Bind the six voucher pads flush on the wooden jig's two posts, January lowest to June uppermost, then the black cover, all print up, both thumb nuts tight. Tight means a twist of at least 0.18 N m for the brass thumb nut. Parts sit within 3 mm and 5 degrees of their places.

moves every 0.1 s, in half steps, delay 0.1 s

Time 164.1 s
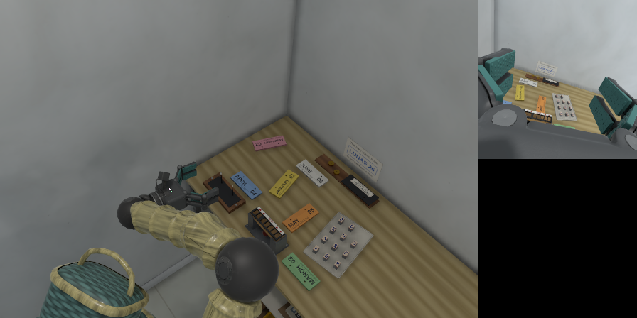C549 R473754447582513555556493418112e501685343

hold
Re513510506
Re530524513
Re541534520
Re543538521
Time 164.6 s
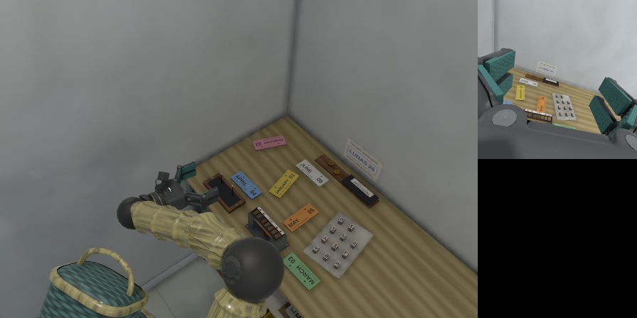C549 R473753447582513555556494418112e504687344

Re531528515
hold
hold
B500500501
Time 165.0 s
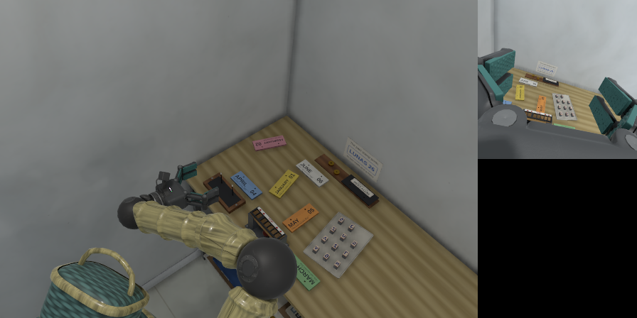C549 R474754447582513555556494418112e510693347

B501500506
B503500514
B504500523
R499500503 B506500532
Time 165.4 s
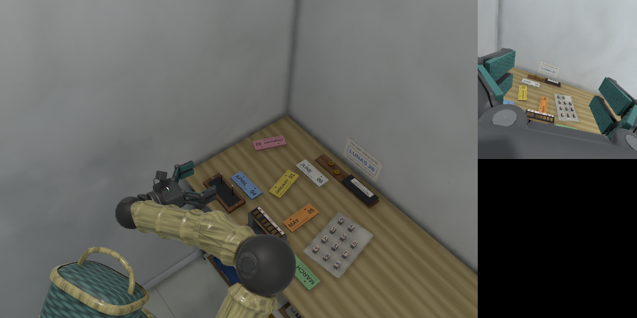C549 R471753448581513557558494419112e510693349

B508500540
R498500501 B509500547
B510501555
R498500501 B511501562
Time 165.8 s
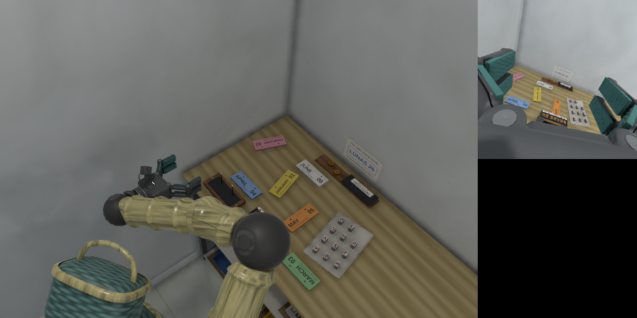C549 R456753457573513567568494427112e508693362

R496500501 B512501566
B513501571
B515501576
B515501579
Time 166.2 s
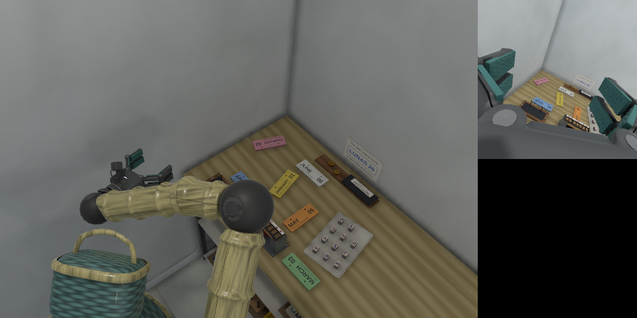C549 R431753465558513581582494443112e501693382

B515501581
B515501582
B516501582
B516501582
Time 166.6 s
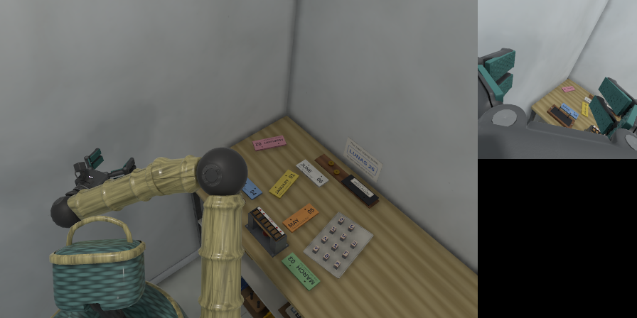C549 R400753469537513592593493464112e488693406

B515501582
B514501578
B514501574
B513501570
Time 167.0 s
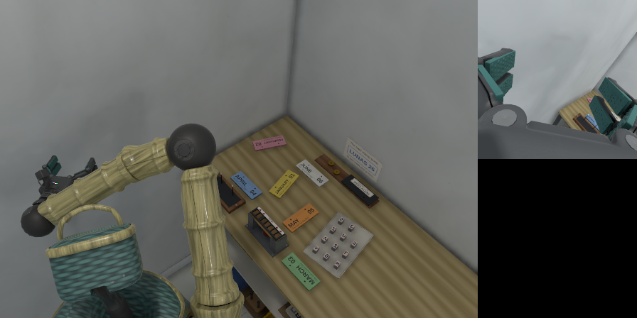C549 R369753465514513598599493487112e470693425

B512501565
B511501558
B510501551
B508501544
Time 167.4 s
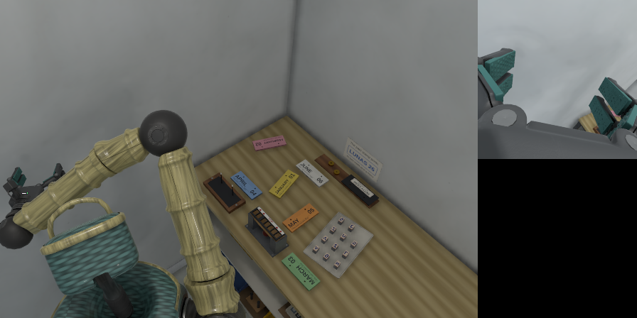C549 R346754457495513599600493506112e452693437

R503500501 B507501537
B505501528
B504501520
B502501511
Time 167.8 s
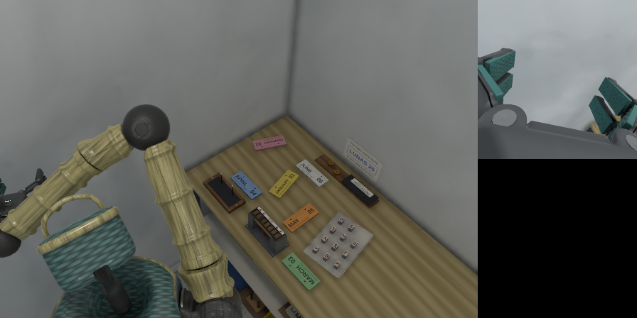C549 R334754451485513598598493516112e441693442

R503498501
hold
R502500499
hold
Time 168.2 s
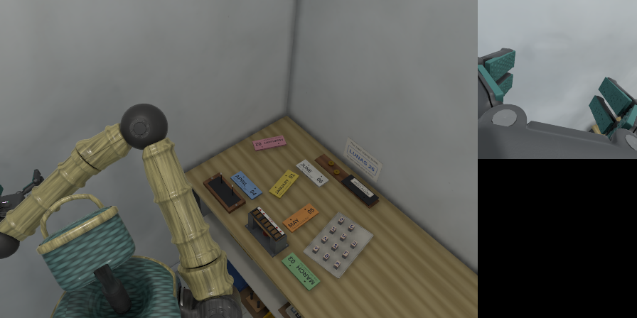C549 R333753451484513598598494517112e439693443

hold
hold
R519496512495494498462e540472486 B500500500
R541494528489486498500e583466497
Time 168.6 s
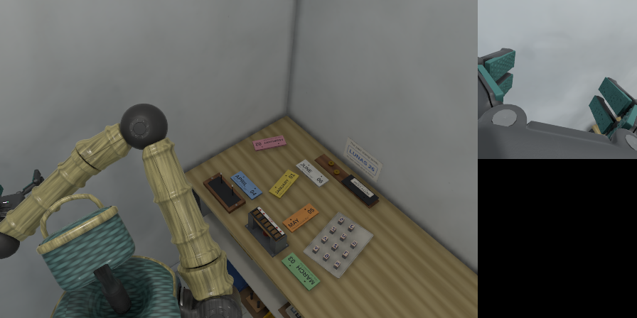C549 R333754451483513598598493518112e439693443

R566504543482480496500e621490537
R577526558475476496500e642522569
R574542568475474494500e652544579
R572548566474474492500e654556574
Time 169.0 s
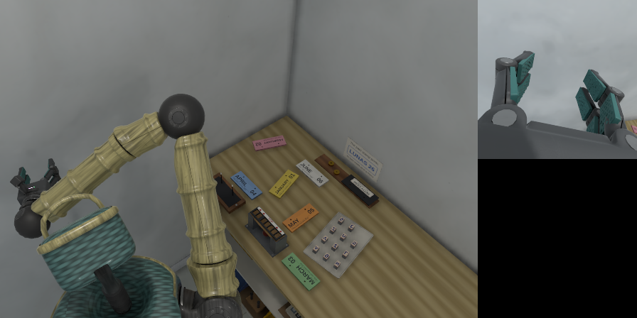C549 R347757461469527591594494534074e462690449

R573548564476474491500
R573546566477474493500
R572550568477474493500
R570548567476474491500
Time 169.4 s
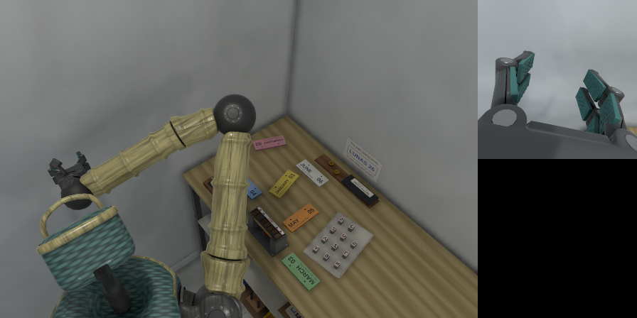C549 R363767475454544577585497552074e495704463

R571546564478472491500
R573546564480472490500
R575548563480472492500
R573548564480474492500
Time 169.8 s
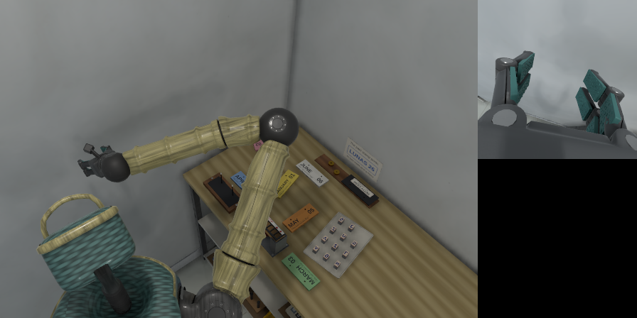C549 R378778489444559559573501569074e525719466

R574548561480474490500e593556481
R575548559482472489500e583558482
R577548558483470489500e573562485
R579548557485470488500e563568491
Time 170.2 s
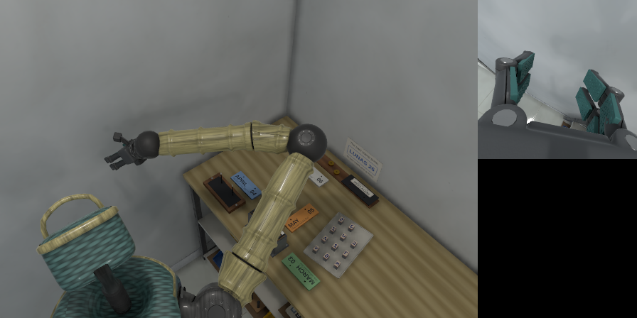C549 R395788503438569537558507581074e547732462

R580550553485470488500e555574494
R583550550487470487500e547578496
R583550545488470489500
R585550543490470489500
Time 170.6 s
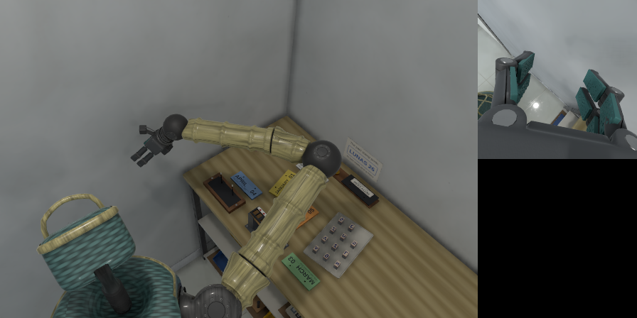C549 R413799514438577516539512591074e559748460

R587550538492470488500
R590550534494468487500
R591550532494468487500
R591550530495470487500
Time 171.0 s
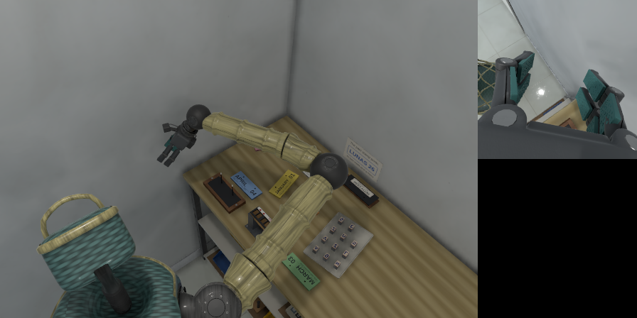C549 R432810522443582497518516597074e566761458

R591550526497470486500
R594550521499468485500
R597550517502468487500
R596548515504470486500
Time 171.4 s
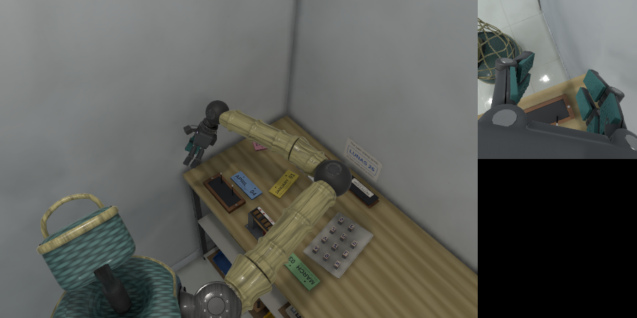C549 R453821527452586483497518598074e570767457

R597550511504470486500
R598550508506468485500e518520485
R598548508507468485500
R597548507508470487500
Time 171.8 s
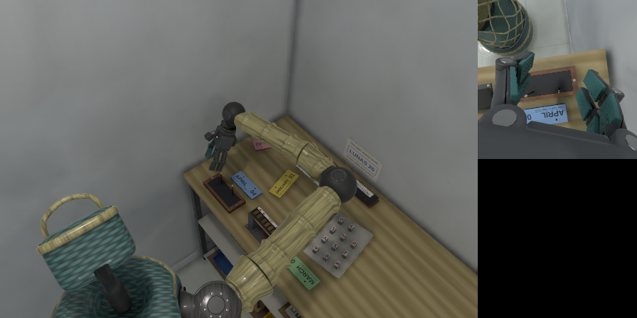C549 R474832530464590476476516596074e574771453

R599548504510470486500
R600548501513470487500
R600546501514472487500
R600548501514472487500
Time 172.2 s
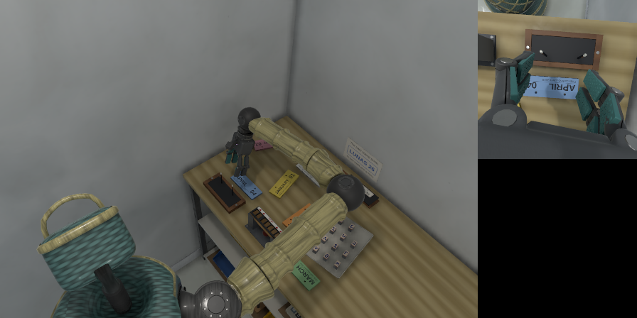C549 R496842530477594477456511589074e579774448

R597546500514470487500
R598546502517470488500e532516459
R598546502519472487500e535520454
R599548504519472489500
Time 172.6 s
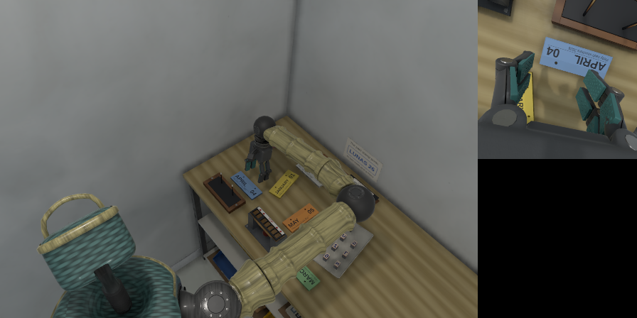C549 R518853531489598484439506579074e586777440

R596544507519472489500
R588540510519474489500
R569526510516480490500
R549514508511486494500
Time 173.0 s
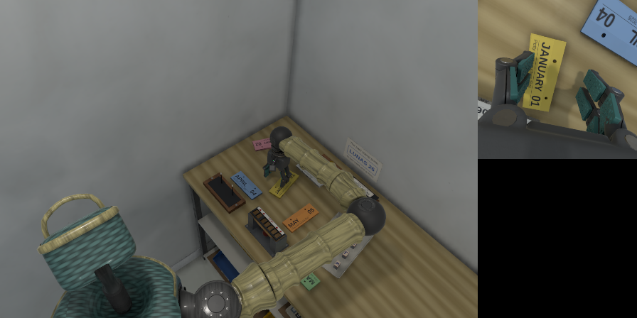C549 R538863532498600496425501566074e593781430

R525502506508492497500
hold
hold
hold
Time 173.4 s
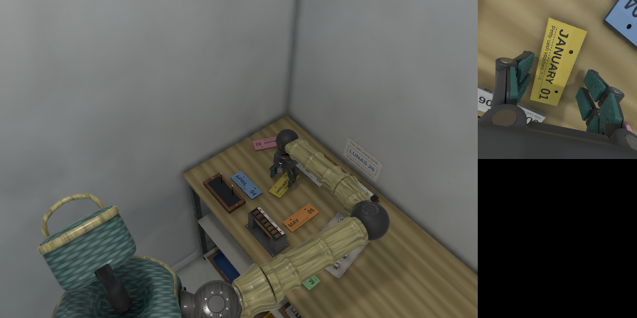C549 R543864533500600500421500562074e595781427

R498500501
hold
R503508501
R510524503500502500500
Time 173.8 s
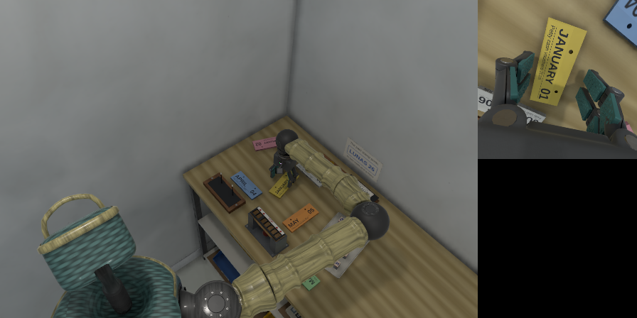C549 R543864533500600500422500562074e595781427

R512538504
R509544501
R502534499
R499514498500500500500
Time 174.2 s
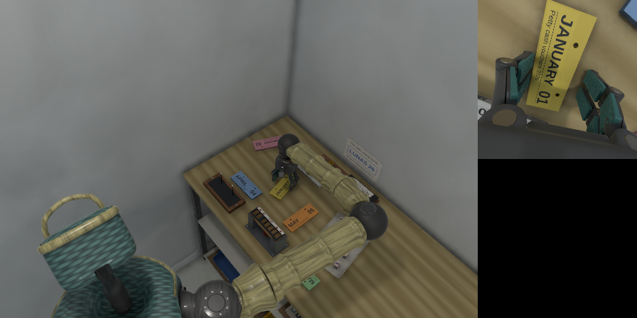C549 R546872534500600499422500563074e594783428

hold
hold
R499484496
R499462490
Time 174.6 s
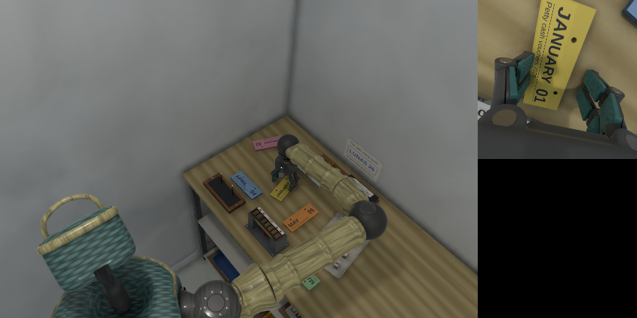C549 R546872533500600499422501563074e594783428

R502454480e514494474
R502462474e516498471
R502478482e511502482
R501492496
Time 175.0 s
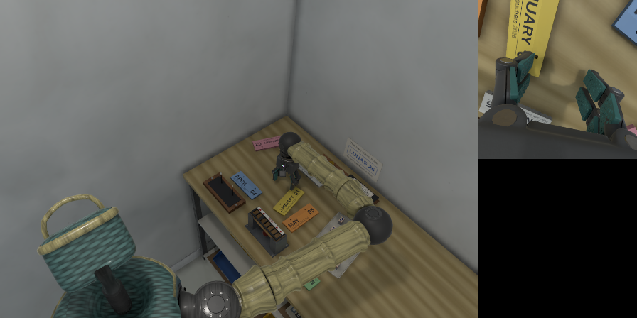C549 R546864529500600500422500563074e597782423

hold
hold
hold
hold
R497496499
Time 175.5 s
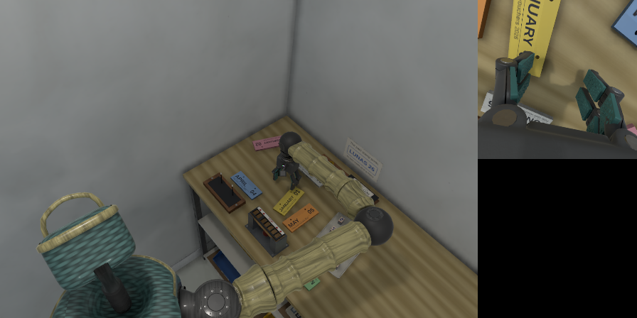C549 R546864529499600500422500563074e597782423

hold
hold
hold
R502500480
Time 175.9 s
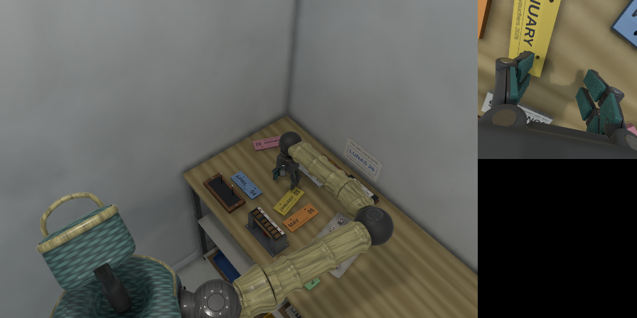C549 R546863529499600500422500563074e597782422

R505502458
R508504436500502500500
R509508427500504500500
R508520436
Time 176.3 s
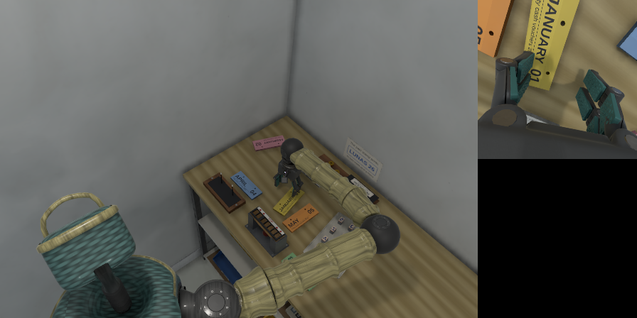C549 R547864519500600500423500563074e600782416

R504532456498502501500
R501538478498502501500
R500536494
R499520498
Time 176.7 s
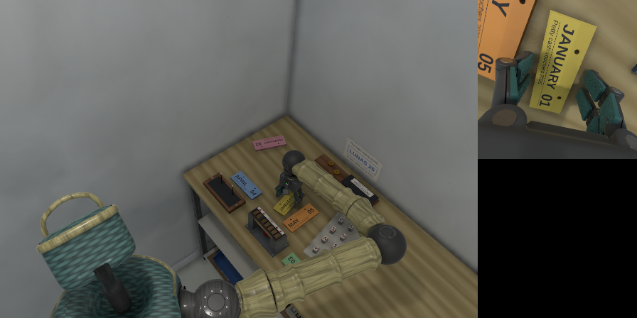C549 R548871511499600499424500565074e603784408

hold
hold
hold
R498500501500500500476
hold
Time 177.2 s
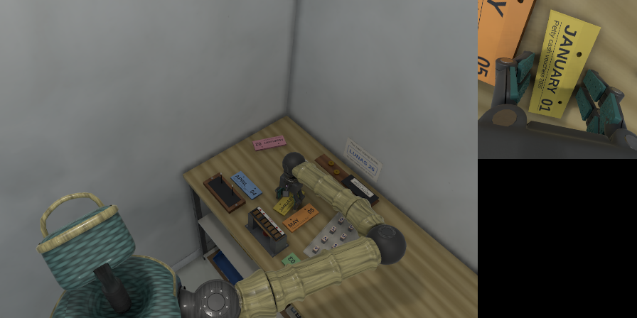C549 R549873511499600499424500565074e603784408

hold
hold
R499496498
R497478499500504500500
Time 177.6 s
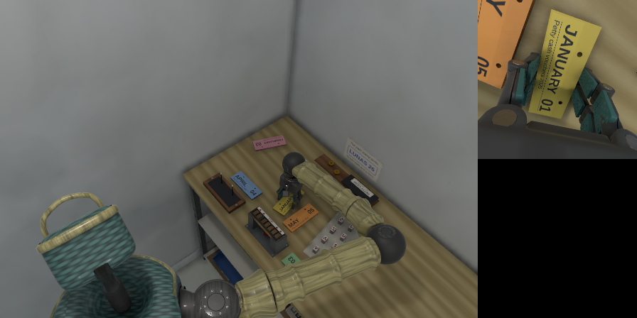C549 R548873511499600499424500565057e603784409

R496456499500510500500
R491442499501522497500
R487438498499532498500
R480440498499536498500e499496503
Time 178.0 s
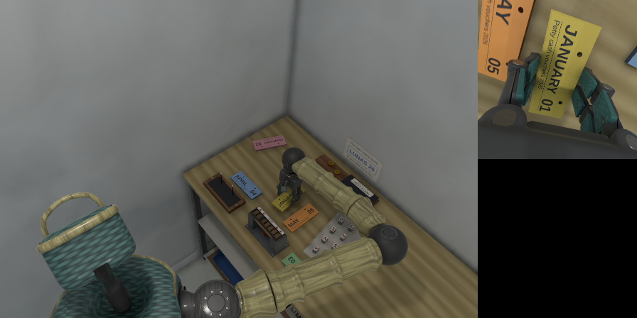C549 R547864511500600500432500573057e604783407

R473442496499536498500
R465448495499536496500
R456452496499536498500
R449462494497538499500
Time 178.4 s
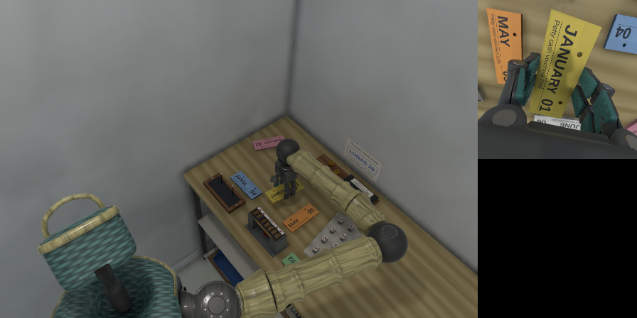C549 R541852510502600499454501589057e603781408

R444468492497538499500
R440476493499536498500
R439482494499536498500
R438486492497536499500
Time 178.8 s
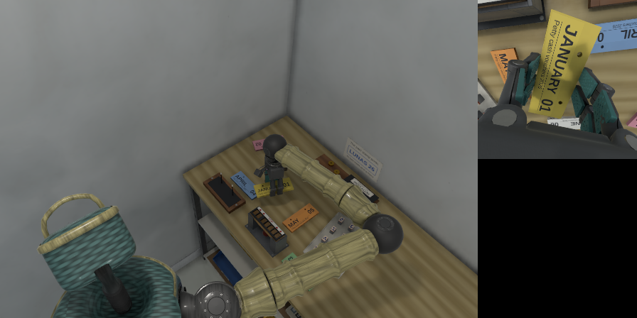C549 R529846509503600498481503598057e601778414

R436488492497538499500
R436492492499538498500
R436494492499536498500e480496539
R436494492498536501500
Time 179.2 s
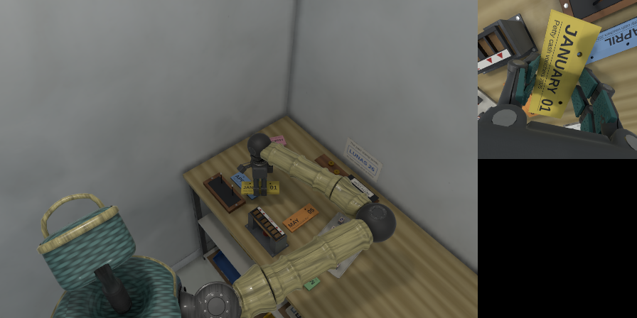C549 R516844508503600496509504600057e597776422

R436492492498536501500
R436490492498536501500
R438490492497538499500
R436492492498538501500
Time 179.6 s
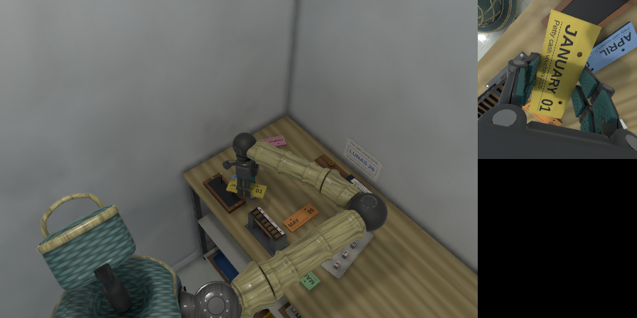C549 R502842506502600494536505593057e592774430

R436492492498536501500
R436492492498536501500
R436490492498536501500e471494538
R436492492498538501500e474498534
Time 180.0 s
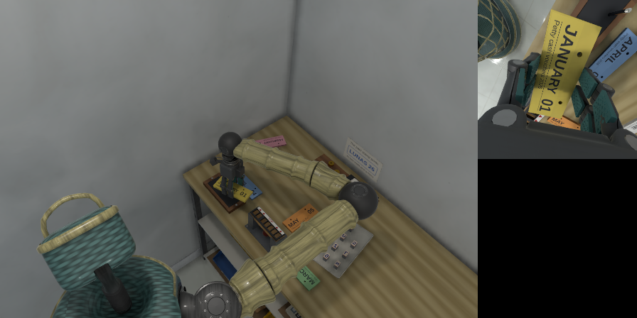C549 R489841504500600492560506580057e586771438

R438496492498536501500
R445500494498532501500
R456500494498526501500
R475500496500516500500
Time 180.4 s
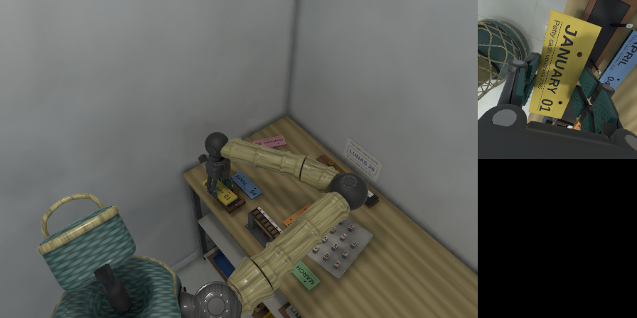C549 R476840503498600490578507562057e580770446

hold
hold
hold
hold
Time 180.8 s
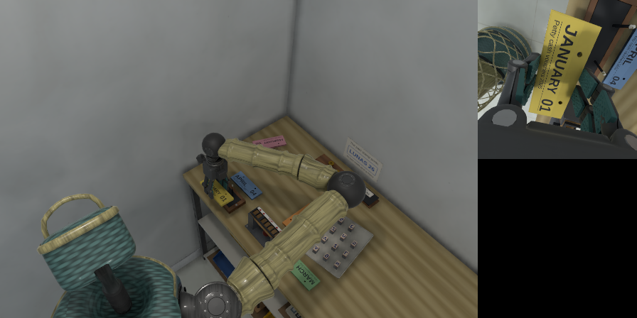C549 R474840503498600491581507558057e579769447

hold
R501502515
R506506530
R510512547
R515514561500500500500
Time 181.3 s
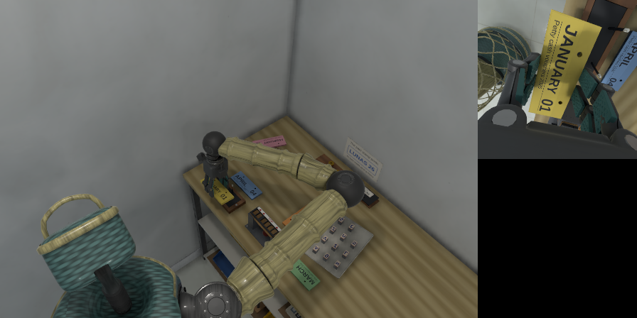C549 R475841506498600490581507558057e578769448

R516514564e487514517
R515514561
R512516547
R506514530
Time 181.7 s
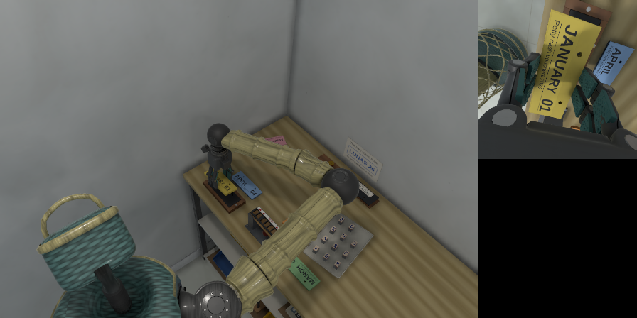C549 R478844519498599490581508558057e575772452

R503508514
hold
hold
hold
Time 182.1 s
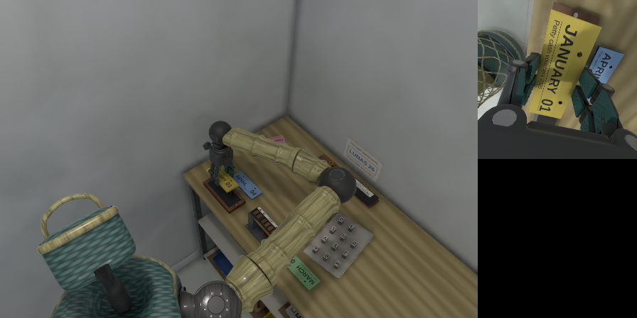C549 R479846523498600490581507558057e574772454

R501500497
R503502497
R504504499
R502506499
R499508498
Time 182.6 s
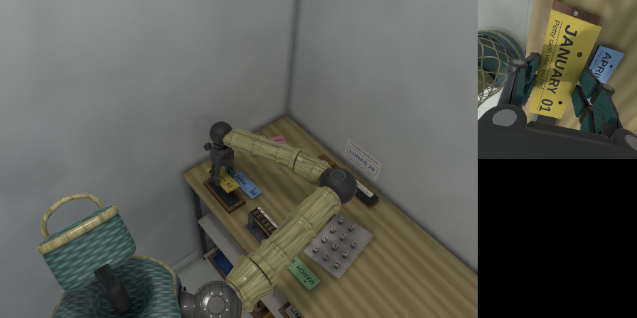C549 R480847523498600490581507558057e574772453

R497510499
R498510501
R499510503
R501516502
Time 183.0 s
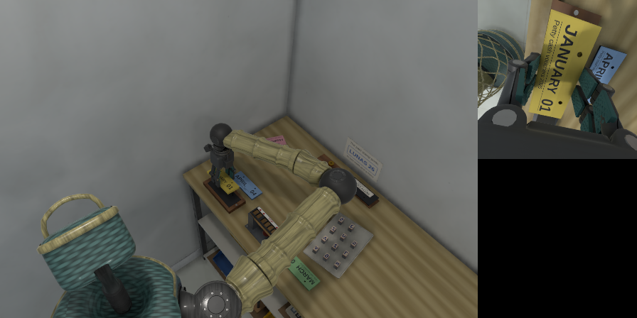C549 R480849523498600490581507558057e574773453

R500522500
R499524498503500501500
R497526499506500500500
R497530497510500499500
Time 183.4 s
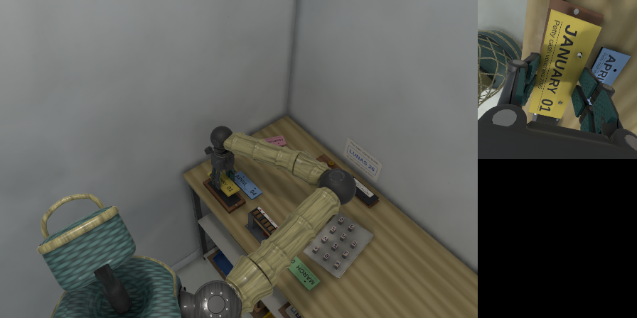C549 R480854523498600491581507558057e574775454

R497536497512500498500
R499538496510500499500
R499536498508500499500
R499530498
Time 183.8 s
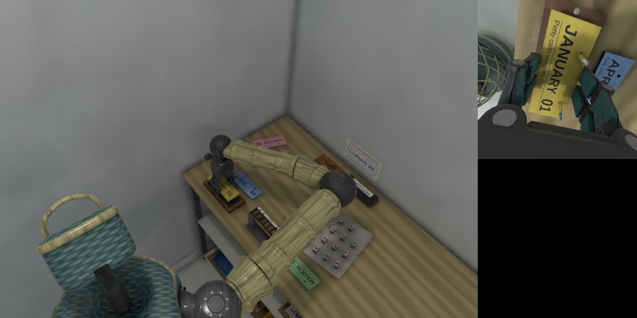C549 R480861522499600498581502558057e575777453

R499526498e499518503
R497518499
R500512500
R500506500
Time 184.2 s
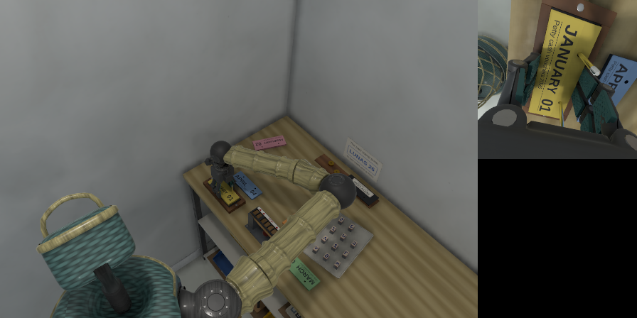C549 R480867522499600500581501559057e575780453

hold
hold
R497500499500500500517
hold
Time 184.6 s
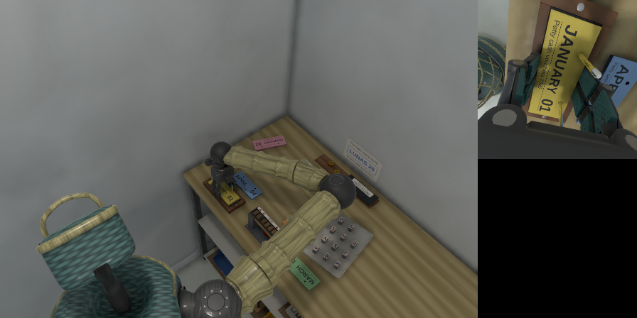C549 R480868522499600500581501559057e575780453

hold
hold
R500488500
R500466500
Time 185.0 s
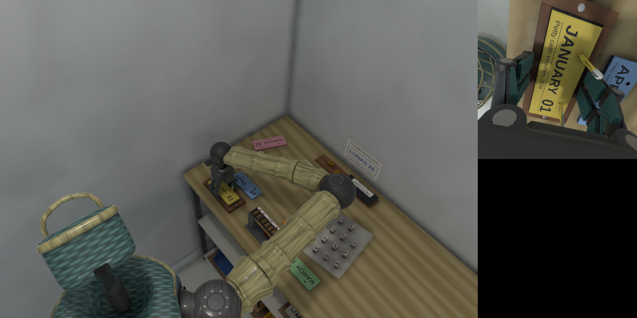C549 R480868522499600500581501559075e575780453

R500444500
R500430500
R501430502503502501500
R503436509507508502500
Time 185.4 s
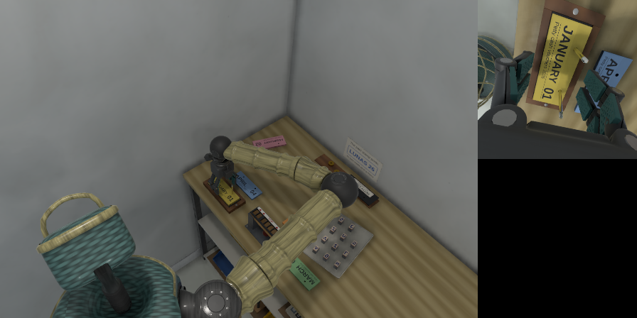C549 R480858522499600500581501558075e576776452

R510450516513516502500e513488483
R517464524522522501500e516496480
R521478531526526502500
R523484536527526504500
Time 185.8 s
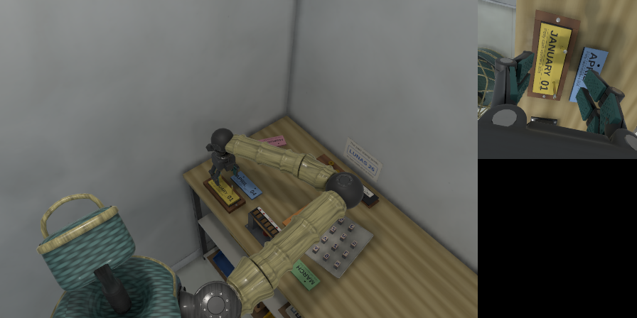C549 R482847526499599510587496549075e579772448

R526492538527526504500
R528496539527526504500
R529498541527528505500
R529498541526528508500
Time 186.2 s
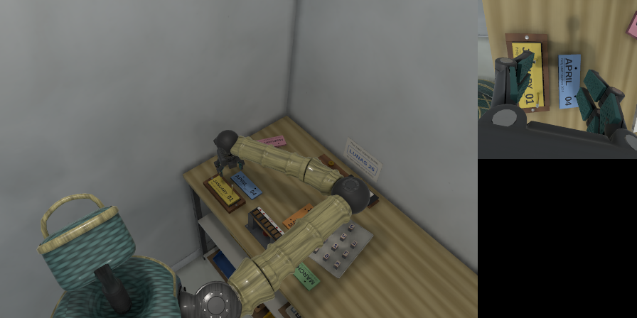C549 R488845534500596530595491530075e582773444

R529498541526526508500
R530498543526526508500
R530498543524528509500
R532500544523530511500e509520490
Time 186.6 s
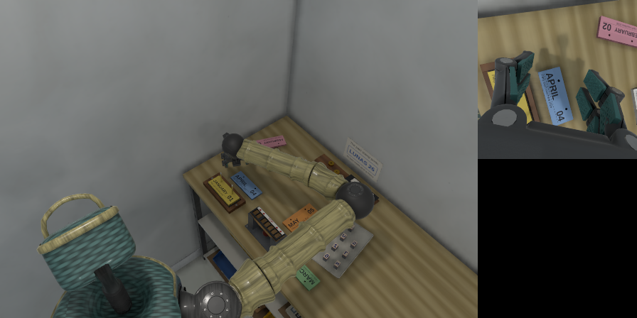C549 R495844543502588547599493508075e585775440

R533500546521530512500e508524493
R535500547519530512500
R533498548517530513500
R534498550515530514500
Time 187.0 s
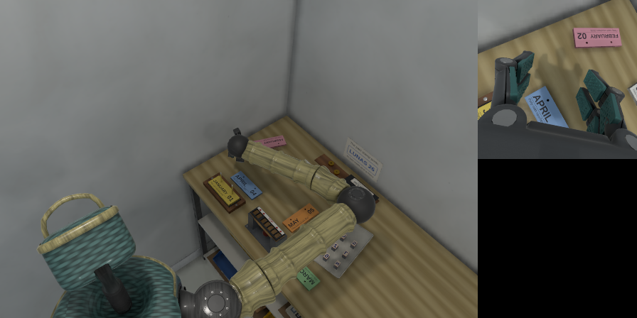C549 R502844553507581559599502485075e586779439

R536498549513532513500
R538498550509534514500
R537498551505534515500
R537500551503534514500
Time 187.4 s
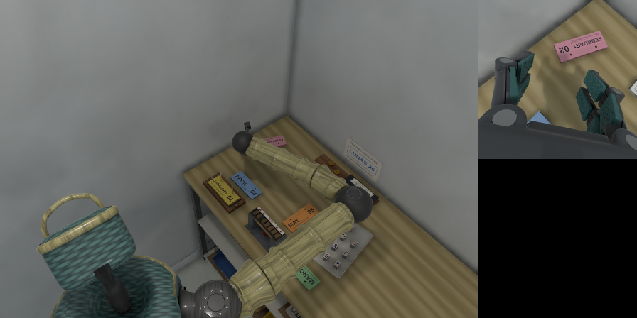C549 R510844564514576563592514463075e585781442

R537502551500534513500
R536502549496534512500
R537502546491534511500
R535504547489534510500
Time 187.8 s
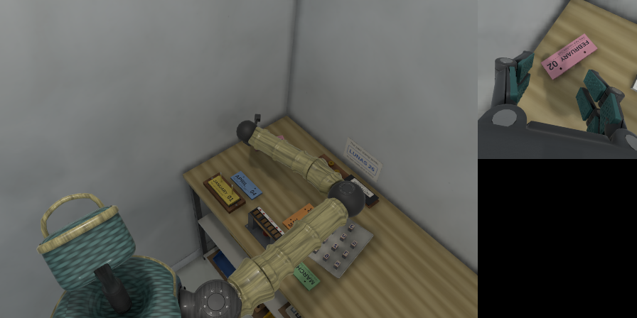C549 R519845575521579558577523441075e580781448

R533508546488534508500
R531512542486534507500e453508548
R530516538483532506500e449512549
R527524535482532504500
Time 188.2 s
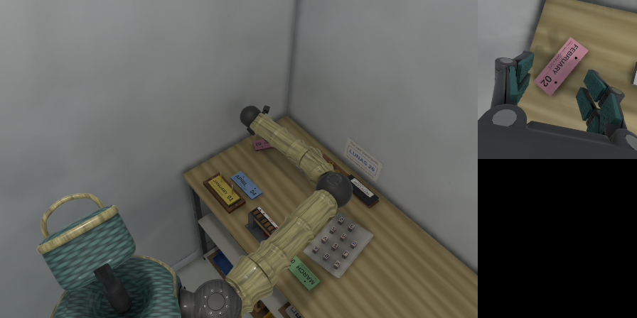C549 R526847585528586544558521421075e571782457

R524528532482532502500
R520534527479532501500
R515536520480530498500
R508538512482526498500
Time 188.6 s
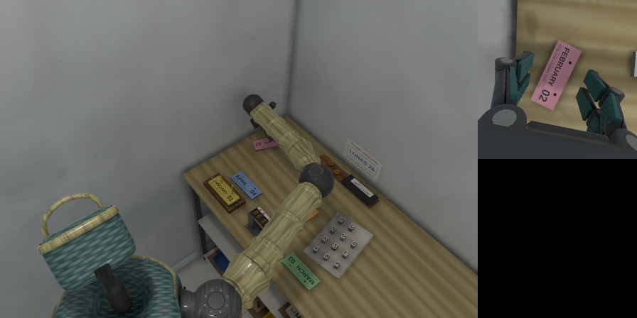C549 R532853592534591523537510407075e558784468

R505528507487518498500
R501512502494508500500
R499502498
hold
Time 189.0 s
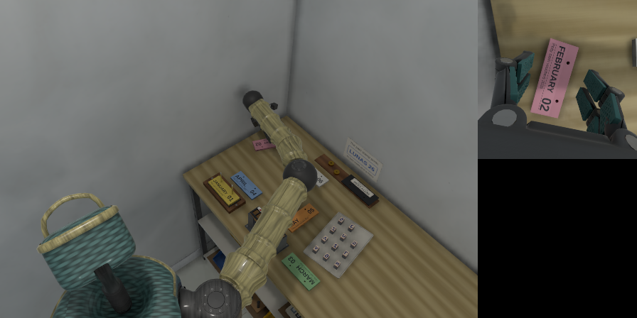C549 R533859594536593508524500403075e548787475

hold
hold
R500514500
R502528499499502498500
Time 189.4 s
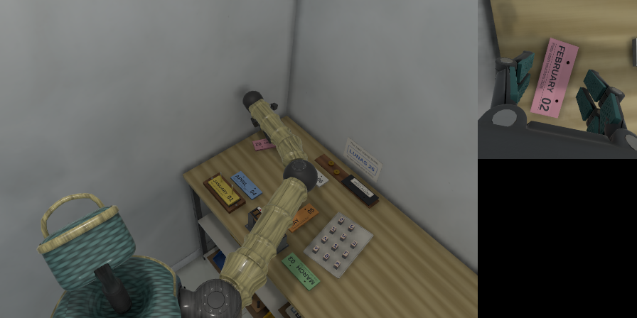C549 R533859594536593509524500403075e548787475

R504540499
R504542501
R506538500
R504530501
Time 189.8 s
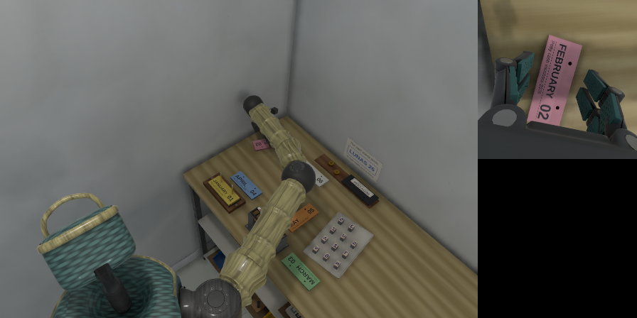C549 R534867594537593508523499403075e547791475

R502516499
hold
hold
R498496501500500500475
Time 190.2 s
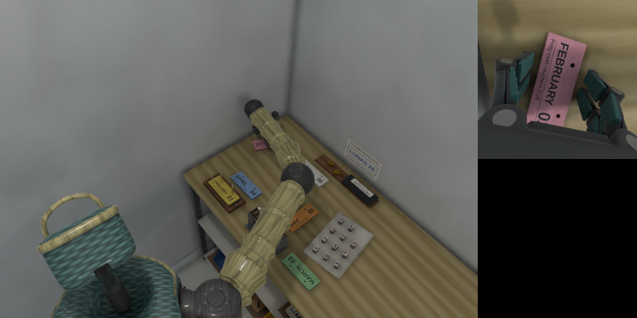C549 R535872594537593508523499403075e546793475

R498498501
hold
hold
R499496498
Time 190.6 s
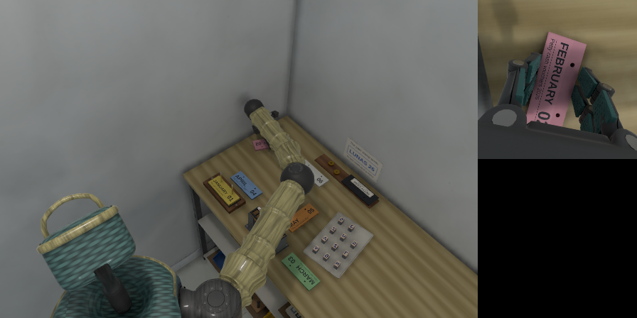C549 R535871594537593508523499403057e546793475

R497478497502496499500
R494458494502490499500
R486448484501478502504
R479450476501468502500
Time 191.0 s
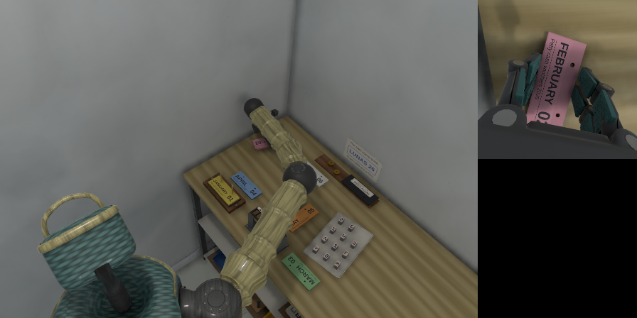C549 R535867593537592510526500404057e549790474

R471460466501462502500e555482462
R466472457499462503500
R462482452499462503500
R460488452501462502500
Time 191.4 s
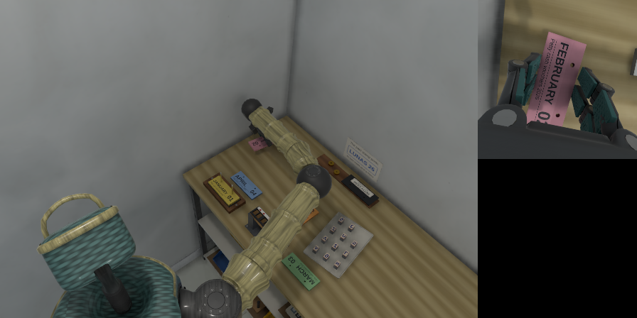C549 R529859586532593520550501414057e560786467

R458492451501462502500
R458494451499462503500
R458492451497462503500
R460488450499462503500
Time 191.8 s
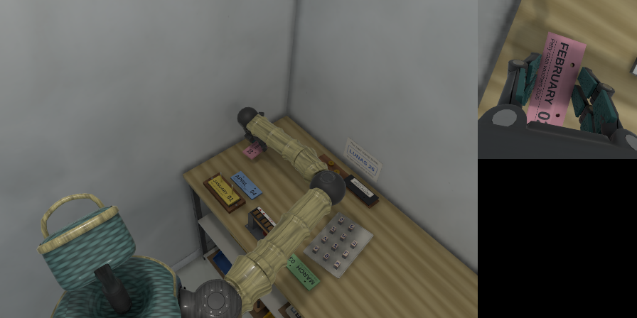C549 R520857576524593528573502431057e569784459

R460484450499462503500
R460484450499462503500
R458486451499462503500e526500472
R458488451499462503500e523504475
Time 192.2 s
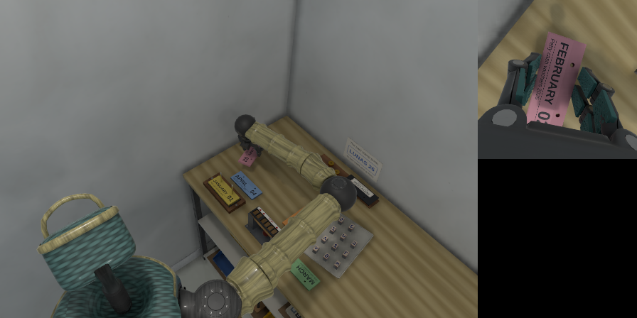C549 R512854566514593533589503454057e576782452

R460486450497462503500e521500476
R460484450497462503500e522498473
R460486450498462501500
R458484453499462503500
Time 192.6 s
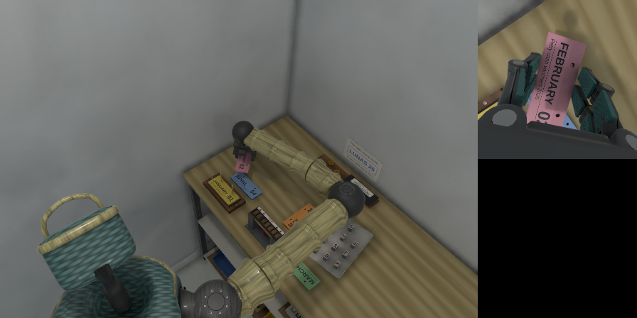C549 R503851555503594535598504481057e581782446

R458482453499464503500
R460484450496462501500
R460486450496462501500
R460486452497462503500
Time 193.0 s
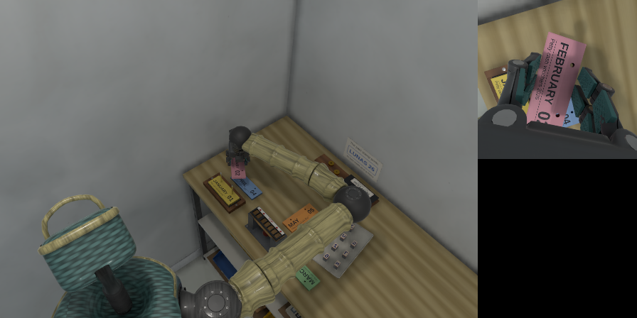C549 R494848545492594533599505509057e585781442

R460484450499462503500
R460484450498462501500
R458488451498462501500e504502494
R461494454496464501500e503506497
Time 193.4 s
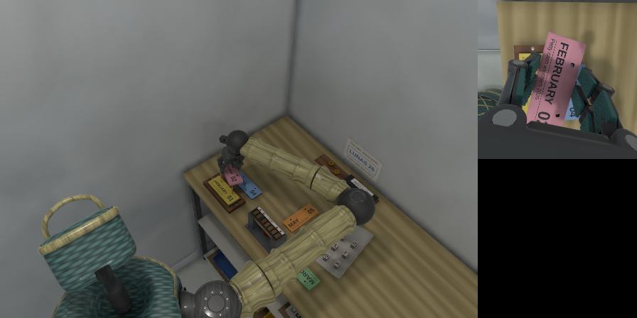C549 R486845534482594529593506537057e587780439

R467502460496470501500e500504500
R474510469498476501500e500504500
R486508484e500504500
R496502495500496500500e500502500
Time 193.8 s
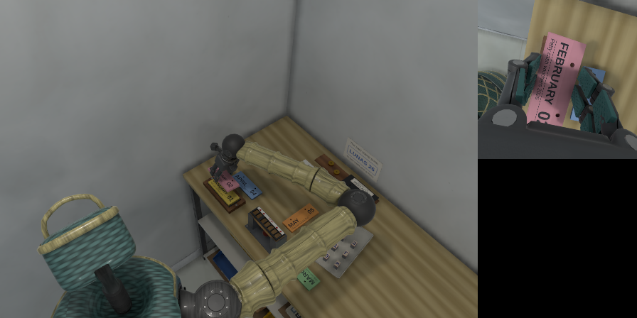C549 R479845525476594522582507557057e587781439

hold
hold
hold
hold
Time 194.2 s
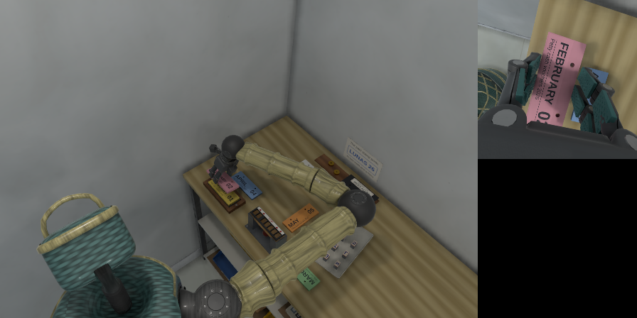C549 R478845525475594522581507558057e587782439

R501498502
R501500502497500499500
R499504503
R499506503
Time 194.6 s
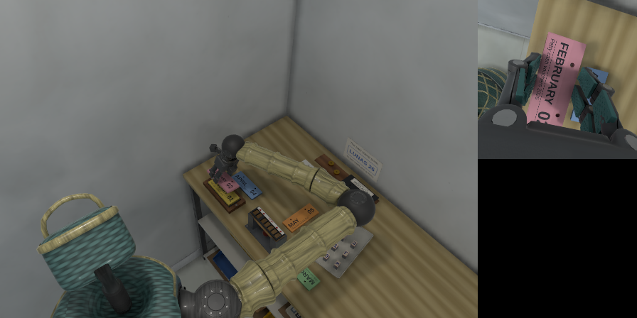C549 R478845525476595521581508558057e587782439

R500508500
R499508498
R498510501
R499510503
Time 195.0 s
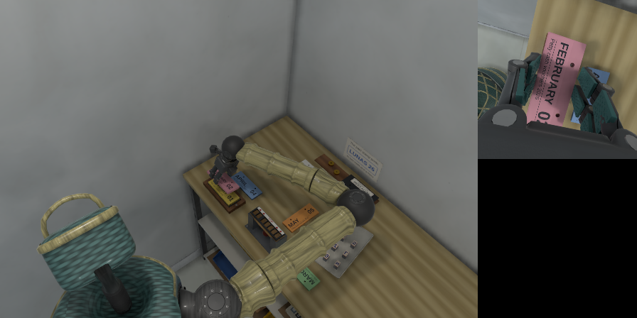C549 R478847525476595521581508558057e587782439

R501516502
R500520500
R498522501504498501500
R497522499506498500500
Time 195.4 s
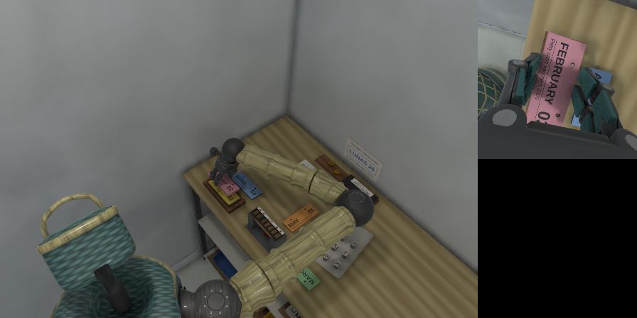C549 R479851526476595521581508558057e587783439

R497524497508500499500
R497528497510500499500
R497530497510500499500
R499530496510500499500
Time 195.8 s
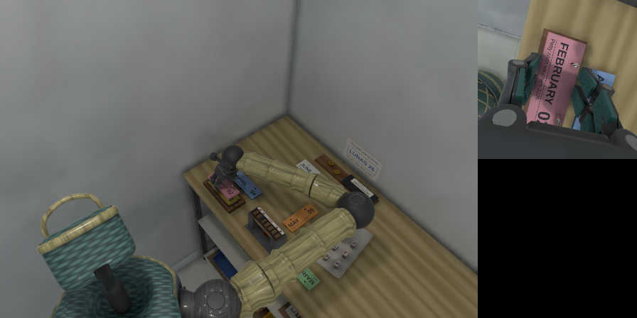C549 R478857525477593527581503559057e587785438

R499526496
R497522499e500514500
R497516499
R499510498
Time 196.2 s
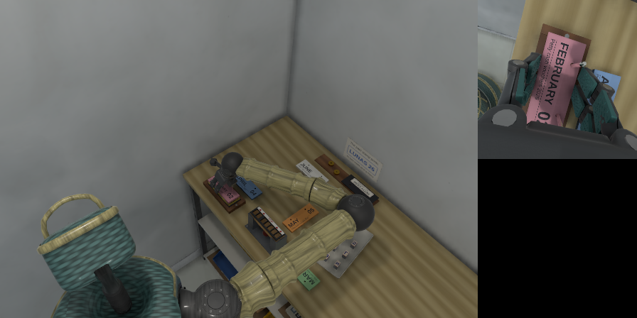C549 R478863525477593530581501559057e588787438

hold
hold
R498500501
hold
hold
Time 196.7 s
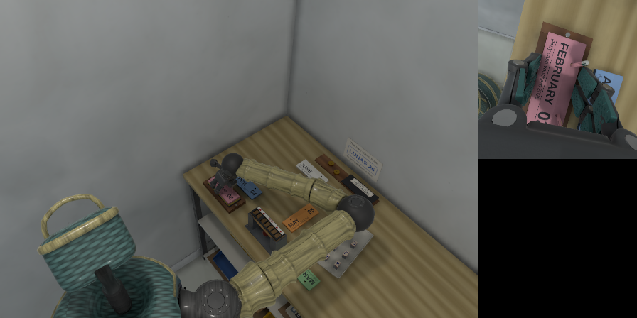C549 R478863525477593530581501559057e588788438

hold
R499500498
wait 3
R498500501500500500517
hold
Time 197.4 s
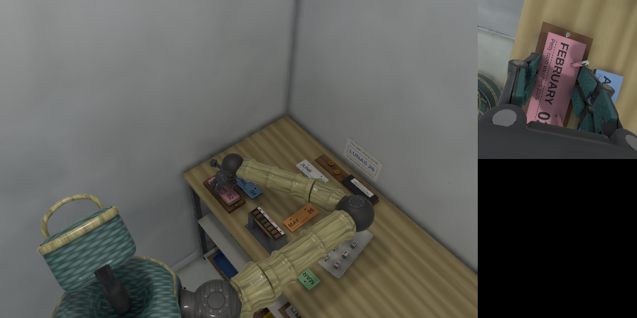C549 R478864525477592530581501559057e588788438

hold
R499500498
R502488495
R507468489
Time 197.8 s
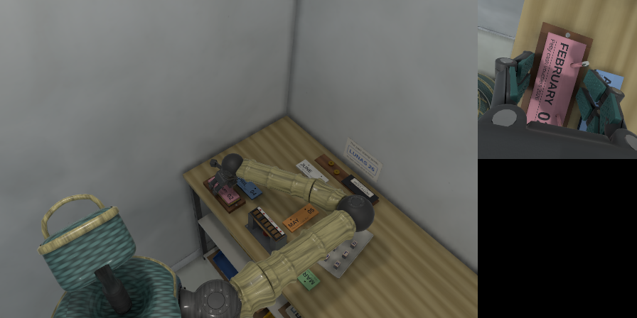C549 R478864525477592530581501559074e588788438

R511448483
R514436478
R519428481501500497500
R522420490508500497500e516480471
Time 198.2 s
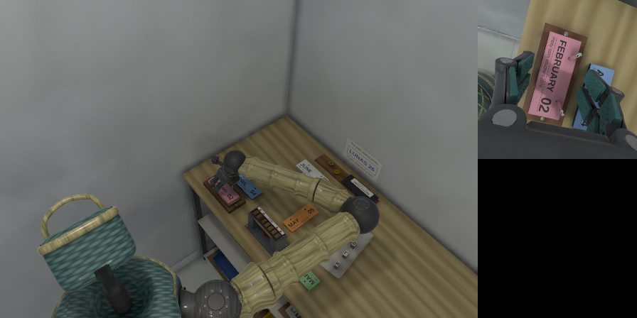C549 R481854521477592531581501559074e591785434

R537420496513500495500e525488457
R559428494521500493500
R583442490525500492500
R595462482525500492500
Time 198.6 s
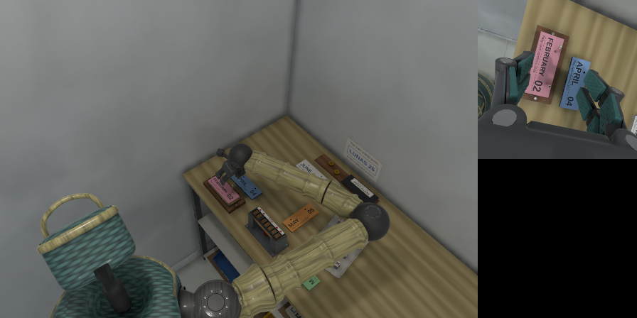C549 R489837520480590540580492559074e596781424

R601480474523500492500
R602492465519500493500
R596496454515498495500
R590498441511498496500
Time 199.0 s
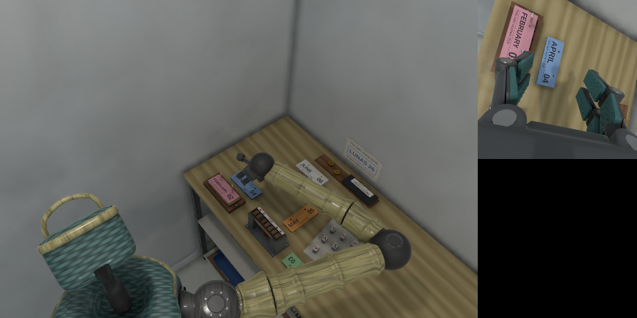C549 R511832514485583554580478556074e606783400

R581500430508500497500
R572502420
R563504413497500499500
R555506409494500500500e502514377
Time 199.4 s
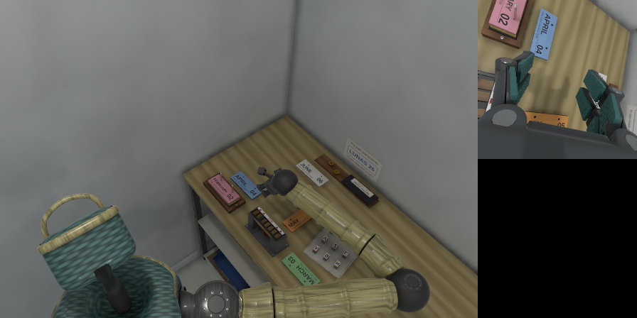C549 R529832500486580559579473555074e611788371

R549508403492500501500
R544512400490500501500
R539514400489500504500
R535520399487500505500
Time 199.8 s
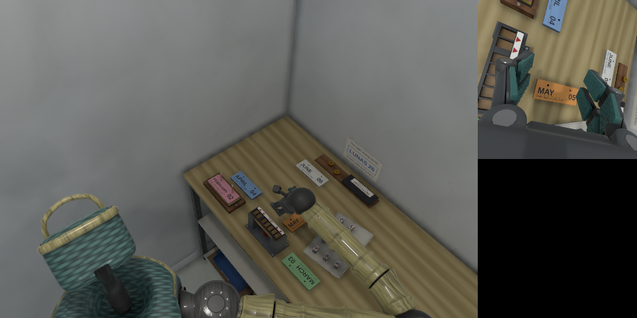C549 R540834479486582555579476557074e610791344

R531526398487500505500e468506390
R529532399484498503500e466500395
R525538400482498504500e465498398
R522548404483500506500
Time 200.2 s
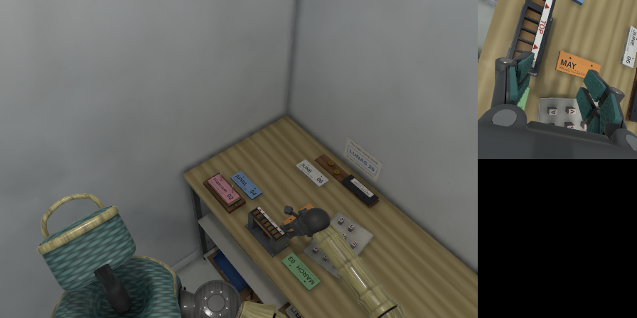C549 R548839457483586548579483559074e604793318

R518558411481500507500
R512566424480500505500
R505566441482500504500
R500554462484498503500
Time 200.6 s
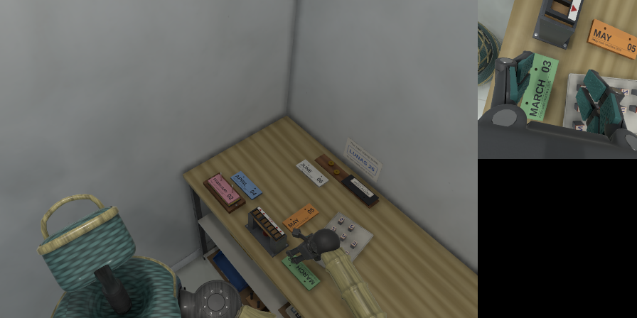C549 R552851438479591537580494560074e596792301

R499534479
R499516492494500502500
hold
hold
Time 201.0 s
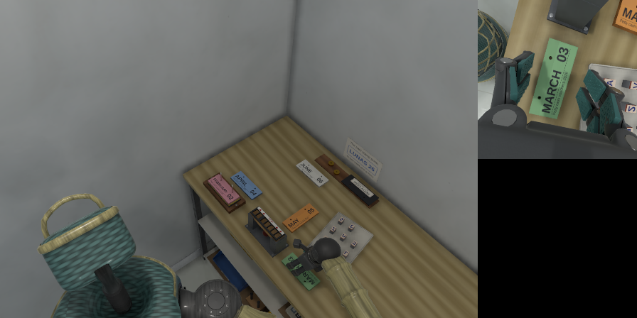C549 R552859432477593530579500561074e595791299

hold
hold
R499512503
R498528505
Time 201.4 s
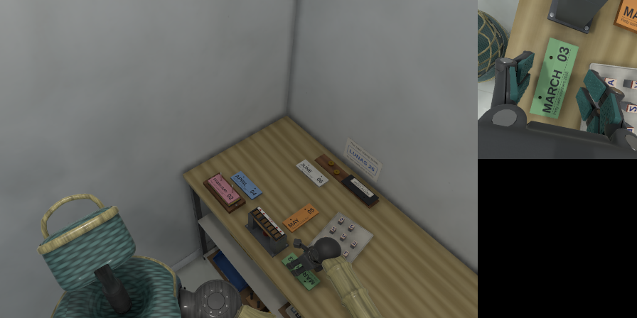C549 R552860432477593530579500561074e595791300

R496536508500502500500
R496538508
R496534506
R495528504
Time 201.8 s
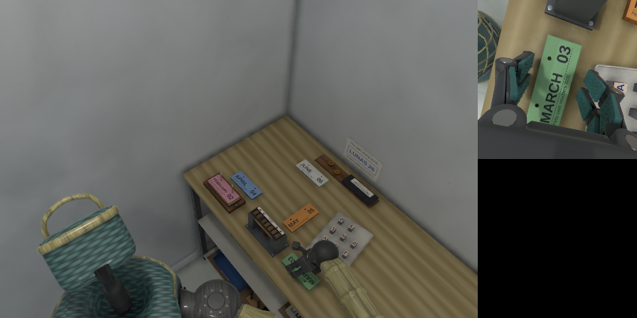C549 R551868434477593530580501560074e597791303

hold
R498504501
hold
hold
R500498500500500500476
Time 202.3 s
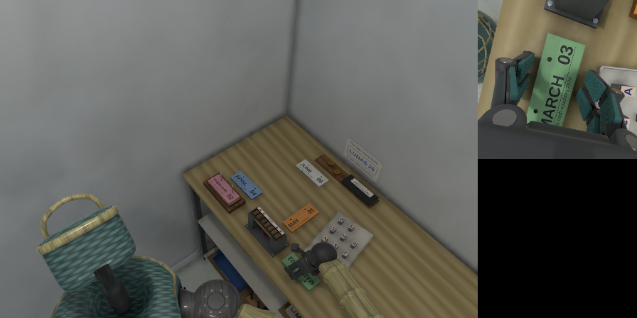C549 R551871434477593530580501560074e598792304

hold
hold
hold
R498496501
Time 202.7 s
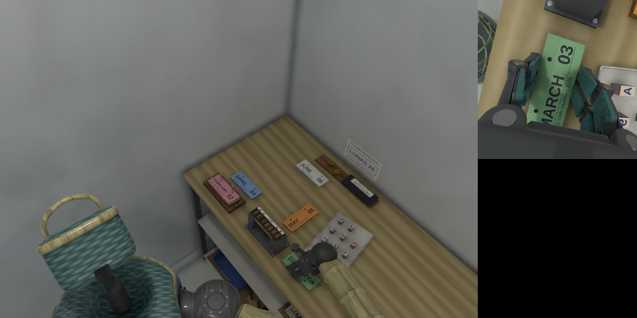C549 R551870434477593530580501560057e597792304

R497478499499496498500e501488502
R497458499499488498504e500488500
R498446501500478500500
R498440501500468500500
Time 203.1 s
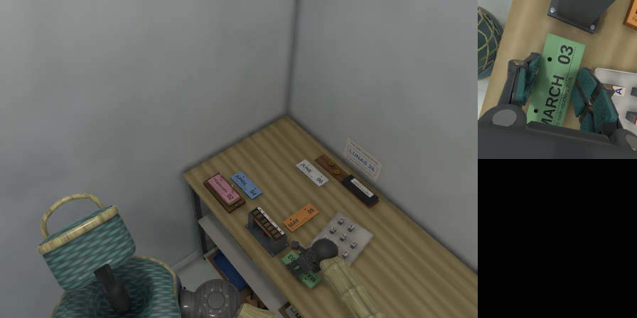C549 R551865434476593528576500565057e597790304

R498438501499462498500
R496438501499462498500
R495440504500462500500
R493440505500462500500
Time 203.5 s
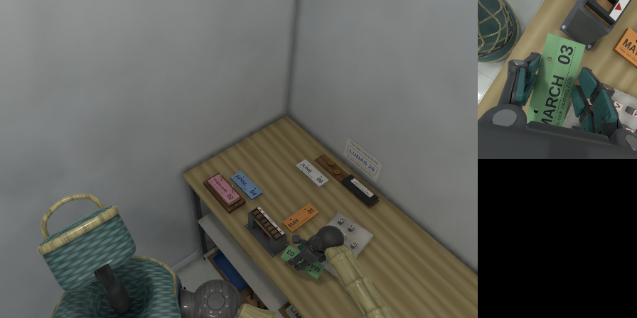C549 R550851434470593521556499583057e598790305

R490442508499462498500
R485444512499462498500
R476458521500464500500
R466474531502464499500
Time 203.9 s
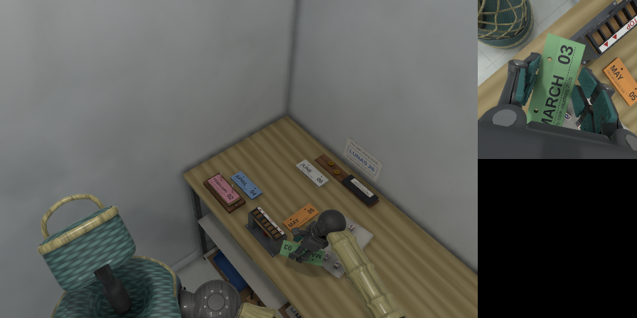C549 R548839436466593512530499595057e601791313

R459488535502462499500
R456494538499462498500e528490592
R453498542499462498500e527486596
R453500542502464499500e519488597
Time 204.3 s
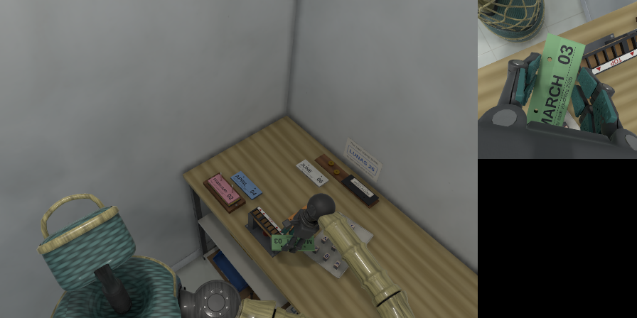C549 R539836444465594502503499600057e607791330

R454500539502464499500e515496592
R457496540502462499500e512490597
R455498541502462499500
R453500542502464499500
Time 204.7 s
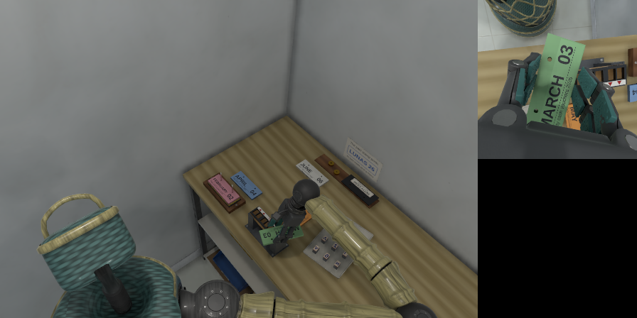C549 R530837453466594493474498597057e611788351

R454498539502464499500
R454498539502462499500
R453498542502462499500
R455500541502464499500
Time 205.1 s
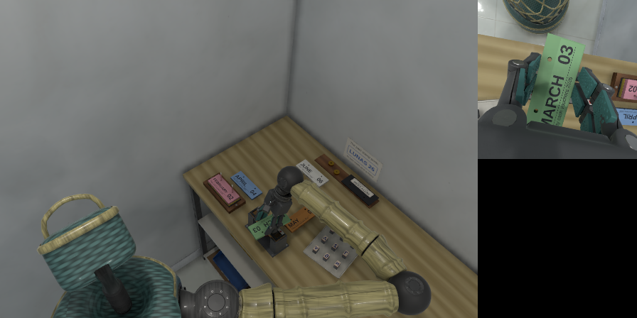C549 R520837462469594485448497586057e611787372

R455500541500464500500
R454498539501462502500
R455498541503462501500
R455498541502464499500
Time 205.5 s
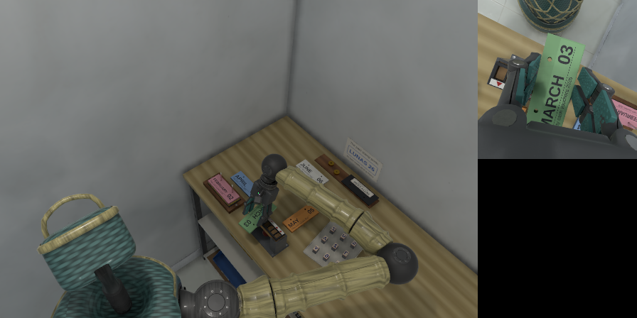C549 R510837471474594477427496568057e608785393

R455498541502464499500
R455500541502462499500
R454500539502462499500
R454498539502464499500e464502580
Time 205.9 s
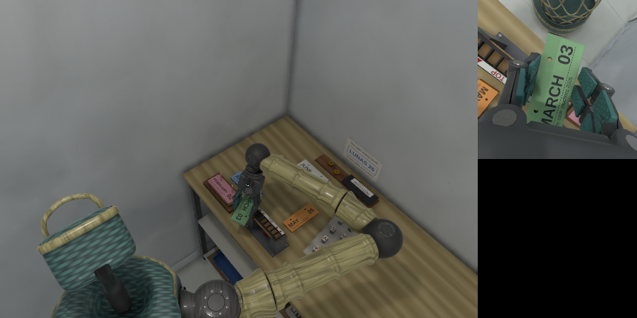C549 R501837480481594472411496545057e602783412

R455498541503464501500e459500578
R455500541501462502500e457496576
R455500541503462501500e452500576
R455498541502464499500e453496571
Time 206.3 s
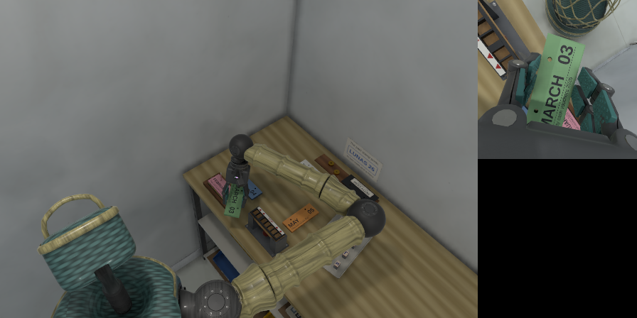C549 R491837489489594468402495518057e593782430

R455498541502464499500e453496567
R455498541501462502500
R455498541501462502500
R455500541503464501500
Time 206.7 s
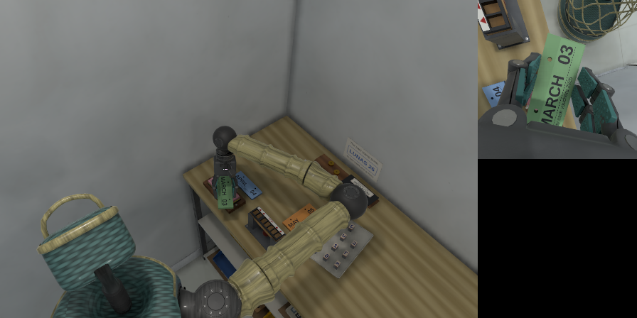C549 R482837498497594466401493490057e582782445

R455500541502464499500
R455500541502462499500
R458504538501462502500
R463512534501462502500
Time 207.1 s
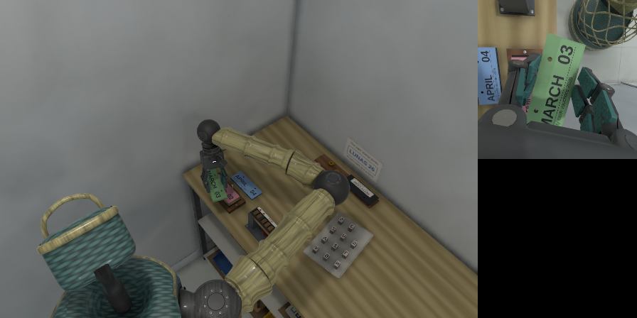C549 R472837507506594468407493463057e571781457

R474522524501466502500
R484528514502472499500
R494520506502484499500
hold
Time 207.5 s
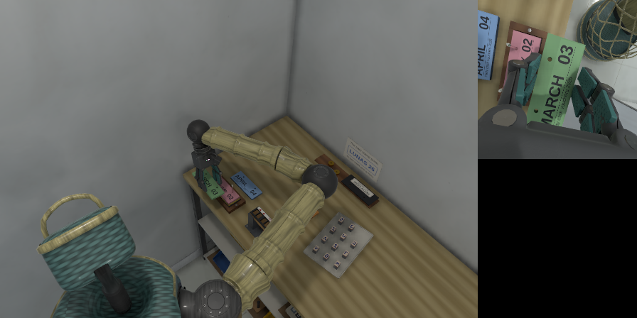C549 R467842511513594470419493442057e562782465

hold
R499498498500500500500
R501500502
R516500509e510506492
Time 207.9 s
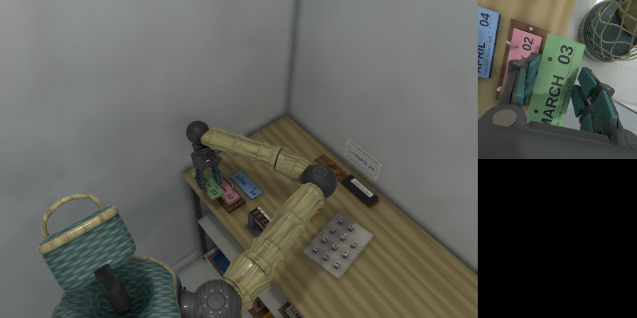C549 R467842511513595470419493441057e562782465

R534500518e515508488
R553502526501500502500e523508481
R560504532
R552510529
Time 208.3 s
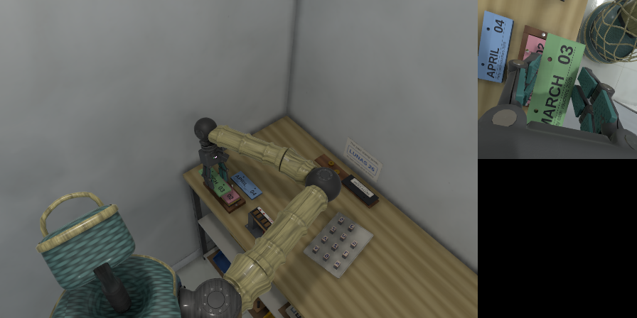C549 R476843516512595470419492442057e565783463

R537508521
R518504511
hold
hold
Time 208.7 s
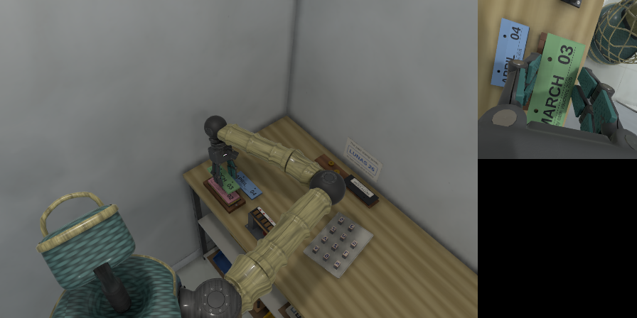C549 R483845520512595470419492442057e568784460

hold
R497502499
hold
R497504499
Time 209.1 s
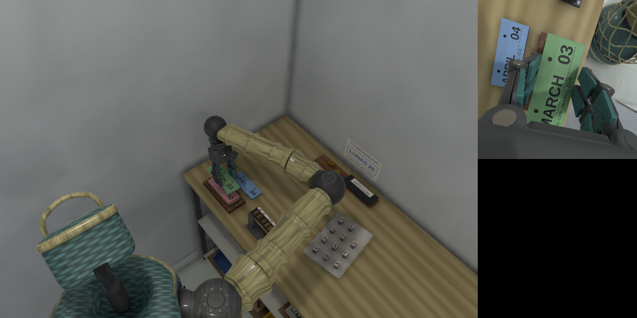C549 R483845520512595470419492441057e568784460

R498506501
R498510501
R500510500
R501510497
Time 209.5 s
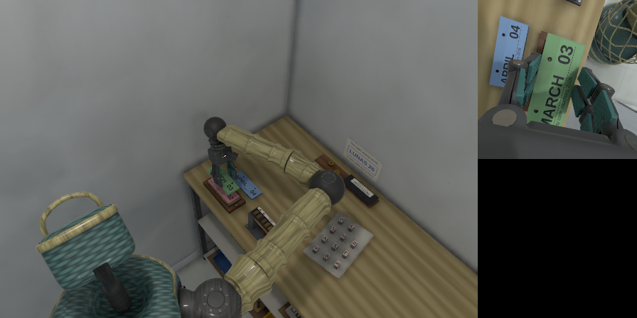C549 R482847520512595470419492441057e568784460

R502510499
R502516499
R500524500
R497526499499500496500
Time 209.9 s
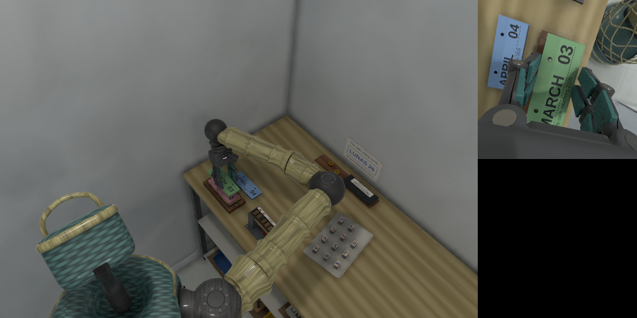C549 R483850520512595470419492441057e568785460

R496522499498500494500
R494524500499500490500
R494528500498500488500
R494528500499500490500
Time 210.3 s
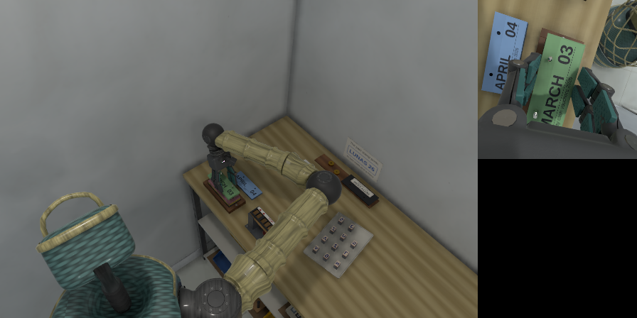C549 R482856520518594469419496441057e566787462

R496522501500500494500
R498516501
R500512500
R499506498
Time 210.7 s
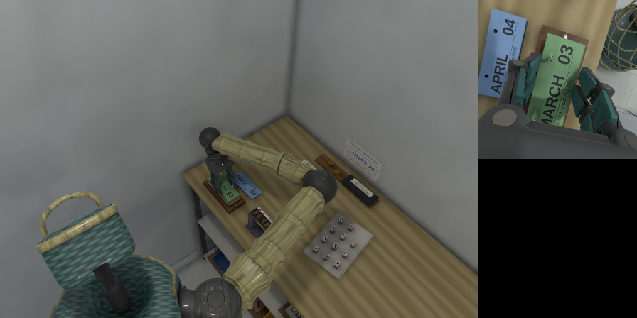C549 R482860520521593469419499442057e563788464

hold
hold
hold
R498500501500500500514
hold
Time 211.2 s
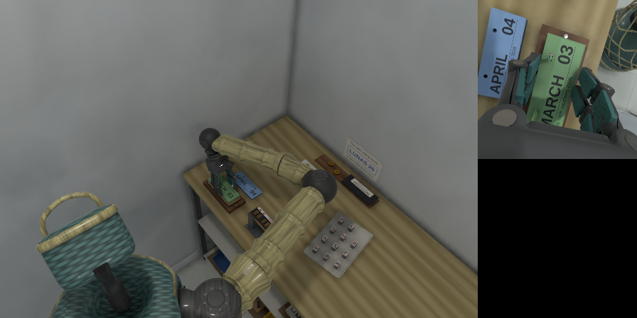C549 R482861520522593469419499441057e563788464

hold
R499500498
R499488498
R499466498e502470499
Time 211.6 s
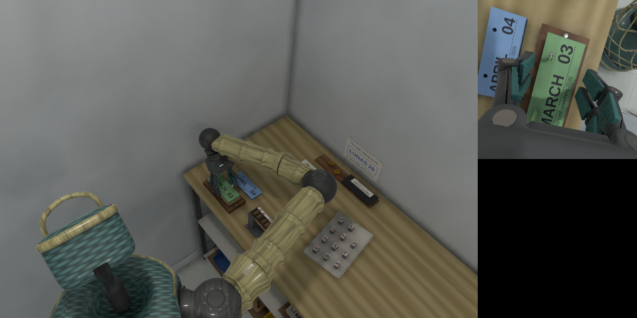C549 R482861520522593469419499441071e563788464

R500446500500502500500
R500434500500504500500
R502446499497512499500
R507468502497526499500
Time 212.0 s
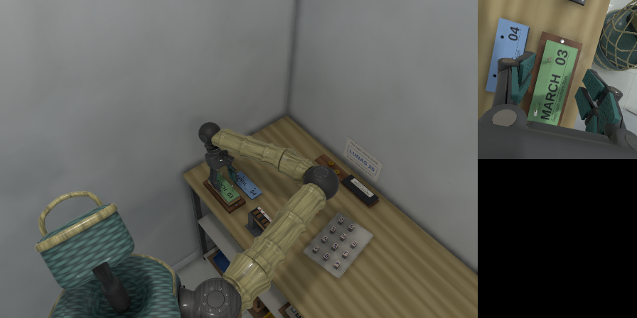C549 R482851520521593469418499443071e564782464

R509488501495534498500
R511494501495538498500
R511496502495538498500
R513498502496536499500
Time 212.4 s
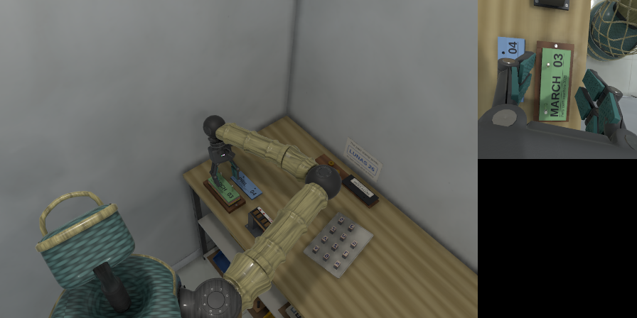C549 R484847520514591462407499463071e565780462

R513498502496538499500
R511498501496538499500
R511498501496536499500
R511498502496536499500
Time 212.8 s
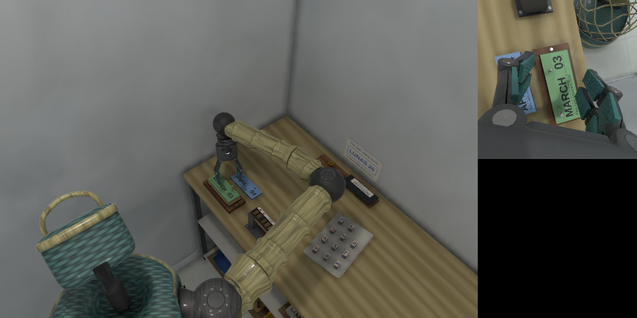C549 R487846520503590456401499490071e568781460

R511498502496538499500
R511500501494538502500
R511502501494538502500
R511504502496536501500
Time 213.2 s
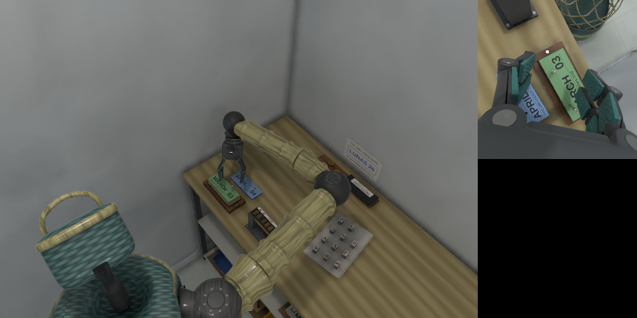C549 R489846521491588453402499518071e572781456

R511506501496536501500
R511506501496538501500
R509506501495538504500
R510504503495538504500
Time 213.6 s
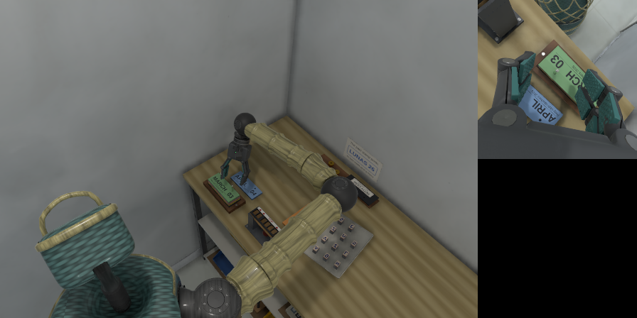C549 R492847521477586455410500545071e577782451

R510506503497536503500
R509504501497536503500
R511504501497538503500e527512467
R511504502497538503500
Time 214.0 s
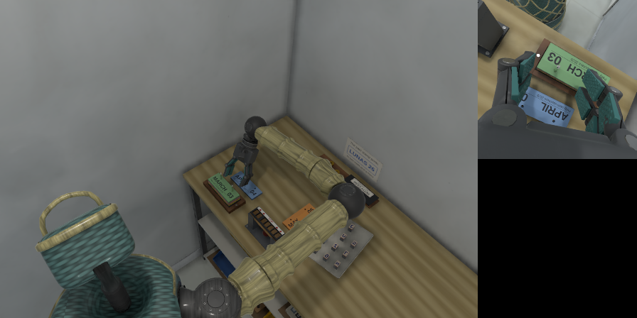C549 R494849522463584461426499567071e582784446

R510506503498536505500
R510504503498536505500
R510506503498538505500
R510506503498538505500
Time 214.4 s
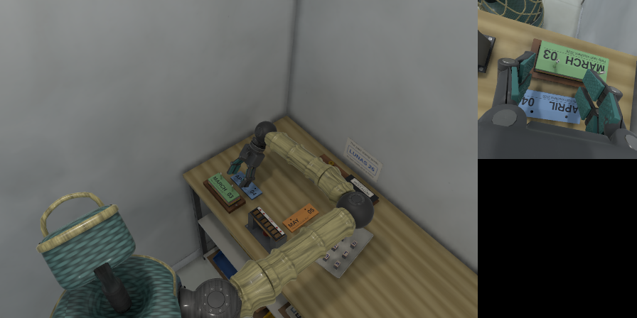C549 R496850523451582471448500585071e588786438

R509506501498538505500
R511504502499538504500
R511504502499536504500
R510506503499536504500
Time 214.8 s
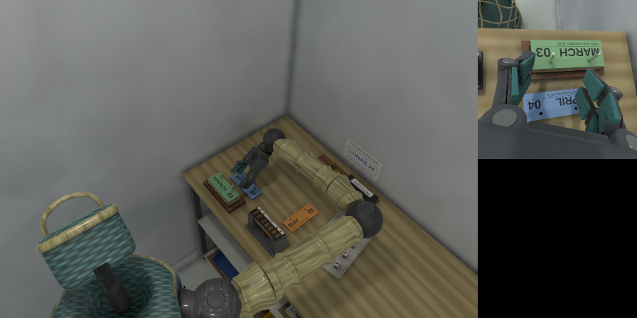C549 R499851523442580485474500597071e593786430

R510508503499538504500
R511506502500538506500
R511502502502536506500
R511502502501536504500
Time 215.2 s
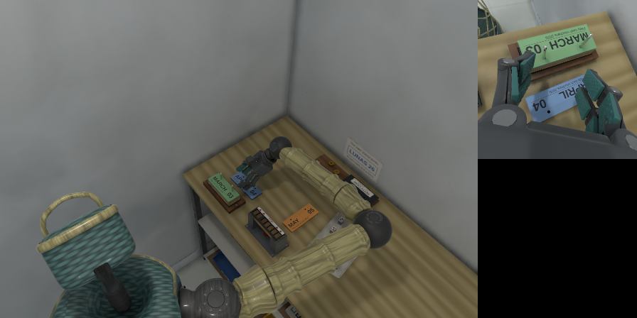C549 R501853524437578501502500600071e598787421

R510502503501538504500
R512504504502538506500
R512504504502538506500
R514504504502538506500
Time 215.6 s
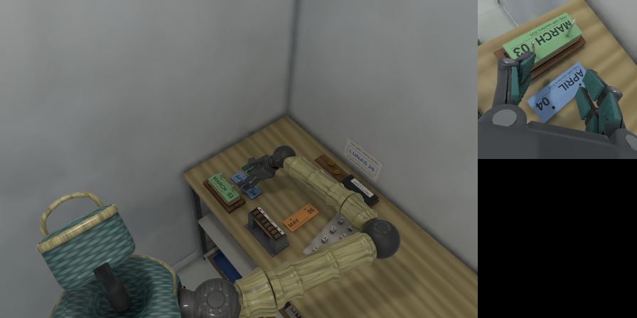C549 R504854525438576519529500596071e601786413

R510504503502536506500
R510506503501536504500
R507508502503538503500
R507512502503538503500
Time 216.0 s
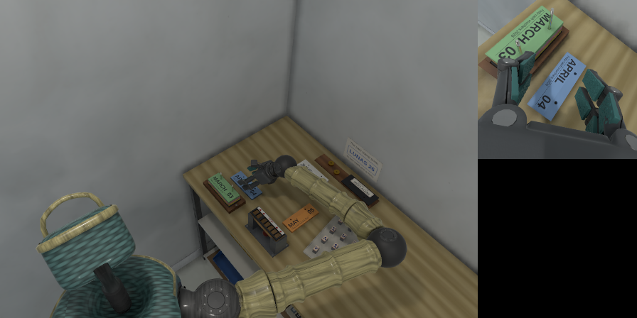C549 R507855526443573537554500584071e604786406

R505512502503538503500
R503512501503538503500
R501508502503530503500
R500502500503514501500
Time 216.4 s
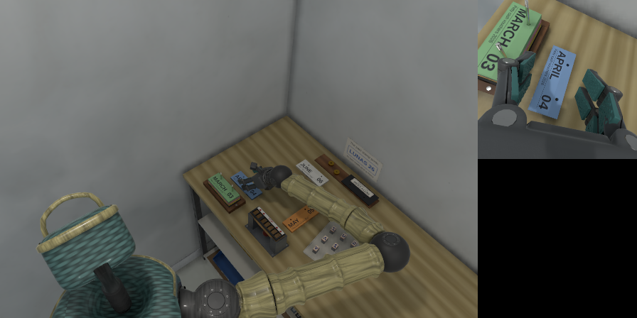C549 R508858527454571553576500565071e605786403

R500500500
hold
hold
R495514504e496512506
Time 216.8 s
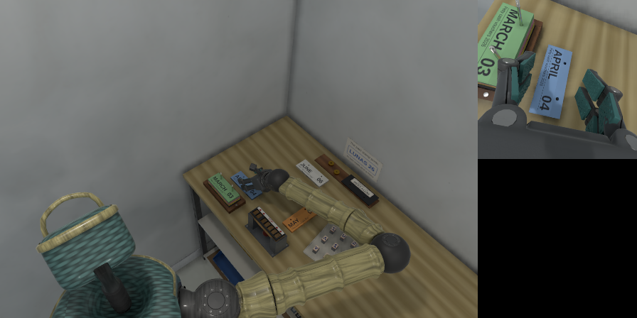C549 R508858527457570557579500561071e605786402

R493530509e493516517
R490542514500502500500e491512524
R489542517
R489536512
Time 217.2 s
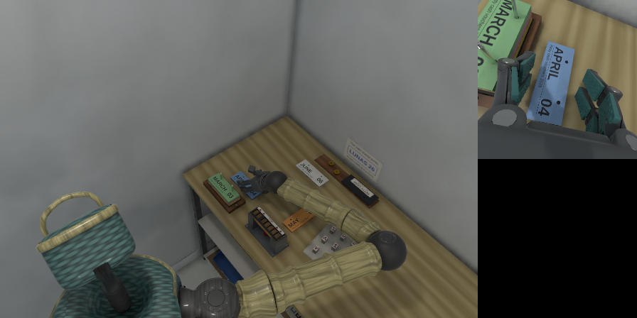C549 R507865529457570557580500560071e604789406

R493528509
R493516505
hold
hold
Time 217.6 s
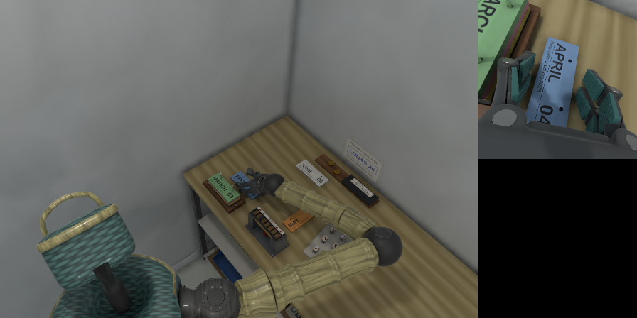C549 R506870531457570557580500560071e603790410

hold
hold
R500500500500500500479
hold
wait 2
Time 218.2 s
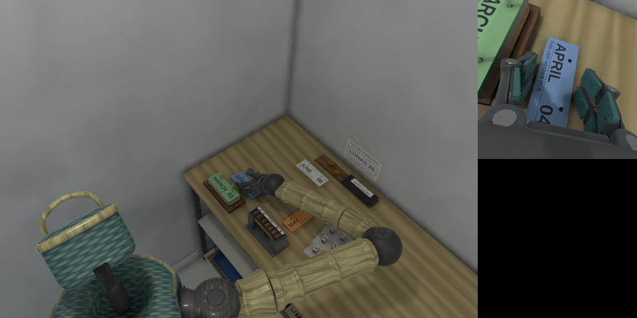C549 R506870531457570557580500560058e603790410

R498494501
R497474499
R497450497501500502504
R490424495499500504500
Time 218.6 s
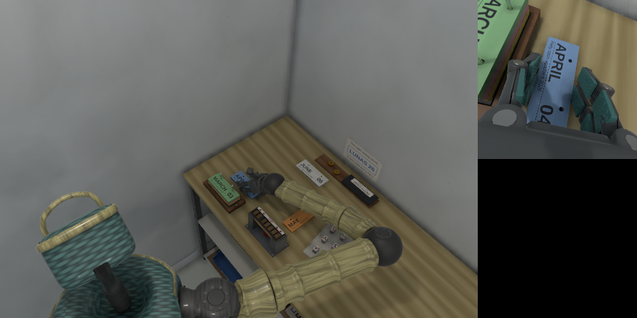C549 R506868531457570557580500560057e603790409

R478408491500500506500
R453412480501502508500
R432430468501502508500
R420446464503500508500
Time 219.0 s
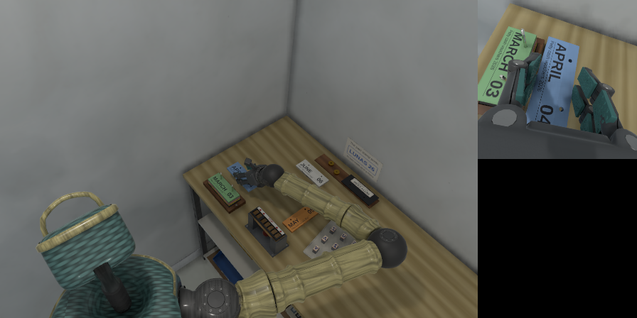C549 R501851528455568558580503559057e604786406

R418460465503500508500
R433484470500500506500
R452504478499500504500
R477508489
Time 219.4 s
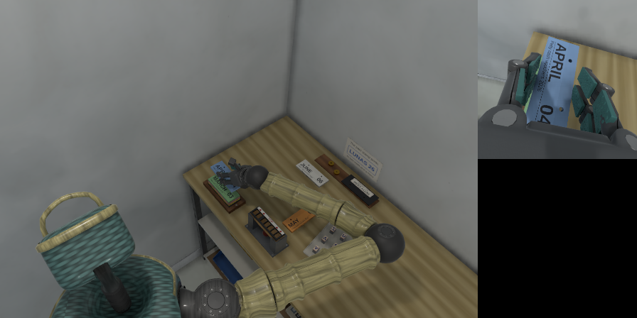C549 R485843521452565559581507559057e603785410

R492504496
hold
hold
R501502502e499508498
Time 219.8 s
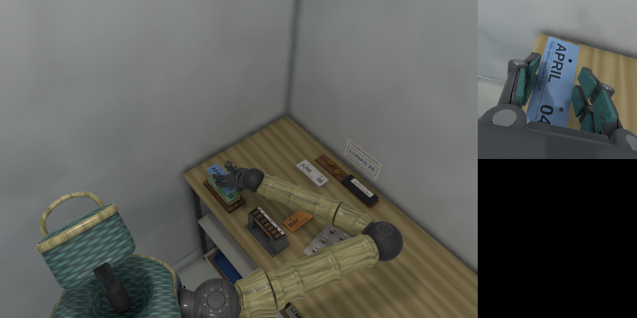C549 R482844520451565559581508559057e602785411

R504504505
R503506503
R501504502
R498508501
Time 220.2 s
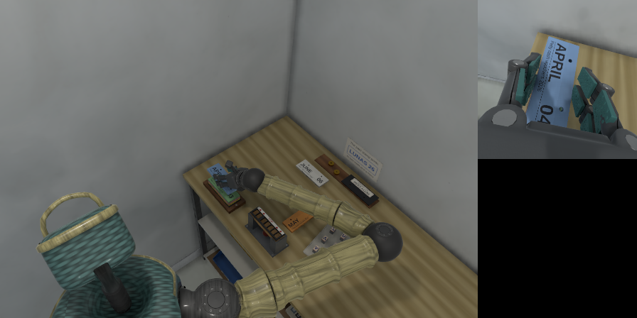C549 R482845521451565558581508559057e602786411

R497510499
R499510498
R502510499
R502516499
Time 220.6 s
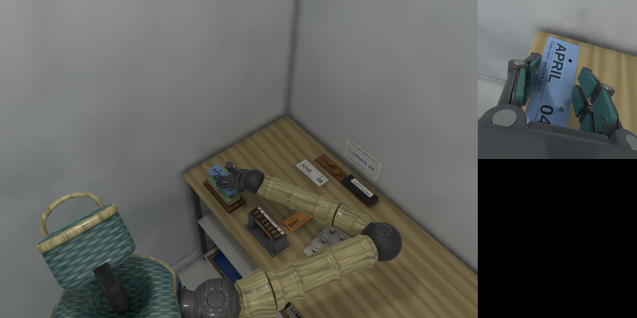C549 R482847521451565559581508559057e602787412

R499522498
R497524499500500494500
R496522501498500488500
R494524502497500486500
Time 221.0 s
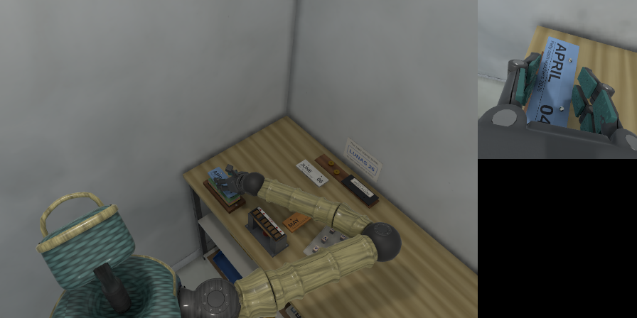C549 R483851521452565558581506559057e602788413

R494526500498500488500
R496522499
R497514499
R498506501
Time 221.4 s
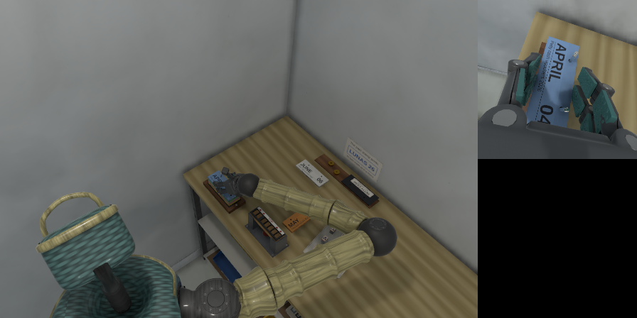C549 R482857521457570557581501559057e600788417

R498502501
hold
R499500498
R499500498500500500517
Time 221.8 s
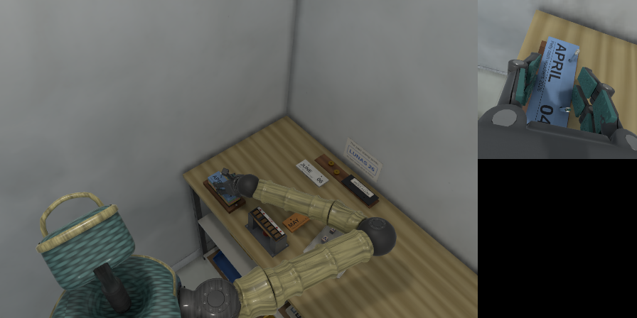C549 R482858521457570557581501559057e600788417

hold
hold
hold
R501496497
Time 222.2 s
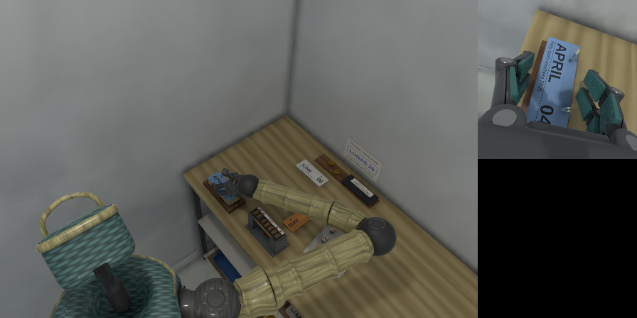C549 R482858521457570557581501559074e600788417

R508484487
R517468475
R524454466
R527448463499496498500
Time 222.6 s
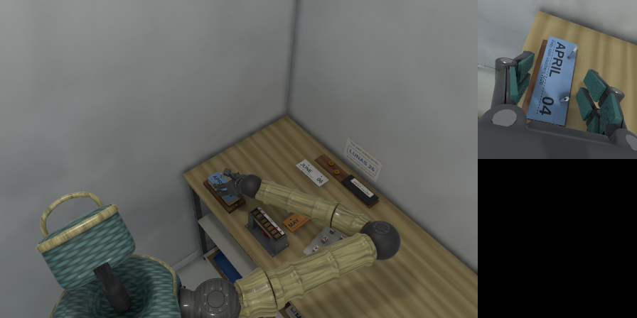C549 R484853517457570557581501559074e601787413

R526444472494484494500
R526442485488472489500
R534448488487466487500
R545458482487466487500
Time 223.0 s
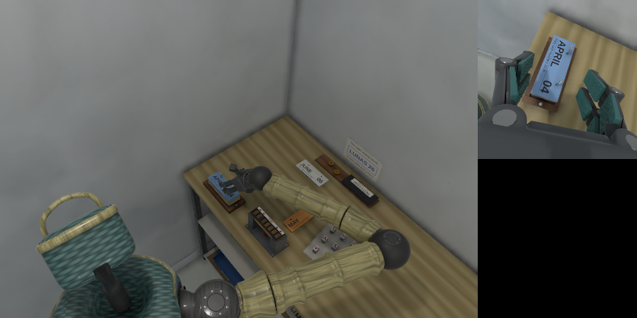C549 R491841512454575548572500569074e605783404

R556468479487466487500
R560476477489464487500
R562484478491464486500
R564490478490466484500
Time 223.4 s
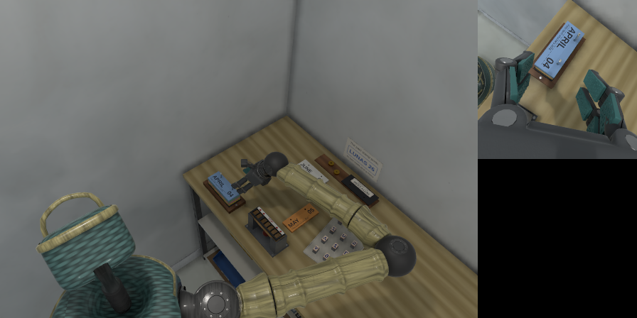C549 R503835507451582530552500585074e607782398

R566492477492466484500
R564496478494466483500
R566500477494466483500
R566502477493466481500
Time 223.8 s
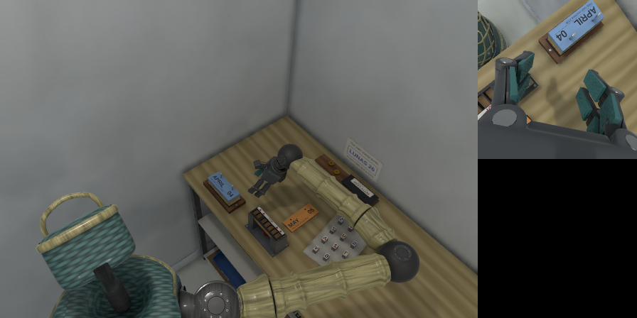C549 R517834502456589514530500596074e608782393

R567504479495466480500
R567506479498466482500
R566510477498466482500
R564514478498466482500
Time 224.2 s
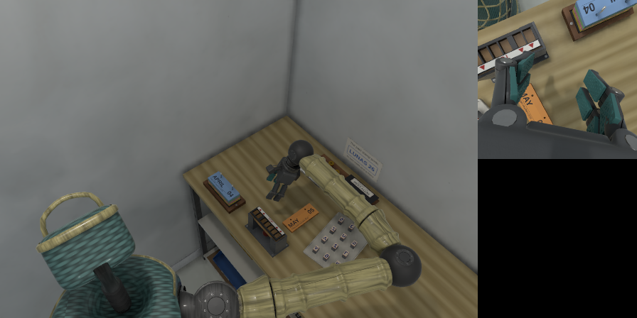C549 R532835497465594502505500600074e609782390

R563518480500466481500
R561524481502466480500
R557532480502466482500
R554540484504468482500
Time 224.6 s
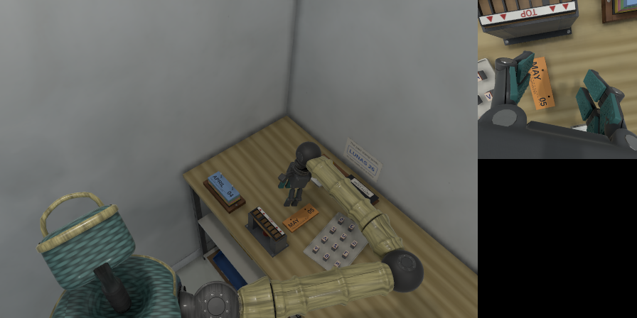C549 R545839493478597496480500598074e609783387

R548548486504468482500
R538554487505466484500
R528560490507466485500
R521562493509468484500
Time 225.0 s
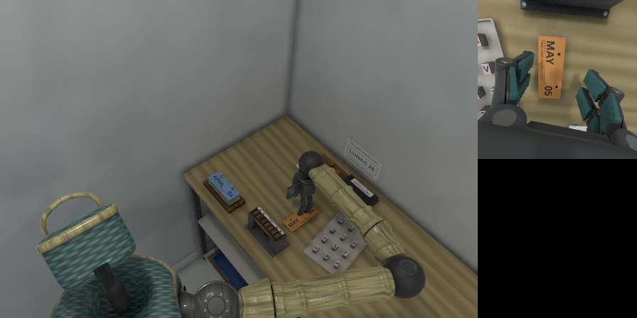C549 R555851490491599495456500590074e610785383

R513556495508472487500
R506542498507478489500
R502524499504488494500
R500508500501496497500
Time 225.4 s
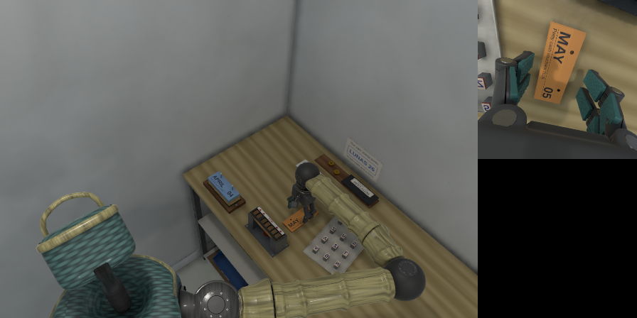C549 R557862489500600500440500580074e610786382

R498498501
hold
hold
hold
R505512502
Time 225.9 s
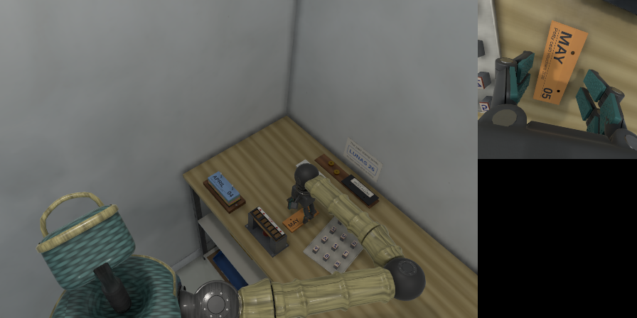C549 R557862489500600500439500580074e610786382

R509526507500502500500
R508536506
R505538502
R501534502
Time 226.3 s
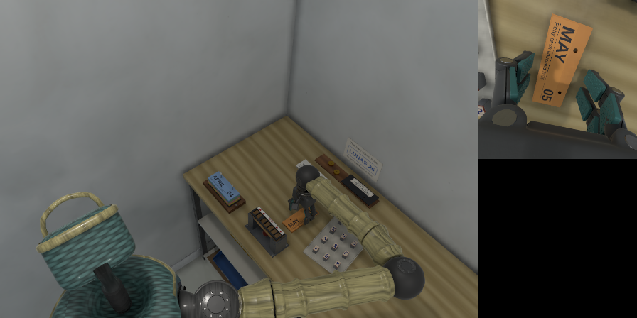C549 R559867490500600500440500580074e610786383

R498526501
R498514501501500502500
hold
R499498498
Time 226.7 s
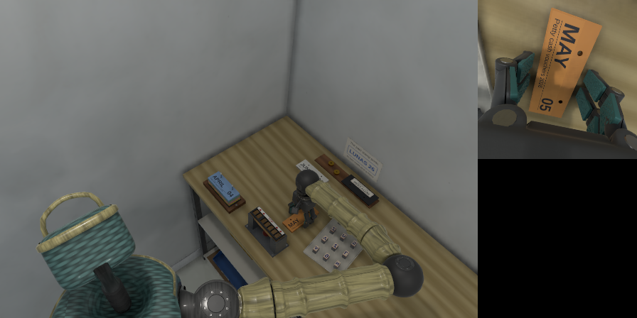C549 R559873490500600500440500580074e610786384

hold
R497498499500500500476
hold
hold
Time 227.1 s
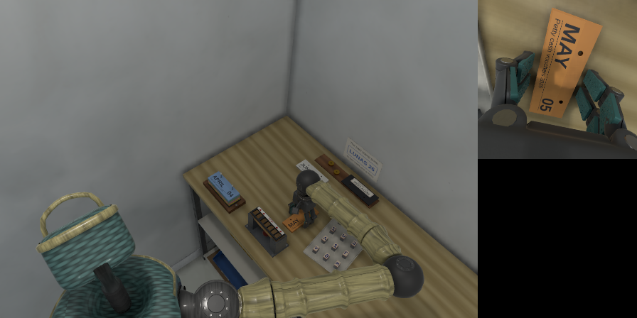C549 R559873490499600500440500580068e610786384

hold
R498496501
R498478501499504498500
R498454501499510498500
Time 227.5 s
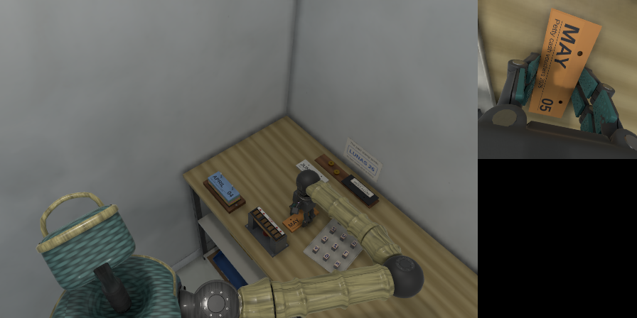C549 R559872490499600500440500580057e610786384

R494434502499520498500
R489422504499530498500
R479420507499534498500
R470426510499536498500
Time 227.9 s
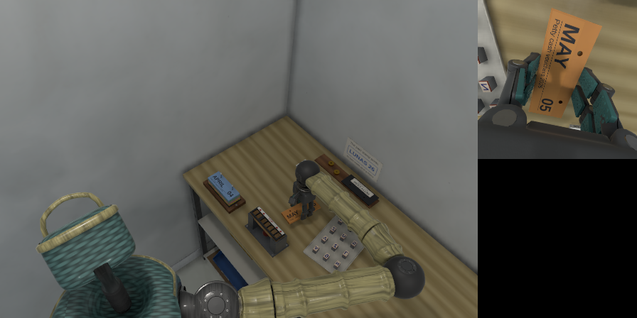C549 R558858491500600500455500589057e610785383

R457436517499536496500
R444448521497536497500
R433466527497536499500e488492563
R428480529499536498500e484500569
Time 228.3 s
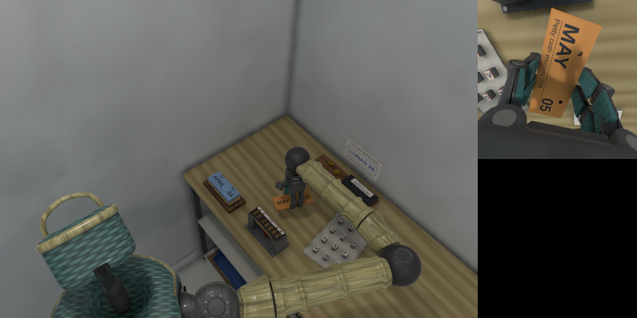C549 R548845495502600498481502598057e608782391

R425492528497536499500e480494570
R424496531498536501500
R422498531500536500500
R422500531499534498500
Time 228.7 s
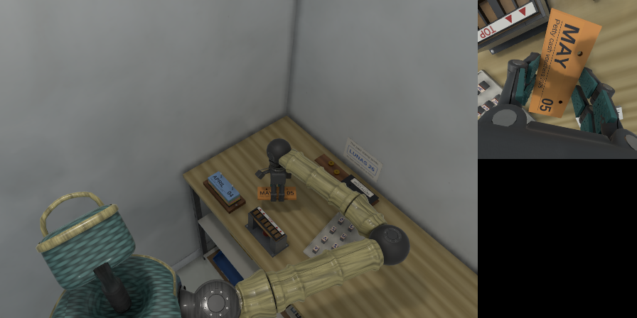C549 R532844501502600496508504600057e604781406

R424498531499534498500
R424498531497536499500
R423498529498536501500
R424498531500536500500
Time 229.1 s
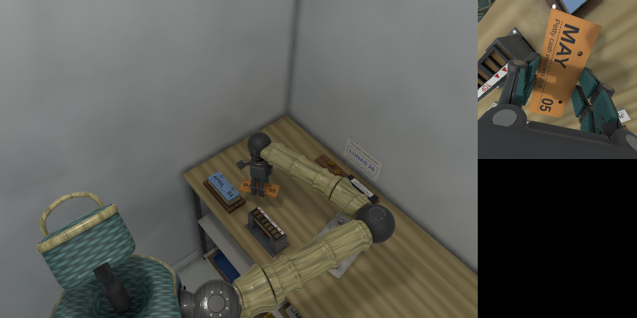C549 R515844508503600494534505594057e597778422

R424498531500536500500e458496567
R424498531498536501500e457502566
R422500531498536501500
R423500529498536501500
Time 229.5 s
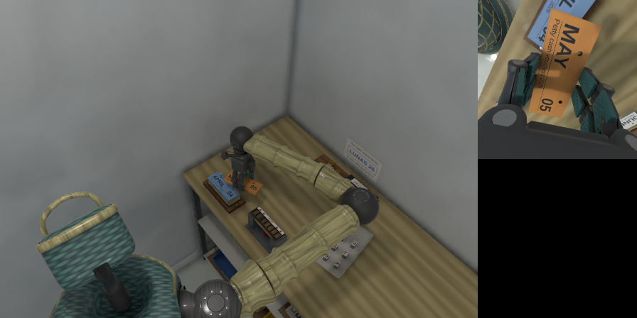C549 R499844515501600492558506581057e588777437

R423500529498536501500
R427504527498534501500
R444512521500526500500
R463516515500518500500
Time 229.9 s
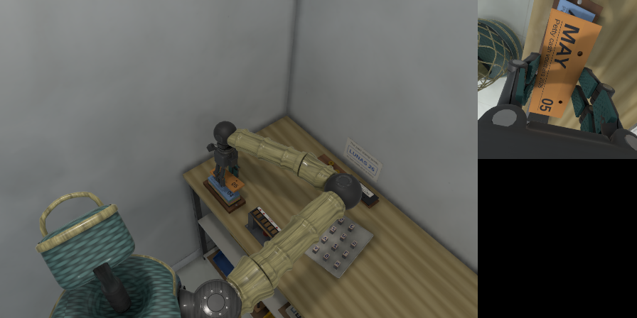C549 R483845521499599490577507563057e578775450

R481512507501510502500
hold
hold
hold
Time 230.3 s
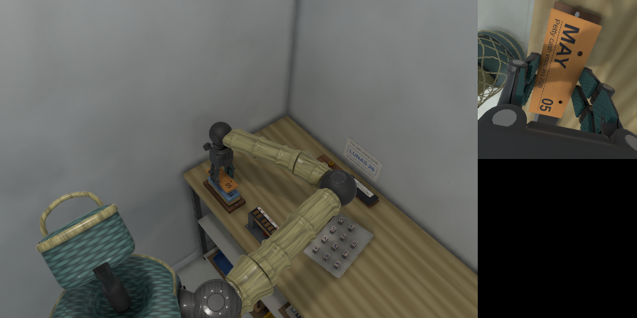C549 R479847523497599490581508558057e574776453

R504500501
R507502502
R504504501
R500506500
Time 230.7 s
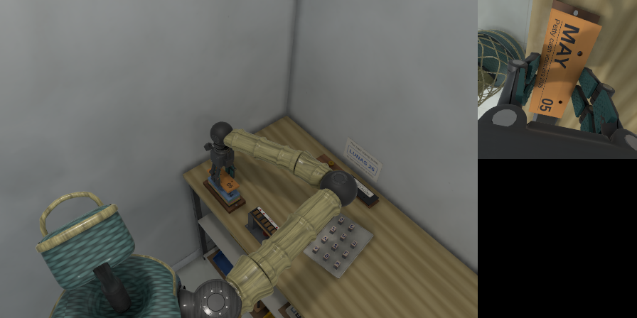C549 R480847523497599490581508558057e575776453

R498508501
R500508500
R500508500
R501510502
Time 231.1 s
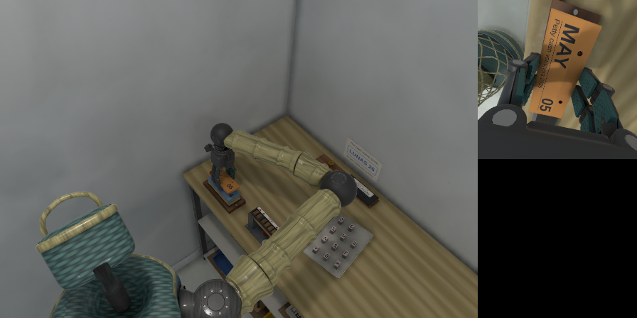C549 R481849523497599490581508558057e575776453

R499516503e499512503
R498520501e502514499
R500522500506502498500e505512496
R499520498512500498500
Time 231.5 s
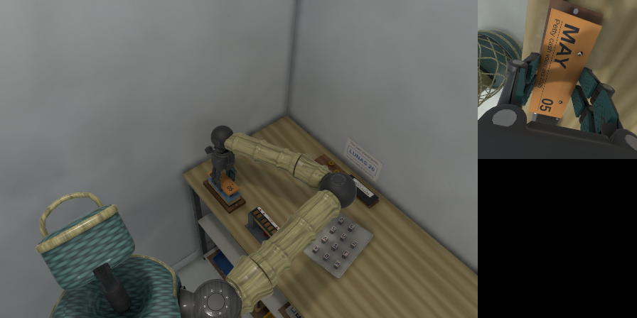C549 R481853523497600491581507558057e575778453

R499518496514500497500
R499518496512500498500
R497514499
R497508499
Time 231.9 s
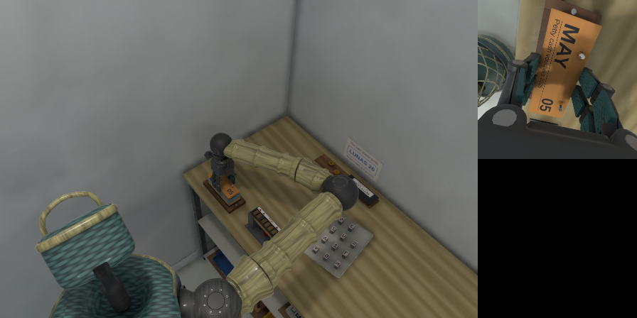C549 R480857522499600500581501559057e576780452

hold
R499500498
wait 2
R500500500500500500516
hold
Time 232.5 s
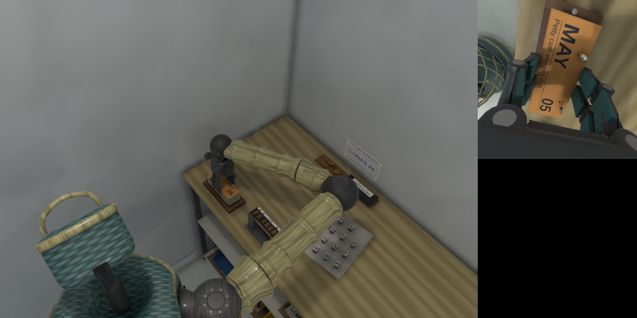C549 R480858522499600500581501559057e576780452

hold
hold
R498496501
R497478499
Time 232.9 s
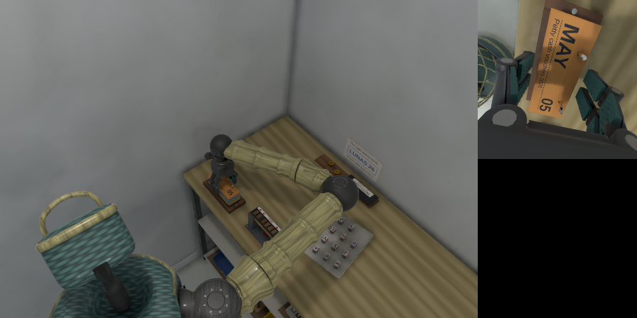C549 R480858522499600500581501559074e577780452

R502456499
R520440502505500502500
R541440507511500507500
R568456513514500510500
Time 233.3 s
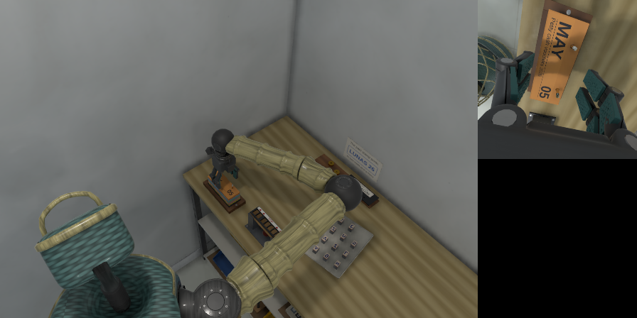C549 R483848523498600503581500559074e578777449

R590478515517500511500e563516419
R599494519517500513500
R601498518517500513500
R602498520519500512500
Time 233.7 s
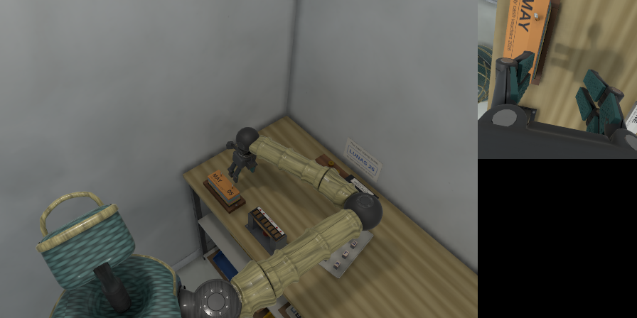C549 R502844526489598514581501559074e591778433

R599498519519500512500
R599498519519500512500
R599500519517500513500
R599500519517500513500
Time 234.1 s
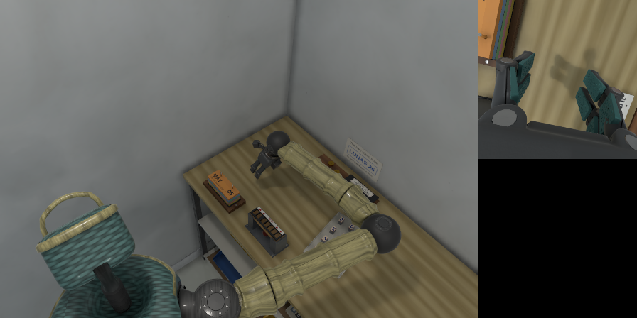C549 R525844531479594528581500559074e600781415

R599498519519500512500
R601498518519500512500
R601500518519500512500
R599502519519500512500
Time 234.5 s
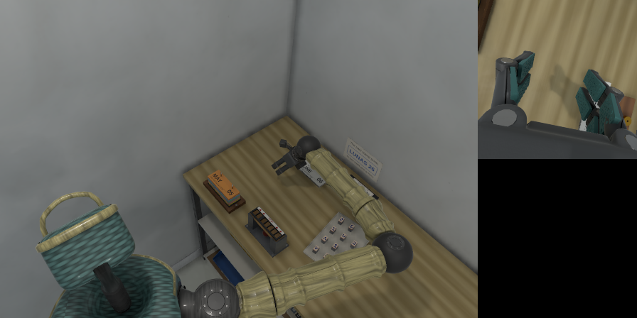C549 R547844535470587540581500559074e606783401

R599502519517500513500
R599510519517500513500
R595520518519500512500
R582538516519500512500
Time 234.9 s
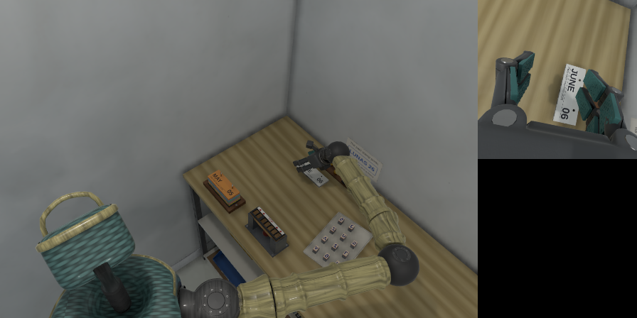C549 R569846539462578550580501560074e608785392

R566552513517500511500
R543554508513502508500e499516498
R520540504510502505500e497514499
R504520499e499510498
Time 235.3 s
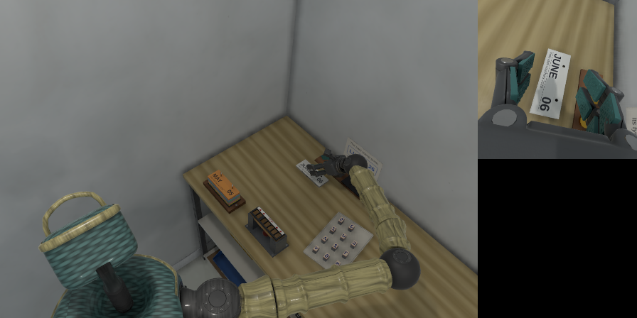C549 R582857541456568559580500559074e609787390

R495502498502500499500
R489496499
hold
hold
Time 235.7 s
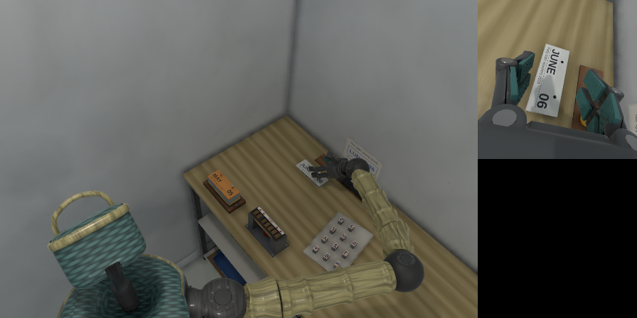C549 R583858541456567560581500559074e609788390

hold
R489494498
R487494498
R485496499
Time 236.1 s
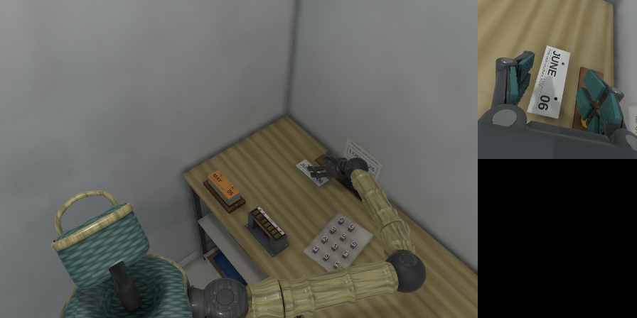C549 R582858541456567560581500559074e609788389

R487498498
hold
hold
hold
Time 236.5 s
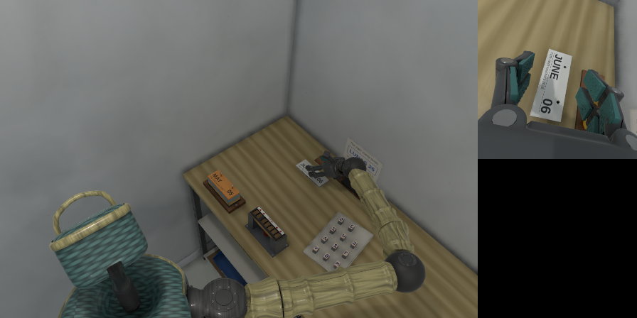C549 R580857541456567560581499559074e609788389

hold
hold
hold
hold
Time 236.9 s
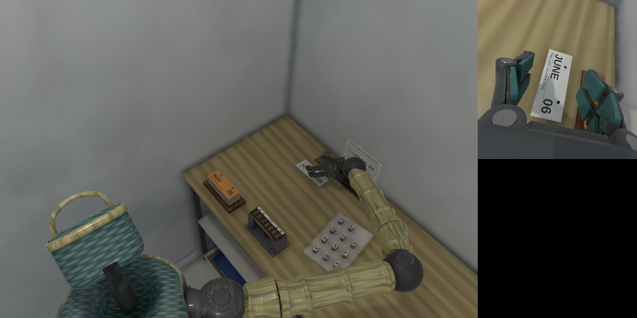C549 R580857541456567560580500559074e609788389

hold
hold
hold
hold
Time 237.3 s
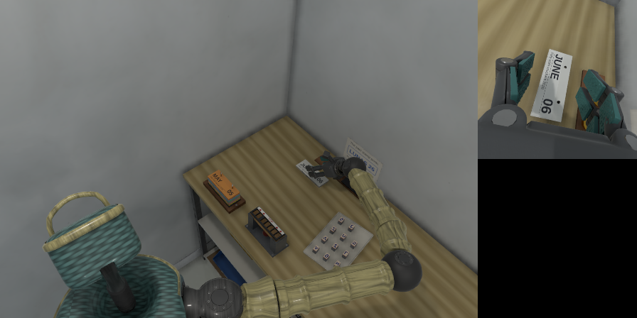C549 R580857541456567560580500559074e609788390

hold
hold
hold
hold
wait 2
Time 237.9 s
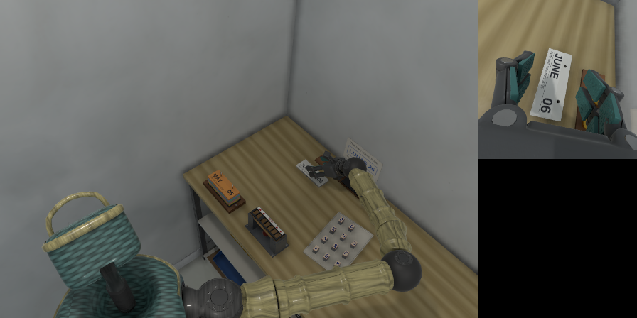C549 R581857541456567560580500559074e609788390

hold
R480496498
R463496496
R446494496
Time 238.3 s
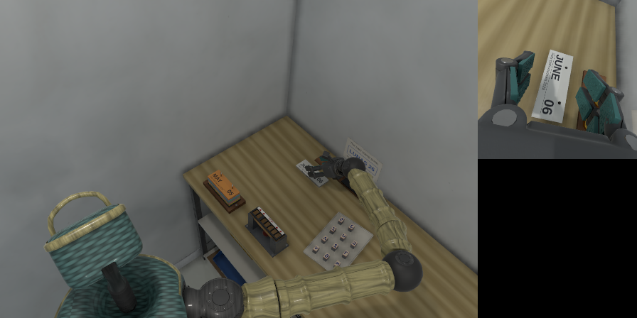C549 R579857541456567560581500559074e609788390

R437494494
R430494494
R430494494
R431494496
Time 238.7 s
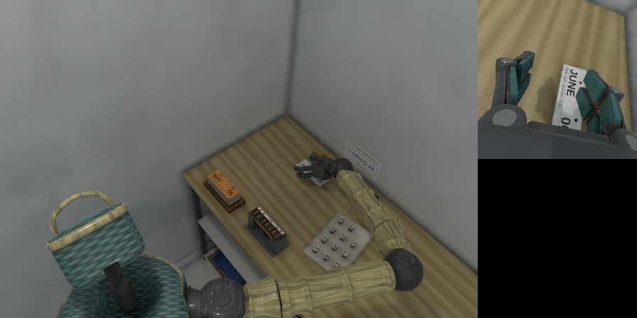C549 R566856540456567560581500559074e609788390

R435494495
R436496492
R434496493
R435498495
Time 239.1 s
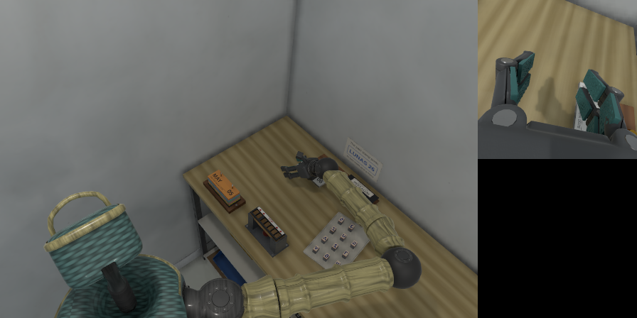C549 R552855539457567560581499559074e608787392

R437498496
R441498495
R447498495
R461500497
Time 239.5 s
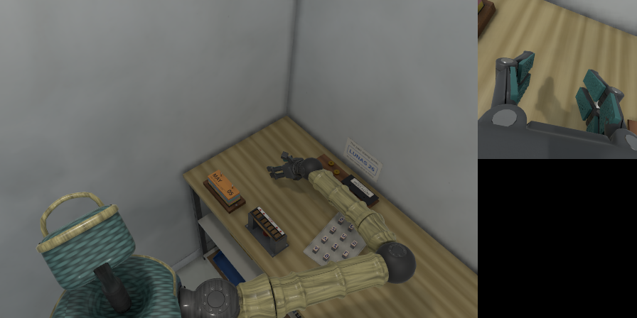C549 R538854538457567560581499559074e607787395

R474500498
R485498499
hold
hold
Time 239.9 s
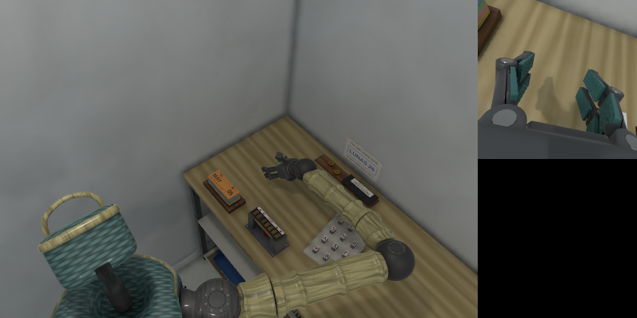C549 R533854538456567560581500559074e607787397

hold
hold
hold
R502500499
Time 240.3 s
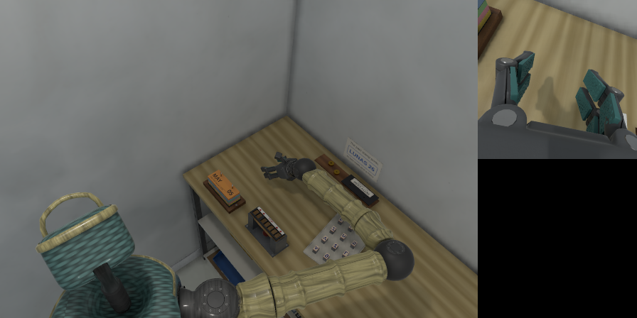C549 R533854538456567560580500559074e607787397

R504500499
R506502500
R506502500
hold
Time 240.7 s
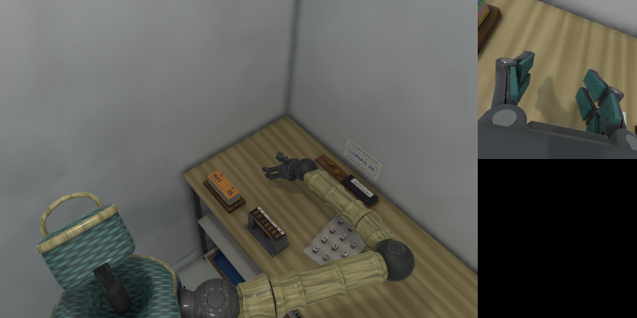C549 R534854538456567560580500559074e607787397

R500500500
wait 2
R496498499
B501500498
R493498498 B502500496
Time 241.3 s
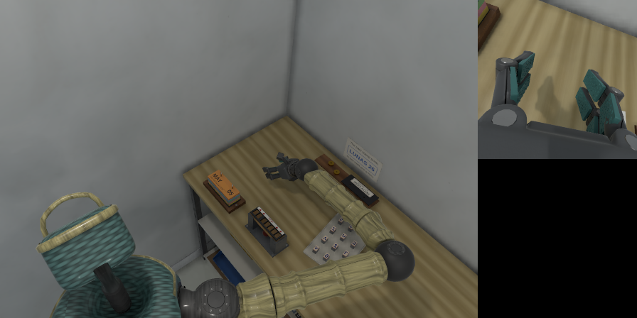C549 R535854538456567560580500559074e607787396

R492500496500498500500 B503500494
R489500498 B504500492
R485500499500498500500 B505500490
R480498498500498500500 B506500489
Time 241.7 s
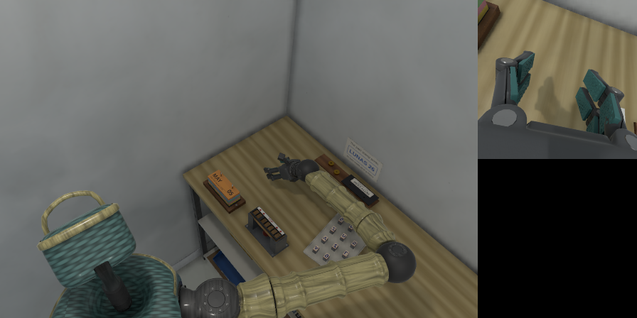C549 R536854537457567560581500559074e608787395

R476498498500496500500 B507500487
R470498500500496500500 B508500485
R466500501500494500500 B509500484
R462500500500494500500 B510500483
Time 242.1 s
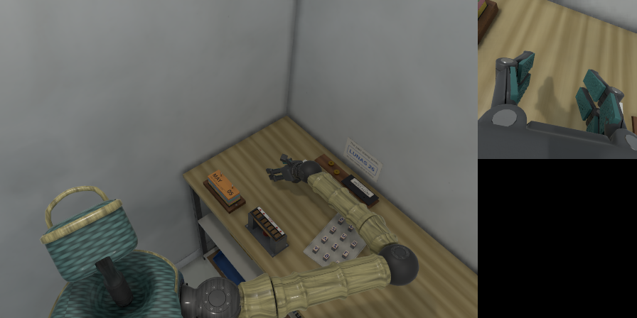C549 R539854536457567561582500558074e609787393

R456500502500494500500 B510500481
R454498503500494500500 B510500479
R453498504500492500500e493506523 B511500479
R449498505500492500500e494508525 B512500478
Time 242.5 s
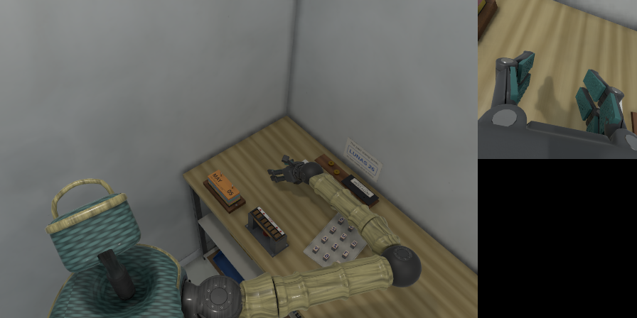C549 R540854534458567561582500557074e611787392

R443500507500492500500 B513500477
R443498507500492500500 B513500476
R439498508500490500500 B513500476
R439500508500490500500 B513500475
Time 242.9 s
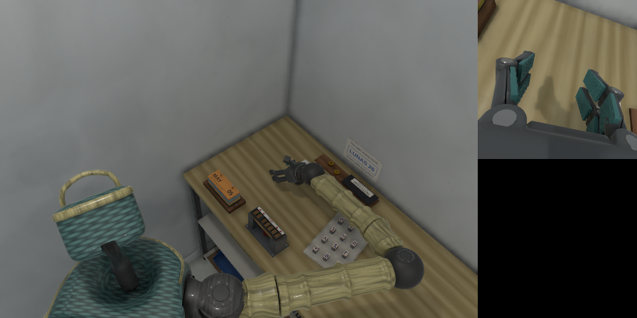C549 R542854534459567561583500556074e612788391

R437500509500492500500 B513500475
R437498509500492500500 B513500475
R436498510500490500500 B513500476
R434498512500490500500 B513500476
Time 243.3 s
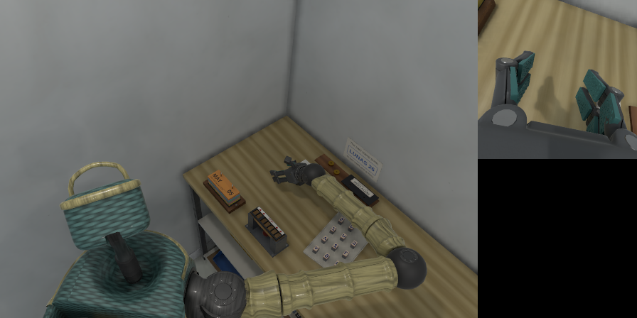C549 R542854533459567562583500556074e614787391

R435500514500490500500e492508539 B513500476
R438500511500490500500 B512500476
R440500510500490500500 B512500478
R441498512500490500500 B511500479
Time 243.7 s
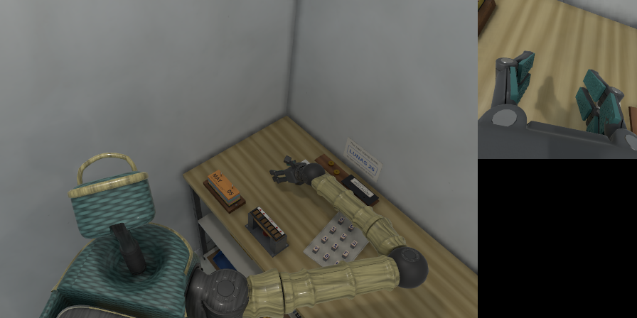C549 R542854533459567561583500556074e616788392

R439498515500492500500 B511500480
R444500511500492500500 B510500481
R448498509500492500500 B509500482
R453500510500492500500 B509500484
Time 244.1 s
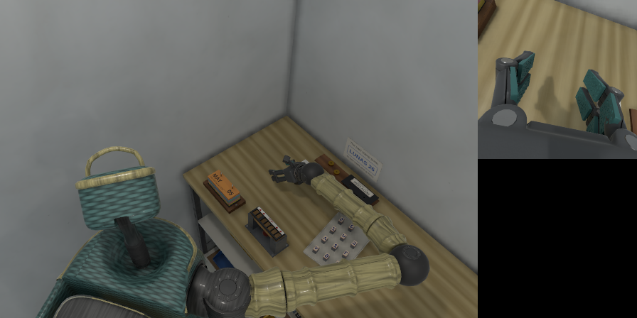C549 R541854534459567561583500556074e617788394

R453498512500492500500 B508500486
R456500513500494500500 B507500487
R461500509500494500500 B506500489
R467498507 B505500491
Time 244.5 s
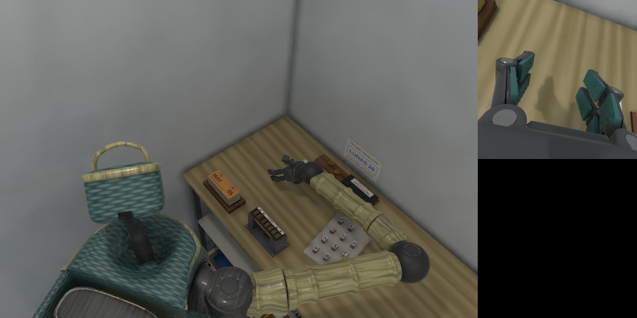C549 R540854535458567561582500557074e618788396

R472500510500496500500 B504500493
R475500508500496500500 B503500495
R482500508500496500500 B502500497
R486498507e498506511
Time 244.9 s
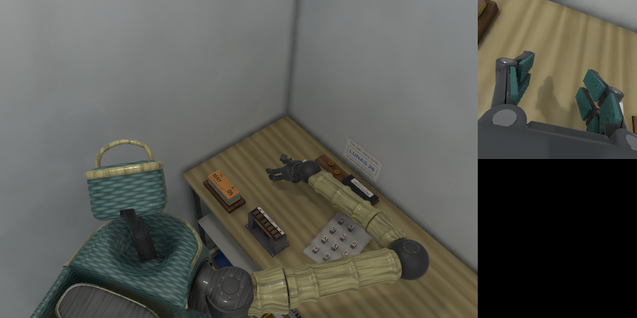C549 R538854536457567560582500558074e618788398

R487498506e498510507
R489500504500498500500e500506506
R492498503
hold
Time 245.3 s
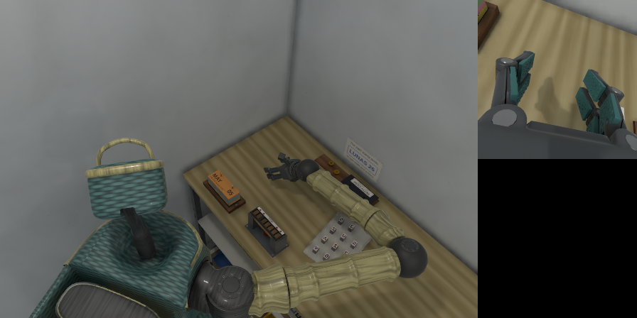C549 R536854537457567560581500559074e618789400

hold
R500500500
hold
hold
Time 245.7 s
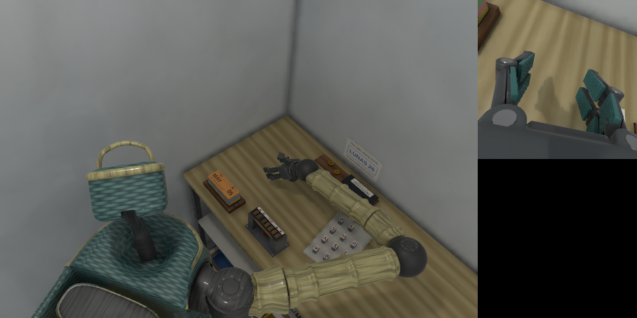C549 R535854538456567560581500559074e618789400

hold
R517494500
R537490504
R561494504
R577502507
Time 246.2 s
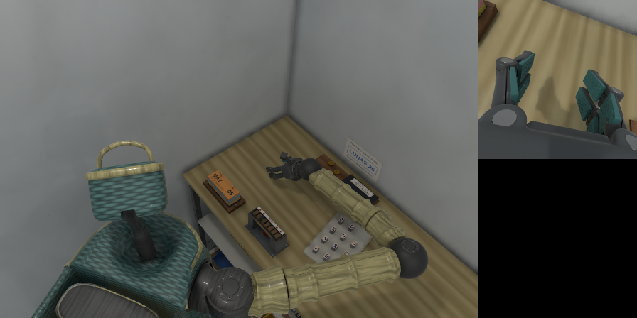C549 R539853538456567560581500559074e618788399

R587506508
R590510509499500498500
R589514507
R589512507
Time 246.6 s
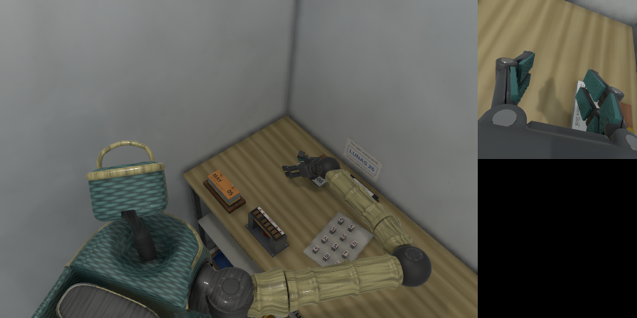C549 R557854539456568559581500559074e619790393

R587510506
R578510507e500520494
R559508505
R539508503
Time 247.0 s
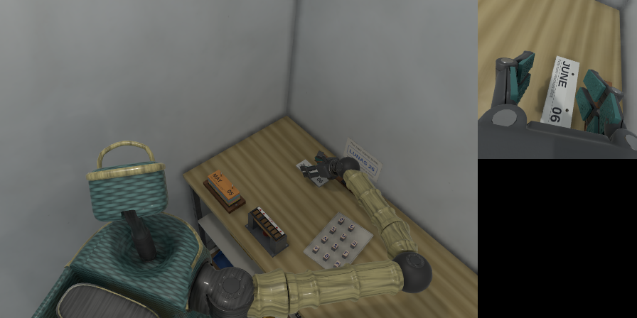C549 R576857541456568559580500559074e619793390

R518500502499500498500
R504498501
hold
R498500501500500500500
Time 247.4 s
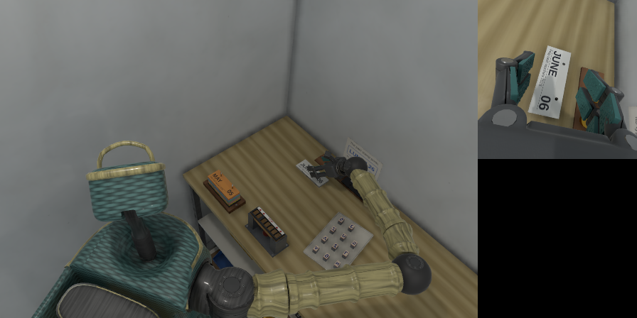C549 R582858541457568559580500559074e619794390

hold
hold
hold
hold
hold
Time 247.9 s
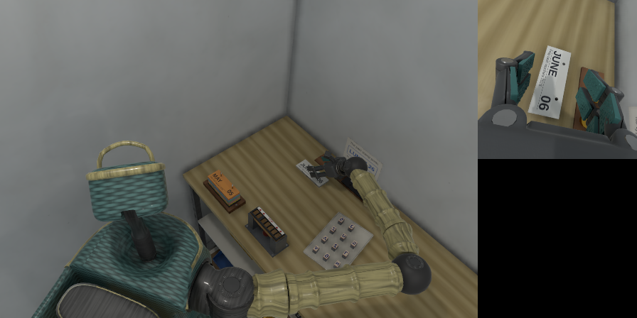C549 R582858541457568559580500559074e619794390

R496498501
hold
hold
hold
R495514504
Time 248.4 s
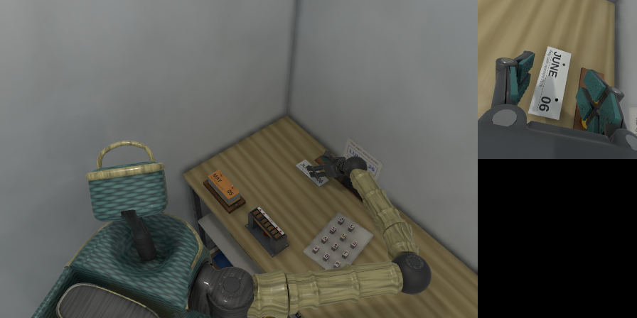C549 R581858542457568559580500559074e619794390

R491530510
R488542515500502500500
R488544515
R489540512
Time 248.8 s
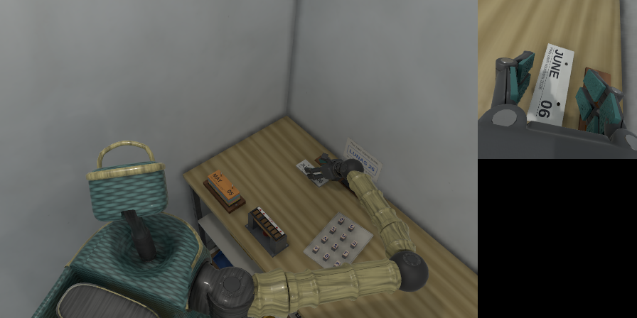C549 R580865544457568559581500559074e619796393

R491530511
R494516506
hold
hold
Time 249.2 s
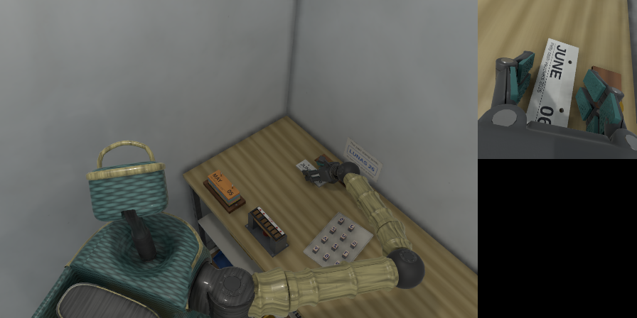C549 R578870546457568559581500559074e618799396

hold
hold
R498500501500500500476
hold
hold
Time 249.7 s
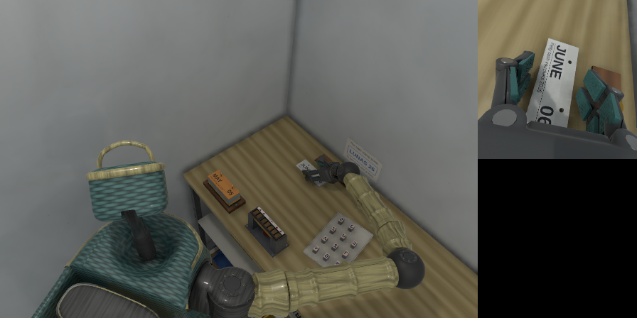C549 R578870546457568559581500559071e618799396

R500498500
R498486501
R492464501
R472446499499500503504
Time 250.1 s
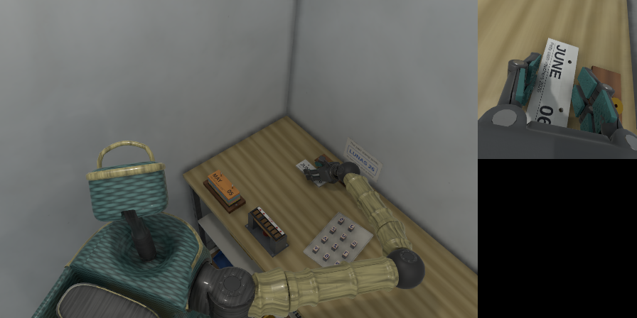C549 R578869546457568559581500559057e618799396

R444438498
R420446500501500502500
R403468502501500504500
R394480500
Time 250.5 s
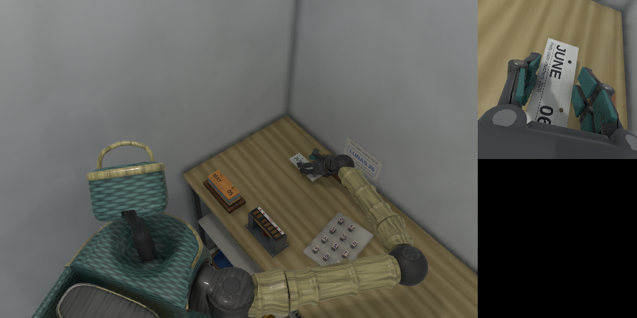C549 R568858546456568559581501558057e618793396

R394480500499500504500e495488527
R394474500499500504500
R394472500499498504500
R394470500501498504500
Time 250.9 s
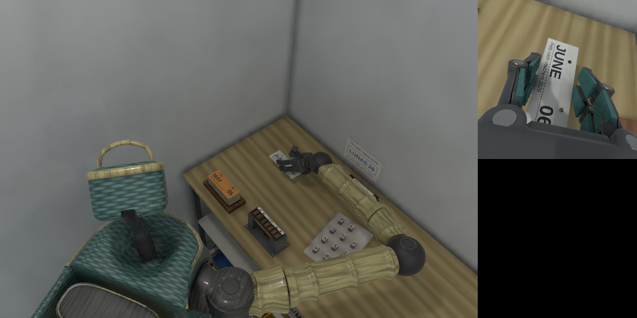C549 R545853546455566560581503558057e617789403

R396470500501500504500
R396468500501500504500
R396468500501500504500e482488551
R396472500499500504500
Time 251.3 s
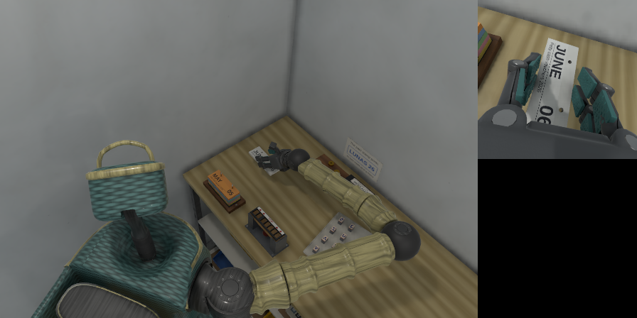C549 R523847546453564560581505558057e614784412

R400474499499498504500
R415480500501498504500
R434492499
R460498501501500502500
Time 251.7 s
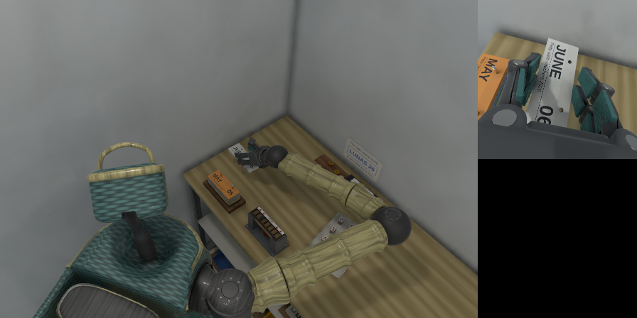C549 R502841546451563560581507559057e610782424

R483500500
hold
hold
hold
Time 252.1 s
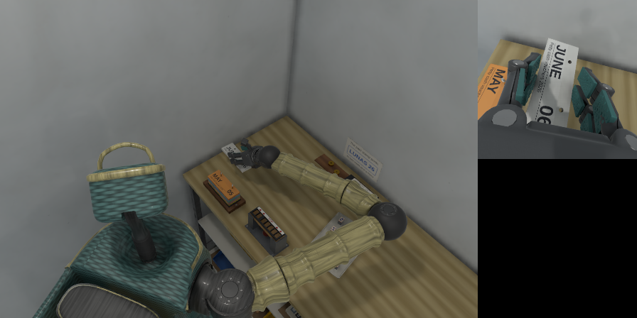C549 R497841546450563560581508559057e608782427

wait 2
R500500500
hold
R500500500
R500500500e500508500
hold
R497500497
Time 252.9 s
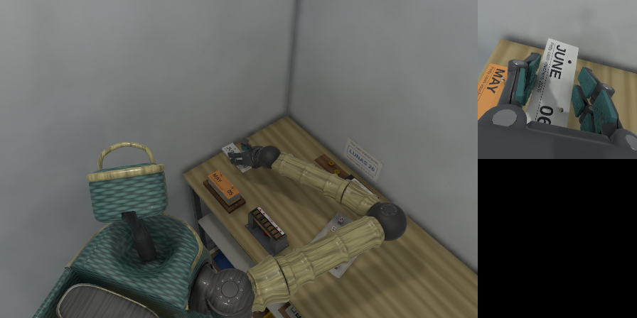C549 R497841546450563560580508559057e608783427

R490502482
R479500465
R466502444
R454502427
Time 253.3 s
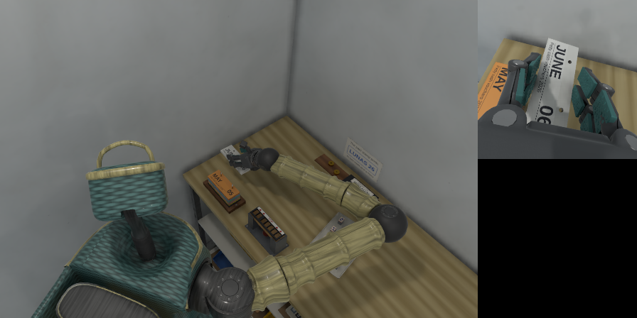C549 R495842542450563560581508559057e609784425

R451504420
R454504421e507530483
R462508439
R474510460
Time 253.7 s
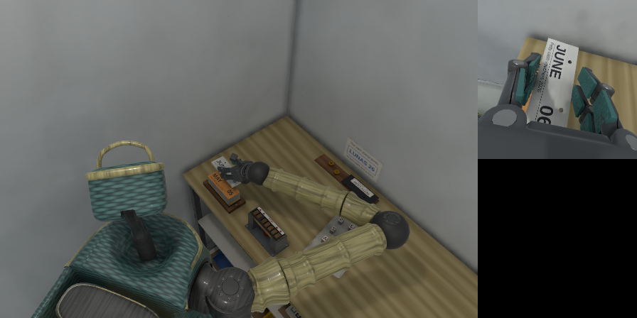C549 R485842526451563560581507559057e611789422

R487506481
R495502493
hold
hold
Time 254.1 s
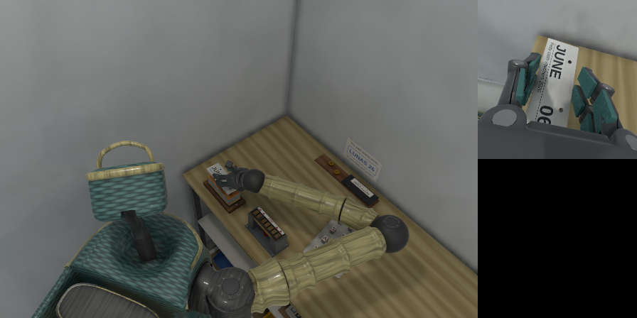C549 R482844521450563560580508559057e611791421

R501502502
R501504504
R501506502
R500506500
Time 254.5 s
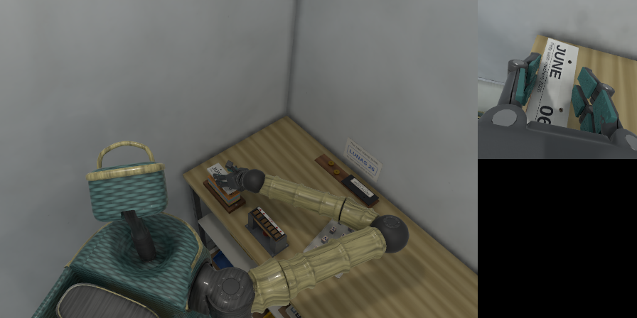C549 R482845521450563560580508559057e611791421

R500508500
R500510500
R500510500
R502510499
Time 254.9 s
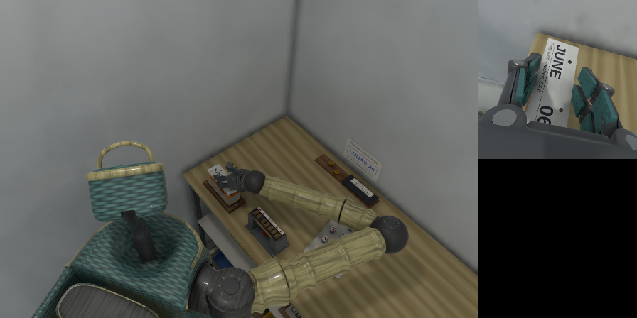C549 R482847521450563560580508559057e611792421

R502518499
R500524500499500498500
R496522501499500490500
R494514502499500484500
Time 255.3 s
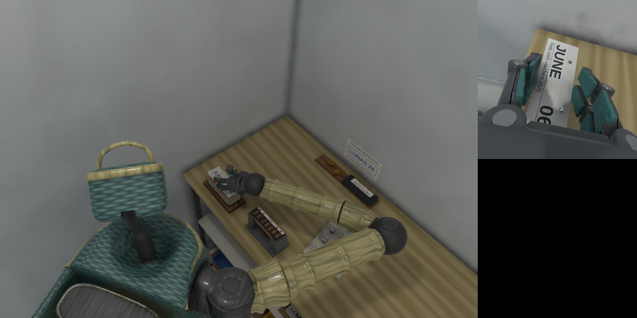C549 R482851521451563560580507559057e611795421

R494510502499500485500
R496508501499500492500
R498506501499500496500
hold
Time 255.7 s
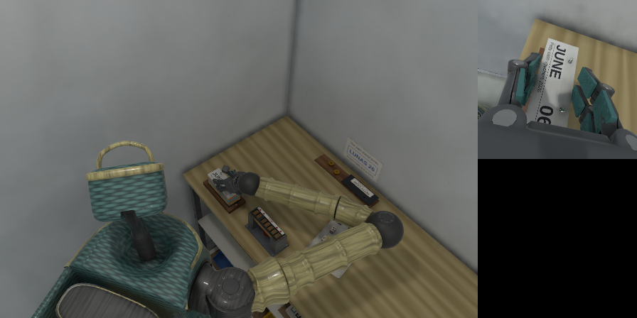C549 R482852521457568559581500559057e609793426

hold
R498504501498500501521
hold
hold
R499498498
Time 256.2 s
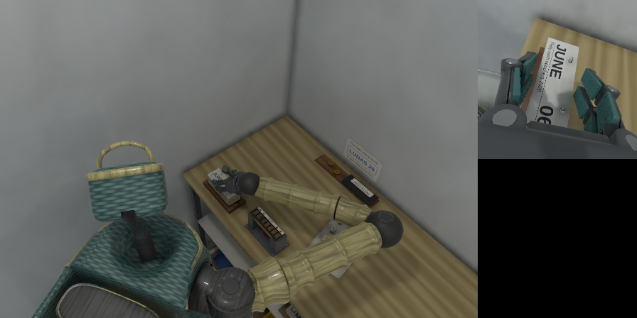C549 R481853521457568559581500559077e608793426

R501496496
R510484486
R519470476500502500500e517488464
R531464474500508500500
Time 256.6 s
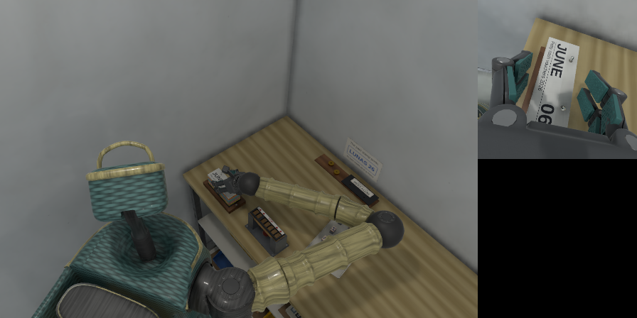C549 R482852520457568559581501559078e609792425

R543470483497516499500
R552478499497526497500
R558488510497534497500
R562498515495538498500
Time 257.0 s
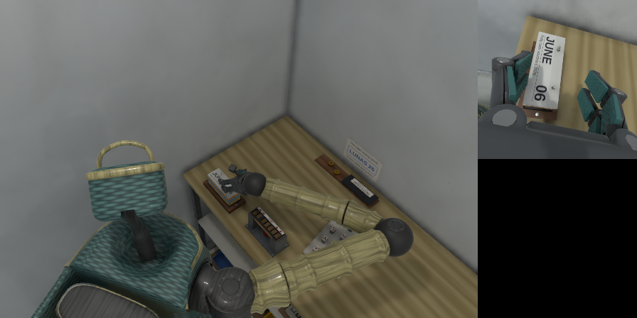C549 R491845517464569562587501549078e613789417

R565504518495538498500
R563504518495538498500
R563504518495538498500e499512498
R563504518496538499500e499512498
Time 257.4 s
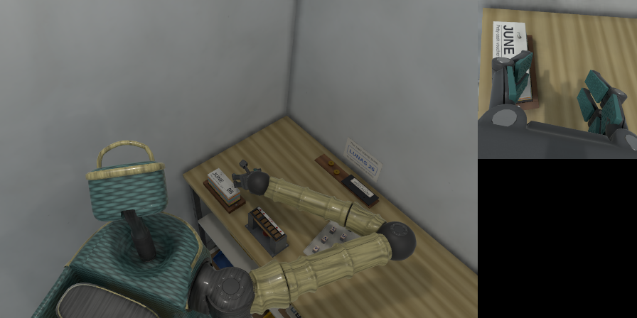C549 R505845520483572567597501523078e614789414

R566506520496540499500
R565506518496540499500
R563506518496538499500
R565504516496538499500
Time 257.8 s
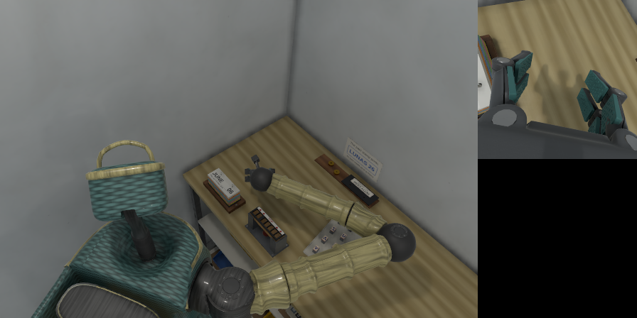C549 R519847524502575566600501495078e614791414

R564504514494538500500
R562504515494538500500
R560504515496538499500
R561504513496538499500e496504512
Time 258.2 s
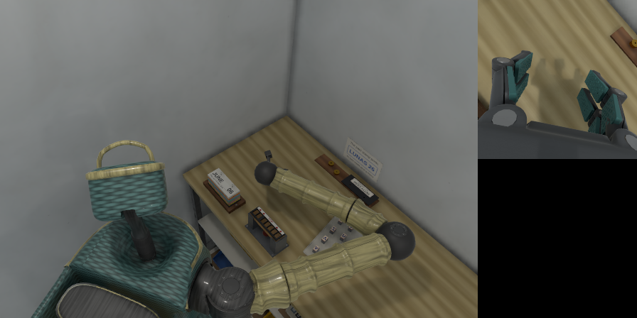C549 R533848527520578560595501467078e613790415

R561506511494538502500e497506510
R560506509494536502500e498504507
R561504511496538501500e497504510
R560504507496538501500
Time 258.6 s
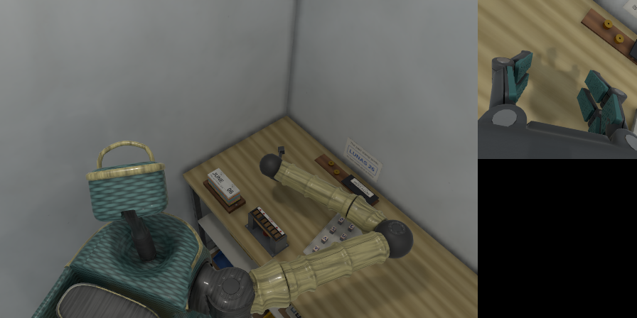C549 R547849529534580549582501443078e613791417

R559504505497538503500
R558504503497538503500
R556506502497538503500
R554504503497536503500
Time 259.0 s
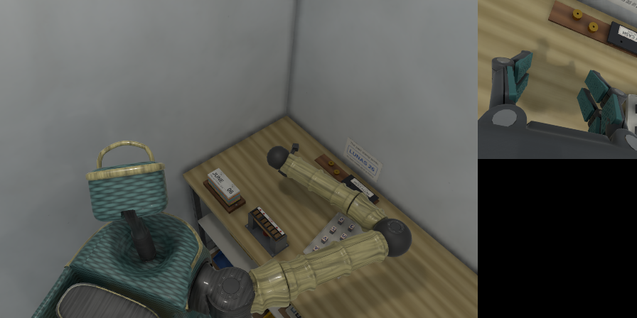C549 R560850530544582536562501422078e612791418

R555504500497536503500
R554504498497538503500
R554504498499538504500
R554504496499536504500e498514501
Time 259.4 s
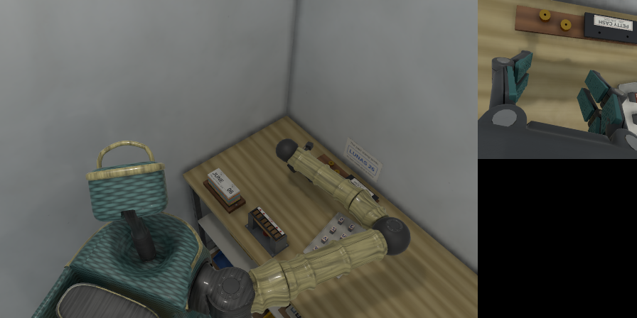C549 R572851530550584521538500408078e611792420

R555504494499538504500e500512500
R552506492499538504500e499506503
R551504493499536504500e499504503
R550500491499536504500e500500500
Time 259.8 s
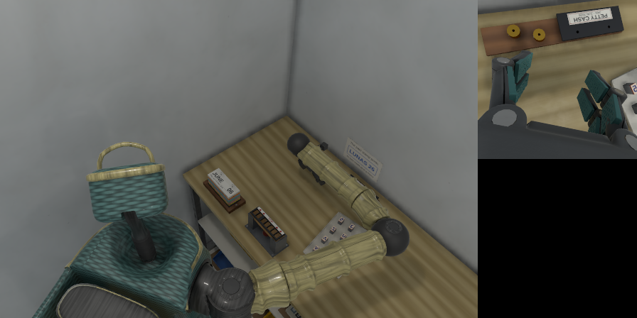C549 R584853529550586506511500401078e611794420

R549506489499538504500e499508503
R551504489501538504500e501508496
R549504489501536504500e501490497
R549504489501536504500e501478502
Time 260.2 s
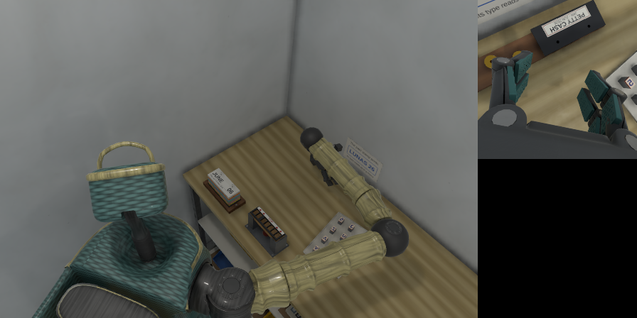C549 R595854527546588492483500401078e611795419

R547502490501536504500e501486502
R549502487502538506500
R550504487502538506500
R550504487503536503500
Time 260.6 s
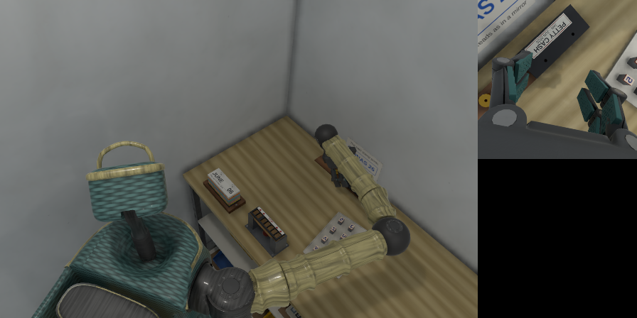C549 R606855525540590481456500410078e612792419

R547504490503536503500e501486497
R548504492503538503500e500484500
R548502492503536503500e500492500
R544506491503532503500
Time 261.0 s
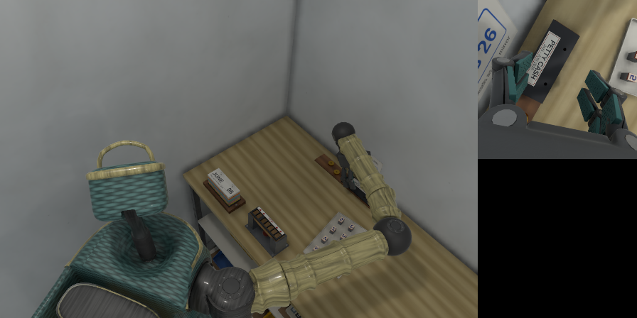C549 R617856522530591473433500426078e612791419

R539504495503528501500
R522502497503518501500
hold
hold
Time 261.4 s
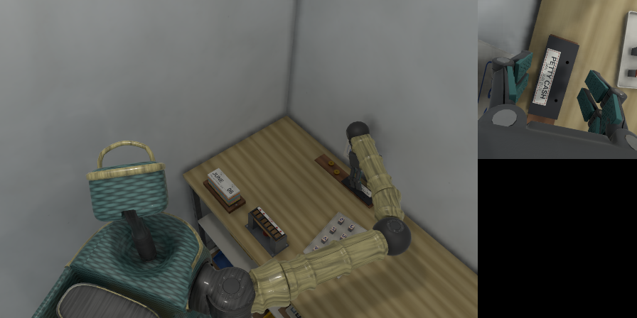C549 R625857521522593469419500441078e612791419

hold
R500514500
R499530498
R501540496
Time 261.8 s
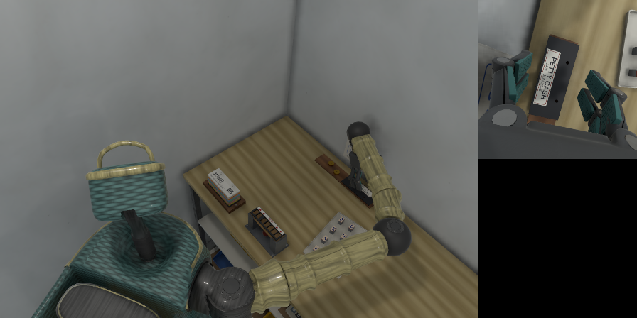C549 R625858521522593470419500441078e612792419

R502542495
R502536495
R502528495
R501516497
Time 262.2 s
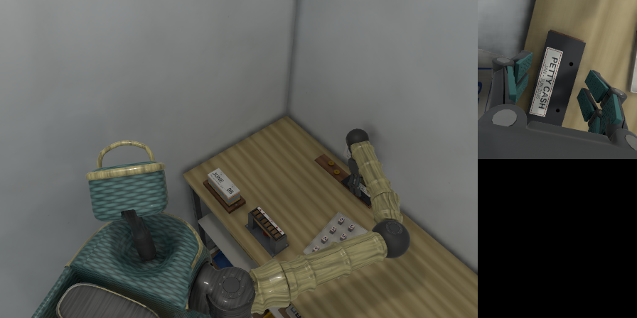C549 R626867520522593469419500441078e612795418

hold
hold
hold
hold
R497498499
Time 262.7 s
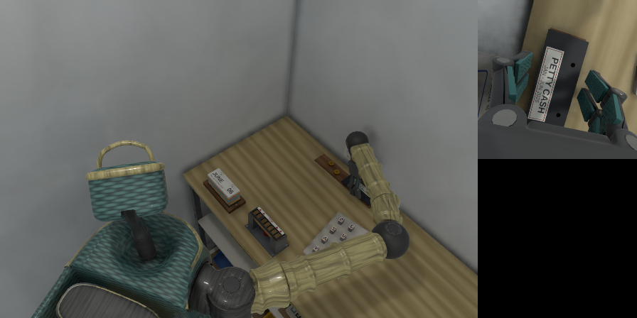C549 R626869520522593469419500441078e612795418

R497496499
hold
hold
hold
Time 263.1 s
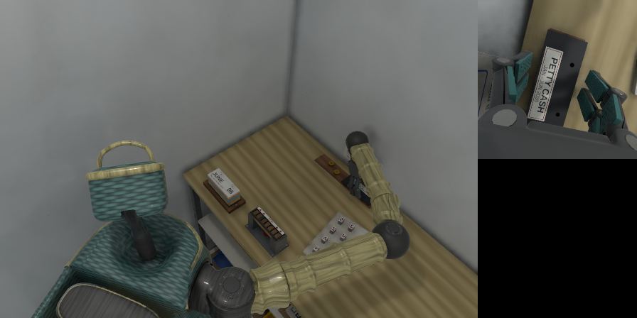C549 R626869519522593470419500441078e612795418

R498498501497500499476
hold
R498498501500500500500
hold
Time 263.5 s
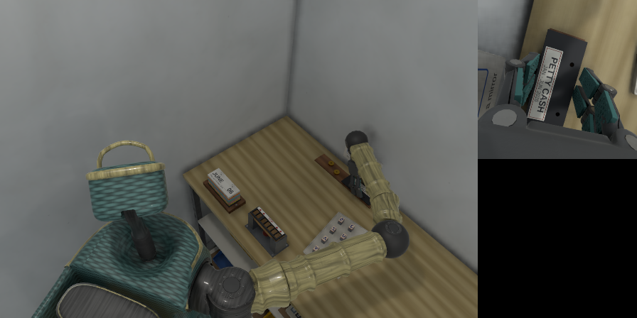C549 R626868520523592469419500441061e611795419

R499496498
R494480500500496500500
R487462500500490500504
R475454500500478500500e506484487
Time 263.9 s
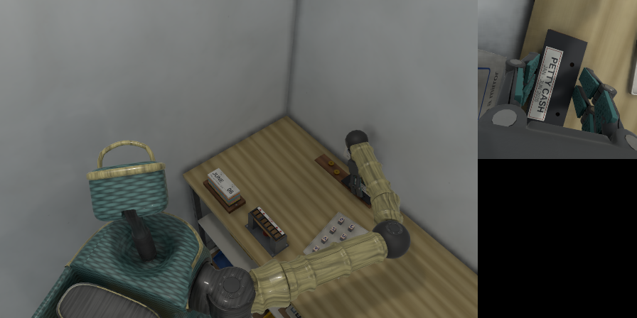C549 R625866520523592470421500439061e612794418

R460458501499466498500e507488483
R448470503501462497500
R442482503502462499500
R437492503500462500500
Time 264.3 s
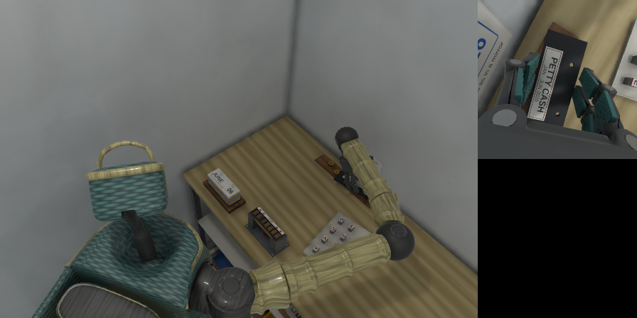C549 R616858520531592477438502422061e613791415

R436494503500462500500
R436494503500462500500
R437490503501464502500
R437490503501464502500
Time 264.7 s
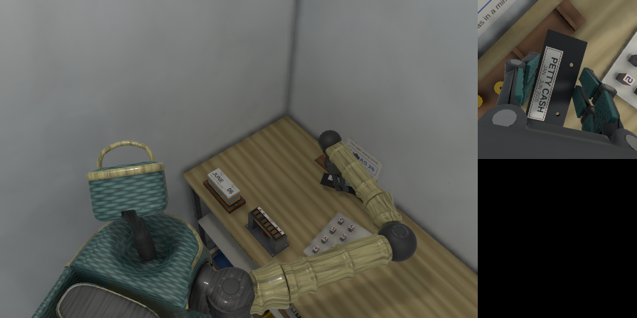C549 R603857521537592487463502407061e614790413

R437492503502462499500
R437494503502462499500
R436492503501462502500
R436492503501462502500
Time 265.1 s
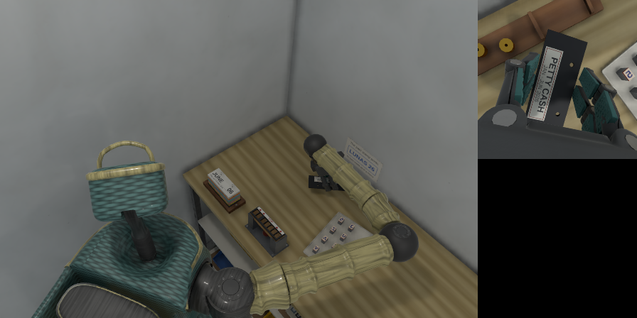C549 R589856521539592499490503401061e614788412

R436492503502462499500
R436492503502462499500
R436492503501462502500
R437492503501462502500
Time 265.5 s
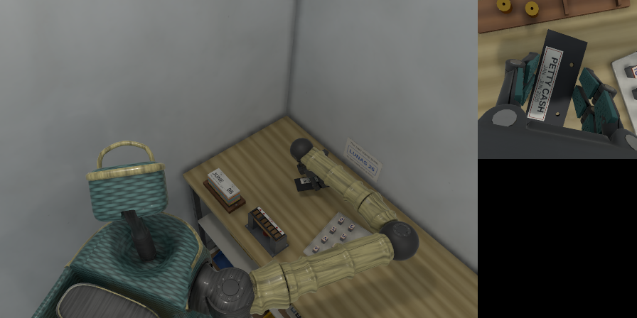C549 R575854522537592511519504402061e614786412

R437492503501462502500
R436492503501462502500
R436492503503462501500
R436492503503462501500
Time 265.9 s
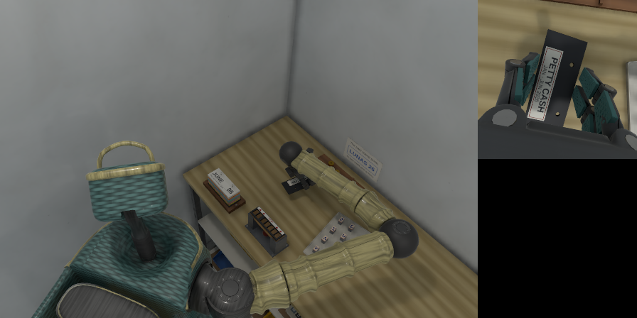C549 R562852523532592521546505411061e614785413

R435492501501462502500
R435492501501462502500
R436494503501462502500e497522510
R436492503501462502500e496522512
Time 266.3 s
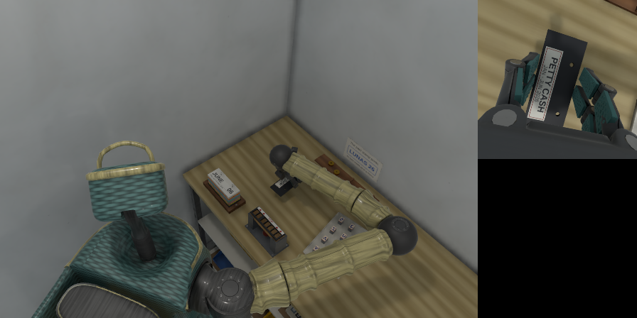C549 R548851523524592531569506428061e613783415

R436494503501462502500e496508512
R435490501501462502500e494496515
R434494499501462502500e494498515
R435494501501462502500e493500517
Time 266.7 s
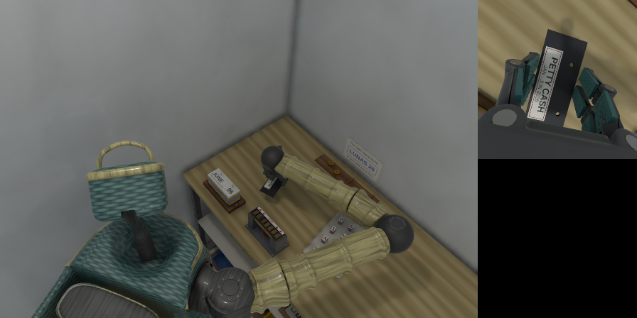C549 R534849524513592536586507450061e612786418

R436494503501462502500e492502520
R436492503501462502500
R435492501501462502500
R435492501501462502500
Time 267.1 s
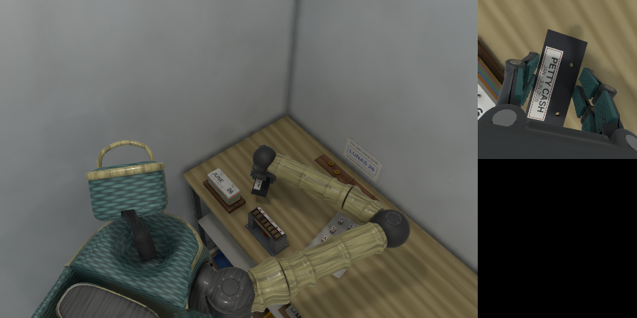C549 R520848524502592539597508477061e610786422

R437492501499462503500
R437492503499462503500e488504527
R436492503501462502500
R435492501501462502500
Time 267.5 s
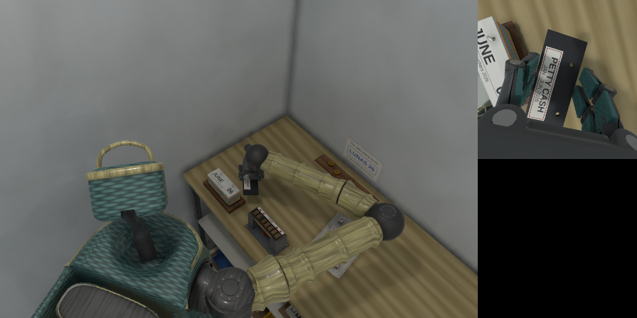C549 R506846525489592537599509505061e608785428

R435492501499462503500
R437492501499462503500
R437494501499462503500e481506536
R437496501499462503500
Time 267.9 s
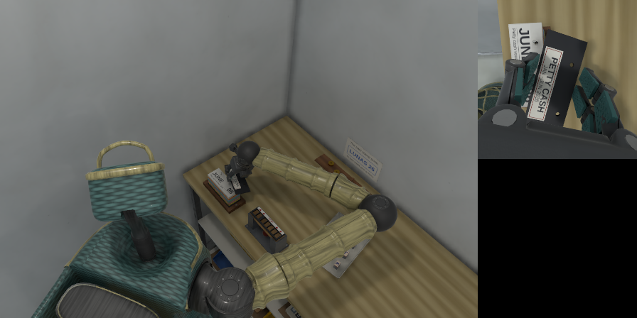C549 R493845525478592532594511533061e604784436

R437498501501462502500
R448504501501468502500
R460508501500476500500
R479508501498488501500
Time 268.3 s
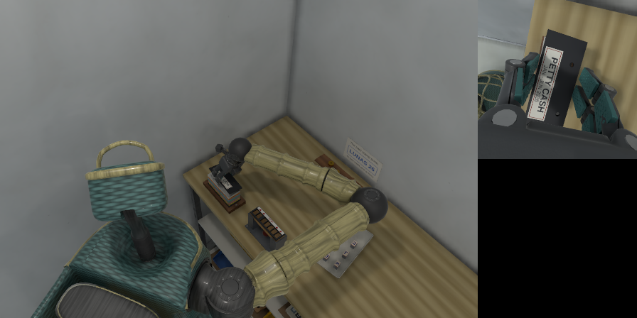C549 R480845525470592526582512555061e599786444

hold
hold
hold
hold
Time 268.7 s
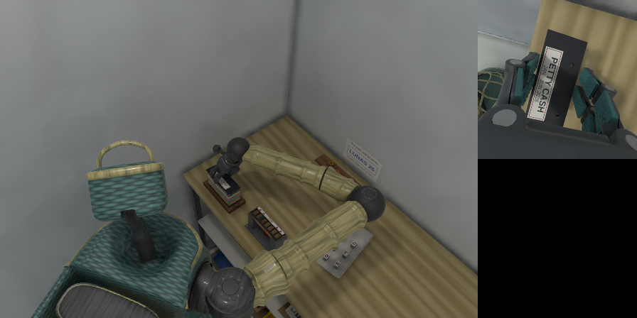C549 R479846525469592524581512558061e597786446

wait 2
R499500498
hold
R500500500
hold
R500500500
R502502499503498501500
hold
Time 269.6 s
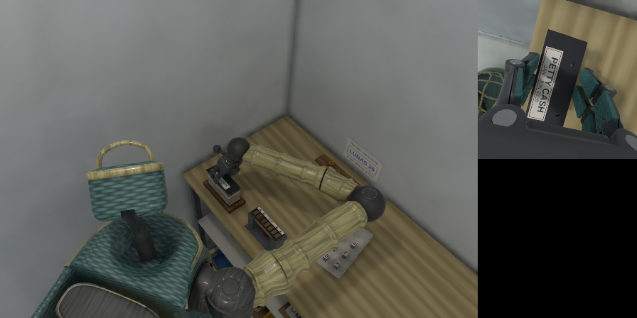C549 R479846525469592524580512558061e598786445

R502504499503500501500
R500506500
R498508501
R498510501
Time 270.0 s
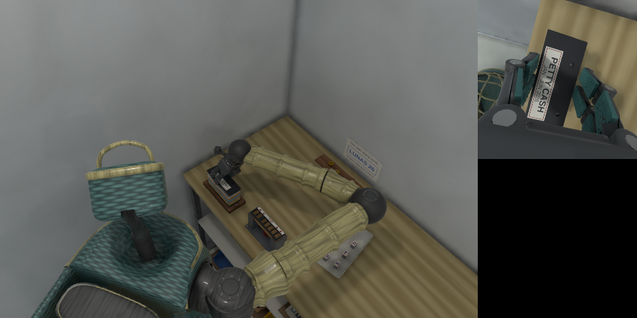C549 R479847525468591525580512559061e598787444

R500510500
R502510499
R502510499
R500510500501500497500e497508503
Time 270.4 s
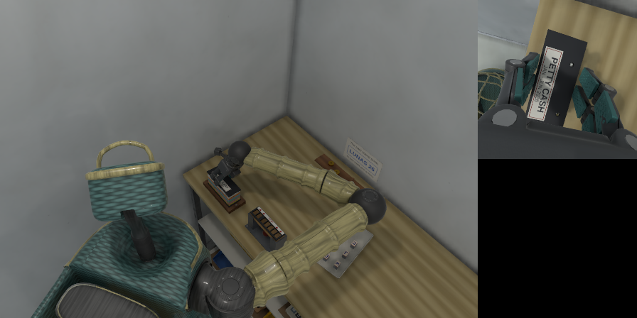C549 R479850525468591525580512559061e598788444

R497510499507500489500e491500511
R495510498513500483500
R495506498510500486500
R497502499504500494500
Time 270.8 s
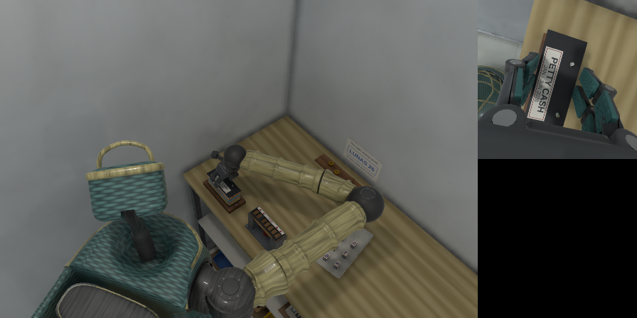C549 R479852525475592531581502559061e597788446

hold
hold
R498502501500500500511
hold
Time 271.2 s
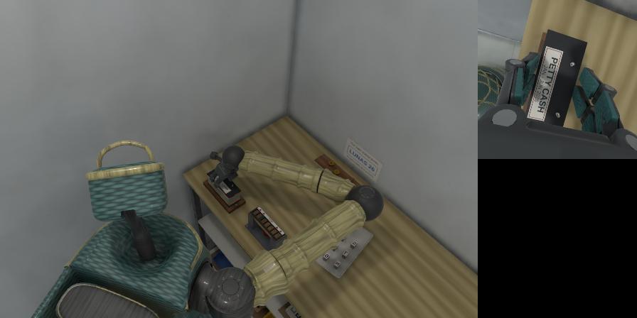C549 R479852525476592531581501559061e597787447

hold
hold
R500494500
R503478501502500499500
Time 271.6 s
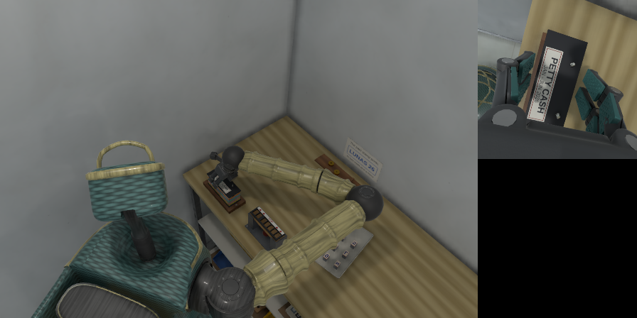C549 R479852525476592531581501559072e596787447

R510460503504500499500
R538454506512498492500
R570456512521498486500e535478448
R591470517526498485500
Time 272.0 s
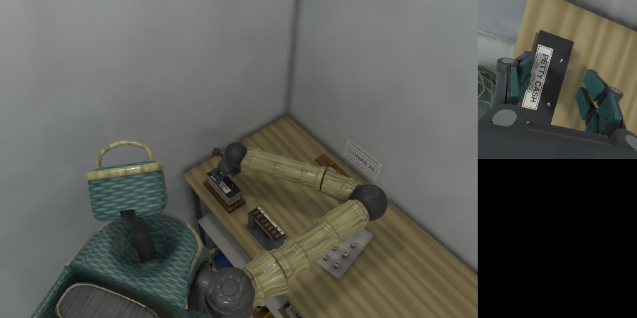C549 R484844526480591537580493560072e598783444

R599488519525498485500
R603496522522500484500
R602500520520500485500e533506431
R601498518518500485500e533510429
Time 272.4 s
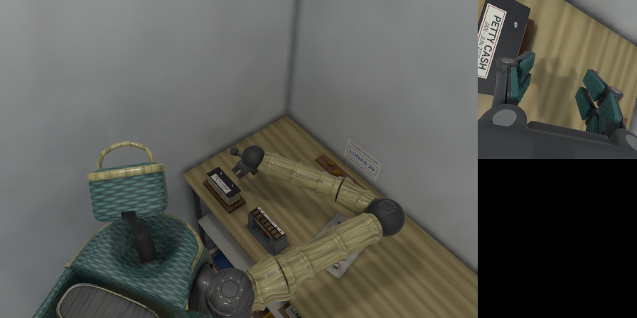C549 R506841530489585552578474558072e607781429

R601500518515500488500
R602500520511500488500
R600498520509502489500
R597498517503502490500
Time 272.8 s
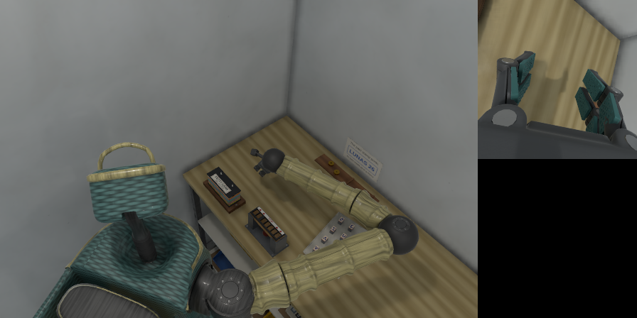C549 R528841534496580560574462555072e613782415

R601498518499502492500e513498457
R601498518495502493500e512498462
R601502516491502493500e506494475
R599502517487502494500e504488482
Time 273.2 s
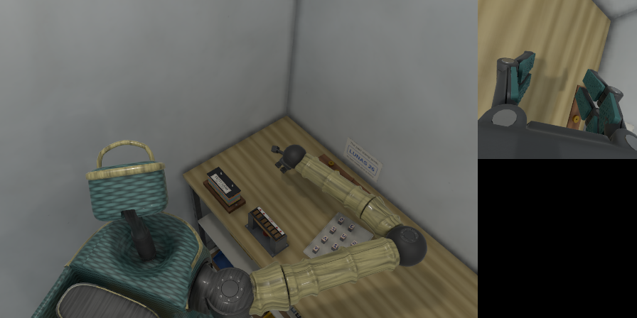C549 R550841538501581559573459555072e616781405

R599502517482502496500e502492493
R601498518478500499500
R601506516474500498500
R599512517472500499500
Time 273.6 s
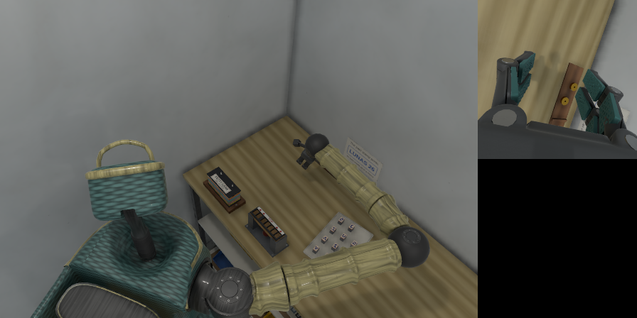C549 R572842541503588547572465560072e617779403

R597514517468500500500
R594526514466500501500e484498552
R585536513464500500500e480508560
R572552511464500500500
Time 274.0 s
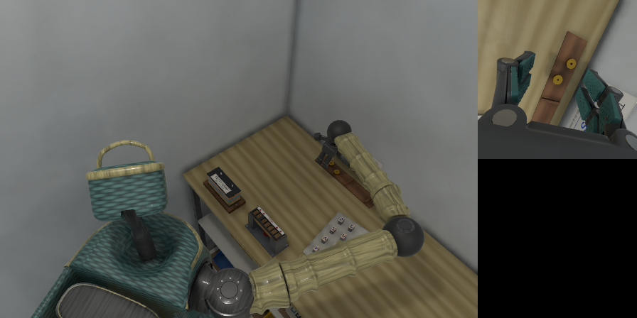C549 R593847544502597525572481567072e614777410

R552560510466500501500
R531558504473500501500
R515544501481500500500
R504524501489500499500
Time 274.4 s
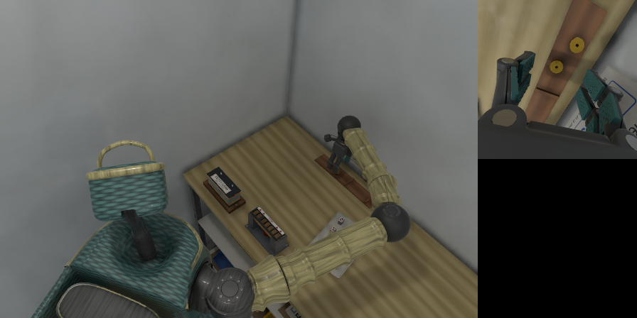C549 R604859546499600503572498569072e609780424

hold
hold
hold
R500520500499508498468
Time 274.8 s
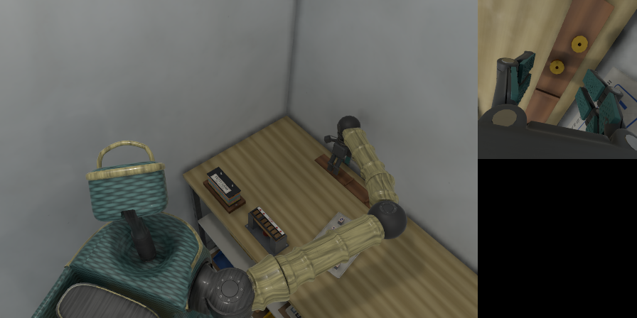C549 R604860546499600500572501570072e608781427

R498542501499514498500
R496550499500510500500
R497542499
R500522500
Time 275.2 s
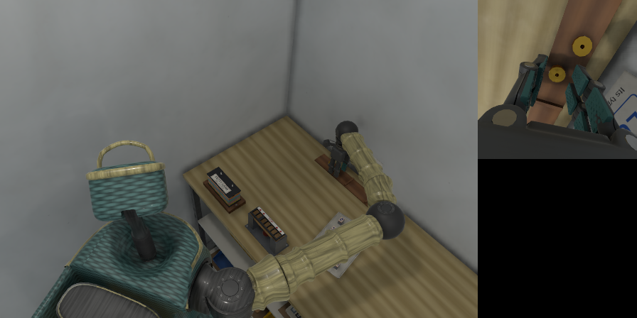C549 R604869546500600499576501565040e608784428

hold
R498498501
hold
hold
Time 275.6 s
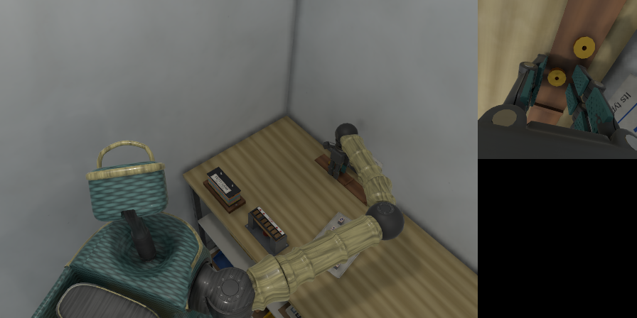C549 R604871546500600500576500565040e607785429

hold
R498498501500500500460
hold
hold
hold
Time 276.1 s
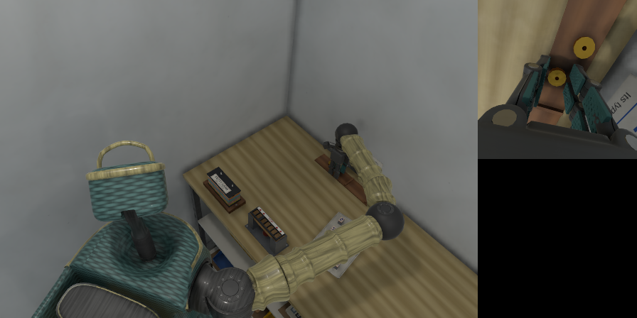C549 R604871546500600500576500565022e607785429

hold
hold
R496488499500498500500
R490468497500492500500
R477454495500484500500
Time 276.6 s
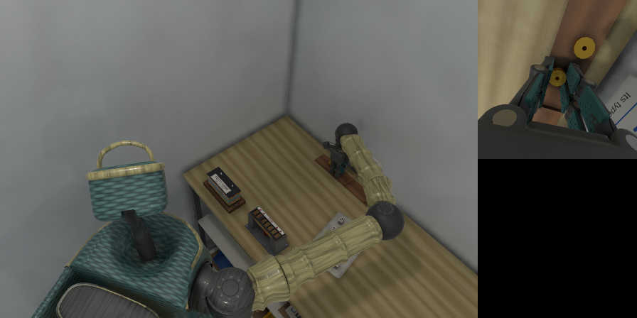C549 R603870546500600500576500565021e607785429

R456452490500472500500
R440462487500464500500e505488490
R429478484500462500500
R425488484498464501500
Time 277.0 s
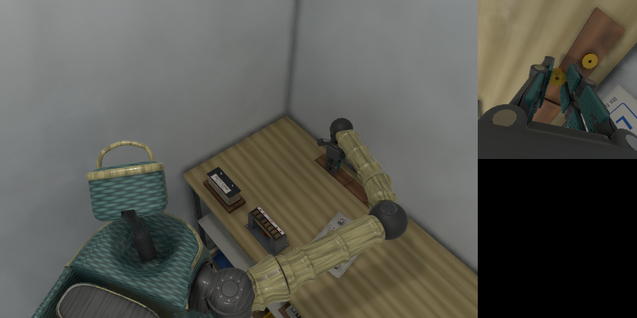C549 R595861544500600500562500578021e609781426

R423490484498464501500
R421488485500462500500
R423488484500462500500
R423488484498462501500
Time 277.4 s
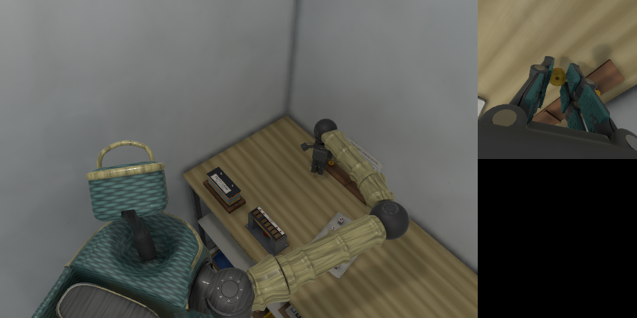C549 R579859541501600500538500592021e609779426

R423488484499462503500e496498508
R423486484499462503500e496500508
R422486482500462500500e495498510
R422486482500464500500
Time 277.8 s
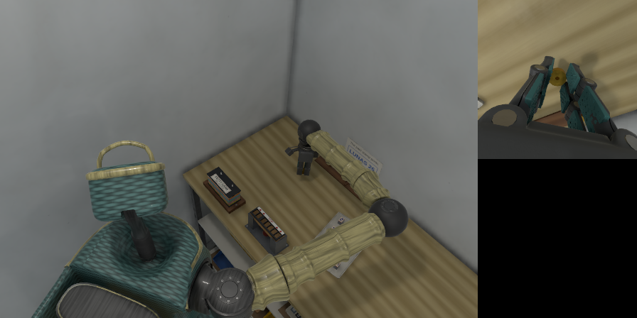C549 R562856537500600500511500599021e608778427

R423488484498464501500
R425488484498462501500
R425488484500462500500
R425488484500462500500
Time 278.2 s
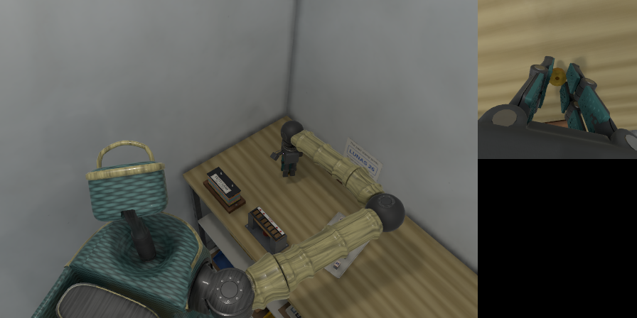C549 R546853534500600500483500598021e606776431

R423486484498462501500
R421488485498462501500e486500526
R423488484501464502500
R422488482501464502500
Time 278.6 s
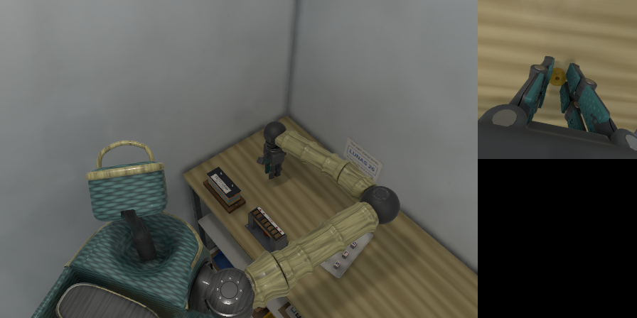C549 R529851530500600500456500590021e603774437

R425486484500462500500
R423488484498462501500
R423488484498462501500
R425488484500462500500e474500536
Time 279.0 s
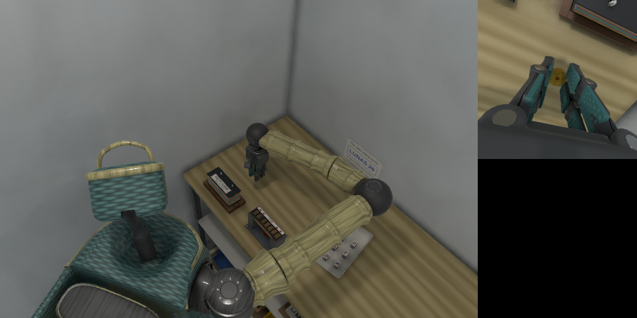C549 R513848527500600500432500574021e598773444

R425490484500464500500
R432494486498466501500
R443498488498472501500
R461500492501482502500
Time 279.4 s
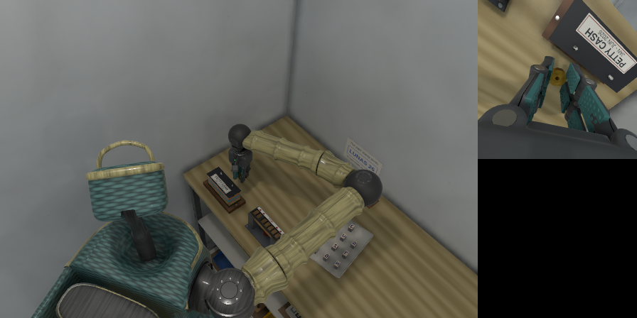C549 R497846524500600499415501553021e592772452

R482500496501492502500
R497500499
hold
hold
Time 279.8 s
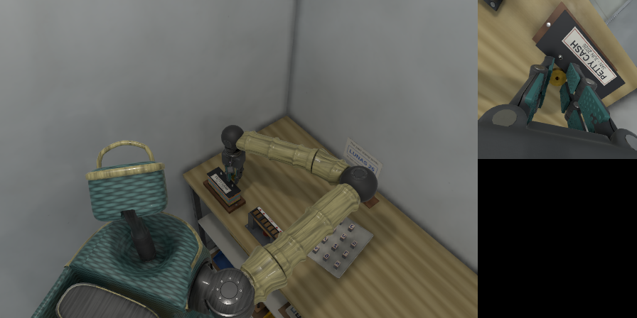C549 R492846522500600499411500545021e590772454

R494500487
R489502474
R489502474
R491504480
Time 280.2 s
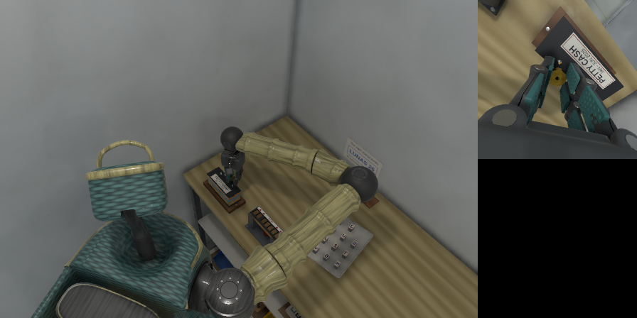C549 R491847520500600500411500545021e590772454

R494508489
R497510497
R497510499
R500510500
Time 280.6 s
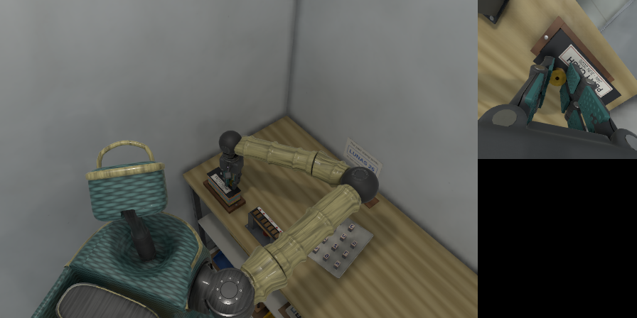C549 R490848517499600499411500545021e591772454

R500510500
R500510500
hold
hold
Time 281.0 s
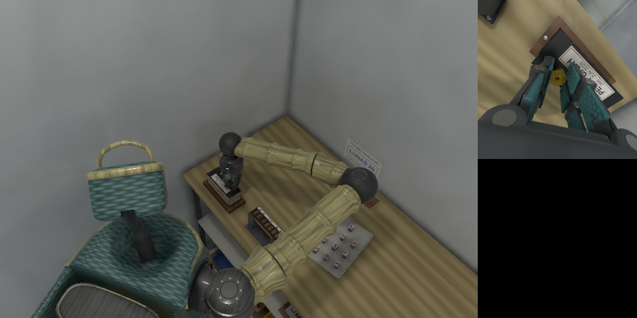C549 R489850517500600500411500545021e590773454

R500504500500542500500e500508500
R500504500500586500500
R500504500500604500500
R500504500500606500500e500500500
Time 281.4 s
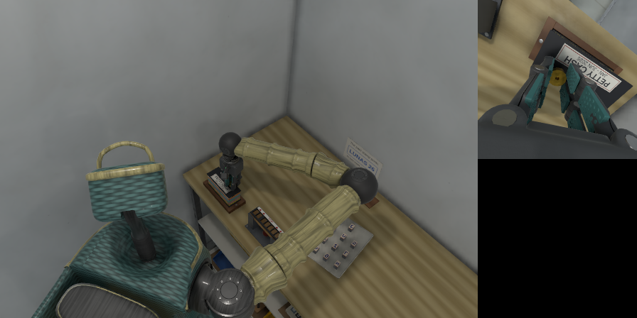C549 R489850517500600500429500570021e590773454

R501504502500606500500
R501504502500606500500
R501504502500606500500e500500500
R501504502500606500500
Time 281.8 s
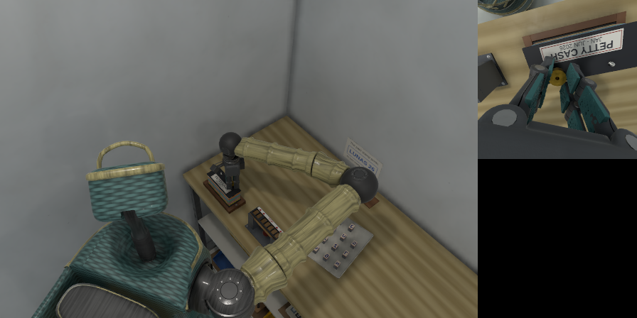C549 R490850517499600499498501600021e590772454

R501504502500606500500e500500500
R501504502499608498500
R501504502499606498500e497498503
R501504502500606500500
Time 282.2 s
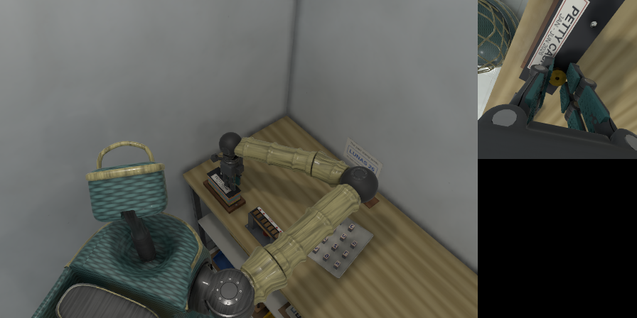C549 R489850517500600499569501572021e590771454

R501504502502606499500
R501504502502606499500e498496501
R501502502500606500500
R503502501500606500500e498500501
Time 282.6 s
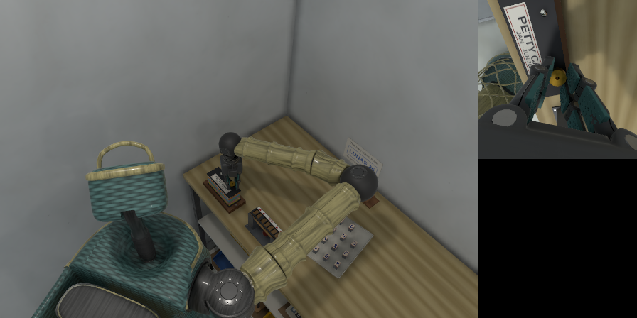C549 R489850517500600499600500503021e590770454

R503502501500606500500
R503502501499608498500e500496500
R502502499499606498500
R502502499501606497500e498494501
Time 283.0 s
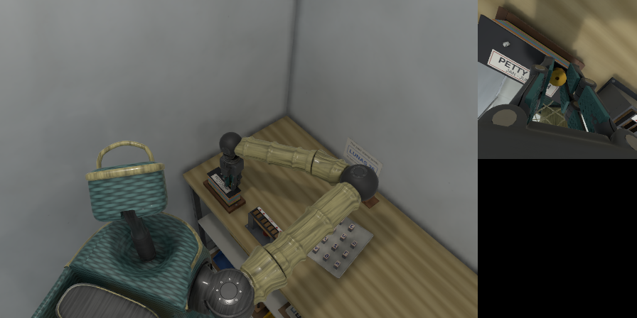C549 R490850517499600499573500432021e590769454

R502502499499606498500
R502502499500606500500
R502502499500602500500e498496501
R502502499499568498500
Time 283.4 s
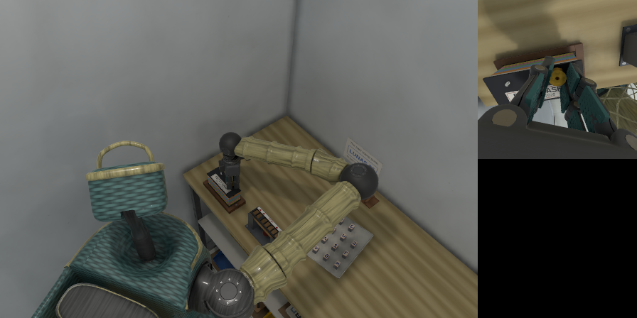C549 R490850517499600499504500400021e590767454

hold
hold
hold
R502502499500458500512
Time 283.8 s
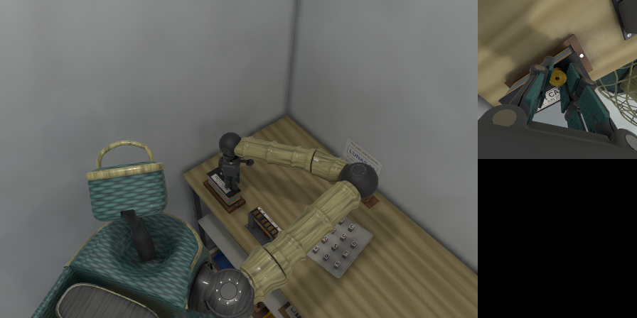C549 R490850517499600500475499403021e589767454

R502502499500414500500e500506500
R502502499499398498500
R501500502500396500500e502508499
R498498501500396500500
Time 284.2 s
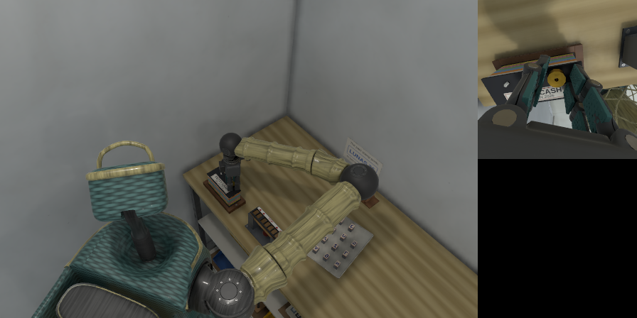C549 R490851517500600499525499403033e590768454

R500500500500396500500e504512499
R500500500500396500500
R498502501500396500500
R498500501500394500500e502504499
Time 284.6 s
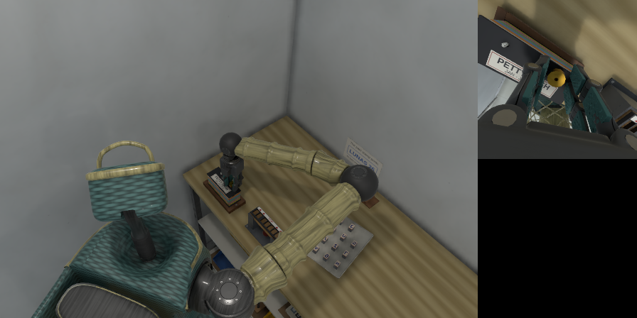C549 R490850517500600499585500448033e590770454

R498498501500396500500
R500500500500396500500e502508499
R500500500500396500500
R499500498500396500500e502508499
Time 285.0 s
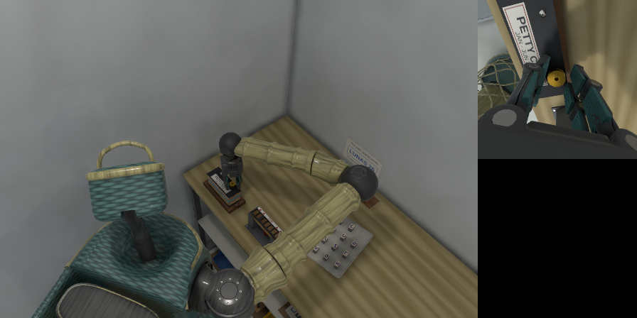C549 R490850517500600500597500523033e590771454

R498498501500396500500
R498500501500396500500
R500500500500396500500e500508500
R499500498500396500500
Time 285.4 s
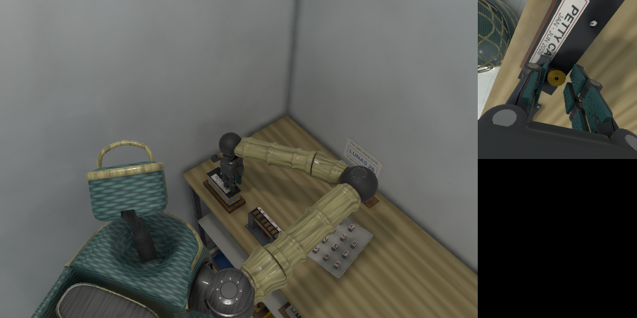C549 R490850517500600500553500585033e590771454

R499500498500394500500
R498500501500396500500e502504499
R498500501498396501500
R500500500498396501500e502506499
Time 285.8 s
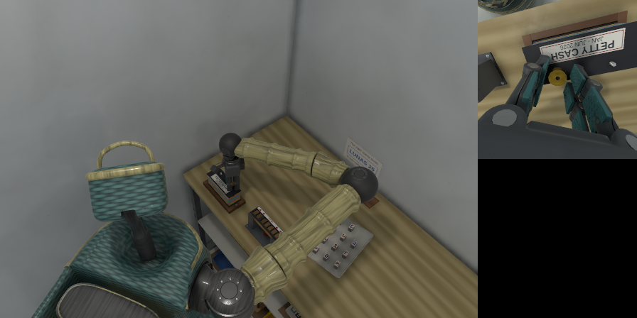C549 R490850517500600500478500598033e590772454

R500500500500396500500
R499502498500396500500e502508499
R499500498500396500500
R500500500500396500500
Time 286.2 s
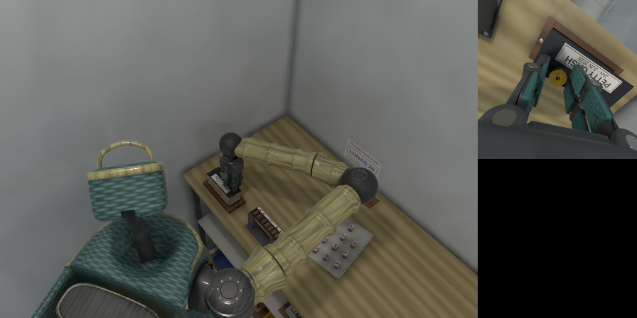C549 R490850517499600499416500554033e591774454

R500498500500396500500e500502500
R500500500500398500500
R500500500500426500500
R498498501500468500500
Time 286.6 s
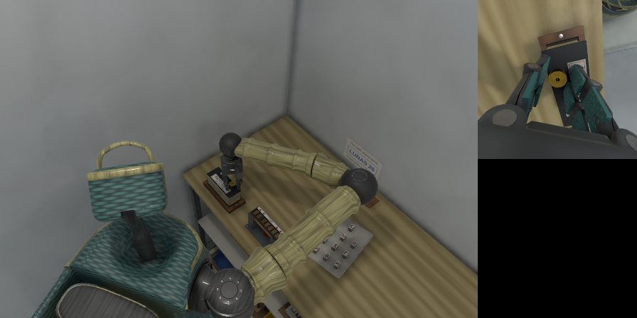C549 R490851517500600499402499480033e591774454

hold
hold
R500500500500544500467e502508499
R500500500500586500500
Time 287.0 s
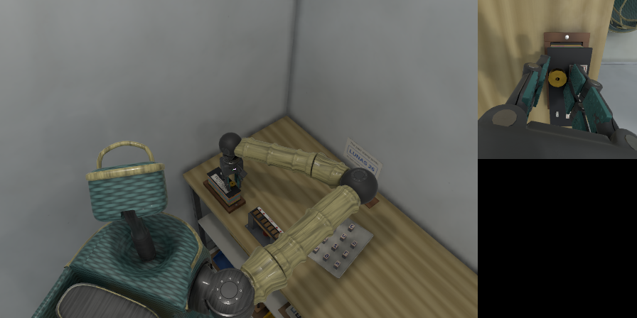C549 R490850517500600499406499467033e590774454

R500500500502602499500
R500500500502604499500e498498501
R500500500500606500500
R501500502500604500500
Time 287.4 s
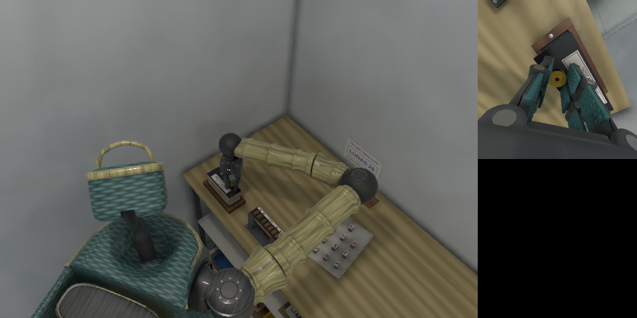C549 R489851517500600500406500535023e591774454

R500500500500604500500e498498501
R500500500500604500500
R500500500500604500500e498496501
R501500502500604500500
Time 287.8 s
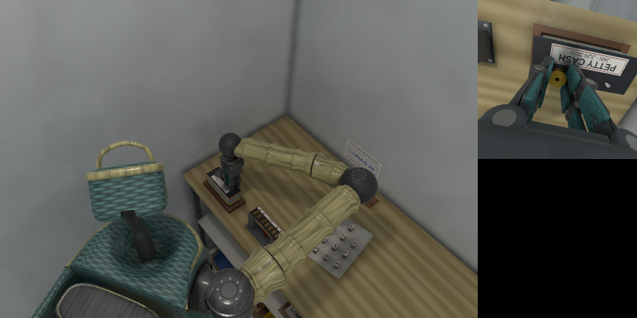C549 R489851517500600499458500591022e590773454

R500500500500604500500e500502500
R500500500500606500500
R501500502500606500500
R501500502500604500500e498496501
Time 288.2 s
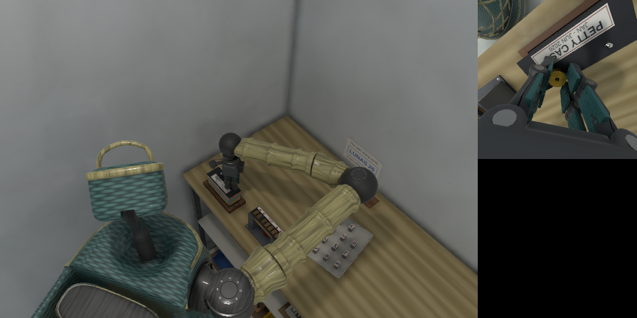C549 R489851517499600499534501594022e590772454

R500500500499604498500
R500500500499604498500e500496500
R500500500500604500500
R500500500500604500500e498494501
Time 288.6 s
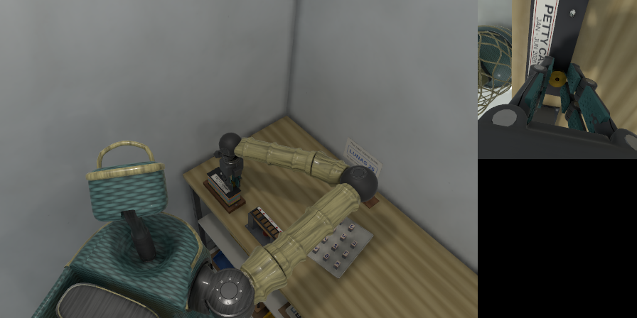C549 R489851517499600499590501544022e590771454

R500500500499604498500e497496503
R500500500499604498500
R500500500499604498500e500494500
R500500500499606498500
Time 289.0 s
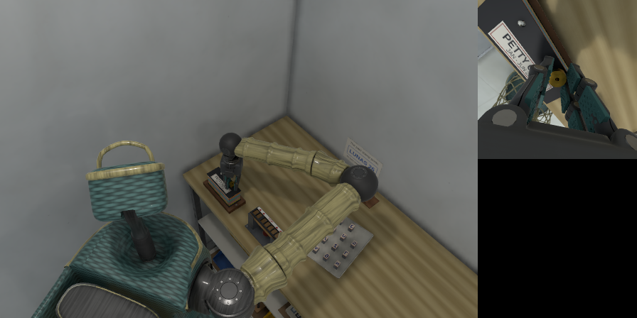C549 R490851517499600499595501469022e590770454

R500500500499604498500e500494500
R500500500499604498500
R500500500499604498500e497496503
R500500500499604498500
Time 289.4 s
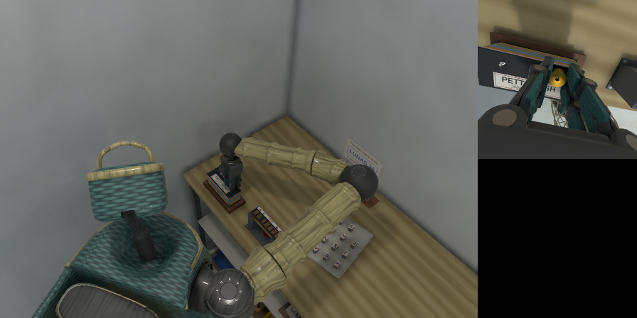C549 R490851517499600500545500411022e590769454

R500500500500604500500
R500500500500574500500e498498501
R500500500500532500500
hold
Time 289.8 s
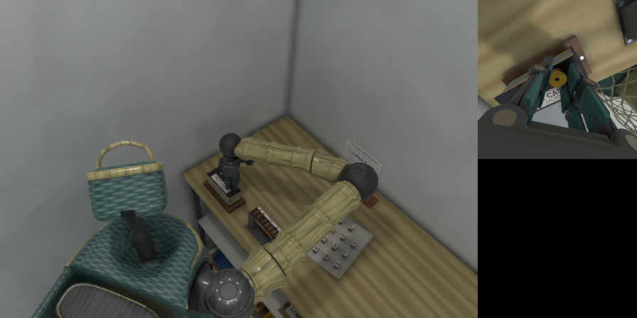C549 R490851517500600500478500402022e589768454

hold
R498500501500458500511
R501500502500414500500
R501500502500398500500e502508499
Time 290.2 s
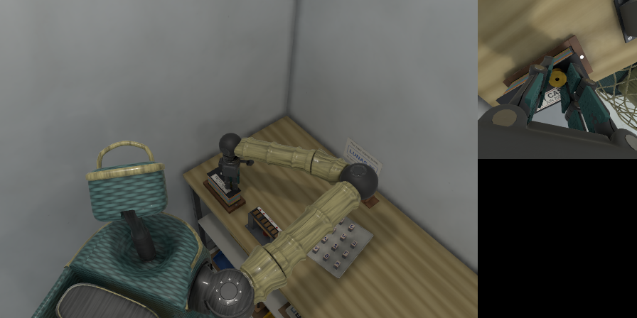C549 R490851517500600500487500401023e589768454

R500500500500398500500
R497500499500400500500e499510503
R497500499500398500500
R500500500500398500500
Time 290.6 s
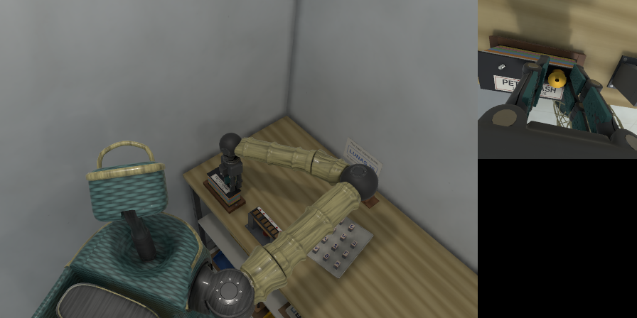C549 R490851517500600500558500419033e590769454

R500500500500398500500e502506499
R500498500500400500500
R500500500500400500500e502508499
R500500500500398500500
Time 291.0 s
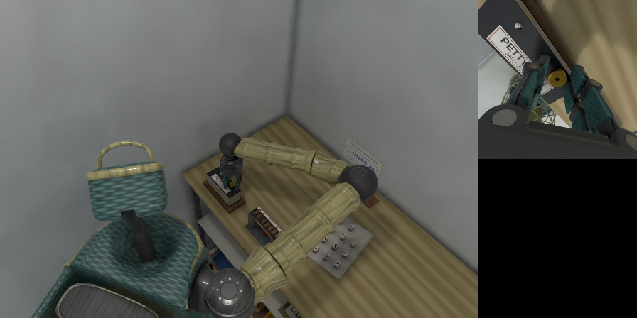C549 R490851517500600499598500481033e590770454

R498500501500398500500e502506499
R498498501500398500500
R500500500500398500500e502510499
R500500500500398500500
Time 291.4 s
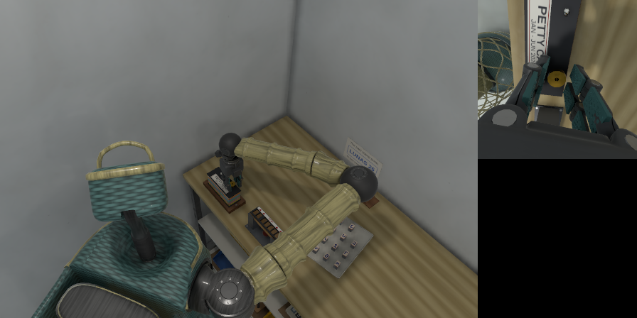C549 R490851517500600499584501554033e590771454

R500500500500400500500
R497500499500400500500e500502500
R497500499500400500500
R500500500500398500500e500506500
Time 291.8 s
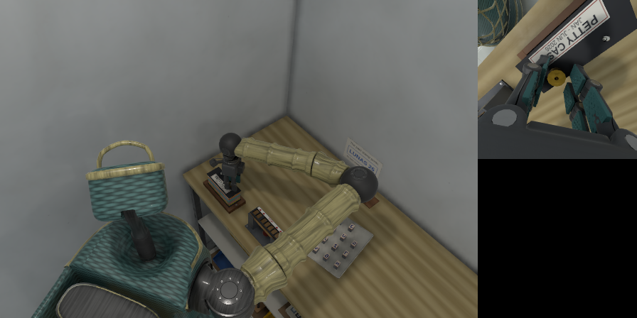C549 R490851517500600500525500597033e590772454

R500498500500398500500
R500500500500398500500e502510499
R500500500500398500500
R500500500498400501500
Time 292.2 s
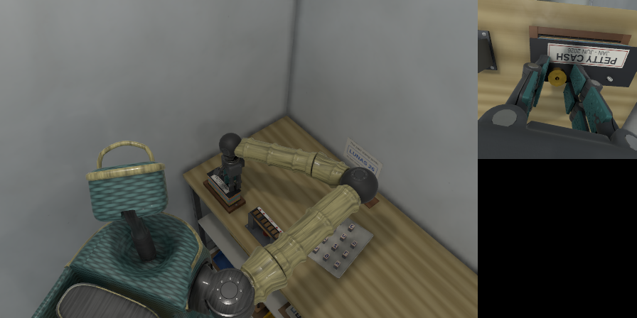C549 R490851517500600500451500587033e591773454

R498498501499398498500e499504503
R497500499500398500500
R499500498500398500500
R500498500500400500500e500502500
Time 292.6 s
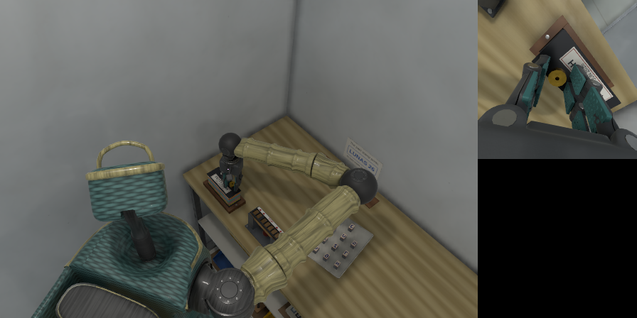C549 R489851517500600499404500530033e591774454

R500500500500400500500
R500500500500398500500
R500498500500424500500e500502500
R498500501500466500500
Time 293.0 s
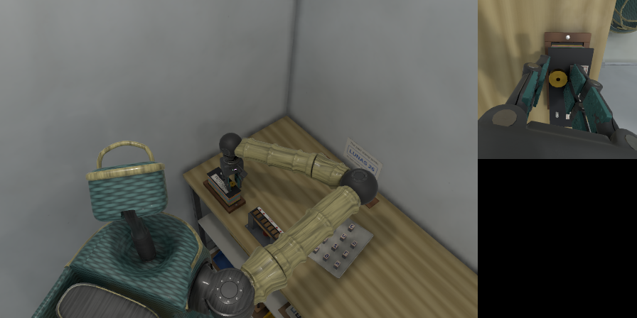C549 R490851517500600499410499457033e591774454

R498500501500492500500
hold
R499500498500500500467
R500500500500526500500
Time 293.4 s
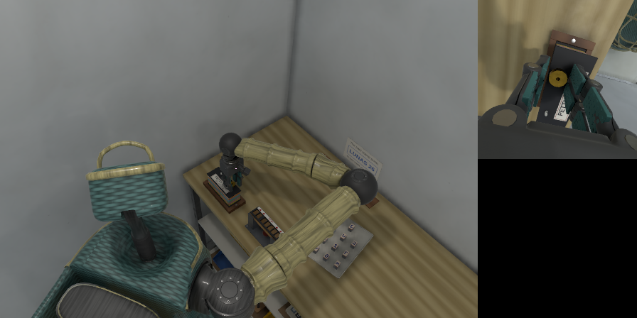C549 R490851517500600499418499443033e591775454

R500500500500568500500
R500500500500594500500e500502500
R500500500500602500500
R501500502500602500500
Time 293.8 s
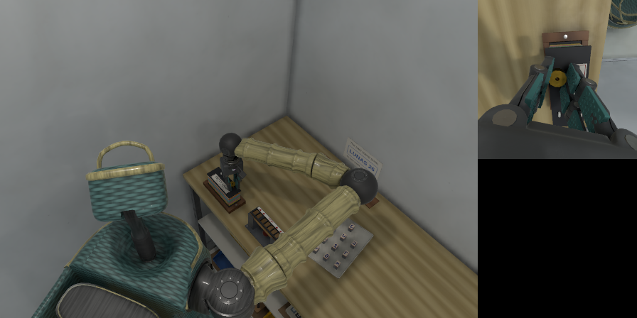C549 R490851517499600499402499481022e591775454

R500500500499602498500e500494500
R498500501499602498500
R501500502500600500500e500502500
R501500502502602499500
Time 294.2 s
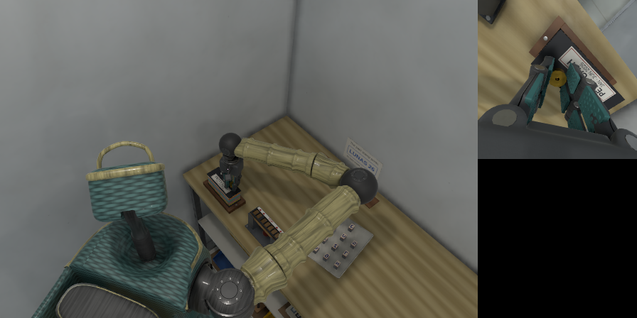C549 R490851517500600499416500554022e590774454

R500500500501602497500
R500500500499602498500e500494500
R500500500500600500500
R500500500500600500500e500500500
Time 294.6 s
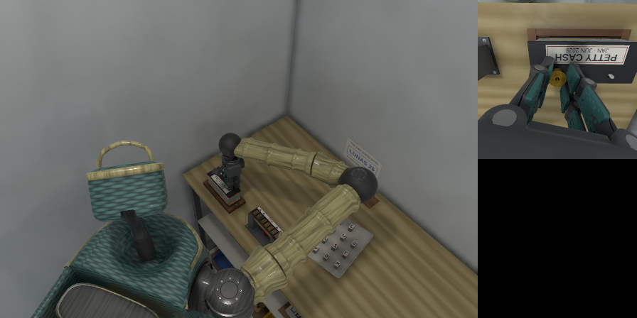C549 R489851517500600500475500597021e590773454

R500500500500602500500
R500500500500602500500e500500500
R500500500500602500500
R501500502500602500500
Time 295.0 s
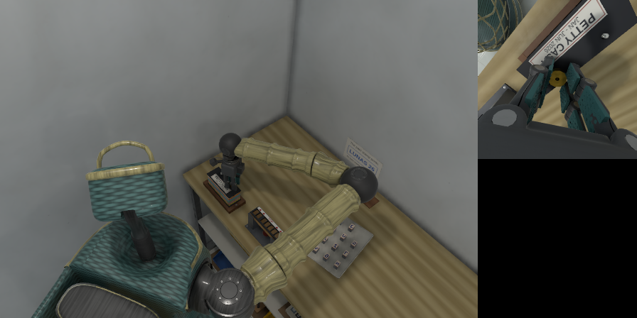C549 R489851517500600499548501587021e590772454

R501500502500600500500e498496501
R500500500499600498500
R500500500499600498500e497500503
R500500500499602498500
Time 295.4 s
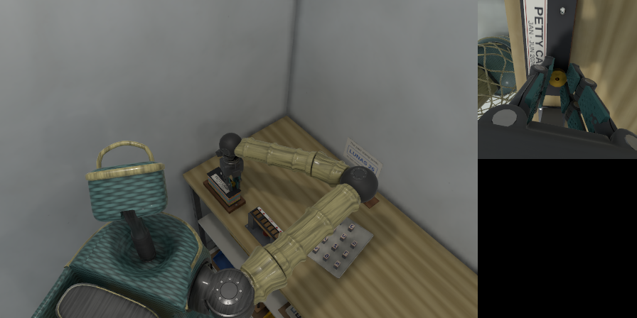C549 R490851517499600499595501531021e590771454

R501500502502602499500
R500500500502602499500e496494501
R500502500500602500500
R501502502500602500500e500500500
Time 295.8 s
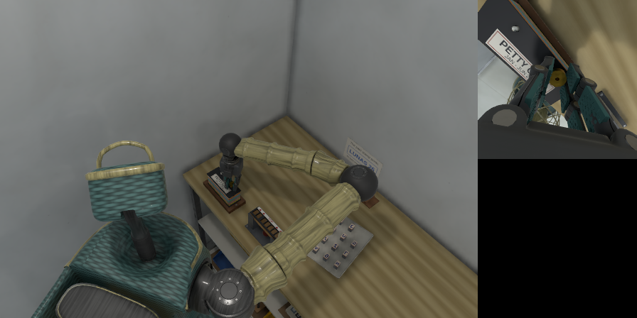C549 R489851517499600500590500457021e590770454

R500502500499600498500
R500502500499600498500
R500502500500602500500e498496501
R500502500499602498500
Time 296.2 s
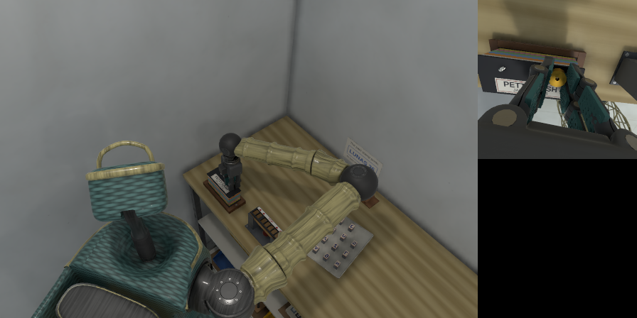C549 R489851517499600499537500407021e590769454

R500502500499588498500
R500502500500552500500
Re500506500
hold
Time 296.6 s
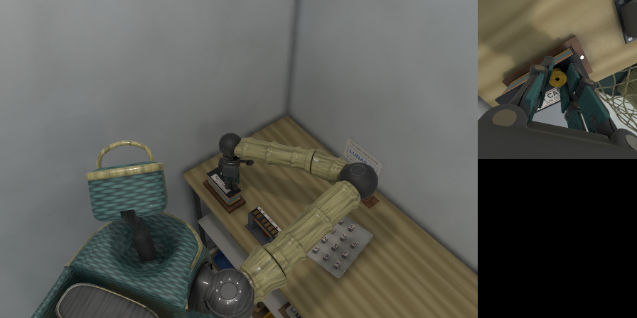C549 R489851517500600500478499403021e589768454

R500502500500500500500
hold
hold
R500502500500458500512
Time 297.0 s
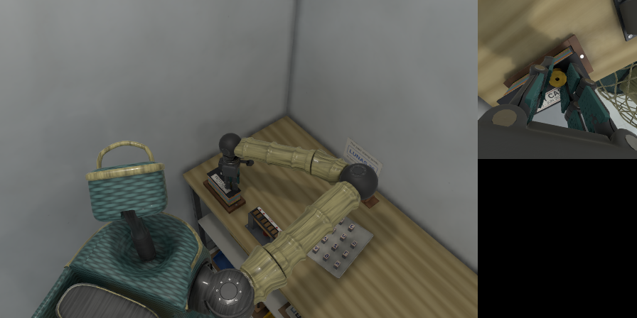C549 R489851517500600500476499403021e590768454

R500502500500416500500e502504499
R500500500500398500500
R500498500500398500500e502508499
R498498501500398500500
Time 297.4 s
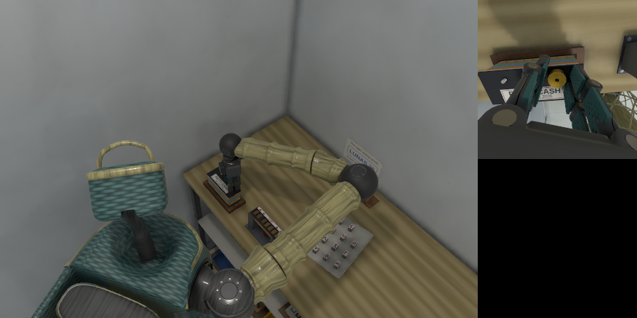C549 R490851517500600499534500406033e590769454

R498500501500398500500
R500500500500400500500e502508499
R500500500500400500500
R500500500500400500500
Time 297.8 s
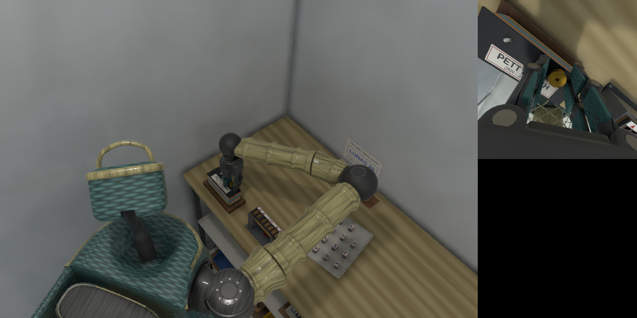C549 R490851517500600499589500455033e590770454

R498498501500400500500e502504499
R498498501500398500500
R500500500500398500500e502508499
R500500500500400500500
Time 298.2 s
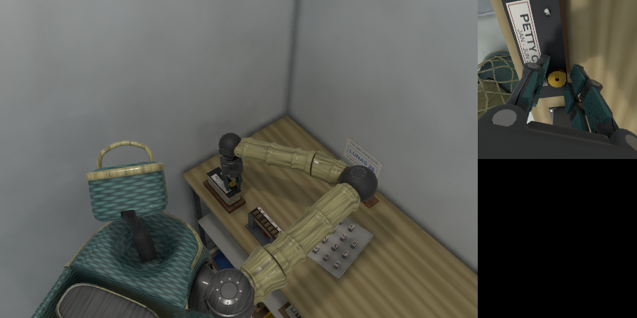C549 R490851517500600499596500528033e590771454

R499500498500400500500
R498500501500398500500e502506499
R500500500500400500500
R500500500500400500500e502510499
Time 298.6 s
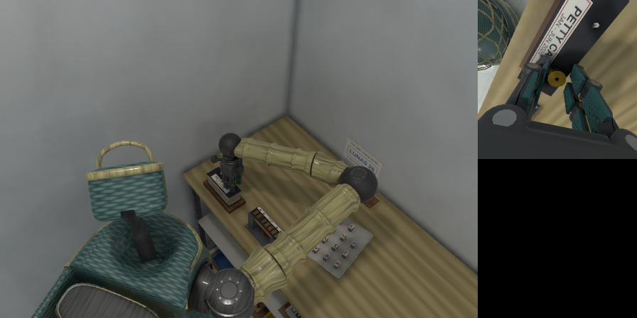C549 R489851517500600500551500586033e590772454

R500498500500398500500
R497500499498398501500
R500500500498400501500e500504500
R500500500500400500500
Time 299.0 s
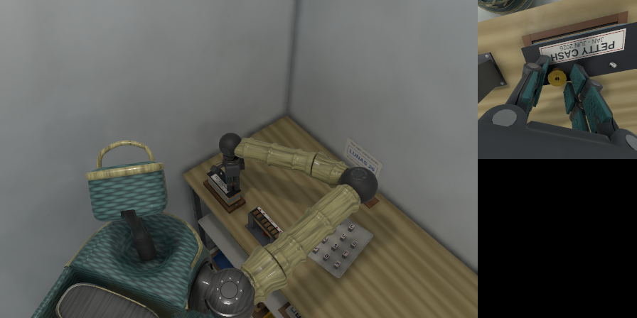C549 R489851517500600499478501598033e590773454

R500500500500398500500e502506499
R497498499500398500500
R497500499500398500500
R500500500500398500500e500504500
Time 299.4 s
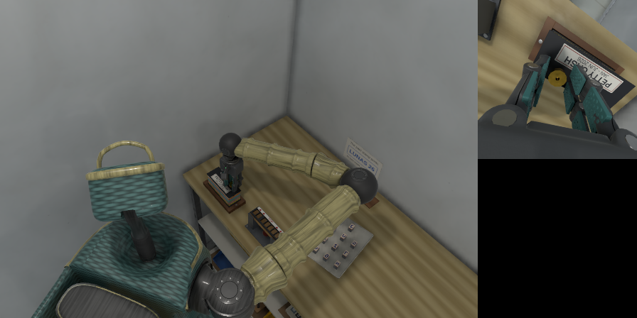C549 R489851517500600499417500556033e590774454

R500500500500398500500
R500500500500400500500e502508499
R500498500500400500500
R500500500500400500500
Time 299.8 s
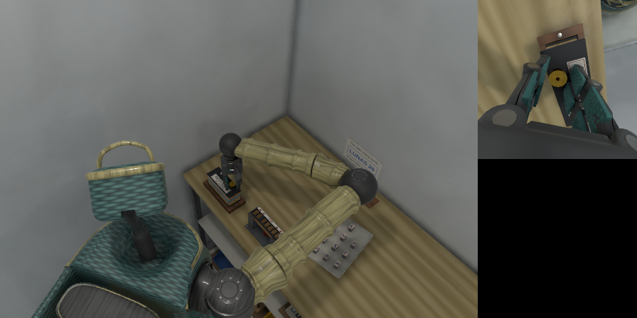C549 R490851517500600499401500485033e591774454

R498500501500424500500e502504499
R498498501500466500500
hold
hold
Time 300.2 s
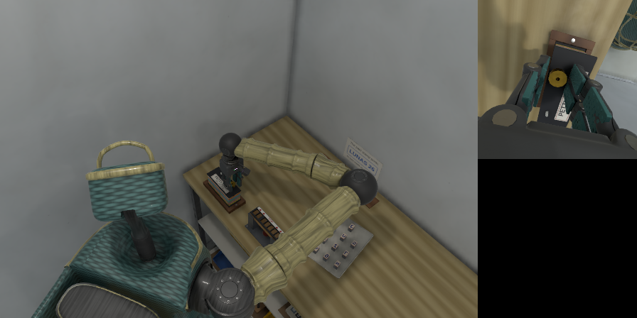C549 R490851517500600499417499444033e591775454

R499500498500508500467
R500500500500542500500
R500500500500578500500
R500500500500598500500e498498501
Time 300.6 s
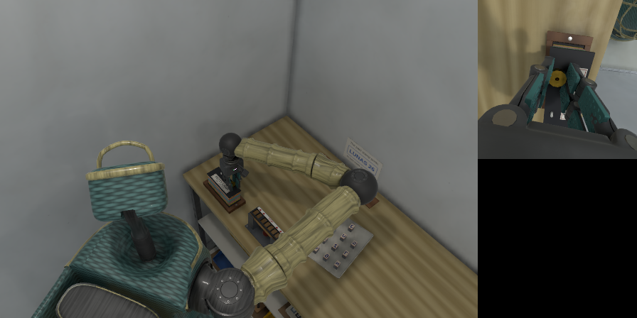C549 R490851517500600499407499463021e591775454

R500500500500602500500
R500500500500602500500e500502500
R500500500500602500500
R500500500500602500500
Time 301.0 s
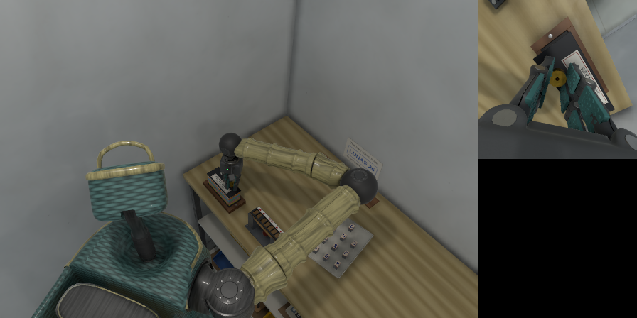C549 R490851517500600499407500536021e591774454

R501500502500602500500e498498501
R500500500500602500500
R500500500500602500500e498498501
R500500500500602500500
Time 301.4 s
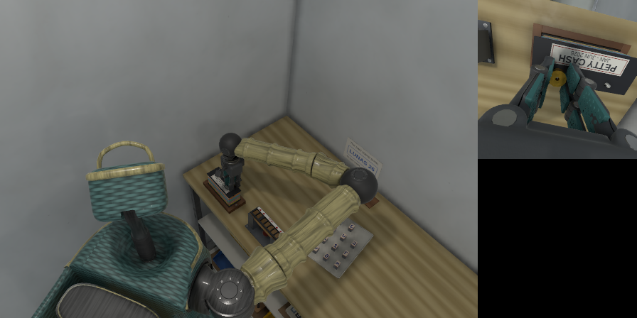C549 R490851517499600499457501591021e590773454

R500500500502600499500e500502500
R501500502500600500500
R501500502500602500500
R500500500500602500500e496494501
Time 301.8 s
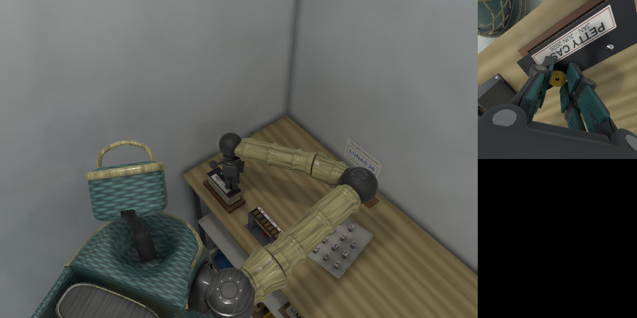C549 R490851517499600499531501595021e590773454

R500500500501600497500
R500500500499602498500e497500503
R500500500500602500500
R500500500500602500500
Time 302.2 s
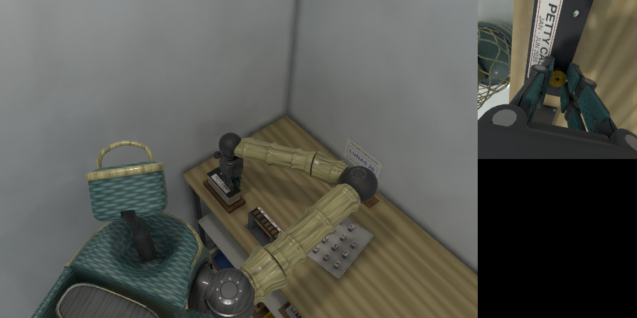C549 R489851517500600499588501548021e590772454

R500500500500602500500e498496501
R500500500500602500500
R500502500500600500500e498498501
R500502500499600498500
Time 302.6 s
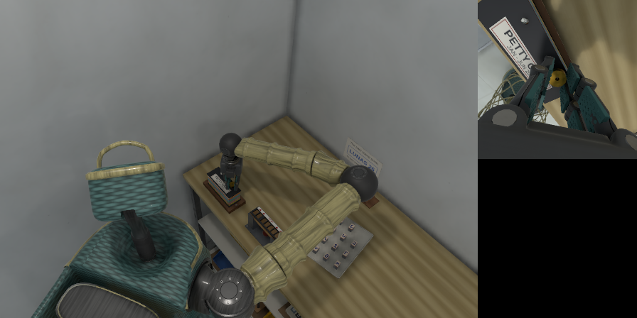C549 R490851517499600499597501475021e590771454

R500502500499602498500e497498503
R500500500499602498500
R500502500499602498500
R500502500499600498500e495496504
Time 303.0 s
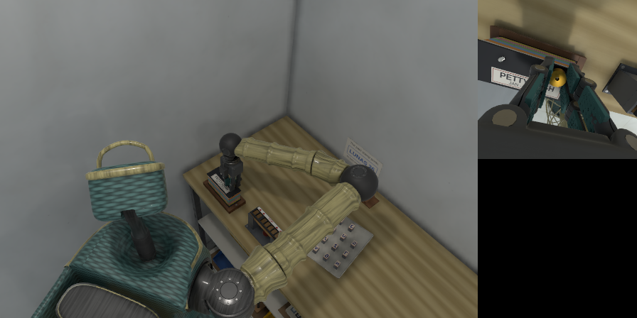C549 R490851517499600500553500415021e590770454

R500502500499602498500
R500502500499600498500e497498503
R498502501499574498500
R498502501500534500500
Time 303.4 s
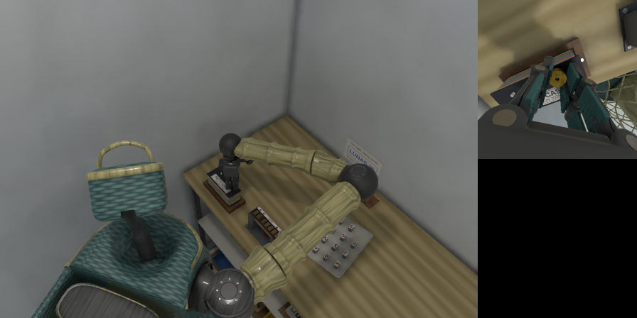C549 R490851517500600500483500401021e590769454

hold
hold
R500502500500456500512
R500502500500412500500e500506500
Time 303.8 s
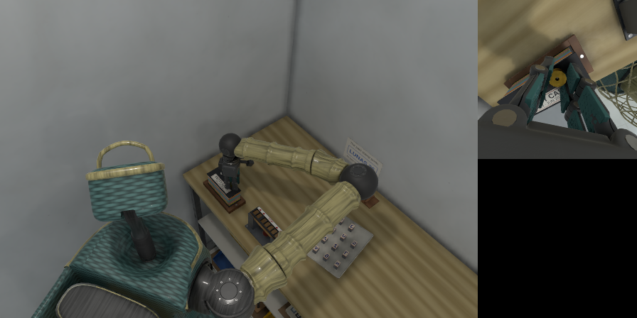C549 R490851517500600500479500402021e590768454

R498500501500396500500
R498498501500394500500e499510503
R500498500500394500500
R500500500500394500500
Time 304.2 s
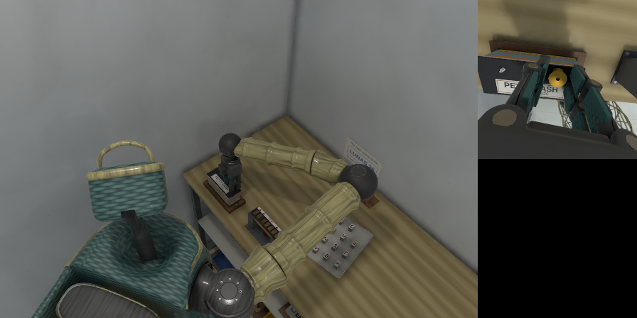C549 R489851517500600500553500415033e590770454

R500500500500396500500e500506500
R498500501500396500500
R500500500500394500500e502508499
R500498500500394500500
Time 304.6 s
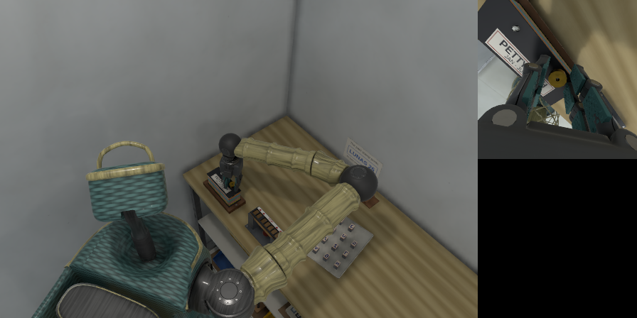C549 R489851517500600500597500477033e590771454

R500500500500396500500e502508499
R500500500500396500500
R500500500500396500500
R498500501500394500500e502506499
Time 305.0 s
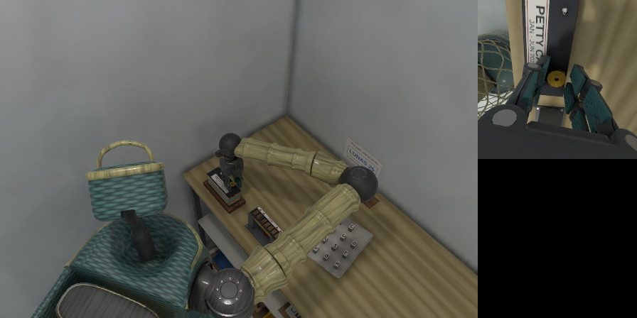C549 R490851517500600500586500552033e590772454

R497500499500394500500
R500500500500396500500
R500498500500396500500e500506500
R498498501500396500500
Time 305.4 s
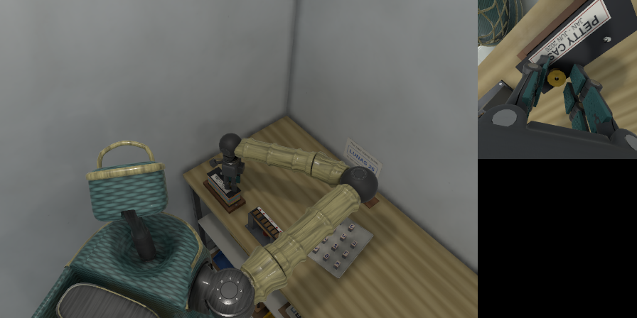C549 R490851517500600500524500597033e590772454

R500500500500394500500
R500500500500394500500e500504500
R499500498500396500500
R499500498499396498500e499508503
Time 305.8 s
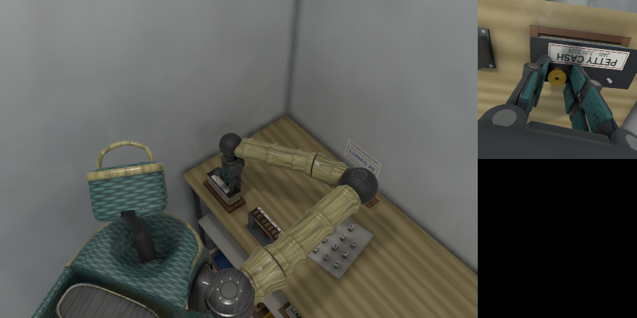C549 R490851517499600500449500586033e590773454

R500500500499394498500
R498500501498394501500
R498500501500396500500e502506499
R500500500500396500500
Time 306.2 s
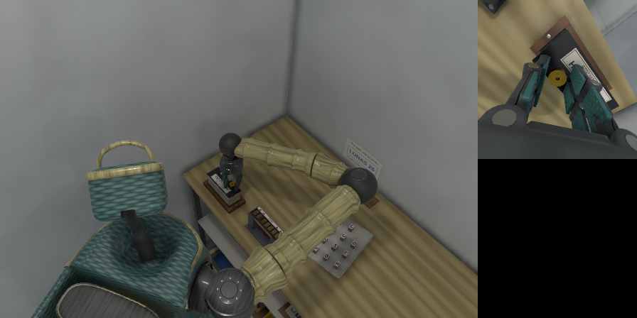C549 R490851517500600499403500524033e590774454

R500500500500396500500
R500498500500426500500e498500501
R499498498500468500500
R500500500
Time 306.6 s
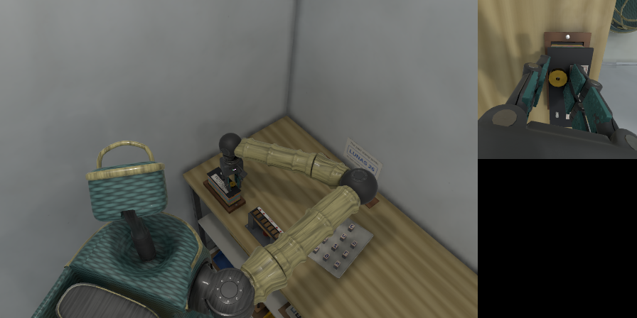C549 R490851517500600499407500464033e591774454

hold
R498500501500502500467
R497500499500532500500
R500500500500574500500e500500500
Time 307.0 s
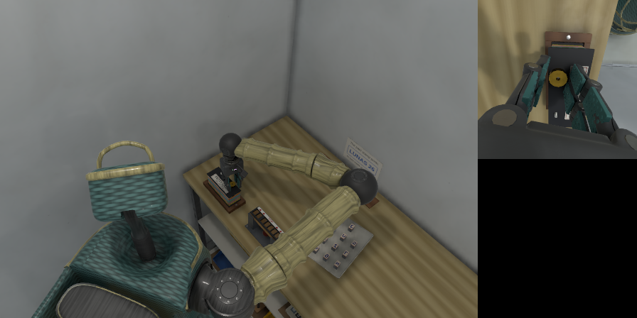C549 R490851517500600499406499466030e591775454

R500500500500598500500
R500500500500604500500e500500500
R500500500500606500500
R500500500500604500500
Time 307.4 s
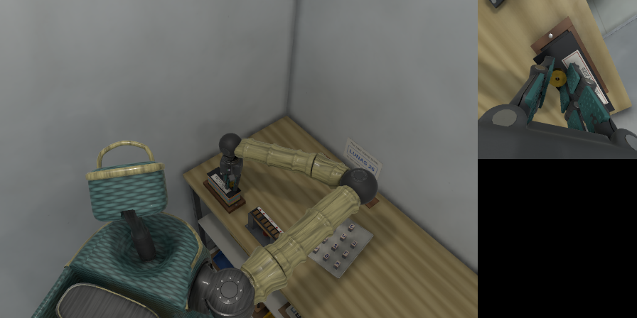C549 R490851517500600500407500536021e590774454

R500500500500604500500e498498501
R500500500500604500500
R500500500500606500500e500502500
R500500500500606500500
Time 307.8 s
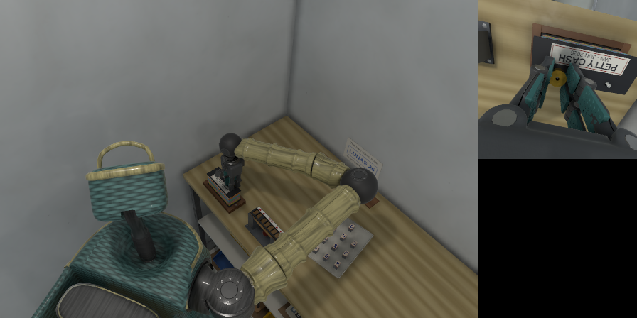C549 R490851517499600499459500591021e590773454

R500500500500606500500
R500500500500606500500e498496501
R498500501499606498500
R498500501500604500500e497502503
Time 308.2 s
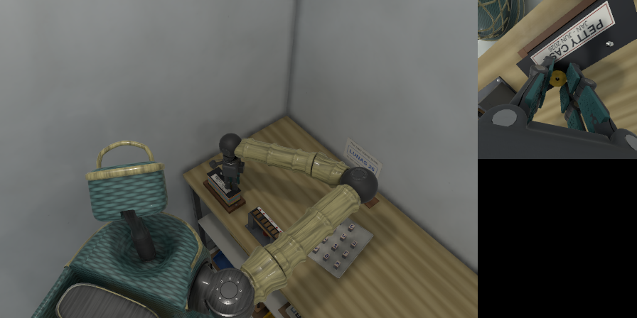C549 R490851517499600500535501593021e590773454

R501500502500604500500
R500500500500606500500
R500500500500606500500e496494501
R500500500501606497500
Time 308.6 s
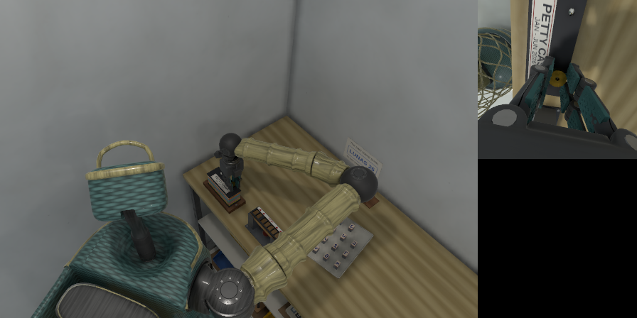C549 R489851517499600499591501542021e590772454

R500500500500606500500e498500501
R501500502500606500500
R500500500499604498500e497498503
R500500500499606498500
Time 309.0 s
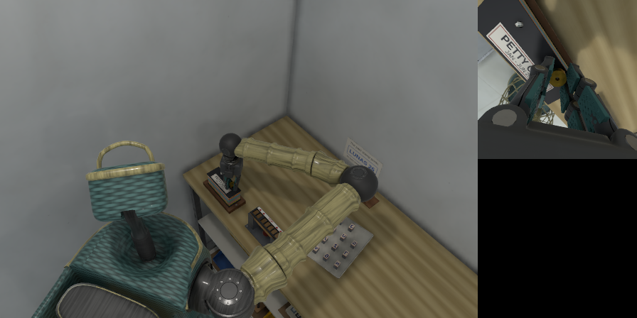C549 R489851517499600499594501465021e590771454

R500500500499606498500
R500500500499606498500e500494500
R500500500499606498500
R500500500499606498500e497498503
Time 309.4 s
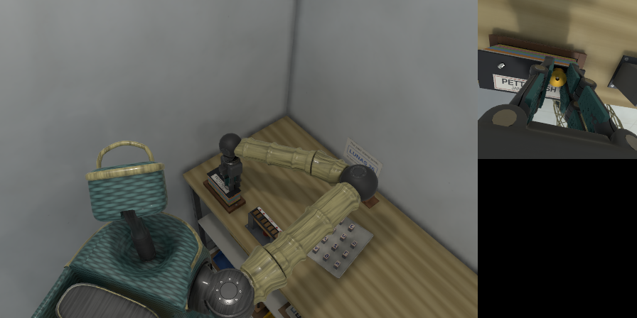C549 R489851517499600499542500409021e590770454

R500500500499606498500
R500500500499586498500
R500500500500546500500
hold
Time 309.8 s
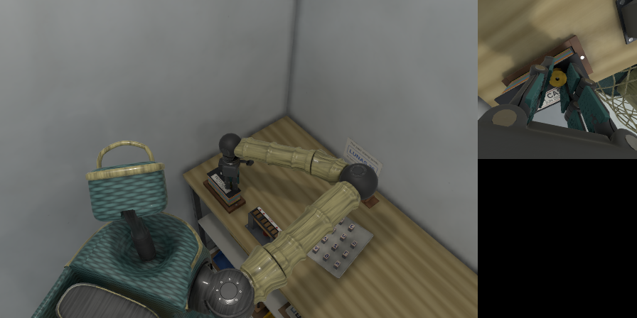C549 R489851517499600500477499403021e589769454

hold
R500500500500500500512
hold
hold
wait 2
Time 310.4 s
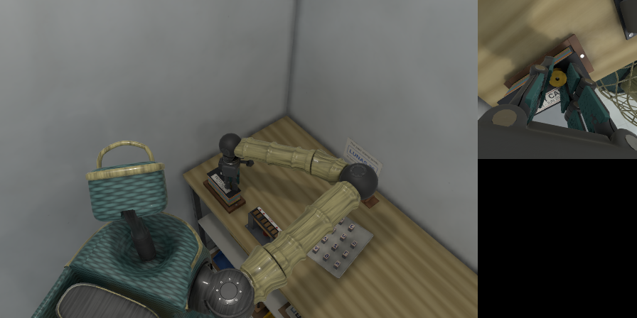C549 R489851517499600500475499403021e589768454

hold
R500500500500496500500
R500500500500462500500e502508499
R500500500500422500500
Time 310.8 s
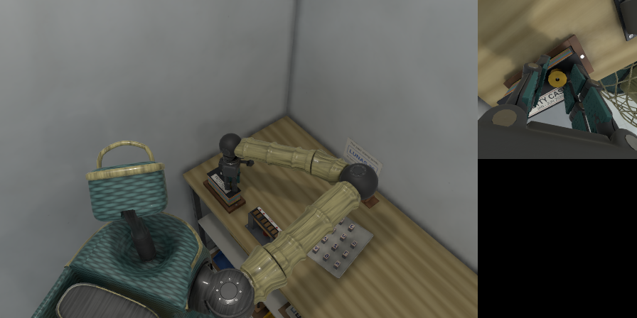C549 R490851517499600500479499402033e590768454

R500500500500400500500
R498498501500396500500e502506499
R498500501500398500500
R500500500500398500500e502506499
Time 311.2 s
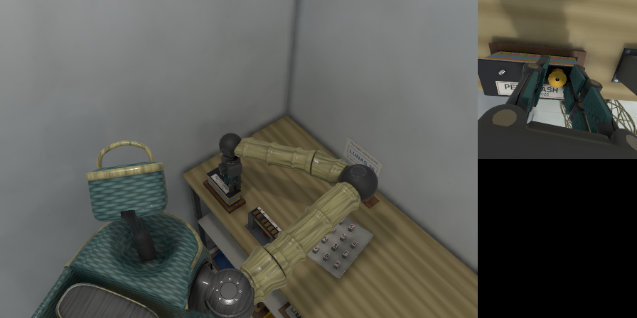C549 R489851517499600499549500413033e590770454

R500498500500396500500
R499500498500396500500e502508499
R500500500500396500500
R500500500500398500500
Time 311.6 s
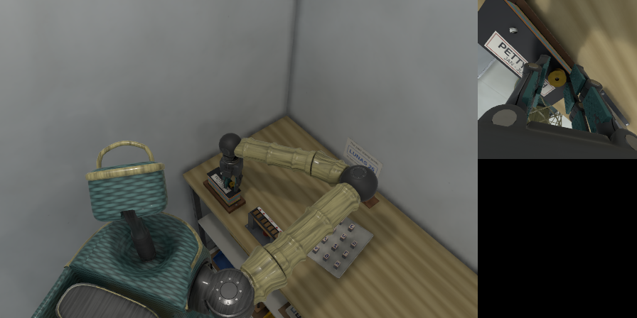C549 R490851517500600499596500472033e590771454

R498498501500398500500e502504499
R498500501500396500500
R500500500500396500500e502508499
R500500500500396500500
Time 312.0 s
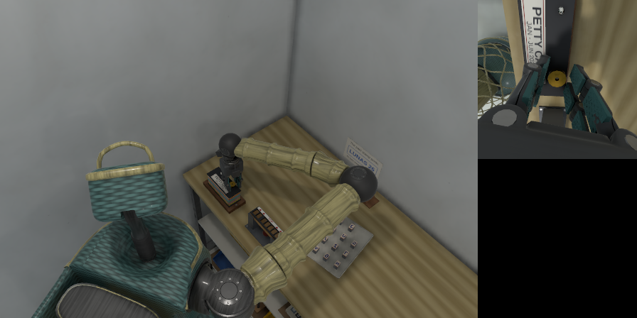C549 R490851517500600499588500547033e590772454

R500500500500398500500
R498500501500396500500e502506499
R498498501500396500500
R499500498498396501500e502508499
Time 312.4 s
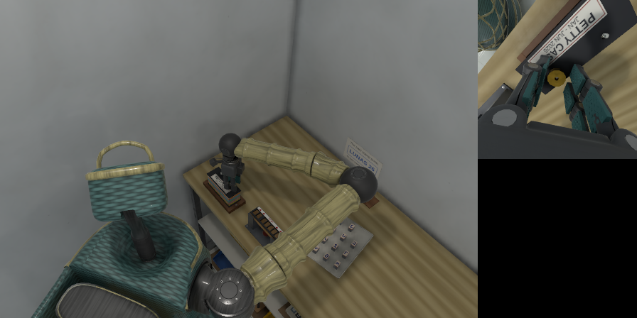C549 R490851517500600500530500595033e590772454

R499500498498396501500
R500500500500396500500
R500498500500398500500e500502500
R500500500500396500500
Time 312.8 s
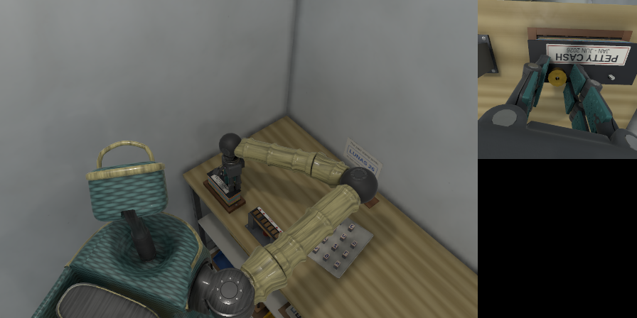C549 R490851517500600500455500589033e590773454

R500500500500396500500e502510499
R500500500500396500500
R498500501500398500500
R498498501500428500500
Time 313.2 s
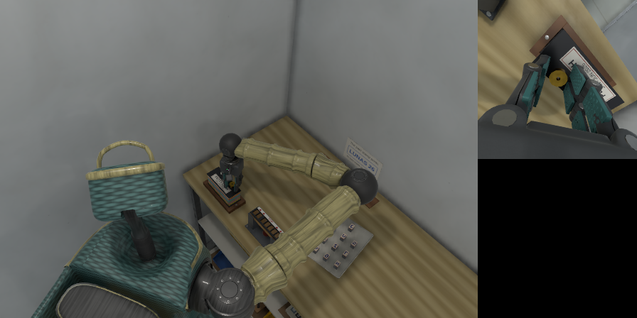C549 R490851517500600500406500533033e591774454

R500498500500468500500
R500500500
hold
R497500499500502500467
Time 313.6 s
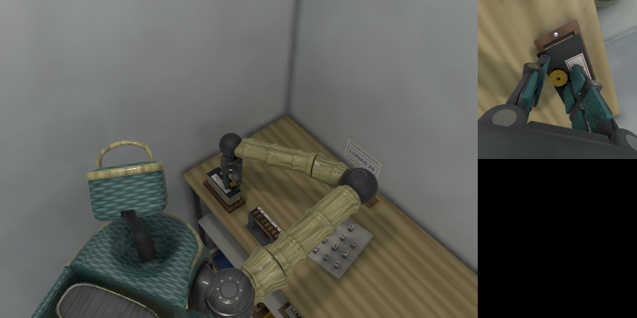C549 R490851517500600500400500510033e591774454

R499500498500530500500e500508500
R500500500500570500500
R500500500500596500500
R500500500500602500500e498498501
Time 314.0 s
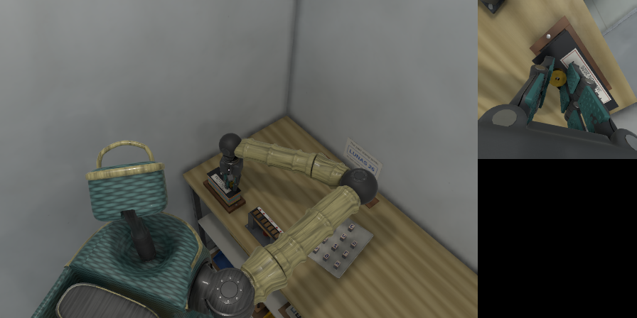C549 R490851517499600500409500542021e591774454

R500500500500602500500
R501500502500602500500
R501500502500604500500e500496500
R501500502499604498500
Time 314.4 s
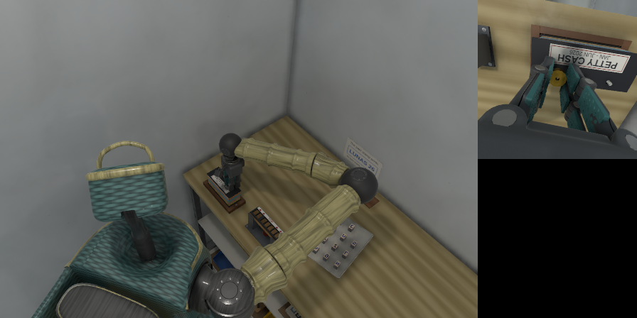C549 R490851517499600499463500593021e590773454

R501500502499602498500e497498503
R500500500500602500500
R500500500502604499500e498498501
R501500502502604499500
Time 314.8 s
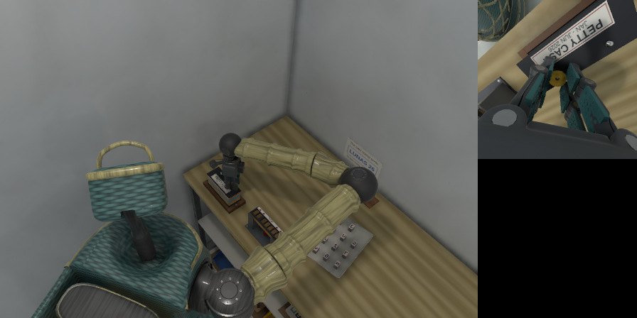C549 R490851517499600499536501593021e590773454

R501500502500602500500e500500500
R501500502500604500500
R501500502501604497500
R501500502501602497500e500494500
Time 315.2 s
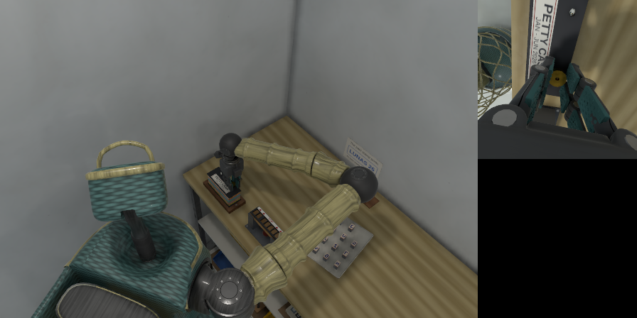C549 R490851517499600499590501543021e590772454

R501500502500574500500
R501500502500534500500
hold
hold
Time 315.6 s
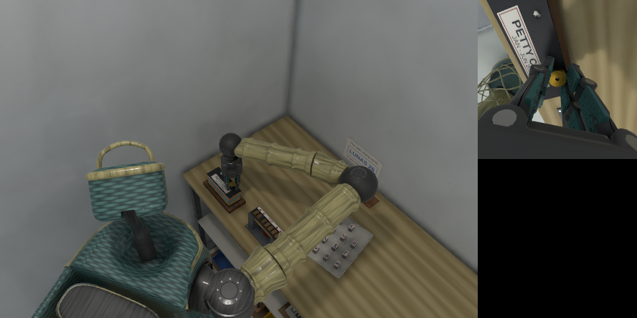C549 R489851517499600499600501503022e590771454

R501500502500504500518
hold
hold
hold
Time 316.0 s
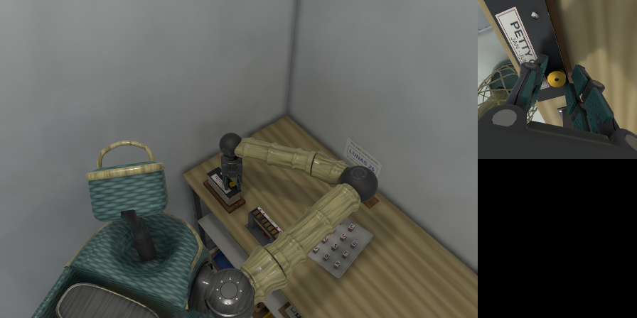C549 R490851517499600499600501502040e590771454

R500500500502500499500
R504488501504498499500
R512470504507498495500
R529468511516496492500
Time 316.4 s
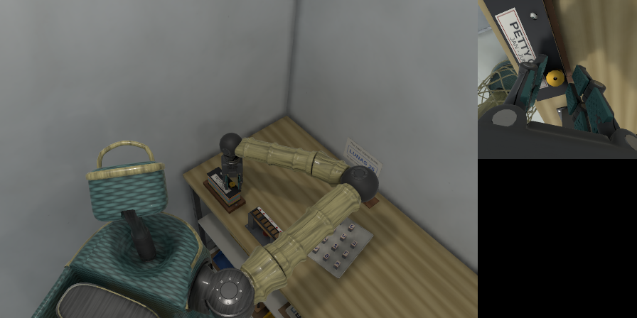C549 R491850518500600501600500502040e590771454

R550478521526492491500
R564490527532488489500e537494449
R571496528533488486500e536502450
R572498530535488486500e538504445
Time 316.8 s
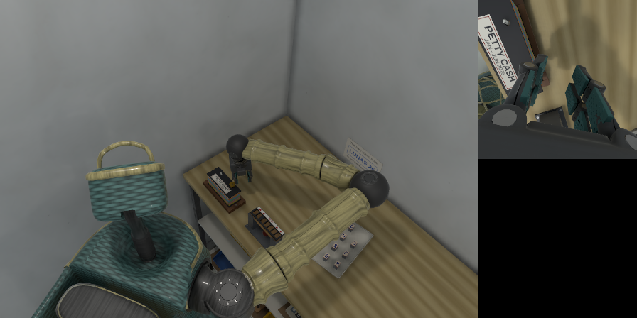C549 R502846522507598521599492508040e595767446

R574498531535488484500e539508442
R581500531532488483500
R586498536532486483500
R593498538530486481500
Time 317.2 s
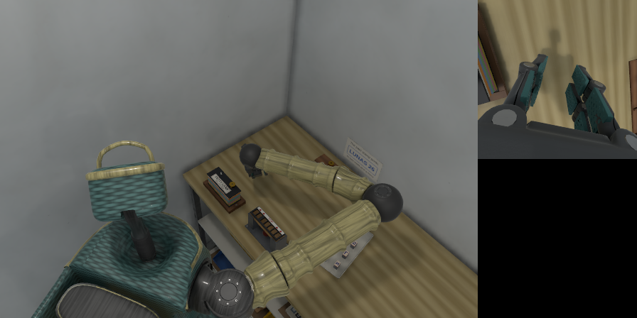C549 R519845529515588545597477513040e603768434

R600498538528486482500
R602498539521486482500
R605498540513486483500
R605500540504486486500e517506456
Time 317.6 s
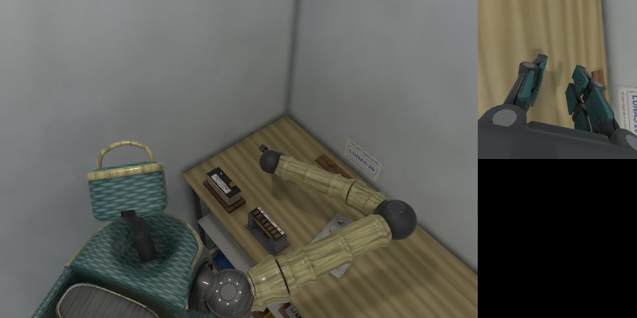C549 R540845537520577561591462518040e610770421

R602500539497488491500e513500464
R602500539489488493500e507490477
R602498539483486493500e502486489
R600500538475486496500
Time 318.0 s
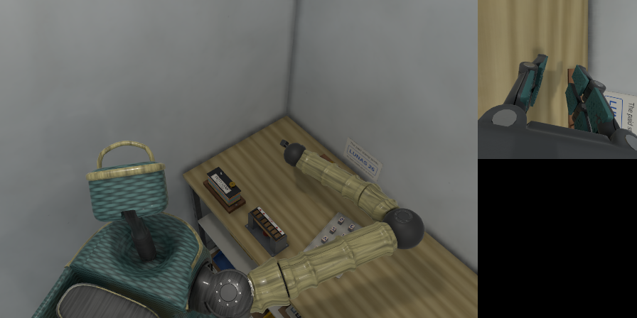C549 R563845546519578559586457529040e613770413

R597500534470486500500
R592500534465486502500
R584500530463488504500
R576506529463488504500e478506554
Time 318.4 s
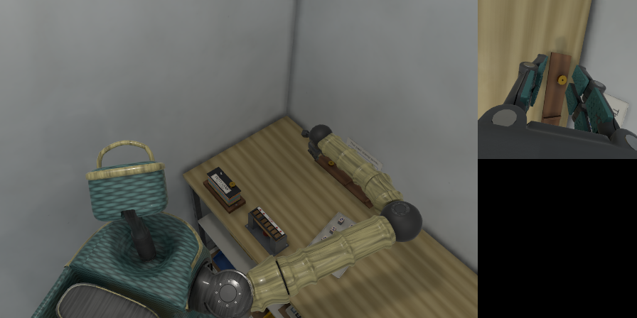C549 R584846553513590541582467547040e611765416

R570518525464488506500e475514562
R555536519465488508500e471522569
R538550512465488508500
R521556505468490507500
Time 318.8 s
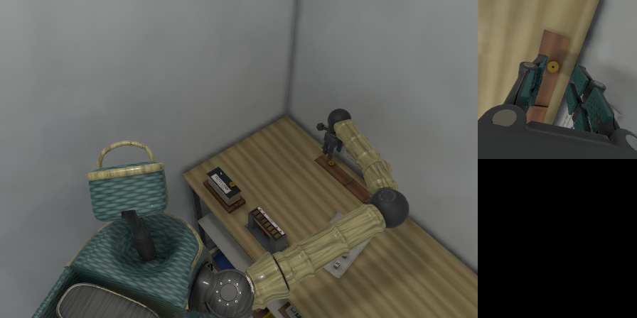C549 R598851558504599517578486561040e606768429

R510550503474492505500
R502534499482494502500
R500514500492498501500
hold
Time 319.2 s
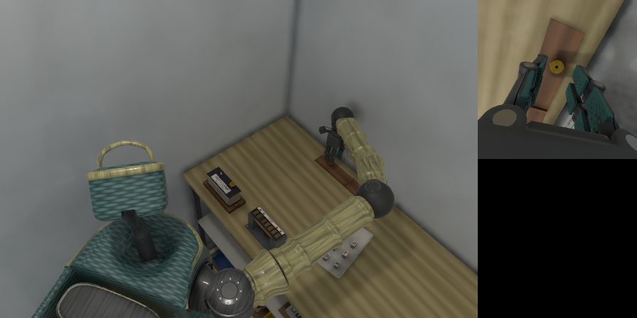C549 R600860559500600500575500566040e600773441

hold
R497512499502508499500
R498526501500516500500
R500534500500516500500
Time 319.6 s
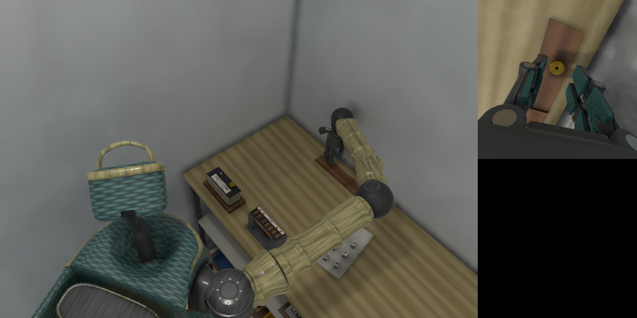C549 R600862558500600500578500563040e600774441

R498534501500514500500
R497532499
R497524499
R498512501
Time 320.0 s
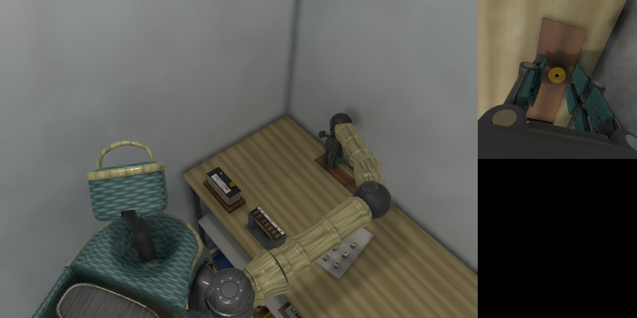C549 R600869558500600500583501556040e599777443

hold
hold
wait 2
R500500500500500500460
hold
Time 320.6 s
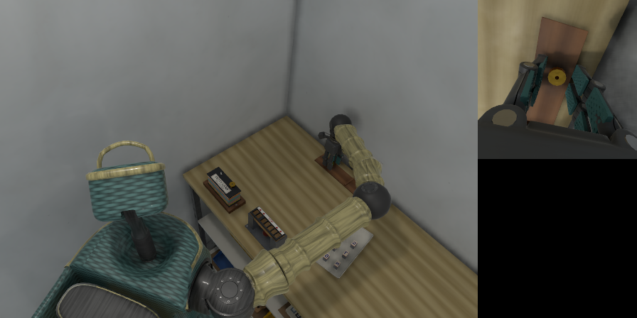C549 R600870558500600500583500556040e599778443

hold
hold
R497494499
R491476499499498498500
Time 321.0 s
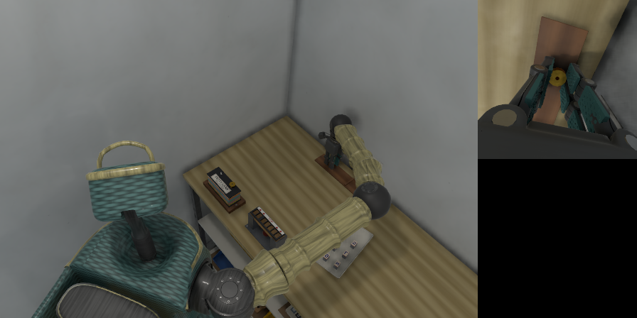C549 R600871558500600500583501556021e599778443

R482458496499492498500
R454448490500480500500
R425454486500470500500
R407468483500466500500
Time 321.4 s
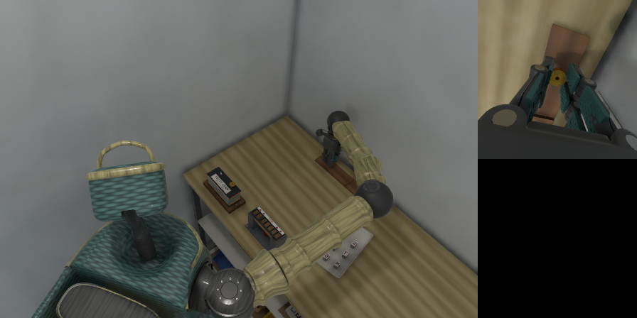C549 R595863557500600500578500562021e600774441

R398482480498464501500
R394486480499464503500
R394484480499464503500
R394484480499464503500
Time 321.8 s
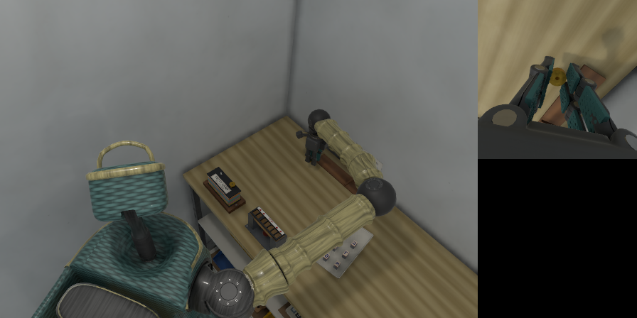C549 R574858554501600500559500580021e600769440

R395484479500464500500e491490511
R395484479500464500500e490494514
R395484479498464501500
R394484482499464503500
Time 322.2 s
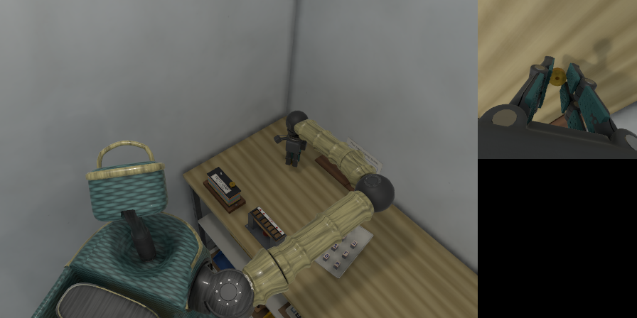C549 R552855549501600500536499593021e598766442

R394484482499466503500
R395484479498466501500
R395484479500464500500
R396484481500464500500
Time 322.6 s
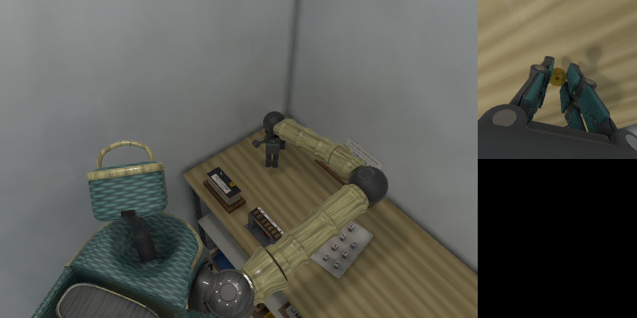C549 R529851545500600500510500599021e593763448

R396484481498464501500
R394484480498464501500e465496540
R396484481500466500500
R400488480501466502500
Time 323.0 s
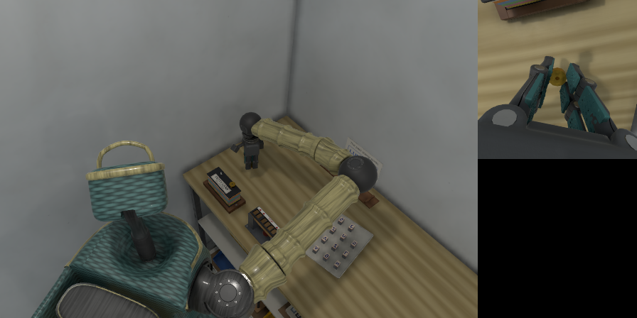C549 R506848541500600500483500599021e586760456

R405488482499468503500
R425496486498474501500
R448500490500482500500
R473500495
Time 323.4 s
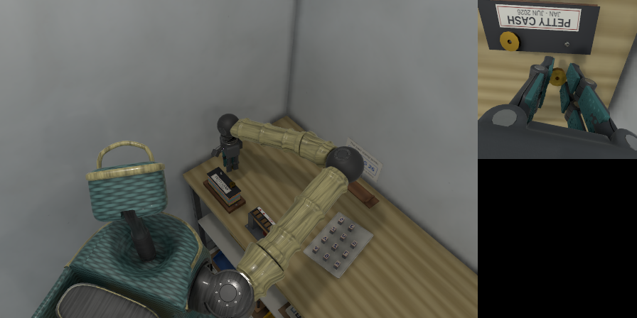C549 R486846537500600499461501592021e578759464

hold
hold
hold
R487502494500498500500
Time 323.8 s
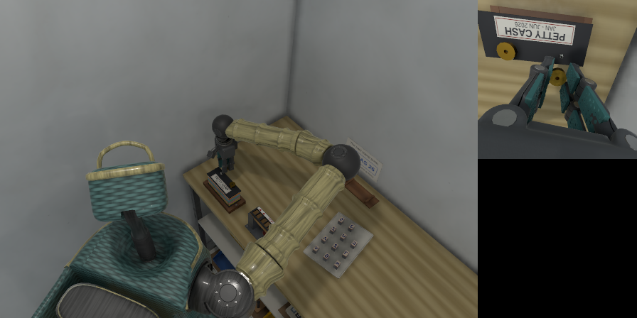C549 R483846536500600500457500590021e576759465

R476502487
R474502486
R477504489
R487508494
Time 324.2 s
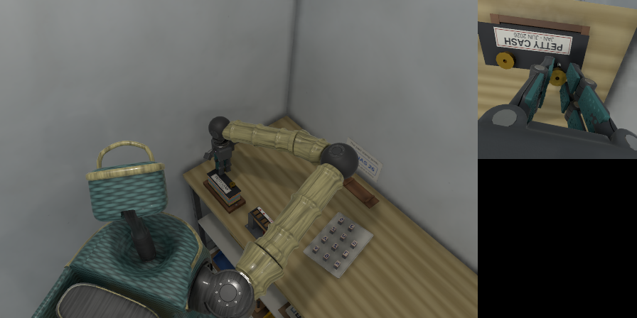C549 R479847534500600500456500590021e575758467

R495510498
R499510498
R500510500
R500510500
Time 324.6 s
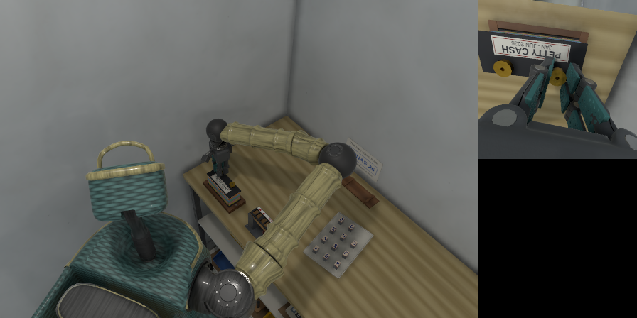C549 R478849533500600500457500590021e574759468

R500510500
R500506500
hold
hold
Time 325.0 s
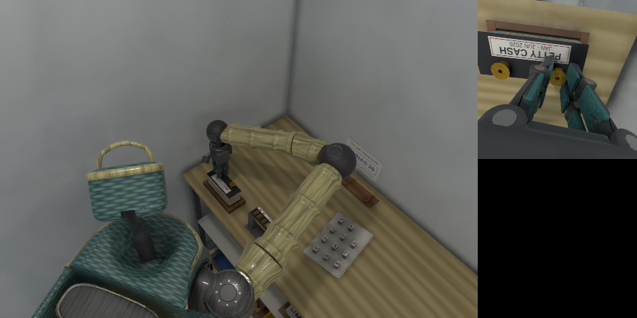C549 R478850533500600500457500590021e574760468

R500504500500544500500e502502499
R501504502500588500500
R501504502500606500500
R501504502500606500500
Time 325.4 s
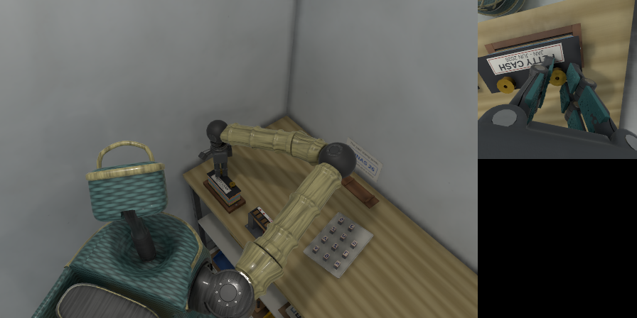C549 R478850533500600499496501600021e574759468

R501504502500608500500
R501504502500608500500e491488503
R501504502499608498500
R501504502499606498500
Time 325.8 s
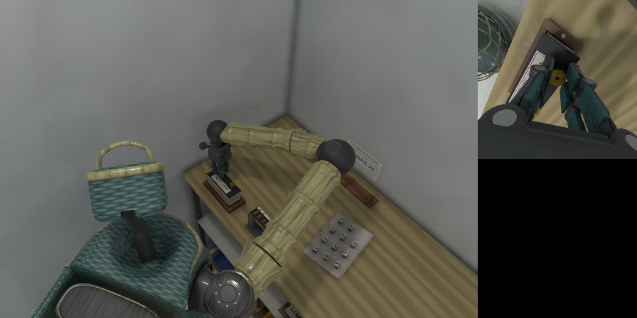C549 R478850533499600499568501573021e572755468

R501504502502608499500
R501504502502608499500e494484500
R501504502500608500500
R503504501500606500500
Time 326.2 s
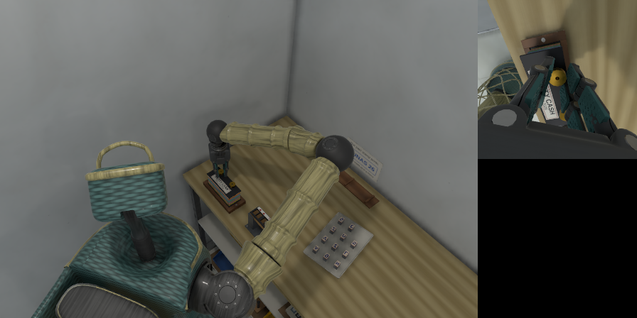C549 R478850533499600499600501503021e570751468

R503504501499608498500
R501504502499608498500
R503504501499608498500e485476501
R502504499499606498500
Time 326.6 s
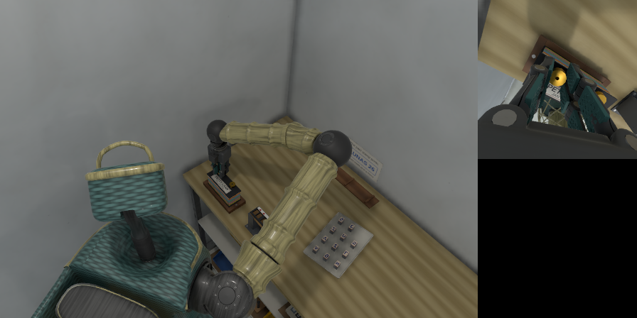C549 R478850533499600499572500431021e568746468

R502504499499606498500
R502502499499608498500
R502502499499608498500e481470500
R502502499499600498500
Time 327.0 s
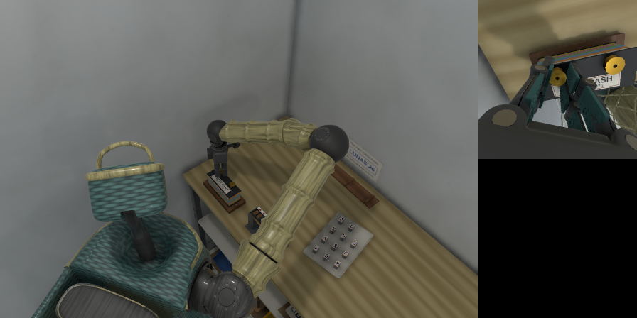C549 R478850533499600500502500400021e565739468

R502502499499562498500
R502502499499524498500
hold
hold
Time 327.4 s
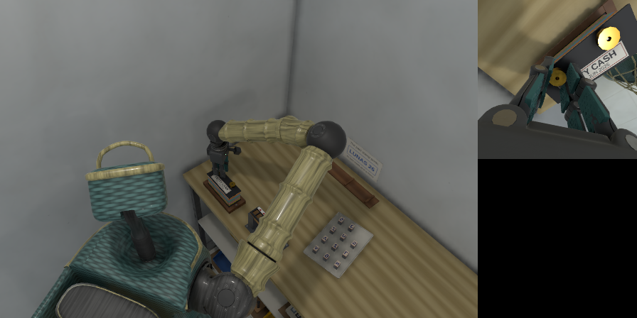C549 R478850533499600500464499407021e562735468

R502504499500456500512
R502504499500412500500
R502502499500394500500
R500498500500394500500e520534502
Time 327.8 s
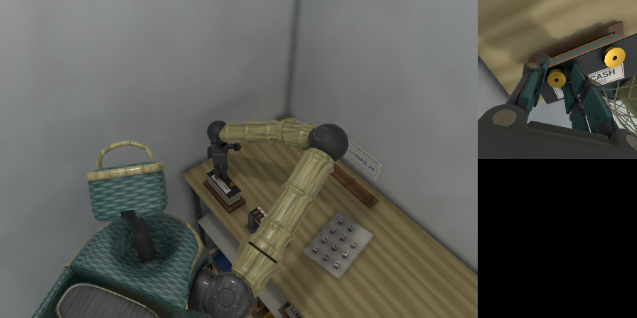C549 R478851533499600500505500400033e564738468

R498500501499394498500
R498500501500394500500
R498500501500394500500
R500500500500394500500
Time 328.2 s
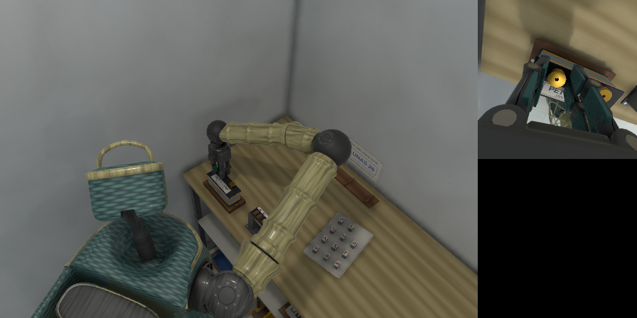C549 R478850533500600499575500433033e567745468

R500500500500392500500e515530499
R500500500500394500500
R500500500500394500500
R498500501500394500500
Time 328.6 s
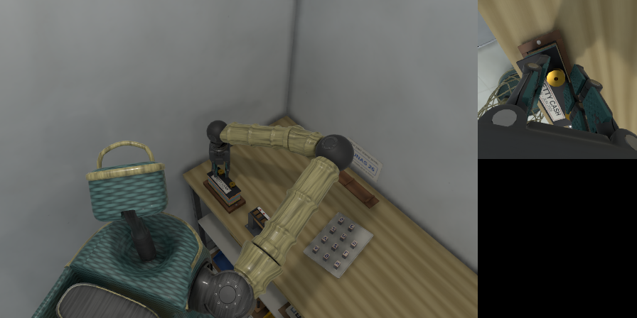C549 R478850533500600500600500507033e570750468

R497502499500394500500
R500500500498394501500e511526501
R500500500498394501500
R500500500500396500500
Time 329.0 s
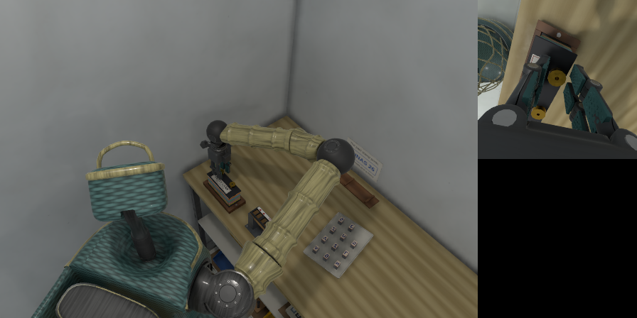C549 R478850533500600499565501576033e572755468

R497500499500398500500
R497500499500398500500
R500500500500398500500e508524499
R500500500500400500500
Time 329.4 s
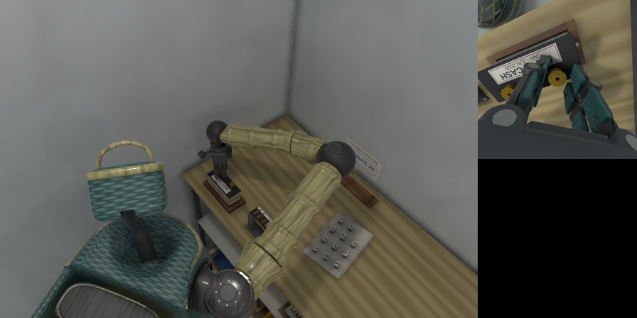C549 R478851533500600500494500600033e573758468

R499500498500400500500
R499500498500398500500
R500500500498398501500
R500500500498398501500
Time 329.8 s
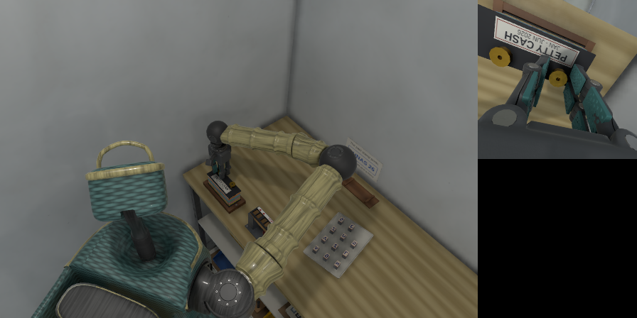C549 R478851533500600500427500569033e575762468

R500500500500398500500e503518501
R500500500500398500500
R500500500500400500500
R500500500500400500500
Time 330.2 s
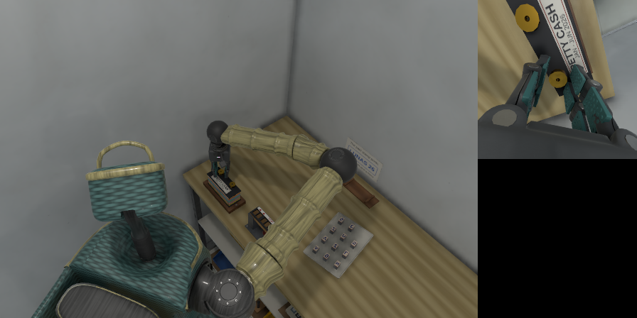C549 R478851533500600499400500500033e575765468

R500500500500398500500e506512498
R500500500500402500500
R500500500500436500500
hold
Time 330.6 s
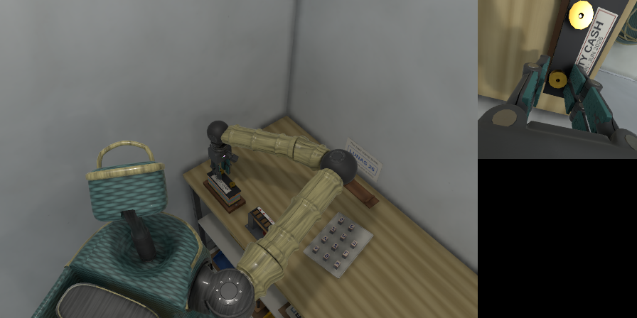C549 R478851533500600499424499435033e576767468

R497500499500496500500
hold
R500500500
R500500500500506500467
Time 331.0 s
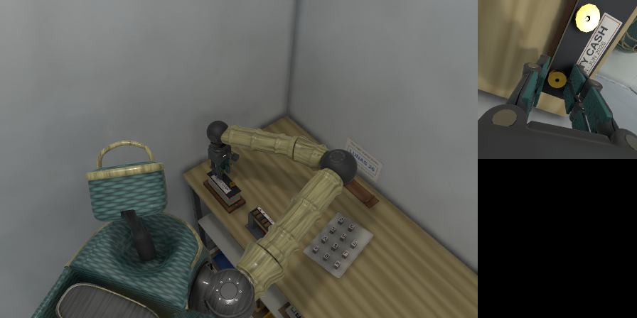C549 R478851533500600499427499431033e576767468

R500500500500538500500
R500500500500576500500e498496501
R500500500500596500500
R500500500500600500500
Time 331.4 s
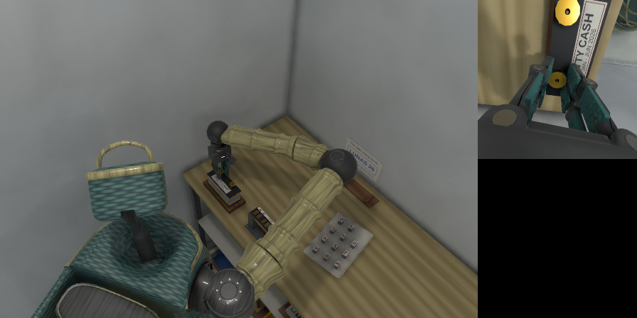C549 R478851533500600499407499463023e576767468

R500500500500602500500e494490502
R501500502502602499500
R501500502502602499500
R501500502500604500500e494490502
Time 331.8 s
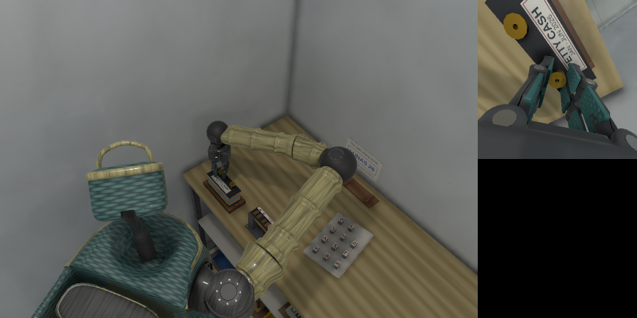C549 R478851533499600500407500536023e575764468

R501500502499606498500
R501500502499606498500
R501500502500606500500e494490502
R501500502502606499500
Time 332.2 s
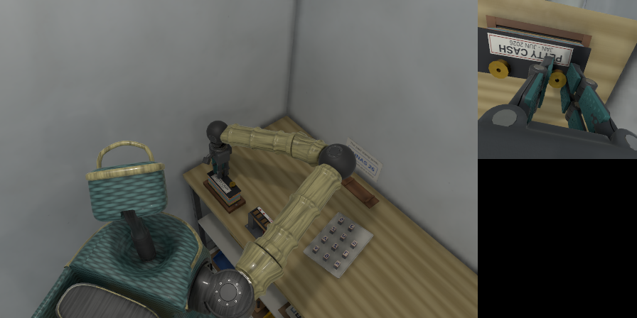C549 R477851533499600499460501592023e574761468

R502500499502606499500
R502500499502606499500
R503500501501606497500e496484499
R503500501499606498500
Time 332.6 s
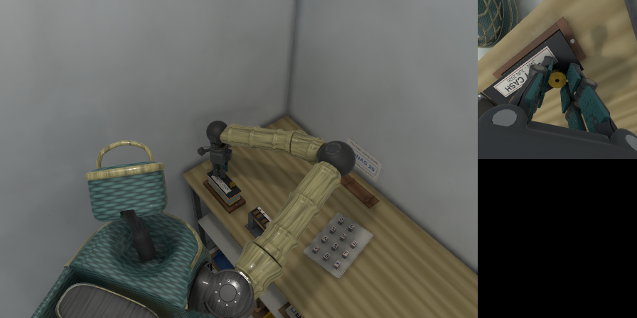C549 R477851533499600499537501593023e573758468

R503500501500606500500
R502500499502606499500
R502500499501606497500
R502500499499608498500e492482501
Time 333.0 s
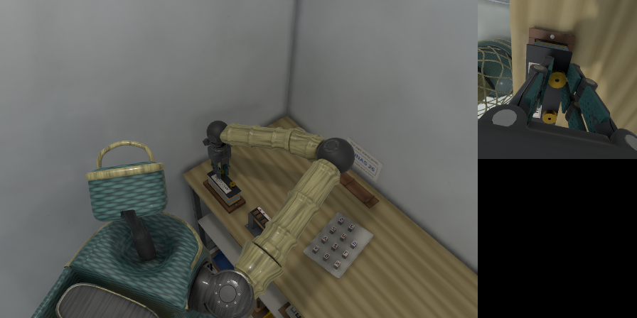C549 R477851533499600500592501540023e572754468

R502500499500608500500
R500500500500606500500
R500500500499606498500
R500500500499604498500
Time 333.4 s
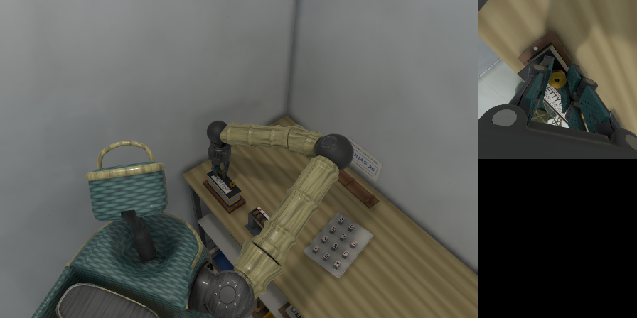C549 R478851533500600500593500462023e570750468

R500500500500604500500e486480503
R498500501499606498500
R498502501499606498500
R498502501500606500500
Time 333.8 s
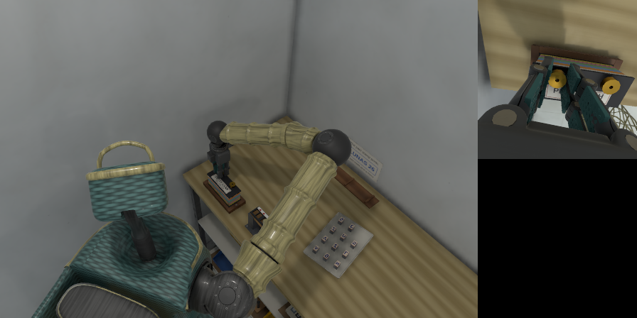C549 R478851533500600500539500408023e567744468

R498502501500606500500
R498502501499592498500
R498502501499554498500e490488501
R498502501500518500500
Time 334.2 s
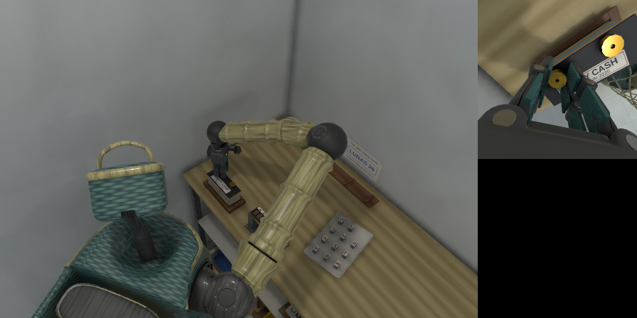C549 R478851533500600500470500405023e563737468

hold
hold
R498502501500454500510
R498502501500410500500
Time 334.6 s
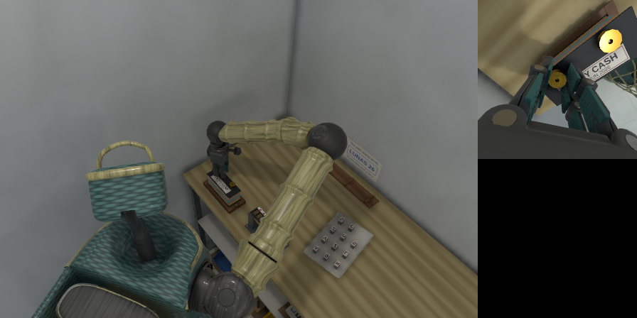C549 R478851533500600500470500405023e563737468

R499500503500394500500
R500498500500394500500
R500498500500392500500e521534499
R500500500498392501500
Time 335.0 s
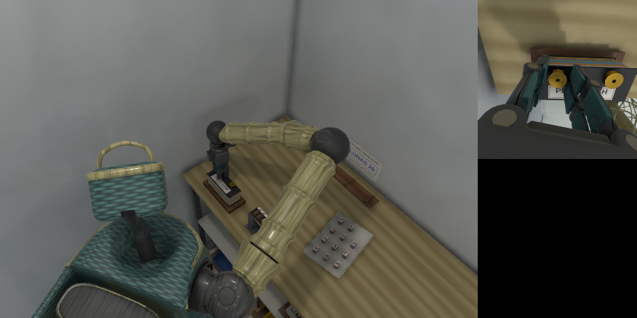C549 R478851533500600500546500411033e566743468

R500502500498394501500
R500500500500394500500
R497498499501394502500
R498498501500394500500
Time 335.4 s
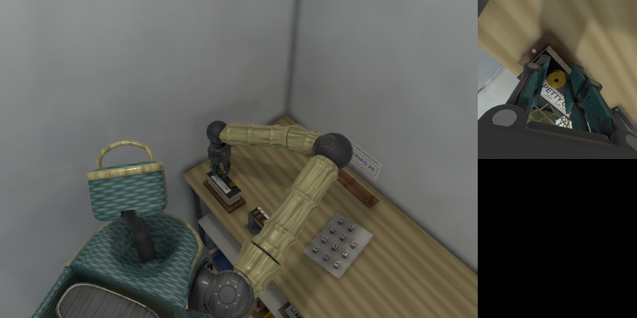C549 R478851533500600499596500471033e569749468

R500500500500394500500e511526501
R500502500500396500500
R500500500500398500500
R499500498500398500500
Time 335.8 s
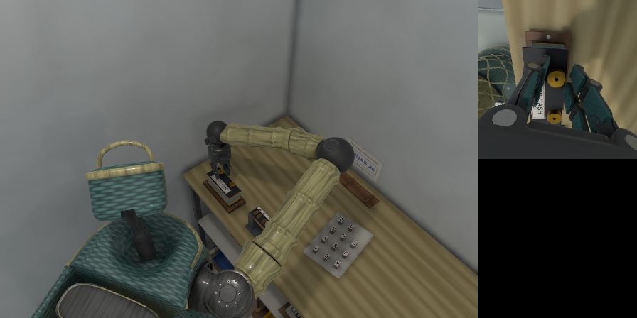C549 R478851533500600500589500546033e571754468

R498500501500398500500e508522499
R498500501500400500500
R500500500498398501500
R499500498498398501500
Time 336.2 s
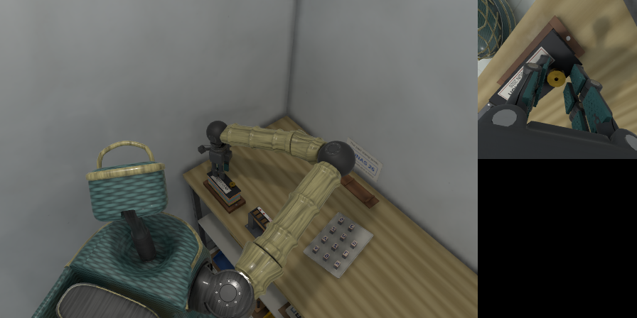C549 R478851533500600500533500594033e573758468

R497498499500398500500
R500498500500398500500e506518500
R500500500500398500500
R500502500500398500500
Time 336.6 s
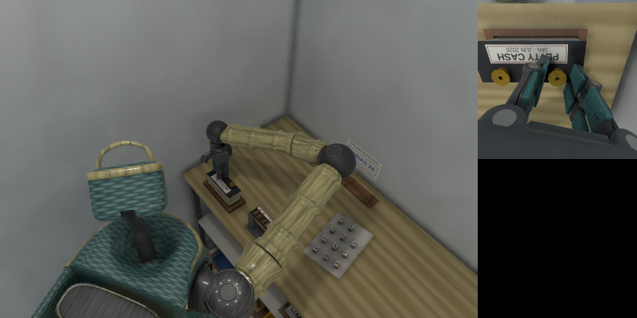C549 R478851533500600499458501591033e574761468

R500500500500400500500
R500498500500400500500e506514498
R500498500500398500500
R500500500500398500500
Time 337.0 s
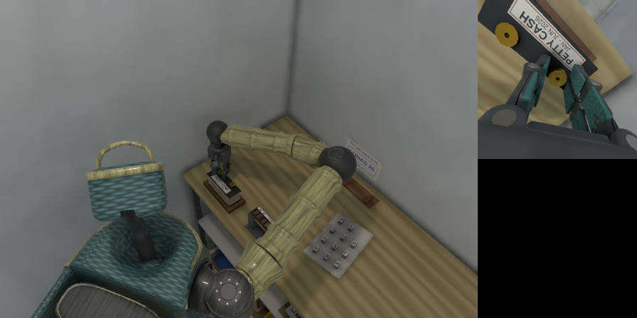C549 R478851533500600500407500538033e575764468

R498500501500398500500
R497500499500398500500e503518501
R500500500500400500500
R502500499500400500500
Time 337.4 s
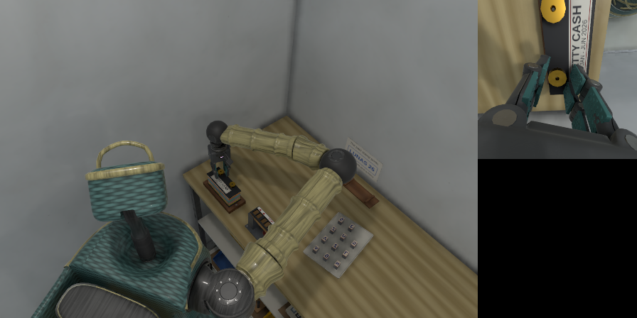C549 R477851533500600500407500463033e576766468

R500498500500428500500
R497500499500470500500
R497500499500494500500
R500500500
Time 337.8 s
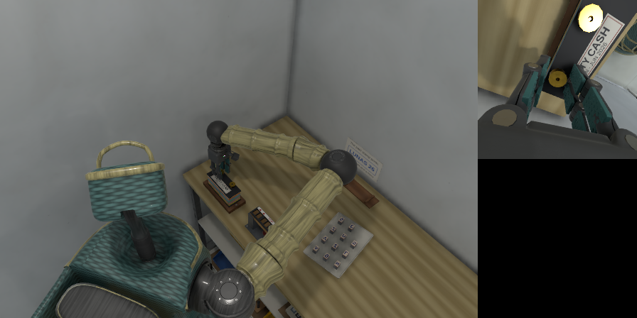C549 R478851533500600500430499429033e576768468

hold
R500500500500502500467
R500500500500530500500
R500500500500572500500e498496501
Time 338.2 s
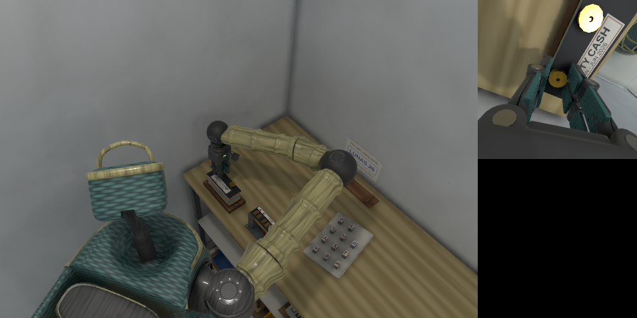C549 R478851533499600500428499431021e576768468

R500500500500596500500
R500500500500600500500
R500500500500602500500e496492501
R500500500500602500500
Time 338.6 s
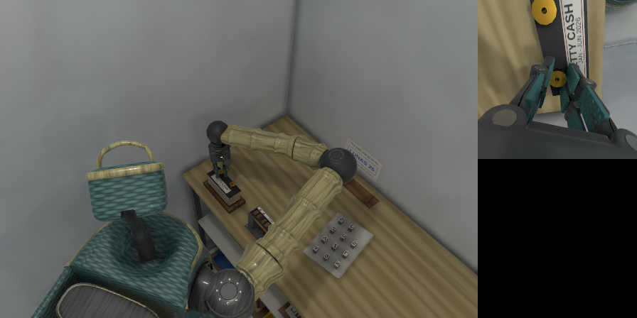C549 R478851533500600500400500493021e575766468

R500500500500602500500
R500500500500602500500
R500500500500602500500e496492501
R500500500500602500500
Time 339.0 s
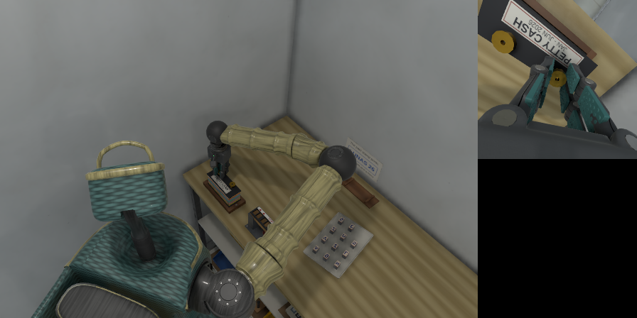C549 R477851533500600500423500564021e575763468

R500500500500602500500
R500500500500602500500
R500500500500602500500e497488499
R500500500500602500500
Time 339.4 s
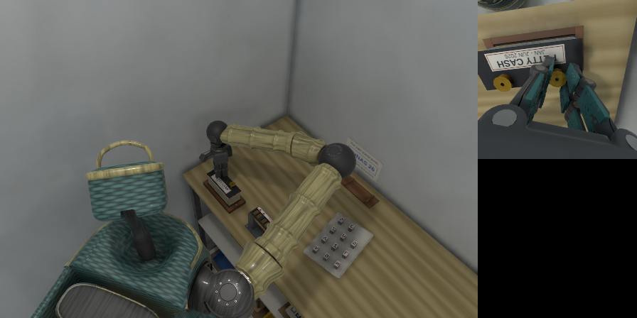C549 R477851533500600499488501599021e574760468

R500500500500602500500
R500500500500602500500e496486499
R500500500499602498500
R500500500499602498500
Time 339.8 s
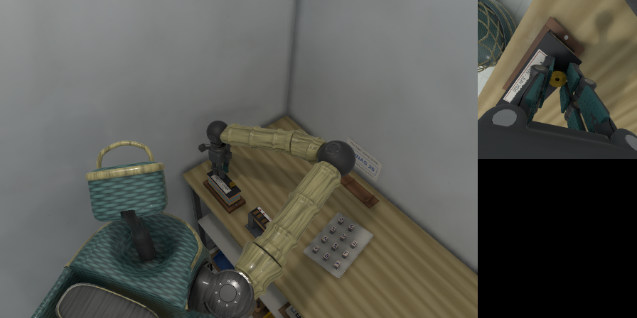C549 R478851533499600499560501580021e573757468

R500500500500602500500
R500502500502602499500e496486499
R500502500499602498500
R500502500500602500500
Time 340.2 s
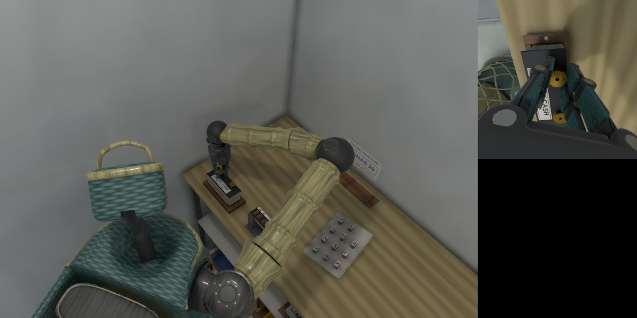C549 R478851533499600500599501517021e571753468

R500502500499602498500
R500502500499604498500
R500502500499608498500e488478502
R500502500499606498500
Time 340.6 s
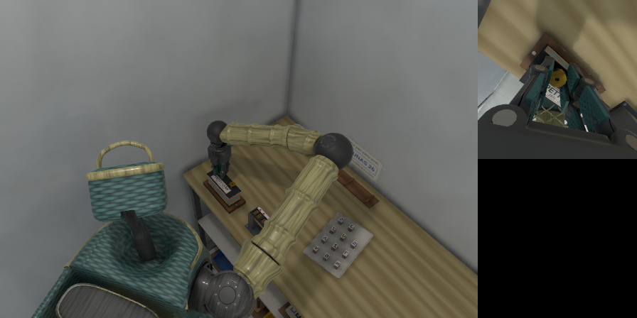C549 R478851533499600499582500443021e569749468

R500502500499606498500
R498502501499606498500
R498502501499608498500e482474502
R498502501499608498500
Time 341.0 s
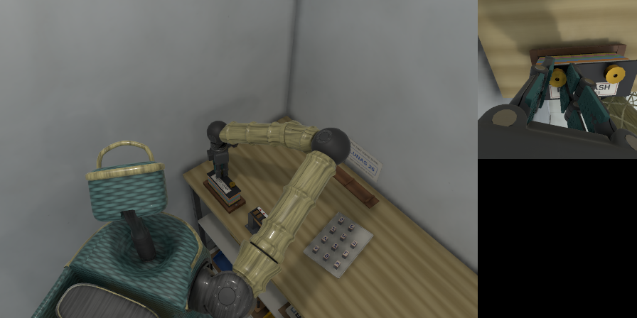C549 R478851533499600500517500401021e566743468

R500502500499590498500
R500502500499550498500
hold
R500502500500502500500
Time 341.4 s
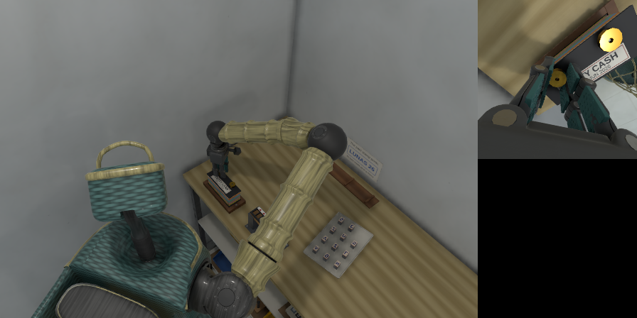C549 R478851533500600500466500406021e563738468

hold
hold
R498502501500454500512
R498502501500410500500
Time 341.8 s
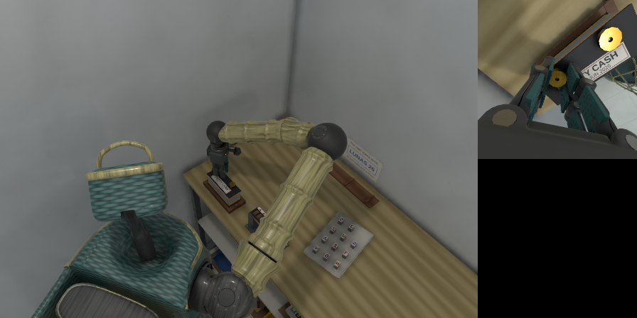C549 R478851533500600500468500405021e563738468

R500502500500394500500
R500500500500394500500e523534498
R498498501500392500500
R500500500500394500500
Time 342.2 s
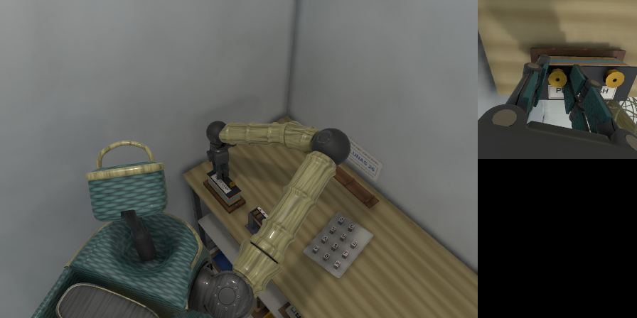C549 R477851533500600500544500410033e566744468

R501500502500394500500
R500500500500394500500e515530499
R500498500500394500500
R500500500500394500500
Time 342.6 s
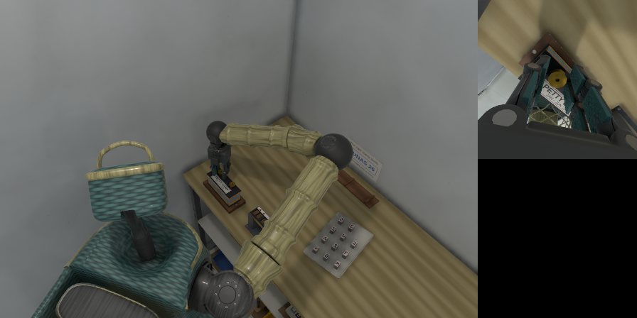C549 R478851533500600500595500468033e569750468

R497500499500394500500
R497500499498394501500
R500498500498394501500e509524501
R500500500500394500500
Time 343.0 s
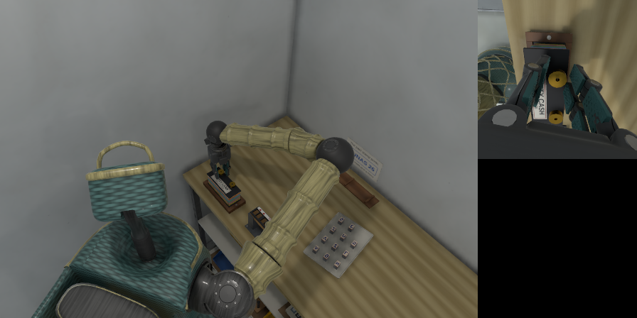C549 R477851533500600499589501546033e571754468

R500500500500396500500
R500500500500394500500
R500500500500394500500e506522500
R500500500500394500500
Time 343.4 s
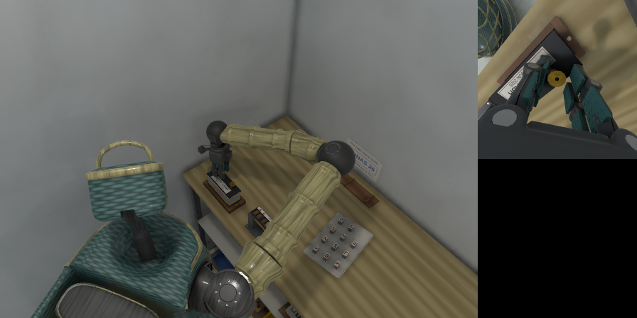C549 R478851533500600499531501595033e573758468

R500500500500394500500
R497500499500398500500
R497500499500398500500
R500500500500398500500e504520501
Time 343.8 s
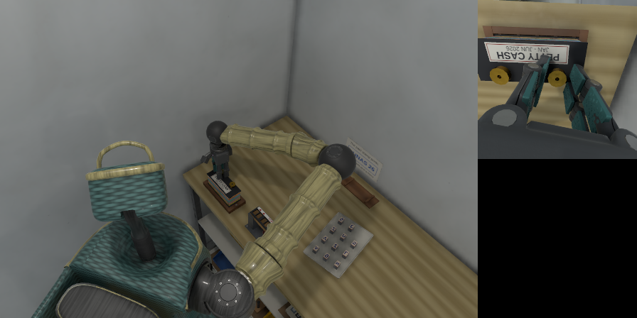C549 R477851533500600500455500589033e574761468

R500500500500400500500
R500500500500400500500
R500498500500400500500
R500500500500400500500
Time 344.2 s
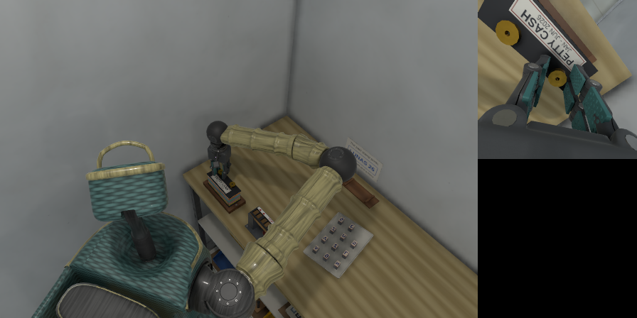C549 R478851533500600500406500534033e575764468

R500500500500398500500e501516502
R500500500500398500500
R500500500500400500500
R499498498499408498500
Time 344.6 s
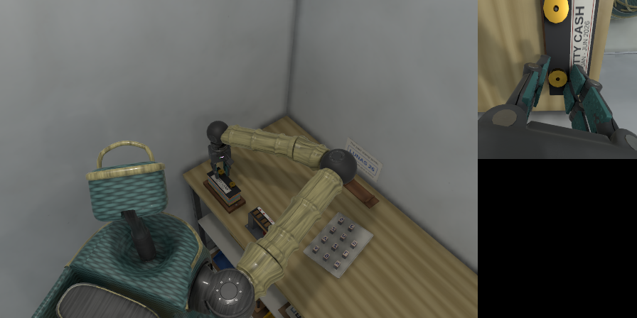C549 R478851533499600500408499461033e576767468

R497500499499444498500
R498500501
hold
hold
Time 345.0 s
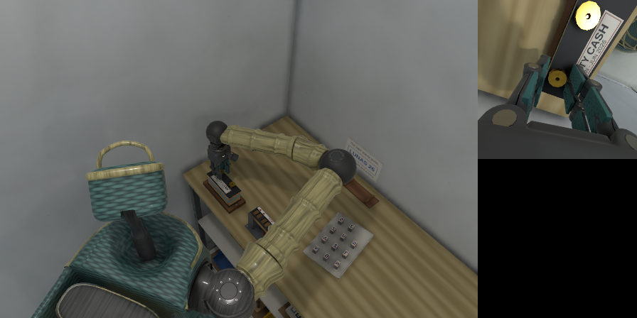C549 R478851533500600500427500432033e575767468

R500500500500542500467e502504499
R500500500500584500500
R500500500500600500500
R500500500500602500500
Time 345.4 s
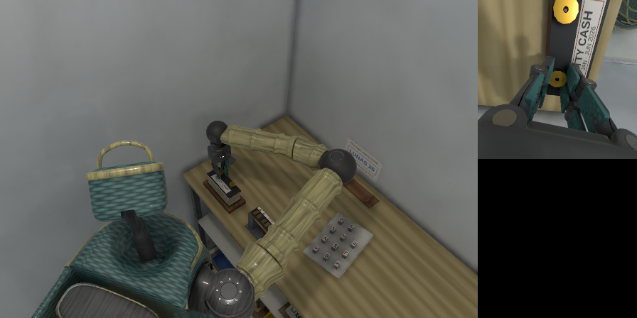C549 R478851533500600499406500466021e576767468

R500500500500602500500e498496501
R500500500500600500500
R500500500502600499500
R500500500502602499500
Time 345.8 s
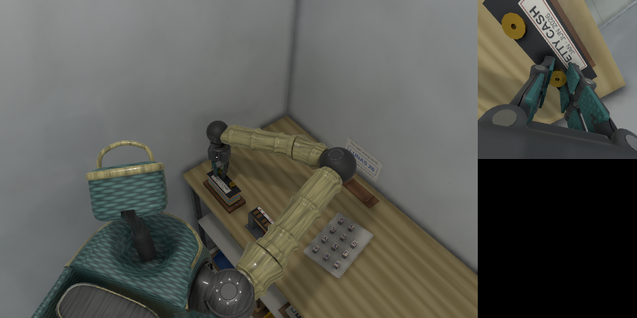C549 R478851533500600499408500539021e575765468

R500500500500602500500
R500500500500604500500e499490498
R500500500502606499500
R500500500502606499500
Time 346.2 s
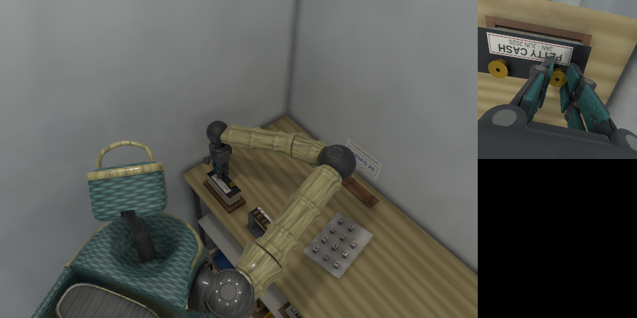C549 R478851533500600499461501592021e574762468

R498500501500606500500
R498500501500606500500e494488502
R500500500502606499500
R500500500500606500500
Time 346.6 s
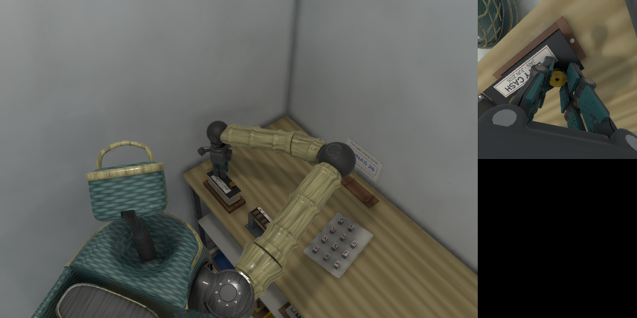C549 R478851533499600499538501593021e573759468

R500500500499606498500e491486503
R500500500499606498500
R500500500500606500500
R500500500499606498500
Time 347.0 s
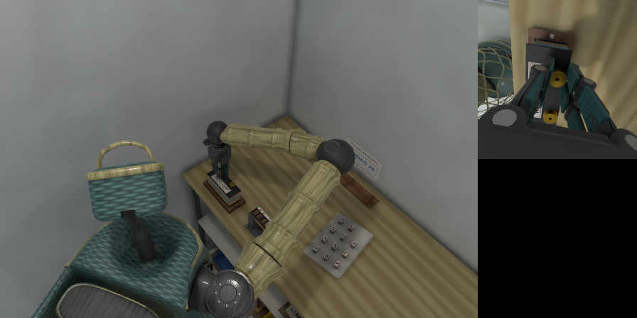C549 R478851533499600499592501538021e572756468

R500502500499606498500
R500502500499606498500e490482501
R500502500499606498500
R500502500499606498500
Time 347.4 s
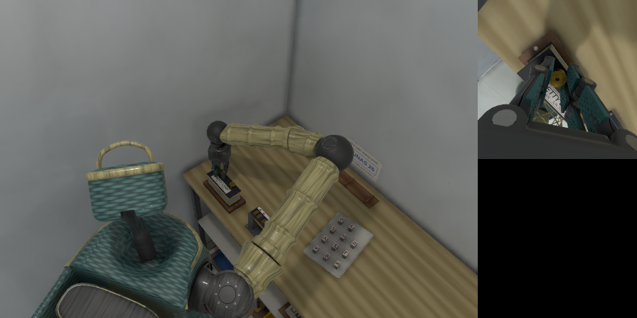C549 R478851533499600499592501461021e570751468

R500502500499606498500
R500502500499606498500e486478503
R500502500499604498500
R500502500499606498500
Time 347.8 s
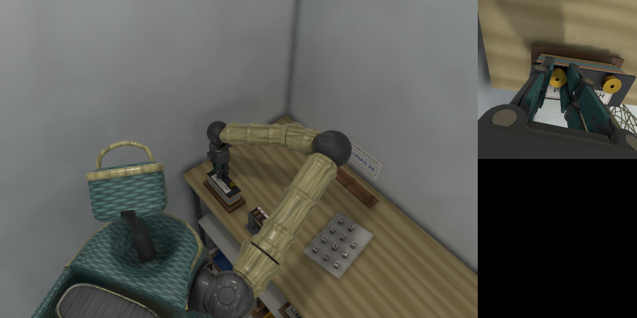C549 R478851533499600500538500407021e568746468

R500502500499606498500
R500502500499594498500
R500502500499554498500e491490503
hold
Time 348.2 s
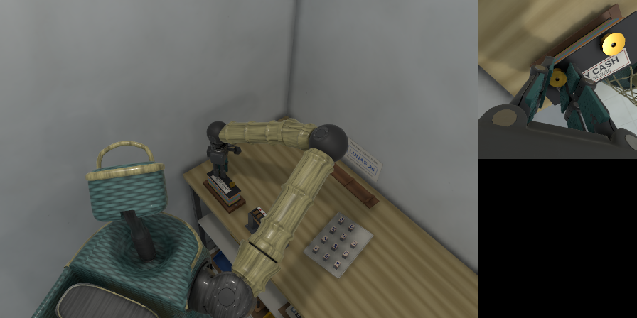C549 R478851533499600500469500405021e564739468

hold
hold
R500502500500456500512
R500502500500412500500
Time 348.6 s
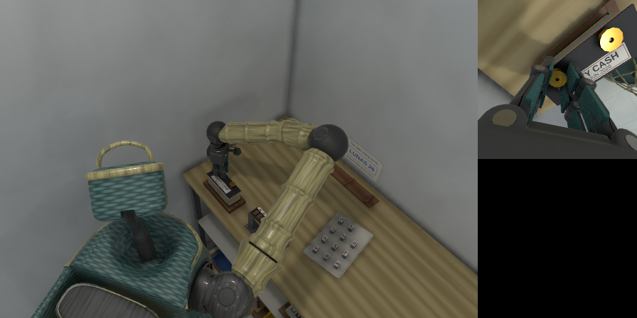C549 R478851533500600500469500405021e564739468

R500502500500394500500
R498498501500392500500
R498498501499394498500e513530502
R500498500500394500500
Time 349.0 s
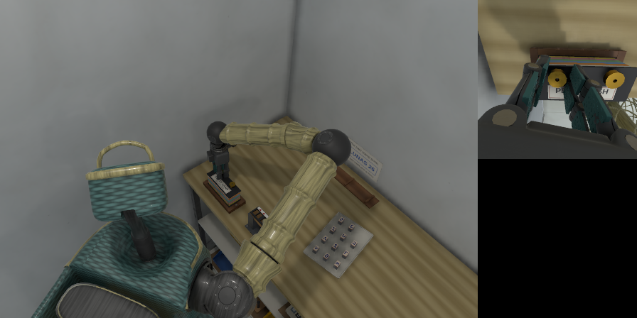C549 R477851533500600500545500411033e567745468

R500500500500394500500
R500500500500394500500
R498500501500394500500
R498500501500394500500e511526501
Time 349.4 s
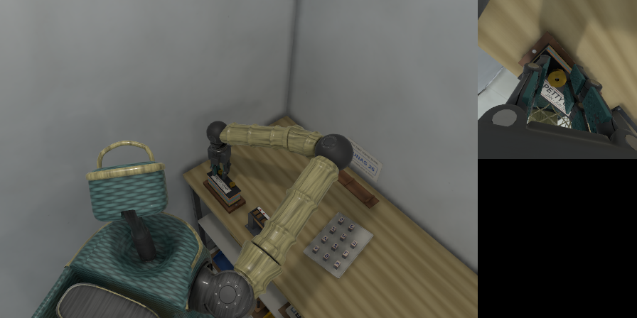C549 R478851533500600500595500468033e570750468

R500500500500394500500
R500500500500396500500
R500500500500396500500
R500500500500394500500e508522499
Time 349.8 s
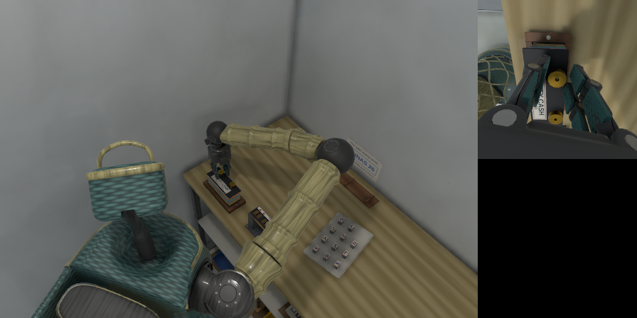C549 R477851533500600500589500545033e572755468

R500500500500394500500
R500500500500394500500
R499500498500394500500
R497498499500394500500e506520500
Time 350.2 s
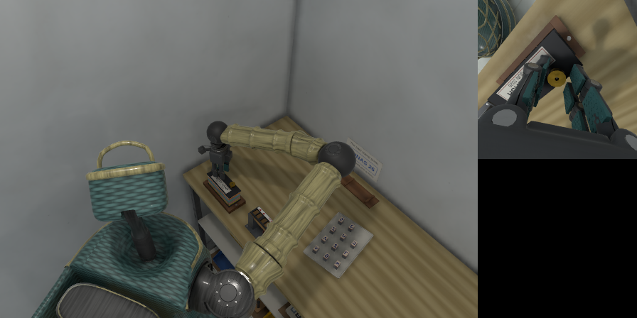C549 R478851533500600500531500595033e573759468

R498498501500394500500
R500500500500394500500
R500500500500396500500
R500500500499396498500e503516501
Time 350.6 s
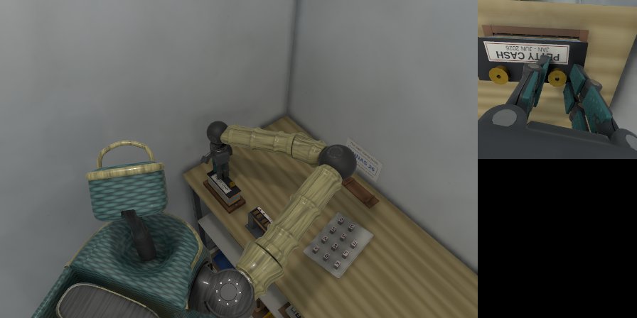C549 R478851533499600500454500589033e574762468

R500500500499394498500
R500500500500394500500
R500498500500394500500
R500500500500394500500e503518501
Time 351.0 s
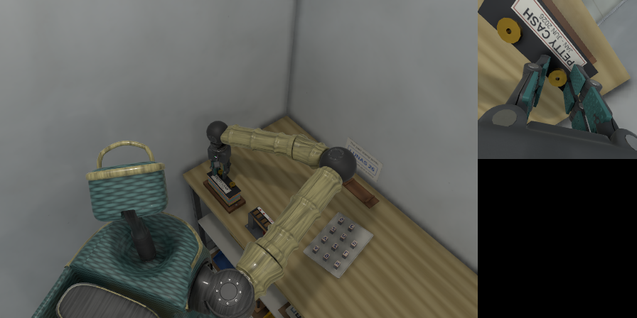C549 R478851533500600500405500530033e575765468

R498500501500394500500
R500500500498402501500
R499498498500438500500
hold
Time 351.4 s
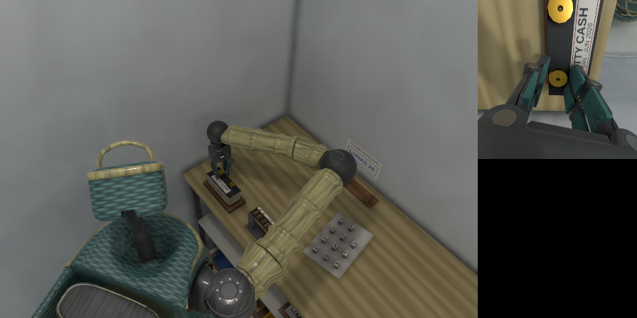C549 R478851533499600499409499459033e576767468

R500500500
hold
R500500500500508500467
R498500501500542500500
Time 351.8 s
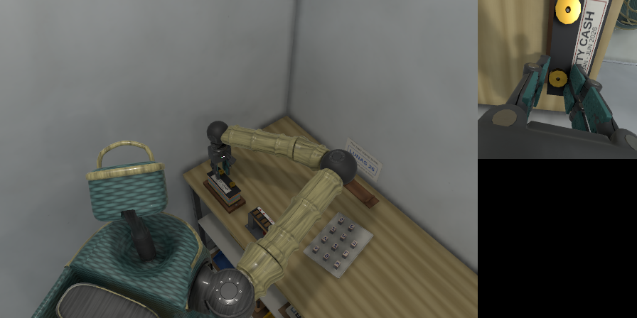C549 R478851533499600500410499456033e576767468

R498500501499580498500e495496504
R500500500499598498500
R500500500500602500500
R500500500500602500500
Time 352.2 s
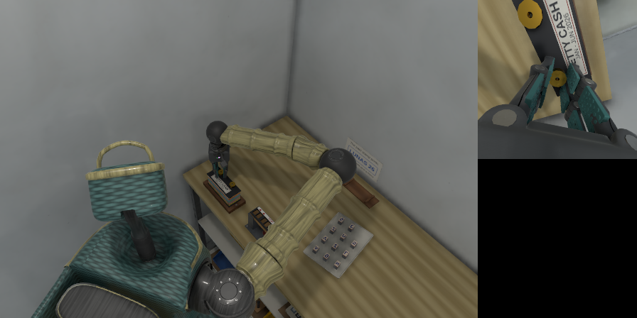C549 R478851533500600499401500513021e575766468

R500500500500602500500
R500500500500602500500e501492497
R500500500500602500500
R500500500500602500500
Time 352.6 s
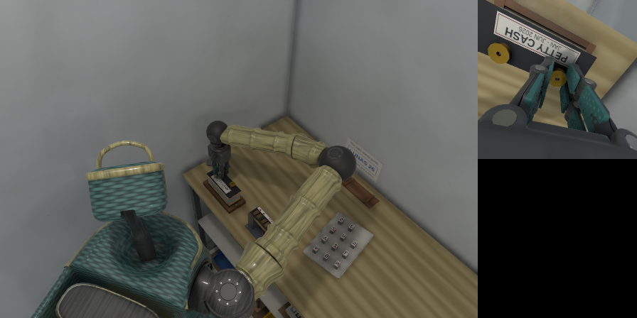C549 R478851533500600499437500578021e575763468

R500500500502602499500
R500500500502602499500e494490502
R500500500500602500500
R500500500500602500500
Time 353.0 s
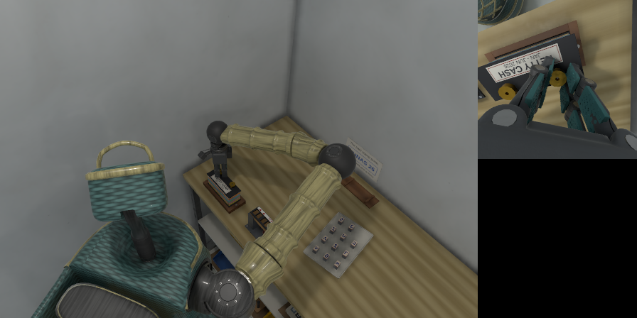C549 R478851533499600499508501600021e574761468

R498500501501602497500
R498500501501602497500
R500500500500602500500e496488499
R500500500500602500500
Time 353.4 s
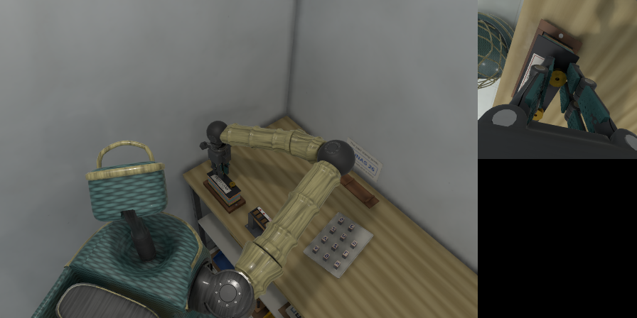C549 R478851533499600499574501567021e572757468

R500500500501602497500
R500500500499602498500
R500500500500602500500e492484501
R500500500499602498500
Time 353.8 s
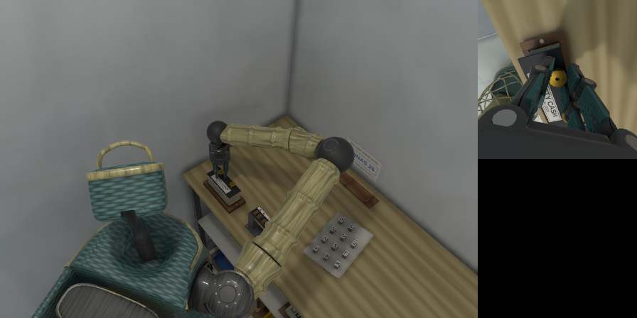C549 R478851533499600499600501497021e571753468

R500500500499602498500
R500500500499606498500e488478502
R500502500499606498500
R500502500499608498500
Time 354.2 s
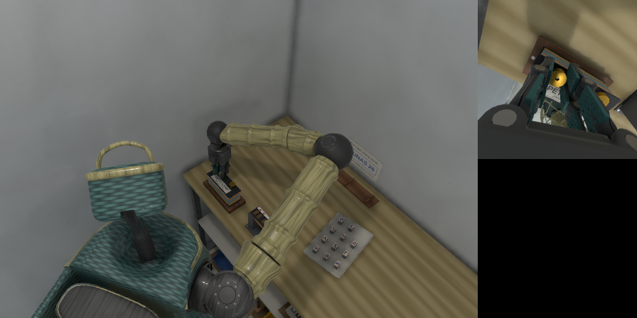C549 R478851533499600500570500428021e569749468

R500502500499608498500
R500502500499606498500e485474501
R500502500499606498500
R500502500499576498500
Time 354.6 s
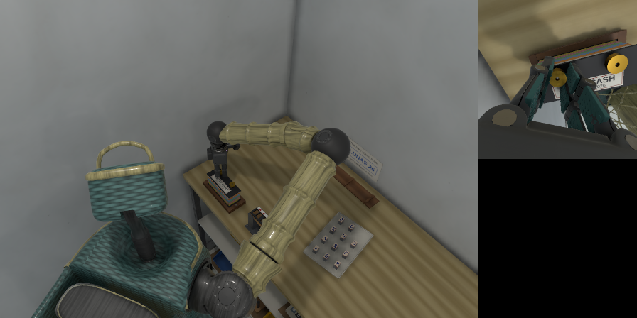C549 R477851533499600500498500400021e566743468

R500502500499534498500
hold
hold
R500500500500500500512
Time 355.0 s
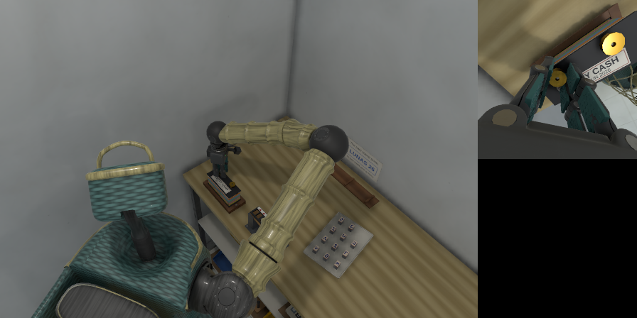C549 R477851533500600500473500404021e565740468

hold
hold
hold
R498500501499486498500
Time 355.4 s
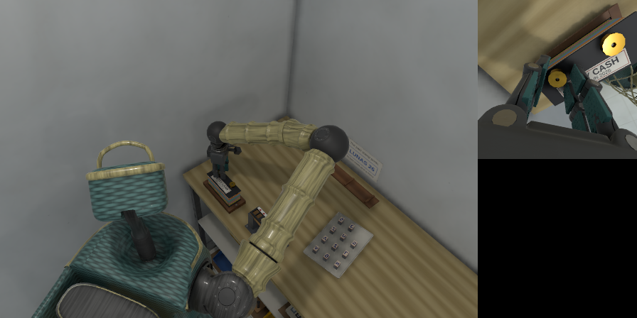C549 R478851533499600500473500404033e565740468

R498500501499448498500
R500500500500412500500
R500500500501398502500e521534499
R500500500500396500500
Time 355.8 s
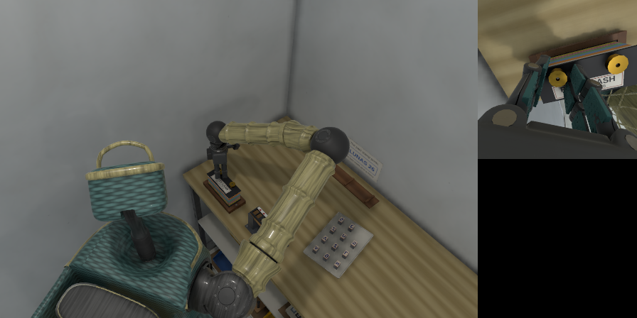C549 R478851533500600500518500402033e566743468

R500500500500396500500
R500500500500398500500
R500500500500398500500e513528500
R500500500500396500500
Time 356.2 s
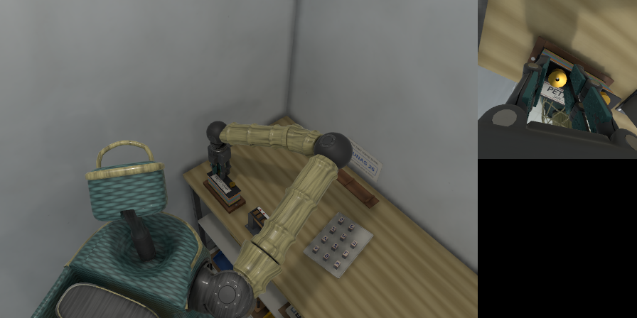C549 R478851533500600500581500442033e569748468

R500500500500396500500
R498500501500396500500
R497498499500396500500e507526502
R500500500500396500500
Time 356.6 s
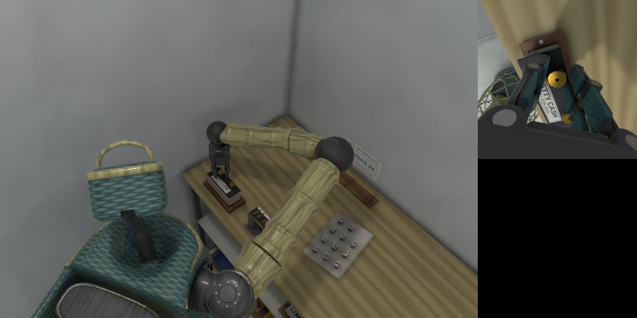C549 R477851533500600500599500516033e571753468

R502502499500398500500
R500498500500396500500
R497498499500396500500
R498500501500396500500e506520500
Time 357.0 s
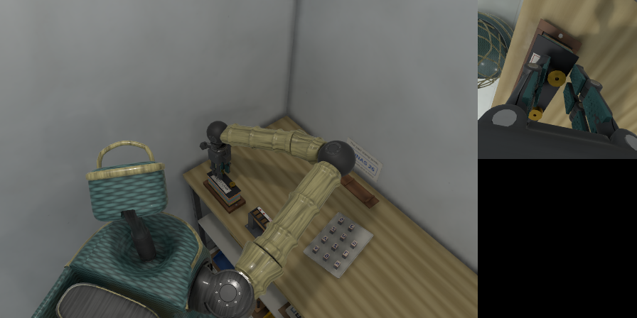C549 R478851533500600500560500580033e573757468

R500502500500396500500
R500500500500398500500
R499498498499396498500
R499500498499396498500e504518501
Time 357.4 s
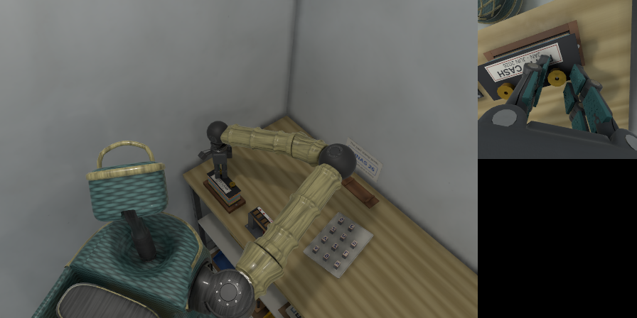C549 R478851533500600500487500599033e574761468

R500500500500396500500
R501500502498396501500
R500498500500396500500
R497500499500396500500
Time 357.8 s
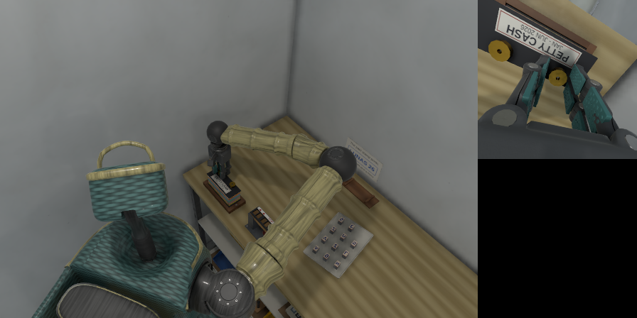C549 R478851533500600499421500561033e575764468

R500500500500404500500e503518501
R500500500500440500500
R500502500500478500500
hold
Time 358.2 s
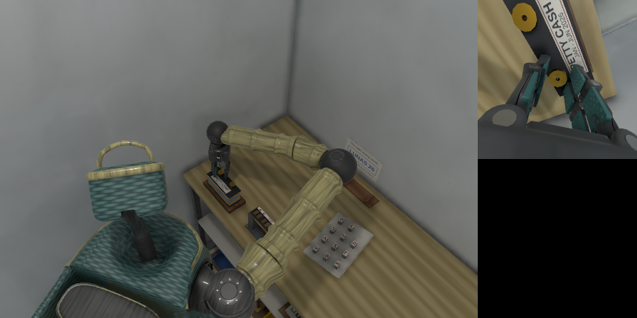C549 R478851533500600500401500511033e576767468

hold
R500498500500544500467
R500500500500588500500
R498500501500604500500
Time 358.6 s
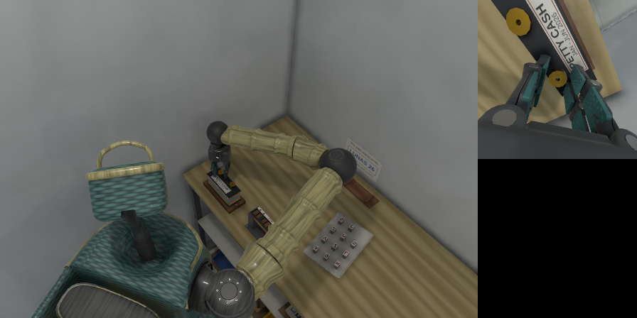C549 R478851533500600500405500531028e575766468

R498500501500604500500
R500500500500606500500e496492501
R500500500500606500500
R500500500500606500500
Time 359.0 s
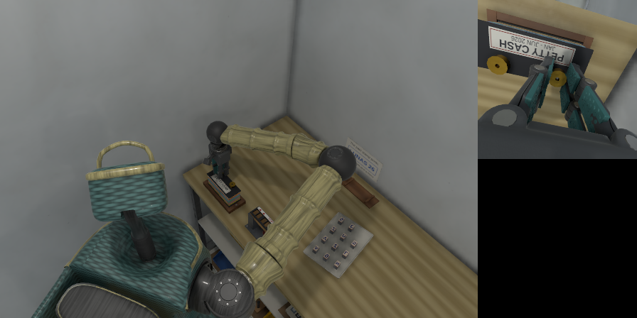C549 R478851533500600499454500589022e574763468

R500500500500606500500
R500500500500606500500e497488499
R500500500502606499500
R500500500501606497500
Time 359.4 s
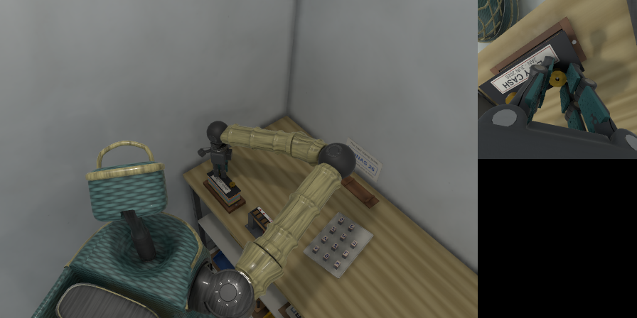C549 R478851533499600499530501595022e574760468

R500502500499606498500e492486503
R498502501500606500500
R500502500502606499500
R500502500501606497500
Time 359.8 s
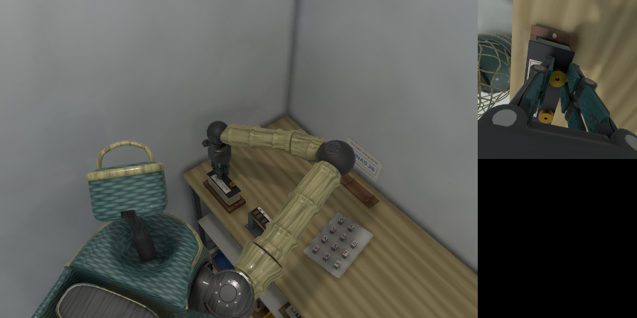C549 R478851533499600499588501547022e573757468

R501502502499606498500e491486503
R501502502499594498500
R501502502499556498500
hold
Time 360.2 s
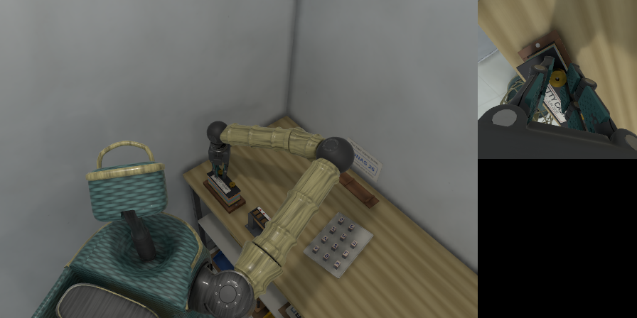C549 R478851533499600499598501479022e571753468

hold
R501502502499544498500
R499502503499578498500
R499502503499560498500
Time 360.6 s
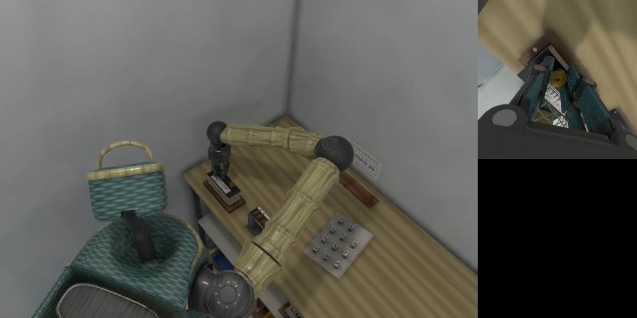C549 R478851533499600499590500457022e570752468

R501502502499524498500
hold
hold
R499502503502546499500
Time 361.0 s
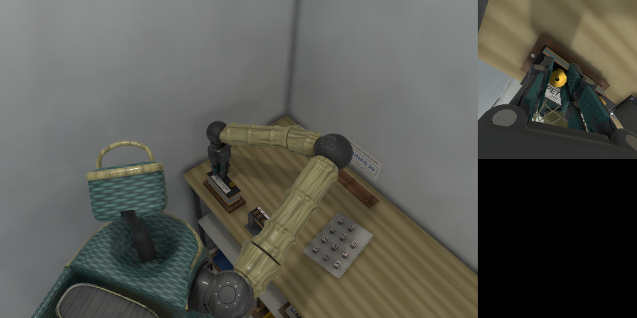C549 R478851533500600499582500443022e569750469

R499502503502582499500e494486500
R499502503500564500500
R501502502500526500500
hold
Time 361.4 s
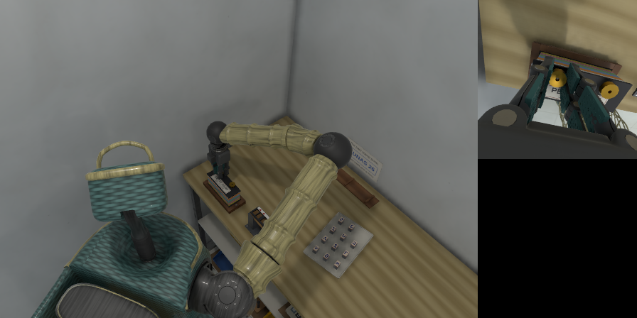C549 R478852533500600499554499416021e569748469

hold
R499500503500500500539
hold
hold
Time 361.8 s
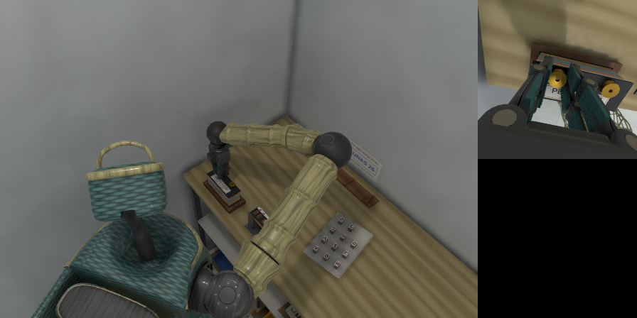C549 R478852533500600499553499415032e568748469

hold
R499496498
R502480499
R502462499502500499500
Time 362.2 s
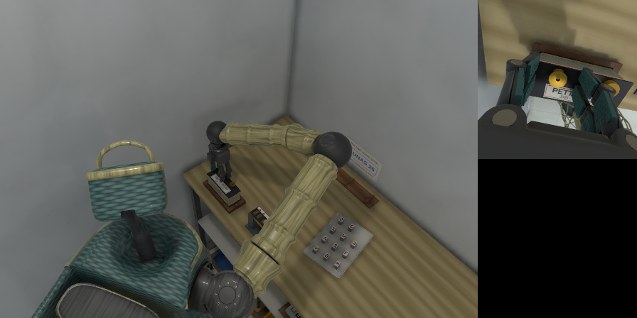C549 R478851533500600499553499415060e568748469

R508454497513500500500
R518458496522500501500
R527458497528500501500
R530458496532500502500
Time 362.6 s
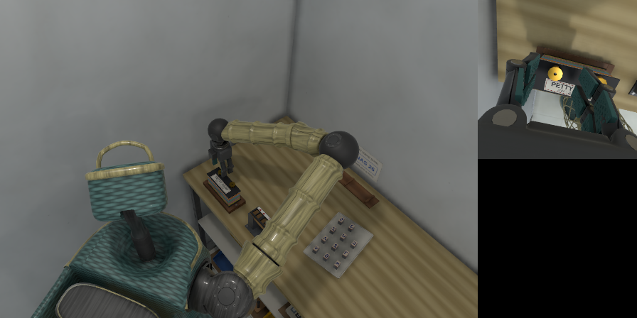C549 R480842533499599510553509416060e572742463

R530454496535500503500
R528454495535500503500
R530454496535500503500
R530456496535498503500e547494439
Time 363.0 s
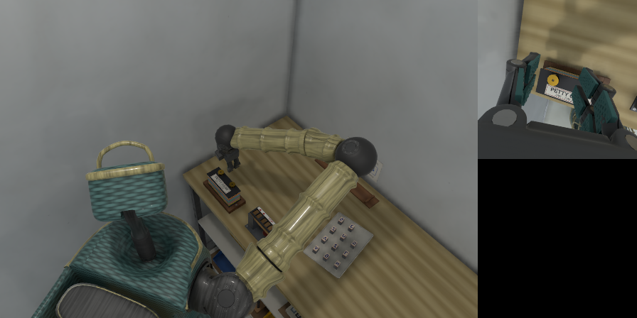C549 R487832532498593535553531421060e580735451

R530456496535498503500e549504439
R528456495534500505500
R522462497529500505500
R516472499522500503500
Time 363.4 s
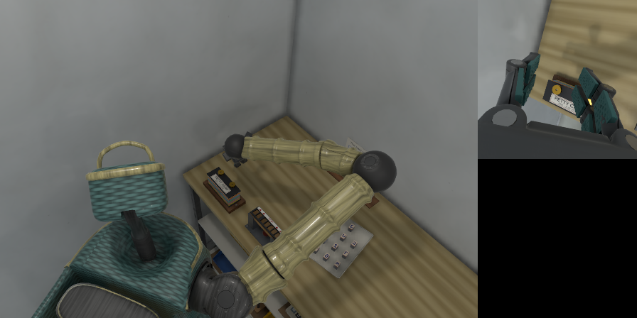C549 R493823531495582558552551432060e590735437

R508486499
R503496501504500499500
hold
R498500501500500500500
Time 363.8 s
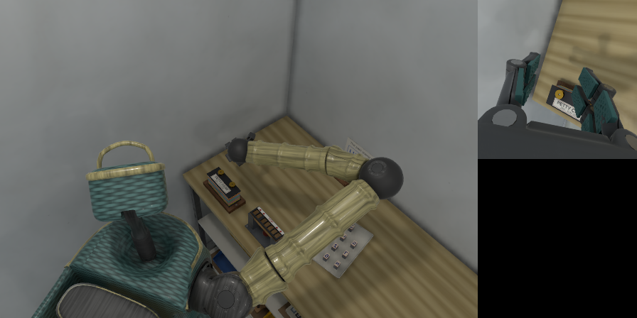C549 R495820531495577564552557436060e594736433

hold
hold
hold
hold
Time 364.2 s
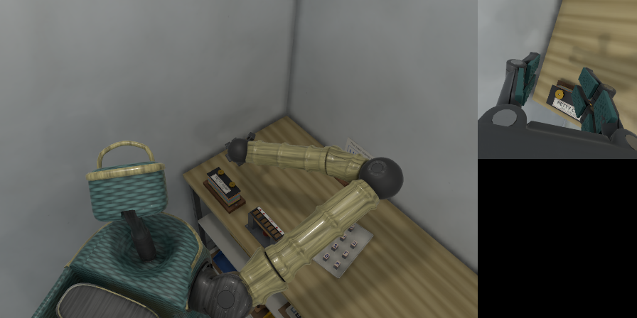C549 R495820531494577564552557436060e594736433

hold
hold
hold
hold
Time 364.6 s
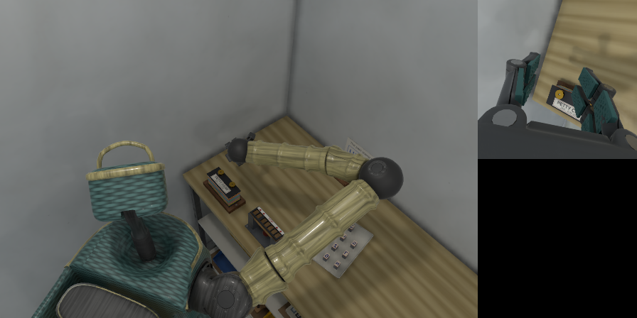C549 R495820531494577564552557436060e594736433

hold
hold
hold
hold
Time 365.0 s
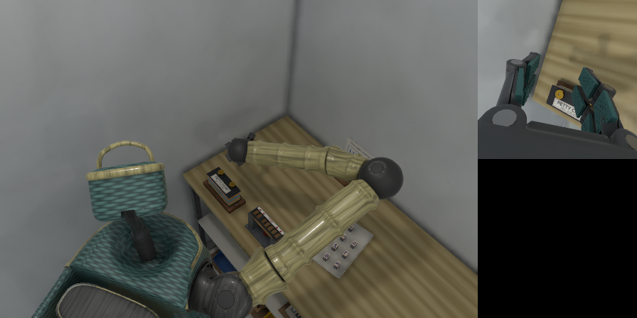C549 R495820531494577564552557436060e594736433

done
